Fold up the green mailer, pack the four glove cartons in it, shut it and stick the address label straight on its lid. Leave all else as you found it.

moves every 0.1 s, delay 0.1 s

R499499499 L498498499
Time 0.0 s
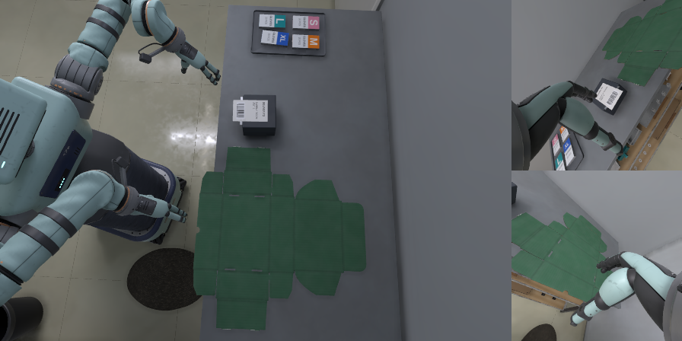C575 R439695273500600500594500467081t513490603i518589604m503590605e378624222 L457696369500600500406500533080t513510603i518411604m503410605e401683435

B501496504
L499498500 B505486513
R498498498 B510472525
B514460535
B517452543
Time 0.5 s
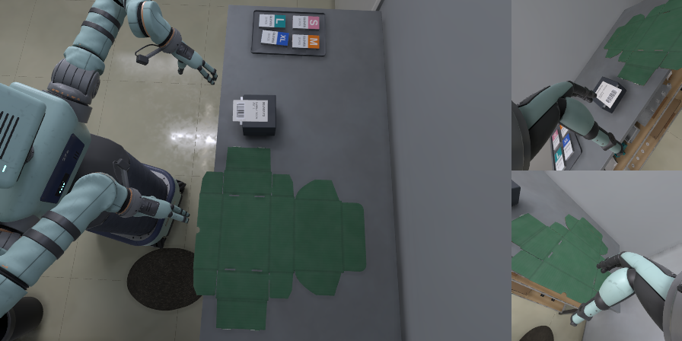C575 R442694269500600500596500473081t513490603i518589604m503590605e384624213 L453696367500600499404500526080t513510603i518411604m503410605e393683428

B519447548
L499499501 B520445550
B519448547
B517456540
B513465532
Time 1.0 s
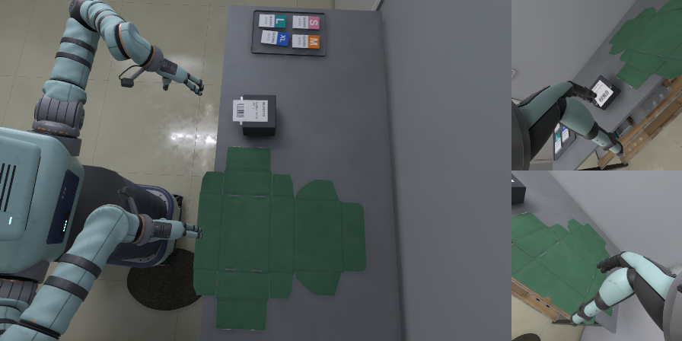C575 R451695259500600500600500491081t513490603i518589604m503590605e403624195 L444695357500600500400500509080t513510603i518411604m503410605e374684408

B508477521
B503490509
hold
hold
hold
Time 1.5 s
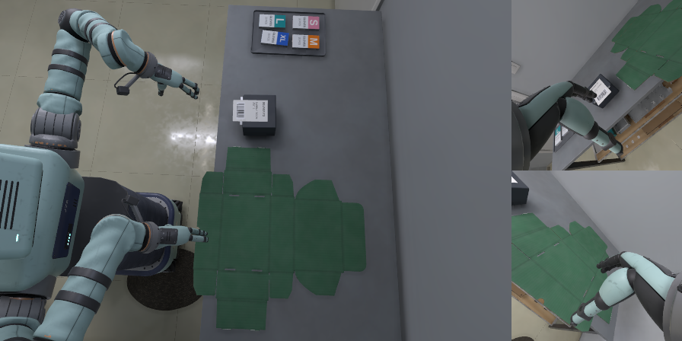C575 R452694258500600500600500495081t513490603i518589604m503590605e408624191 L442696356500600499400500505080t513510603i518411604m503410605e370684403

hold
hold
hold
hold
hold
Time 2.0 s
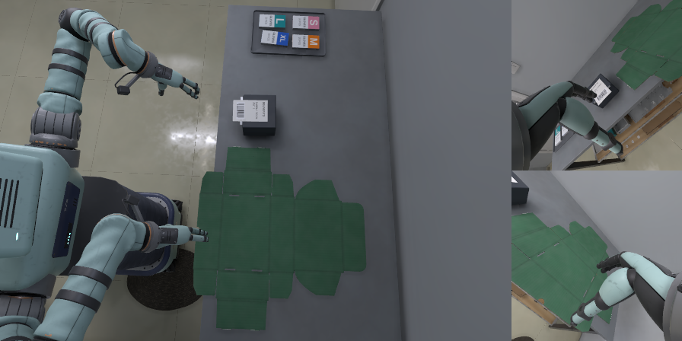C575 R453695258500600500600500494081t513490603i518589604m503590605e408624191 L442695355500600500400500505080t513510603i518411604m503410605e370683403

hold
hold
L500499498500501500500
L503501498498503500500
L508505497496506499500e506510500
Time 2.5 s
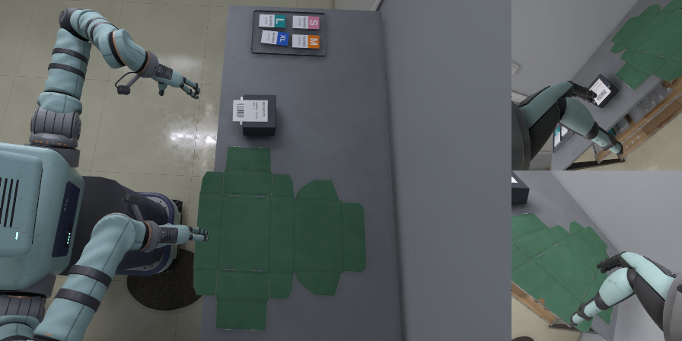C575 R453695258500600500600500494081t513490603i518589604m503590605e408624191 L443696355500600498400500507080t513510603i518411604m503410605e370684403

L513509495494510499500e511518500
Re502504500 L518512491493514498500e515522499
L524515485492516496500e520527497
L529516478491519495500e525526495
L531517471491522493500e531526491
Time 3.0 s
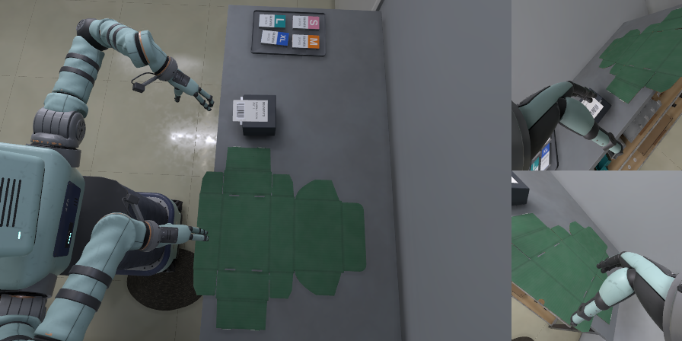C575 R453694258500600500600500494081t513490603i518589604m503590605e408624191 L455704348502599484406507534080t513510603i518411604m503410605e379696402

L533517464493522491500e536526488
L534515457494523489500e539522485
L532514452496523488500e541518482
L528511451498521487500e538513481
L523508454499518488500e535508481
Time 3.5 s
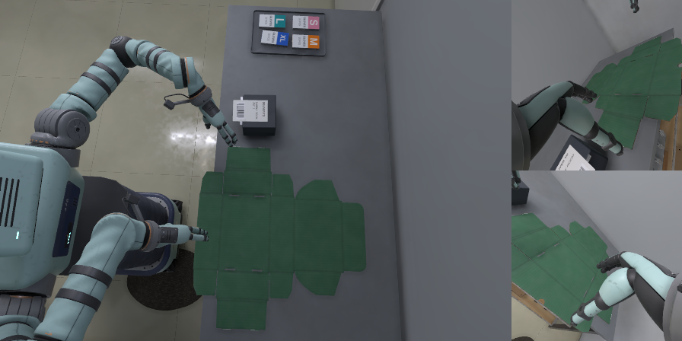C575 R453695258500600500600500494081t513490603i518589604m503590605e408624191 L473713325511596473432527568080t513510603i518411604m503410605e400705394

L517505460500515489500e529505483
L511503468500511491500e522503486
L506501479500507494500e514501490
L502500490e507501495
L500499496500501498500
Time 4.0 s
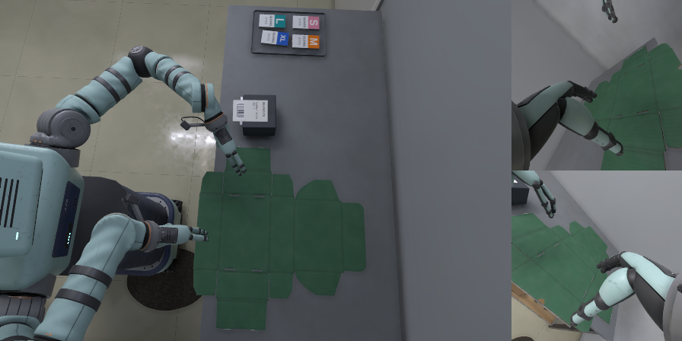C575 R453694258500600500600500494081t513490603i518589604m503590605e408624191 L480715310518594471449534579080t513510603i518411604m503410605e410705388

hold
L499498499500500500500
hold
R498499499
R496501502503501502500
R492504507507502506500
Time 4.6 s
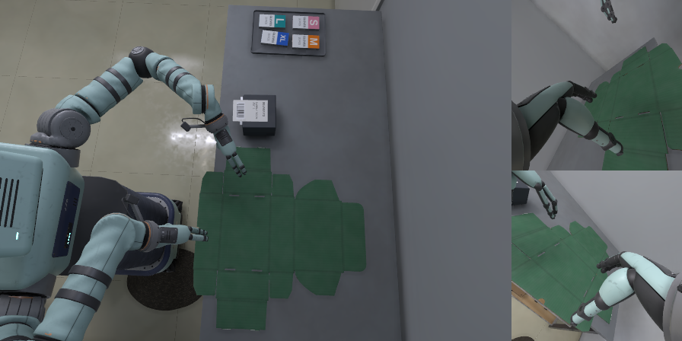C575 R452695258499600502600501494081t513490603i518589604m503590605e408624191 L480715310518594471450534579080t513510603i518411604m503410605e410706388

R488507512511503510500e509509497
R482509517515504515500e511511496
R477509523520506520500e514516493
R473505528524509524500e517520490
R470499532528512529500e519525488
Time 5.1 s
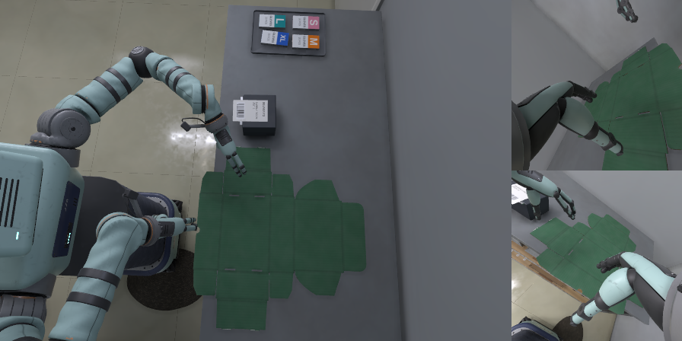C575 R441699271470589534593535489081t513490603i518589604m503590605e414631188 L480715310518594471449534579080t513510603i518411604m503410605e410706388

R470490535531516534500e519528486
R472480535533519539500e520534484
R478467532534522543500e518536482
R488456527535525549500e516539480
R501447519535527554500e515544480
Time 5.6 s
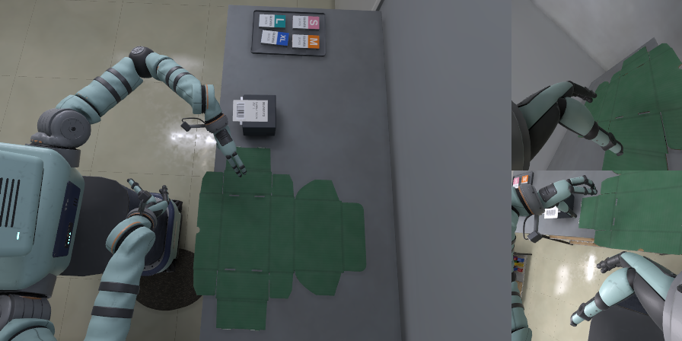C575 R428684291452517586539592503081t513490603i518589604m503590605e423647180 L480715310518594471449534579080t513510603i518411604m503410605e410706388

R518441508535528559500e512547477
R535441494534529563500
R552448479533529566500
R564458465533528565500
R572474453532529561500
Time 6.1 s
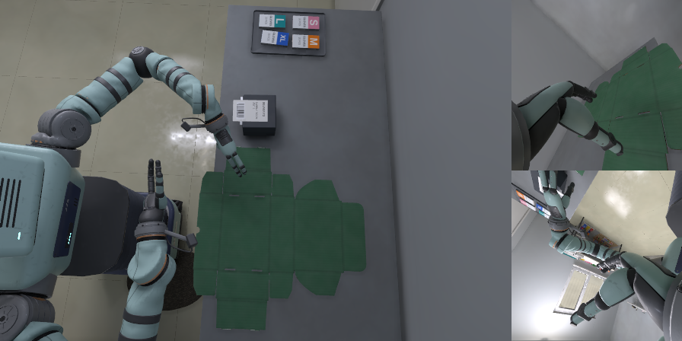C575 R453654285533447578452562562081t513490603i518589604m503590605e426671168 L480715310518594471449534579080t513510603i518411604m503410605e410706388

R576493443529529558500
R572513436526528558500e488540481
R562532433524526558500e486539482
R549548432521523557500e484537483
R533556435519520554500e482535484
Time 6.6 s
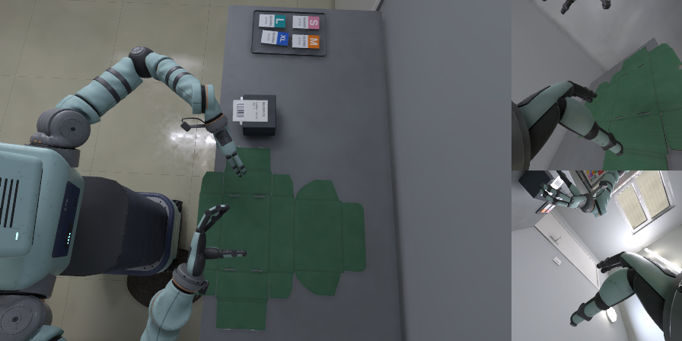C575 R491666250596501527475474593081t513490603i518589604m503590605e418690156 L480715310518594471449534579080t513510603i518411604m503410605e410706388

R517560442516517552500e481530486 L499498500
R503559449514514549500e481526487
R491555456513511545500e480522488
R482549463512509541500e481518489
R477540470510506536500e482515491
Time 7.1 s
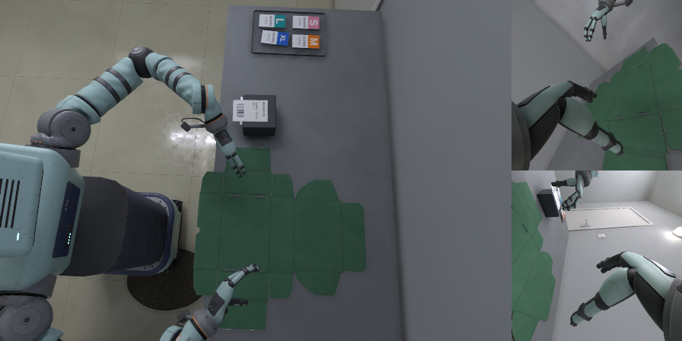C575 R491699223566573516532453582081t513490603i518589604m503590605e407703148 L480715310518594471450534579080t513510603i518411604m503410605e410706388

R475533476508504532500e484513493
R475525481507502527500e486510494
R476519485506501522500e488508495
R480513488505501517500e491507496
R485508491503500512500e494505498
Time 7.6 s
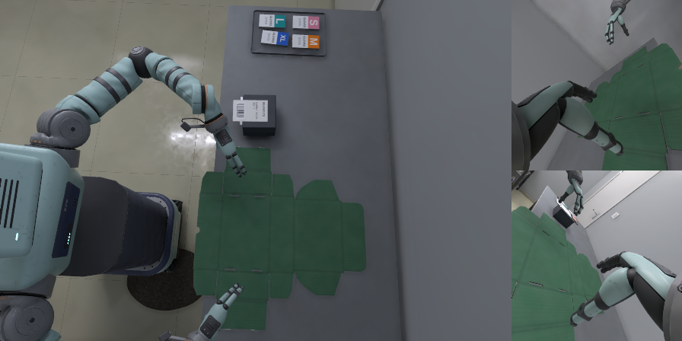C575 R477714214528593525555463575081t513490603i518589604m503590605e398708145 L480715310518594471449534579080t513510603i518411604m503410605e410706388

R490504495502500508500e498503500
R495500498
hold
R499499500
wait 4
R498497500
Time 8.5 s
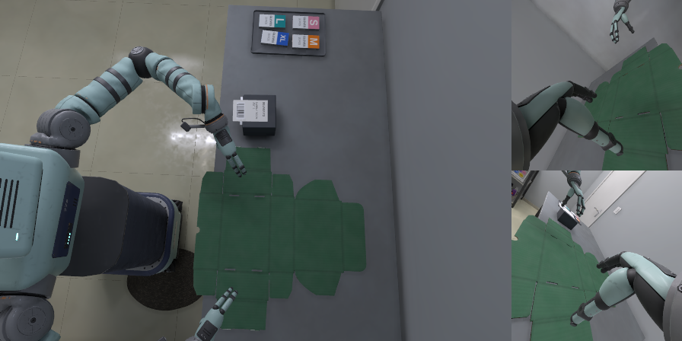C575 R474715212521594527558466574081t513490603i518589604m503590605e397709144 L480715310518594471449534579080t513510603i518411604m503410605e410706388

hold
R498497500
hold
hold
hold
Le504514493
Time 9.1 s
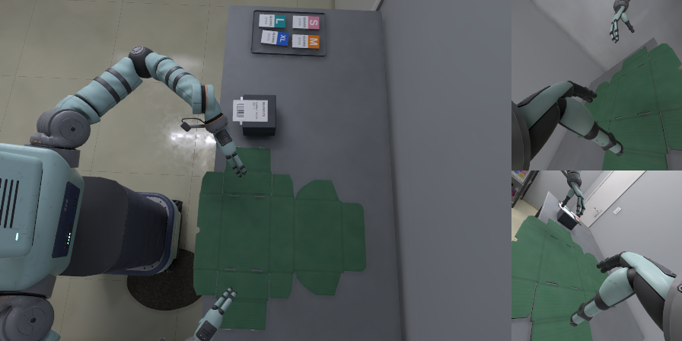C575 R474715212521594527557466574081t513490603i518589604m503590605e397708144 L480715310518594471449534579080t513510603i518411604m503410605e410706388

Le506527487
Le507532482
Le507530480
Le505520486
hold
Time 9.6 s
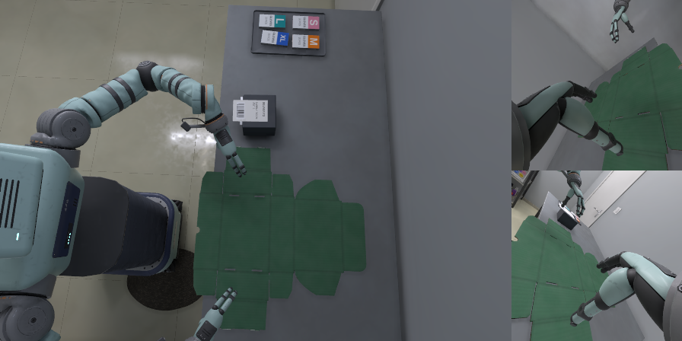C575 R474715212521594527557466574081t513490603i518589604m503590605e397708144 L480715310518594471450534579080t513510603i518411604m503410605e412719380

hold
hold
R486508514503499498500t500505501i500495501m500494500 L507510487504505499500t500495501i500505501m500506500
R474517528507498496500t500511501i500489501m500489500 L515521474509511497500t500489501i500511501m500511500
R471520531511497493500i500488501m500488500 L517525468510513496500t500495501i500503501m500502500
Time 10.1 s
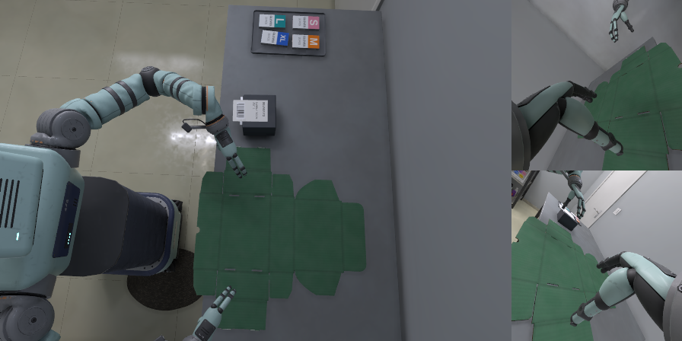C575 R470717217523593530556462574081t513492604i518586605m503587605e394713144 L482719306518595474454531583080t513508604i518414605m503413605e417721375

R470518529514497491500t500512500i500488500m500488500 L517524468510513496500t500482502i500511502m500506500
R469517528515497490500t500504500i500499500m500499500 L517524468510513496500t500497500i500503500
R469517528515496489500t500517500i500490500m500494500 L516524469510513496500i500502499
R470518528516496489500t500504500i500497500e465551528 L516525469511513496500i500498499m500503500
R472519528516496490500t500503500e463548533 L517524469511512496500t500497500i499500500m500503500
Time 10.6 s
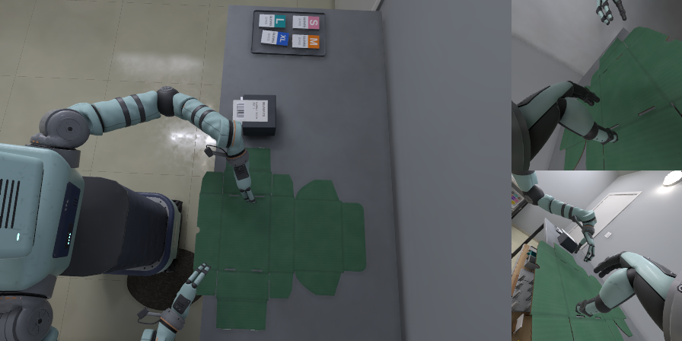C575 R455728233536576554542435563052t513509605i518572606m503575605e376739152 L492733289519597488479516596064t513498605i518422606m504421605e430722357

R476522528515497490500t500505500i500497500m500497500 L517524469510512496500t500482500i500511501m500507500
R481526529515497490500t500498500i500500499 L516524471509512496500t500498500i500501500m500501500
R490531530512497492500 L509521482506507497500t500505499m500498500
R500531529508498494500i500502500 L502515494502502498500i500495499
R512519522 L500511501t500507499m500498500
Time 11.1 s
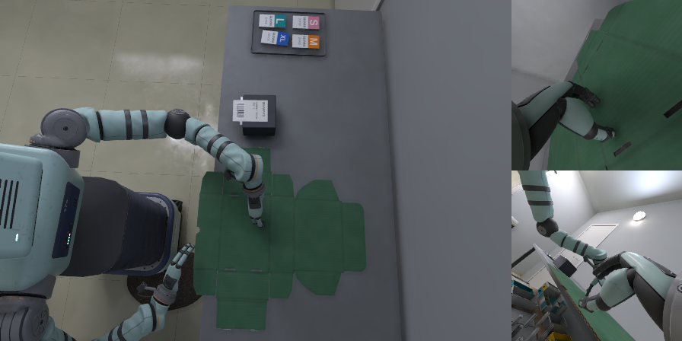C575 R445742249543552574527415544049t513509605i518570605m504571605e360758175 L500744276524597499497502600057t513494605i517425606m504423605e435721342

R523504512 L501511502t500505500i501496499
R520485505498499501500 L502511502t502506500
R513470502496500502500e531488481 Lt502506500i502495500
R514465501495501503500t499501500 Lt502507500i503494500
R521466501495501503500
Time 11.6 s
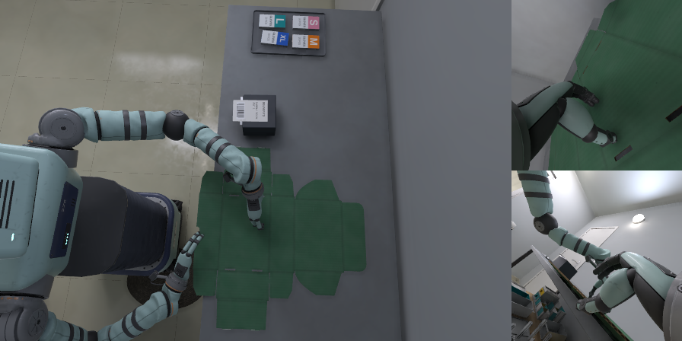C575 R453737254542553573527415546054t515504605i518571605m504571605e375755172 L500744275525597499497502600060t512496604i516426605m504422605e435721342

R527472502493503504500t496506500 Lt502508500i504494500
R532479503491506505500 Li504494499
R536487502490509506500t495507500e536491512 Lt503508499
R537494502489511507500t494507500e533493518 Lt503509499i504494499
R537502502489511507500t494506500e529493518
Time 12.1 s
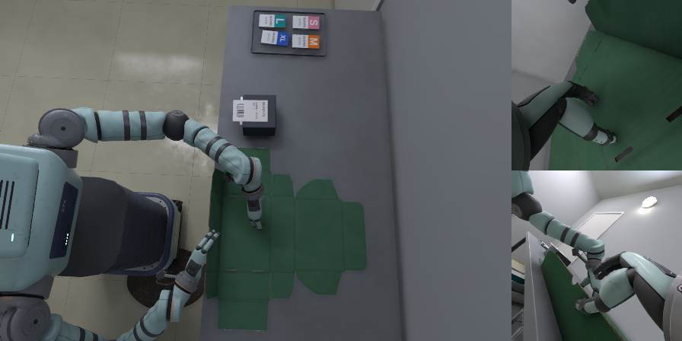C575 R469727254543568560540426554051t516507605i518571605m504571605e395748174 L500744275525597500497501600062t512497605i518422605m504422605e436721342

R536509502489511508500t494505500e526493518 Lt504509499
R532516501490511508500t494504499 Li503497500
R528519501491510508500t494504499 Lt504506499
R517512501494507505500t494503499 Lt502499500i500503501m500501500
R508508500t493502500 Lt502490501i500508501m500503500
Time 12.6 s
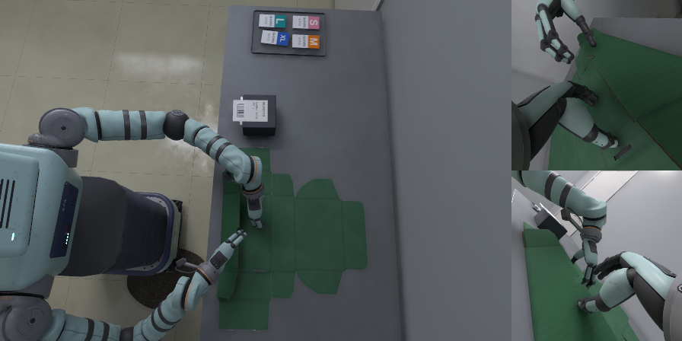C575 R484733254540583538561444556047t514511604i518571605m504571605e406745183 L500745276525597499497502600071t511505604i517419604m504422605e435721342

Rt493500500 Lt503483502i501513502m500505500
Rt492499500 Lt503480502i502514502m500505500
Rt492498500 Lt504481502
Rt492497500 Lt504484501i502512501m500501500
R504505501t491496500 Lt504487501
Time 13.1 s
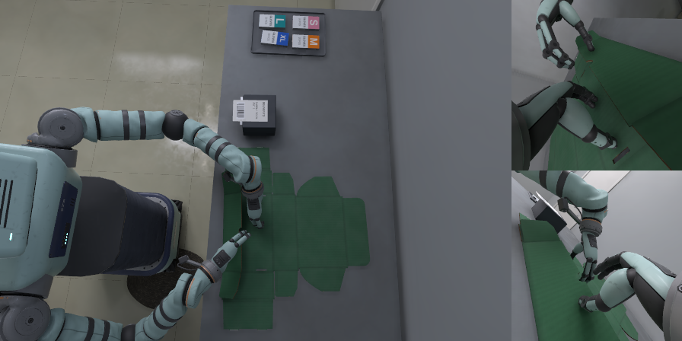C575 R485733254540584537562446556046t514512604i518571605m504571605e406745183 L500745276525597499497502600063t508500605i515420605m504428605e435721342

R502504501t491495500 Lt504489501i502510501m500499500
R494496501501499498500t491495500 Lt504491501i502509501m500498500
R484486501501498498500t491494500 Lt504494501i502507501
R476481501t494494500 Lt504495501i502506501m500498500
R473479501501499499500t497496500 Lm500498500
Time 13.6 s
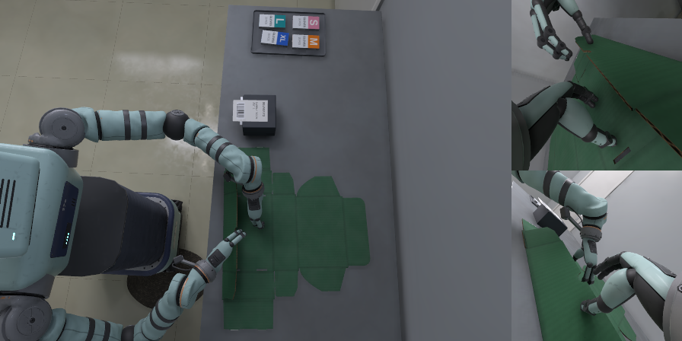C575 R479729255541583537561445557051t507507604i518571605m504571605e405745181 L500745276525597499497502600063t509499605i516421605m504426605e435721342

R477476501t500498500
R483473498501498500500t501500500 L499508501501500502500t504494501
R492479484501492499500t503501501e501488480 L490499495500500508500t503496500i501504500m500499500
R500487469502486498500t505502500e493485467 L478490486500500514500t504499500i502502500m500497500
R502489461504484498500t505503500e489483464 L466489478500500516500t503503500i502497500m500496500
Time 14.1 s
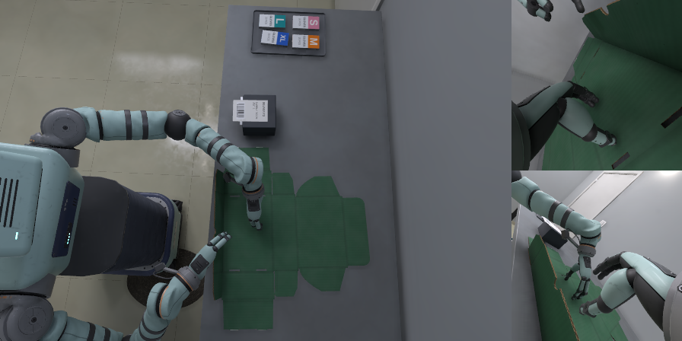C575 R473718248538582543554443562053t509505605i518571605m504571605e405740172 L495744273514599499497502600059t511496605i517425605m504424605e437719341

R502489459504484498500e490483470 L458493475499500517500
R503491460503484498500e492486478 L454503480499500517500
R505493461503484498500e497489487 L456510487499500516500
R510500464504483498500t501500500 L468507495499500511500
R514509466504483498500 L478502500
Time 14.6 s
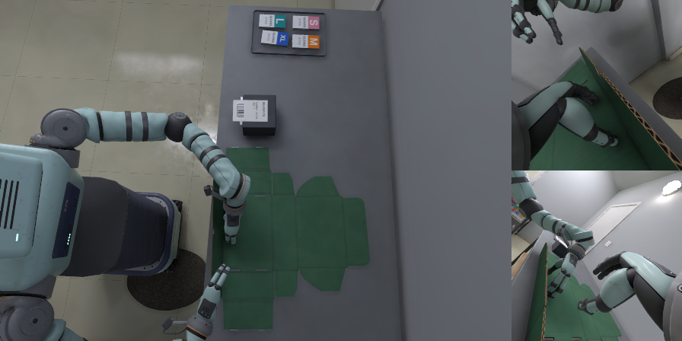C575 R475715227525577559531436571050t512508604i518571605m504571605e402733161 L473744264488599498497502600068t512501605i518421606m503420605e435722342

R516517471503484498500 L476502502e493510507
R518522476503484498500 L469502503e491512510
R519524479503483498500 L462501504501501501500e490511514
R518524481502485498500 L457501504
R510514488501491499500 L460501504500501501500
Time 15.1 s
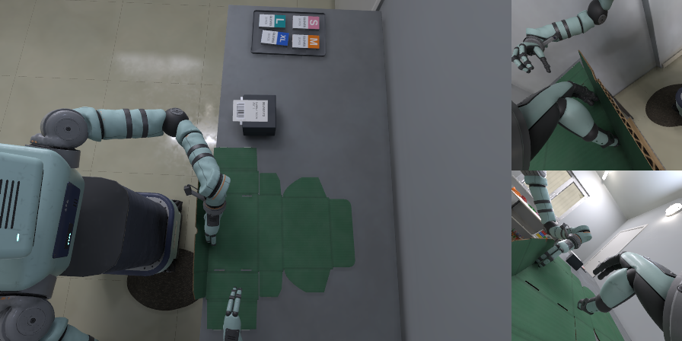C575 R485726213508572569506430572050t513508604i518571605m504571605e412728167 L456744265487599498497502600068t512501605i517420605m503420605e430727349

R502504497 L466501503
L479501502
L492501501501501501500
L498501501
Lm500501501
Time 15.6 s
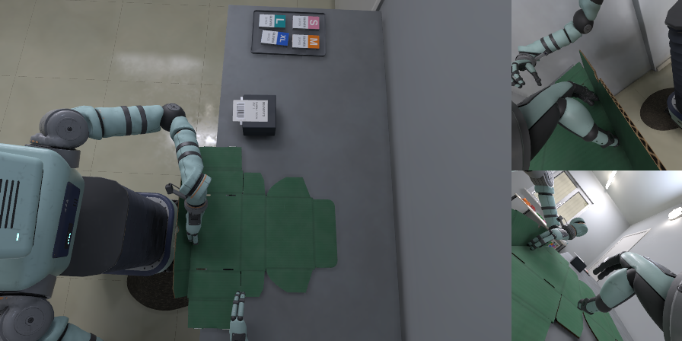C575 R486728212507572569504430572050t513508604i518571605m504571605e414726167 L447745265487599498498502600068t512501605i518420605m503420605e428728352

hold
hold
hold
R499499501
hold
hold
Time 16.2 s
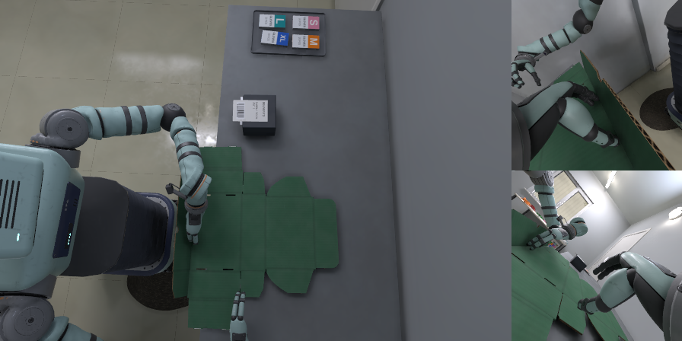C575 R486728212506572569504431572050t513508604i518571605m504571605e414726167 L447745265486599498498502600068t512501605i518420606m503420606e428728352

L502499499500498500500
R499501502 L504499497500496500500
R504514505500498500500 L504502498
R509527508500496500500 L503505500
R507527509e512504523 L503507501m499499500
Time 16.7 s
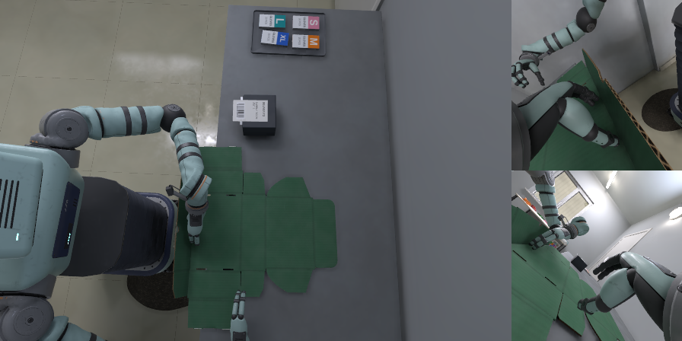C575 R487732213505572570502430572050t513508604i518571605m504571605e417727171 L449745264486599497495502600067t512501605i518420606m505422606e428729351

R502521509 L503506501m499498500
R499512514 L501503501m498498500
R499503519 L501498502501499499500t501502500i500498500m498496500
R499499514 L505485504501499492500m497495500
R500499505t500503500i500498500m500497500 L511472507501499485500e507487503
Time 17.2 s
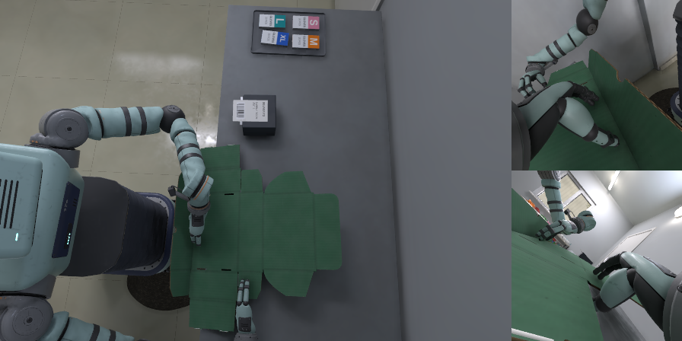C575 R489741220504572569501430572050t513508604i518571605m504571605e417731177 L450746264488599497495502600070t512502605i518419606m504420605e428728352

Rt500501500i500495500m500495500 L522479512501500482500m499499500e503492505
R498498499m500495500 L532493518502500481500m501501500e496501506
R498499498t500499500i500495500m500495500 L537502520501500481500e492507506
R498500498i500495500m500495500 L536505519501500482500e491510505
R499501499i500495500m500495500 L522508512501500488500
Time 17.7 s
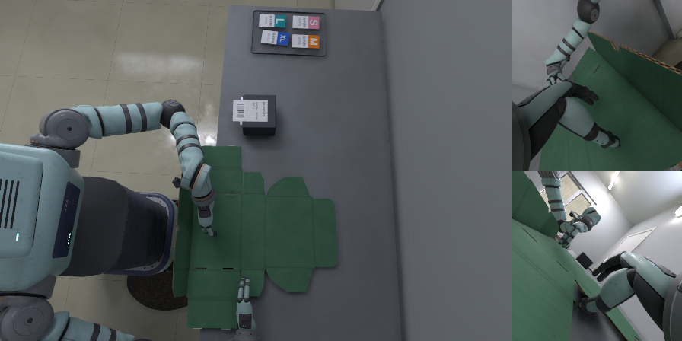C575 R489741220504572569501430572043t513509604i518566605m504565605e417730177 L467740272522597499496502600072t513503605i518418605m503418605e427728355

R499501498i500495500m500495500 L507512505
R498501498i500494500m500495500 L500514501
R498502498i500494500m500495500 L498513500
R499502498i500494500m500495500 L498508500
R500502498i500494500m500495500 L500508500
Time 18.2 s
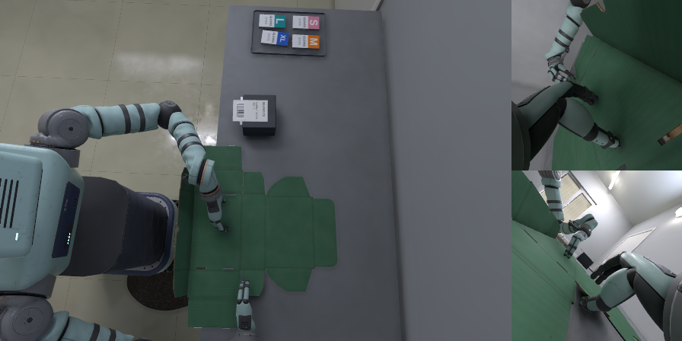C575 R488742219504572569501430572032t512513604i518557606m504557605e418730177 L470745274530595499496502600072t511503605i516419605m503418605e424731355

R500499501i500494500m500495500
R500496503i500494500m500495500
R500493503i500494500m500495500 Lt504499500
R500492502i500494500m500495500 Li503499500
R500492502i500494500m500494500 Li504499500
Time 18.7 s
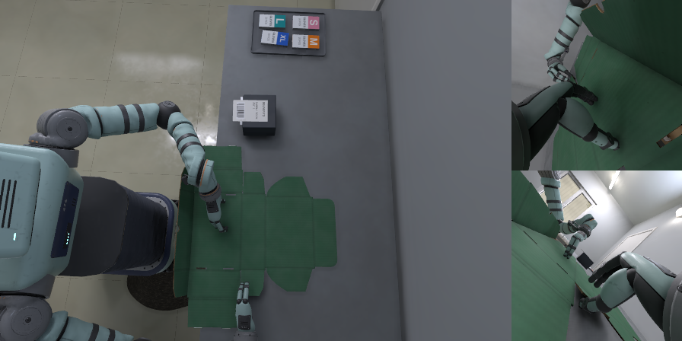C575 R488740220504572569501431572029t512508604i518549606m504550606e418730177 L470745274530596499496503600073t511504604i516419605m503418605e424732355

R500492502i500494500m500494500 Lt505498500
R500493502m500494499 Li504499500
R499494503t501509500i500496498m500499499 Li504499500
R499496502t501516499i499493497m500499498 Lt505498501i504499500
Rt501523497i499492496m500498498 Lt505498501
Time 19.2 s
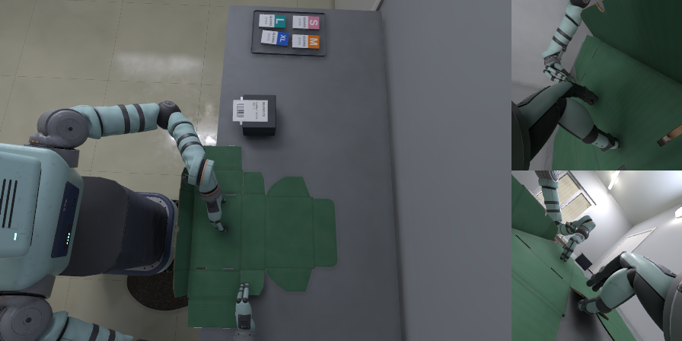C575 R488737221504572569501431572019t513510605i517540605m504543605e418730177 L471745274530595499496503600073t512504604i517419605m503418605e424731355

Rt501520496i499494496m500497498 Lt505497501i504499500
Rt501518495i499494497m500492498
Rt501515496i499493496 Lt505497501i504499500
Rt501515496i499492496m501494499 Lt506497501
Rt501516496m501495499
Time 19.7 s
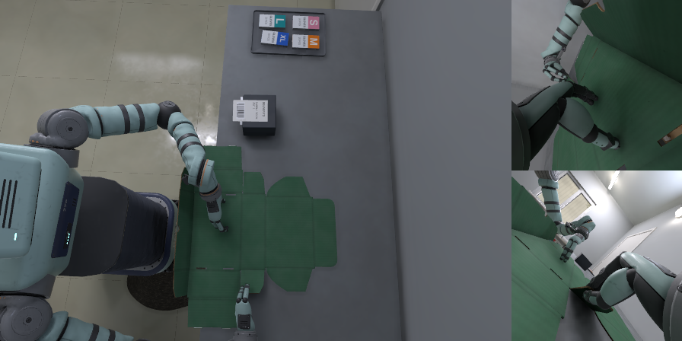C575 R488737221504572569501431572000t513523603i517534602m503536602e417730177 L471745274530595499495503600073t512504604i517419605m503418605e424731355

Ri498491495 Li505499500
R500496504496499500500t502517495 L499507500t506496501
R499492510488497501500 L499506500
R498489514483496502500 L499505500
R497490515482497502500
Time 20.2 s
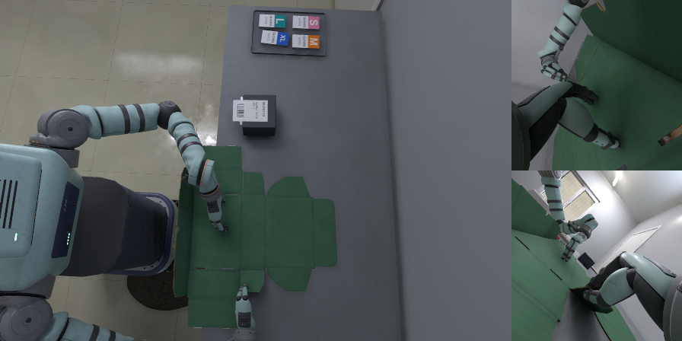C575 R488735223502579561500439579000t513523604i517533602m505534603e420726176 L471745274530595499495502600073t513504604i518419605m503418605e424731355

R495491514482498499500
R493493514482499496500 Li503499500
R491495513482500495500
R489496512482500494500 Lt505496501
R487498512483501493500 Li502499500
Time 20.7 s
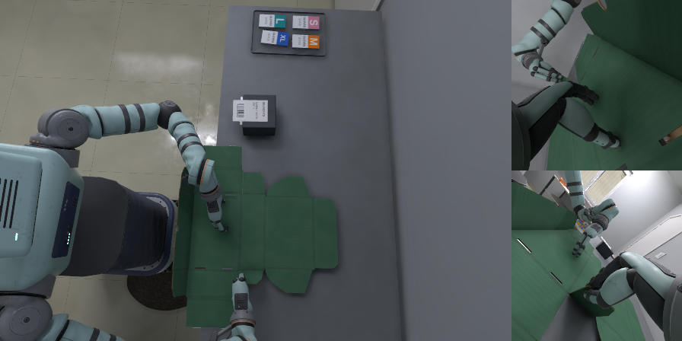C575 R485732229505595530496470595000t513523604i517534602m505534603e421721174 L471745274530596499496502600072t513503605i519418605m503418605e424731355

R484501512483502493500 Li501499500
R482503512484505494500 Lt504496500
R483506513485508496500 L500506500i499500500
R486509513487511499500t504517495m499497499e500501501
R489512512490514503500e501502503 Li498502501
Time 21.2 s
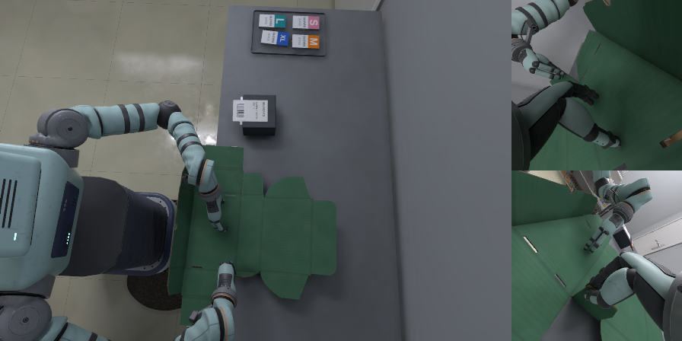C575 R478733234517598499504501600000t512523604i517533602m505534602e421719171 L470745274529596499496502600073t513503604i521416605m503418605e424731355

R491514511494517504500e501503503 Lt504496501i498503501
R493514509497518504500e499505502 Li498503501
R495515508500518503500t505517495m499496497e497509502 Li498504501
R496516507503518502500e493514501 Lt504496501
R498516505506518501500 Li499504501
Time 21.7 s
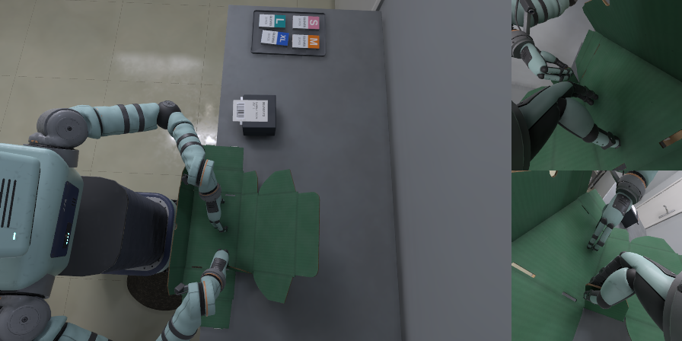C575 R473738239510599487534509593000t512523604i517533602m505534603e420722172 L470745274529596499496502600073t513503604i518416605m503418605e425731355

R500514504508517500500 Li499505500
R501513503508513500500
R501513501
R501513500501502500500 Li500505501
R501513499
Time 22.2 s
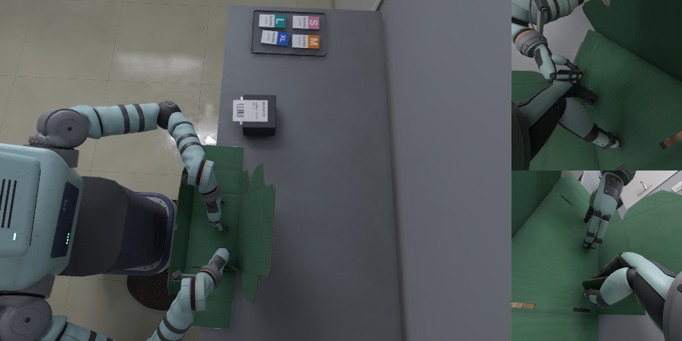C575 R473743242507600495554500584000t514524604i517534603m504534603e416728172 L470745274529596500496501600073t513503604i517417605m503418605e425731355

R501510498 Li501506501
Li501506501
Rt502515496i498489494m500496498 Lt503495501
Li501506501
Li501507501
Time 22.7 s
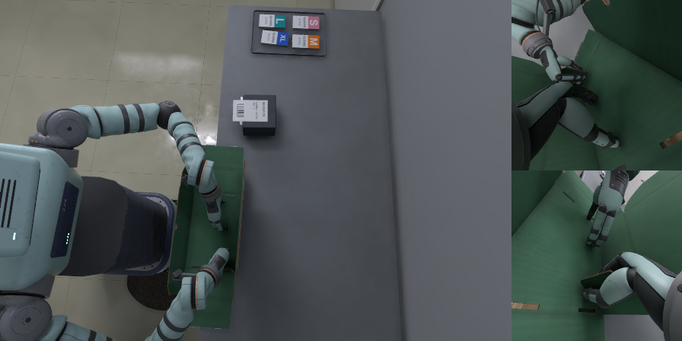C575 R473745242507600495554500584000t515524604i517535603m504534603e416728172 L470745274530596500496501600073t513503604i517417605m503418605e425731355

L501496507t501493500i501509501m500506500
Rt501515496m500497499 L502479519t500488500i501513500m500511500
L500472531t499490500i500512500m500512500
Rt499517495i499492496 L498480540500500502500t499489500i500511500m500512500e489487530
L497493546500500504500t499490500i500505500m500511500e482494530
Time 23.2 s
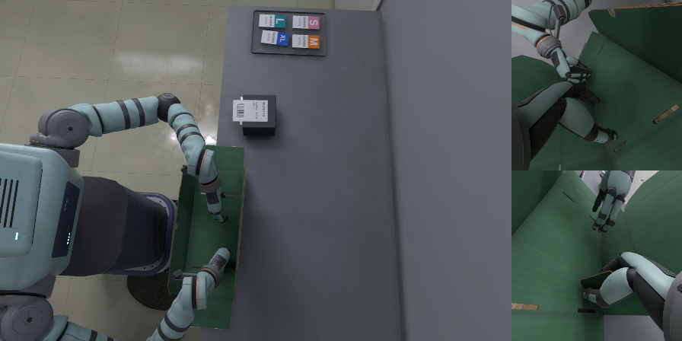C575 R473745242507600495554501584000t515524604i517534603m505534603e416728171 L471737285529596500496502600050t513492605i518431605m503429605e423725365

L498503548500500505500t500497500i500505500m500505500
L501507548499500506500t500497500i500503500m500504500
L506506549499500507500i500502500m500501500
L510504549500501506500t500490498i500506499m500504499
L512503548500501506500t500499500i500501500m500501500e491491513
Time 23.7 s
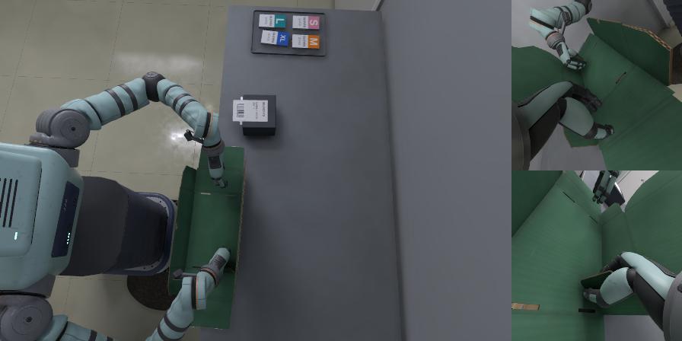C575 R473745242507600495554501584000t515524604i517535603m505534603e415728171 L471739311519598498496503600035t513485605i518437605m503437605e412721380

L520503538500500506500t500499500e504493501
Rt501516495i499491495m499496497 L535503520501500506500
L544503502501500506500t500501500
L544502488500500506500
L530502475500500506500
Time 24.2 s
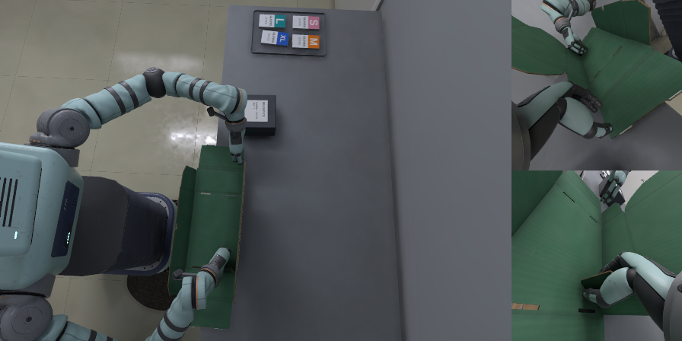C575 R473745242507600494554501584000t515524604i517535603m505534603e416728171 L488741324508600496497504600032t513483605i518438605m503438605e423716371

L507502461500500506500
L485500464501500504500
L470498483
L463498493
L463497489499500499500
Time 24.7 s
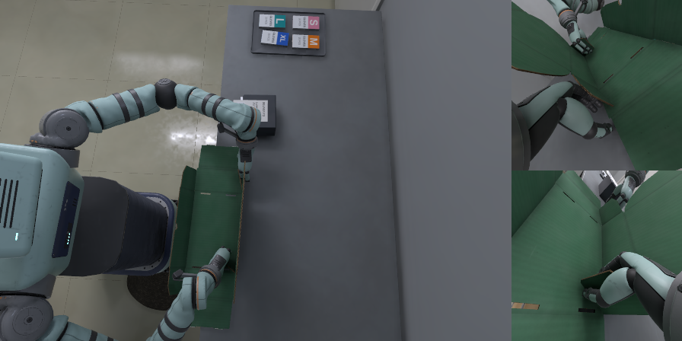C575 R473745241507600495554501584000t515525604i517535603m504535603e416728171 L484741311500600497496503600032t513483604i518438605m503438605e423718371

L468497479499500496500e488512506
L475498469500501492500e493515497
L484499463500501490500i500499500e500514489
L495500461500500489500m500498500e507514481
L507500463501500489500e512512475
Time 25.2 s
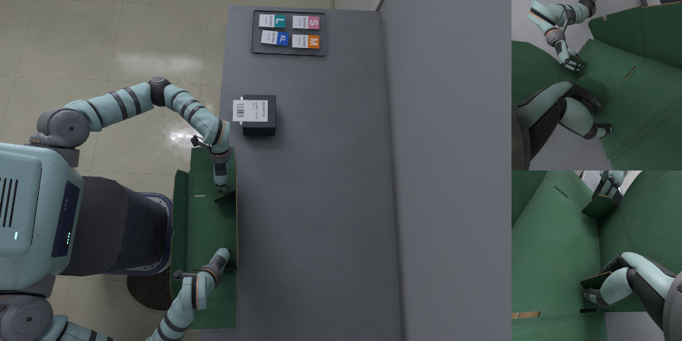C575 R473745241507600494554501584000t514524604i517535603m505535603e415728171 L471741297513599497497504600032t513483604i518438605m503439605e420725369

Rt503516495m500495497 L518501466501500492500
L518501476500500495500
L509500489
L497495503500500501500m500498500
R499505500 L485488514500500506500
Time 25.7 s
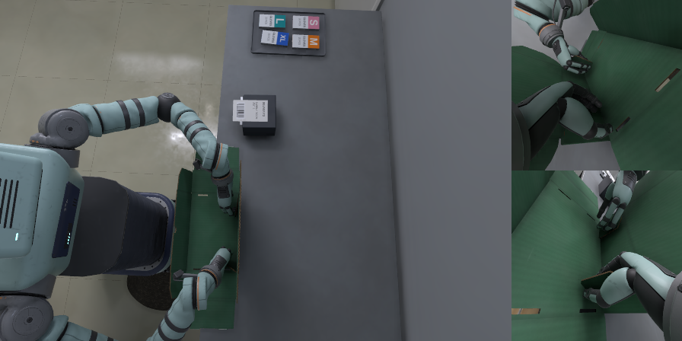C575 R473745241507600494554501584000t514525604i517535603m504535603e416728171 L477741284523597498497503600033t513483604i518438605m503438605e425726361

L478481506498502505500
L478476482495506499500m500500501
L478475480492507498500
L478476502491504502500
L478478526491501507500m500501500e482498525
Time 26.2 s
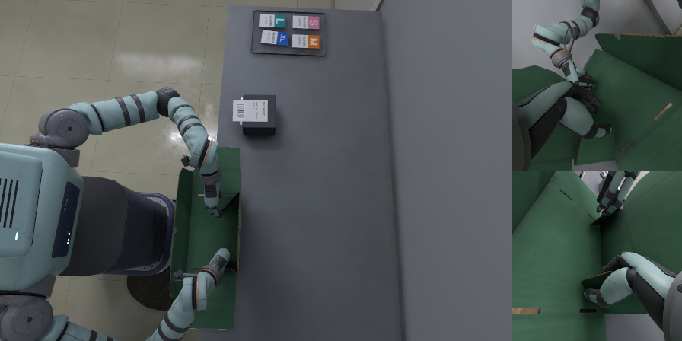C575 R473745241507600495554501584000t514525603i517535603m504535603e416728171 L466730282520597488504512599033t513483604i518438605m504437606e424723366

Rt504515495 L478480539491499510500e475497532
L474485541494498510500m500501499
L466493536500498508500
L459498530505498505500
L456500527507499503500e467486530
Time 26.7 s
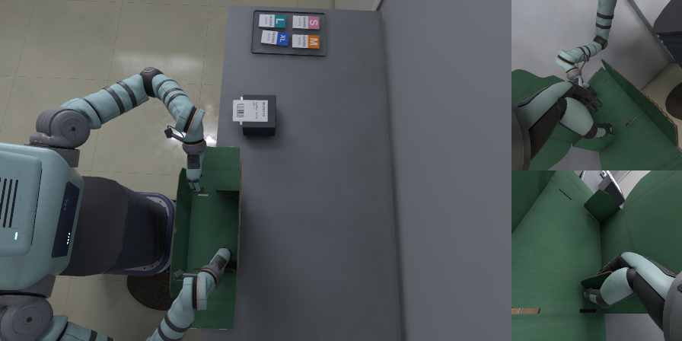C575 R473745241507600494554501584000t514525603i517535603m504535603e415728171 L450723300507598480499520598033t513483604i518438605m504438605e408718385

L458505525507499502500e466488525
L462511523507499501500e465492521
L475522519506499499500e467506512
L495538512504499495500e472527499
L511542506502499493500
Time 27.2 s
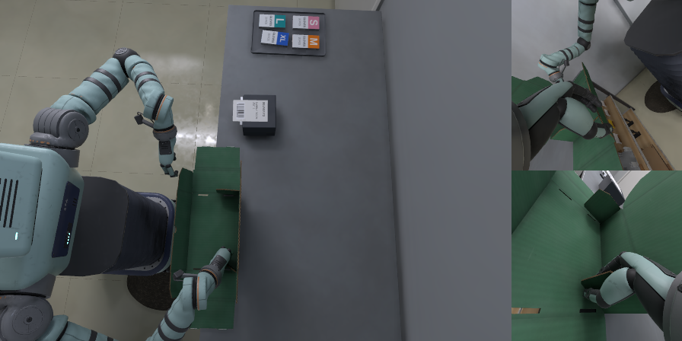C575 R473745241508600494554501584000t514525603i517535603m504535603e416728171 L432731313509599491497510599033t513483604i518438605m504438605e389720393

L520534504501499493500
L527519502501500496500
Rt505516496 L532502499501500501500
L534492493502500504500e538493488
L532489486502500506500e544491483
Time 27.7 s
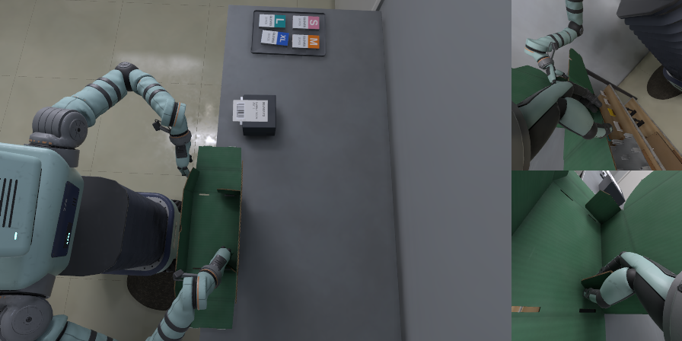C575 R473745241508600494554501584000t515525603i517535603m504535603e416728172 L446743314514599492497508600032t513483604i518438605m504438605e396726387

L527489477502500507500e544491480
L520490471502500508500m499499501e542491477
L511492466502500508500e536493476
L502494464501500508500e529496476
L492498465500500508500m500499500e521500478
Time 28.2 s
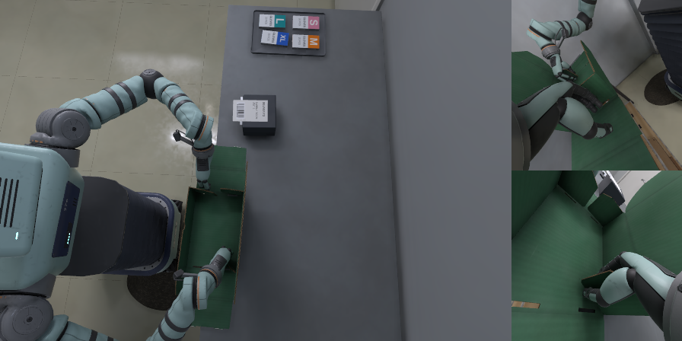C575 R473745241507600494554501584000t515525604i517536603m504535603e416728172 L457738299499600496497504600033t513483604i518438605m503438606e417722375

L484502468500500507500e514505482
L484502477500500505500
L492501489
L503498505499500498500
L514495523500500494500
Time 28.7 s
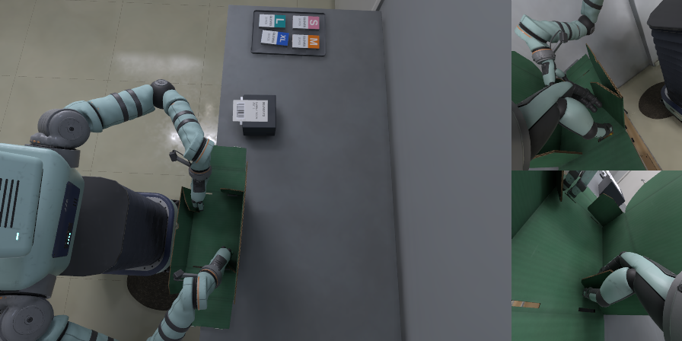C575 R473745241507600494554501584000t515526604i517536603m504535603e416728171 L452739288490599497497503600033t513483604i517438605m503437606e420723370

L515495536500500492500
L507499541499500491500i501500500
L501500541495499490500e465509524
Rt505514495i498489494m501494496 L498496536490499490500e461515519
L497492533488499491500e462515515
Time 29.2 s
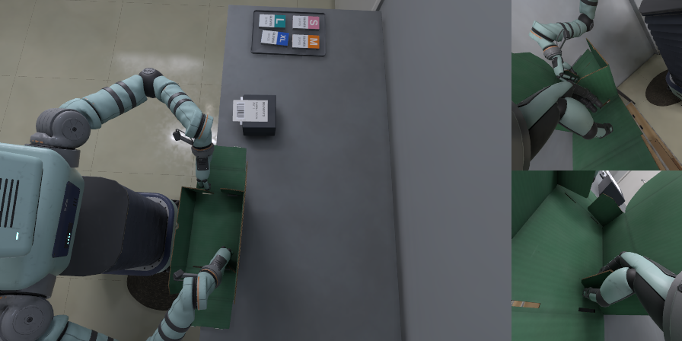C575 R473745241507600494554501584000t515526604i517536603m504535603e416728171 L457738308507599490496510599033t513483604i518438605m503437606e405725383

L497491531487498491500i499500500
L498493524489498493500
L499496511
hold
hold
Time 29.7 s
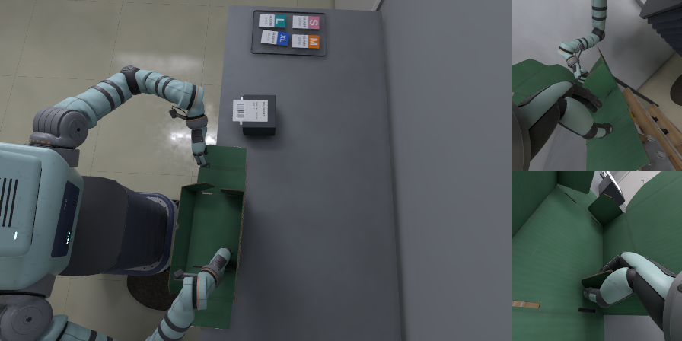C575 R473745241508600494554501584000t515525603i518536603m504535603e415728172 L456735319518595473496528596033t513483604i517438605m503437606e393729386

hold
hold
hold
L499498498
hold
hold
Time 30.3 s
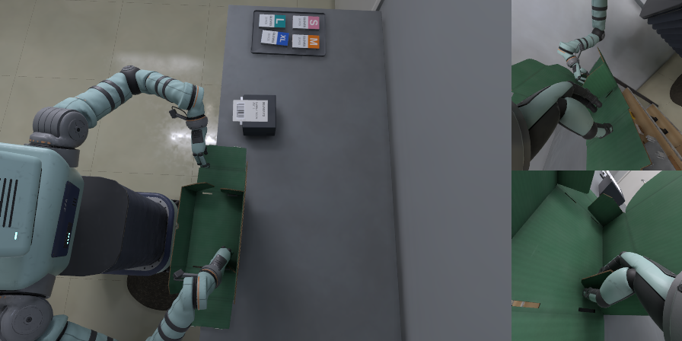C575 R473745241507600494554501584000t515525603i518536603m504535603e416728172 L456735319518595474496527596033t513483604i517438605m503437606e393729386

hold
Rt505523491i497483490m501491494 L499501510495497497500t500504500i500497500m500497500
Rt506530486i496479486m502489492 L498504520489493494500
Ri496479485 L498505525487490492500
Rt506532485 L498505525488490492500
L498505524489491493500
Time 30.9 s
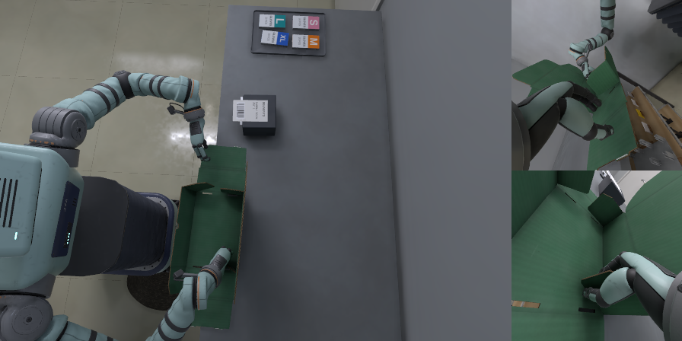C575 R473745241508600494554501584000t515525603i517535603m504534603e415728172 L456737327530587462489543590039t513487604i517435605m503435606e378739384

L499505524489491493500
L499505523488490493500e478523480
L499506522488490493500
L499511520488492493500
L498517516487494493500
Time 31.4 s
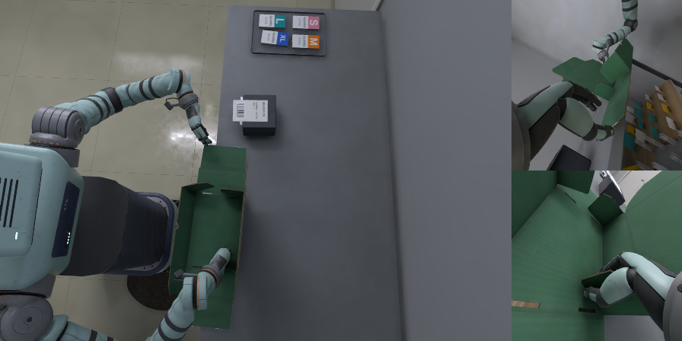C575 R473745241507600494554501584000t515526603i517535603m504534603e416728172 L456740340549572450482564575039t513487604i517435605m503434606e365750373

L497524512486495493500
L497529508486496494500
L498533501487498495500
L498535494489499496500
L498530485492499498500
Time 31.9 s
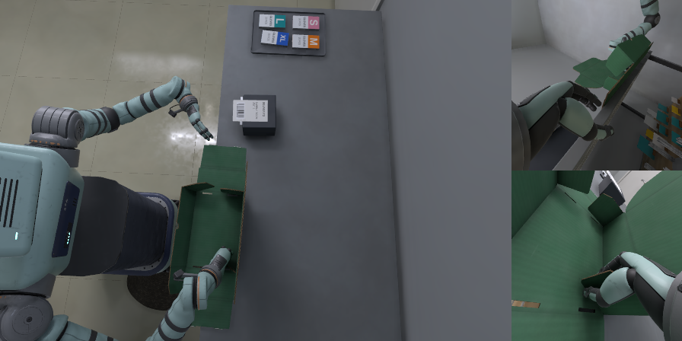C575 R473745241507600494554501584000t515526603i517535603m504534603e416728172 L456755344560550438486583554040t513487604i517435605m503434606e361759358

L497523476495500499500
L496513467497500499500
L497501465
L498484475499502501500
L499470488499505503500t500502500i500497500m500498500
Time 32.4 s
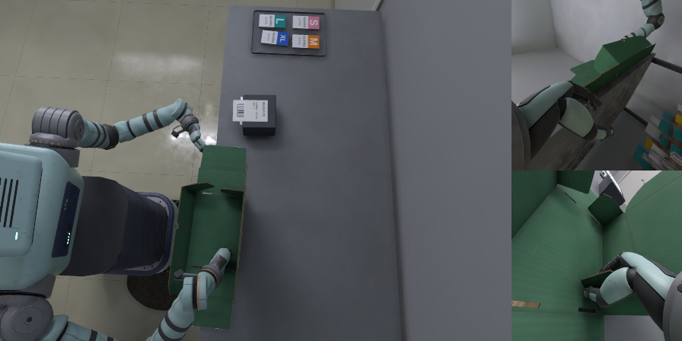C575 R473745241507600494554501584000t515526603i517535603m504534603e416728172 L454762329561544435487587547040t513487604i517435605m503434606e359763347

L499466494497507506500t500508500i500492500m500492499
L499467495495508510500t500511500i500489500m501486499
L499467494494508513500m501486499
L499469493493508514500m501489499
L498474491493509514500m500493499
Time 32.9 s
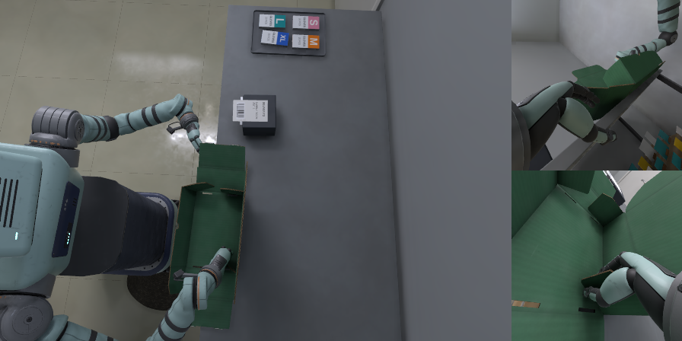C575 R473745241507600494554501584000t515526603i517535603m504534603e416728172 L453745325544548424478588542061t512497604i517424605m504422605e362759359

L497478490493509515500
L497480488493508515500m500498500
L497481487493507515500m500499500
L496480485493506516500m500502501
L496479483493505516500m500505501
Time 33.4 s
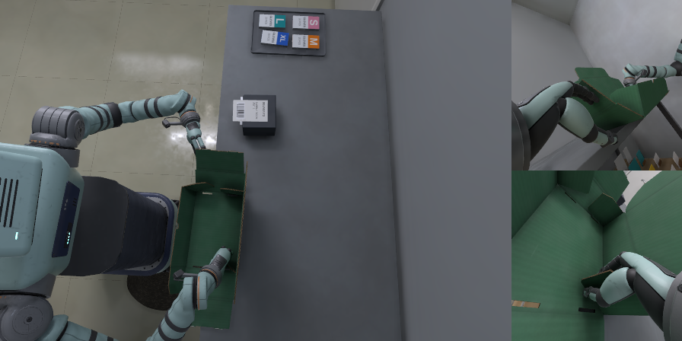C575 R473745241507600494554501584000t515526604i517535603m504534603e416728172 L451734319517546413459584536064t513498604i517425605m504418604e367754369

L496479478494504516500i501498500
L495480473494502517500i501497500
L495482470494501516500
L495486471496500514500i501497500
L497492482498500509500
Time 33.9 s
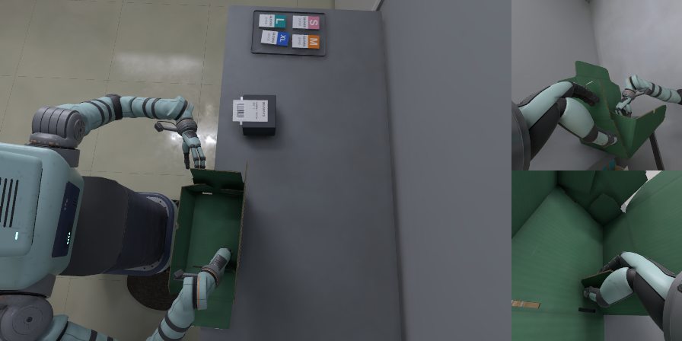C575 R473745241507600494554501584000t515526604i517535603m504534603e416728172 L448724306499538408436571530063t513498604i518424606m504422605e370750373

L498497494499500503500
hold
hold
L499499489501498505500
L497498480501496510500
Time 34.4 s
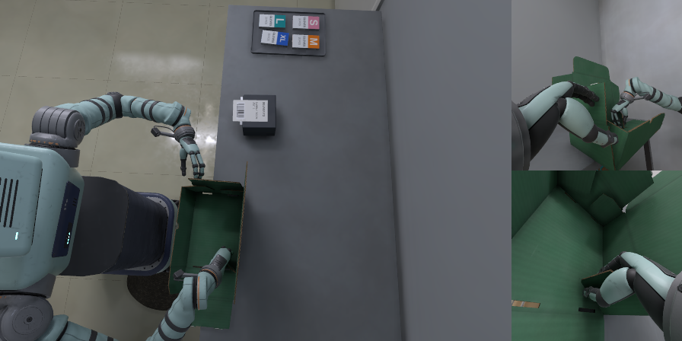C575 R473745241507600494554501584000t515526604i517535603m504534603e416728172 L448723302497537407431566529063t513498604i518422606m504422605e371749374

L495497481504492511500i499501499
L493497483506489510500
L492500483505488503500
L494504482504490497500m500501500
L506505483505497498500i500500501
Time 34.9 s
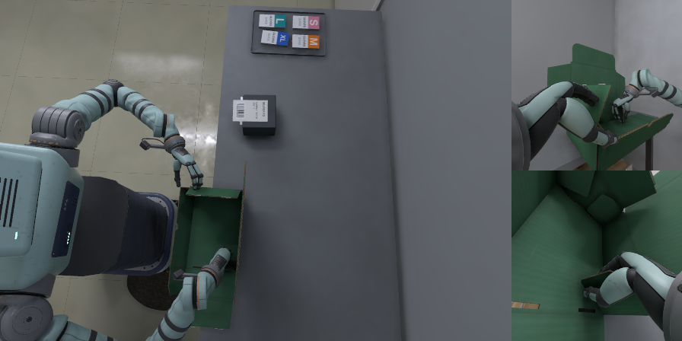C575 R473745241507600494554501584000t516525604i517535603m504534603e416728171 L445723293508543410419555519063t513498604i518423605m504423605e370745379

L518505486507504502500
L521506489510505507500
L516506492512504511500m499499501
L509505494514501511500
L504505495516499509500
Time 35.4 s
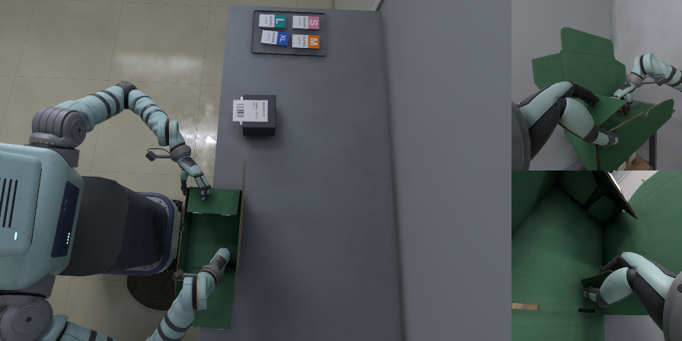C575 R473745241507600494554501584000t516525604i517535603m504534603e416728172 L452726287499558418415542531064t514500604i518423606m504423605e388739380

L502505496517498508500t498497500m498500500
L502504496517497507500
L502503497518497505500t498497500
L501503498518497504500
Rt505531485i496479485m502489491 L501503499518497504500
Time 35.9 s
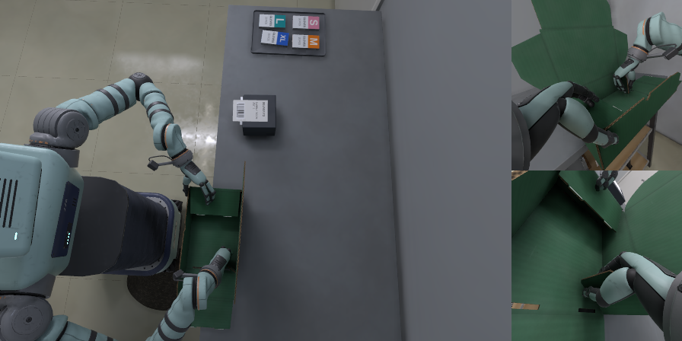C575 R473745241507600494554501584000t516525604i517535603m504534603e416728172 L453730286494580441409520536063t513498604i518423606m504423605e404728381

L501503500519497504500t498498501
L501503500519497503500
L501503499518497503500
L501503500518496504500t500498500m499501500
L501503501517497503500t501496500i500501500
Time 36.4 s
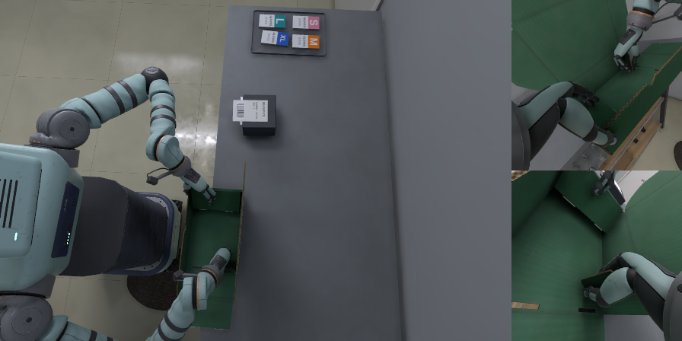C575 R473745241507600494554501584000t516526603i517535603m504534603e416728172 L453732287492595471406502534063t511499605i518423606m504423605e420714376

L500502502512505500500t501497500i500501500m499501500
L497502505506514498500t501500500i500499500m499499500e497503502
L497502506503518497500t500502500i500497500m499498500e490508506
L499502506503518497500t500503500e490507506
L500501505503518497500t500503500
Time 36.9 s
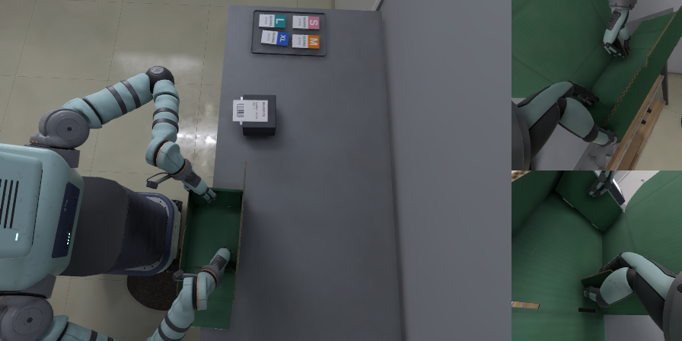C575 R473745241507600494554501584000t516526603i517535603m504534602e416728172 L453733290492599488414499550065t513499605i518422606m504420605e420713377

L501502505502518497500t500501500
L502502505502518497500m499501501
L503502504502518496500t500498500i500502500
L504501504502518496500t500496500i500504500
L504501504502518497500t500496500m499500500
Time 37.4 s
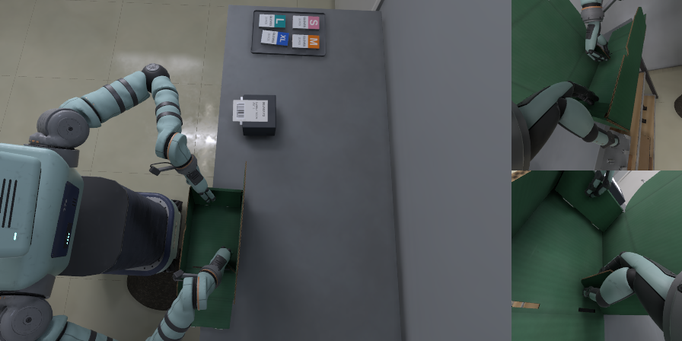C575 R473745241507600495554501584000t516526603i517535603m504534602e415728172 L454734293497600495435502576067t513500605i518422606m504419605e417714379

L505501503502517497500t500496500i500504500
L506501503503517496500t500496500i500504500e502506496
L507501503503518496500t500496500i500504500
L507500503502518496500t500496500i500499500
L507500502502517496500t500496500
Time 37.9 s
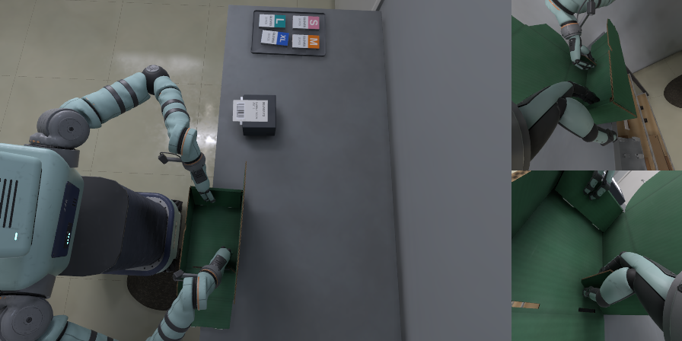C575 R473745241507600495554501584000t516526603i517535603m504534602e416728172 L458735295503600500464501593059t513494605i518426605m504418605e418716378

L507500501503517496500t500496500
L507500501503517496500t500496500
L507500501503517496500t500496500i499500500
L507500501502517497500t500496500
L507500500502516497500
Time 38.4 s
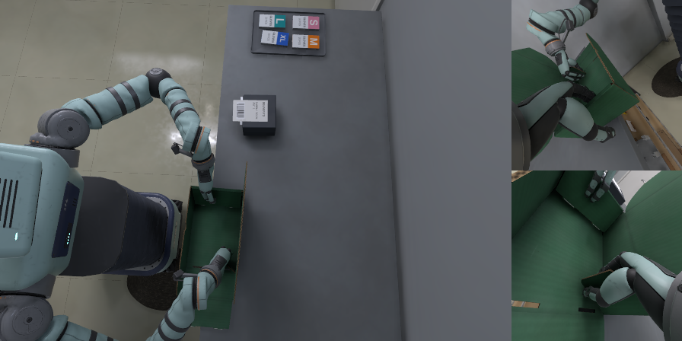C575 R473745241507600495554501584000t516526603i517535603m504534602e416728172 L462735295511599502497498600056t513489605i518421605m503419605e421716374

L504503499503510497500t500497500i500501500
L502506497504503499500
L501508497504500500500t500498500
L500508497504499500500t499497500
L499508497504500499500
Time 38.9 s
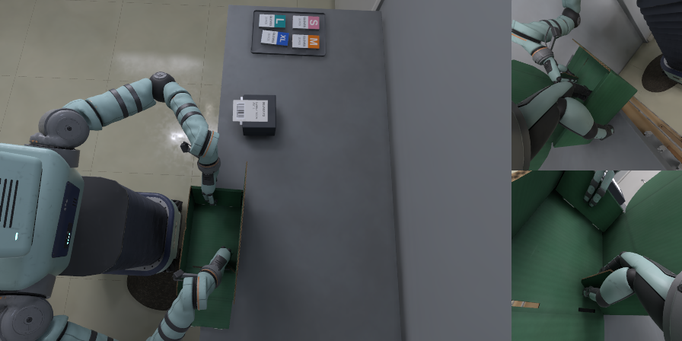C575 R473745241507600495554501584000t516526603i517535603m504534602e416728172 L464738295514599506509493599053t513486605i518420605m503419605e424716371

L500507497504500499500
L500507496504500500500t500498500
Rt504530486i496478484 L500506497t500498500e502506493
L500503499498500500500t500498500
L500500501493500500500t500498500
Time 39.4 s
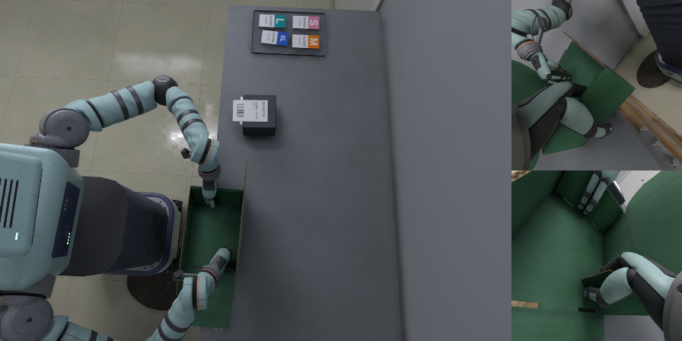C575 R473745241507600495554501584000t516526603i517535603m504534602e416728172 L464742293515598511509488599050t513482605i518420605m503419605e424718369

L500498503490500501500t500497500
L500498503489500501500
L500498502490499501500t500497500
L500497502490499501500t500497500
L500497502490500500500
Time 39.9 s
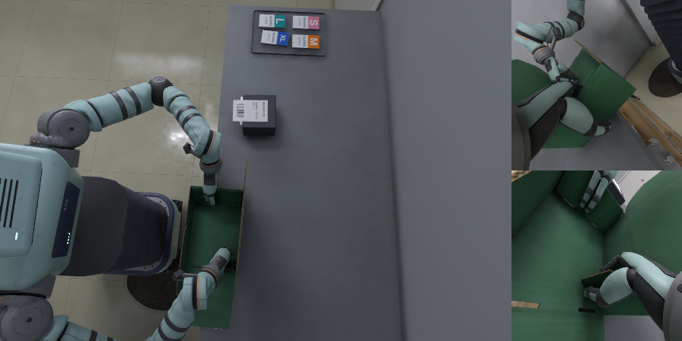C575 R473745241507600495554501584000t516526603i517535603m504534602e416728172 L464741294513599493508506599047t513479605i518420605m503419605e418724372

L500499502492500500500t500497500
L500500500502500500500t500497500
L499501498513500499500t500497500
L499501497518500499500
L500501497516500499500t500498500
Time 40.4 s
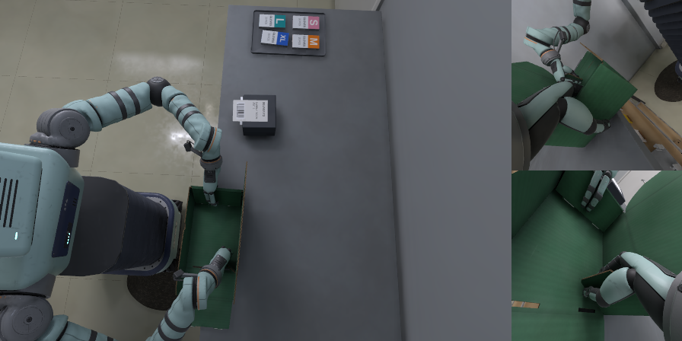C575 R473745241507600494554501584000t516526603i517535603m504534602e416728172 L464742294514599496508503600043t513475605i518420605m503419605e421720372

L500500499505500499500
L500499502494500500500t500498500
L500498503489500501500t500497500
L500497503488500501500
L500497503488500501500t500497500e487516502
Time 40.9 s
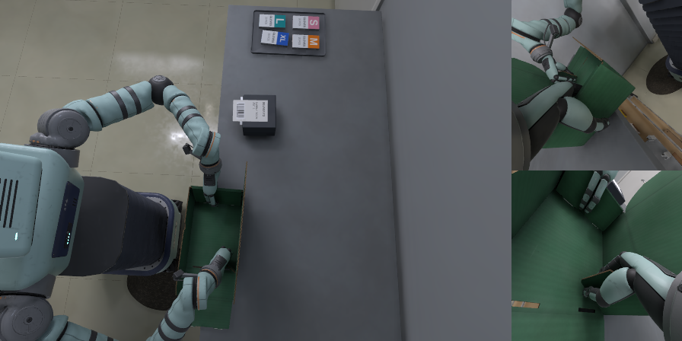C575 R473745241507600494554501584000t516526603i517535603m504534602e416728172 L464741294514599495508504600040t513472605i518420605m503419605e418722373

L500498502490500501500t500497500
L499499499501500500500t499497500
L499500497512500499500t499497500
L499501496517500499500t500496500
L499502497516500499500t500496500
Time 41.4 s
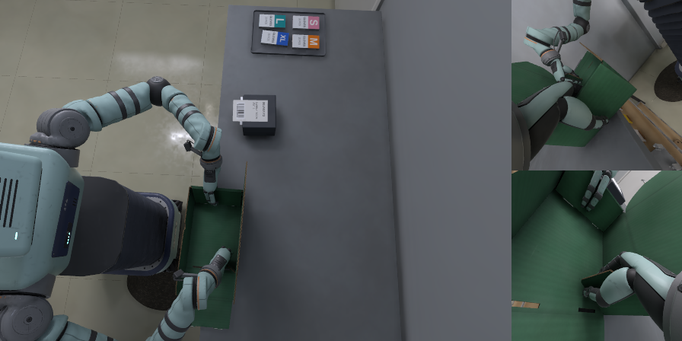C575 R473745241507600494554501584000t516526603i517535603m504534602e416728172 L464741294514599496508503600036t513468605i518420605m503419605e420720372

L500500500504500499500t500496500
L500497503490500501500t500497498i500505501m500502500
L500497505483500502500t502485492i499515501m500507500
L500497504484500501500t504473484i499524499m500512499
L500498501497500500500t505471481i499527497m500513499
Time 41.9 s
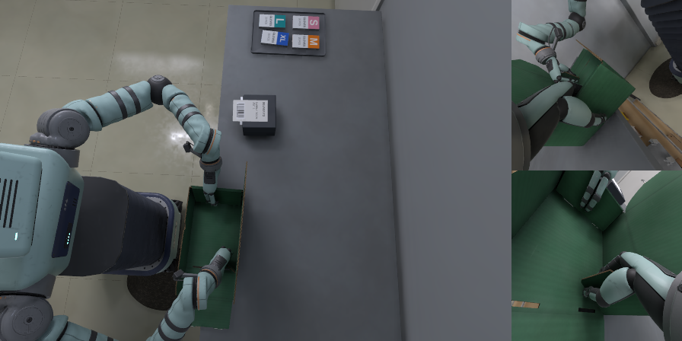C575 R473745241507600494554501584000t516526603i517535603m504534602e416728171 L464741295513599488508511599024t513461602i518425606m503423605e416724374

L499500497511500499500t504475483m500509499
L499501495517500498500t504474484i499524497m500509499
L499501496517500498500t504473483
L500503498512500499500t504471482i500522497m501506500
Lt504470481
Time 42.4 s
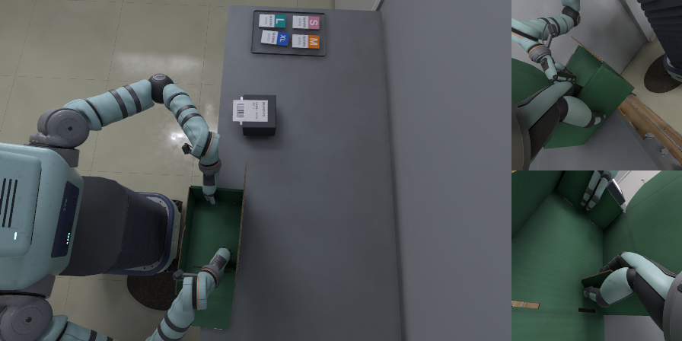C575 R473745241507600494554501584000t516526603i517535603m504534602e416728172 L464741294515599506508492599021t513461603i517428605m503428604e423717371

L500504500
Rt504530486i496477483m502489492
L500504500501500501500
L500503501495500501500e493512500
L500502502488500501500
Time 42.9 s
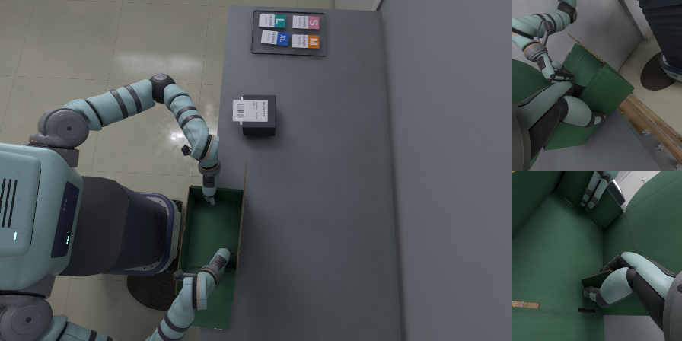C575 R473745241507600495554501584000t516526603i517535603m504534603e416728172 L464741294514599503509496600020t513461603i517428605m504428605e421719372

L500500503484500502500
L500499502486500502500
L499499498498500500500t503473482m500506499
L499500495511500499500
L499500494517500498500
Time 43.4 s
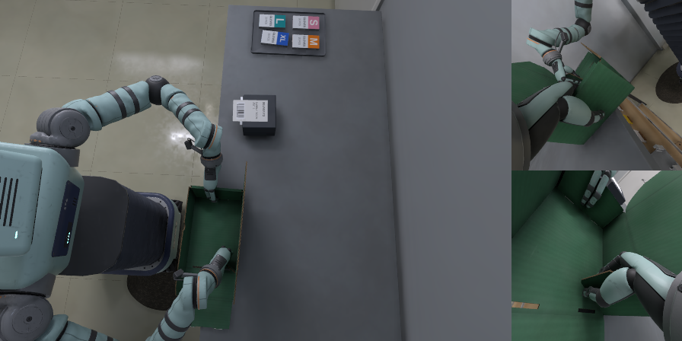C575 R473745241507600494554501584000t516525604i517534603m504534602e415728171 L464741295513599493508506599014t513458602i518432605m504431604e418722373

L499501494517500498500t503475483m500503500
L500502496511500499500
L500503497505500500500m500502500
L500503498i500516498
hold
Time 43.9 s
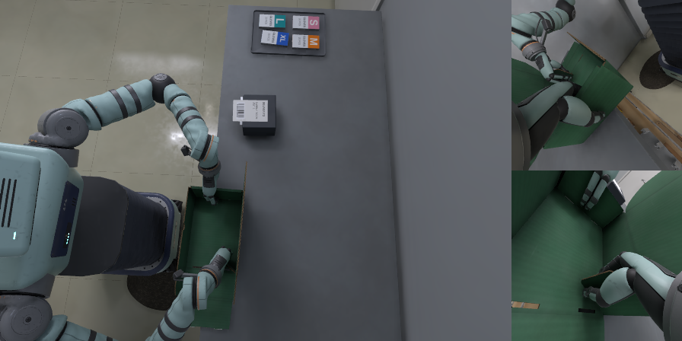C575 R473745241507600494554501584000t516525604i517534603m504534602e415728172 L464741295515599508508491599014t513459603i517433605m504431604e423717371

L500503499500501500500
L500502500494501501500
L500500502487500502500
L500499503484500502500
L500498502485500501500t503470483i500520495m500506499
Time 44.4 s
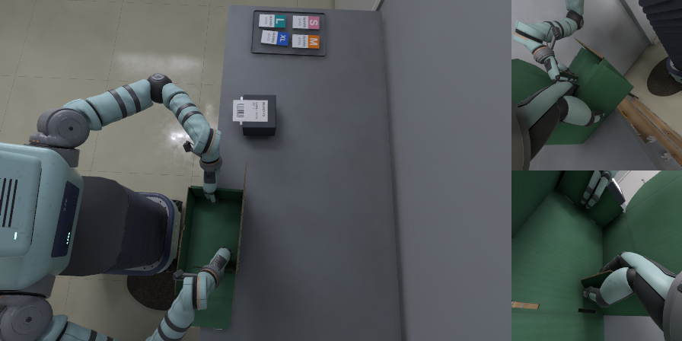C575 R473745241507600494554501584000t516525604i517534603m504534602e416728171 L464741295513599491509508599012t513457601i518433605m504431605e418722374

L499498499497500500500t502472485m500507499
L499499497511500499500
L499500495516500498500t503471482i499518496m500504499
L499502494516500498500i499515497
L499502495511500500500t504472482i499518495m500507499
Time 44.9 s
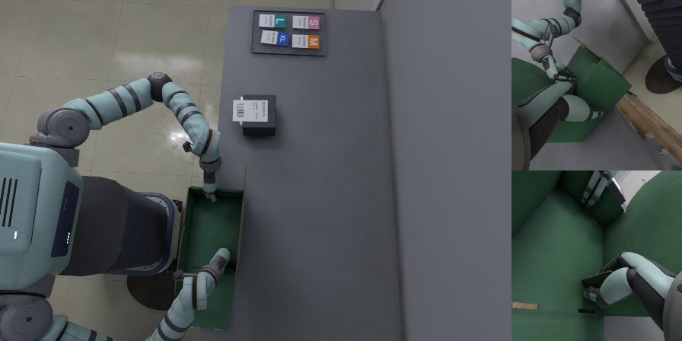C575 R473745241507600494554501584000t515525604i517534603m504533602e415728171 L464741296515599505508493599004t513454602i518438604m504436604e422717373

hold
Lm500506499
Lt504470481
L500503498500501499500e499508497
L499503499498501493500
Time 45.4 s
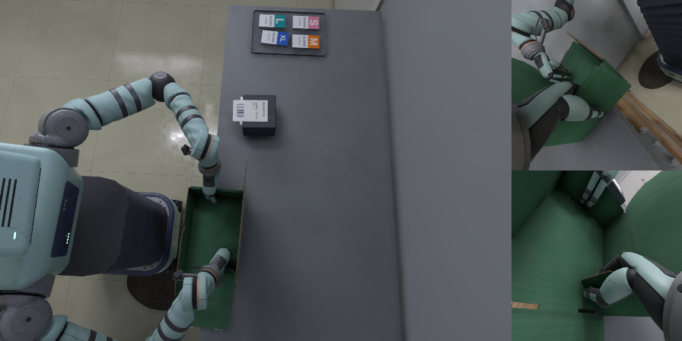C575 R473745241507600494554501584000t515525604i517534603m504534602e415728171 L464741295515598508509490599004t513455603i518439604m503438604e423716372

L498503500496501487500
L498504500495501484500
L498504500495501484500
L498504500495501484500
L498504501495501484500
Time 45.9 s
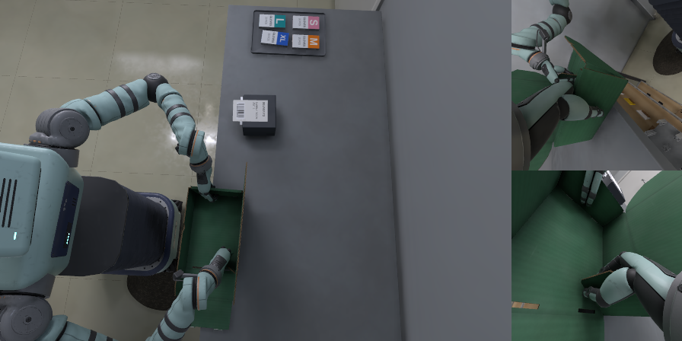C575 R473745241507600494554501584000t515525604i517534603m504533602e416728171 L464741295541591499508498600004t513455603i518439604m503438604e413725376

Rt502533483i497482487m501493495 L499505501497501489500
hold
Lt505469479i499519495m500506498
hold
Rt502531485i497481488m501492495 Lt503476486i499515497m500505499
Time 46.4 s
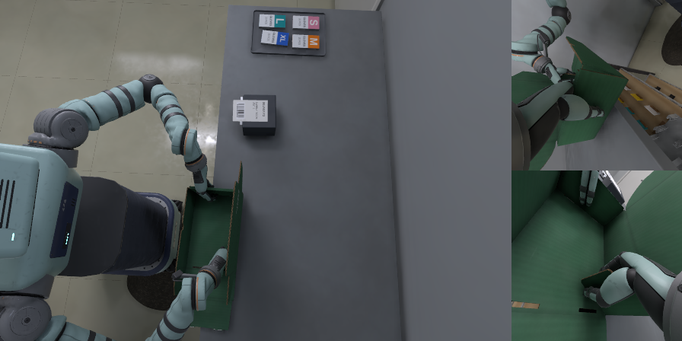C575 R473745241507600494554501584000t515526603i517535603m504534603e416728172 L464741295547588497507499600003t514455603i519439604m504438604e410727377

Rt502529487i497483489m501493496 L502504500500502503500t501491496i499505499m500501500
Rt501527488i497484490 L503503499500501510500t499500500i499499500m500499500
Rt501526489m501493496 L503502499500501513500t500501500m500499500
Rt501526489m501494496 L502501499501501514500t500501500i500498500m500498500e513493493
Rt501525490i497485491 L502499499501501516500t500501499i500497500m500497500
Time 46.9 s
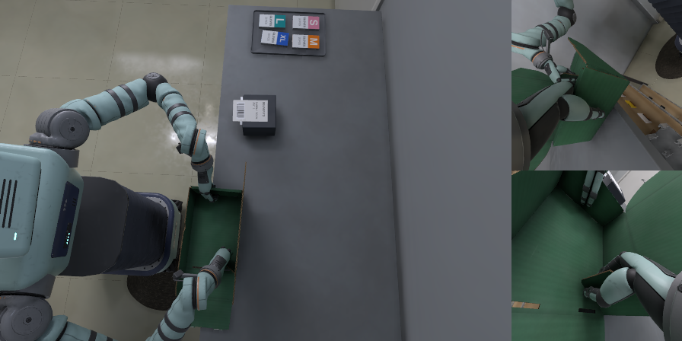C575 R473745241507600494554501584000t515526603i517535603m504534603e416728171 L464742295528596498508500600008t513458604i518437605m503437604e416722375

L502498498501500515500t500508500i500494500m500494500
Rt501525490i497486492m501495497 L502498496501500510500t500517499i500488500m500488500
L503499495t500532499i500483501m500484501
L504500495501500502500t500532500i499485501m500483501
L503500495t499523501i499490500m500490500
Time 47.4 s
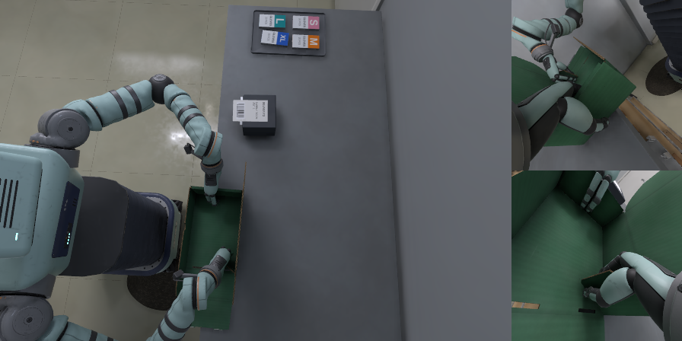C575 R473745241507600494554501584000t515525603i518535603m504534603e416728171 L465741293512599500509499600052t513484604i518420606m503420605e422719371

L503500494501500501500i499498500m500497500
L504500494501500502500i500502500m500502500
L504500494501500502500t500501500i500503500m500504500
Rt501524491 L504501495501500502500i500504500m500504500
L504500495501500501500i500504500m500505500
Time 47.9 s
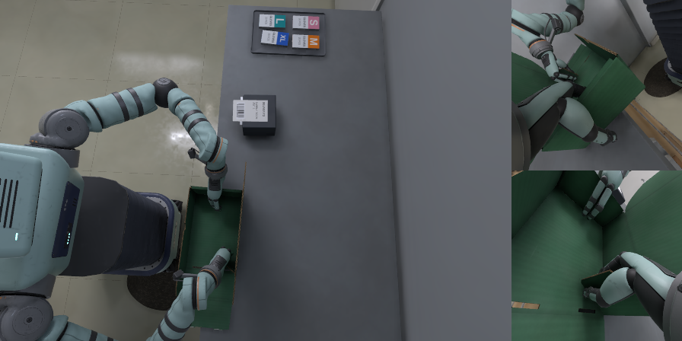C575 R473745241507600494554501584000t515525603i518535603m504534603e416728171 L467742290508600502509497600063t512495604i518420606m503419605e425718368

L503501495501500501500i500504500m500505500
L501504496i500504500m500505500
L501506499i500504500m500504500
L500508500m500503500
R498504500501499499500t500518494i498490494m501496497 L500508500
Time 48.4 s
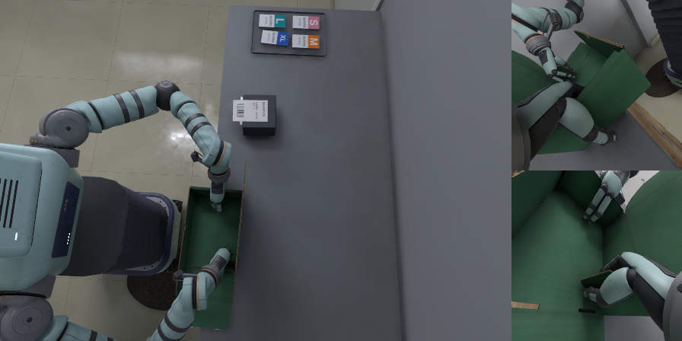C575 R473745241507600494554501584000t515525604i518535603m504534603e416728171 L468744289508600502509497600057t512495604i518426606m503426605e426719366

R492500497501494497500t500507498i499496498m500499499 L499506499
R486495495501489494500t500499500i500501500m500501500 Li500501500
R488493498502486493500t501498500m500501500
R494494501501485493500t501499500i500501501m500502500 L500505500
R498496502501486492500t501499500i500502501m500503500
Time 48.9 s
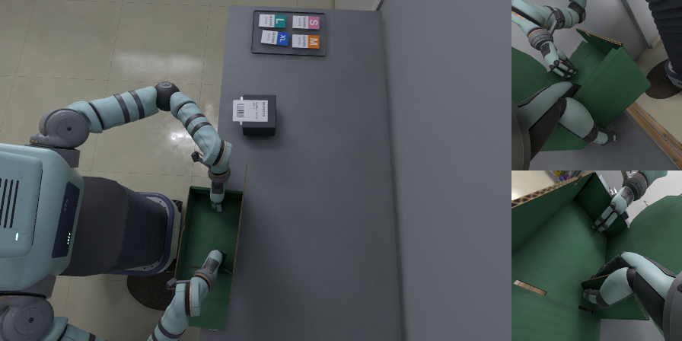C575 R469743240518598498536495593002t515522604i518537604m503536603e412730168 L468745289507600501509499600056t513495604i518426605m503426605e426719366

R499498503501486492500t500496499i500507501m499508500e496508504
R499498504501486493500t498490500i500517502m499517502 Li499502500
R500498506501486493500t497485500i500522501m500520502
R502499508500486493500t497486500
R503499509500487493500t497489500i500511500m501511501
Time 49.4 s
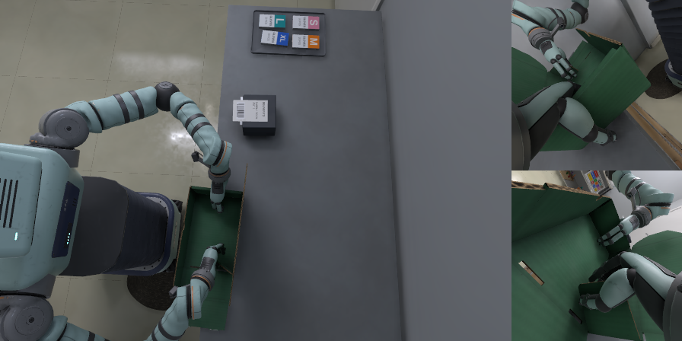C575 R469743244531595506509490599036t514509604i518558606m503556605e411732170 L468745289507600501509499600056t513495604i518426605m503426605e426719366

R506499510501492496500m501506500
R509499510t498498500 Lt501499500
R510499509t498501500
R510499508t498503500m500501500 Li499503500
R510499506t498504500
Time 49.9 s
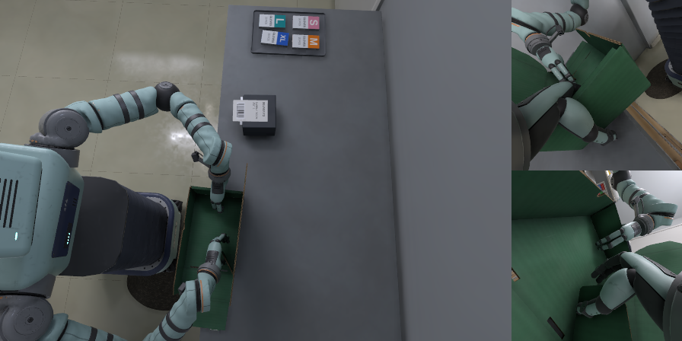C575 R474743249534594509501489599046t512503604i518562606m504562605e415732175 L468745289507600501509499600056t513495604i518426605m503426605e426719366

R506496503t499505500
R490483498500502503500t499506500 Li498503501
R474471492500504507500t499506500e501485484 Lt499500500
R467468484502504509500e496484477
R467471476505504510500t500503500 L500505500
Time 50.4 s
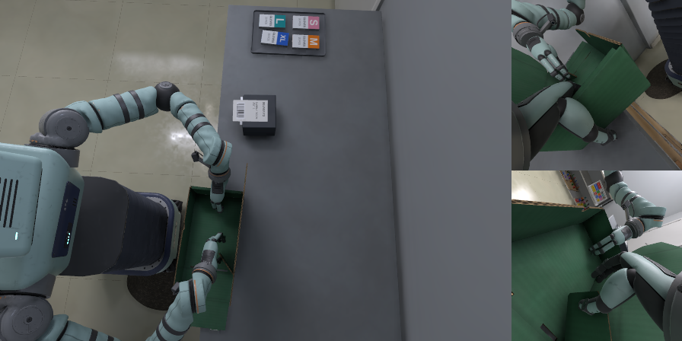C575 R467733246527596509507489599040t511510604i518562606m504562605e415727169 L468745289507600500509499600056t513495604i518426605m503426605e426719366

R470476468507503511500t501501500
R471481463509502511500 Li499503500
R469486462509502509500t501501500
R466490464509502507500t501502500e459501470
R461495468508501505500t501503500e453506474 Li499503500
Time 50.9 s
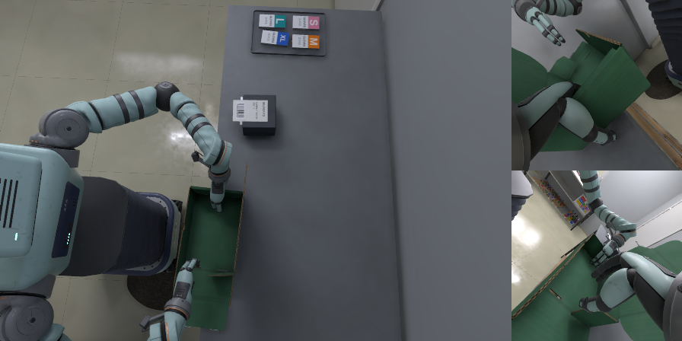C575 R449723228513596523515475596038t512511604i518562606m504562605e399723151 L468745289507600500509499600056t512495604i518426605m503426605e426720366

R457501471506501503500t501504500e447508478 Lt500501501
R456505473505501502500t500504500e443509483
R460510476505501502500e443512490 Li499504501
R477527485503500502500e458521503 Lt501501500
R496541494 Lt501494500i500506500m500502500
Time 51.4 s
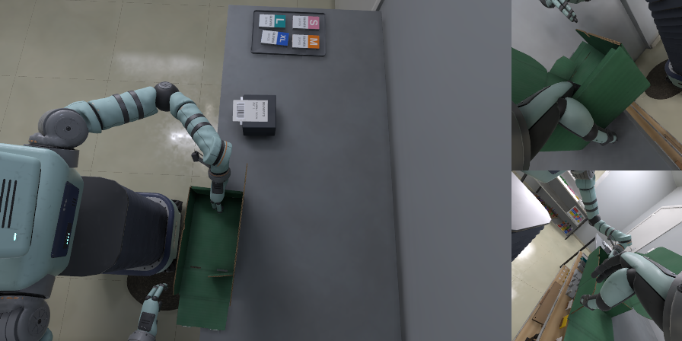C575 R430729216511594533517466592034t513516604i518562606m504562605e370730145 L468745289507600500509499600058t512496605i517426605m503426605e425720366

R513535496500500501500 Lt501486499i500511499m500505499
R525520496499500501500 Lt501477498i500516499m500508499
R532508499495500502500 Lt501483498i499514499m500505499
R535501503491499504500 Lt500496500i500509500m500501500
R534499511489499506500e551484506 Lt500506501i500504501m500497501
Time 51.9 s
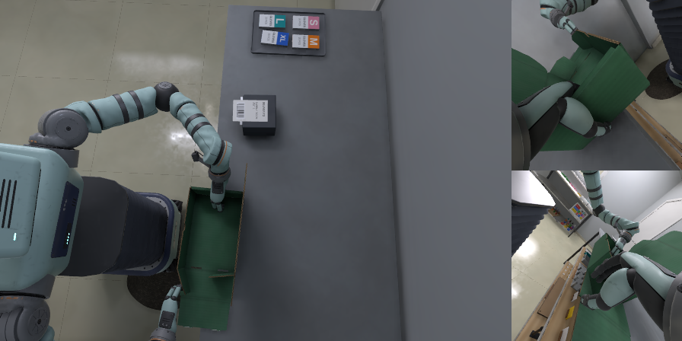C575 R443740215506596527518472594034t513516604i518562606m504562605e380732148 L468745289507600500509499600035t513480604i517433605m503433604e425720366

R530499519488500506500e552485512 Lt500509501i501500501m500496501
R523499527488500506500e549485515 Lt500509501i501498501
R516499532488500506500e545486519 L499505501503500500500t500508500i501497500m500497500
R507499535491500505500 Lt500498499i501504500m500506500
R498499536495500504500
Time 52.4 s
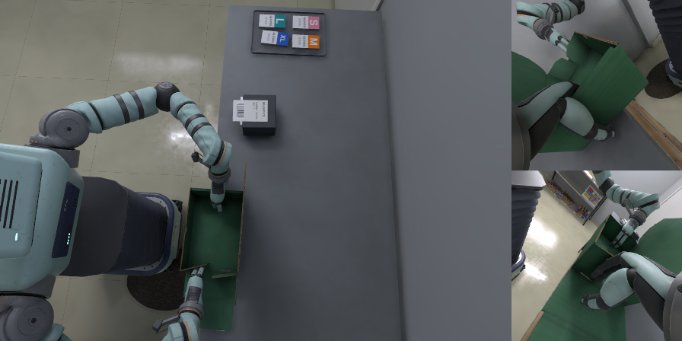C575 R454741229494600506519495598033t513516604i518562606m504562605e405724157 L468745289507600501509499600047t513491605i517433605m503429605e426719366

R488500533499500503500 Lt500496500
R482500528501500502500 Lt499499500i501503501m500502500
R487500517 Lt499501500
R497499503
R510498484500500499500
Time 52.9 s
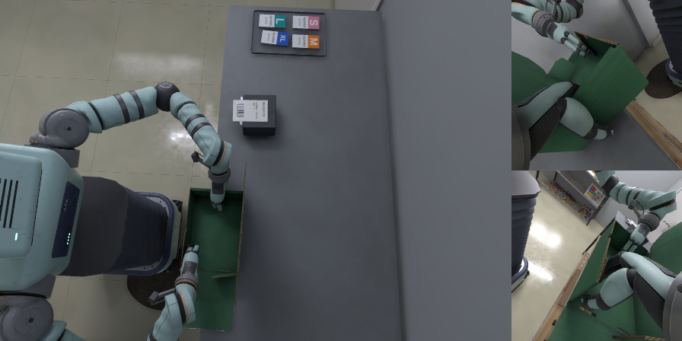C575 R448741240491599505519496598034t513516604i518562606m504562605e409725161 L468744288507600501509499600041t513488604i517433605m503435605e426719366

R518497469500500497500e491498490
R511497459504500495500e478503483
R499496456508500493500e465507478
R491493459508501489500e458509478
R488490463508502487500e456510482
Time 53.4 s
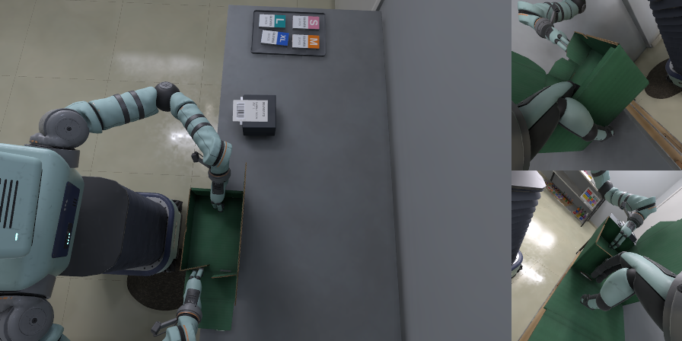C575 R452739220503599515519485597034t513516604i518562606m504562605e395727151 L468744288507600501509499600041t513488604i517433605m503435605e426719366

R488489466507503485500e456512487
R489489470506503485500
R493492482504502491500
hold
R500499500
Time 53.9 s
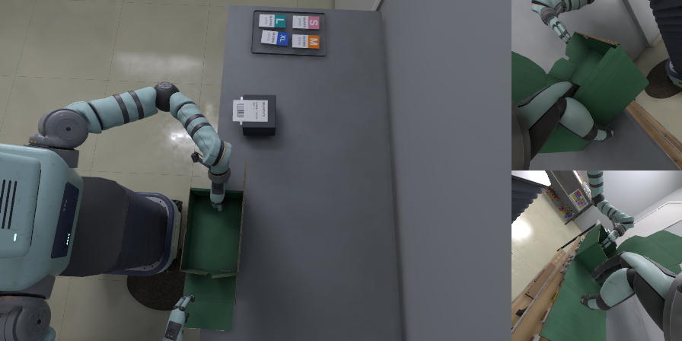C575 R448735207522595524518472594034t513516604i518562606m504562605e378731147 L468744288507600501509499600041t512488604i517433605m503435605e426719366

hold
R499499499500500499500t500497500i500503500m500503500
R497501491504504496500
R495503481509508493500i500503500m500503500
R493505476511509491500
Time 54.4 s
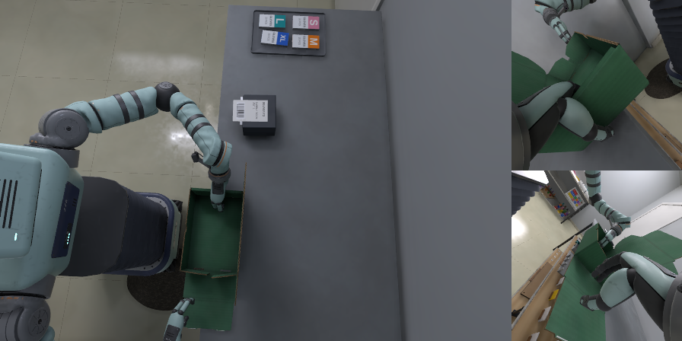C575 R447736203529591528522465591039t512514604i518565606m504565605e371735148 L468744288507600501509499600041t512488604i517433605m503435605e426719366

R493505475511509491500
R494505475511510491500
R495505476510510491500e474524524
R495505477510510491500
R494506477511509491500
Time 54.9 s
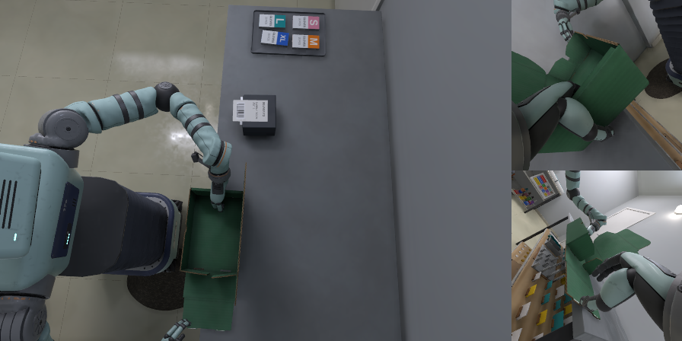C575 R445739189550577539529442576040t512513604i518565606m504566605e353748160 L468744288507600501509499600041t512488604i517433605m503435605e426719366

R494511480511508492500
R495517484512507492500
R496523488513505491500
R497529493513503491500
R498533499511502493500
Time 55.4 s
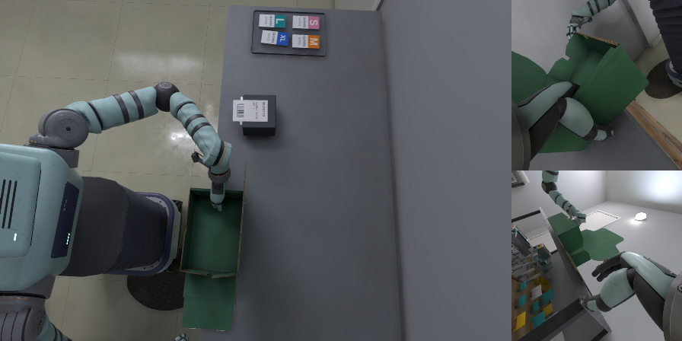C575 R443749181567556549525421557040t512513604i518565606m504566605e347757176 L468744288507600501509499600041t512488604i517433605m503435605e426719366

R499535506510502495500
R501531515508501496500
R502523524505500498500
R502512532503500499500
R502501535e495503516
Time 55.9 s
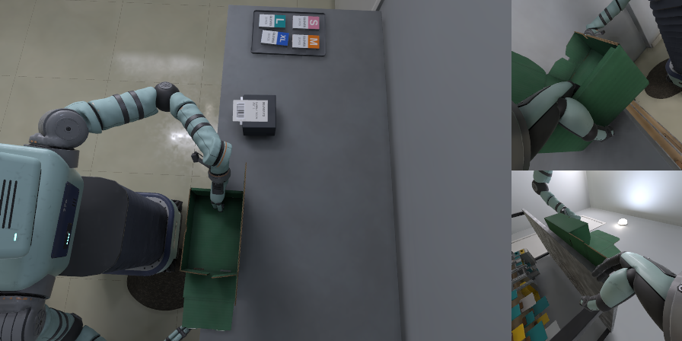C575 R444764191571544555520413545040t512513604i518565606m504566605e347763191 L468744288507600501509499600041t512488604i517433605m503435605e426719366

R502484525500498500500e493498496
R500470511500496500500
R501464506500495500500
R503464506500495500500
R505464507501494500500
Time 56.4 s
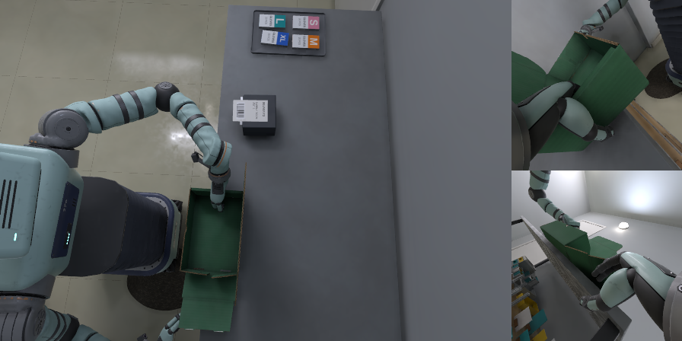C575 R445750199567545559518413546039t512513604i518565606m504565605e346761185 L468744288507600501509499600041t512488604i517433605m503435605e426719366

R508465509501493500500
R510467512500491499500
R511469515500489499500m500501500
R512471518500487500500
R513474520500487500500
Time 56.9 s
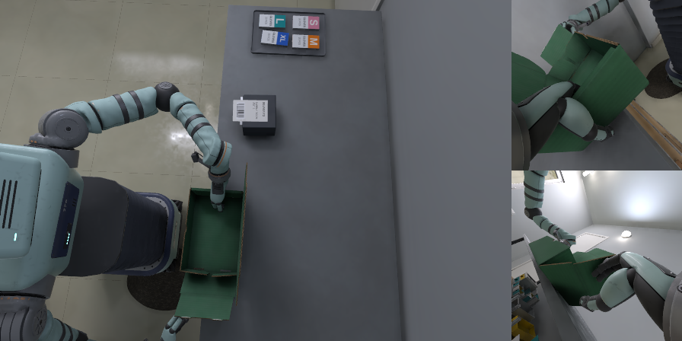C575 R450732207555544571508413548040t512513604i518565606m504565605e359758174 L468744288507600501509499600041t512488604i517433605m503435605e426719366

R513477524501491500500
R513480528502496499500
R513484529500500498500
R514488528497503498500i500502500
R514492524493505498500
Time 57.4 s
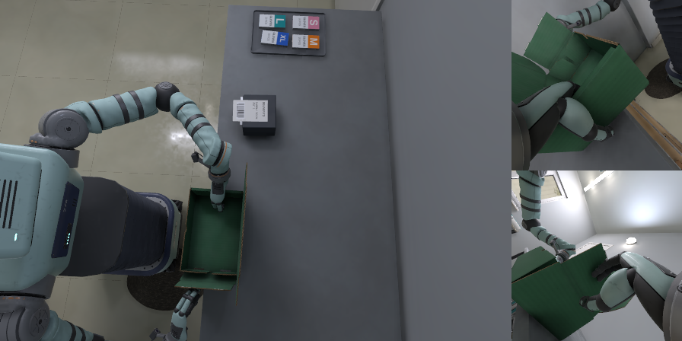C575 R457723221551544574504413549040t512513604i518564605m504566605e373757175 L468744288507600501509499600041t512488604i517433605m503435605e426719366

R512495520488505498500e516493493
R509496516484502500500i500502500
R507496514482500501500
R506497513482499503500
R505500513482498504500
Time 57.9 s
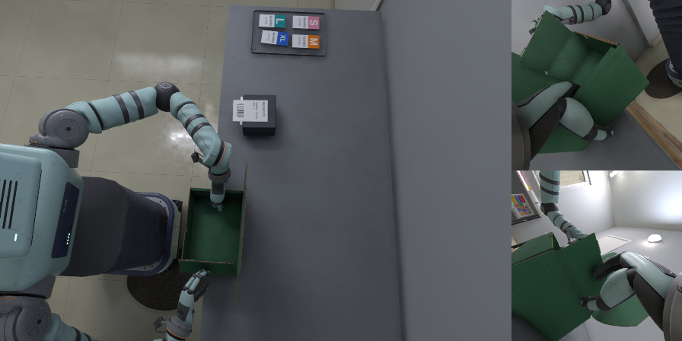C575 R462722229552563557505431572040t512513604i517565605m504566605e384749166 L468744288507600501509499600041t512488604i517434605m503435605e426719366

R503502512482497505500
R502502511482497506500i501503500
R501504510482497506500
R501505508483497507500e526475494
R501507507484496509500
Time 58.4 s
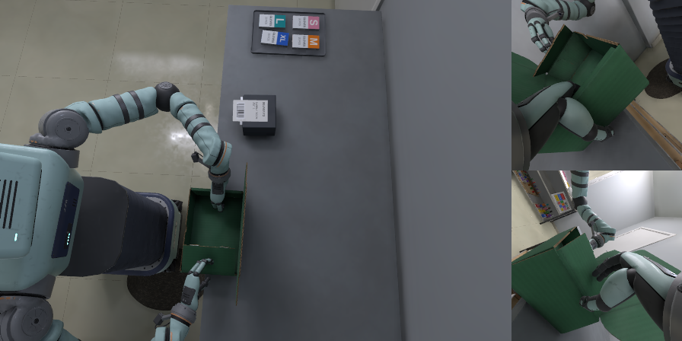C575 R463725234542584535507459591040t512513604i518566605m504566605e398734159 L468744288507600501509499600041t512488604i517434605m503435605e426719366

R502509505485496511500
R503511502486497512500
R504513500487497513500t500503500i500498500m500497500
R504514497486498512500t500505500i500495500m500495500
R504514494485499510500i500498500m500498500
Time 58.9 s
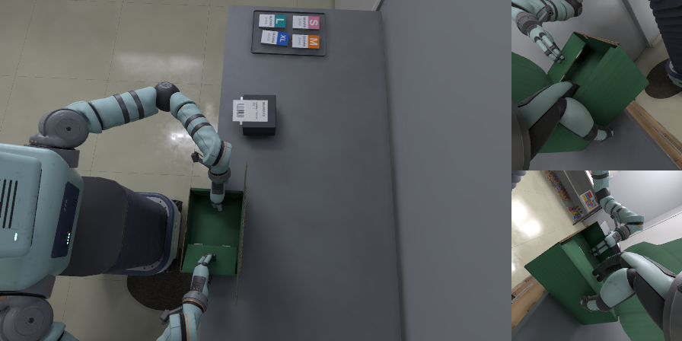C575 R464732234520597512507486599038t513515604i518566605m504565605e410721159 L468744288507600501509499600041t512488604i517433605m503435605e426719366

R504512495488500506500t500504500i500501500m500501500
R503510499492500503500t500504500m500501500
R502509501493500501500
R501509501493500500500t500503500
R501508501494500500500t500503500
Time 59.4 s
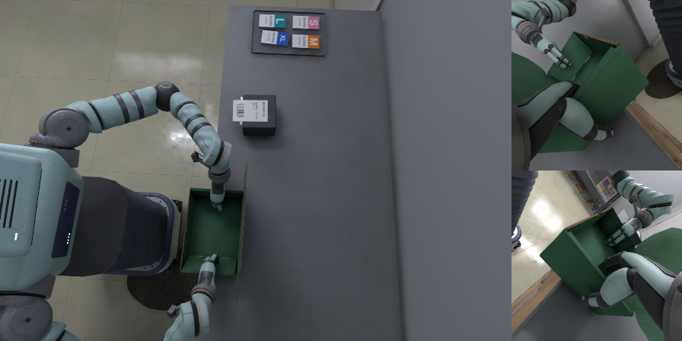C575 R466738232513599495507504600034t513520604i518568605m504566605e414717161 L468744288507600501509499600041t512488604i517433605m503435605e426719366

R501508501494500500500t500503500
R501508500494500500500t500503500
R501508500495500500500t500503500
R501504499500500500500
R500500498507500500500t500503500
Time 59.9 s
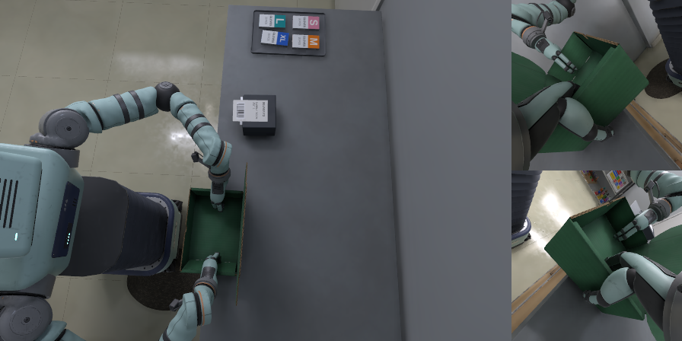C575 R466742232513598488507511599030t513524604i518568605m504566605e416717162 L468744288507600501509499600041t512488604i517433605m503435605e426719366

R499498497510500500500m500499500
R499498497510500499500m500499500
R500498497510500499500t500502500e488515498
R500497497510500499500t500502500
R500497497510500499500t500502500m500499499
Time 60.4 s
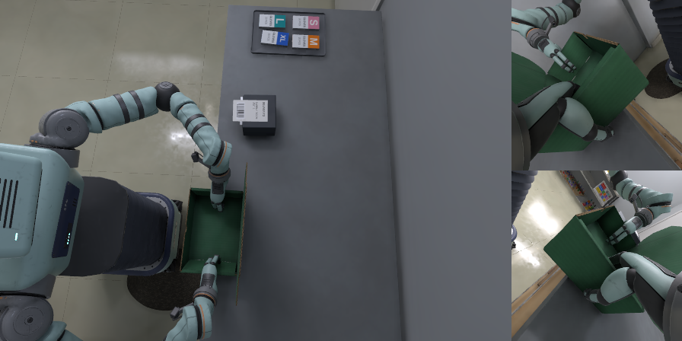C575 R466741231514599507507492599028t513527604i518568605m504567606e409723160 L468744288507600501509499600041t512488604i517433605m503435605e426719366

R499498497509500499500t500502500
R499500500499500500500t500502500
R500501502487500501500t499502500m500499500
R500502503482500502500t499502500i499500500m500500501
R500502503483500501500t500502500
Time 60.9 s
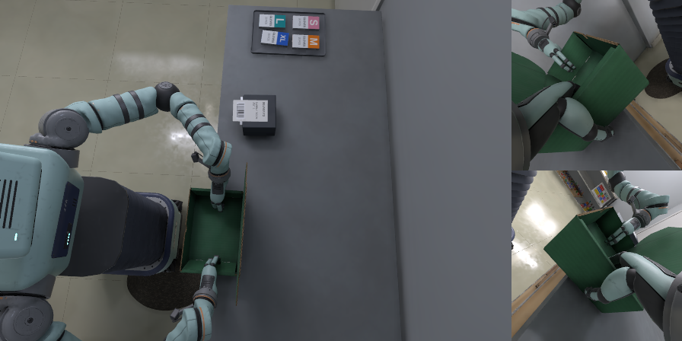C575 R466742231514599498507501600026t513530604i518569605m504568605e412720161 L468744288507600501509499600041t512488604i517433605m503435605e426719366

R500500500494500500500t500498500i500499500m500499500
R500498497506500500500t501511495i500489499m500494498
R499498496512501499500t503524488i500480497m500489497
R499498496512501499500t505532482i499474494m500486496
R499496496512500499500t504529484
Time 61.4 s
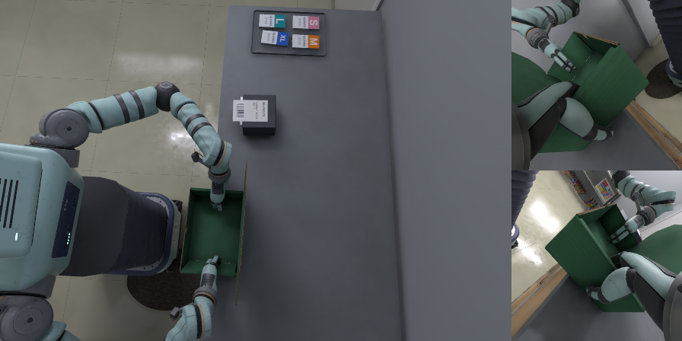C575 R466742231514599505507494600019t513534602i518566605m504566605e410722159 L468744288507600501509499600041t512488604i517433605m503435605e426719366

R500496497511500499500m500488497
R500498501500500500500t504526485i500480494m500490497
R499499505488499501500t504524486m500493499
R499499506483499501500t504525485i500486495
R499499506483500501500t504526484i499485495m500495499e520485510
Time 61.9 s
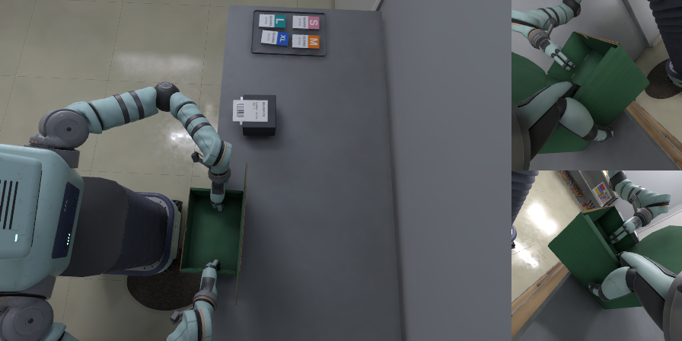C575 R466742230514599498507501600004t513539602i518555604m503556603e411719159 L468744288507600501509499600041t512489604i517434605m503435605e426719366

R500499504490500501500t504527483
hold
R500500502499500500500
Rm500495499
R499500503500500499500
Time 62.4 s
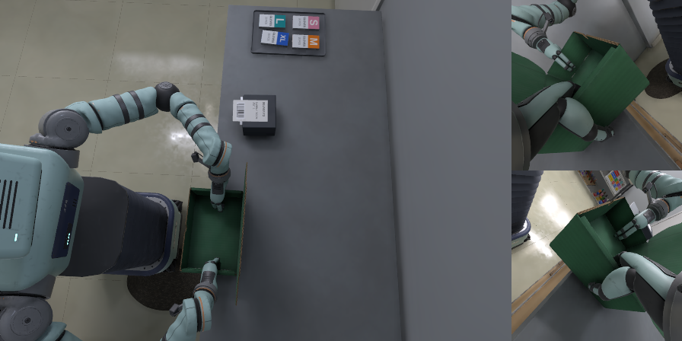C575 R466742230513598489507510599004t513539602i517555604m503556603e414717161 L468744288507600501509499600041t512489604i517434605m503435605e426719366

R499500502501500493500
R498501502502499487500
R497501501503499484500
R497501501504499483500
R498501501503499482500t505527483m501494497
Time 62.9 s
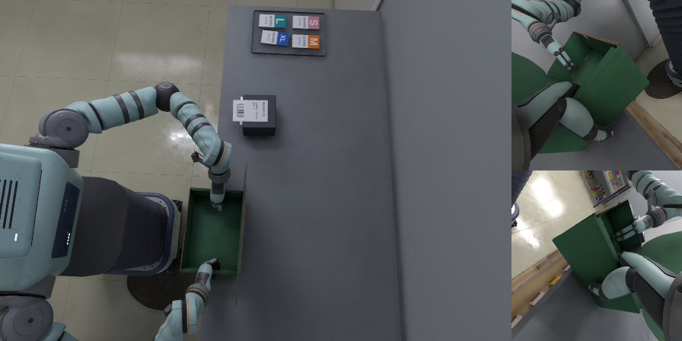C575 R466742230535593494508504600004t512539602i517555604m503556604e407724158 L468744288507600501509499600041t512489604i517434605m503435605e426719366

R498501501503499483500
R498501501502499489500
hold
hold
R502501500505498505500
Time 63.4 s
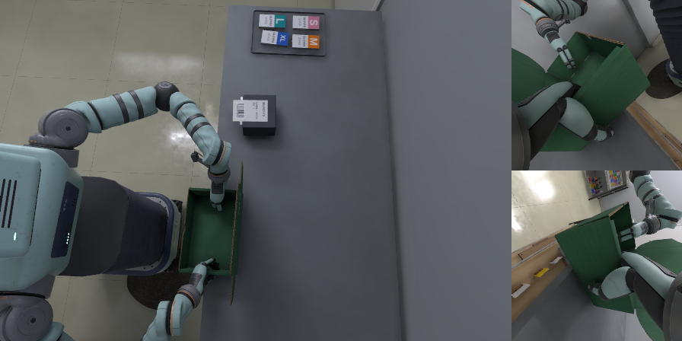C575 R466742230548588495508501600004t513538602i517554604m504555603e402728157 L468744288507600501509499600041t512489604i517434605m503435605e426719366

R502500499508498511500
R502498499510498514500e504498502
R502496498511497514500i500488496
R502496499511497514500t504529483i500485495m500492497
R501495500508498514500i500483494
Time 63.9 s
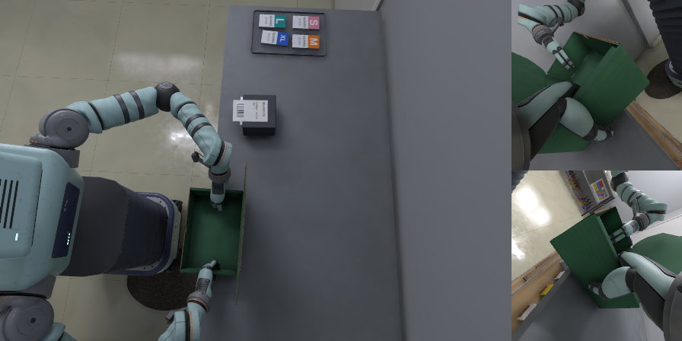C575 R466742229523597511507487599004t513540602i517556604m504557603e405725157 L468744288507600501509499600041t512489604i518434605m503435605e426719366

R500496502498499510500t504527484
R500499503488500504500
R499500504483500502500
R499500504483500501500
R500501503489500501500
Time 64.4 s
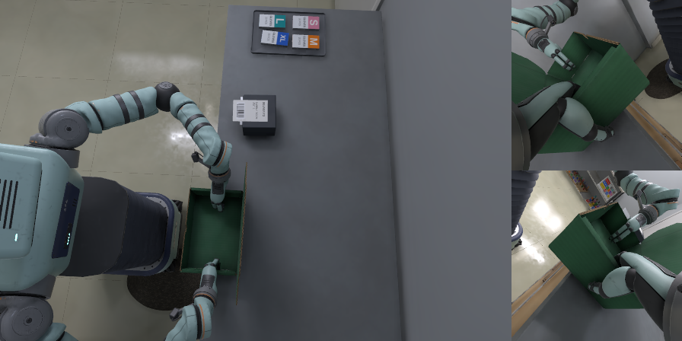C575 R466742230513599492507507599003t512539603i517555605m504555603e413716159 L468744288507600501509499600041t512489604i518434605m503435605e426719366

Rt504529482
R499501501499500500500
hold
R500501501500500499500
R499501500501500493500
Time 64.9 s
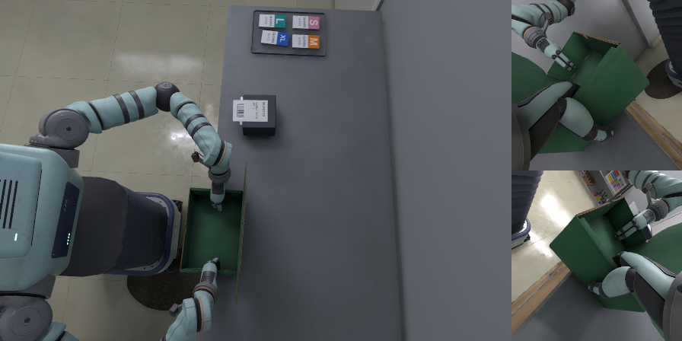C575 R466742230514598489507510599003t512539603i517555604m504555602e414715160 L468744288507600501509499600041t512489604i517434605m503435605e426719366

R497502500502499486500
R497502500503499483500
R497502500503499483500e480523496
R498502500503499483500
R498502500502499484500
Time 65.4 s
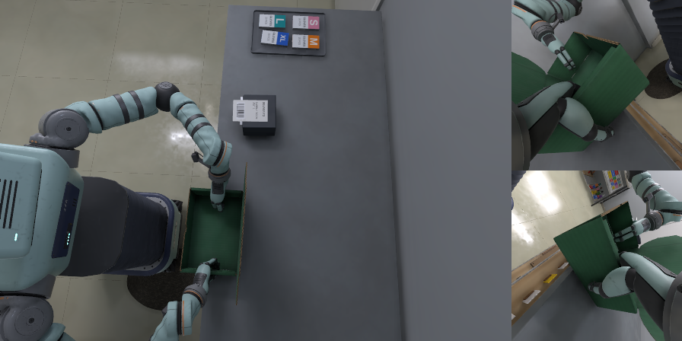C575 R466742230541591495507502600003t512539603i517555604m504555603e405725156 L468744288507600501509499600041t512489604i517434605m503435605e426719366

R498502500501500489500
hold
hold
R502502499504498505500
R502500498508497511500
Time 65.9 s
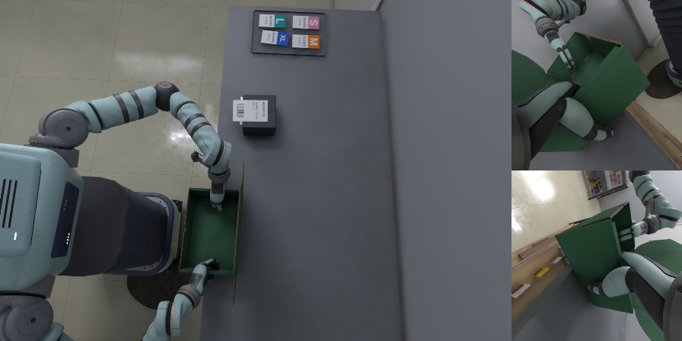C575 R466742230544590497508499600004t513539603i518554604m504555603e403726156 L468744289507600501509499600041t512488604i517433605m503435605e426719366

R502498498510497513500
R502497498510498514500
R502496498510498515500t505528482m500491496
R501495499508498514500
R501497501498499509500
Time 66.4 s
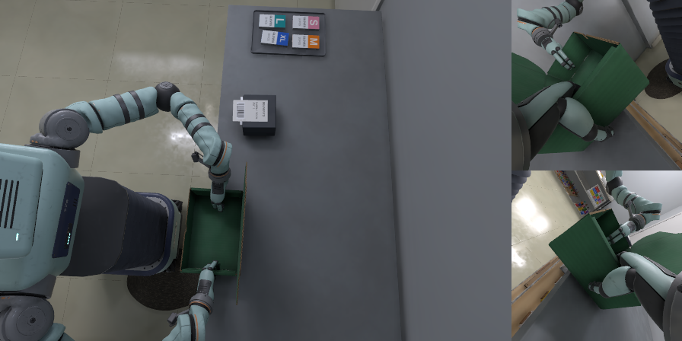C575 R466742229518598513507485599003t512540603i518555605m504556603e406723156 L468744288507600501509499600041t512489604i518434605m503435605e426719366

R500499503488500504500
R499500504483500502500
R499500504483500501500
R500501502489500501500
hold
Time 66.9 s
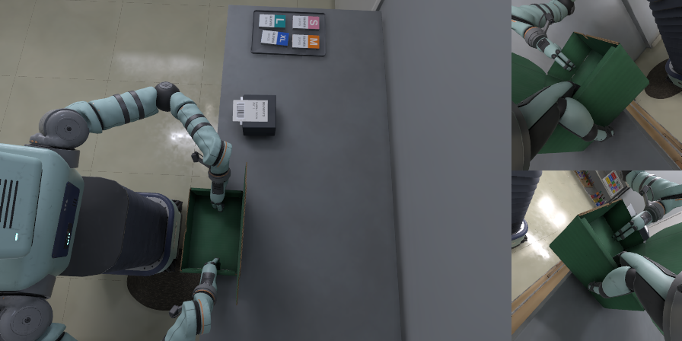C575 R466742230513599489507510599003t512539603i517555605m504555602e414714159 L468744288507600501509499600041t512488604i518434606m503435605e426719366

hold
R498502500501500493500e492512499
R497502500502500486500
R497502500503499483500
R497502500503499483500
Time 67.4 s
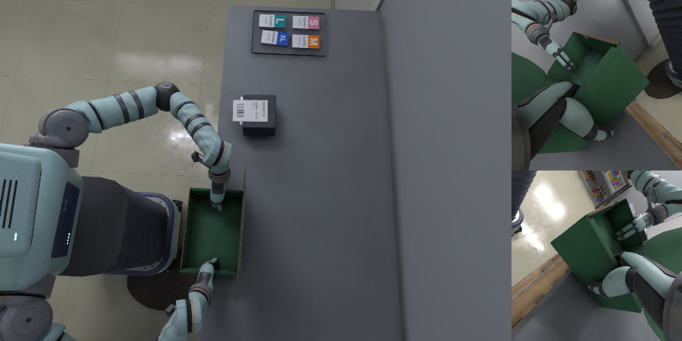C575 R466742230530595492508506600003t512539603i517555604m504555602e409719157 L468744288507600501509499600041t512489604i518434605m503435605e426719366

R498502500503499483500
R498502500503499484500
R498502500502499489500
hold
hold
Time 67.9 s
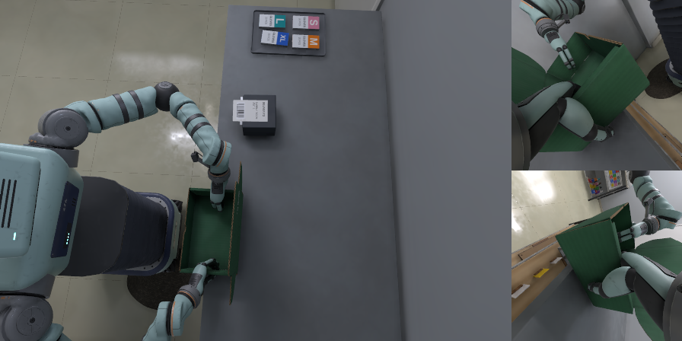C575 R466742230548587496508501600003t513538603i518554604m504555603e402725155 L468744289507600501509499600041t512488604i517434605m503435605e426719366

L500500501t500497500i500504500m500501500
L500494501t501485498i500511498m500504499
L500492501501500497500t502473493i500520495m500509497
L500494502500500494500t503466488i500522493m500512496
L500496502500499493500
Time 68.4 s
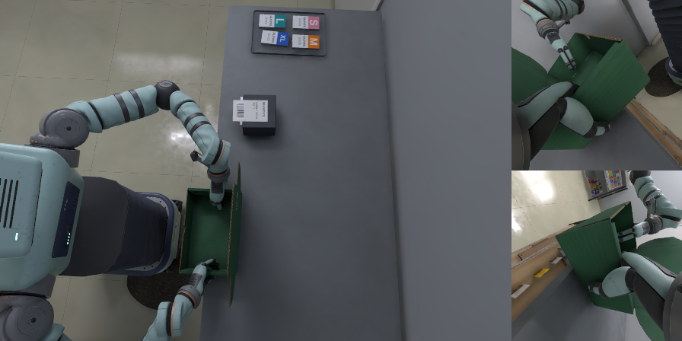C575 R466742230548587496507500600003t512539603i518554604m504555603e402725155 L469742290512599502509497600014t513474602i518451601m503443603e425718367

Rt506529481i499485494 L499496500499499493500t503473488i499513496m500510498
L499497498499500495500t503475488i499511497m500508499
Lt503474487i499513495m500508499
Lt503472486i500515493m500506499
R500499500500500500500 L500499500500500500500t503471485i500516492m500506499
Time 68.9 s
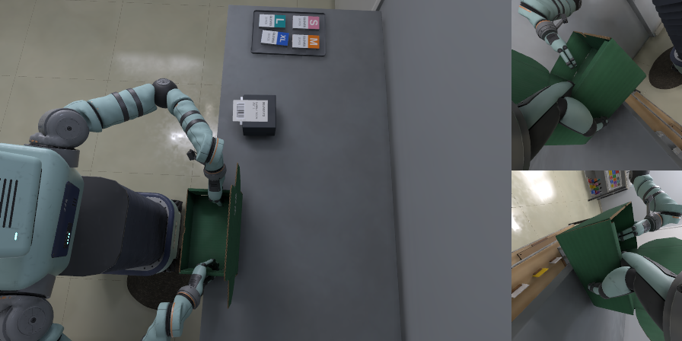C575 R466742230549587496507500600003t513538603i517554604m504555603e401725155 L469742290518598502508497600004t513471602i515455602m503454601e424719368

Lt504470485i501516493
Li501517492
Lm501506498
hold
R499500500 L499499500500500499500
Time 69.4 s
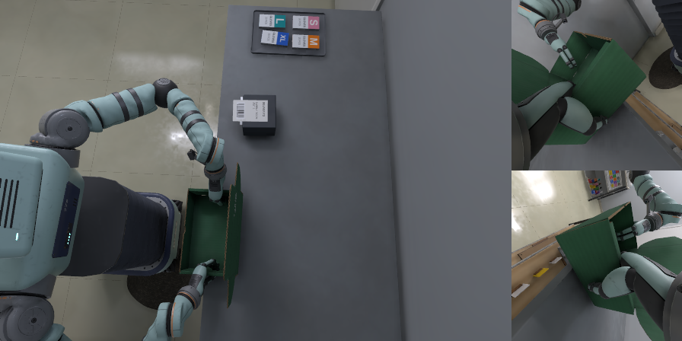C575 R466741229549587496507500600003t513539603i517554604m504555603e402725154 L469742290518598502507497600003t513470603i517454603m503454603e424719369

R500503500500500498500 L499499500499500496500
R500504501 L499498500498500494500
R500504501 L500498501498500493500
R501504501501500499500 L501498502498500493500
L502498503498500492500
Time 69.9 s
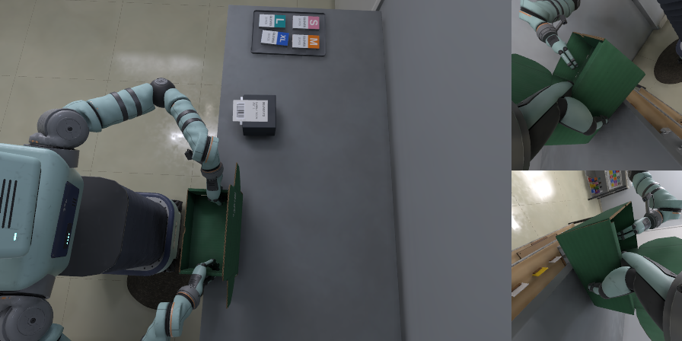C575 R466741229550587497508500600003t512539603i517554604m504555603e401726155 L469741290528596499507499600003t514470603i517454603m504453603e421721370

L501498503499500493500
Li499519490m500508496
R500505499t506529482i500485495m500491496 L501498501499500498500
hold
hold
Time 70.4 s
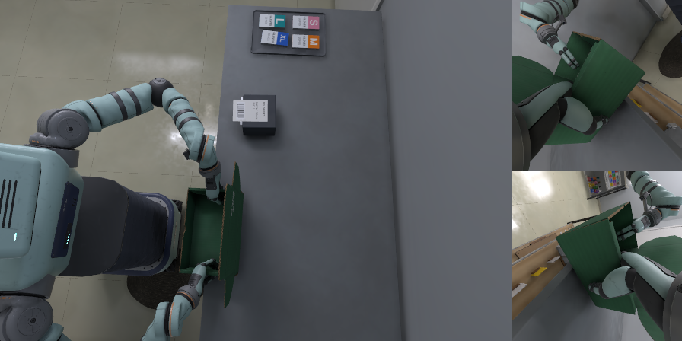C575 R466741230550586497508499600003t511539603i517555604m503555603e401726155 L470741291533594498507500600003t514470603i518454603m503453604e420722371

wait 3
R501503499 L500498501t502472485
R501499496 L500493498
R501495489 L500490491
R501495474 L500491476
R500496460t506527483m501490495 L499494462
R500496452e474490480 L499495453e521505463
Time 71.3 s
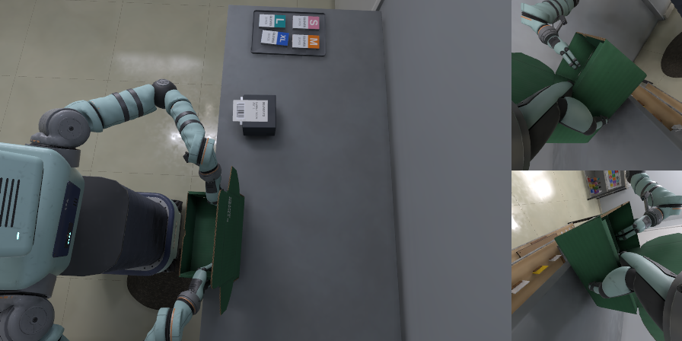C575 R466740222550586497507499600003t512540603i517556604m503556603e396722149 L471738284534594498507500600003t513470603i518455603m503453603e426721364

R501496449e474491483 L499495450e520504458
R501496448e475490485 L500495449e519501456
R501496448499500500500 L500495449499499500500e517499455
R501497448 L499495449e514498454
R501497450 L499495451e511497455
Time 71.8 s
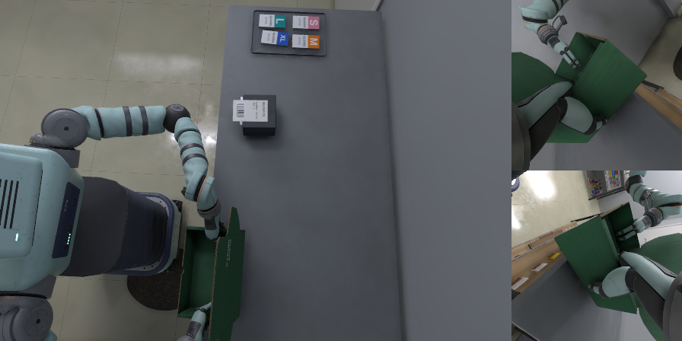C575 R467738195550586498507499600003t513540603i517556604m504556602e382716140 L471737256534594499506499600003t513470603i518454603m503453603e436721340

R500496454 L500495455
R500496459499500500500 L500496460
R501497465 L499496466
R500497473 L499497474
R499498486 L499497487
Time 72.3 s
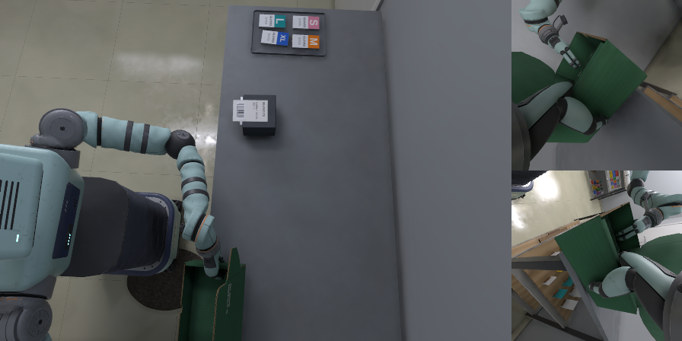C575 R468737172550586498506499600003t513540603i517556604m504556602e377713138 L471735233534594499505499600003t513470603i518454603m503453603e439717321

hold
hold
hold
B501503500
B503510500
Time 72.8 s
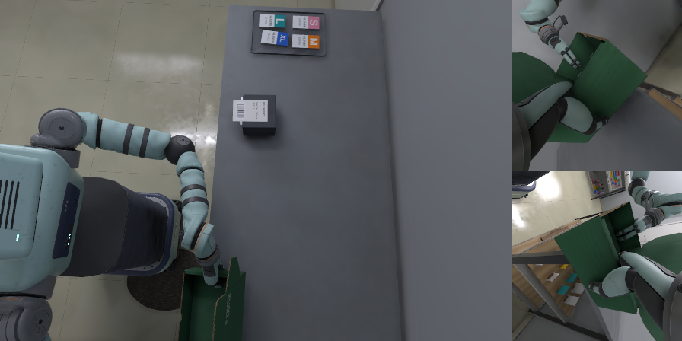C575 R468737170550586497506499600003t513540603i517556604m504556602e377712138 L471735231534594499505500600003t513470603i518454603m503453603e439717321

Lt504472486i498519489m501508495 B506520500
L500499505 B509530500
B512538500
R500498503 B515545500
Rt505526484i500483494m500489495 B517551500
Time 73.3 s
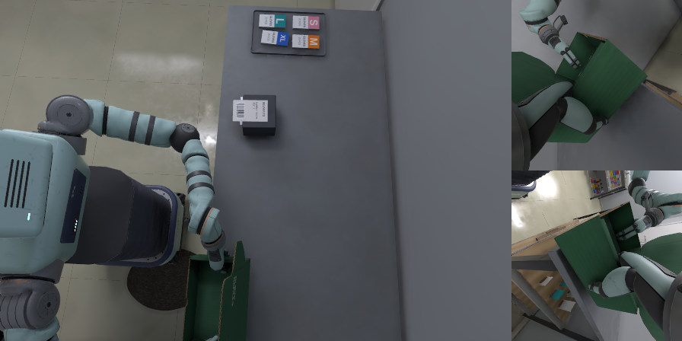C575 R473737184550586497506499600003t513540603i517556604m504556602e383712155 L477735246534594498505500600003t513470603i518454603m504453603e446717338

B518557500
B519561501
B520563501
B520564500
B520564500
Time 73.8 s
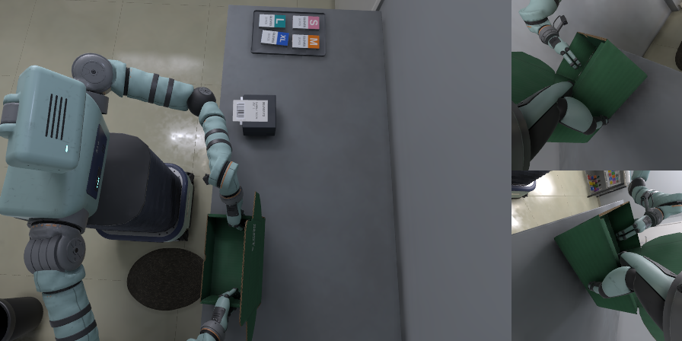C575 R486737217550586497506500600003t513540603i518556605m503556602e396712188 L489735278534594498505500600003t513470603i518454603m504453603e458717371

B520562500
B519558500
B517554501
B515548501
B513541500
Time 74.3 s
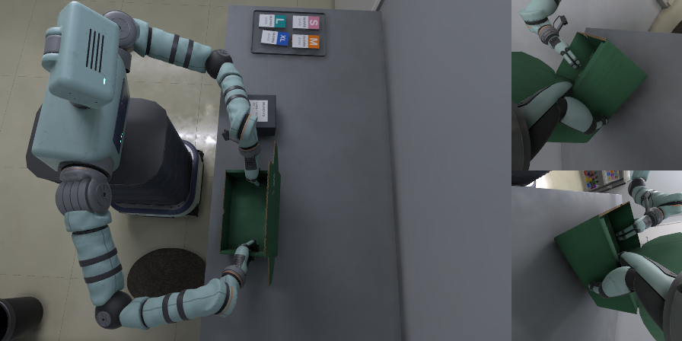C575 R498737248550586497506500600003t513540603i518556605m503556602e407712218 L501735310534594498505500600003t513470603i518454603m504453603e469717401

B511534500
B508525500
B505515500
hold
hold
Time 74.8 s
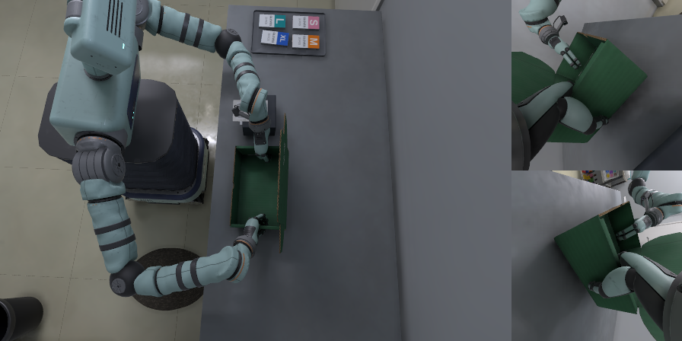C575 R503737263550586497506500600003t513540603i518556605m503556602e411712230 L506735324534594498505500600003t513470603i518454603m504453603e474717413

hold
hold
hold
hold
hold
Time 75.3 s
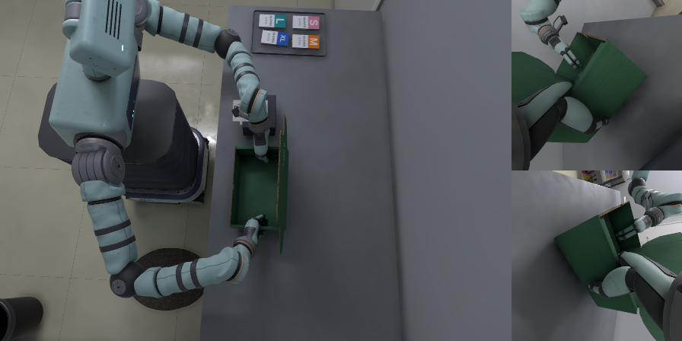C575 R503737262550586497506499600003t513540603i518556605m503556602e412712230 L506735323534594498505500600003t513470603i518454603m504453603e474717413

hold
R504504503 L503504504500500500500
R509509506499499500500 L507510508500499500500
R507512505 L506513507
R502514502 L502513504t504473486i499520488m500509495
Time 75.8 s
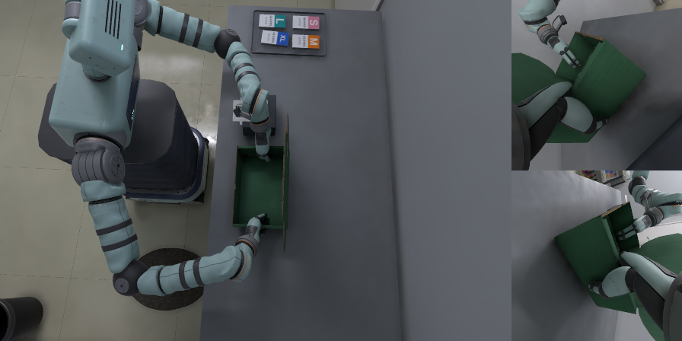C575 R505739263550586498505500600003t513540603i518556604m503556602e414714231 L508738325534594499504500600003t514470603i518454603m504453603e473719414

R500512501500500500500 L500508502
Rt505529481i498482493m500493499
L501500501
hold
R500499500500500500500 L500499500500500500500t502473486
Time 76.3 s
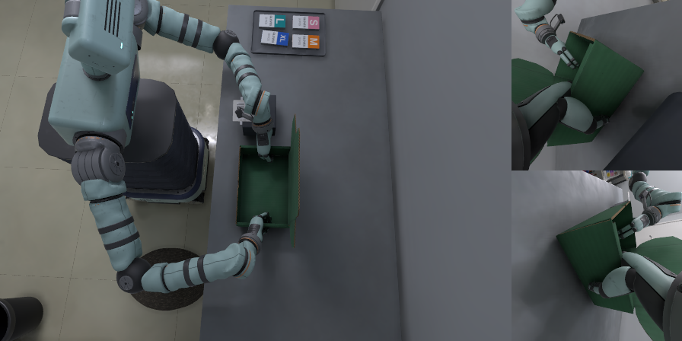C575 R505741264548588497507500600003t512540603i517555604m503556603e415714231 L508741325532595499504500600003t515470603i517454603m503453603e472720414

hold
hold
hold
hold
hold
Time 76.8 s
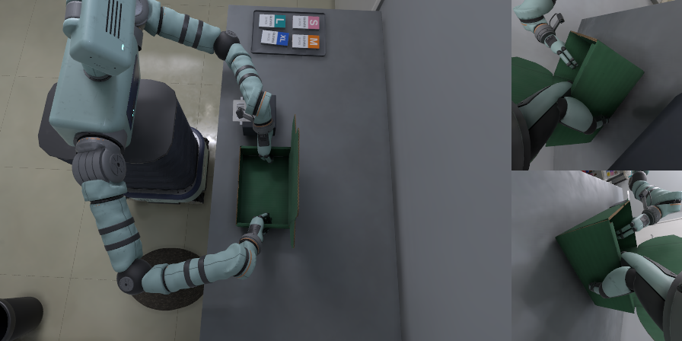C575 R505741263547588496507501600003t512540603i516555604m503556604e415714231 L508741325531595499504500600003t514470603i517454603m503453603e472720413

hold
R499498501500500500500 L499499501500500500500
hold
hold
Lt502474486
R499498501500500500500 L499498501500500500500
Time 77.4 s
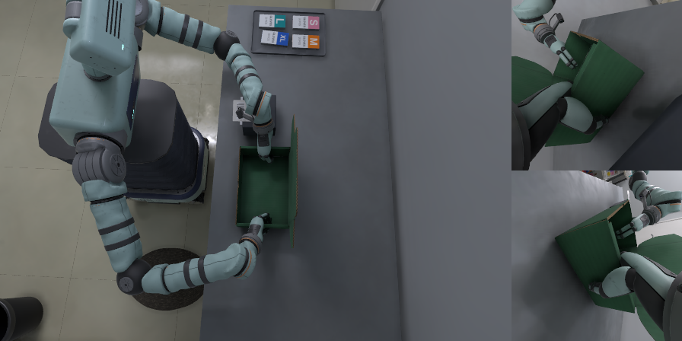C575 R505741263546588496507501600004t512540603i516555604m503556604e415713231 L508742324530595499505500600003t514470603i517454603m503453603e472720413

hold
hold
hold
hold
Rt503517491i501489497m500495499 Lt501484494i500512494m500505497
Rt500502499i500499500m500499500 Lt500499500i500501500m500501500
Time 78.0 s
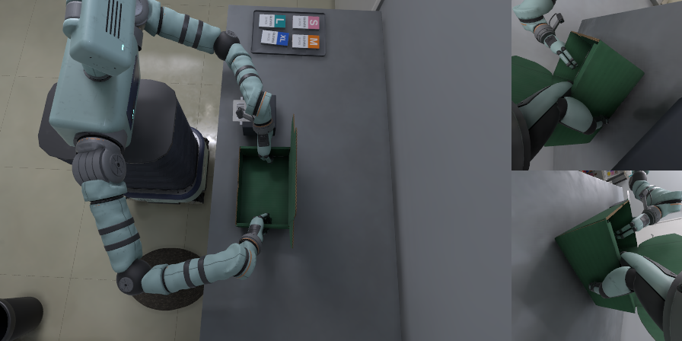C575 R505740263546589495507501600004t512540603i516555604m503556604e415713231 L508741324530595499505500600003t513470603i517454603m503453603e472720413

Rt500499500i500501500m500501500 Lt500501500i500499500m500499500
Rt500499500i499501500m500502500 Lt500501500i499499500m500498500
Rt500499500i499502500m500502500 Lt500502499i499499499m500498499
Rt500498500i499502500m500503500 Lt500502500i500498500m500498500
Rt500486500i500509500m500508500 Lt500509501i500491501m500491501
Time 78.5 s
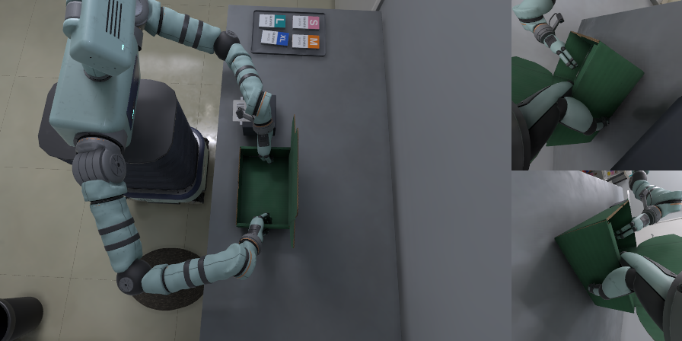C575 R505741263546589495507501600009t511537603i516558605m503559604e415713231 L508741324530595499504500600009t513472603i517451604m503450603e472720413

Rt501474501i501515501m500514501 Lt500514501i501481501m500485502
Rt501472501i502519501m500518501 Lt499518501i501478501m500481502
Rt501479501 Lt499519500i501479500m500481501
Ri501506500m501507500 Lt500516500i500486500m500484500
Rt500495500i500500499m501501500 Lt500510500
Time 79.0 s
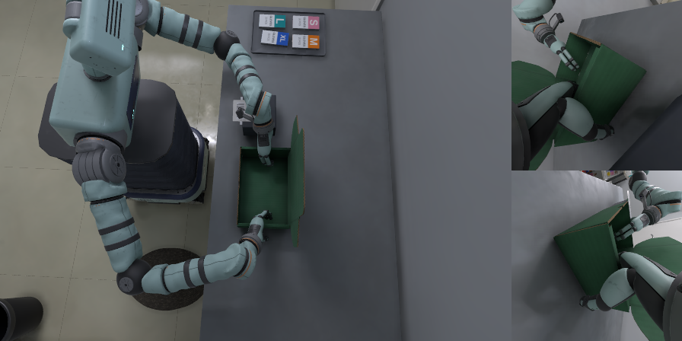C575 R505741263546589496507501600057t512508605i517578606m503578605e415713231 L508741324530595499504500600052t512493605i518426605m503429606e472720413

Ri500497500m501497500
Ri500497500m500496500
Ri500497500m500496500
hold
R499500501500499501500 L499498502500500499500
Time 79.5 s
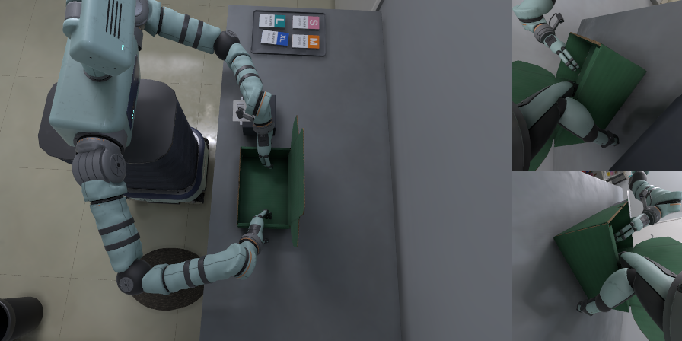C575 R505741263546589496507501600056t512505605i517575605m504574605e415713231 L508741324530595499505500600066t513500605i517421605m503421605e472720413

R500504502501498506500 L500496503499500497500
R501505502502498512500 L501485503499500496500
R502502502501499515500 L500466502
R502498502501499516500 L499453502
R501496502501499517500 L498449504
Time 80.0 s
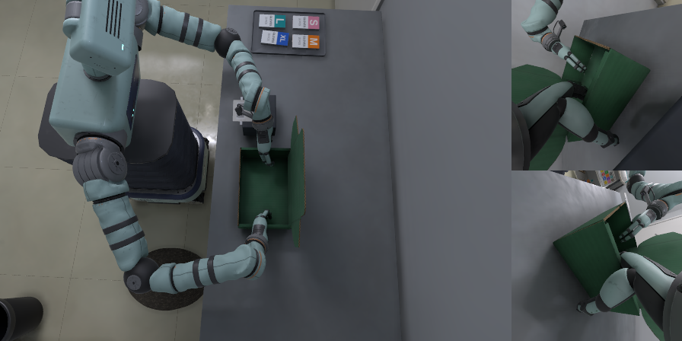C575 R506743264529596499505500600056t512505605i517574605m504574605e425709233 L508732325534594498505500600066t513500605i517421605m503421605e475713414

R500495502500500514500 L498456513
R499496503499500507500 L498473530500501502500
R498497505499500503500 L498488543500502503500
R497498505499500502500 L499500549500502503500
R498498504499500502500 L500505551501501503500e492511539
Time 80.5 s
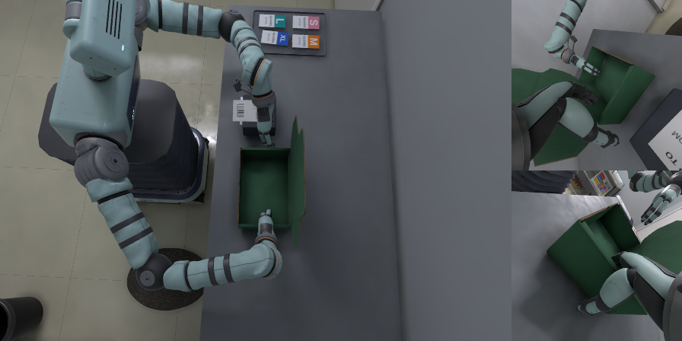C575 R505742265512599499504501600056t512505605i517574605m504574605e430706235 L508717339532595498506500600066t513500605i517421605m503421605e477707428

R498498504 L500505551501501504500
R498498504499500501500 L501504551501501504500
R498498504499500502500 L501502552501502503500
R497498505499500502500 L502501552501502503500
R497498505499500502500 L502501552501501504500
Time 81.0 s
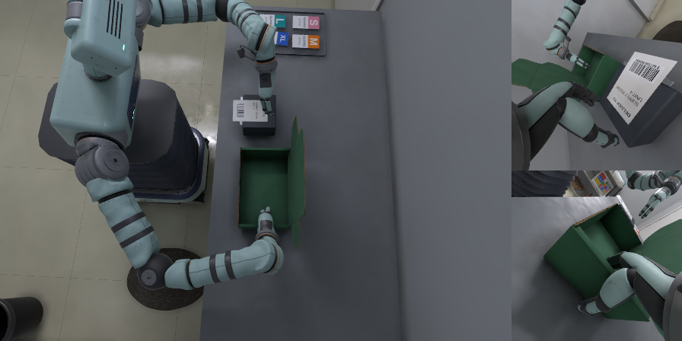C575 R505742267509600497504502600056t512505605i517574605m504574605e432706235 L509719367527596498509500600066t513500605i517421605m503421605e470709450

R498500503 L502501552500501504500e482501531
R499503502 L502500552500501503500e482501528
R499506501 L502500552501501503500e482498526
R499508501 L502501552501502504500
R499506501 L503501552501502504500
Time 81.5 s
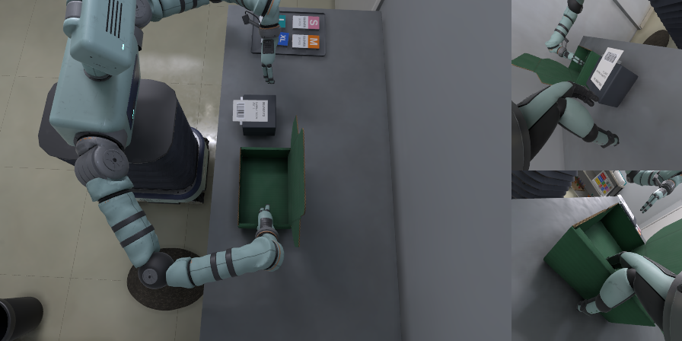C575 R504744268507600497504503600056t512505605i517574605m504574605e432707236 L510719394521598497511500599066t513500605i517421605m503421605e459708466

R499503501 L503501552501501503500
Rt501500499 L502501551501501503500
L502501551501501503500
Ri501499501 L503503550501501503500
Rt500499500 L503509548
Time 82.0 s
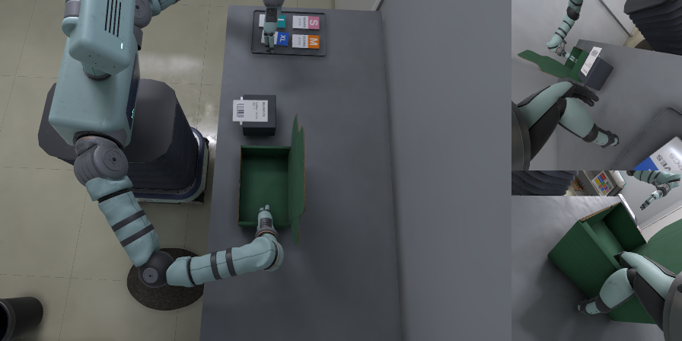C575 R504745268507600498504502600056t513505604i517574605m504574605e432707236 L511720423515599497514501599066t513500605i517421605m503421605e449703477

Ri501498501 L503518543
Ri501498500 L503530535e491516502
L502531524
L500517511
Rt500501501
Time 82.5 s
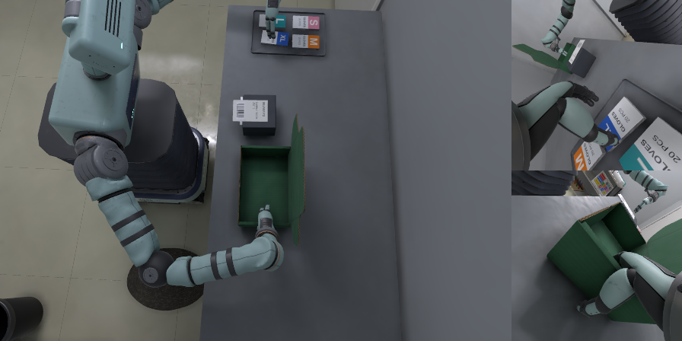C575 R504745268507600498504502600057t513504604i518574605m504574605e432707236 L513733441514599497514501599066t513500605i517421605m503421605e444708479

hold
hold
L501506497
Rt500499500 L502513495
Rt500504500i500495500m500498500 L502515496
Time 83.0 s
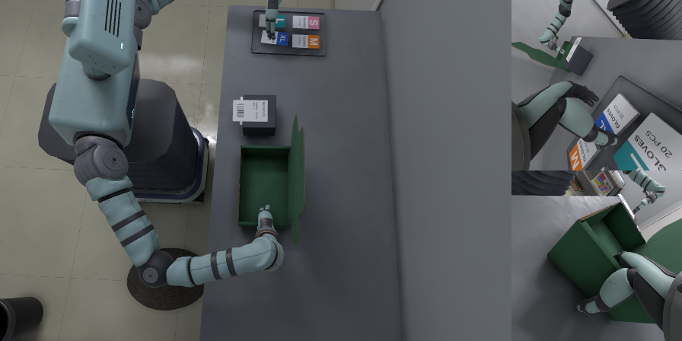C575 R504745268507600498504502600056t513505605i518574605m504574605e432708236 L513735441514599498514500599066t513500605i517421605m503421605e445710478

Rt500509500i500492500m500496500 L502515497
Rt500513499i500490500m500495499 L503515498
Rt500508499i500492500m500497499 L504514498
Rt500505499i500490500m500496500 L502508499
Rm500496501 L501508500t499494500i500506500m501505500
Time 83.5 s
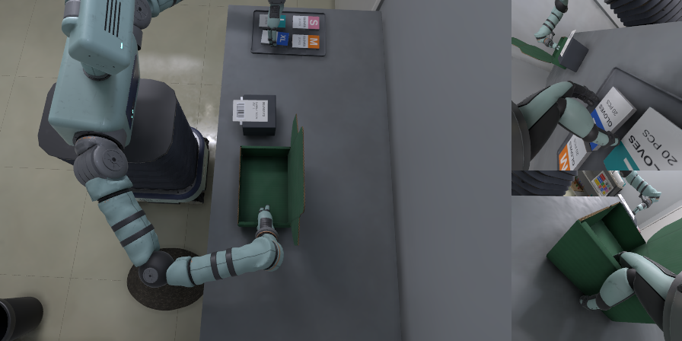C575 R504745268507600498504502600042t513515604i518571605m504569604e432708236 L515742439514599499514499599068t513502604i517421605m503421605e445714476

Rt500499500m500496500
Rt500498500i500494500m500498500 Li500506500m500505500
Rt500497500 Lt499492500i500506500m500505500
Rt500497500i500495500 Li500506500m500505500
Rm500501500 Li500506500m500505500
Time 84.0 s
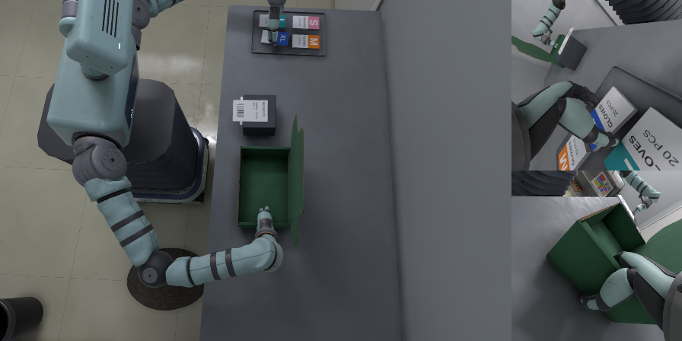C575 R504745268507600498504501600041t513514604i518570605m504565605e432708236 L515742439515599500514497599060t514501604i517429605m503428605e446713476

Ri500496500 L501507500497501501500t499492500i500505500m500505500
Rt500499500 Li500505500m500505500
Li500505500m500505500
Li500505500m500505500
Rt500499500 Lt499492500i500504500m500505500
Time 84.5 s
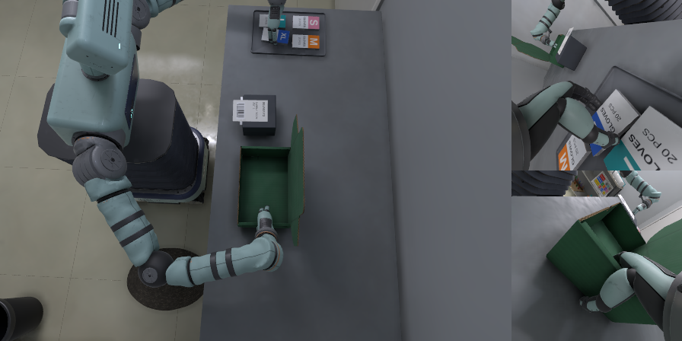C575 R504745268507600498504502600044t513512604i518570605m504566605e432708236 L515742439514599501514497599051t514500604i517437605m504435605e446713476

Lt499492500i500499500m500505500
Lt500492501m499500500
Lm500499500
hold
hold
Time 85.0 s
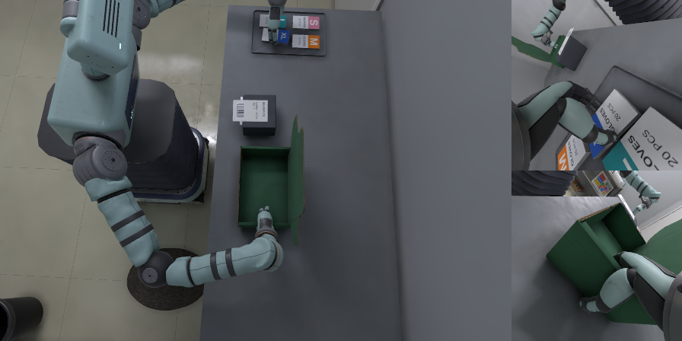C575 R504745268507600498504502600045t513511604i518570605m504566605e432708236 L515743439514599499514498599046t513495604i517436605m504437605e446714476

hold
hold
Lt500497500m500501500
Lt500492500i500503500m500502499
Lt500491500i500504500m500503499
Lt500490500
Li500504499
hold
hold
L500500500500500500500
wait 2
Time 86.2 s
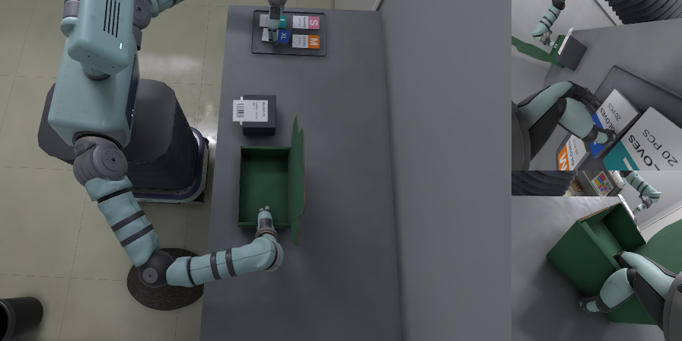C575 R504745268507600498504502600045t513511604i518570605m504566605e432708236 L515742439515599500514498599044t513494604i517437605m503438605e446713476

hold
L499499500500500500500
Lt500489500i500505500m500503500
hold
Lt501488499i500507499
Lt501490499i500505499
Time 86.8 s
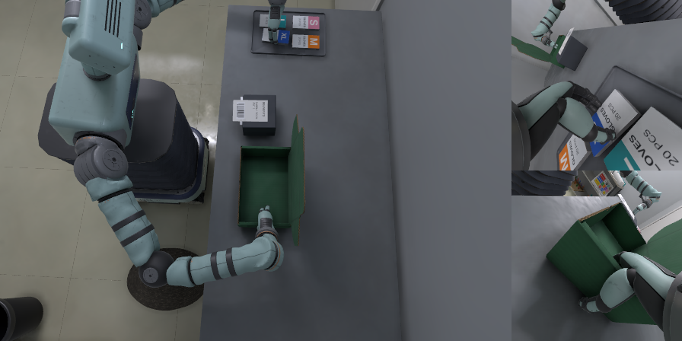C575 R504745268507600498504502600045t513511604i518570605m504566605e432708236 L515742439515599500514498599041t512492604i517439605m503438605e446713476

Lt501493500i500503500
L500501500i500501500m500502499
Lt501499500i500494501m500496500
Lt500505500i500486501m500488500
Lt500509500i500482500m500484500
Lt500510500i501481500
hold
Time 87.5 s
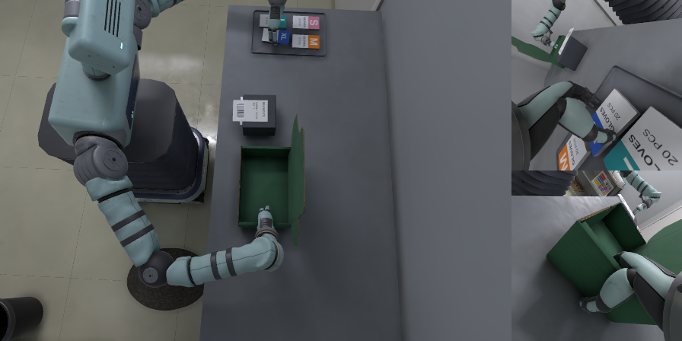C575 R504745268507600498504502600045t513511604i518570605m504566605e432708236 L515742439514599500514498599061t512498605i517424606m503424606e446713476

Lt500504500i500497500
Li500501500
hold
Lt500499500
hold
Lt500498500
L498496500499500500500
L495489501498500501500
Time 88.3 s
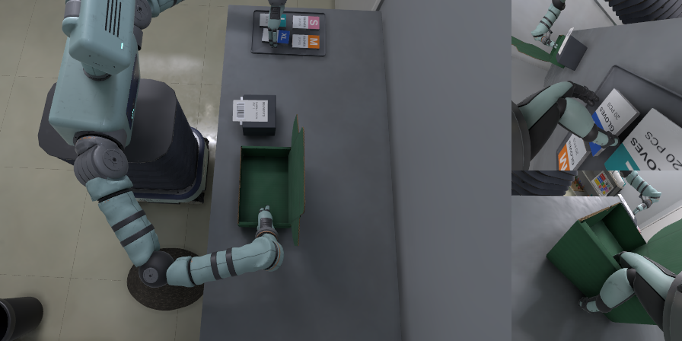C575 R504745268507600498504502600045t513511604i518570605m504566605e432707236 L515742439514599500514498599066t512500605i518422605m503422605e445713477

L493482501
L493477500
L494479500
L496488500
hold
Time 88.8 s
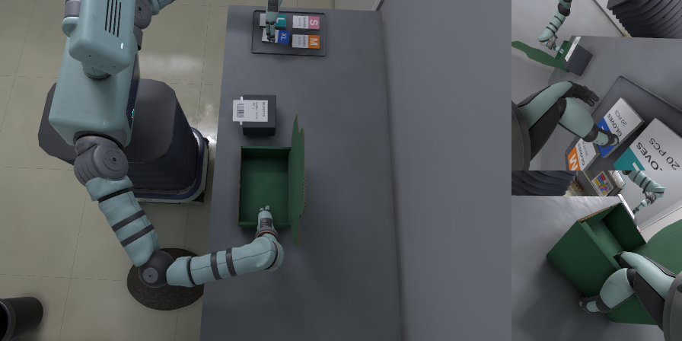C575 R504745268507600498504502600045t513511604i518570605m504566605e432707236 L512733440514599498514500599065t512500605i518422605m503422605e444708479

hold
hold
hold
L502505502
L504512504
L505516504
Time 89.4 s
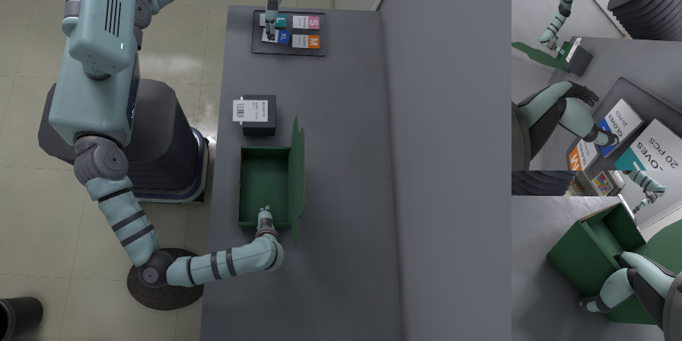C575 R504745268507600498504502600045t513511604i518570605m504566605e432707236 L513735441513599498514500599065t512500605i518422605m503422605e445709479

L505516503
L505516500
L504514499
L502508499
Lt500494500i500505500m500505500
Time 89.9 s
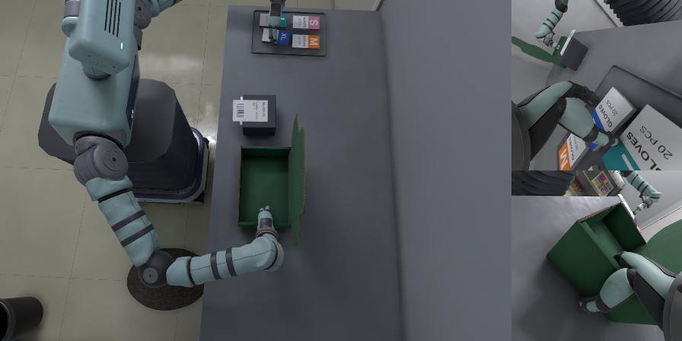C575 R504745268507600498504502600045t513511604i518570605m504566605e432708236 L515742441514599499514499599068t513502604i518422605m503422605e446713476

hold
Li500505500m500505500
L501507501t499493501i500505500m500505500
Lt499492501i500505500m500505500
Li500505500m500505500
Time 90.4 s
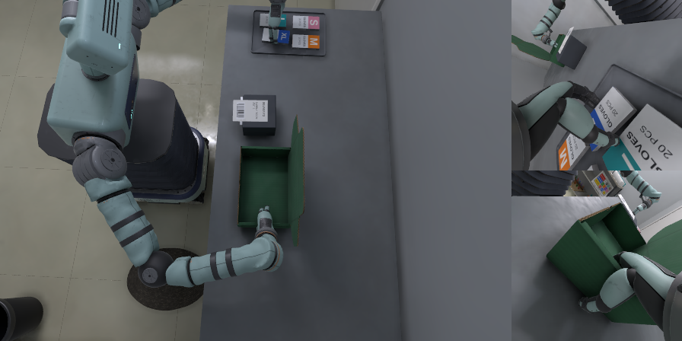C575 R504745268507600498504502600045t513511604i518570605m504566605e432708236 L516742441514599501514497599060t513501604i518428605m503428605e446713476

Lt499493501i500505500m500505500
Li500505500m500505500
Li500505500m500505500
Lt499493500i500505500m500505500
Lt499498500i500505500m500505500
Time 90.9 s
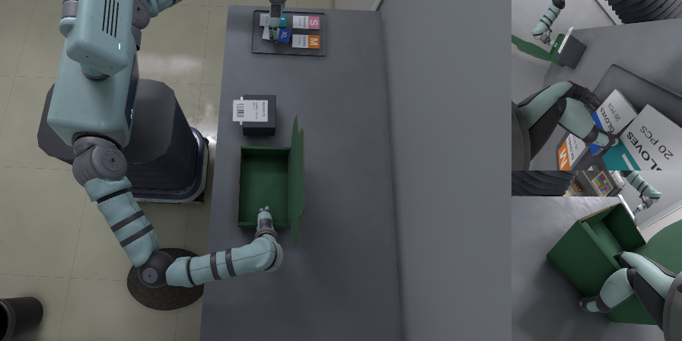C575 R504745268507600498504502600045t513511604i518570605m504566605e432708236 L516742441514599501514497599053t513501604i518435605m504436605e446713476

Li500499500m500505500
Li500499500m500505500
Li500498500m500505500
Lm500505500
Lt499493501i500503500m500501500
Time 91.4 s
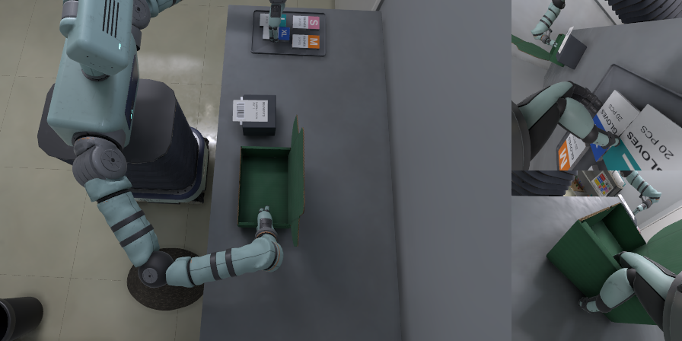C575 R504745268507600498504502600045t513511604i518570605m504566605e432708236 L516742441514599501514497599050t514501604i518436605m503442606e446713476

Lt499490501i500506499m500501499
Li500505499
Lt499489501i500504499
hold
hold
L501500501i500501500
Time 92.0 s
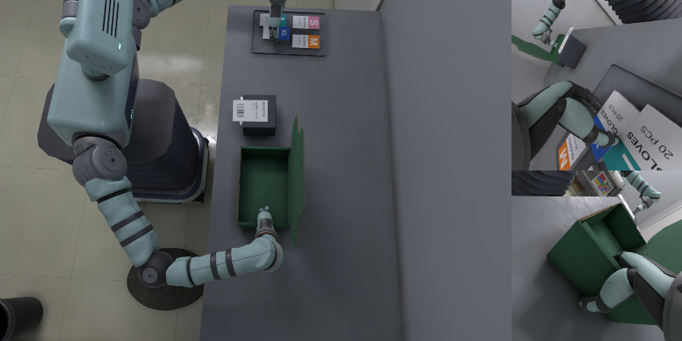C575 R504745268507600498504502600045t513511604i518570605m504566605e432708236 L516742441514599501514497599046t514501604i518441605m503443605e446713476

L500491501
L496472500t500491500
L491455498t500493500i500503500m500503500
L489454487t500493499i500505499m500505499
L492467481499500500500t500497500i500502501m500504501
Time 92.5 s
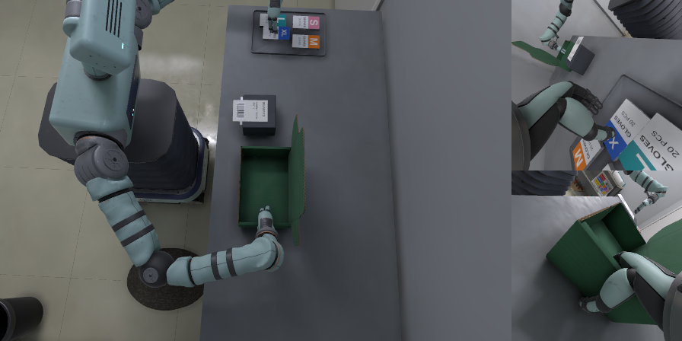C575 R504745268507600498504502600045t513511604i518570605m504566605e432708236 L513727439514599499514499599030t513488605i518444604m503446605e446704479

L497485488t500494500i500502501m500504501
L499496497t500494500i500502501m500504501
Lt500494500i500505500m500505500
R499499500500500500500 L499499500500500500500t500493500i500505500m500506500
Lt500494500i500505500m500506500
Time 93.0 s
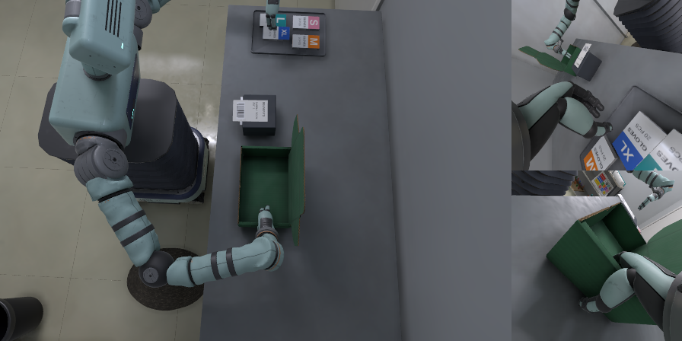C575 R504745268507600498504501600044t513511604i518568605m504566605e432707236 L513723437514599498514500599017t513480605i518448605m503452606e447702479

Rt500496500i500502500m500503500 Lt500494500i500505500m500506500
Ri500506500m500507500 Lt500494500i500505500
Rt500496500 Lt499494500i500506500
Rt500500501i500501500m500501500 L499499500t499494500i500506500
Rt500498500i500503500m500502500 Lt500494500
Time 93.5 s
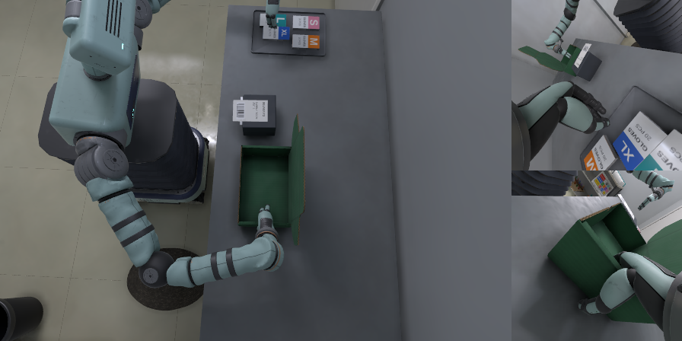C575 R504745268507600498504502600052t512507604i518572605m504572605e432707236 L513723436514599498514500599002t513472605i518456606m503458606e446702479

Lt500494500
Rt500498500i500503500 L501504504500499499500t500502500i500492500m500491500
L505512512499498497500t500510499i500490499m500488499
Ri500502500 L507518517497497495500t500512499i500485500m500484500
L507521518497496494500i500488500
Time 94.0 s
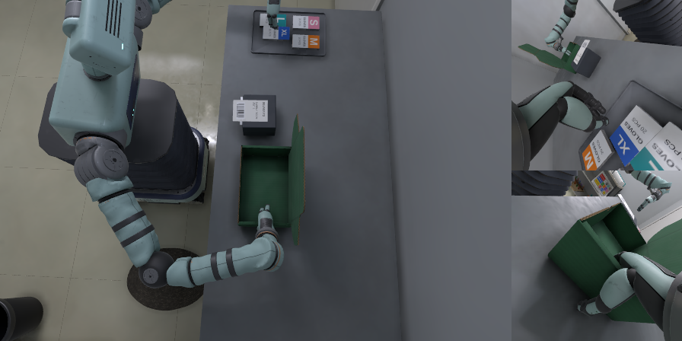C575 R504745268507600498504502600056t512505604i518574605m504573605e432707236 L515728440518598496511502599014t513475604i518449605m503447605e445706480

Ri500501500 L505524514498496494500t500505500m500494500
L502526508498497495500
Ri500499500 L500522503499497496500
L499514500
L498507500
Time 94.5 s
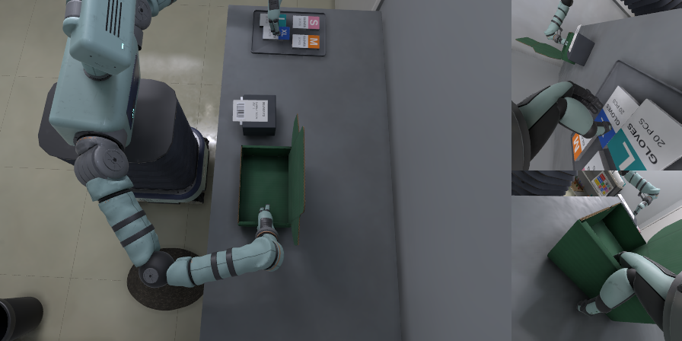C575 R504745268507600498504502600056t512505604i518575605m504573605e432707236 L517740445526596495506504600026t513480604i518441605m503442605e440715480

Ri500499500 L498505500
L499504500
Ri500499500
hold
hold
L499501496
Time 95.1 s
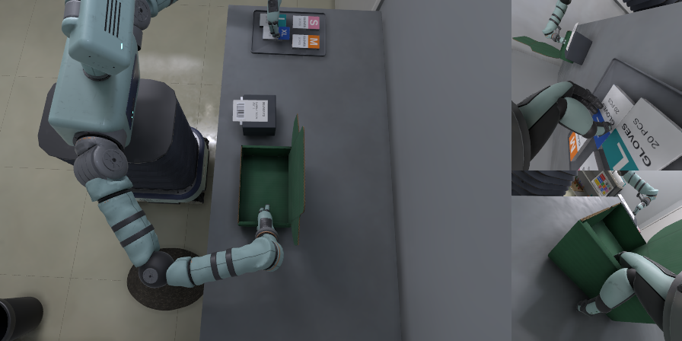C575 R504745268507600498504502600056t512505604i518574605m504573605e432707236 L517741445526596495506504600026t512480604i518441605m503442605e439715480

L498501491
L498501489
L498501490
L498501490t502498500
L498500490
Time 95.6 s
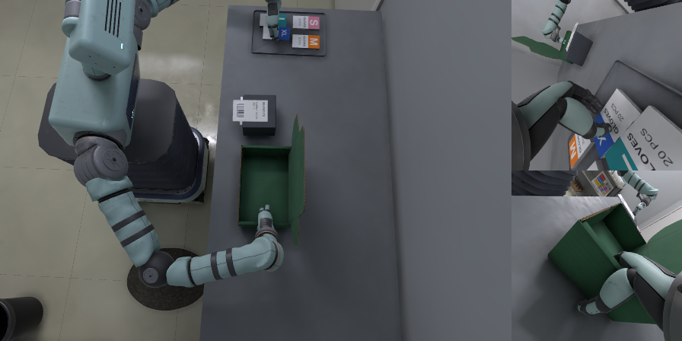C575 R504745268507600498504502600056t512505604i518574605m504573605e432707236 L516741440526596495506503600028t511482604i518442605m503442605e440716479

L499497493t503496500
L499493498t503499500i500497500m500497500
L497491500t501507500i500491500m500491500
L495491500501500500500t500514500i500486500m500486500
L494492500502500500500t499519500i500483500m500483500
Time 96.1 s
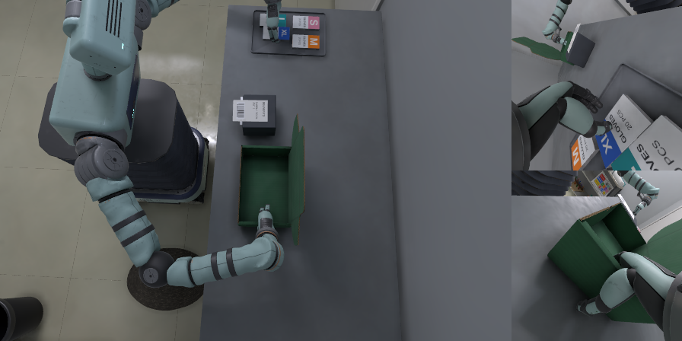C575 R504745268507600498504502600056t512505604i518574605m504573605e432707236 L516739438526597495506503600034t514483605i518436606m503436605e440715480

Ri500499500 L494493500502500500500t499516500i500486500m500485500
L495493501
L495494501501501500500m500496500
L496496500
L498498500501500500500t500501500
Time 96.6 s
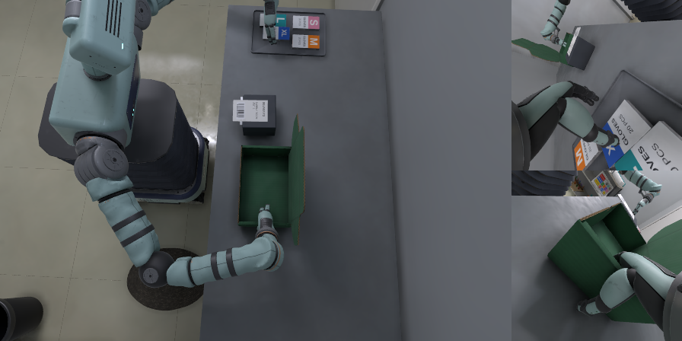C575 R504745268507600498504502600056t512505604i518574605m504573605e432707236 L513736439526597498507500600069t513501605i518420606m503420605e439713481

hold
hold
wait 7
L499498501
hold
hold
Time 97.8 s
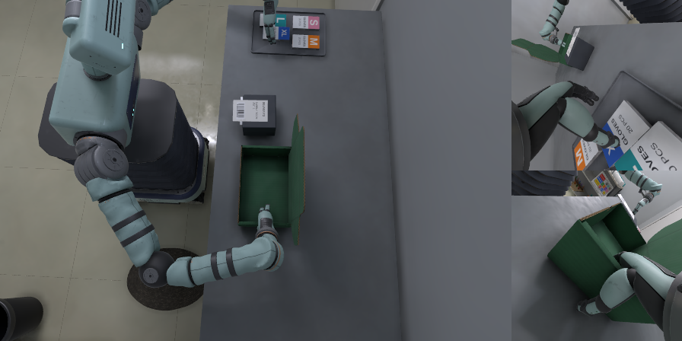C575 R504745268507600498504502600056t512505604i518574605m504573605e432707236 L513736439526597499506500600070t512502605i518420606m503420605e439712481

hold
L513502506499503503500t500499500m500501500
L528505512499507507500t500494501i500503500m500502500
R500499500 L534506513499509508500t500499500i500501500m500501500
L531505512500508507500t500495500i500503500m500502500
Ri500501500 L518506507501505504500t500502499i500499500m500499500
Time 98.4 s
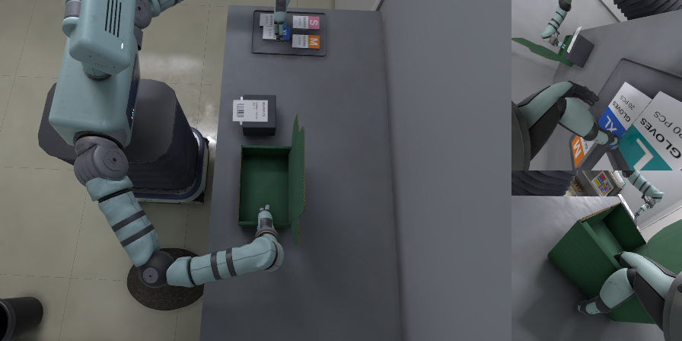C575 R505745268507600498504502600056t512505604i518573605m504573605e432707236 L525739444516599495516503599065t513499605i518422606m503421605e455708470

L505508502501502501500
L499509500m500499500
L498509500
L497505500
L496501500
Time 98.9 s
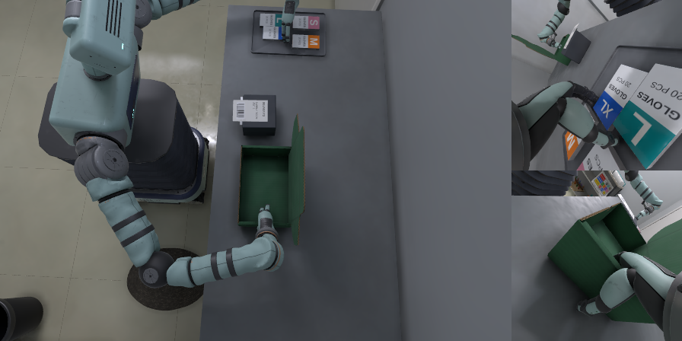C575 R504745268507600498504502600056t512505604i518574605m504573605e432707236 L528744445513599495520503598068t512501604i518421606m503420605e457710468

hold
L498498500
hold
Ri499500500
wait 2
L499498498t500496500i500502500m500503500
Lt500494500i500504500m500505500
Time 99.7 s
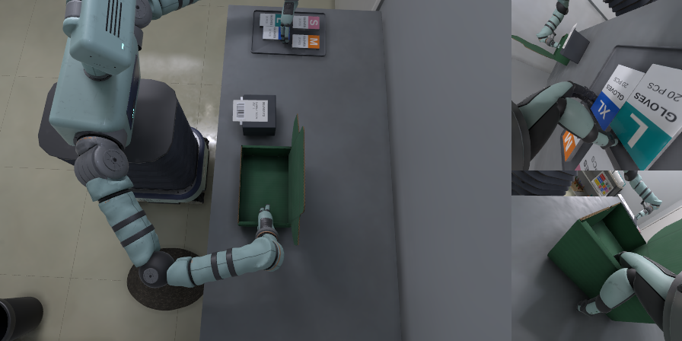C575 R504745268507600498504502600056t512505604i517574605m504573605e432707236 L527744445513599495519502598068t512501604i518421606m503420605e456710468

Lt500494500m500505500
Ri501500500 Lt500494500i500504500m500505500
Lt500494500i500504500m500505500
Lt500495500i500504500m500505500
Lt500499500i500499500m500505500
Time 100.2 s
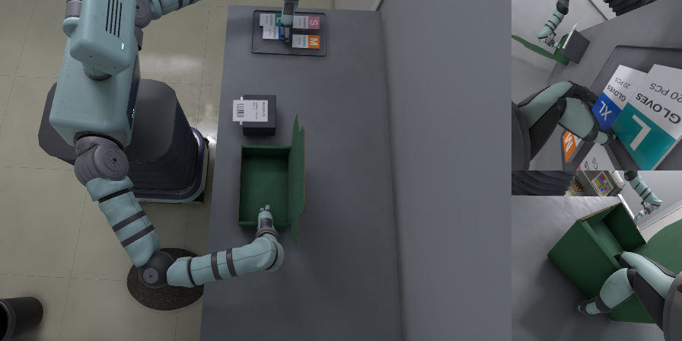C575 R505745268507600498504502600056t512505604i518574605m504573605e432707236 L527744444513599495519502598054t513493604i518426606m503428605e456710468

Lt500497500i500501500m500501500
Lt500492500i500504500m500501500
Lt500489500i500505500
Li500505500m500503500
Ri500500501
Lm500504499
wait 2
L498499494
Ri500500499 L498499488
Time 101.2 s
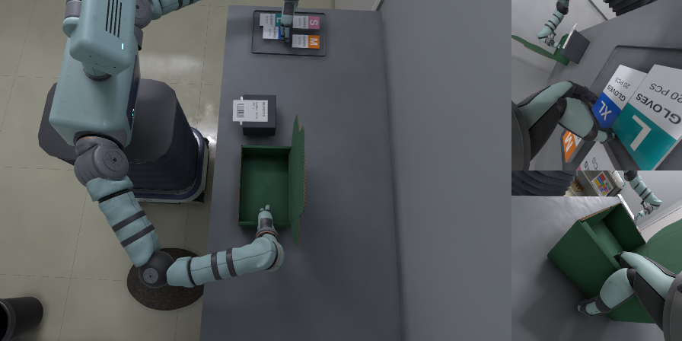C575 R504745268507600498504502600056t512505604i518573606m504573605e432707236 L527744444513599495519502598052t512492605i518426605m503428605e456710468

L498498485
L498498486
L498499491
L498499497
hold
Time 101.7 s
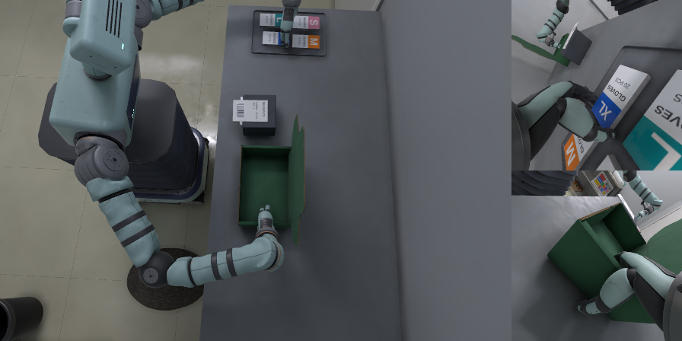C575 R504745268507600498504502600056t512505604i518574605m504573605e432707236 L526744438513599495519502598052t512492605i518426605m503428605e456711468

hold
Lt501496500i500503500m500502500
Lt500501500i500501500m500501500
Li500499500m500499500
Lt500501500i500498500m500498500
Lt500501500i500497500m500497500
Lt500503500i500497500m500497500
Lt500507500i500495500m500495500
Lt500506500i500497500
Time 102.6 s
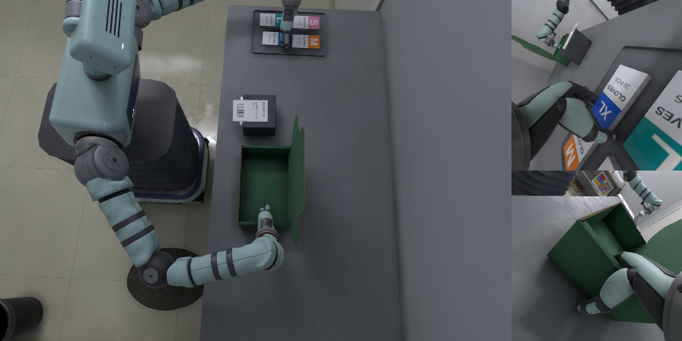C575 R504745268507600498504502600056t512505604i518574605m504573605e432707236 L526744438513599495519502598060t512496605i518422605m503424605e456711468

Li500499500
hold
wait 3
L499497500
Ri500499501 L494497500500498500500
L485498500500495500500
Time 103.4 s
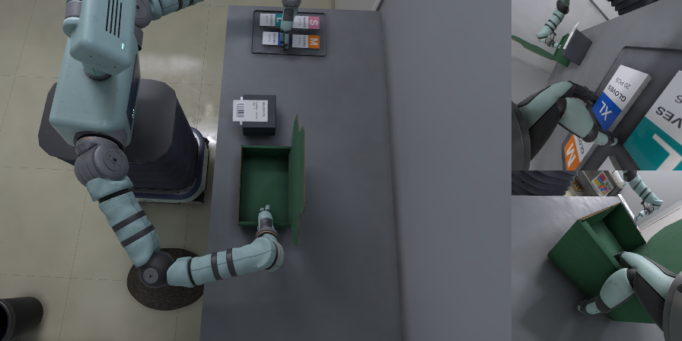C575 R505745268507600498504502600056t512505604i518574605m504573605e432707236 L526744438513599495518502598066t512500605i518421605m503421605e455712469

L478499501500492500500
L476500501500491500500
L482500501499494500500
L491499500499498500500
Ri500500499
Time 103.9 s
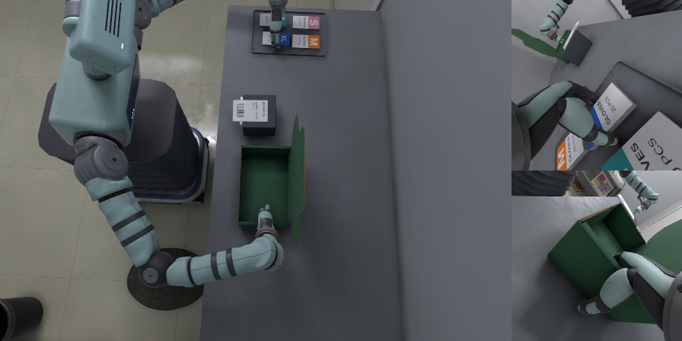C575 R504745268507600498504502600056t512505604i518573606m504573605e432707236 L516744438514599497507503600066t512500605i518421605m503421605e445714477

L500499500500500500500
Lt500496500i500504500m500505500
hold
Lt500496500i500504500m500505500
Lt501496500i500504500m500505500
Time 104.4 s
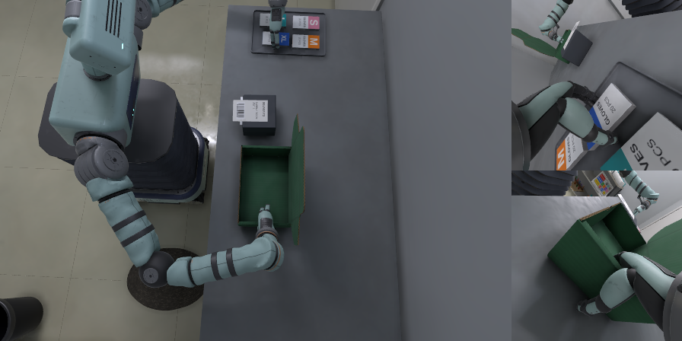C575 R504745268507600498504502600056t512505604i518573605m504573605e432707236 L517744438514599497507502600059t512497605i518425605m503426605e445714477

Lt501496500i500504500m500505500
Lt500495500i500504500m500505500
Lt500495500i500505500m500502500
Lt500501500m500499500
Lt500499500i500500499m500501500
Lt501494500i500502500m500503500
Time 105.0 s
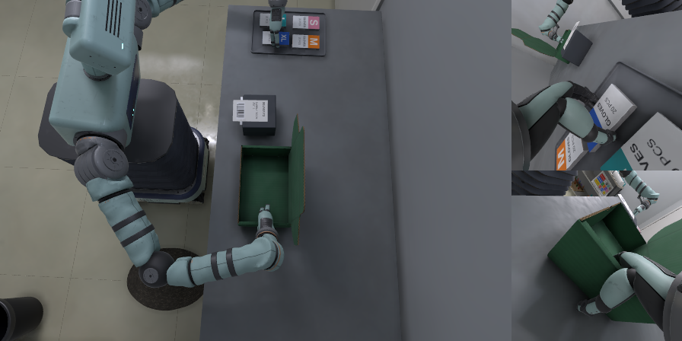C575 R504745268507600498504502600056t512505604i518573605m504573605e432707236 L517744438514599497507502600054t512496604i518430605m503429605e445714477

Lt501488500i500504500m500504500
Lt501487499i500506500m500504499
Lt501488500i500506500
Lt501488499i500508499m500505499
hold
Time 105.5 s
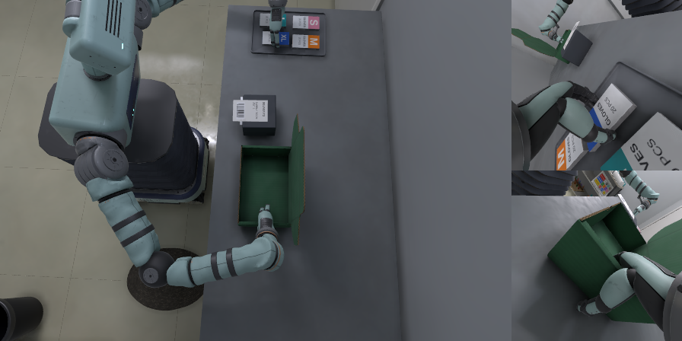C575 R504745268507600498504502600056t512505604i518573605m504573605e432707236 L517744438514599497507502600051t513494604i518430605m503430605e445714477

hold
R499501500499500500500 L498492500
R499502499498500500500 L498483500
Ri500500501 L495466499
L491454496
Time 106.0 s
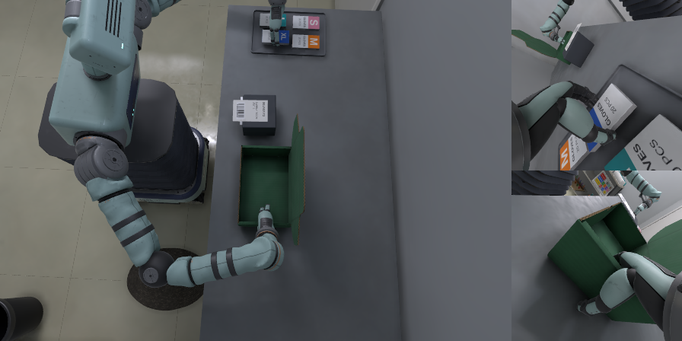C575 R504745268507600497504503600056t512505604i518574605m504573605e432707236 L516739438514599497507503600051t513494604i518431605m503430605e445710478

R499503499 L490454484e505481502
L491462471e510488496
L494476458
L496488450
L497495446
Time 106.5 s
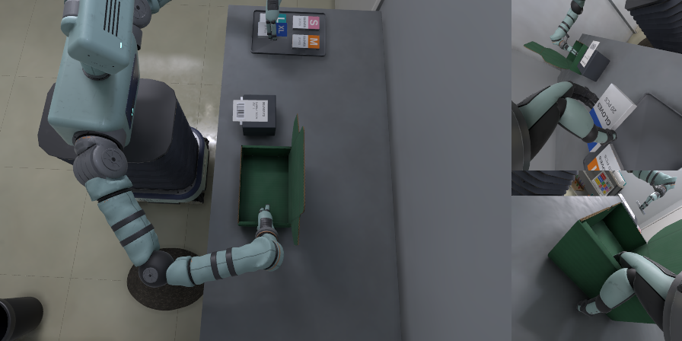C575 R504745268507600497504502600056t512505604i517574606m504573605e432707236 L512721424514599497507502600051t513494604i518431605m503430605e450703476

L497498446499499500500
L497498445
L497498445
L497498446
L497498446e523507467
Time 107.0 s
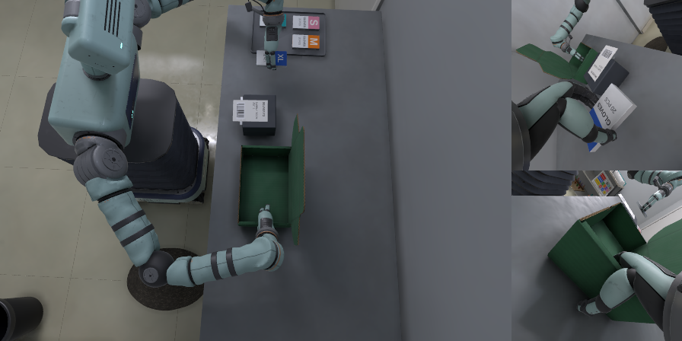C575 R504745268507600498504502600056t512505604i518574606m504573605e432707236 L510720394514599497506502600051t513494604i518431605m503430605e462705464

Ri501500499 L497498445e523506464
L497498445499499500500t500488500e521503462
L497498446e519501461
Ri500499500 L497498446e517500459
L496499446e515500457
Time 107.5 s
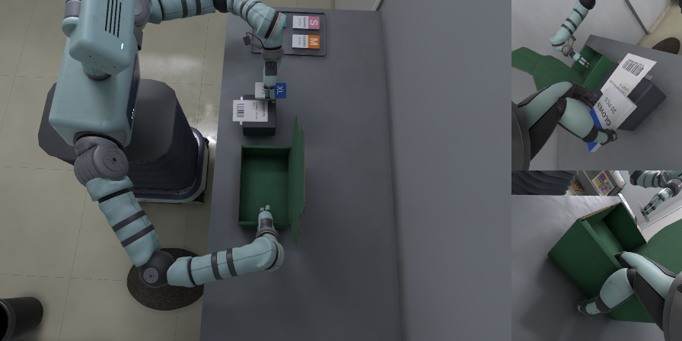C575 R505745268507600497504502600056t512505604i518574604m504573605e432707236 L509719365513599497505502600051t513494605i518431605m503430605e473706443

Ri500498501 L496499446e513499455
L496501446500499499500e510499454
L495502446
Ri500498501 L495502446
L496503446
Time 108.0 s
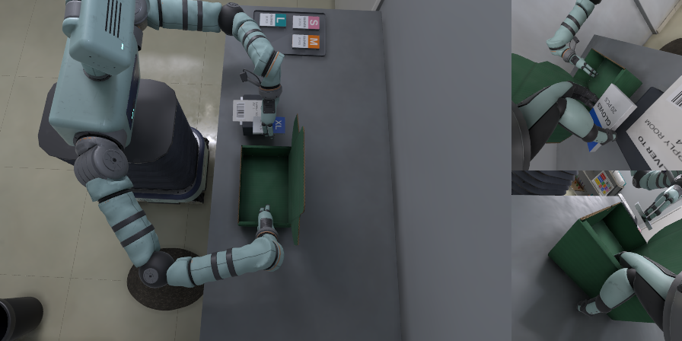C575 R504745268507600497504502600056t512505604i518575605m504573605e432707236 L507720335514599498504501600051t513494605i518431605m503430605e478704419

Ri500497501 L496503446
L497504448
L498517458
L499532470
L499544485
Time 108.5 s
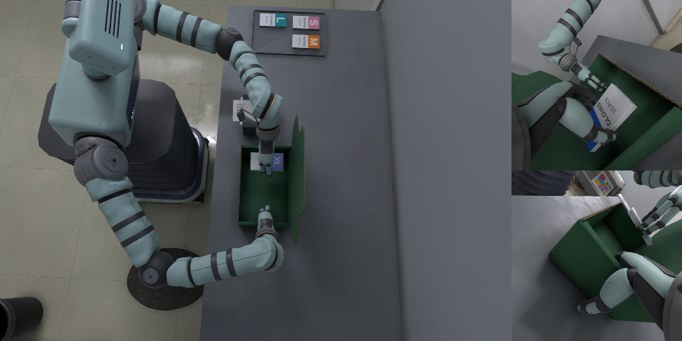C575 R504745268507600498504502600056t512505604i518575606m504573605e432707236 L505726309514599498504501600051t513494605i518431605m503430605e475704396

L500549496
Ri501496500 L500537501
L499520501
L499508501
Lt500491500i500505500m500504500
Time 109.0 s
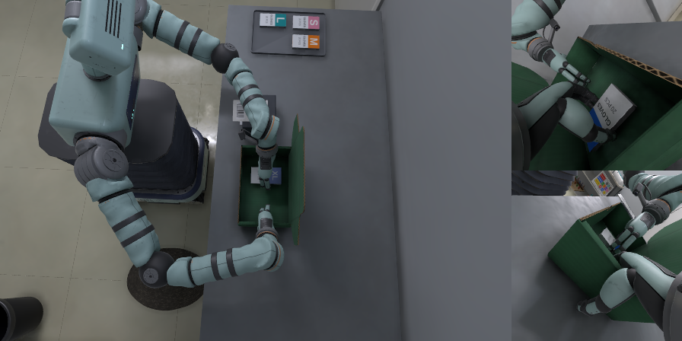C575 R505745268507600498504502600056t512505604i518574605m504573605e432707236 L505744306514599497504502600051t512494605i518431605m503430605e472713396

Lt500497500i500502500m500501500
Lt501501500i500499500m500499500
Ri500496500 Lt501502500i500499500m500499500
Lt501502500i500498500m500498500
Lt501503500i500498500m500498500
Lt501507500i500493500m500493500
Lt501508500i500493500
Lt501508500
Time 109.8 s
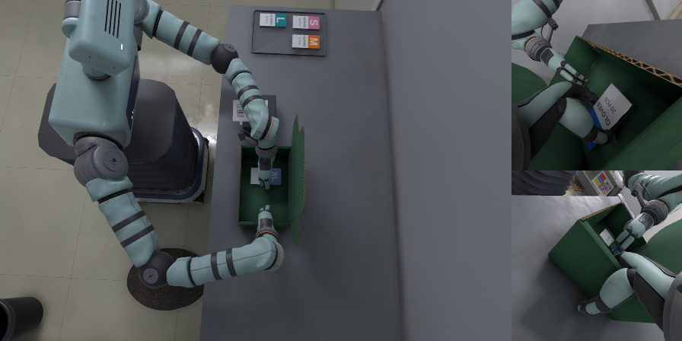C575 R504745268507600498504502600056t512505604i518574605m504573605e432707236 L505744306514599497504502600061t512498605i518425605m503425605e472713396

Lt501506500i500498500
hold
hold
L500495501t500500499
L500475501t500497500
Ri500495501 L499455501t500496500
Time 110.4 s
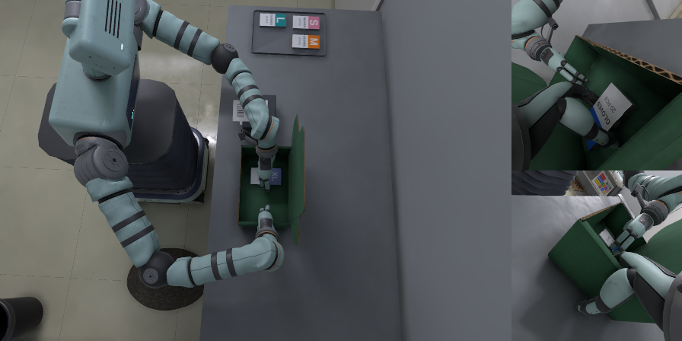C575 R504745268507600498504502600056t512505604i518574605m504573605e432707236 L505743306514599497504502600070t513505604i518421605m503422605e473711396

L499448507t500497501i500503501m500501500
L499452516t500493501i499505501m500502500
L500470532t500499500i500501500m501500500
L501488547t500496500i500502500m500501500
Ri501495500 L501496555500500499500t500493500i500503500m500502500
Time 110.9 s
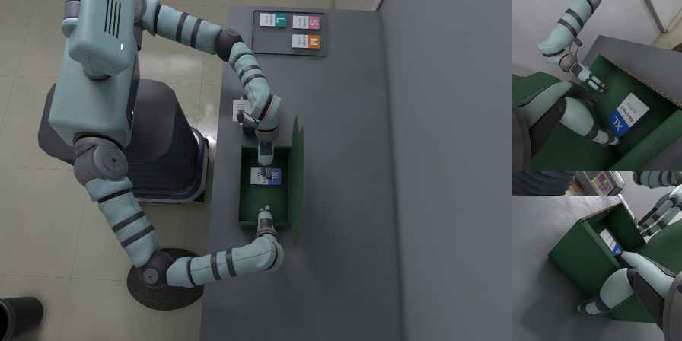C575 R504745268507600498504502600056t512505604i517574606m504573605e432707236 L505721316515599497504502600063t513499605i518424606m504423605e477703408

L501496556t500501500i500497500m500499500
L501496555500500499500
L501496555500500499500t500505499
L501497555
L501498556501500499500
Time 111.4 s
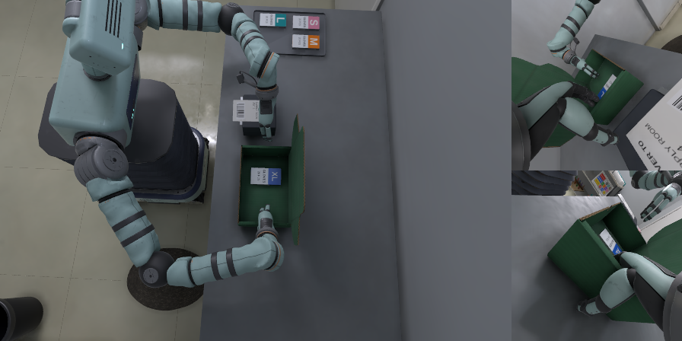C575 R505745268507600498504502600056t512505604i518574605m504573605e432707236 L506719346518598496504503600065t513499605i518421606m504422605e476706435

Ri500495500 L501499556e485506543
L502500555501500499500
L502501555
L502501555500500499500
L502501555
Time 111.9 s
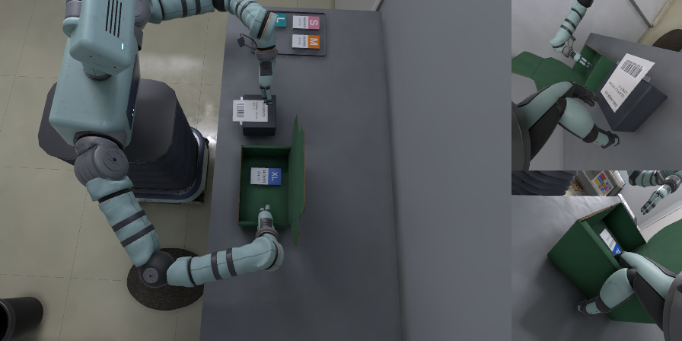C575 R504745268507600498504502600056t512505604i518573605m504573605e432707236 L507719376521598497504503600066t513500604i518421606m504422605e465708459

L502501555501500499500e475501532
Ri500496500 L501500555501500499500e474500529
L501500555501500499500e474498527
L502501555501500499500
L502502555500500499500
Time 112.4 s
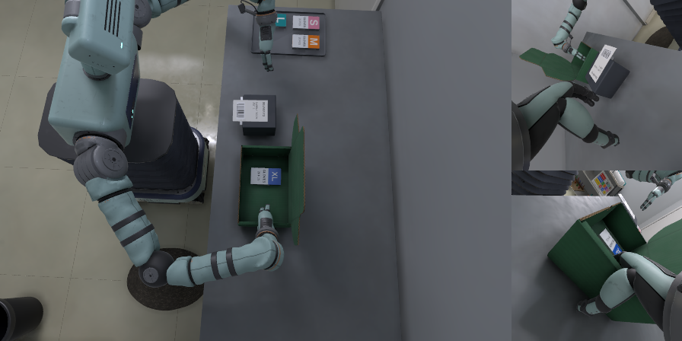C575 R504745268507600498504502600056t512505604i518573605m504573605e432707236 L509719406523597496504503600066t513500604i518421606m504422605e450707475

L502501555500500499500
L502501555501500499500
L502501555501500499500
L502501555501500499500
Ri500496501 L502506554
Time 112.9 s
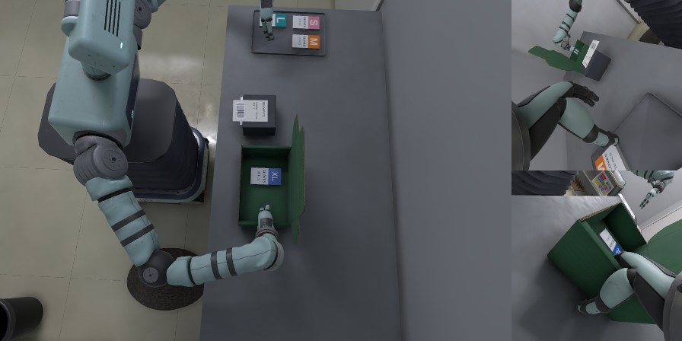C575 R504745268507600497504502600056t512505604i518573605m504573605e432707236 L510720436526597496505503600066t513500604i518421606m504422605e438703485

L501514551e490505504
Rt501500500 L501527543
Ri501497500 L502536533
Ri501497500 L501526519
hold
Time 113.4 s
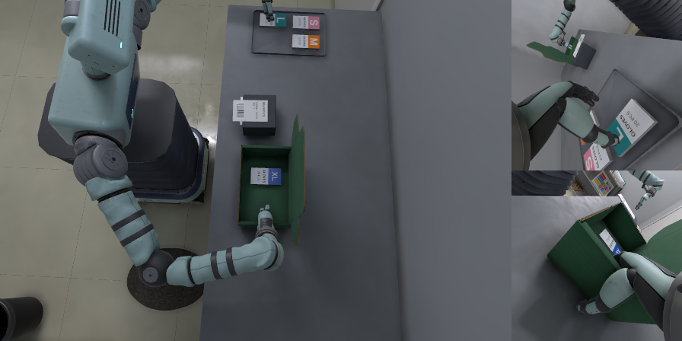C575 R504745268507600497504502600056t513505604i518573605m504573605e432707236 L511732459526597496505503600066t513500604i518421606m504422605e434708485

L499500500
Rt499500500
Ri500498500 L500500499
L501506499
L503512499
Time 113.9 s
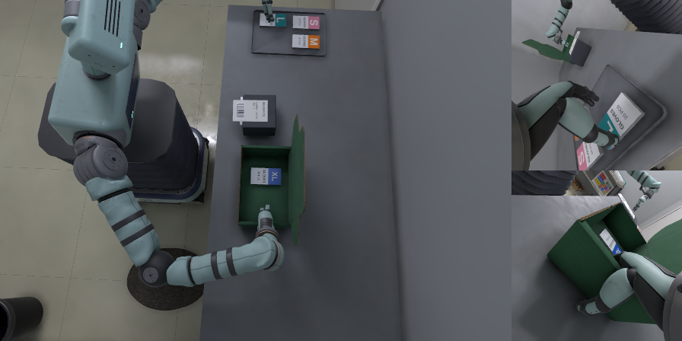C575 R504745268507600497504502600056t513505604i518573605m504573605e432707236 L512734459526597496504502600066t513500604i518421606m504422605e434709485

Ri500498501 L504515499
L504515498
L503515498
L502514499
L501508499
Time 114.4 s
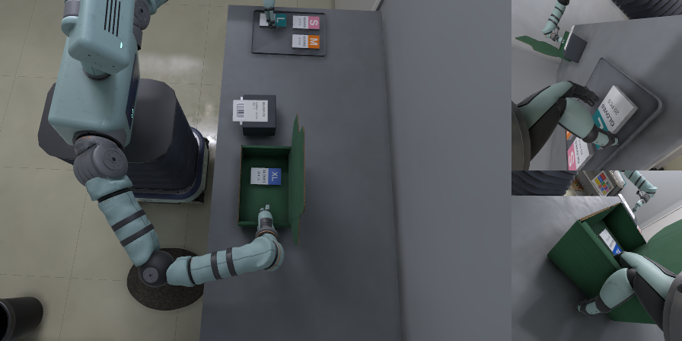C575 R504745268507600497504502600056t512505604i518573606m504573605e432707236 L514743459526597496504503600066t513500604i518421606m504422605e435714483

hold
Ri501498500 Lt500493501i500503500m500505500
hold
Li500503500m500505500
Ri501498500 Li500503500m500505500
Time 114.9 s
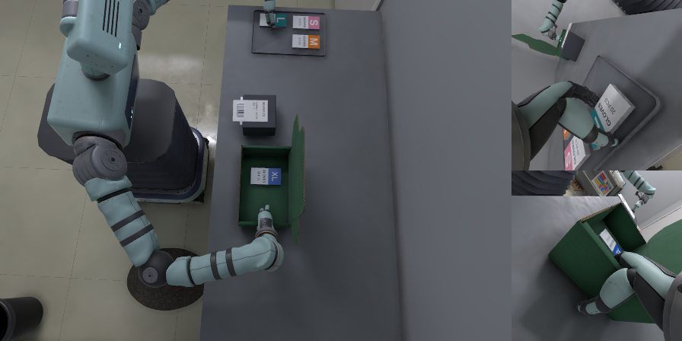C575 R504745268507600498504502600056t512505604i517574606m504573605e432707236 L514743459526597498504501600063t512500604i518424606m504426605e435714483

Li500503500m500505500
Lt500497500i500503500m500505500
Lt500499500i500503500m500505500
Li500504500m500505500
Ri502498500 Lm500505500
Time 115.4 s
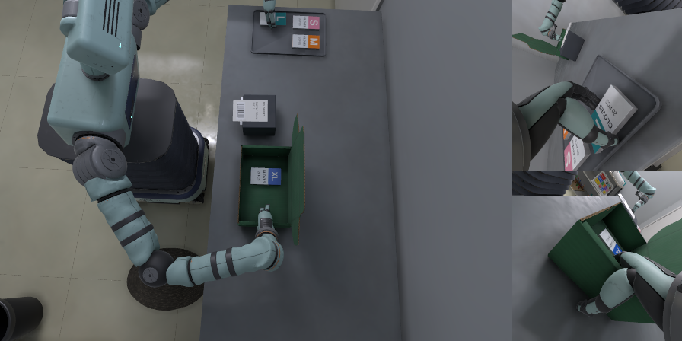C575 R504745268507600498504502600056t512505604i517574605m504573605e432707236 L514743459526597498504501600058t512501604i518428606m504432605e435714483

Li500504500m500505500
Li500504500m500501500
Li500504500
Ri501497500 Li500505500
Li500505500
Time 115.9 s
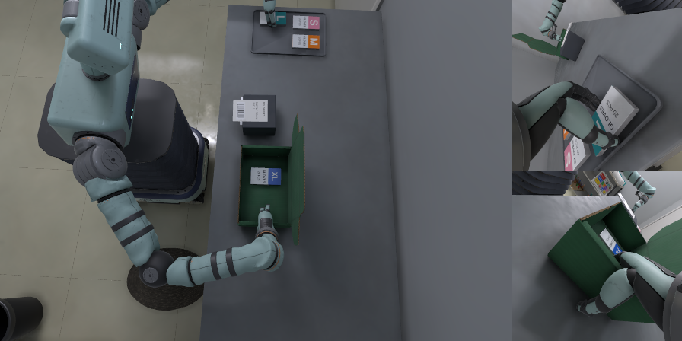C575 R504745268507600498504502600056t512505604i518574605m504573605e432707236 L514743459526597498504501600054t513501604i518434606m504435606e435714483

Li500506500
Lt500494501i500502500m500502500
Lt501489501i500504499m500503499
Ri501497501 Lt501485501i500506499m500504499
hold
Li500506499
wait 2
L500496500
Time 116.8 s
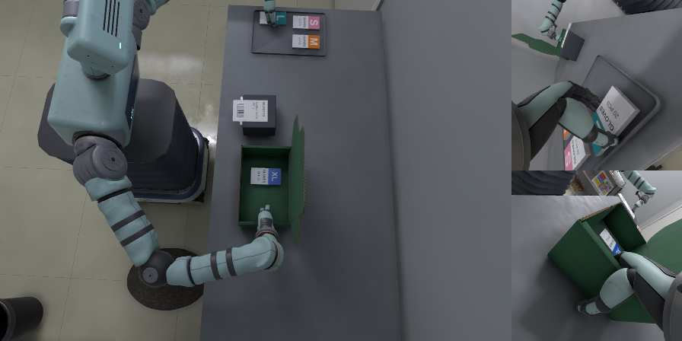C575 R504745268507600497504502600056t512505604i518574605m504573605e432707236 L514743459526597498504501600051t512500604i518437605m504437605e435714483

L499487500
L496469500
L491454497i499508498
Ri500498500 L490453485
L492461471
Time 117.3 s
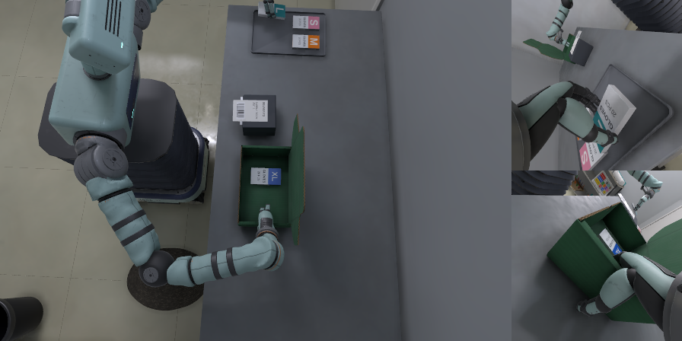C575 R505745268507600497504502600056t512505604i518573605m504573605e432707236 L511727457526596497504502600049t512498605i518435605m504437605e434704486

L495476460
L497488451t500491499i500506499m500504499
L498495448t500492499i500506500m500506500
L498498457t499496500i500500502m500503501
L498499478t500496500i500500502m500503501
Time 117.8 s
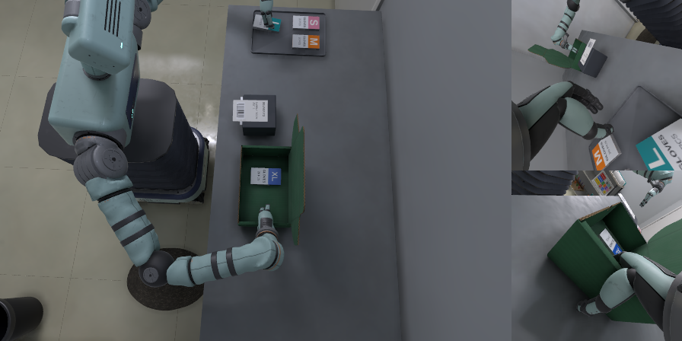C575 R505745268507600497504502600056t512505604i518573605m504573605e432707236 L510720433526597497504502600026t513483604i517446604m504443605e440703483

Ri500498501 Lt500496500i500501501m500504500
Lt500495500i500505500m500505500
R499499500500500500500 L499499500500500500500t500495500i500505500m500505500
Lt500495500i500505500m500505500
Ri500499500 Lt500495500i500505500m500505500
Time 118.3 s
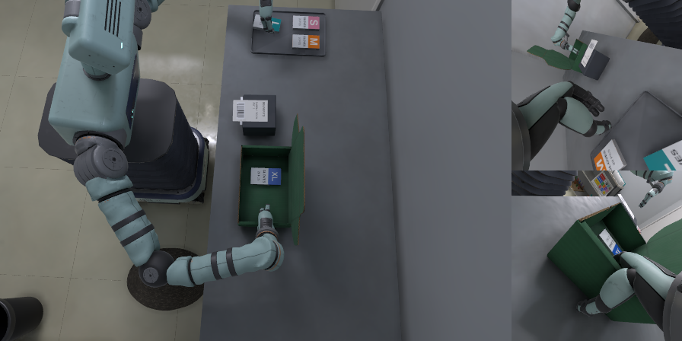C575 R505745268507600498504502600055t512505604i518572606m504573605e432707236 L510720431526597497504502600015t513477605i517449605m504449605e440703483

L499498500t500495500i500505500m500505500
Lt499495500i500506500m500505500
Ri500499499 Lt499495500i500506500m500505500
Ri500500499 Li500504500m500503500
L498500504500501499500t500505500i500490500m500490500
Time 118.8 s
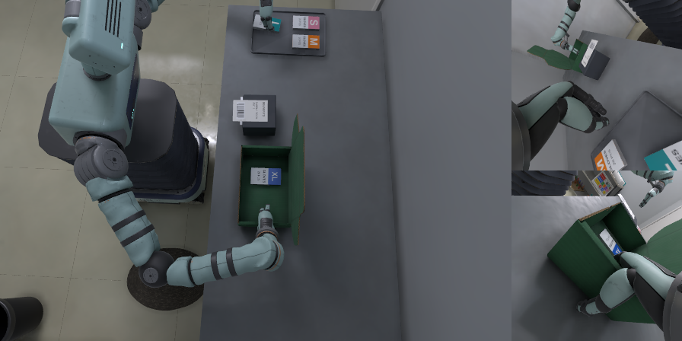C575 R505745268507600498504502600055t512505604i518572605m504573605e432707236 L510720431526597497504502600001t512470605i517457606m504456605e440703483

L496502510500502499500t500511500i500483500m500484500
L495503515500502498500t500517500i500479500m500481500
L495504516500502498500t500519500i500479499m500481500
Ri500501500 L495504516500503498500t500519500i500480499m500482500
L495504516500503498500t500517500i500483500m500482500
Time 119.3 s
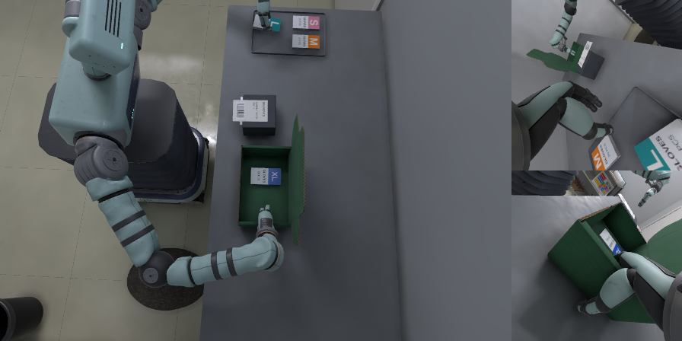C575 R505745268507600497504502600056t512505604i518573605m504573605e432707236 L508722439529596495509502600047t512491605i518431606m504431606e435704486

L495504516500502498500i500489500m500488500
L495503515500502498500
L496503515500503498500
L496504515500503498500
L496505515499502498500
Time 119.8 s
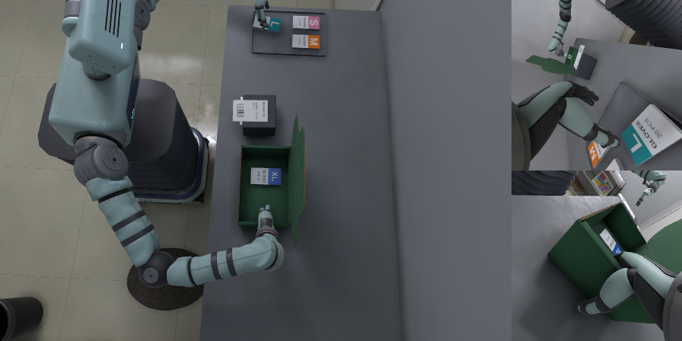C575 R505745268507600497504502600056t512505604i518573605m504573605e432707236 L506725447532594493514502599070t512502605i518420606m504419606e430706487

L496508514500502499500
Ri500501501 L497510513500503499500
L498510511500503498500
L498511510500502498500
L499512510500502498500
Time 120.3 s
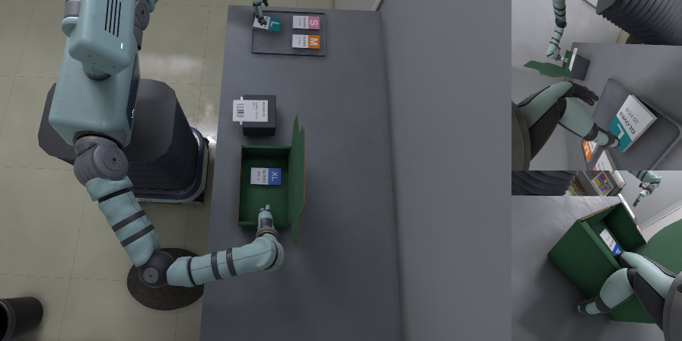C575 R504745268507600498504502600056t512505604i518573606m504573605e432707236 L505731454535593491518503598070t512502605i518420606m504419606e427709488

L499509507
Ri500501499
hold
hold
L499500499
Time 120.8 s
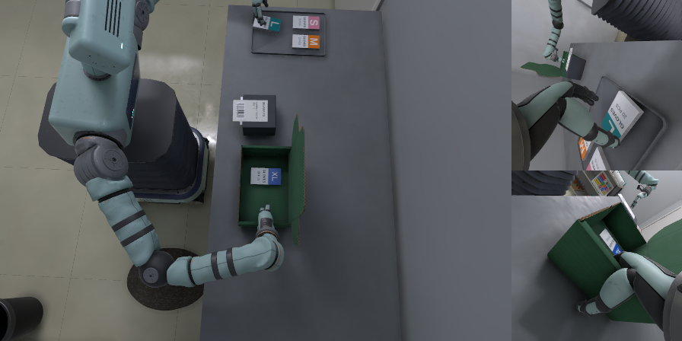C575 R505745268507600498504502600056t512505604i518574605m504573605e432707236 L505733456536593490520503598070t512502605i518420606m504419606e427710488

L501506499501500503500
L503512499501499507500
L504515499501499508500
L503515499502499507500
L502514499
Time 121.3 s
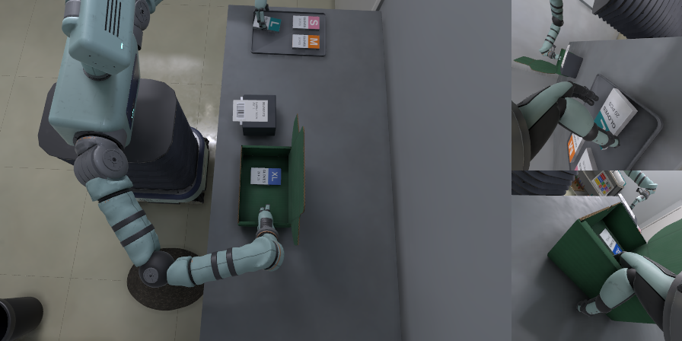C575 R505745268507600497504502600056t512505604i518574605m504573605e432707236 L507740455526596493518503598070t512502605i518420606m504419606e431711485

L502513499
Ri500499500 L500508499500500500500
Ri500499501 L499502500
hold
Lt500499500i500502500m500502500
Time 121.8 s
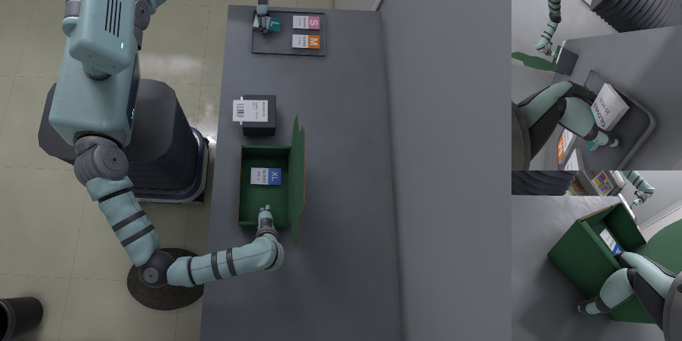C575 R505745268507600498504502600056t512505604i518574606m504573605e432707236 L507745455525597493518502598070t512502605i518420606m504419606e432713484

Lt500497500i500504500m500505500
hold
Lt500497500i500504500m500505500
Lt500497500i500504500m500505500
Lt500497500i500504500m500505500
Ri500500499 Lt500497500i500504500m500505500
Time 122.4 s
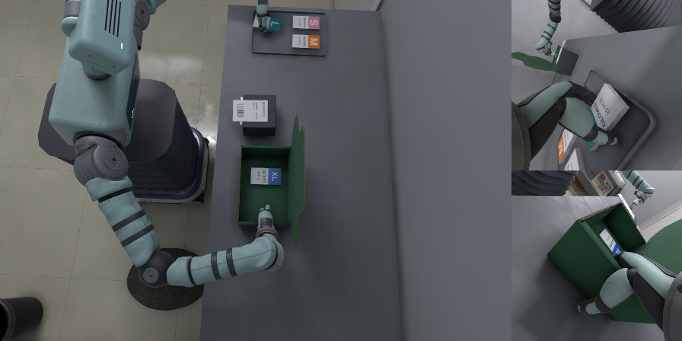C575 R505745268507600498504502600056t512505604i518574606m504573605e432707236 L507744455525597493518502598060t512498605i517425606m504426606e432713484

Lt500497500i500504500m500505500
Li500504500m500505500
Lt500502500i500504500m500500499
Li500504500
Li500505500m500499500
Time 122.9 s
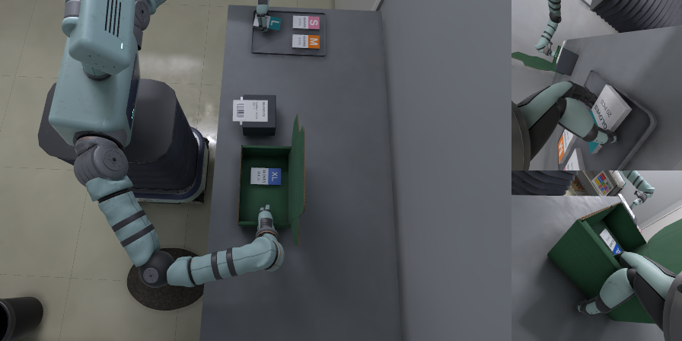C575 R505745268507600498504502600056t512505604i518574605m504573605e432707236 L507744455525597493518502598055t512498605i517430605m504430605e432713484

Lt500501500
Ri500499501 Lt500501500i500505500
Li501500500
Lt501495500i500502499m500502499
Ri500499500 Lt501490500i500505499m500503499
Lt501489500i500507499m500504499
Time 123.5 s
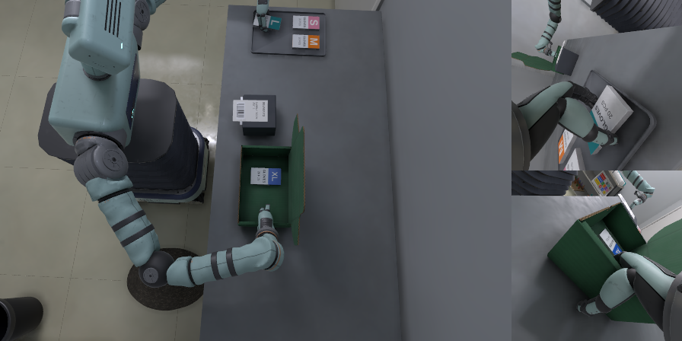C575 R504745268507600498504502600056t512505604i518574606m504573605e432707236 L507744455525597493518502598053t512497605i517432605m504431605e432713484

hold
Lt500490500i500510499m500505500
hold
hold
R499501499499500500500 L499492500
R499503499498500500500 L499483500
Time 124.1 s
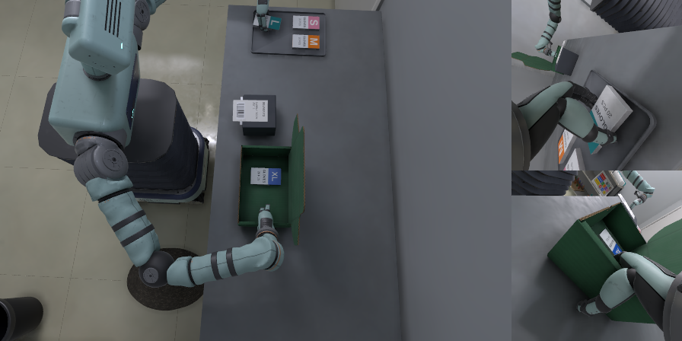C575 R505745268507600497504502600056t512505604i518574605m504573605e432707236 L507743455525597493518502598051t512497605i518434605m504433605e432713485

L496468500
L492456497
L494454486
R499503498 L497461473
L498475461
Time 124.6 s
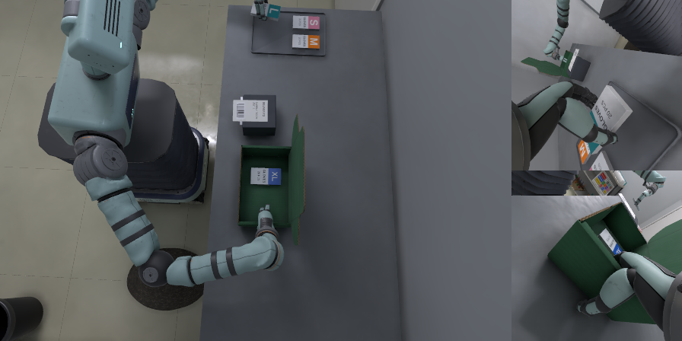C575 R504745268507600497504503600056t512505604i517574605m504573605e432707236 L505723450525597494518502598051t512497605i518434605m504433605e433701487

Ri501498500 L498488452e516506491
L499494449
L499497448499499500500
R499503499i501497501 L498498448499498500500
L498498447499498500500
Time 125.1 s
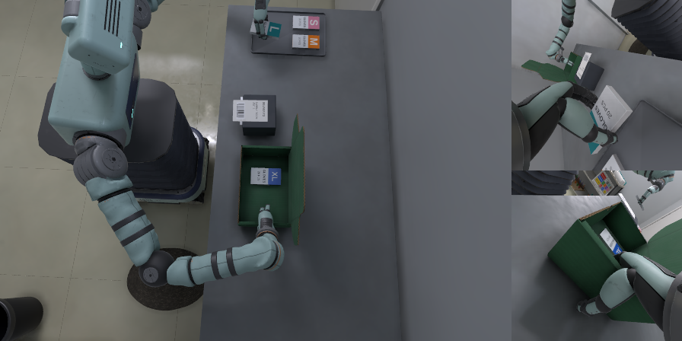C575 R505745268507600497504503600056t512505604i518574605m504573605e432707236 L505720423525597494516502599051t512497605i518434605m504433605e442704482

L498498447499498499500
L498498447499498499500
L498498447499498500500e527510474
L498499447
Ri500497500 L498499448499498500500
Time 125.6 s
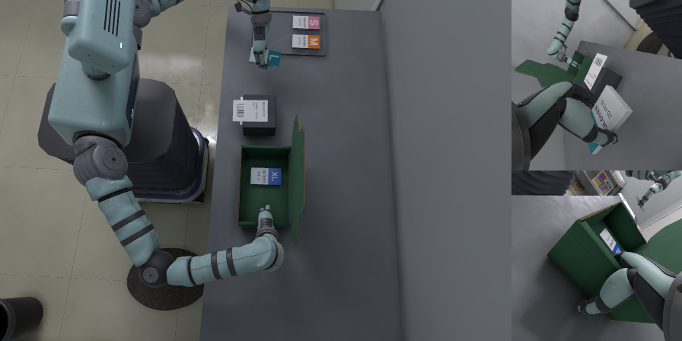C575 R505745268507600497504503600056t512505604i518574605m504573605e432707236 L504720395525597495513502599051t512497605i518434605m504433605e456707470

L498498448
L498498447499498499500
L498498447
L498498447499498500500e523504459
Ri501496500 L499499448500498500500e520504457
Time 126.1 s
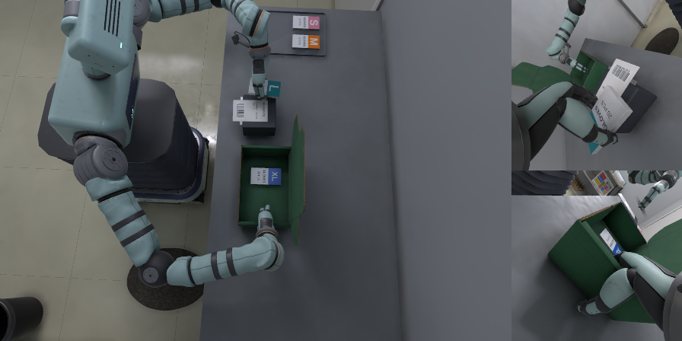C575 R504745268507600497504503600056t512505604i518574605m504573605e432707236 L503719366525597496509502600051t512497605i518434605m504433605e469708451

Ri501496501 L500499448500498499500
L500499447499498499500
L501501448499498500500
Ri500495500 L503503448499498500500
Ri500495500 L504503448
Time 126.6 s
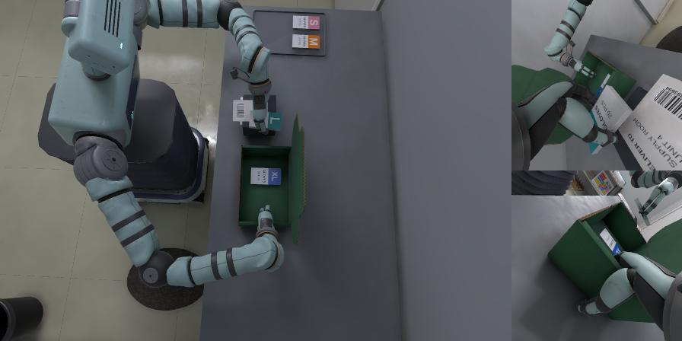C575 R505745268507600497504502600056t512505604i518574606m504573605e432707236 L504720338525597497505502600051t512497605i518434605m504433605e477706427

L504502449500499499500
L503502449
L501504449499499499500
L500513455
Ri500494500 L499524464
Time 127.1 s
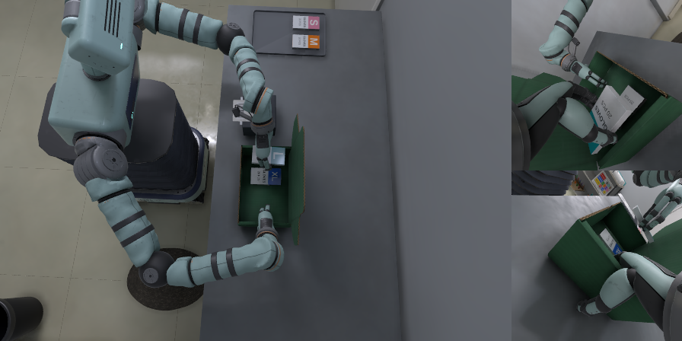C575 R504745268507600497504502600057t512505604i518575605m504573605e432707236 L505724311525597497504502600051t512497605i518434605m504433605e476703402

L499536479
L499544493
L499535500
Ri501493501 L499520501
L499508501
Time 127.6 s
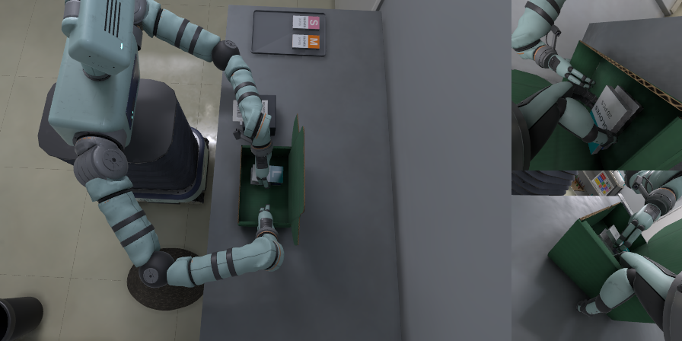C575 R505745268507600497504502600056t512505604i518574605m504573605e432707236 L505741306526597497504503600051t512497605i518434605m504433605e472712398

Lt501491500i500505499m500502499
Lt500497500i500502500m500501500
Ri500493500 Lt500501500i500499500m500499500
Lt500501500i500499500m500499500
Lt500502500i500498500m500498500
Ri500493500 Lt500502500i500497500m500497500
Ri500492500 Lt500506500i500492500m500493500
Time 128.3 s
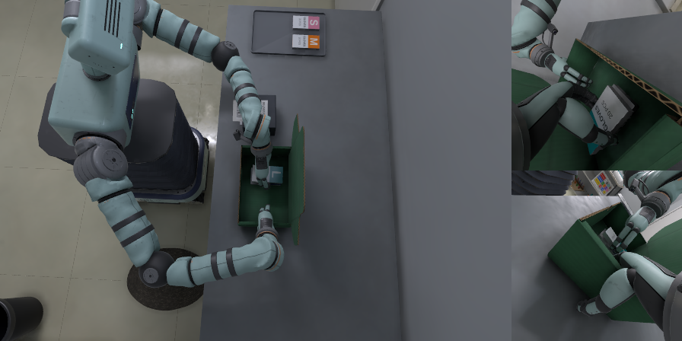C575 R504745268507600497504502600056t512505604i518574605m504573605e432707236 L505742306526597497504503600055t512500604i518432605m504431605e472713398

Lt500504500i500490500m500491500
Lt501501500
Lt501498500
Lt501496500
Lm500499500
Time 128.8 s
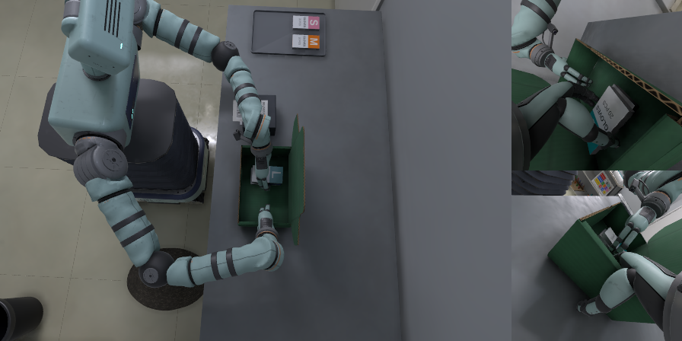C575 R504745268507600497504502600056t512505604i518574605m504573605e432707236 L505742306526597497504503600067t513502604i518422605m504422605e472713398

L500495500
L500477500
L500458502
L499453510
L499459521
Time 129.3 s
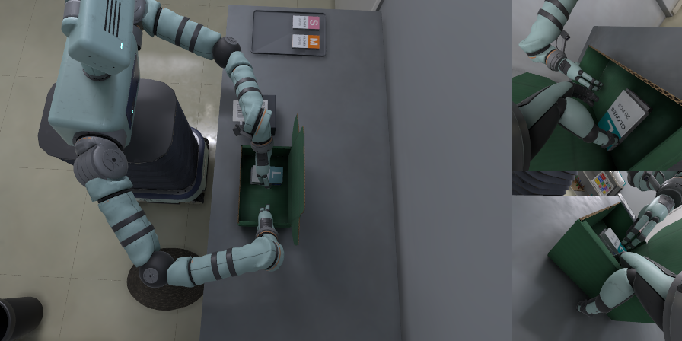C575 R504745268507600498504502600056t512505604i518574605m504573605e432707236 L505727307526597497504503600066t513500604i518422605m503421605e475705399

L501476536500500501500
L503491547e505508539
L504497552500501502500e502510542
Ri501492501 L505496553501501502500e500506543
L506496552501500502500
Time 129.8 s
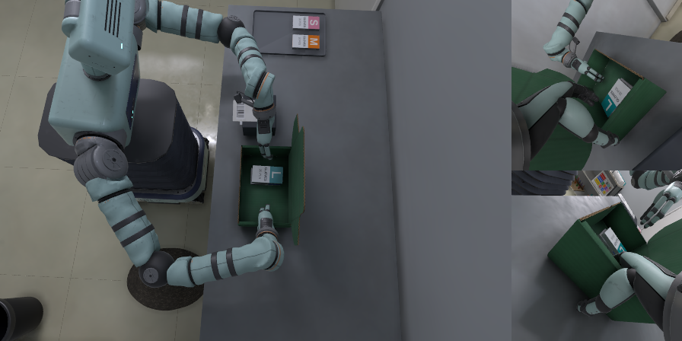C575 R505745268507600497504502600056t512505604i518574605m504573605e432707236 L507720332525597496504503600066t513500604i518422605m503421605e477706420

L506496552501500503500
L508496552
L510498551501501502500
L513500551501501502500
Ri500492500 L515500550500500503500
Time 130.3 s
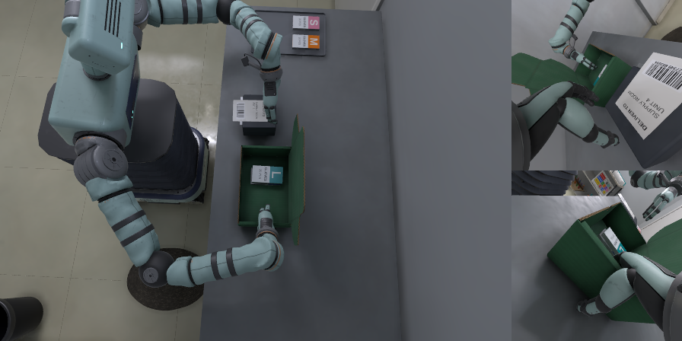C575 R505745268507600498504502600056t512505604i518573606m504573605e432707236 L512719360521598496505502600066t513500604i518422605m503421605e473706442

L516500549e489502526
L516501549501501502500e489501523
Ri500493499 L515501549501501502500e490499521
L515500549501500502500
L516500548
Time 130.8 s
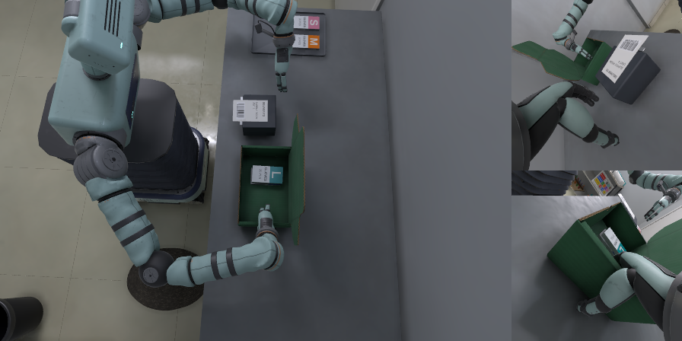C575 R505745268507600497504502600056t512505604i518573605m504573605e432707236 L521720387517598496506503600066t513500604i518422605m503421605e467706456

L516499548501500501500
Rt501500500 L515499548501501502500
L515500549
Ri501495501 L515500548501500501500
L516501548501500502500
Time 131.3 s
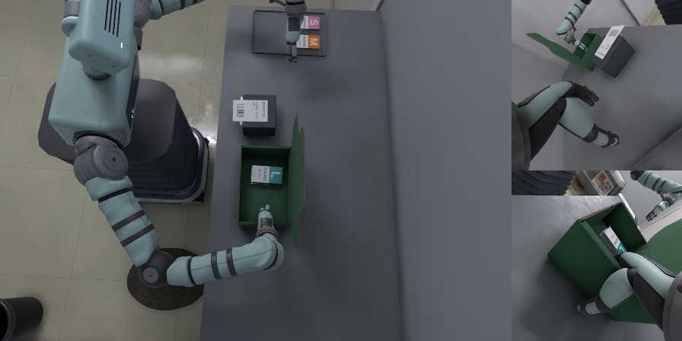C575 R504745268507600497504503600055t513505604i518572605m504573605e432707236 L530721414515599496507503600066t513500604i518422605m503421605e464702463

L517507545
Rt499500500i500496500 L518515541
Ri500497500 L520526533
L519533524
L511522511
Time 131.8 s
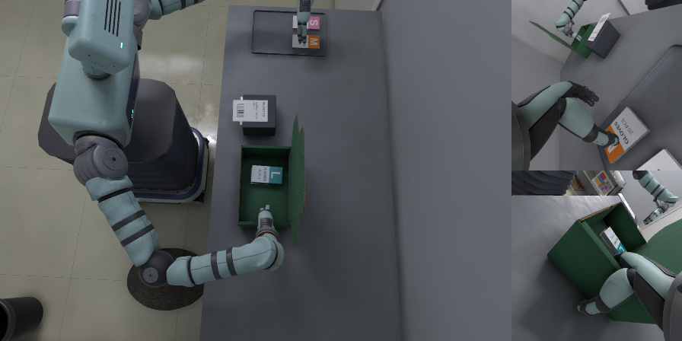C575 R504745268507600497504503600055t512505604i518572605m504573605e432707236 L540732435513599496507503600066t513500604i518422605m503421605e468700457

Ri500498501 L503507502
hold
Ri500498501
Ri500499500
hold
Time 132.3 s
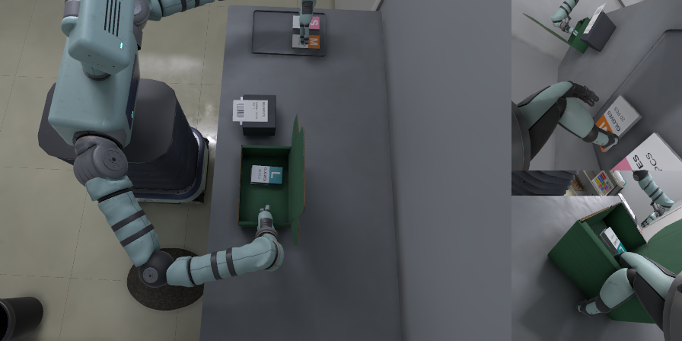C575 R504745268507600497504503600055t512505604i518572606m504573605e432707236 L541734436513599497507502600066t513500604i518422605m503421605e468700456

L499499498
Ri500499500
Ri501500500
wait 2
L501506499
L503513499
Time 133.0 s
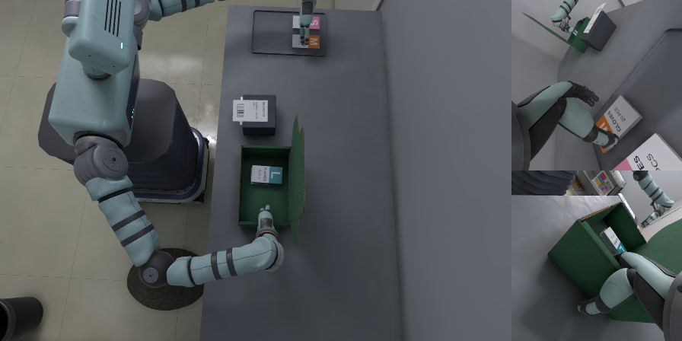C575 R505745268507600497504503600056t512505604i518573605m504573605e432707236 L542735435513599497507502600066t513500604i518422605m503421605e469701455

Ri500501500 L504515499
L504514499
Ri500501501 L503515499
L501515500
L500508500
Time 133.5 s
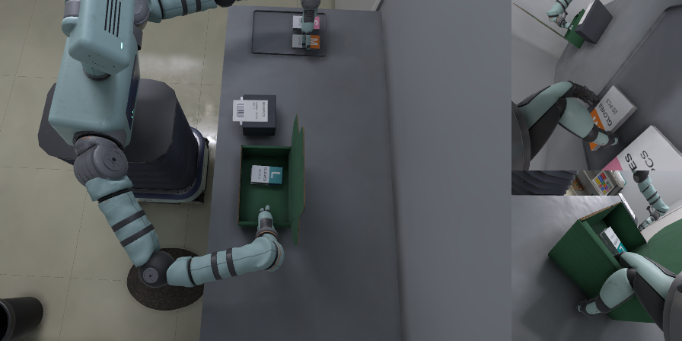C575 R504745268507600497504503600056t512505604i518573606m504573605e432707236 L544744435513599497507502600066t513500604i518422605m503421605e471702450

Ri500501500 L499501499
hold
Lt499496500i500504500m500503500
Ri500501500 Lt499494500i500506500m500505500
Li500506500m500505500
Lt500493500i500506500m500505500
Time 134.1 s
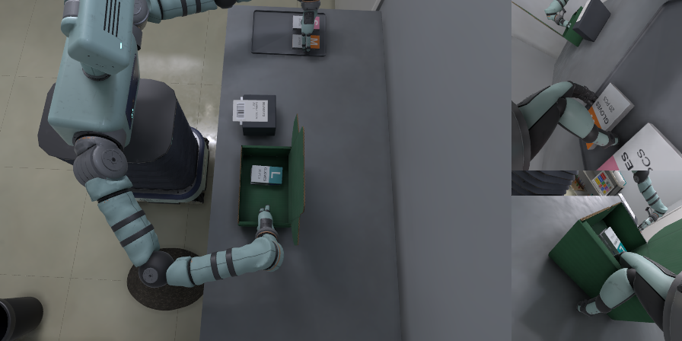C575 R504745268507600497504503600056t512505604i517573605m504573605e432707236 L545744435514599497507502600061t513499604i518425605m504425605e472701449

Ri501502500 Lt500493500i500506500m500505500
Li500506500m500505500
Lt500494500i500506500m500505500
Lt501497500i500501500m500501500
Lt501492500i500503500
Lt501488500i500506500m500502499
Lt501486500i500507500m500503499
hold
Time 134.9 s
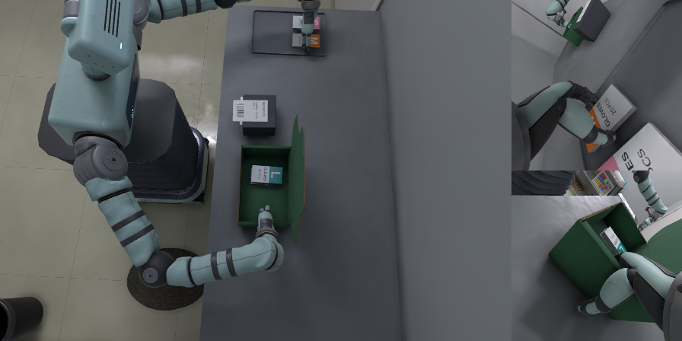C575 R504745268507600497504503600056t512505604i518573605m504573605e432707236 L545744435514599497507502600051t512494604i518430605m504430605e472701449

Li500508500m500504500
hold
Ri500502500
L498499500
L498494500
L498485499
L494467498
L488453496
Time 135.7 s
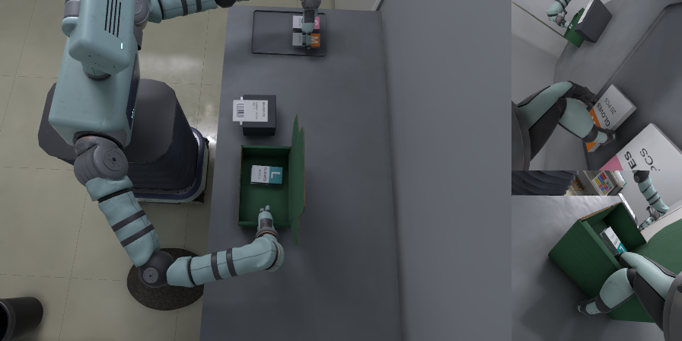C575 R505745268507600497504503600056t512505604i518573605m504573605e432707236 L544740435513599497507502600051t512494604i518430606m504430605e471700452

Ri500503501 L481454488499499500500
L476462477
L475476465
L477488456
L480495451
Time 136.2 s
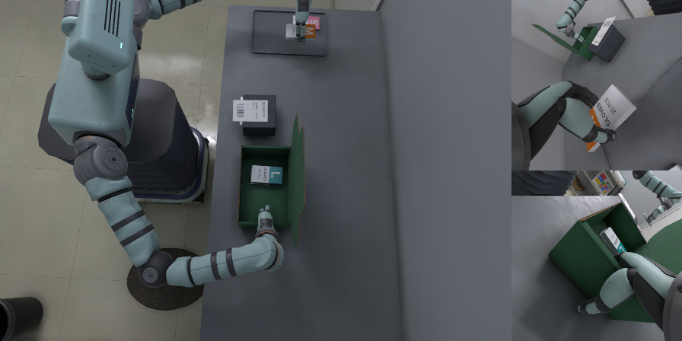C575 R504745268507600497504503600056t512505604i517573606m504573605e432707236 L533721423514599497506502600051t512494604i518430606m504430605e464701462

L482498449
Ri501504499 L483499448
L484499449
L484498449
L483498449
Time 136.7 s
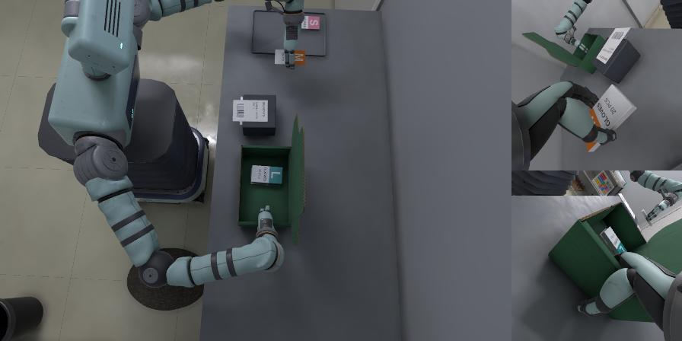C575 R505745268507600497504503600056t512505604i518574605m504573605e432707236 L524720396514599497506502600051t512494604i518430606m504430605e467705456

L483498449
L483498449499499500500
L483498450
L483498450
L484498450
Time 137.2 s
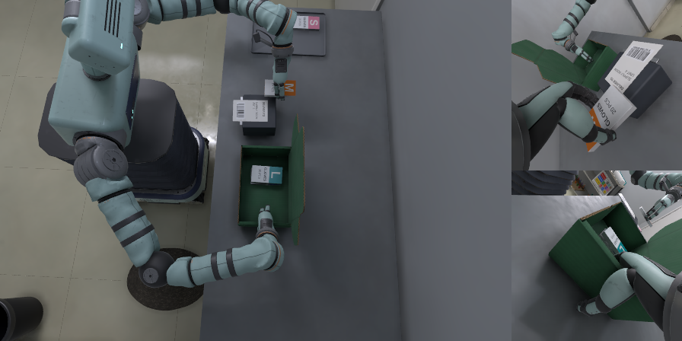C575 R504745268507600497504503600056t512505604i518574605m504573605e432707236 L515720368513599497505502600051t512494604i518430606m504430605e473706444

Ri500503500 L485498450
L487500450
L489501449
L492501448e505501455
L493502448500499500500
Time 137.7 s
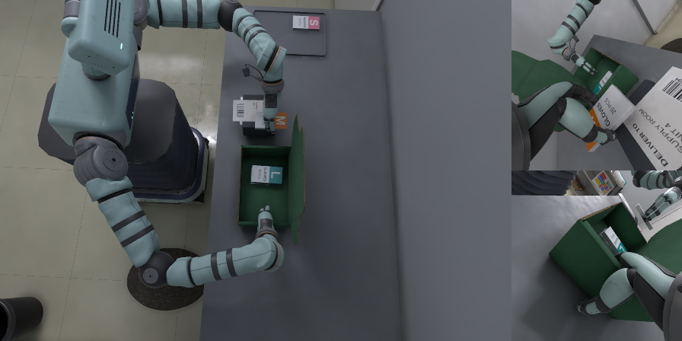C575 R504745268507600497504503600056t512505604i518574605m504573605e432707236 L508720339513599497505502600051t512494604i518430606m504430605e478704422

L494502449
L495502449
Ri500502501 L497506451499500499500
L498514456
L499529472
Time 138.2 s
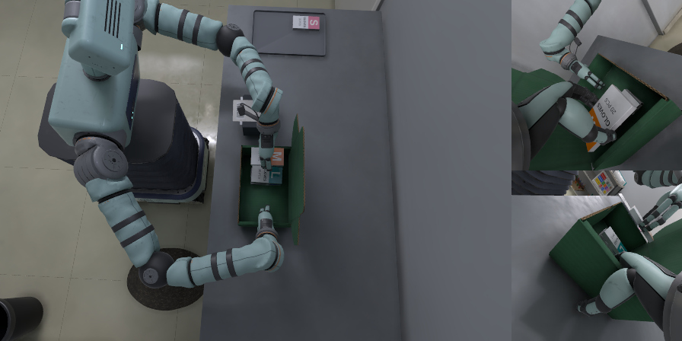C575 R504745268507600497504503600056t512505604i518574605m504573605e432707236 L505723311513599498504501600051t512494604i518430606m504430605e476702397

L500541489
Ri501501500 L501535499
L500520501
L499507501
L499501501t500491500i500506500
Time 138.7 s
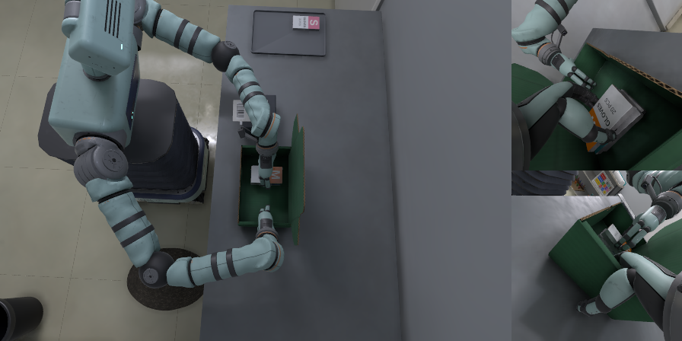C575 R505745268507600497504502600056t512505604i518573606m504573605e432707236 L505739305514599497504502600051t512494604i518430606m504430605e473709395

Lt500497500i500502500m500501500
Lt500501500i500499500m500499500
Ri500502499 Lt500501500i500498500m500498500
Lt500502500i500498500m500498500
Lt501502500i500498500m500497500
Lt501505500i500494500m500494500
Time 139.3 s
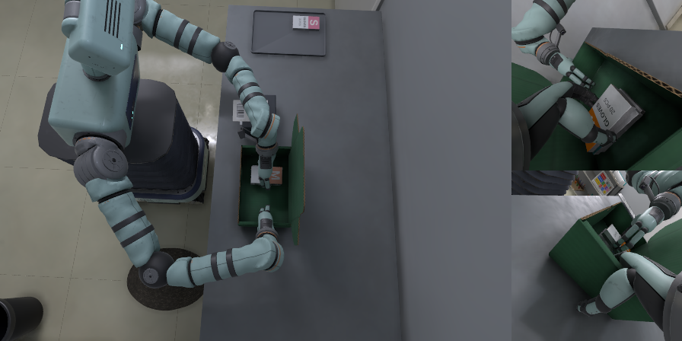C575 R504745268507600497504503600056t512505604i518574605m504573605e432707236 L505739305514599497504502600056t512496604i518428606m503427605e473709395

Lt501506500i500494500m500494500
Ri500501501 Lt501506500
Lt500501500
Li500499500
Lt500498500
L500495501
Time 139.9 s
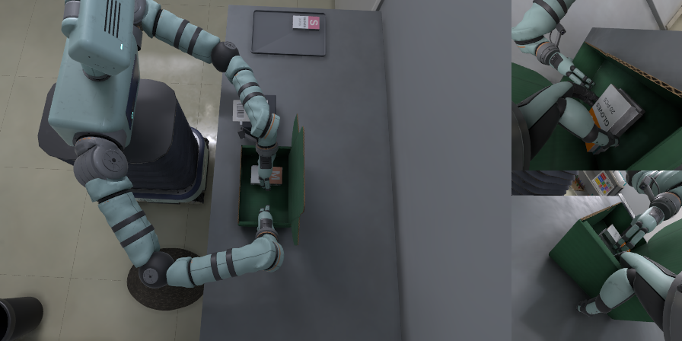C575 R504745268507600497504503600056t512505604i518574605m504573605e432707236 L505739305514599497504502600066t513501604i518422606m503422605e473709395

L500476501
L500458504
L500459518
L500470534
Ri501501500 L502484546500500499500
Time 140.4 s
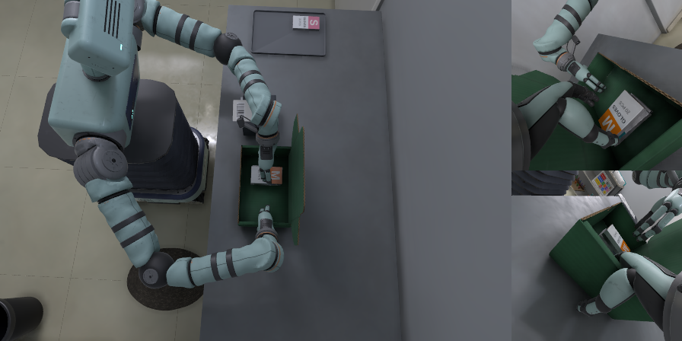C575 R504745268507600497504502600056t512505604i517574605m504573605e432707236 L505723313514599497504502600066t513500604i518422606m503422605e477702402

L504493552
Ri501501500 L504496554500500498500
L505496554500500498500
L506496554500500498500
L506496554500501497500
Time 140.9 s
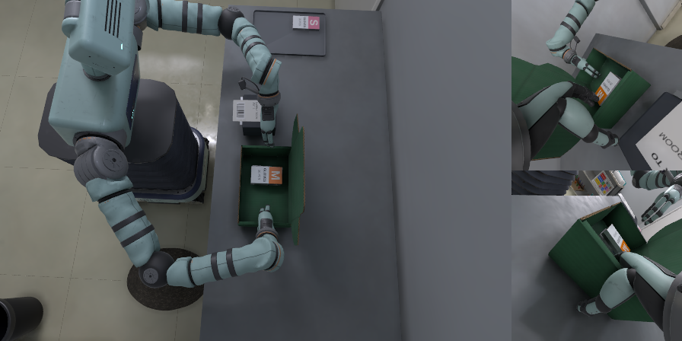C575 R505745268507600497504502600056t512505604i518574605m504573605e432707236 L508720341519598496504503600066t513500604i518422606m503422605e477706428

L508497554501501497500
Ri500501501 L511499554501500498500e488505537
L513500553500500498500e486506534
L513500553500500497500e486505533
L514501553501500497500
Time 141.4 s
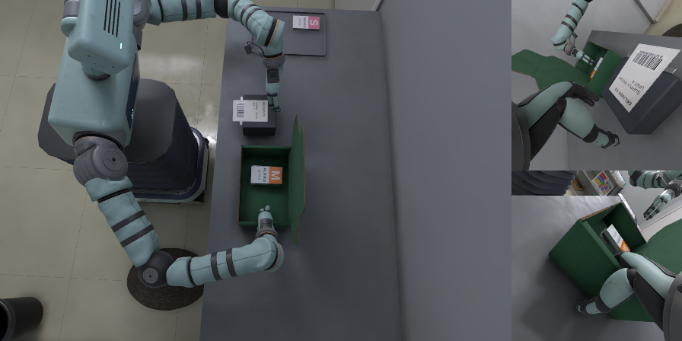C575 R504745268507600497504502600056t512505604i518573606m504573605e432707236 L514719370524597496505503600066t513500604i518422606m503422605e470708449

L514501552501500497500
L514500551500500497500
L513500552500500498500
Ri500502499 L513500552501500497500
L513500551501500497500
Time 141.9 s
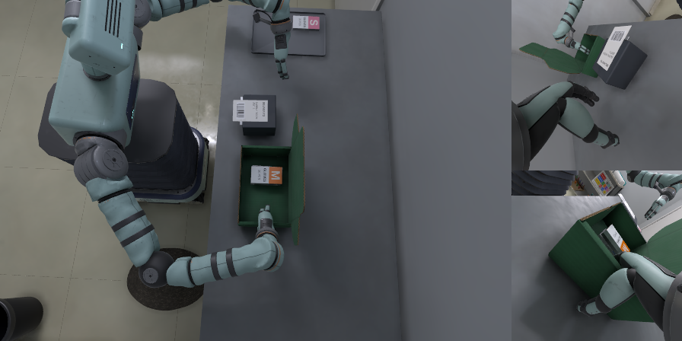C575 R504745268507600497504502600056t512505604i518573606m504573605e432707236 L522720399530595496505503600066t513500604i518422606m503422605e461708464

L513500551500500497500
L513500551500500497500
L513500551501500497500e493499507
L513499551501500497500
L513500551501500497500
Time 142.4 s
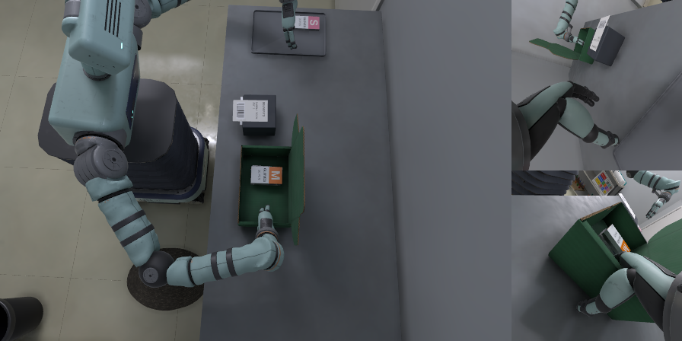C575 R504745268507600497504503600056t512505604i518573605m504573605e432707236 L530720427535593495506503600066t513500604i518422606m503422605e454706471

L514501550
L516507547
Ri501502501 L518515544
L520526536
L519532527501499499500
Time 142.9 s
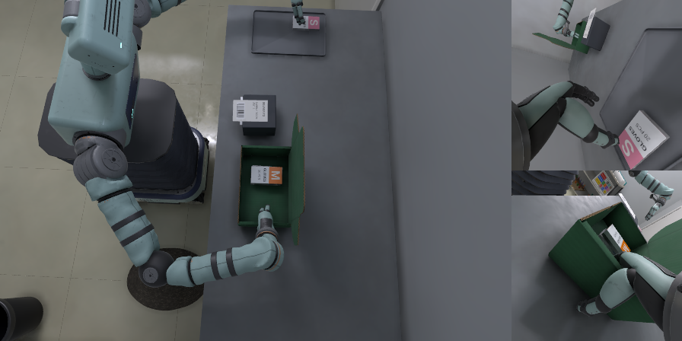C575 R504745268507600497504503600056t512505604i518573605m504573605e432707236 L540727452537593494507503600066t513500604i518422606m503422605e458703468

L511523514
Ri500503500 L503508503501500500500
L500499498
hold
Ri500503500 L500500499
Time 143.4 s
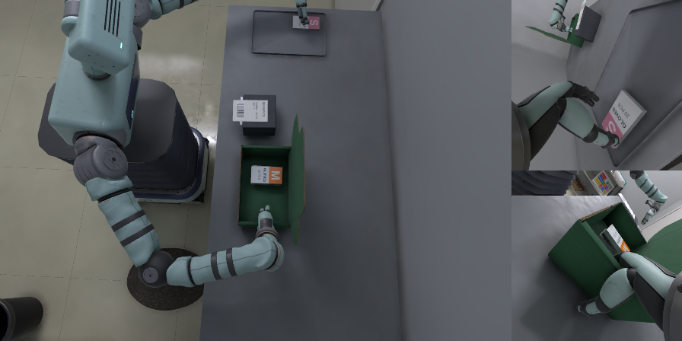C575 R504745268507600497504503600056t512505604i518573605m504573605e432707236 L543733456537593495506503600066t513500604i518422606m503422605e461703465

L501507498
L503512497
Ri501503500 L504515498
L504515498
L503515498
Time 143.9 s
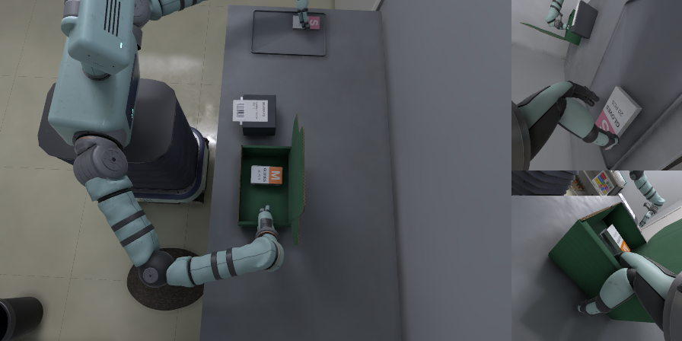C575 R504745268507600497504503600056t512505604i518573605m504573605e432707236 L545740455537593495506503600066t513500604i518422606m503422605e464704462

Ri500504500 L502514499
L500508499
hold
hold
Lt500496500i500501500m500503500
Lt500494500i500503500m500505500
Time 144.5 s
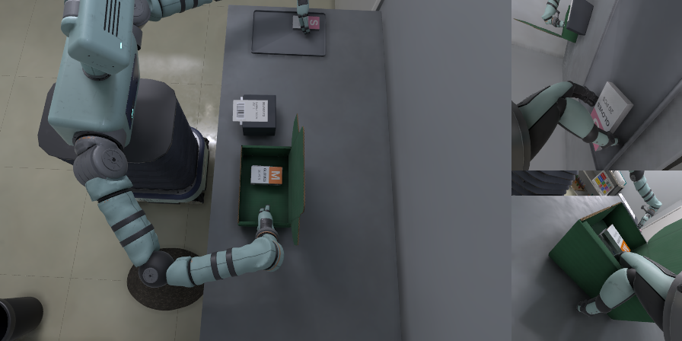C575 R504745268507600497504503600056t512505604i518573605m504573605e432707236 L546744455537593495506503600065t513500604i518422606m503422605e465705460

hold
Lt500494500i500504500m500505500
Lt500494500i500504500m500505500
Li500504500m500505500
Lt500499500i500504500m500500499
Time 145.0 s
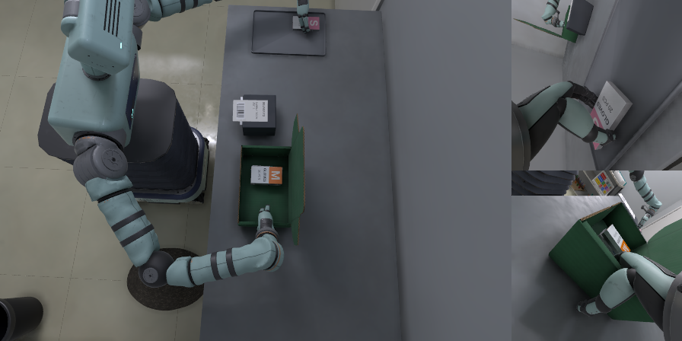C575 R504745268507600497504503600056t512505604i518573605m504573605e432707236 L546744455537593495506503600054t512494604i517425605m503428606e465705460

Li500505500m500499500
hold
Li501505500
Lt500497500i501501500
Ri501504499 Lt501493500i500503500m500502499
Lt501488500i500505500m500504499
Lt501488500i500507500
Lt501488500i500508500m500504500
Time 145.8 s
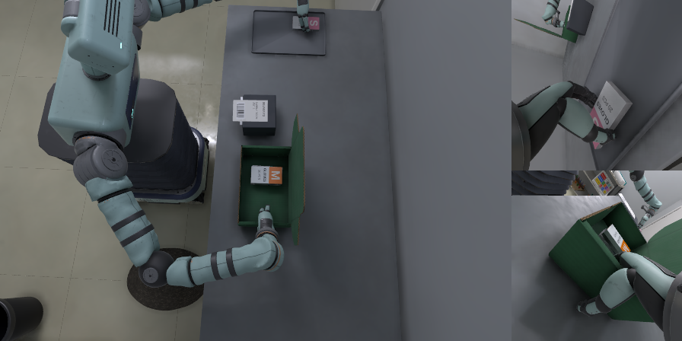C575 R504745268507600497504503600056t512505604i518574604m504573605e432707236 L546744455537593495506503600051t512492605i517428605m503427605e465705460

Lt501489499m500505500
Ri501503501 Li500508500
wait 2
L499493499
L498484499
L494468500
Ri500504500 L489455499
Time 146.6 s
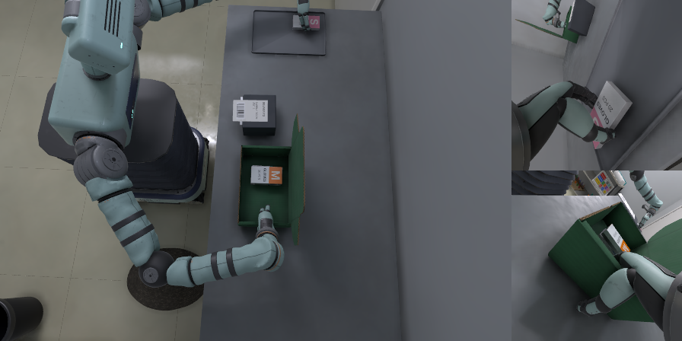C575 R505745268507600497504503600056t512505604i518573605m504573605e432707236 L546739455537593495506503600051t513492604i517429605m503428605e464703462

L483455490
L478463479
L477476466
L479487457
L482494452
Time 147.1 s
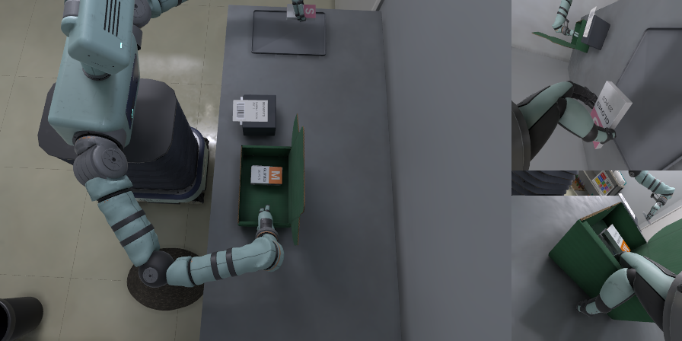C575 R504745268507600497504503600056t512505604i518573605m504573605e432707236 L536721444537593496506502600051t513492604i517429605m503428605e455705471

L485497450
L486498449
L486499449
L486499449
L487498450499500500500
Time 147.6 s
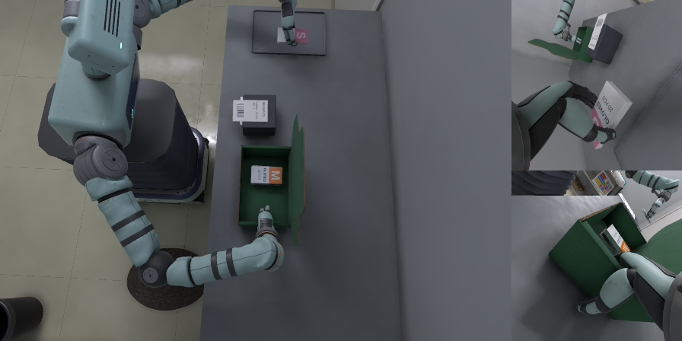C575 R504745268507600497504503600056t512505604i518573605m504573605e432707236 L527720417537593496506502600051t513492604i517429605m503428605e456709469

L487498450
L486498450
L486499450
L486498450499500500500
L486498451
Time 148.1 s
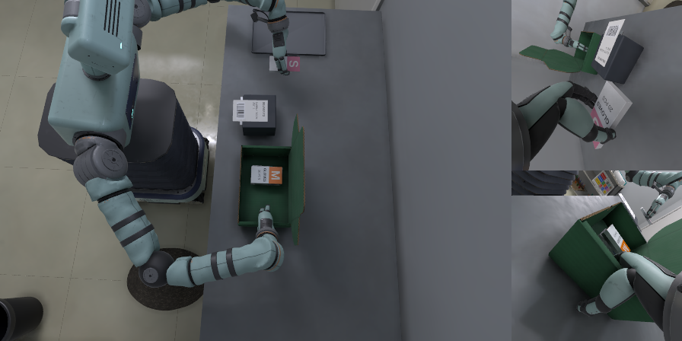C575 R504745268507600497504503600056t512505604i518574605m504573605e432707236 L520720390537593496506502600051t513492604i517429605m503428605e463711460

L486498451
L486498451e516503469
L486498451499499500500e516503466
L487498451e515501465
L487499451e514500463
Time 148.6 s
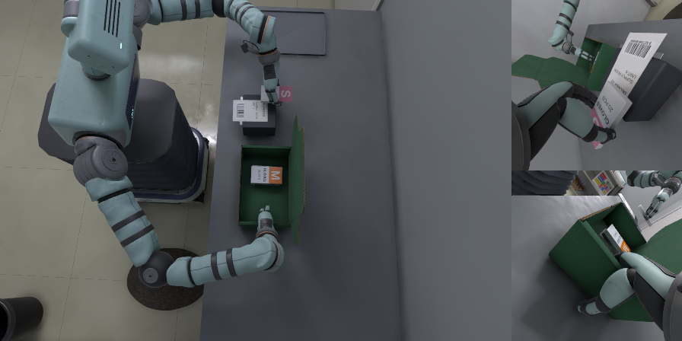C575 R504745268507600497504503600056t512505604i518574605m504573605e432707236 L512719363537593496504502600051t513492604i517429605m503428605e471711444

L488500451500500500500e512499461
L491501451e509499459
L492501451e507499457
L493501450
L494502450
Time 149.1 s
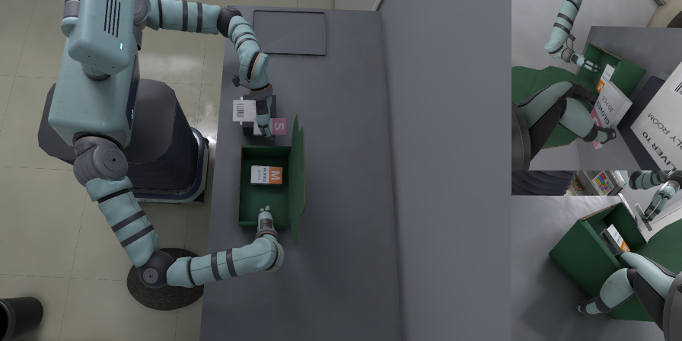C575 R504745268507600497504503600056t512505604i518574605m504573605e432707236 L507720335537593497504502600051t513492604i517429605m503428605e476709421

L495502451
L496502451
Ri500502500 L497505453
L498521467
L499536484
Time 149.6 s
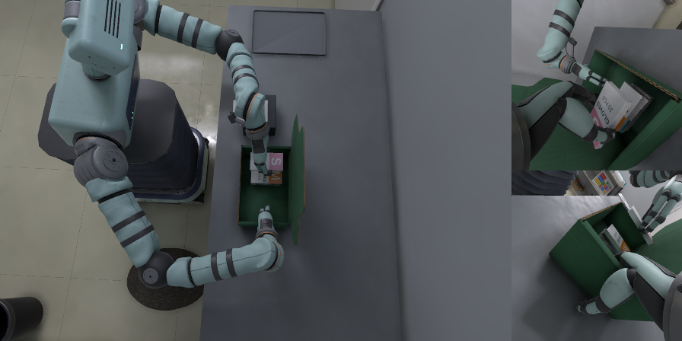C575 R504745267507600497504503600057t512505604i518574605m504573605e432707236 L505724308537593497504501600051t513492604i517429605m503428605e474707399

L500532496t499488499
L500518500
Ri500502500 L500507501
Ri500502500 Lt500491500i500506500m500503500
Lt501497500i500502500m500501500
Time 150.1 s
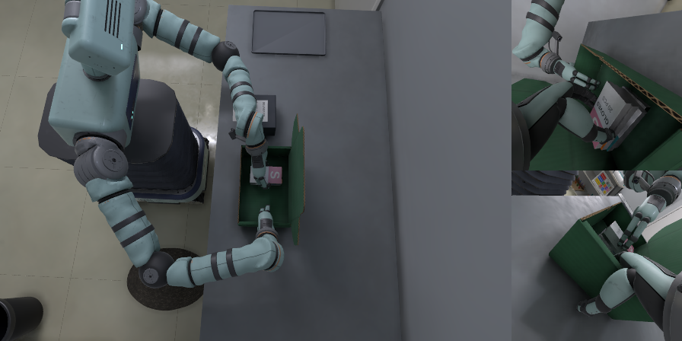C575 R504745268507600497504503600056t512505604i518574605m504573605e432707236 L505735305537593496504502600051t512492604i517429605m503428605e472713398

Lt501501500i500499500m500499500
Lt501501500i500498500m500499500
Lt500502500i500498500m500498500
Ri501501500 Lt500502500i500498500m500497500
Lt500507500i500495500m500494500
L500499501t500506500i500495500m500495500
Li500497500m500497500
Li500499500
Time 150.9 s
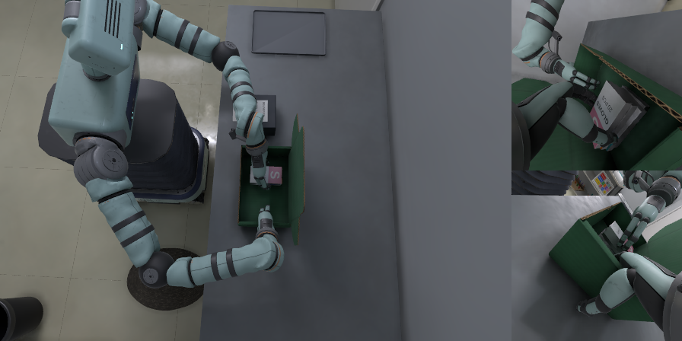C575 R505745268507600497504503600056t512505604i518574605m504573605e432707236 L505736305537593496504502600066t512500605i518422605m503421606e472713398

Lt501500500
hold
Ri500501501 L499497501
L499485501
L500472501
Ri500501500 L500467500
L499469500
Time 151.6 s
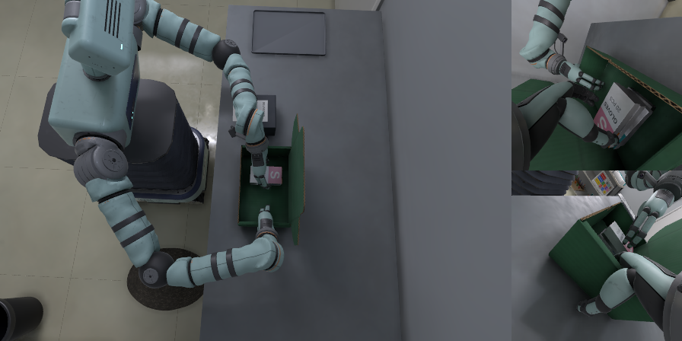C575 R504745268507600497504502600056t512505604i518574606m504573605e432707236 L505728306537593496504502600066t513500604i518422606m503421606e474707397

L499481501
L500493501
hold
hold
hold
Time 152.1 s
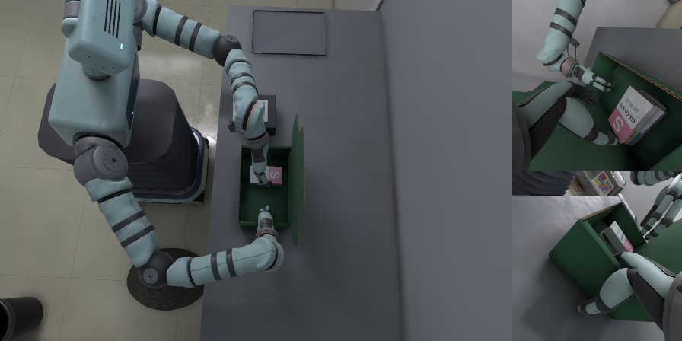C575 R504745268507600497504502600056t512505604i518574605m504573605e432707236 L505721305537593496504502600066t513500604i518422606m503421606e475705397

hold
L499499502
hold
Ri501500500 L500499502
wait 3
R499499501500500500500
hold
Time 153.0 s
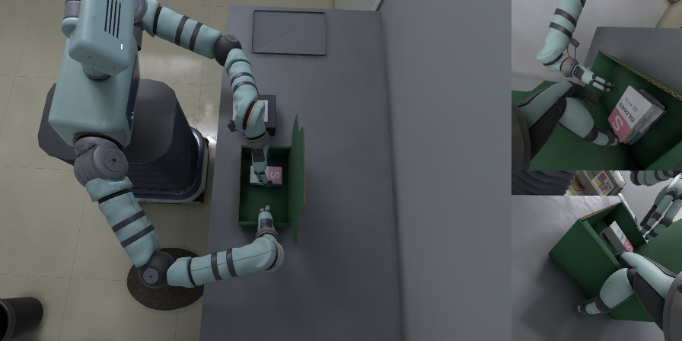C575 R504745268507600497504502600056t512505604i518574605m504573605e432707236 L505722306537593496504502600066t513500604i518422606m503421606e475705397

L499498501
Ri499500500
R499498501500500500500
R499498501
hold
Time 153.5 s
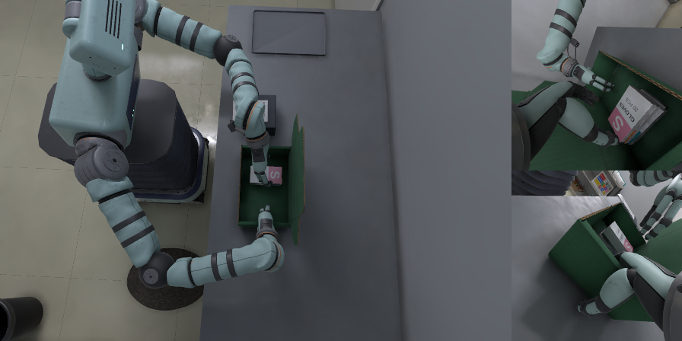C575 R505745268507600498504502600056t512505604i518574605m504573605e432707236 L505721306537593496504502600066t513500604i518422606m503421606e475705397

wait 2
Rt500498500i500502500m500503500
hold
Ri500502500
hold
R499491501498500500500
R499478501
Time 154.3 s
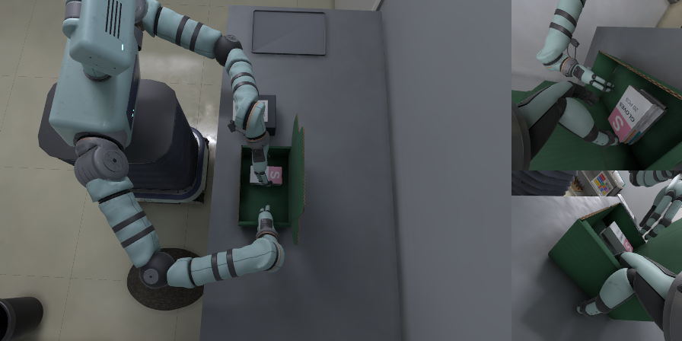C575 R505744268507600498504502600060t512503604i518576605m504576605e432706236 L505722306537593497504502600066t513500604i518422606m503421606e475705397

R499468501
R498462501
R498461501
R499461500
R499469500
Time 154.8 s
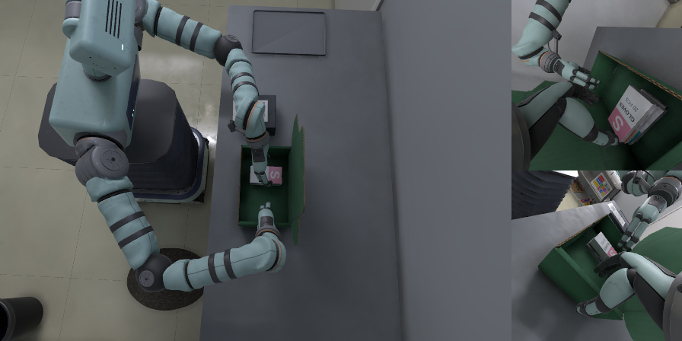C575 R504727268507600496504503600060t512503604i518576605m504576605e434696234 L505721306537593496504502600066t513500604i518422606m503421606e475705397

R499485501
hold
hold
hold
hold
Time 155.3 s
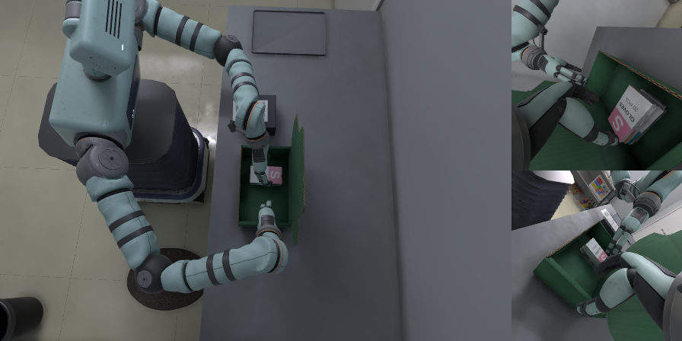C575 R504721267507600496504503600060t512503604i518576605m504576605e434694235 L505722306537593496504502600066t513500604i518422606m503421606e475705397

L498497502
hold
R499498501
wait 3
B498494500
B494482500
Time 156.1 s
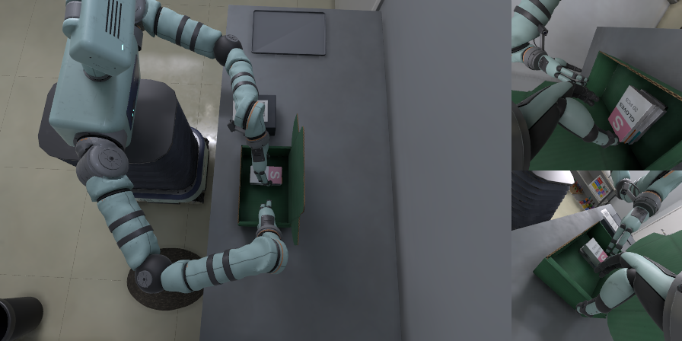C575 R504721267507600496504503600060t512503604i518576605m504576605e434694234 L505721306537593496504502600066t513500604i518422606m503421606e475705397

B489470500
B485460500
B483451500
B481445500
B479442500
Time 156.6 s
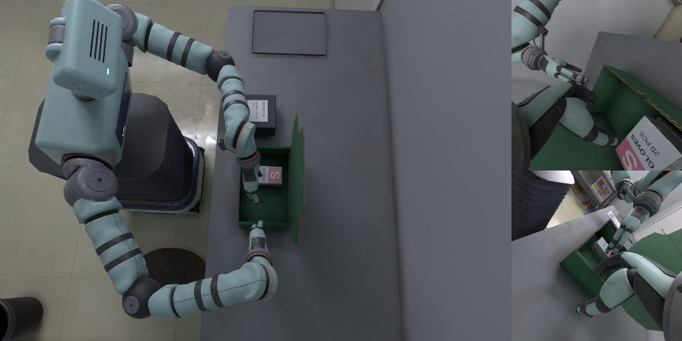C575 R496721247507600496504503600060t512503604i518576605m504576605e424694211 L497721286537593496504502600066t513500604i518422606m503421606e465705374

B479441500
B480443500
B482449500
B485457500
B488466500
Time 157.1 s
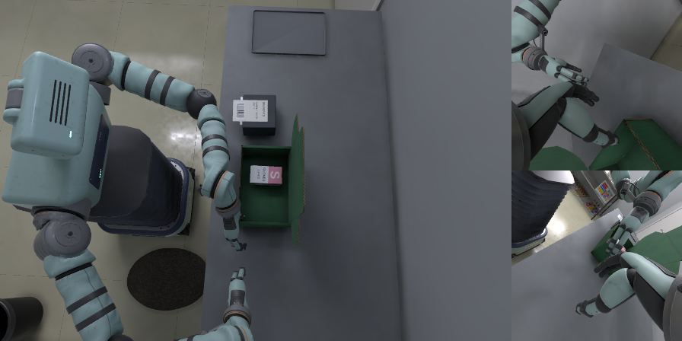C575 R484721217507600497504503600060t512503604i518576605m504576605e413694183 L484721255537593497504502600066t513500604i518422606m503421606e454705346

B492477500
B496489500
hold
hold
hold
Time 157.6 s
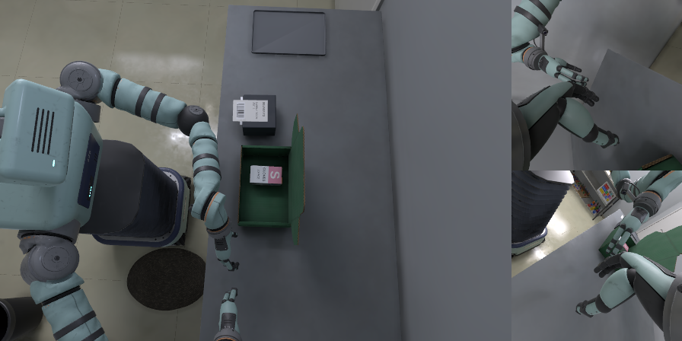C575 R481721210507600496504503600060t512503604i518576605m504576605e411694177 L481721248537593496504502600066t513500604i518422606m503421606e451705340

hold
hold
hold
R499498502
hold
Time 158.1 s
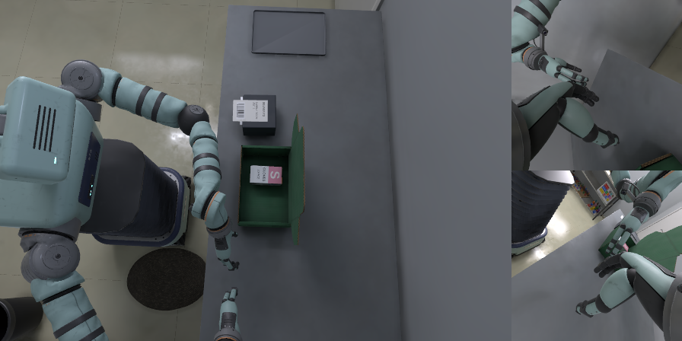C575 R481721209507600497504503600060t512503604i518576605m504576605e410694177 L481721248537593497504502600066t513500604i518422606m503421606e451705340

hold
R507498519t500502500i500498500m500498500 L505488517497493502500
R515498538t501504500m500499500 L511478533494487504500
R518497547t501510500i500494500m500497500 L514476541492485505500
R518497546t500502500i500498500m500499500 L515476541492484505500t500497500i500502500m500502500
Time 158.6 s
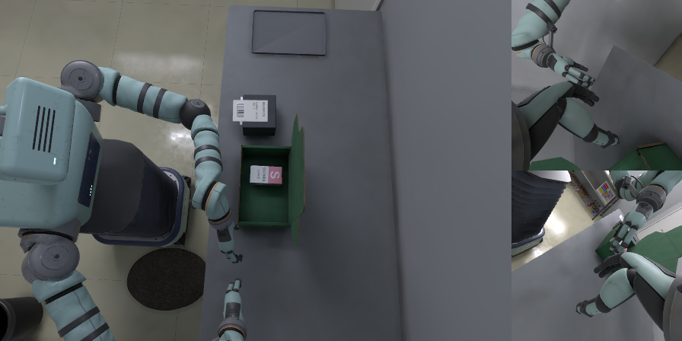C575 R485721220507600496504503600057t513505604i518574605m504575605e418696182 L485716257534594495491508599066t513500604i518422606m503421606e453704350

R517497545t500498500i500501500m500499500 L514475539493484506500t500492500i500508500m500508500
R517497544i500502500 L513475538493484506500t500488500i500511500m500512500
R517497544 L513476538493484505500t500488500i500511500m500512500
R517497545 L513476539493484505500t500489500i500511500m500512500
R517498545 L514475539493484505500t500498500i500502500m500501500
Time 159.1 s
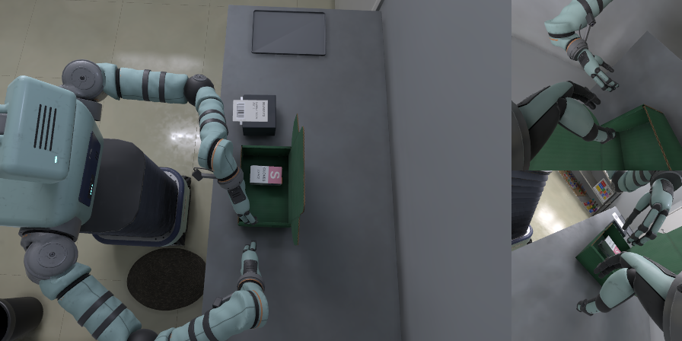C575 R495721244506600496504504600056t513505605i518573605m504574605e433697196 L493703278526596491461519590042t513488605i518433606m503433606e454701367

R517499544 L514475539493485505500t500494499i500504499m500502499
R517501543 L513476539493485505500t500498500i500503500m500503500
R516507540 L513476538493484505500t500501500i500501500m500501500e497493521
R510522527 L512476533494484503500t500497500i500503500m500502500
R504537512 L510477525494484501500t500499500i500501500m500502500
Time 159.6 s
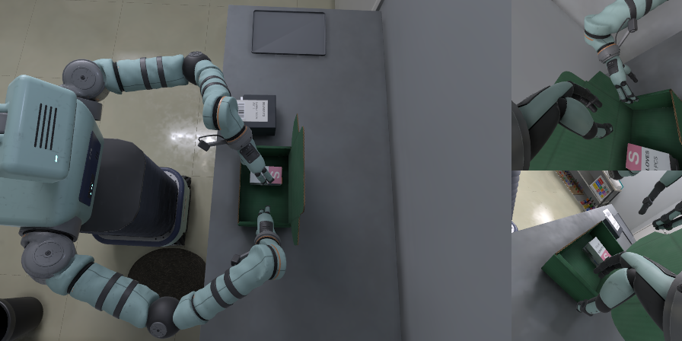C575 R505723267506600496503504600056t513505605i518573605m504574605e443699213 L501691299520597484434525571034t513484604i518438605m503437605e453695380

R500545503 L508478510495484498500t500497500i500503500
R499544500 L506479499497483496500t500499500i500501500
R499533499 L504480494498483494500i501500500
R498520499 L504480494498483494500i500499500
R498509500 L505480495498483494500
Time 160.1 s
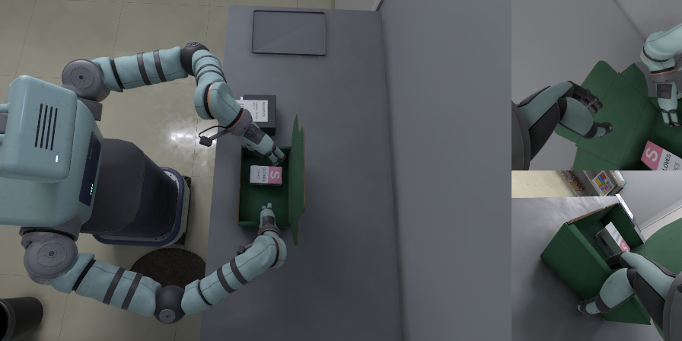C575 R506745269506600497504503600056t513505605i518573605m504574605e441710214 L505680302531594485417535545029t513482604i518440605m503440605e454687377

L505481495498483494500
L506481495497483494500
L508482494497483494500
R499504499498500500500 L516486493498486494500
Ri501502501 L526490493499489495500
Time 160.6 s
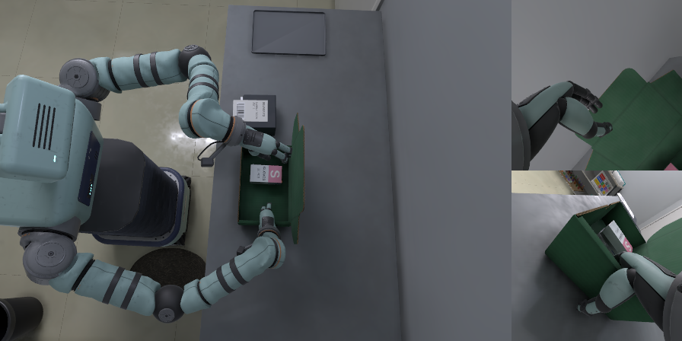C575 R506745269507600498504502600056t513505605i517573605m504574605e441711214 L510670299545589492412545515029t513482604i518439605m503440605e456680367

L534495493500491496500
Ri502502501 L536498493500493497500
L523499496500496498500
L508499499
hold
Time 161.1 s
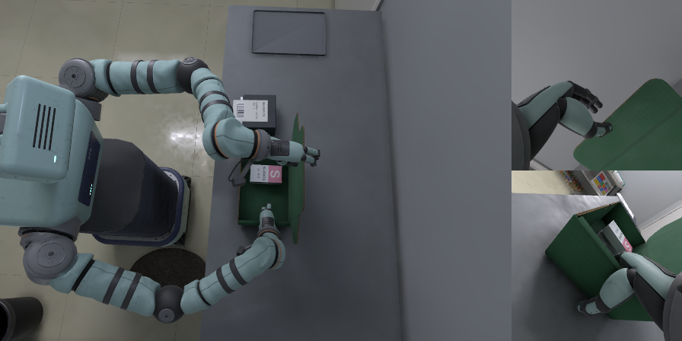C575 R506745269507600498504501600056t513505605i517573606m504574605e440711214 L525668296549587499413550503029t513482604i518439605m503440605e456677358

hold
Ri502502500
hold
hold
L500500500
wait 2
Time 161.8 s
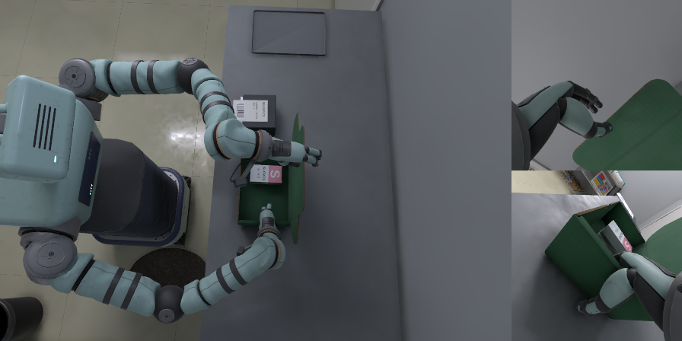C575 R506745269507600498504502600056t513505605i518573605m504574605e440711214 L525668295550587498413550503029t513482604i518439605m503440605e456677358

Ri502503500
hold
L499502501t500496500i500505500m500505500
R498504502 L499509502500501500500
R498504503498501500500 L499514503t500496500i500505500m500505500
L499515503t500496500i500505500m500505500
L499511502t499496500i500505500m500505500
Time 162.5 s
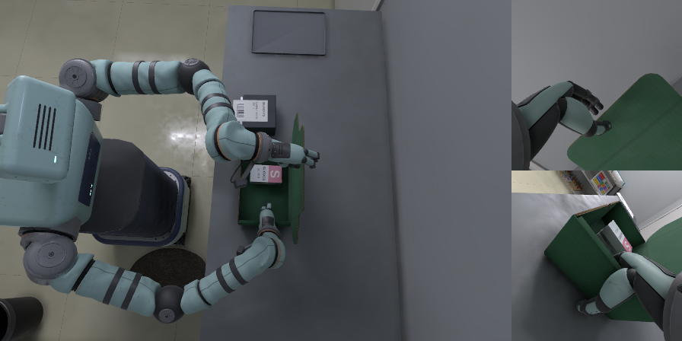C575 R506745269507600498505502600055t513505605i518572605m504574605e440711214 L525673296550587498413550504020t513478604i518444605m503445605e456681360

L499505501i500505500m500506500
Ri502505500 Lt500496500i500506500m500506500
Lt500496500i500506500m500506500
Ri502506500 Lt500496500i500506500m500506500
Lt500496500i500506500m500506500
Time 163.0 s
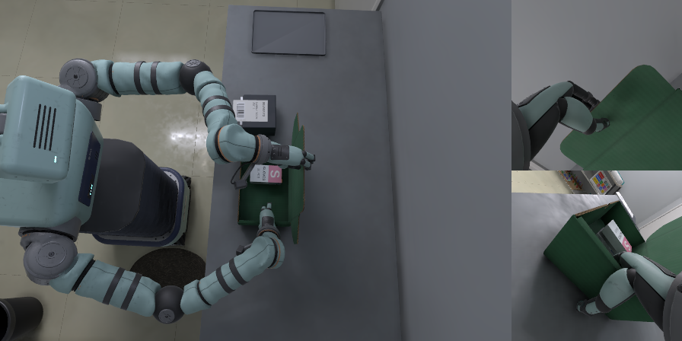C575 R506745269507600498505502600056t513505605i518572605m504574605e440711214 L525675296550587498413550504007t513472604i518452606m503453606e456682360

Lt500496500i500505499
Ri501507500 L495502502499500497500t500496499m500501499
L486509502499500492500t501488496i499508496m500502498
L489517502500500488500t502482493i499511495m501505497
Ri502507500 L503523502500500485500t502484493i499512494m501507496e499520513
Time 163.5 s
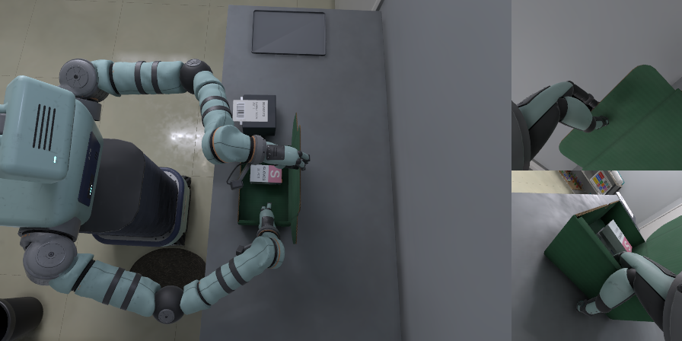C575 R506745269507600498505502600056t513505605i517573605m504574605e440711214 L521677296557582497418557504000t513468604i517456605m503456605e456687364

Ri502507500 L515529501499500483500t502488495i499513494m501508495e498520511
Rt500501500 L520535500499500483500t502490496m500508496e498524508
L521539500500500483500i499515494e497525505
Ri501504499 L522540501500500483500e497525501
L520538501499500483500e496523498
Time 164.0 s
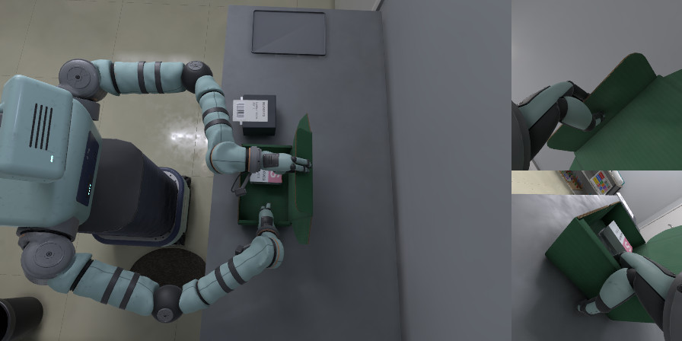C575 R505745269507600498505502600057t513505604i519576606m504574605e440711215 L529689296580559497441580502000t513464602i516452606m504451607e455698368

Ri500503499 L514533501499500483500
Ri500502500 L507526501500501488500
L502516501
Ri499501501 L496502501
Ri499501501 L489487501
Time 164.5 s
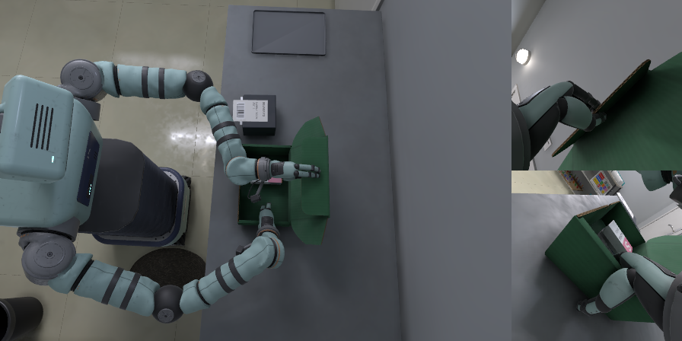C575 R505745269507600498505501600057t513505604i519576605m504574605e440711214 L535698295592539496461592502003t514463602i517448607m504446609e454703367

Rt500499500i499500501 L481478502
L476477502t501489495i500517493m500512494e501495508
R500504500497500500500 L473480502t501487494i500514494m500509496e500497508
Ri499500500 L470483502e499501506
L467485503e498505505
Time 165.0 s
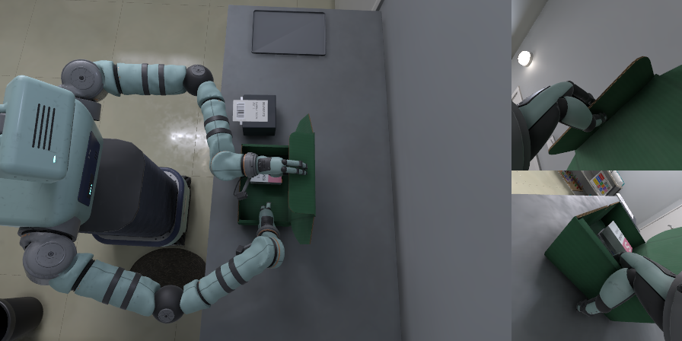C575 R505745270507600498504502600057t513505604i519575606m504574605e440711214 L523687296591541496459591502000t514464602i518454606m504453607e454702371

R499505500i498500500 L465488502e497508503
L473492502t500494498i500506498m500503499e498507501
Rt500501500i498499500 L487495501t500501500i500499500m500499500
L496497500i500498500m500498500
Ri498498500 Lt501500499i500497500m500497500
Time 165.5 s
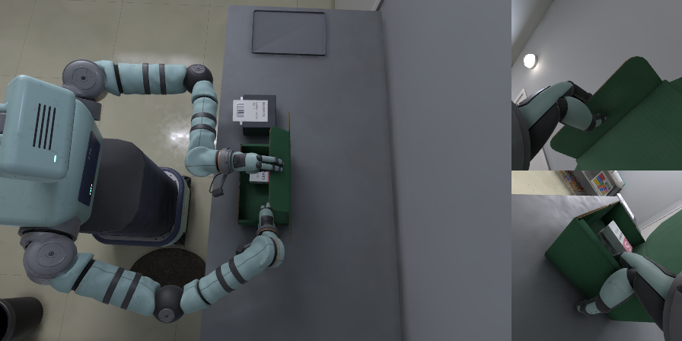C575 R505745270507600498504502600057t513505604i518575605m504574605e440711214 L511684297591541496459591502000t513466603i518454606m503453607e453705372

Lt500501500i500497500m500497500
L500500501t500502500i500497500m500497500
Ri499497500 Lt500511501i500491500m500490499
Lt499515502i500489500m500488499
Ri499496500
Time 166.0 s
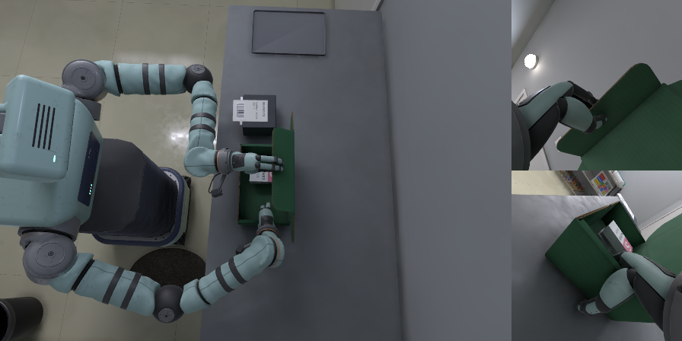C575 R505745270507600498504502600057t513505604i518575605m504574605e440711214 L510683297591541496459591502012t514471603i518446606m503446606e453705372

Lm500495499
Ri498496501
hold
Ri498495501
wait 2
Ri499495500
Ri499494500
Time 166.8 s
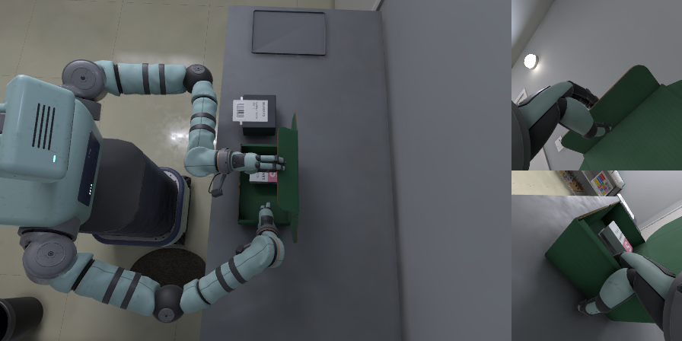C575 R505745270507600498504501600057t513505604i518575605m504574605e440711214 L510683297591541496459591502030t513482604i518439606m503439605e453705372

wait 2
Le499504498
Le497513496
Ri499494501 Le496517494
Ri499493501
hold
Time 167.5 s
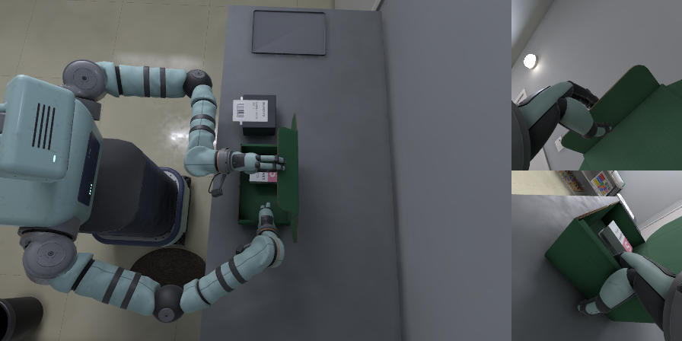C575 R505745270507600498504501600057t513505604i518575605m504574605e440711214 L510683297591541496459591502030t513482604i518439606m503439605e452710370

hold
hold
Re500507507
Ri499493500e499514512
Re499517515
Ri498492500e499516515
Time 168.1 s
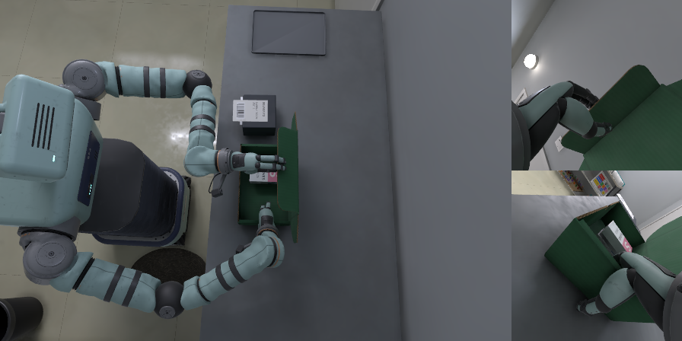C575 R505745270507600498504501600056t513505604i518574606m504574605e440716218 L510683297591541496459591502030t513482604i518439606m503439605e452710370

hold
hold
R500501498t500499500i499493500 L497498500
R500482499t500497500i500497500m500502500 L484493501500499500500
R499461499t500496500i500498500 L471487504499499500500
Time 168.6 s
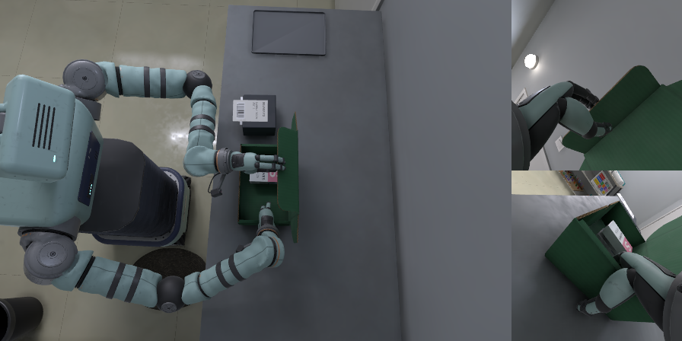C575 R506743270507600497504503600055t513504604i516569605m504574605e440716219 L508683297591541496459591502030t513482604i518439606m503439605e451711370

R497447500t500497500i501505500 L474488512494501503500m500501500
R496448499500501500500t500499500i501506500 L484495519490504506500
R497463495504505503500i501506500 L493501523487505508500e492510521
R498480491508509506500t500503500i501497500m500497500 L498503525486505509500e491509524
R498489488511511507500t500509500i500490500m500491500 L500504525486506509500e490510524
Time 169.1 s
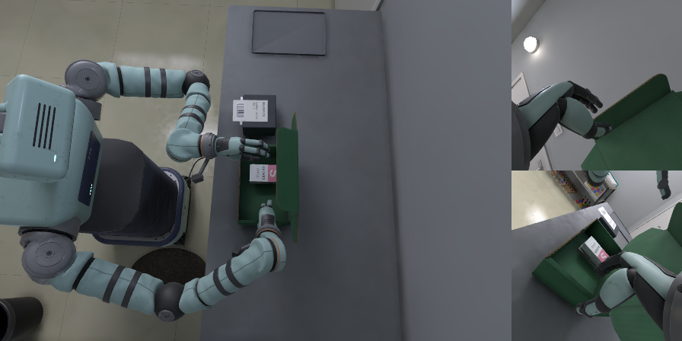C575 R504721268503600502512498599060t513502604i518575606m504575605e442705215 L500681307585549481448585489030t513482604i518439606m503440605e448717377

R497492487511512507500t500512500i500489500m500488500 L499503524486506508500e489510524
R497492487511513508500t500512500i500490500m500488500 L498503524486505508500e488509524
R497492487511512508500t500509500i500495500m500495500 L498503525486505509500
R497493487511512507500t500503500i500496500m500496500 L498503525486506509500
R497493487511512507500t500503500 L498503525486506509500
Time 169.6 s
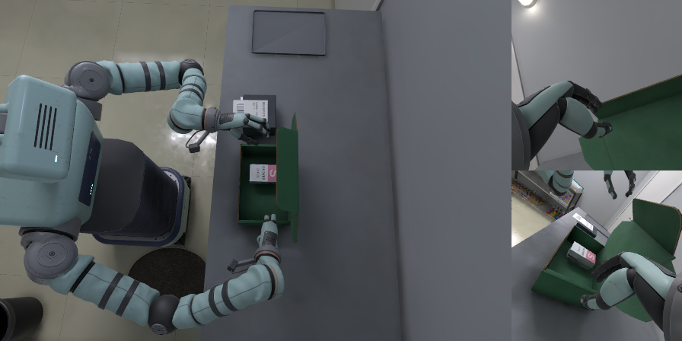C575 R503717261492597524536481591033t513516605i518562606m504563605e438708207 L500684319573555458433570474030t513482604i518439606m503440605e440722390

R497493487511512507500i500497499 L499504524487506509500
R497492487511512507500t501508499i500494499m500497500 L501505524487506509500e482503526
R498493488512512507500t500501500i500501500m500499500 L505507524486506508500e481503526
R499494488511513507500 L509509525486505508500
R501494489511512508500m500501500 L511511525486505509500
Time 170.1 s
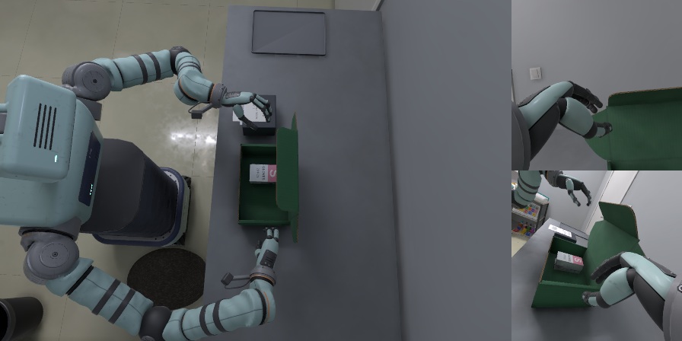C575 R502714255487588546559470574028t513519604i518559605m504560605e431713200 L501688332557552436419549467030t513482604i518439606m503440605e430725404

R502493490511512507500i500501500 L512511524486506509500
R503495490511512507500 L513511523486506509500
R503495490511512507500e493510499 L513511523486506509500
R503494491511512507500 L512511523486506508500
R503494491511512507500 L512512523487505508500
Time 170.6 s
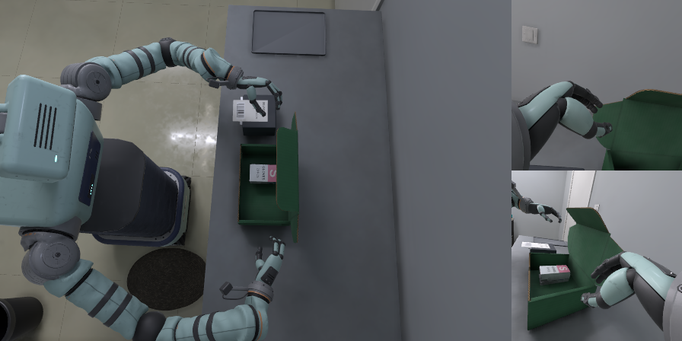C575 R505711250489574566579466551030t513518605i518561605m504561605e427717197 L508694344540540418409525468030t513482604i518439606m503440605e421725412

R503495491511513507500 L514512522487505509500
R502495491511512507500 L517511518486506509500
R502495491511512507500 L524511511486506509500
R503495491511512507500 L527509504487505508500
R503494490512512507500 L517504500492503505500
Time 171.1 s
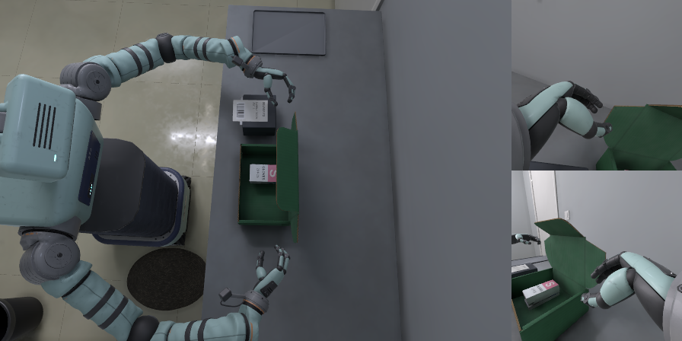C575 R507708245497557582592470524030t513518605i518561605m504561605e421720193 L519700352525522406403502475030t513482604i518439606m503440605e423723412

R502494491512512507500 L505501499
R502494493511513507500
R504494494511513507500
R506494497511512507500
R509493500511512507500
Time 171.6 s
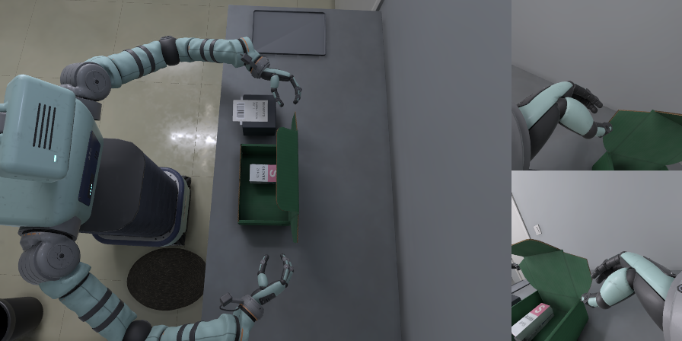C575 R510704242511539591598481496030t513518605i518561605m504561605e416722190 L521701351524521405403500476030t513482604i518439606m503440605e424723411

R510493501511512508500
R509493502511512508500
R509493503511513507500
R509493502510512506500
R505495501506507504500
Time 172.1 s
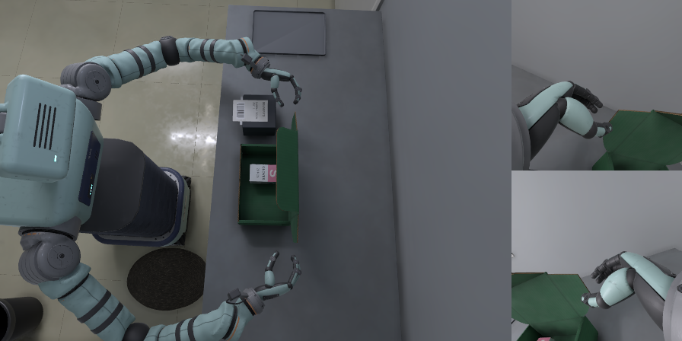C575 R517701243528523593596498471030t513518605i518560605m504561605e416721189 L521701351524521405403500476030t513482604i518439606m503440605e424723411

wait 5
L498498500
hold
hold
hold
R502500507t500506500i500495500m500495500 L502499492t500495500i500507499m500504500
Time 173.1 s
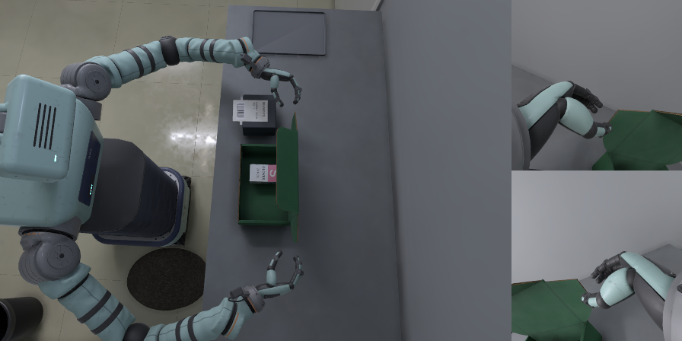C575 R517701243530522593595500469030t513518605i518560605m504561605e416721189 L521701351524521405403500476030t513482604i518439606m503440605e424723411

R506501514 L504501484500499500500
R508502517i500495500 L505502482i500506500m500504500
R507502517t500505500i500495500m500495500 L505503482500499500500t500496500i500504500m500504500
R506502516t500504500i500495500m500495500 L505502483t500496500i500504500m500504500
R505502515t500504500i500495500m500495500 L504502484500499500500t500496500i500505500m500504500
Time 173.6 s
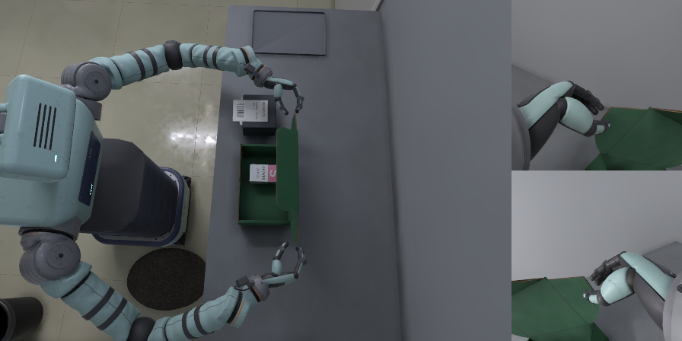C575 R521702250530522593595500470017t513525605i518554605m504554605e421722194 L524702343525521405403500474018t513476604i518447605m503445605e428725405

R503500510t500505500i500495500m500495500 L502500490t500496500i500505500m500504500
Rt500505500i500495500m500495500 Lt500496500i500505500m500504500
Rt500505500i500495500m500495500 Lt500496500i500505500m500504500
Rt500505500i500494500m500495500 Lt500496500i500505500m500505500
Rt500505500i500494500m500495500 Lt500496500i500505500m500505500
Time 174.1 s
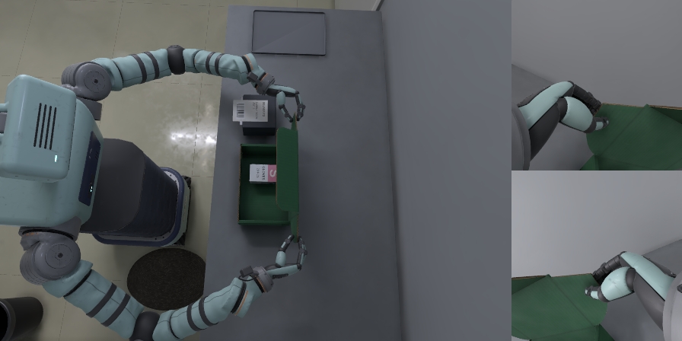C575 R523703254530521593595500470003t513531605i518547606m504547605e423722196 L525703340526521406404500474006t513471605i518454606m503451605e429725404

Rt500503500m500499500 Lt500495500i500504500m500505500
Rt500508497i499495497m500498498 Lt499500500i500502500m500505500
Rt501516493i499490495m500496497 Lt500495498i499505498m500501499
Rt502521490i499488493m500494496 Lt501487495i499510496m500502498
L499499499t502479491i499513494m500504497
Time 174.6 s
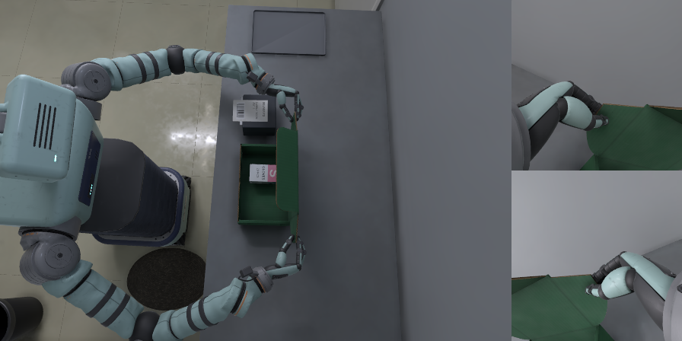C575 R523703254530522593595500470000t513534604i518544605m504546605e423722196 L525703340526521406404500474000t513469605i518457606m503456605e429725404

Ri499487494m500493497 Lt502479491i499513494
R496498500500506500500 L496499499500494500500i497513494m501505498
R492498502500513500500 L492498498500487500500
R488498504500517499500 L488498497501484499500i498514494m501505497
R488497505501518499500 L487498496500482499500m500506497
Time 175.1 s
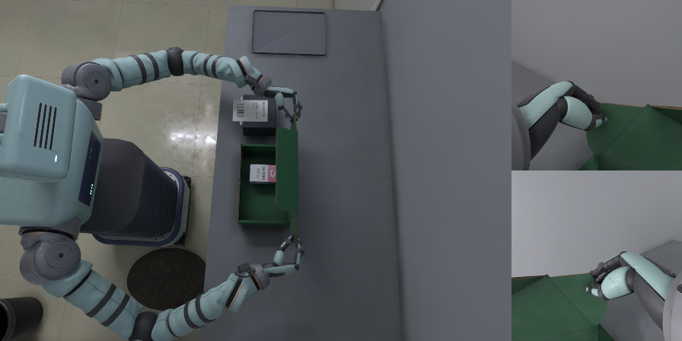C575 R521703254541522588591500458000t514534604i523543605m503545605e420727197 L523703339537521410408500462000t513467604i519457606m504455605e427731401

R488497507501518500500 L487498494500481500500
R486498508500519500500i493487494m501492496 L487499492500482500500
R484498512500519499500 L485500489500482500500
R484498517500518499500 L483500484500481500500
R484499520500518500500t502519492i494485493 L482500481500481500500t504482493i502516493
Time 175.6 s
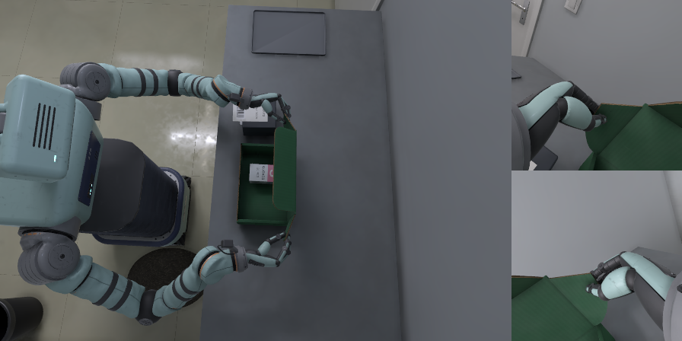C575 R515703257570521569570500429000t514535604i522544605m503545605e419742214 L517703337565521427426500433000t512466604i514456606m504455605e425744383

R484500522500518500500 L483501480500482500500
R487500523500518500500e503512546 L486501479500482500500e499510455
R489500524500518500500e504507545 L488501478500482500500
R490502523500517500500t502521491i498486494m501495498 L489503478500484500500
R489504521500515500500 L487505480500486500500t500480491i498515493m500503498
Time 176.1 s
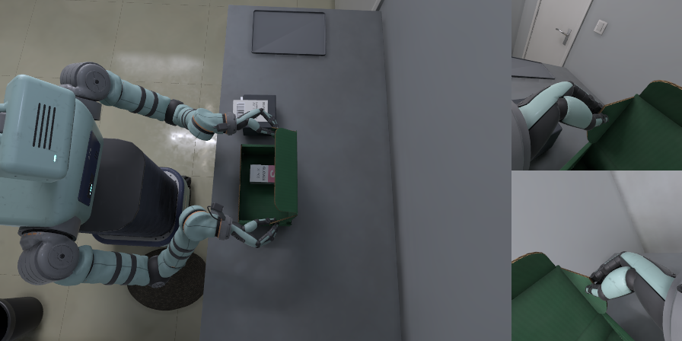C575 R508704266589521541542500409000t514533605i518543605m503543604e420748239 L510704328586521454453500412000t514468605i518457606m504457604e423750360

R485508516500509500500 L484509486500491500500
R481514509500503500500i503489495 L481514493500496500500
R481519504500499500500e482513493 L481519498500501500500
R483521503500496501500e481512486 L483522499501504500500e482512517
R485523502500494501500i498485493e480511483 L485524500501505501500e482511521
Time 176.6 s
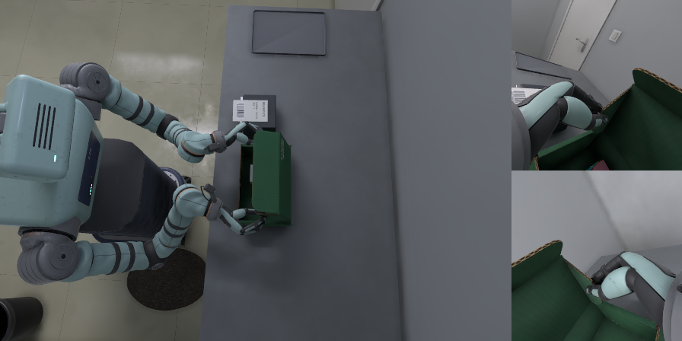C575 R499711270593520530531500405000t514533605i519545606m504545605e411754242 L501711324591520463463500407000t514467604i517455606m504456604e414756358

R487524502500494501500e480510481 L487525500500506501500e481510521
R492518502500495501500 L492519500500505501500e487507516
L497509499e495502508
hold
hold
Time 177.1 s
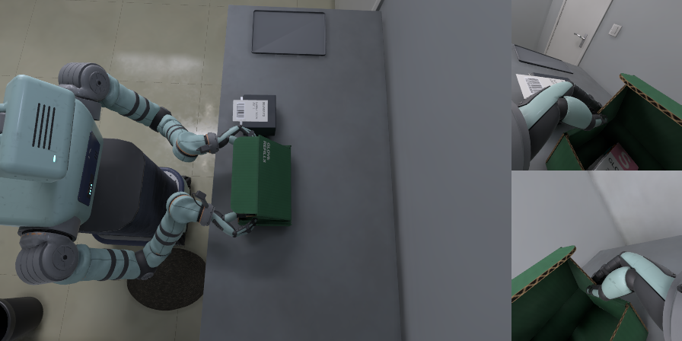C575 R495719270592520535536500407000t512533604i516546606m504546606e405757236 L497719325589520459458501409000t513467604i518455606m504455605e409758364

R500500500t504519492i500486494 L500501499500500501500
R499500497t502509497i500494498m500497498 L500500500500499501500t501484494i499515494m500504499
Rt500499500i500501500m500501500 L500500500t501486495i499514495m500503499
R499500500500498501500 Lt501488495i499512495m500502499
R494498496500492501500t500498500i500502500m500502500 Lt500489495
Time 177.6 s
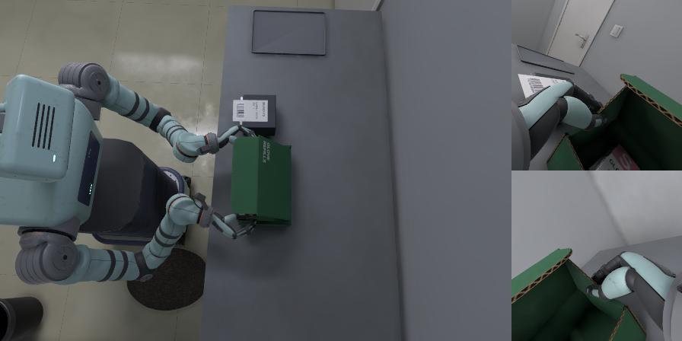C575 R495720269591520536537500407002t512532605i517547606m504547606e404757235 L497719326590520460460500409000t513467604i519455606m503455605e409759363

R489496490500486501500t500501500i500499500m500499500 L500500498500500501500t500489496i498511496
R486495487500484500500t500499500i500501500m500501500 L499499498500496501500t500489496i497510496m500501500
R486494484500484500500t500494499i500506499m500507499e489492455 L499499498501493501500t500489496
R488491477499484503500t502490498i500512499m500513499e492485450 L499500500501491500500t500488496i498507497m500501500
R489488471499484506500t502485497i501516499m500516499e494478447 L499500501500491500500
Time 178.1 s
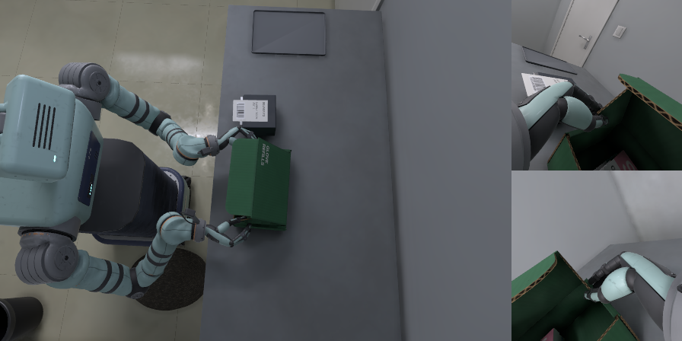C575 R489718263579521557559500419013t511525605i517550605m504551605e399754214 L497719325592521467466500406000t513469605i517458605m503456604e409758358

R491485472500484508500t502482499i501518500m500518500e495472447 L499500500500491501500
R494484476500484508500t500482500i501519500m500518500e497466450 L499500500500491501500
R500481487499484507500t500483501i500519500m500518500 Lt500490496
R507478499499484508500t500483500i500518500m500518500
R510476505499484508500 Lt500490497
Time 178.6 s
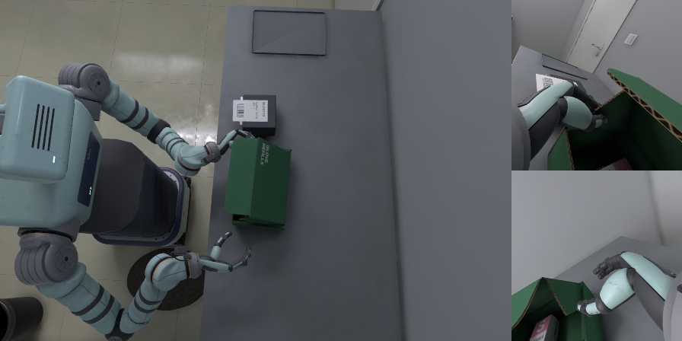C575 R486710252555531578580509440065t512500604i518578605m504577605e401736190 L497719325596521479479500402000t513468604i517457606m503456605e409758352

R511475506500485508500i500506499
R511475506500485508500
R511476507499484507500m500501500
R511478509500484507500
R511481514500485507500
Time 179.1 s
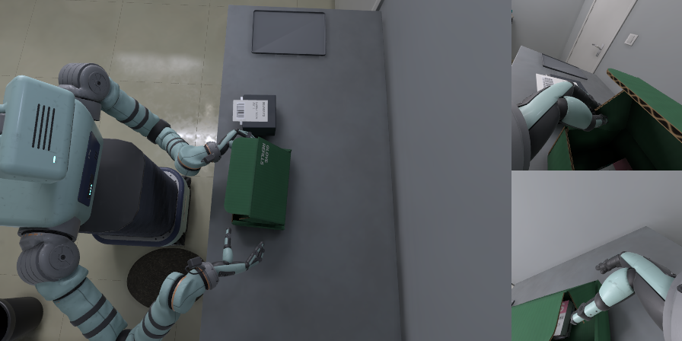C575 R492698255525538589591521466081t513491604i517584606m504587605e414717185 L497719325596521479479500402000t513468605i517457606m503456605e409758352

R513489527500485507500
R514498540500484507500
R512504543499485507500
R509507538499488506500e527499530
R505505524499493504500
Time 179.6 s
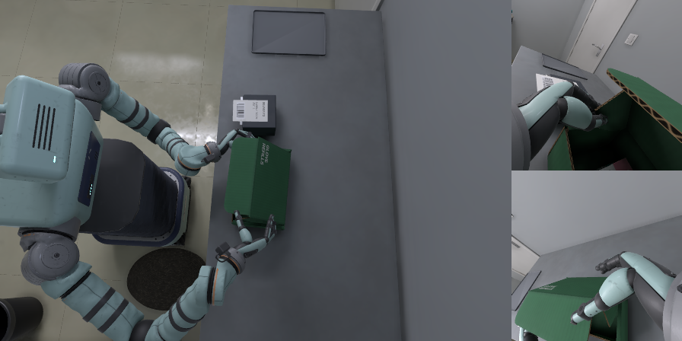C575 R498696272493540591594534492081t513491604i517584606m504587605e430712198 L497719325596521479479500402000t513468605i517457606m503456605e409758352

hold
hold
hold
hold
R499500501
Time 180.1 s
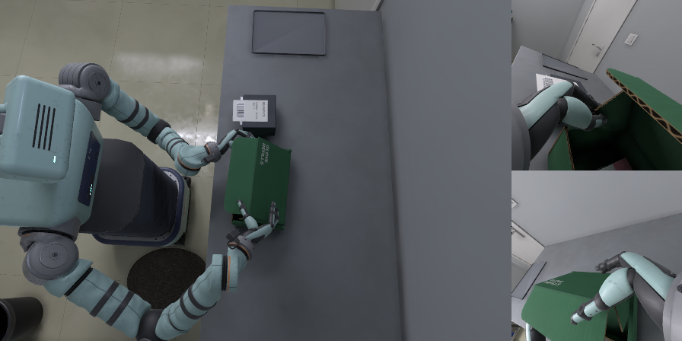C575 R499697276488540591593536496081t513491604i517584606m504587605e431712199 L497719325596521479479500402000t513468605i517457606m503456605e409758352

R497506502
R494511502
R495508502
hold
R499499501
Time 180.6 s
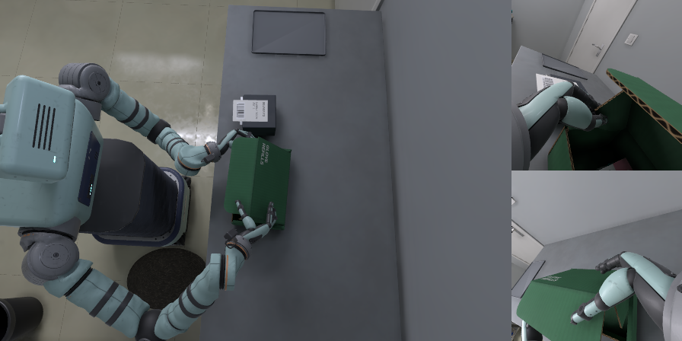C575 R497701276488540591593536496081t513491604i517584606m504587605e430714199 L497719325596521479479500402000t513468605i517457606m503456605e409758352

hold
R499499501500500499500t500505501i500501500m500498500 Lt500488495i500508497m500503498
R499500501500500495500t500511501i500495500m500492500 Lt501480491i499514494m501506497
R498502501500500491500t500514501i500492500m500488500 Lt502474487i498517491m501507495
R498503501500500490500t500511500i500492499m500488500
R499504501500500490500t500509500i500492499m500489500 Li498518491m500507496
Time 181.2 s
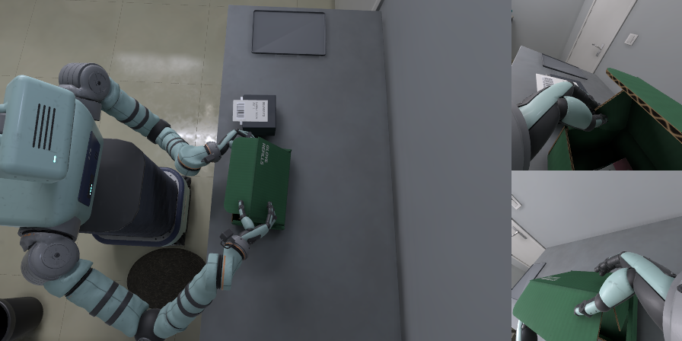C575 R497702276493541591596526496061t514502605i517576606m504577605e428718199 L497720325596521479479500402000t513467604i518458605m504457604e409758352

R500504501499500489500t499503500i500498500m500495500 L499499501i498517492
R500504501499500489500t499500500i500496500m500496500
R500504501499500490500t498504500i500499500m500500499
R501504502499500490500t498513499i500493499m500497499
R501505502500500489500t498524498i500488499m500494499 Li498518491
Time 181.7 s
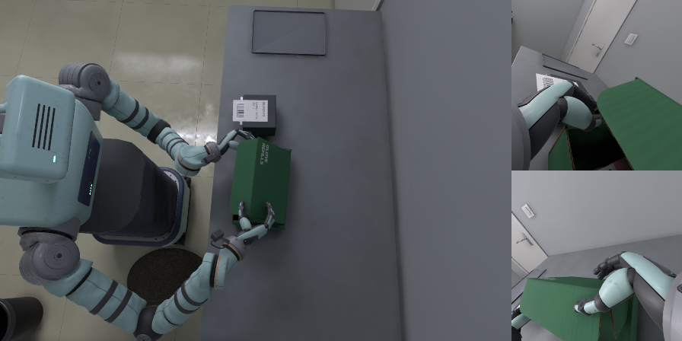C575 R498704276501543590600507496053t516505605i517571605m504570605e424725200 L497720325596521479479500402000t513467604i517457606m504456604e409758352

R501505501500500489500t499529496i500484498m500492499e494518509 Lt502481492i499514494m500506497
R502505501499500490500t496499500i501503500m500501501 L500499501500504500500t500493498i500505498m500502499
R503505501499500490500t494491500 L500498501500507500500t500501500i499500500m500499500
R503505502499500490500t493488500m499503501 L500499501500505500500t500501500i500499500m500498500
R503504501500500491500t493493499 L498499502500503500500t500501500i500498500m500498500
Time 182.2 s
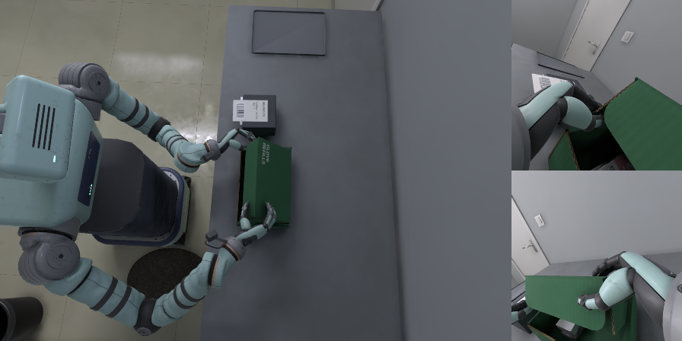C575 R499707276509542590599487496048t515508605i518568605m504569605e421733203 L497720325594521473473500404001t513470605i518456606m504455604e409758355

R502501501500500494500i500501500 L493497506500507500500t500501499i500497500m500497500
R500501501500501497500t494500500m500499500 L488495511500513500500t500505499i500492499m500494500e493504530
R495505501499501493500t495502500 L485495513500516500500t500511499i499486500m500488501e492503538
R491510502499500488500t499506500i500498500 L486494516500515500500t500511499i500488500
R489514501499500485500t500511500i499494500m500496499 L493491525500509499500t500509499i500492500m500492501
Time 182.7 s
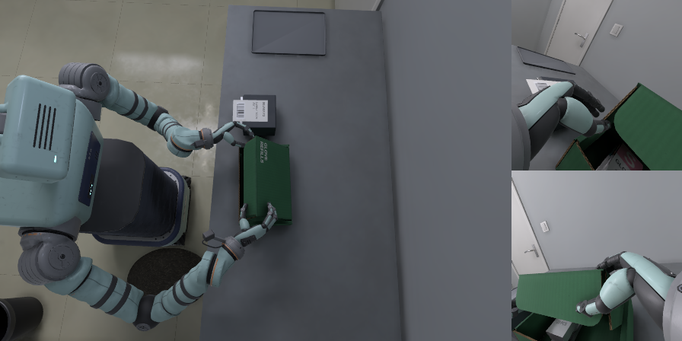C575 R498709276515541590596473496054t513505604i518569605m504573606e416738205 L491718330586521453452500412026t512483604i517444606m503445605e405760369

R490514500499500486500t501517499i499490499m499491498 L501487536t501503499e499495530
R494510500500500492500t499519499i499487499m499487498 L506486542t502496499e502493530
R498505500500500497500t497513499i499490499m499491499 L506487541t503490500e502492527
R499502500t497508499i500494499m499494499 L503492525t502491500e501495516
Rt498503500i500498500m499496500 Lt500494501
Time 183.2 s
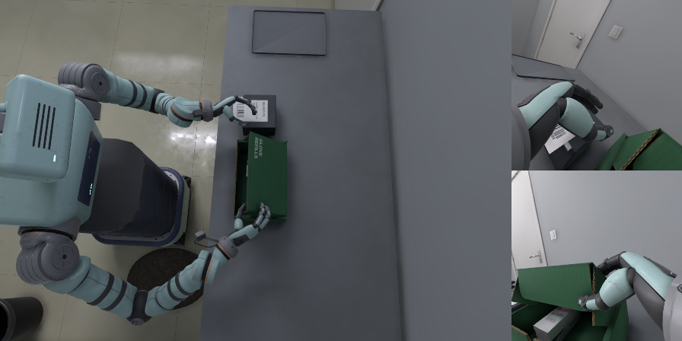C575 R495713277521539590591459496044t514512604i518565605m504571605e410744206 L493713348585521451450500414030t513484604i518441605m503441605e404757383

Rt498501500i500499500m499497500 L500498500
Rt498501500i500500501
Rt497500500i500501500m500497500 Lt500499500
Rt497500500
Rt497500500 L500499500
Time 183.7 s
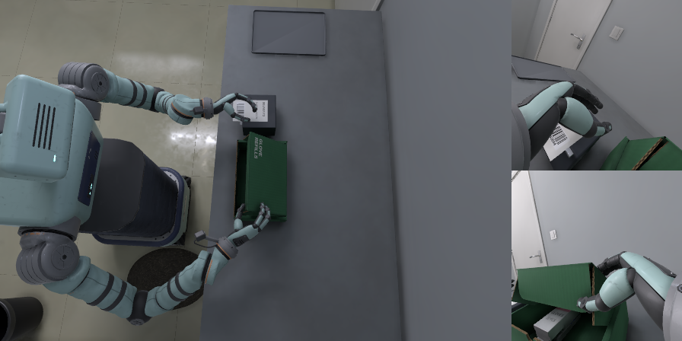C575 R495713276521539590591460496048t514509605i518567606m504572606e410744206 L493713348585521451450500413026t513480604i518441605m503441605e404757383

Rt498500500
Rt498501500 L500499500
Rt497504500i500498500m499496499
Rt497506500i500497500m499495499
hold
R496503503500500498500 L499498500504501500500
R488508507499500493500t497504500i500499500m500497500 L499497500511501498500
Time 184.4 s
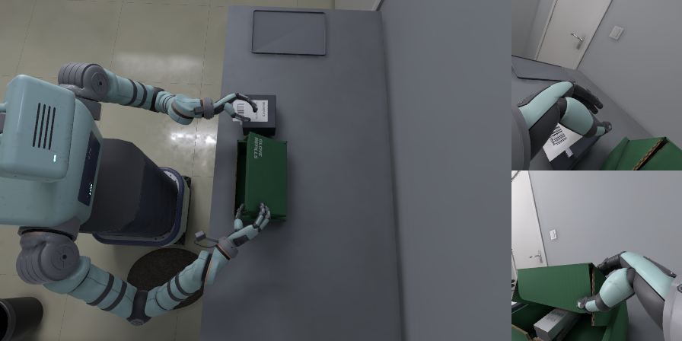C575 R495713276521539590591459496048t514509605i518566605m504571606e410745206 L493713348585521451450501414026t513480604i518441605m503441605e404757384

R484512509499500488500t498503500 L499495501516501497500
R486515507499500485500t499502500i500501500 L498495502517501497500e505490520
R489511505499500491500t500501500i500499500m500498500 L498495502517501497500e505488521
R491503504498501503500t500501500i500499500m500499500 L499495501517501497500e504488519
R492497503497502511500t500499500i500499500m500500499 L499495501517502497500e504488518
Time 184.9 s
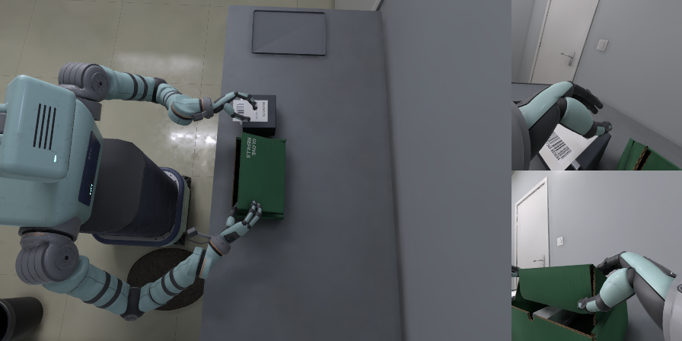C575 R489719279528536589583444496051t513508605i518568606m504574606e401751209 L493712348585531458449529419026t513480604i518441605m503441605e406752393

R493497502498502513500i500501500m500500499 L498496501517502497500e504488519
R494498501498501511500t500499500i500502500m499500500 L498496501517501497500e504487518
R493500501498501509500i500502500m499499500 L499495500517501497500e504486517
R493504501499500506500t500495500i500509500m499502501 L498495500518502497500e504486517
R493508501500500504500t500495500i499510500m499501500 L498496501517502497500e504486517
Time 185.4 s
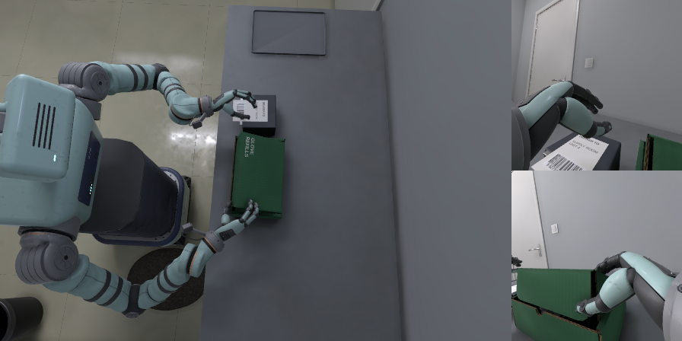C575 R486719280523545586592461495060t513503605i518571606m504581605e402751210 L493710349586538467450557435026t513480604i518441605m503441605e408745403

R493511501500500503500 L499496501517501497500e504485516
R494512501500500503500t500499500i499502500 L499495501517501497500e504483515
R496513500500500503500i500499500m499496500 L498495500517501497500e504483515
R497512500 L498496500517501497500
R497510500500500502500t500501500m498495500 L499496501517502497500
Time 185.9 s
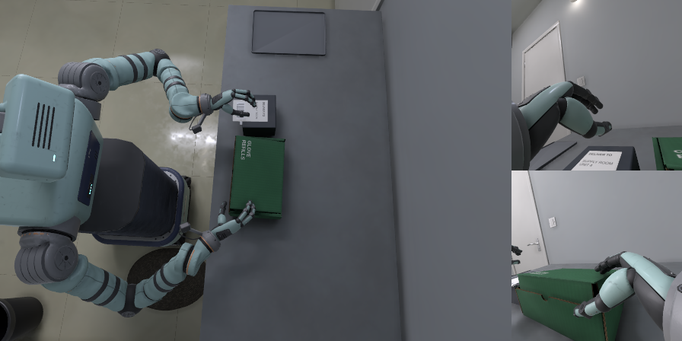C575 R483725280521546586594466495070t513499605i518579606m504584605e398753210 L492709350588542479453577458026t513480604i518441605m503441605e410736411

R497508500 L499496501518502497500
R498505500m498494501 L498496500518501497500
L498495500517501497500e504480512
R500492500499499500500m498493501 L498496500517502497500e504479513
R501477500497497499500m498492500 L498496501517502497500e503480512
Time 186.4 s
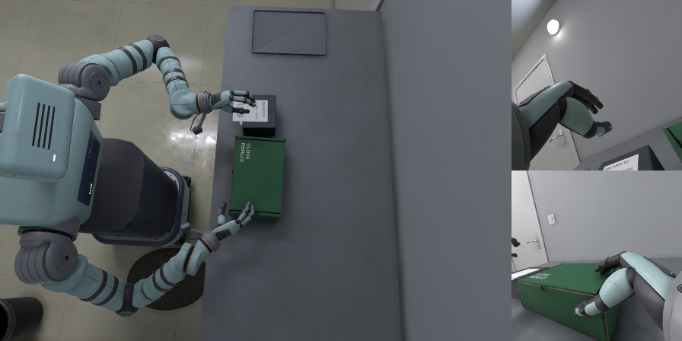C575 R483728280520546586594467495068t513500605i518579606m504583606e398753210 L492707350590542491457589487026t513480604i518441605m503441605e411726419

R504472499494495498500m500497500 L499496501513501498500e502485508
R506480497490493496500m501500500 L499497500506500499500e501493502
R507489496487491494500m501502500
R508493496487490494500e521477487
R509493496487490495500e521478491
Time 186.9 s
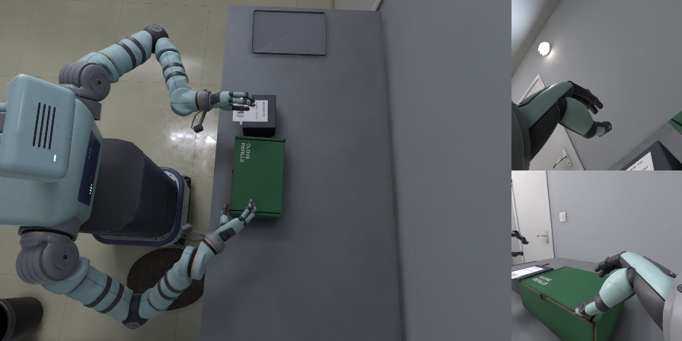C575 R486719279514559579591461513066t513500605i518579606m503578606e410741202 L492707351591541496459591502026t513480604i518441605m503441605e411722421

R509493497486491494500e520477492
R508493497486491494500e519477494
R508493497487490494500
R508492497487490494500
R508493497486491495500
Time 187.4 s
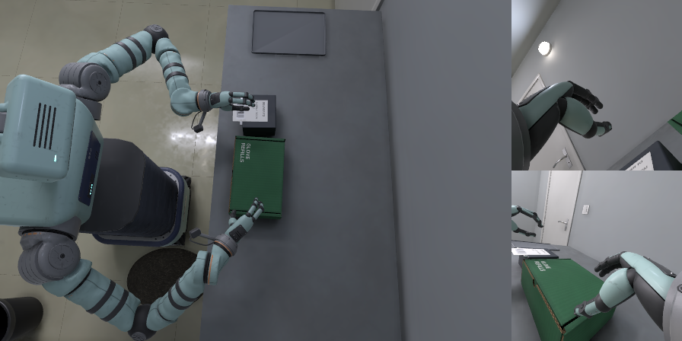C575 R491717277507577564582459540066t513500605i518579606m503578606e420728198 L492707351591541496459591502026t513480604i518441605m503441605e411722421

R508493497486491495500
R508493497487490494500
R508493497487490494500
R508493497486491494500
R507494498486491494500
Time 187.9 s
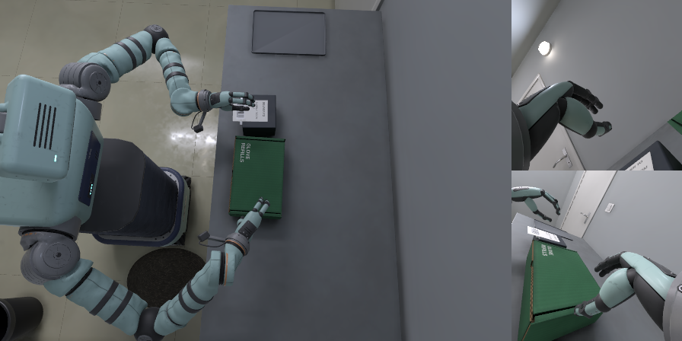C575 R496714274506590543568464564066t513500605i518579606m503579606e429717200 L492707351591541496459591502026t513480604i518441605m503441605e411722421

R507494498486490494500
R507494497486490494500
R508493497487491494500
R507493498487491495500
R507494498486490495500
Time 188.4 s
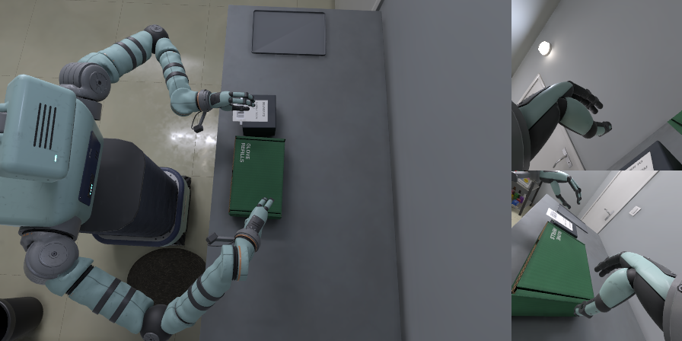C575 R501712272511597520551477583066t513500605i518579606m503579606e436708204 L492707351591541496459591501026t513480604i518441605m503441605e411722421

R507494498486490494500
R507494498486491494500
R505495497490493495500
R502496498495497497500
hold
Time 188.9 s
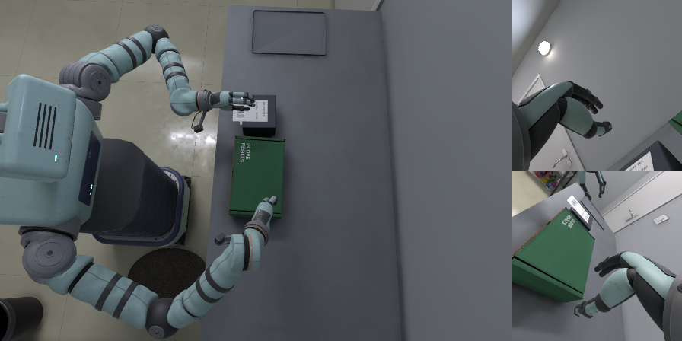C575 R505710270518598500535493593066t513500605i518579606m503579606e440701208 L492707351591541496459591501026t513480604i518441605m503441605e411722421

R499498500500500500500
hold
hold
hold
R498499499
L498498499
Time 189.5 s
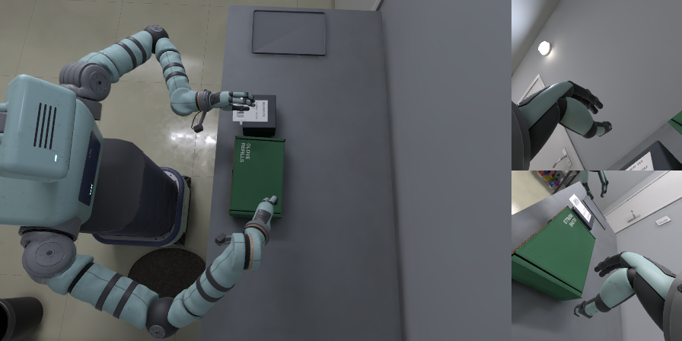C575 R505710270519598500535493593066t513500605i518579606m503579606e440701208 L492707351591541496459591501026t513480604i518441605m503441605e411722421

R499499499
hold
hold
B499500500
B491503500
B477507501
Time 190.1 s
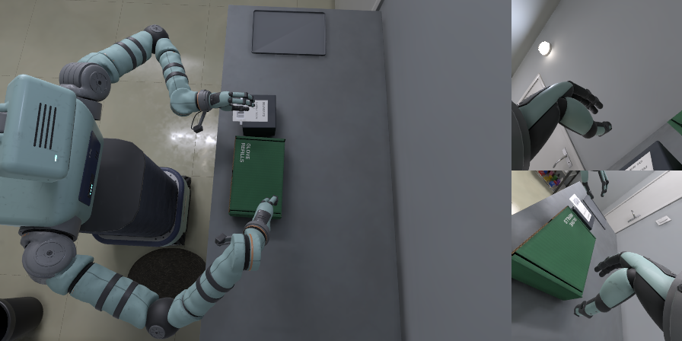C575 R505711270518598500535493593066t513500605i518579606m503579606e439701208 L492707351591541496459591502026t513480604i518441605m503441605e410722421

B463511501
B456513501
B456514501
L501500500 B464511501
B479506500
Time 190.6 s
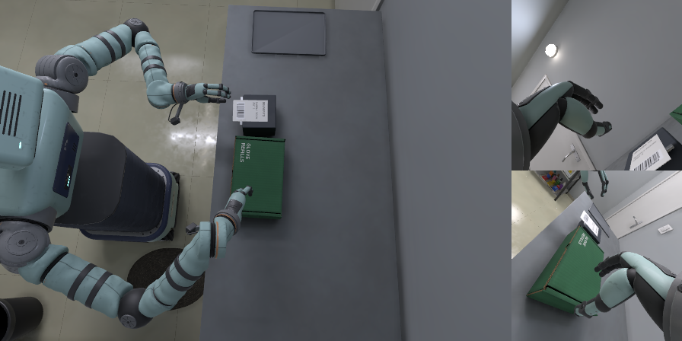C575 R483709279519598500535493594066t513500605i518579606m503579606e418701216 L469706359592540497460592501026t513480604i518441605m503441605e388722429

hold
hold
hold
hold
hold
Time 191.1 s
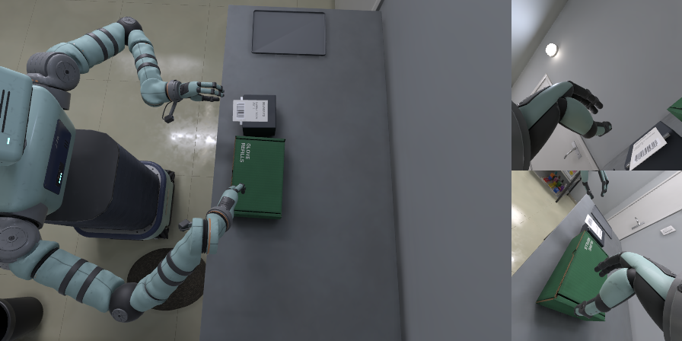C575 R482711279518598500535493593066t513500605i518579606m503579606e417701216 L469707359591541497459591501026t513480604i518441605m503441605e387722429

hold
hold
hold
hold
hold
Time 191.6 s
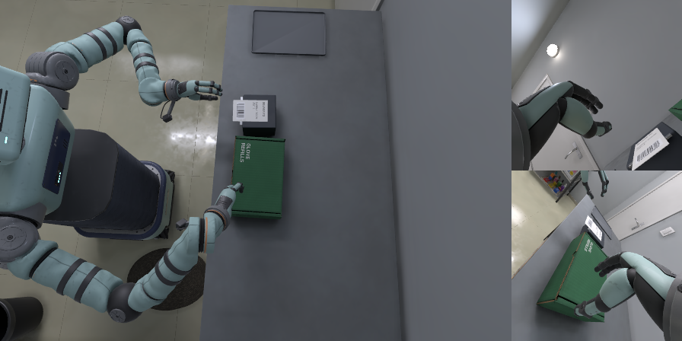C575 R481711279518598500535493593066t513500605i518579606m503579606e416701217 L468707360591541497459591501026t513480604i518441605m503441605e387722429

L496514497500499501500t500499500i500502500m500501500
L494528494500498502500t500494499i500504499m500502499
L496521495t500498500i500502500m500501500
Lt500500501i500499500
hold
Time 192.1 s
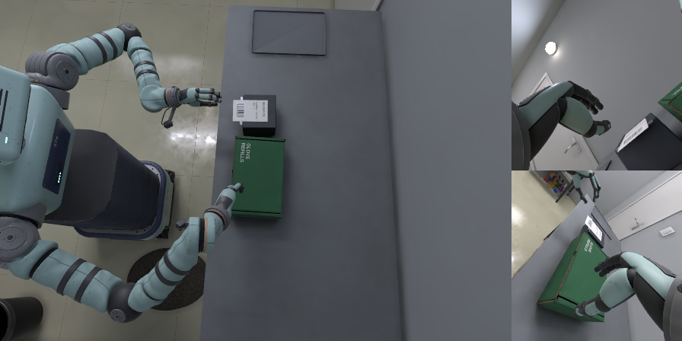C575 R481710279519598500535493593066t513500605i518579606m503579606e416701216 L467715358591542498458591501021t513477604i518444605m503443605e385728427

Lt500501500i500499500
L500501500
L506519499e501504497
L514535499e501509493
L520531499e504509491
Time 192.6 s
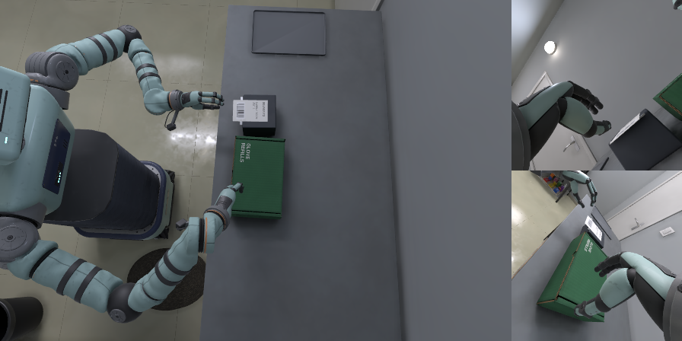C575 R481710279519598500535493593066t513500605i518579606m503579606e416701216 L470723358591542498458591501023t513478604i518442605m503442605e385730425

L522518499e509505490
L520507499e511501492
L516501500e511499494
L508499500
hold
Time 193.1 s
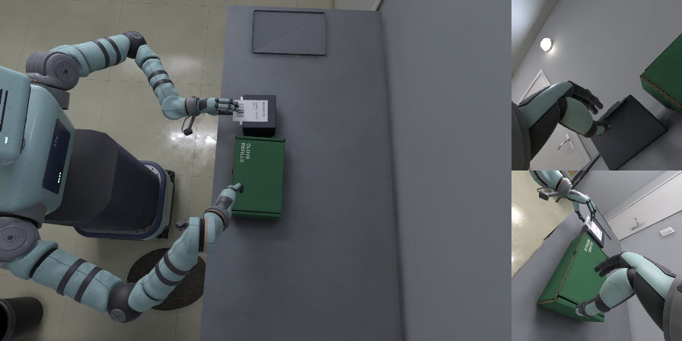C575 R481710279519598500535493593066t513500605i518579606m503579606e416701216 L480729358591542498458591501023t513479604i518442605m503442605e389731422

hold
Lt500498500i500502500m500503500
L499498500t500495500i500505500m500505500
Lm500505500
Lt500496500i500505500m500505500
Lt500496500i500505500m500505500
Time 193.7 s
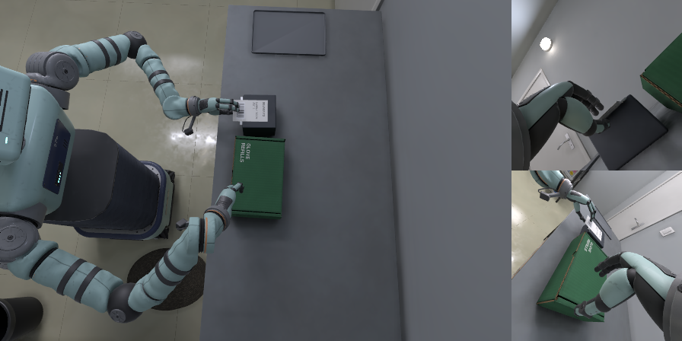C575 R481710279519598500535493593066t513500605i518579606m503579606e416701216 L480729358591542498458591501015t513474604i518447605m503447605e389731422

Li500505500m500505500
Lt500496500i500505500m500505500
Lt500496500i500505500m500505500
Lt500496500i500505500m500505500
Lt500496500i500506500m500505500
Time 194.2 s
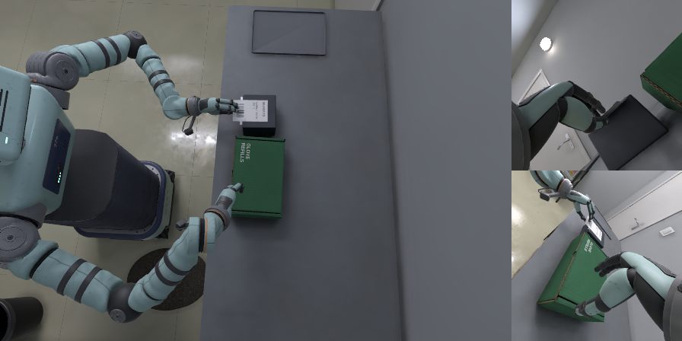C575 R481710279519598500535493593066t513500605i518579606m503579606e416701216 L480729358591542498458591501003t513469604i518453606m503454606e389731422

Lt500496500m500502500
Lt501489496i499507497m500504498
Lt503477489i499514492m501508495
Lt504469482i498520488m501511493
Lt504472484
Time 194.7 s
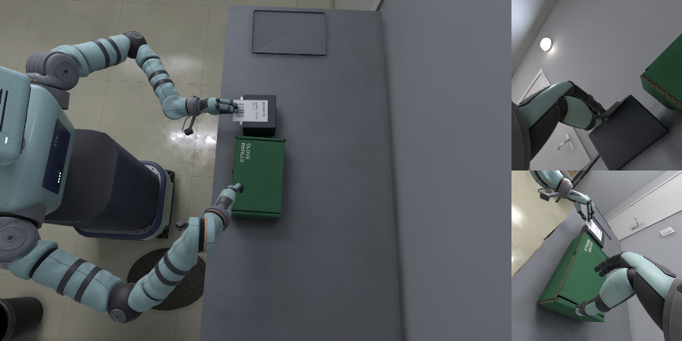C575 R481710279519598500535493593066t513500605i518579606m503579606e416701216 L480728358591542498458591501000t513465604i516457605m504456606e389731422

Lt504472484i500520489m500513493
hold
Rt500502500i500499500m500498500 L499499499
Rt500504500i500497500m500495500 L500492499
Ri500497500 L501484499
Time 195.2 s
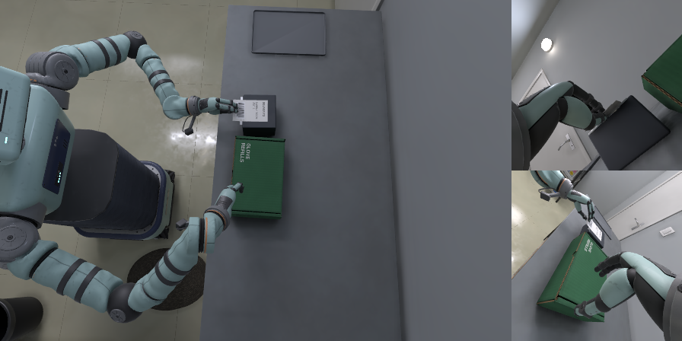C575 R481710279519598500535493593065t513501605i518578606m503578606e416701217 L480728358591542498458591501000t513465604i518457605m504456605e390731422

Rt500504500i500497500m500495500 L502477499
Rt500504500i500497500m500495500 L502472499
Ri500497500m500495500 L503467499500500499500e512486501
Rt500504500i500497500m500495500 L503463500500500498500e513484501
Rt500504500i500497500m500495500 L501457500500500496500e513484501
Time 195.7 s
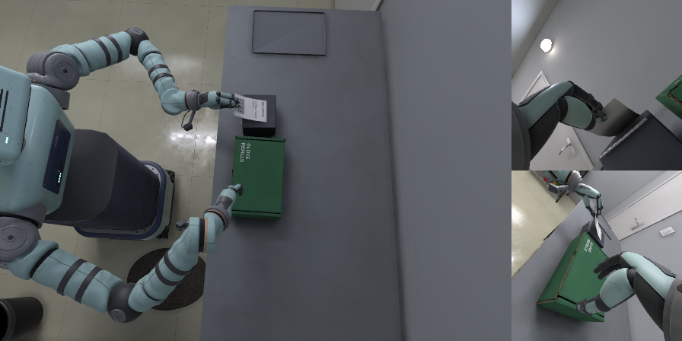C575 R481710279519598500535493593053t513506605i518574606m503570606e416701216 L482714358591542498458591501000t514464603i518457605m504457605e394725423

Ri500496500m500495500 L501455497500500495500e514485499
Rt500504500m500494500 L514467484500503496500e522491487
Rt500504500i500496500m500494500 L526483470500505496500e529498474
Ri500496500m500494500 L524494459500504497500t503474485m500512492e530505465
R502499499t500504500i500496500m500494500 L514498453e528509460
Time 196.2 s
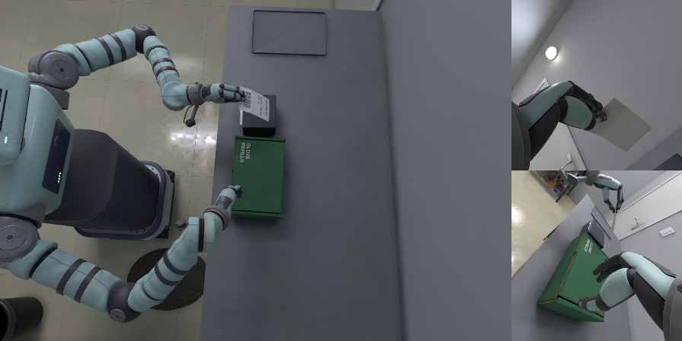C575 R481710279519598500535493593041t513512605i518569606m503562606e416701216 L490698349594535494465594502000t514464603i518457605m504457605e407721414

R512501499t500504500i500495500m500494500 L505501449500501499500e524511457
R524502499500501500500t500504500i500495500m500494500 L499503447e520512455
R530503499500502500500t500505500i500494500m500494500 L498503447500501500500e517510454
R531504499500502499500t500505500i500494500m500494500 L498503447e515508453
R531503498500502499500t500505500i500494500m500494500 L497503448e512505453
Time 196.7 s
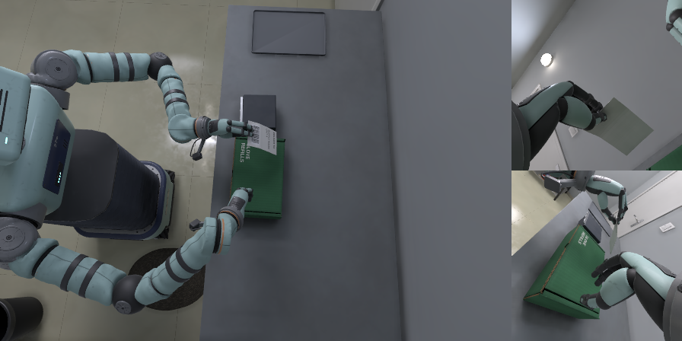C575 R493712279518598500536494593027t513517605i517561606m503553606e421699225 L492700320594534493466594503000t514464603i518457605m503457605e417727389

R529503498t500505500i500494500m500494500 L497502451e509502456
R517501500500501499500t499506500i500493500m500494500 L497500470
Rt499506500i500493500m500494500
Rt500506500i500493500m500495500
Rt500506499i500493499m500497499
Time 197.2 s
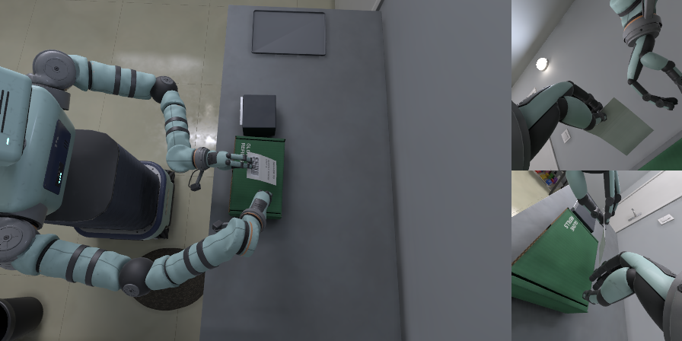C575 R503714278518598500538493592011t512525605i517552606m503544606e424696232 L492701304594534493466594503000t514464603i518457605m503458605e420728377

Rt500506499i500493499
Rt500506500i500494500
Ri500495500
Rt500504500 L500499501
R498498500t500505500 Lt502475486
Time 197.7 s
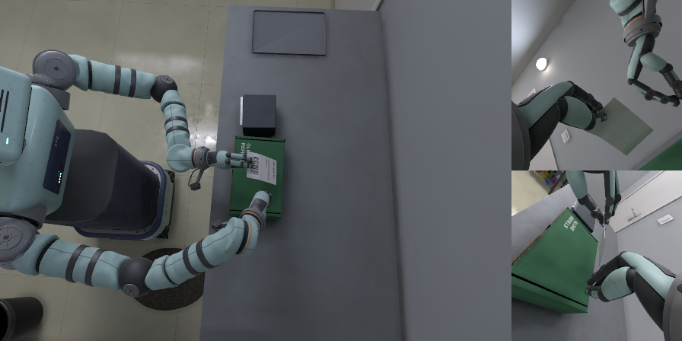C575 R503714278519598500538493592000t513532605i518543606m503542605e424696232 L492701304594534493466594503000t514464603i518457605m503458605e420728377

Rt501507498i500495498m500498499 L499498501
Rt502515494i499489496m501495498
Rt502517492i499487494m501494497
Rt501508497i499493497m500498499 L498503500501501500500
Rt501501499i501497499m499500500 L498510500502502500500
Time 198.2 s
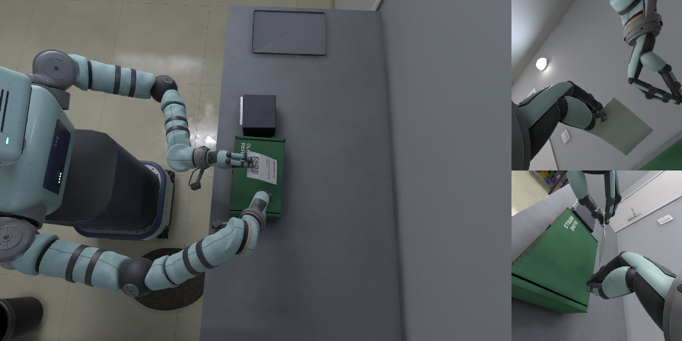C575 R503714278519598500538493592000t512536604i516542605m504540604e424696232 L492701304594534493466594503000t514464603i518457605m503458605e419728378

Ri503498499 L498515500503502499500
L498516500503502499500
Rt500502499 L496516500502501499500
Rm501500500 L494516500501501498500e496505503
L492516501500500497500e495506503
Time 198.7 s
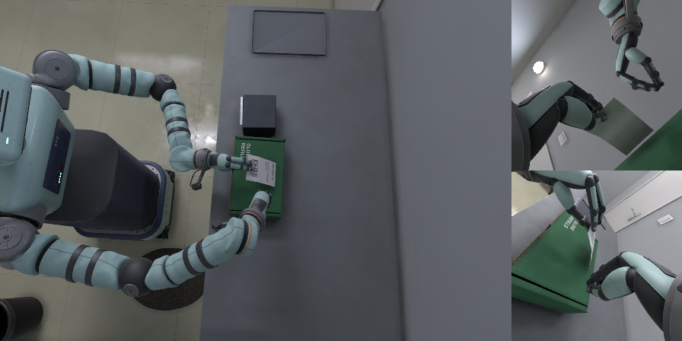C575 R503714278519598500538493592000t512535604i518542605m503540604e424696232 L491710304594533491468594508000t514464603i518457605m503458605e417731380

L490517501500500497500
R500499510 L490517501500500497500
R503500526 L491517501500500497500
R505501538 L493512501
R505501541 L496505501
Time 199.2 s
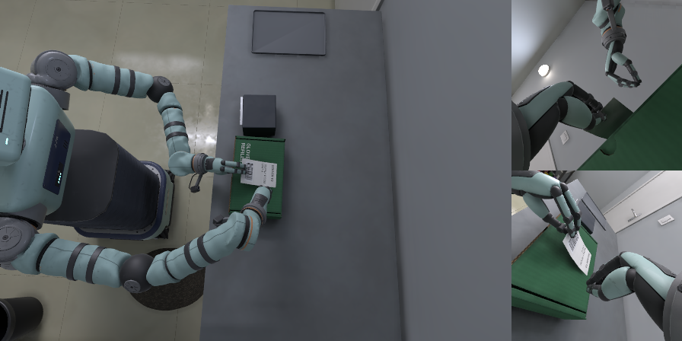C575 R504714285518598500538493592000t512535604i518542605m504541605e425694240 L486720304596528491473596508000t514464603i518457605m503458605e413736381

R504506538
R502514533
R500518524
R499516511
R498514502i499497499 L499498500
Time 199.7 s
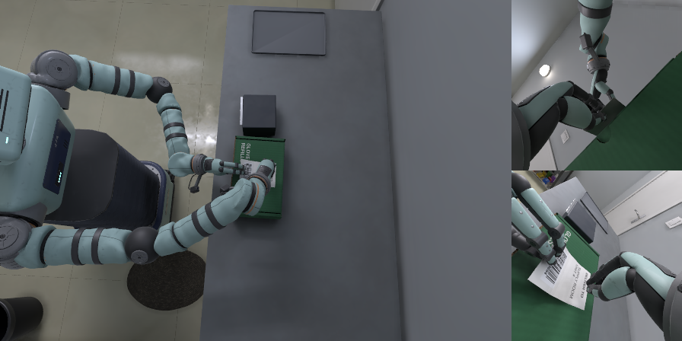C575 R507721303518598499538493592000t512535604i518542605m504541605e426695252 L486721304596528491473596508000t514464603i518457605m503458605e413736381

R498512499
R498509499
hold
Rt501507498i499495499m500498500
Rt503517493i499489495m500495497
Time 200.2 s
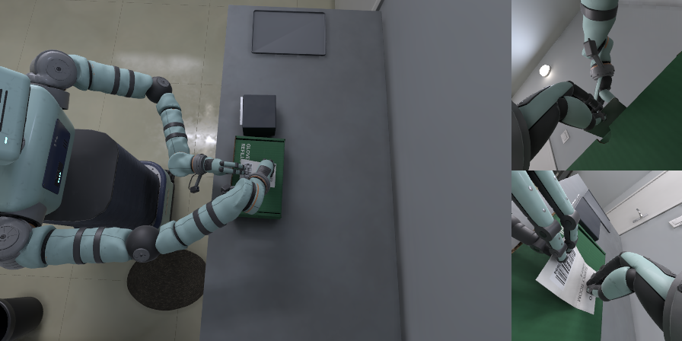C575 R506726303519598500538493592000t512534604i518541605m504541605e426697252 L486721304596528491473596508000t514464603i518457605m503458605e413736381

Rt504526488i498483492m500492496
hold
Rt504521489i496486493m501494496
Rt503510496i498493496m502497498
Ri499493497
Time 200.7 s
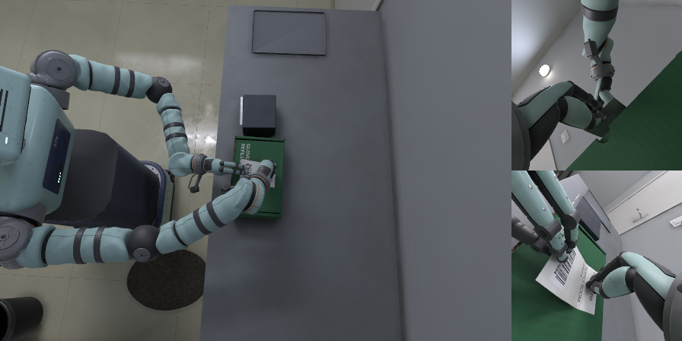C575 R506726303519598500538493592000t511541602i518538604m503540604e426697252 L486721304596528491473596508000t514464603i518457605m503458605e413736381

Rt504520490i498486493m500493496 Lt501480490i498517491m501510494
Rt504520489 Lt500492497i499507497m500504498
Rt502509496i498494497m500496498 Lt500501500i500499500m501500500
Rt501501499i500499500m500499500 Lt500501500m501498500
Rt501497501i501502501m500501501 Lt500502500i500498500m501498500
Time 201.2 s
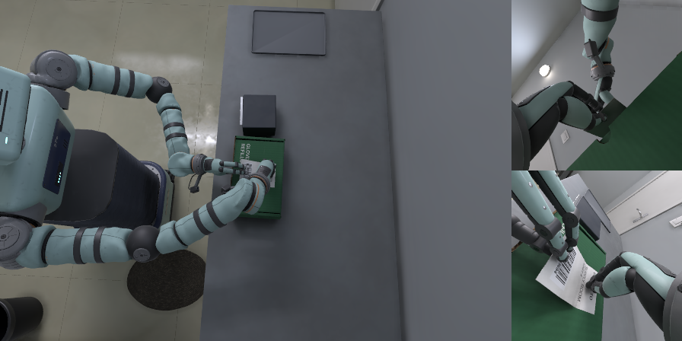C575 R506726303519598500538493592000t511541602i518538604m503540604e426697252 L486721304596528491473596508000t513465603i518456605m503457605e413736381

Rt500495501i501503501m500501501 Lt500502500i500498500m500497500
Rt500496500i501503501 Lt500505500i500494500m500494500
Lt500509501i500493500m500493500
Rt499498500i502502501 Lt499510501m500494500
Rt499498500 Lt499509501
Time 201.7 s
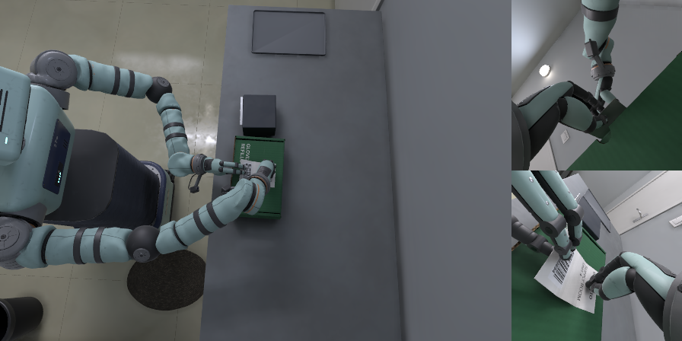C575 R507726303519598500538493592000t511539602i519538604m503541605e426697252 L486721304596528491473596508009t514472604i518450605m503450605e413736381

Ri502503501 Lt498507500
hold
Rt498498500m499501501 Lt498503500
hold
Rt498498500i502504501 Lt498500501
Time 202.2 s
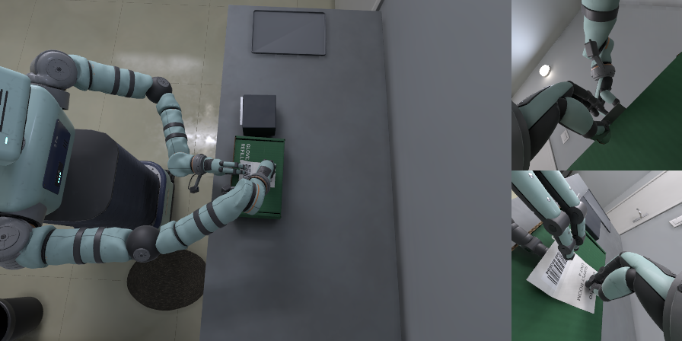C575 R507726303519598500538493592000t511539601i520538604m503540605e426697252 L486721304596528491473596508018t513479604i518448605m503448605e413736381

Lt498499501
Rt498498500 Lt498498501
Rt498498500
L498499501t498499500
Rt498498500 L495499501
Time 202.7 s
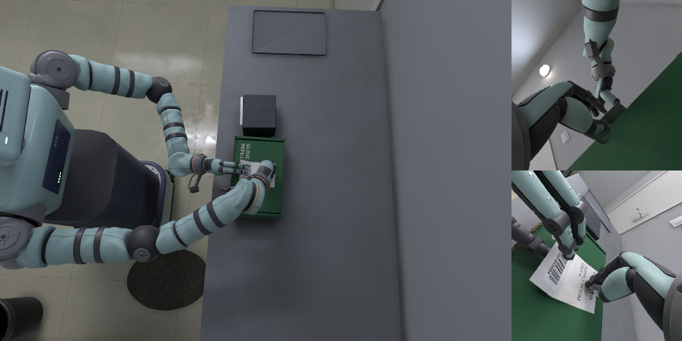C575 R507726303519598500538493592000t511538601i520538604m502540605e426697252 L486721304596528491473596508016t513476605i518448605m503448605e413736381

L493498500t500498499
L493498500
Ri503505502 L492499500t501498500
L490499501t501499500
Rt497498500 L489499501e499501502
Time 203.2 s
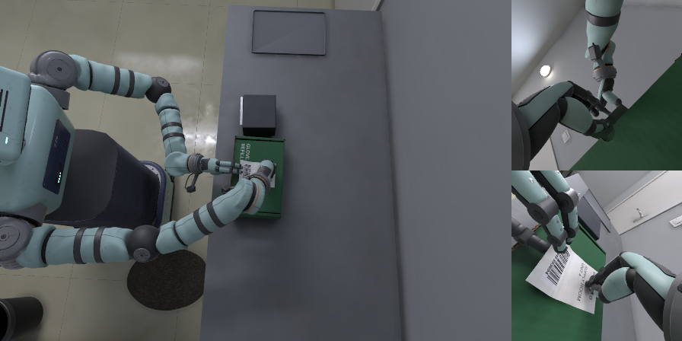C575 R507726303519598500538493592000t511538601i520538604m502540605e426697252 L482721305596528491473596508014t512474604i518448605m503448605e411738382

L490499501
L494498500
Rm500501500
Ri501504501
Ri500503501
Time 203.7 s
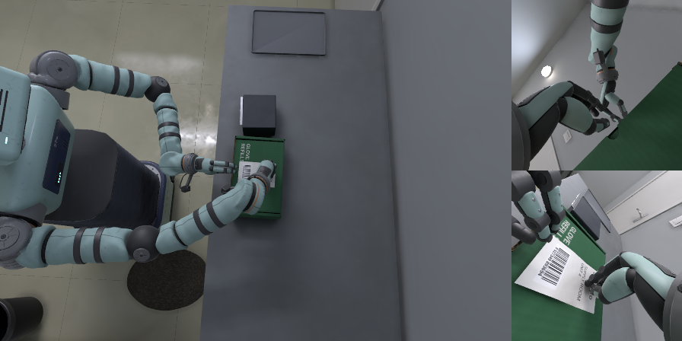C575 R507726303519598500538493592000t510537601i521539604m502542606e426697252 L479721305596528491473596508013t512474604i518448605m503448605e410739383

R497500500 L499498502
R491492500i499502501 L496491519
R483484500 L492483538t500502500i500497500m500497500e494493537
R477489501t498500501i499500500 L493479549t500508500i500492500m500492500e492487546
R475502502i499499500 L497481552t500511500i500489500m500489500e489484547
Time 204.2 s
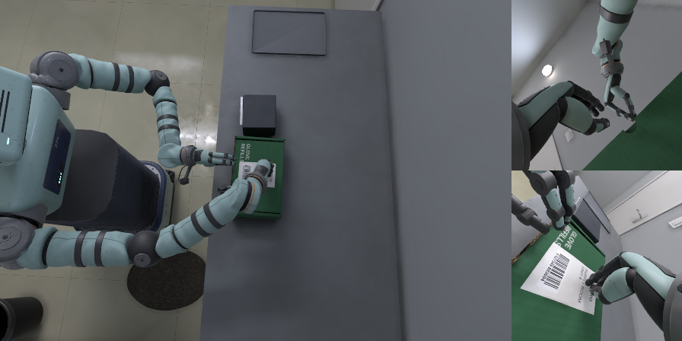C575 R502722303519598500538493592000t509537601i520541605m502542606e425700245 L477717316596528491473596508016t512475604i518446605m503446605e408736397

R483510501i499498499m501499499 L501484552e487481546
R493511500 L503485551e485478544
R498507499 L503486552e482475542
R498500499 L503486549e481474538
R491491499 L501490531e488483523
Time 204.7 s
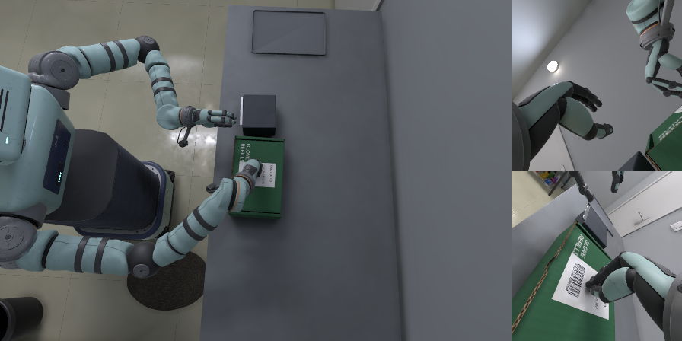C575 R497726304519598500538493592000t509536602i518538604m503542605e424705242 L478709345596528491473596508036t512485604i518436605m503436605e398723421

R484482500 L500496510
R479489500i500501501
R477503500 L499498499
R484511501
R493511500i499500500
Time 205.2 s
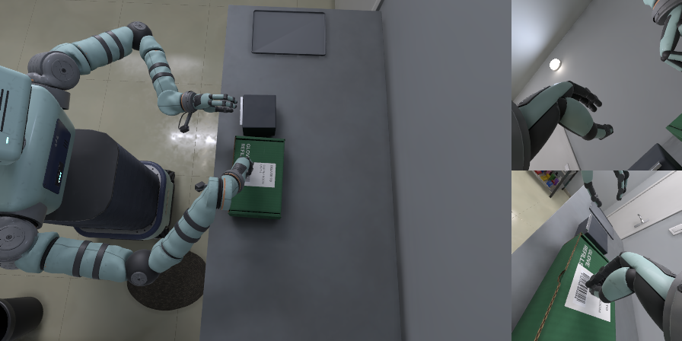C575 R488724304519598500538493592000t509537602i518539605m503543606e422708235 L479707350596528491473596508036t512485604i518436605m503436605e397721423

R498507500i499499500m500499500
R500501499
R507492498
R515483498
R524484498
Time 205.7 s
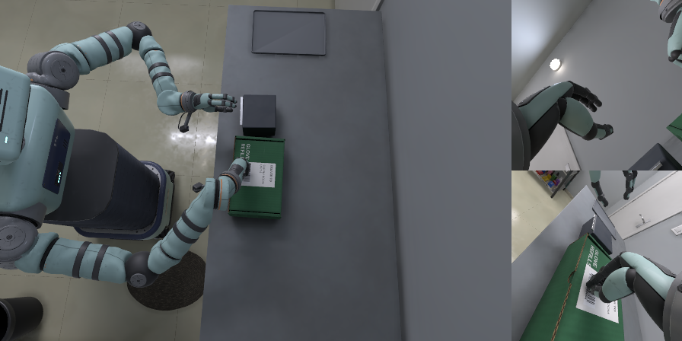C575 R489724304518598500538493592000t508537602i518540605m502543606e423705238 L479707350596528491473596508036t512485604i518436605m503436605e397721423

R531492497
R532499497
R529505497 L499498499
R518510497m500498499
R505511498
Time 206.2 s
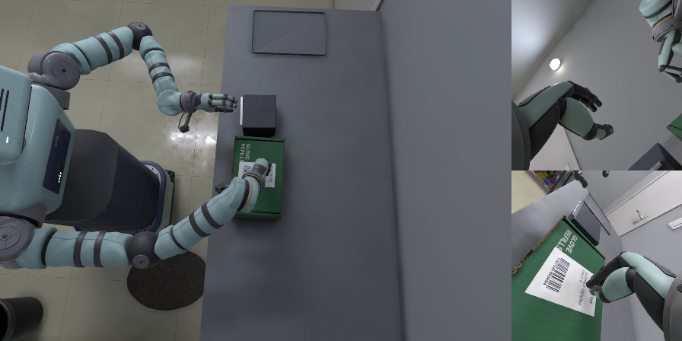C575 R505724303518598500538493592000t508537602i518540605m502543606e426697251 L479707350596528491473596508036t512485604i518436605m503436605e397721423

R499506499
R498500498
R497487495
R495473491
R490472481
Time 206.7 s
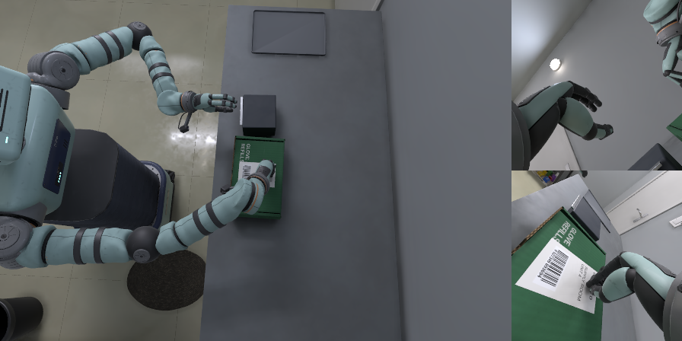C575 R506722302518598500538493592000t508537602i518540605m502543606e426696249 L479708350596528491473596508036t512485604i518436605m503436605e397721423

R485480470m500499499
R483485463t499495500i500504501m500503500
R483487462t499484501i501515502m500513501e493502465
R484487463t499477501i501521501m499517501
R484487463t501480501i500518501m500516500
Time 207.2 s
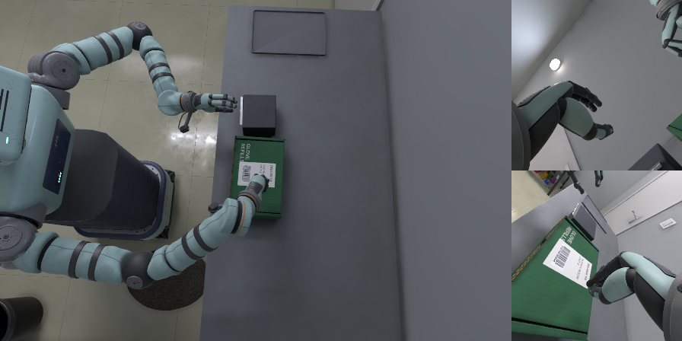C575 R499713285519598499538493592007t507529602i518547606m502549606e423697230 L479707350596528491473596508036t512485604i518436605m503436605e397721423

R483487463t502489501i499513499m501512499
R483487463
R484486463t502499501i500503499m501503499
R484487465t502500501
R489491478
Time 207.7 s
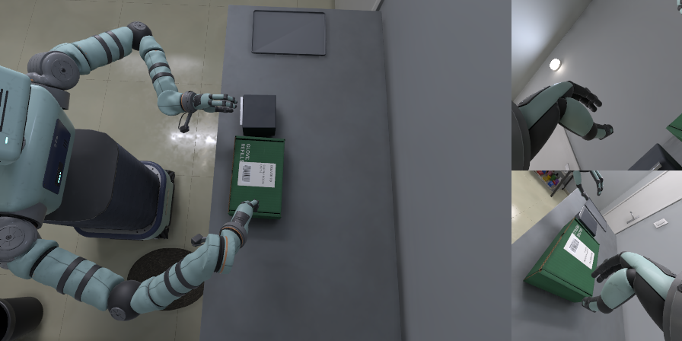C575 R490706265519598500538493592037t510514604i518563605m503564605e416697214 L479707350596528491473596508036t512485604i518436605m503436605e397721423

R496496492t502501500
R499499499
Rt501501500
hold
Rt501501501m501500500
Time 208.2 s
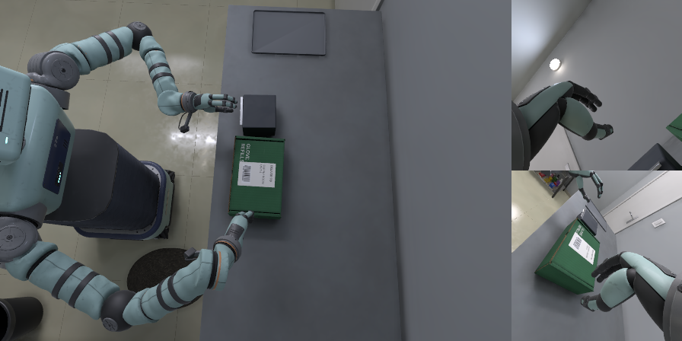C575 R489705261519598500538493592036t512515604i518563605m503564605e415697213 L479707350596528491473596508036t512485604i518436605m503436605e397721423

hold
R499498500t501500500
hold
hold
hold
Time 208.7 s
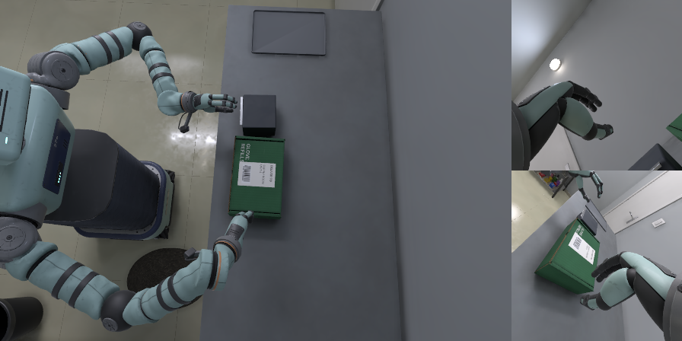C575 R489705261519598500538493592036t512515604i518563605m504564605e415696213 L479707350596528491473596508036t512485604i518436605m503436605e397721423

hold
hold
hold
hold
hold
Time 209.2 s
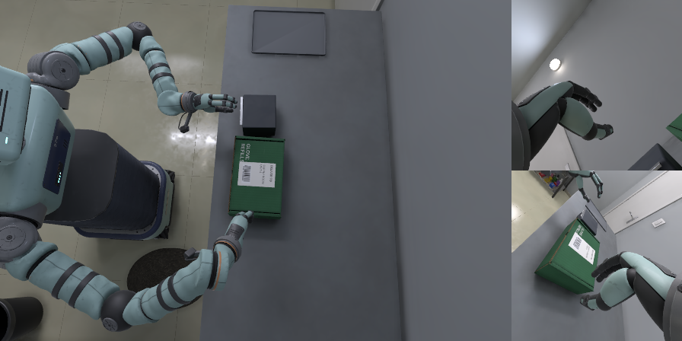C575 R489705261519598500538493592036t512515604i518563605m504564605e415696213 L479707350596528491473596508036t512485604i518436605m503436605e397721423

done
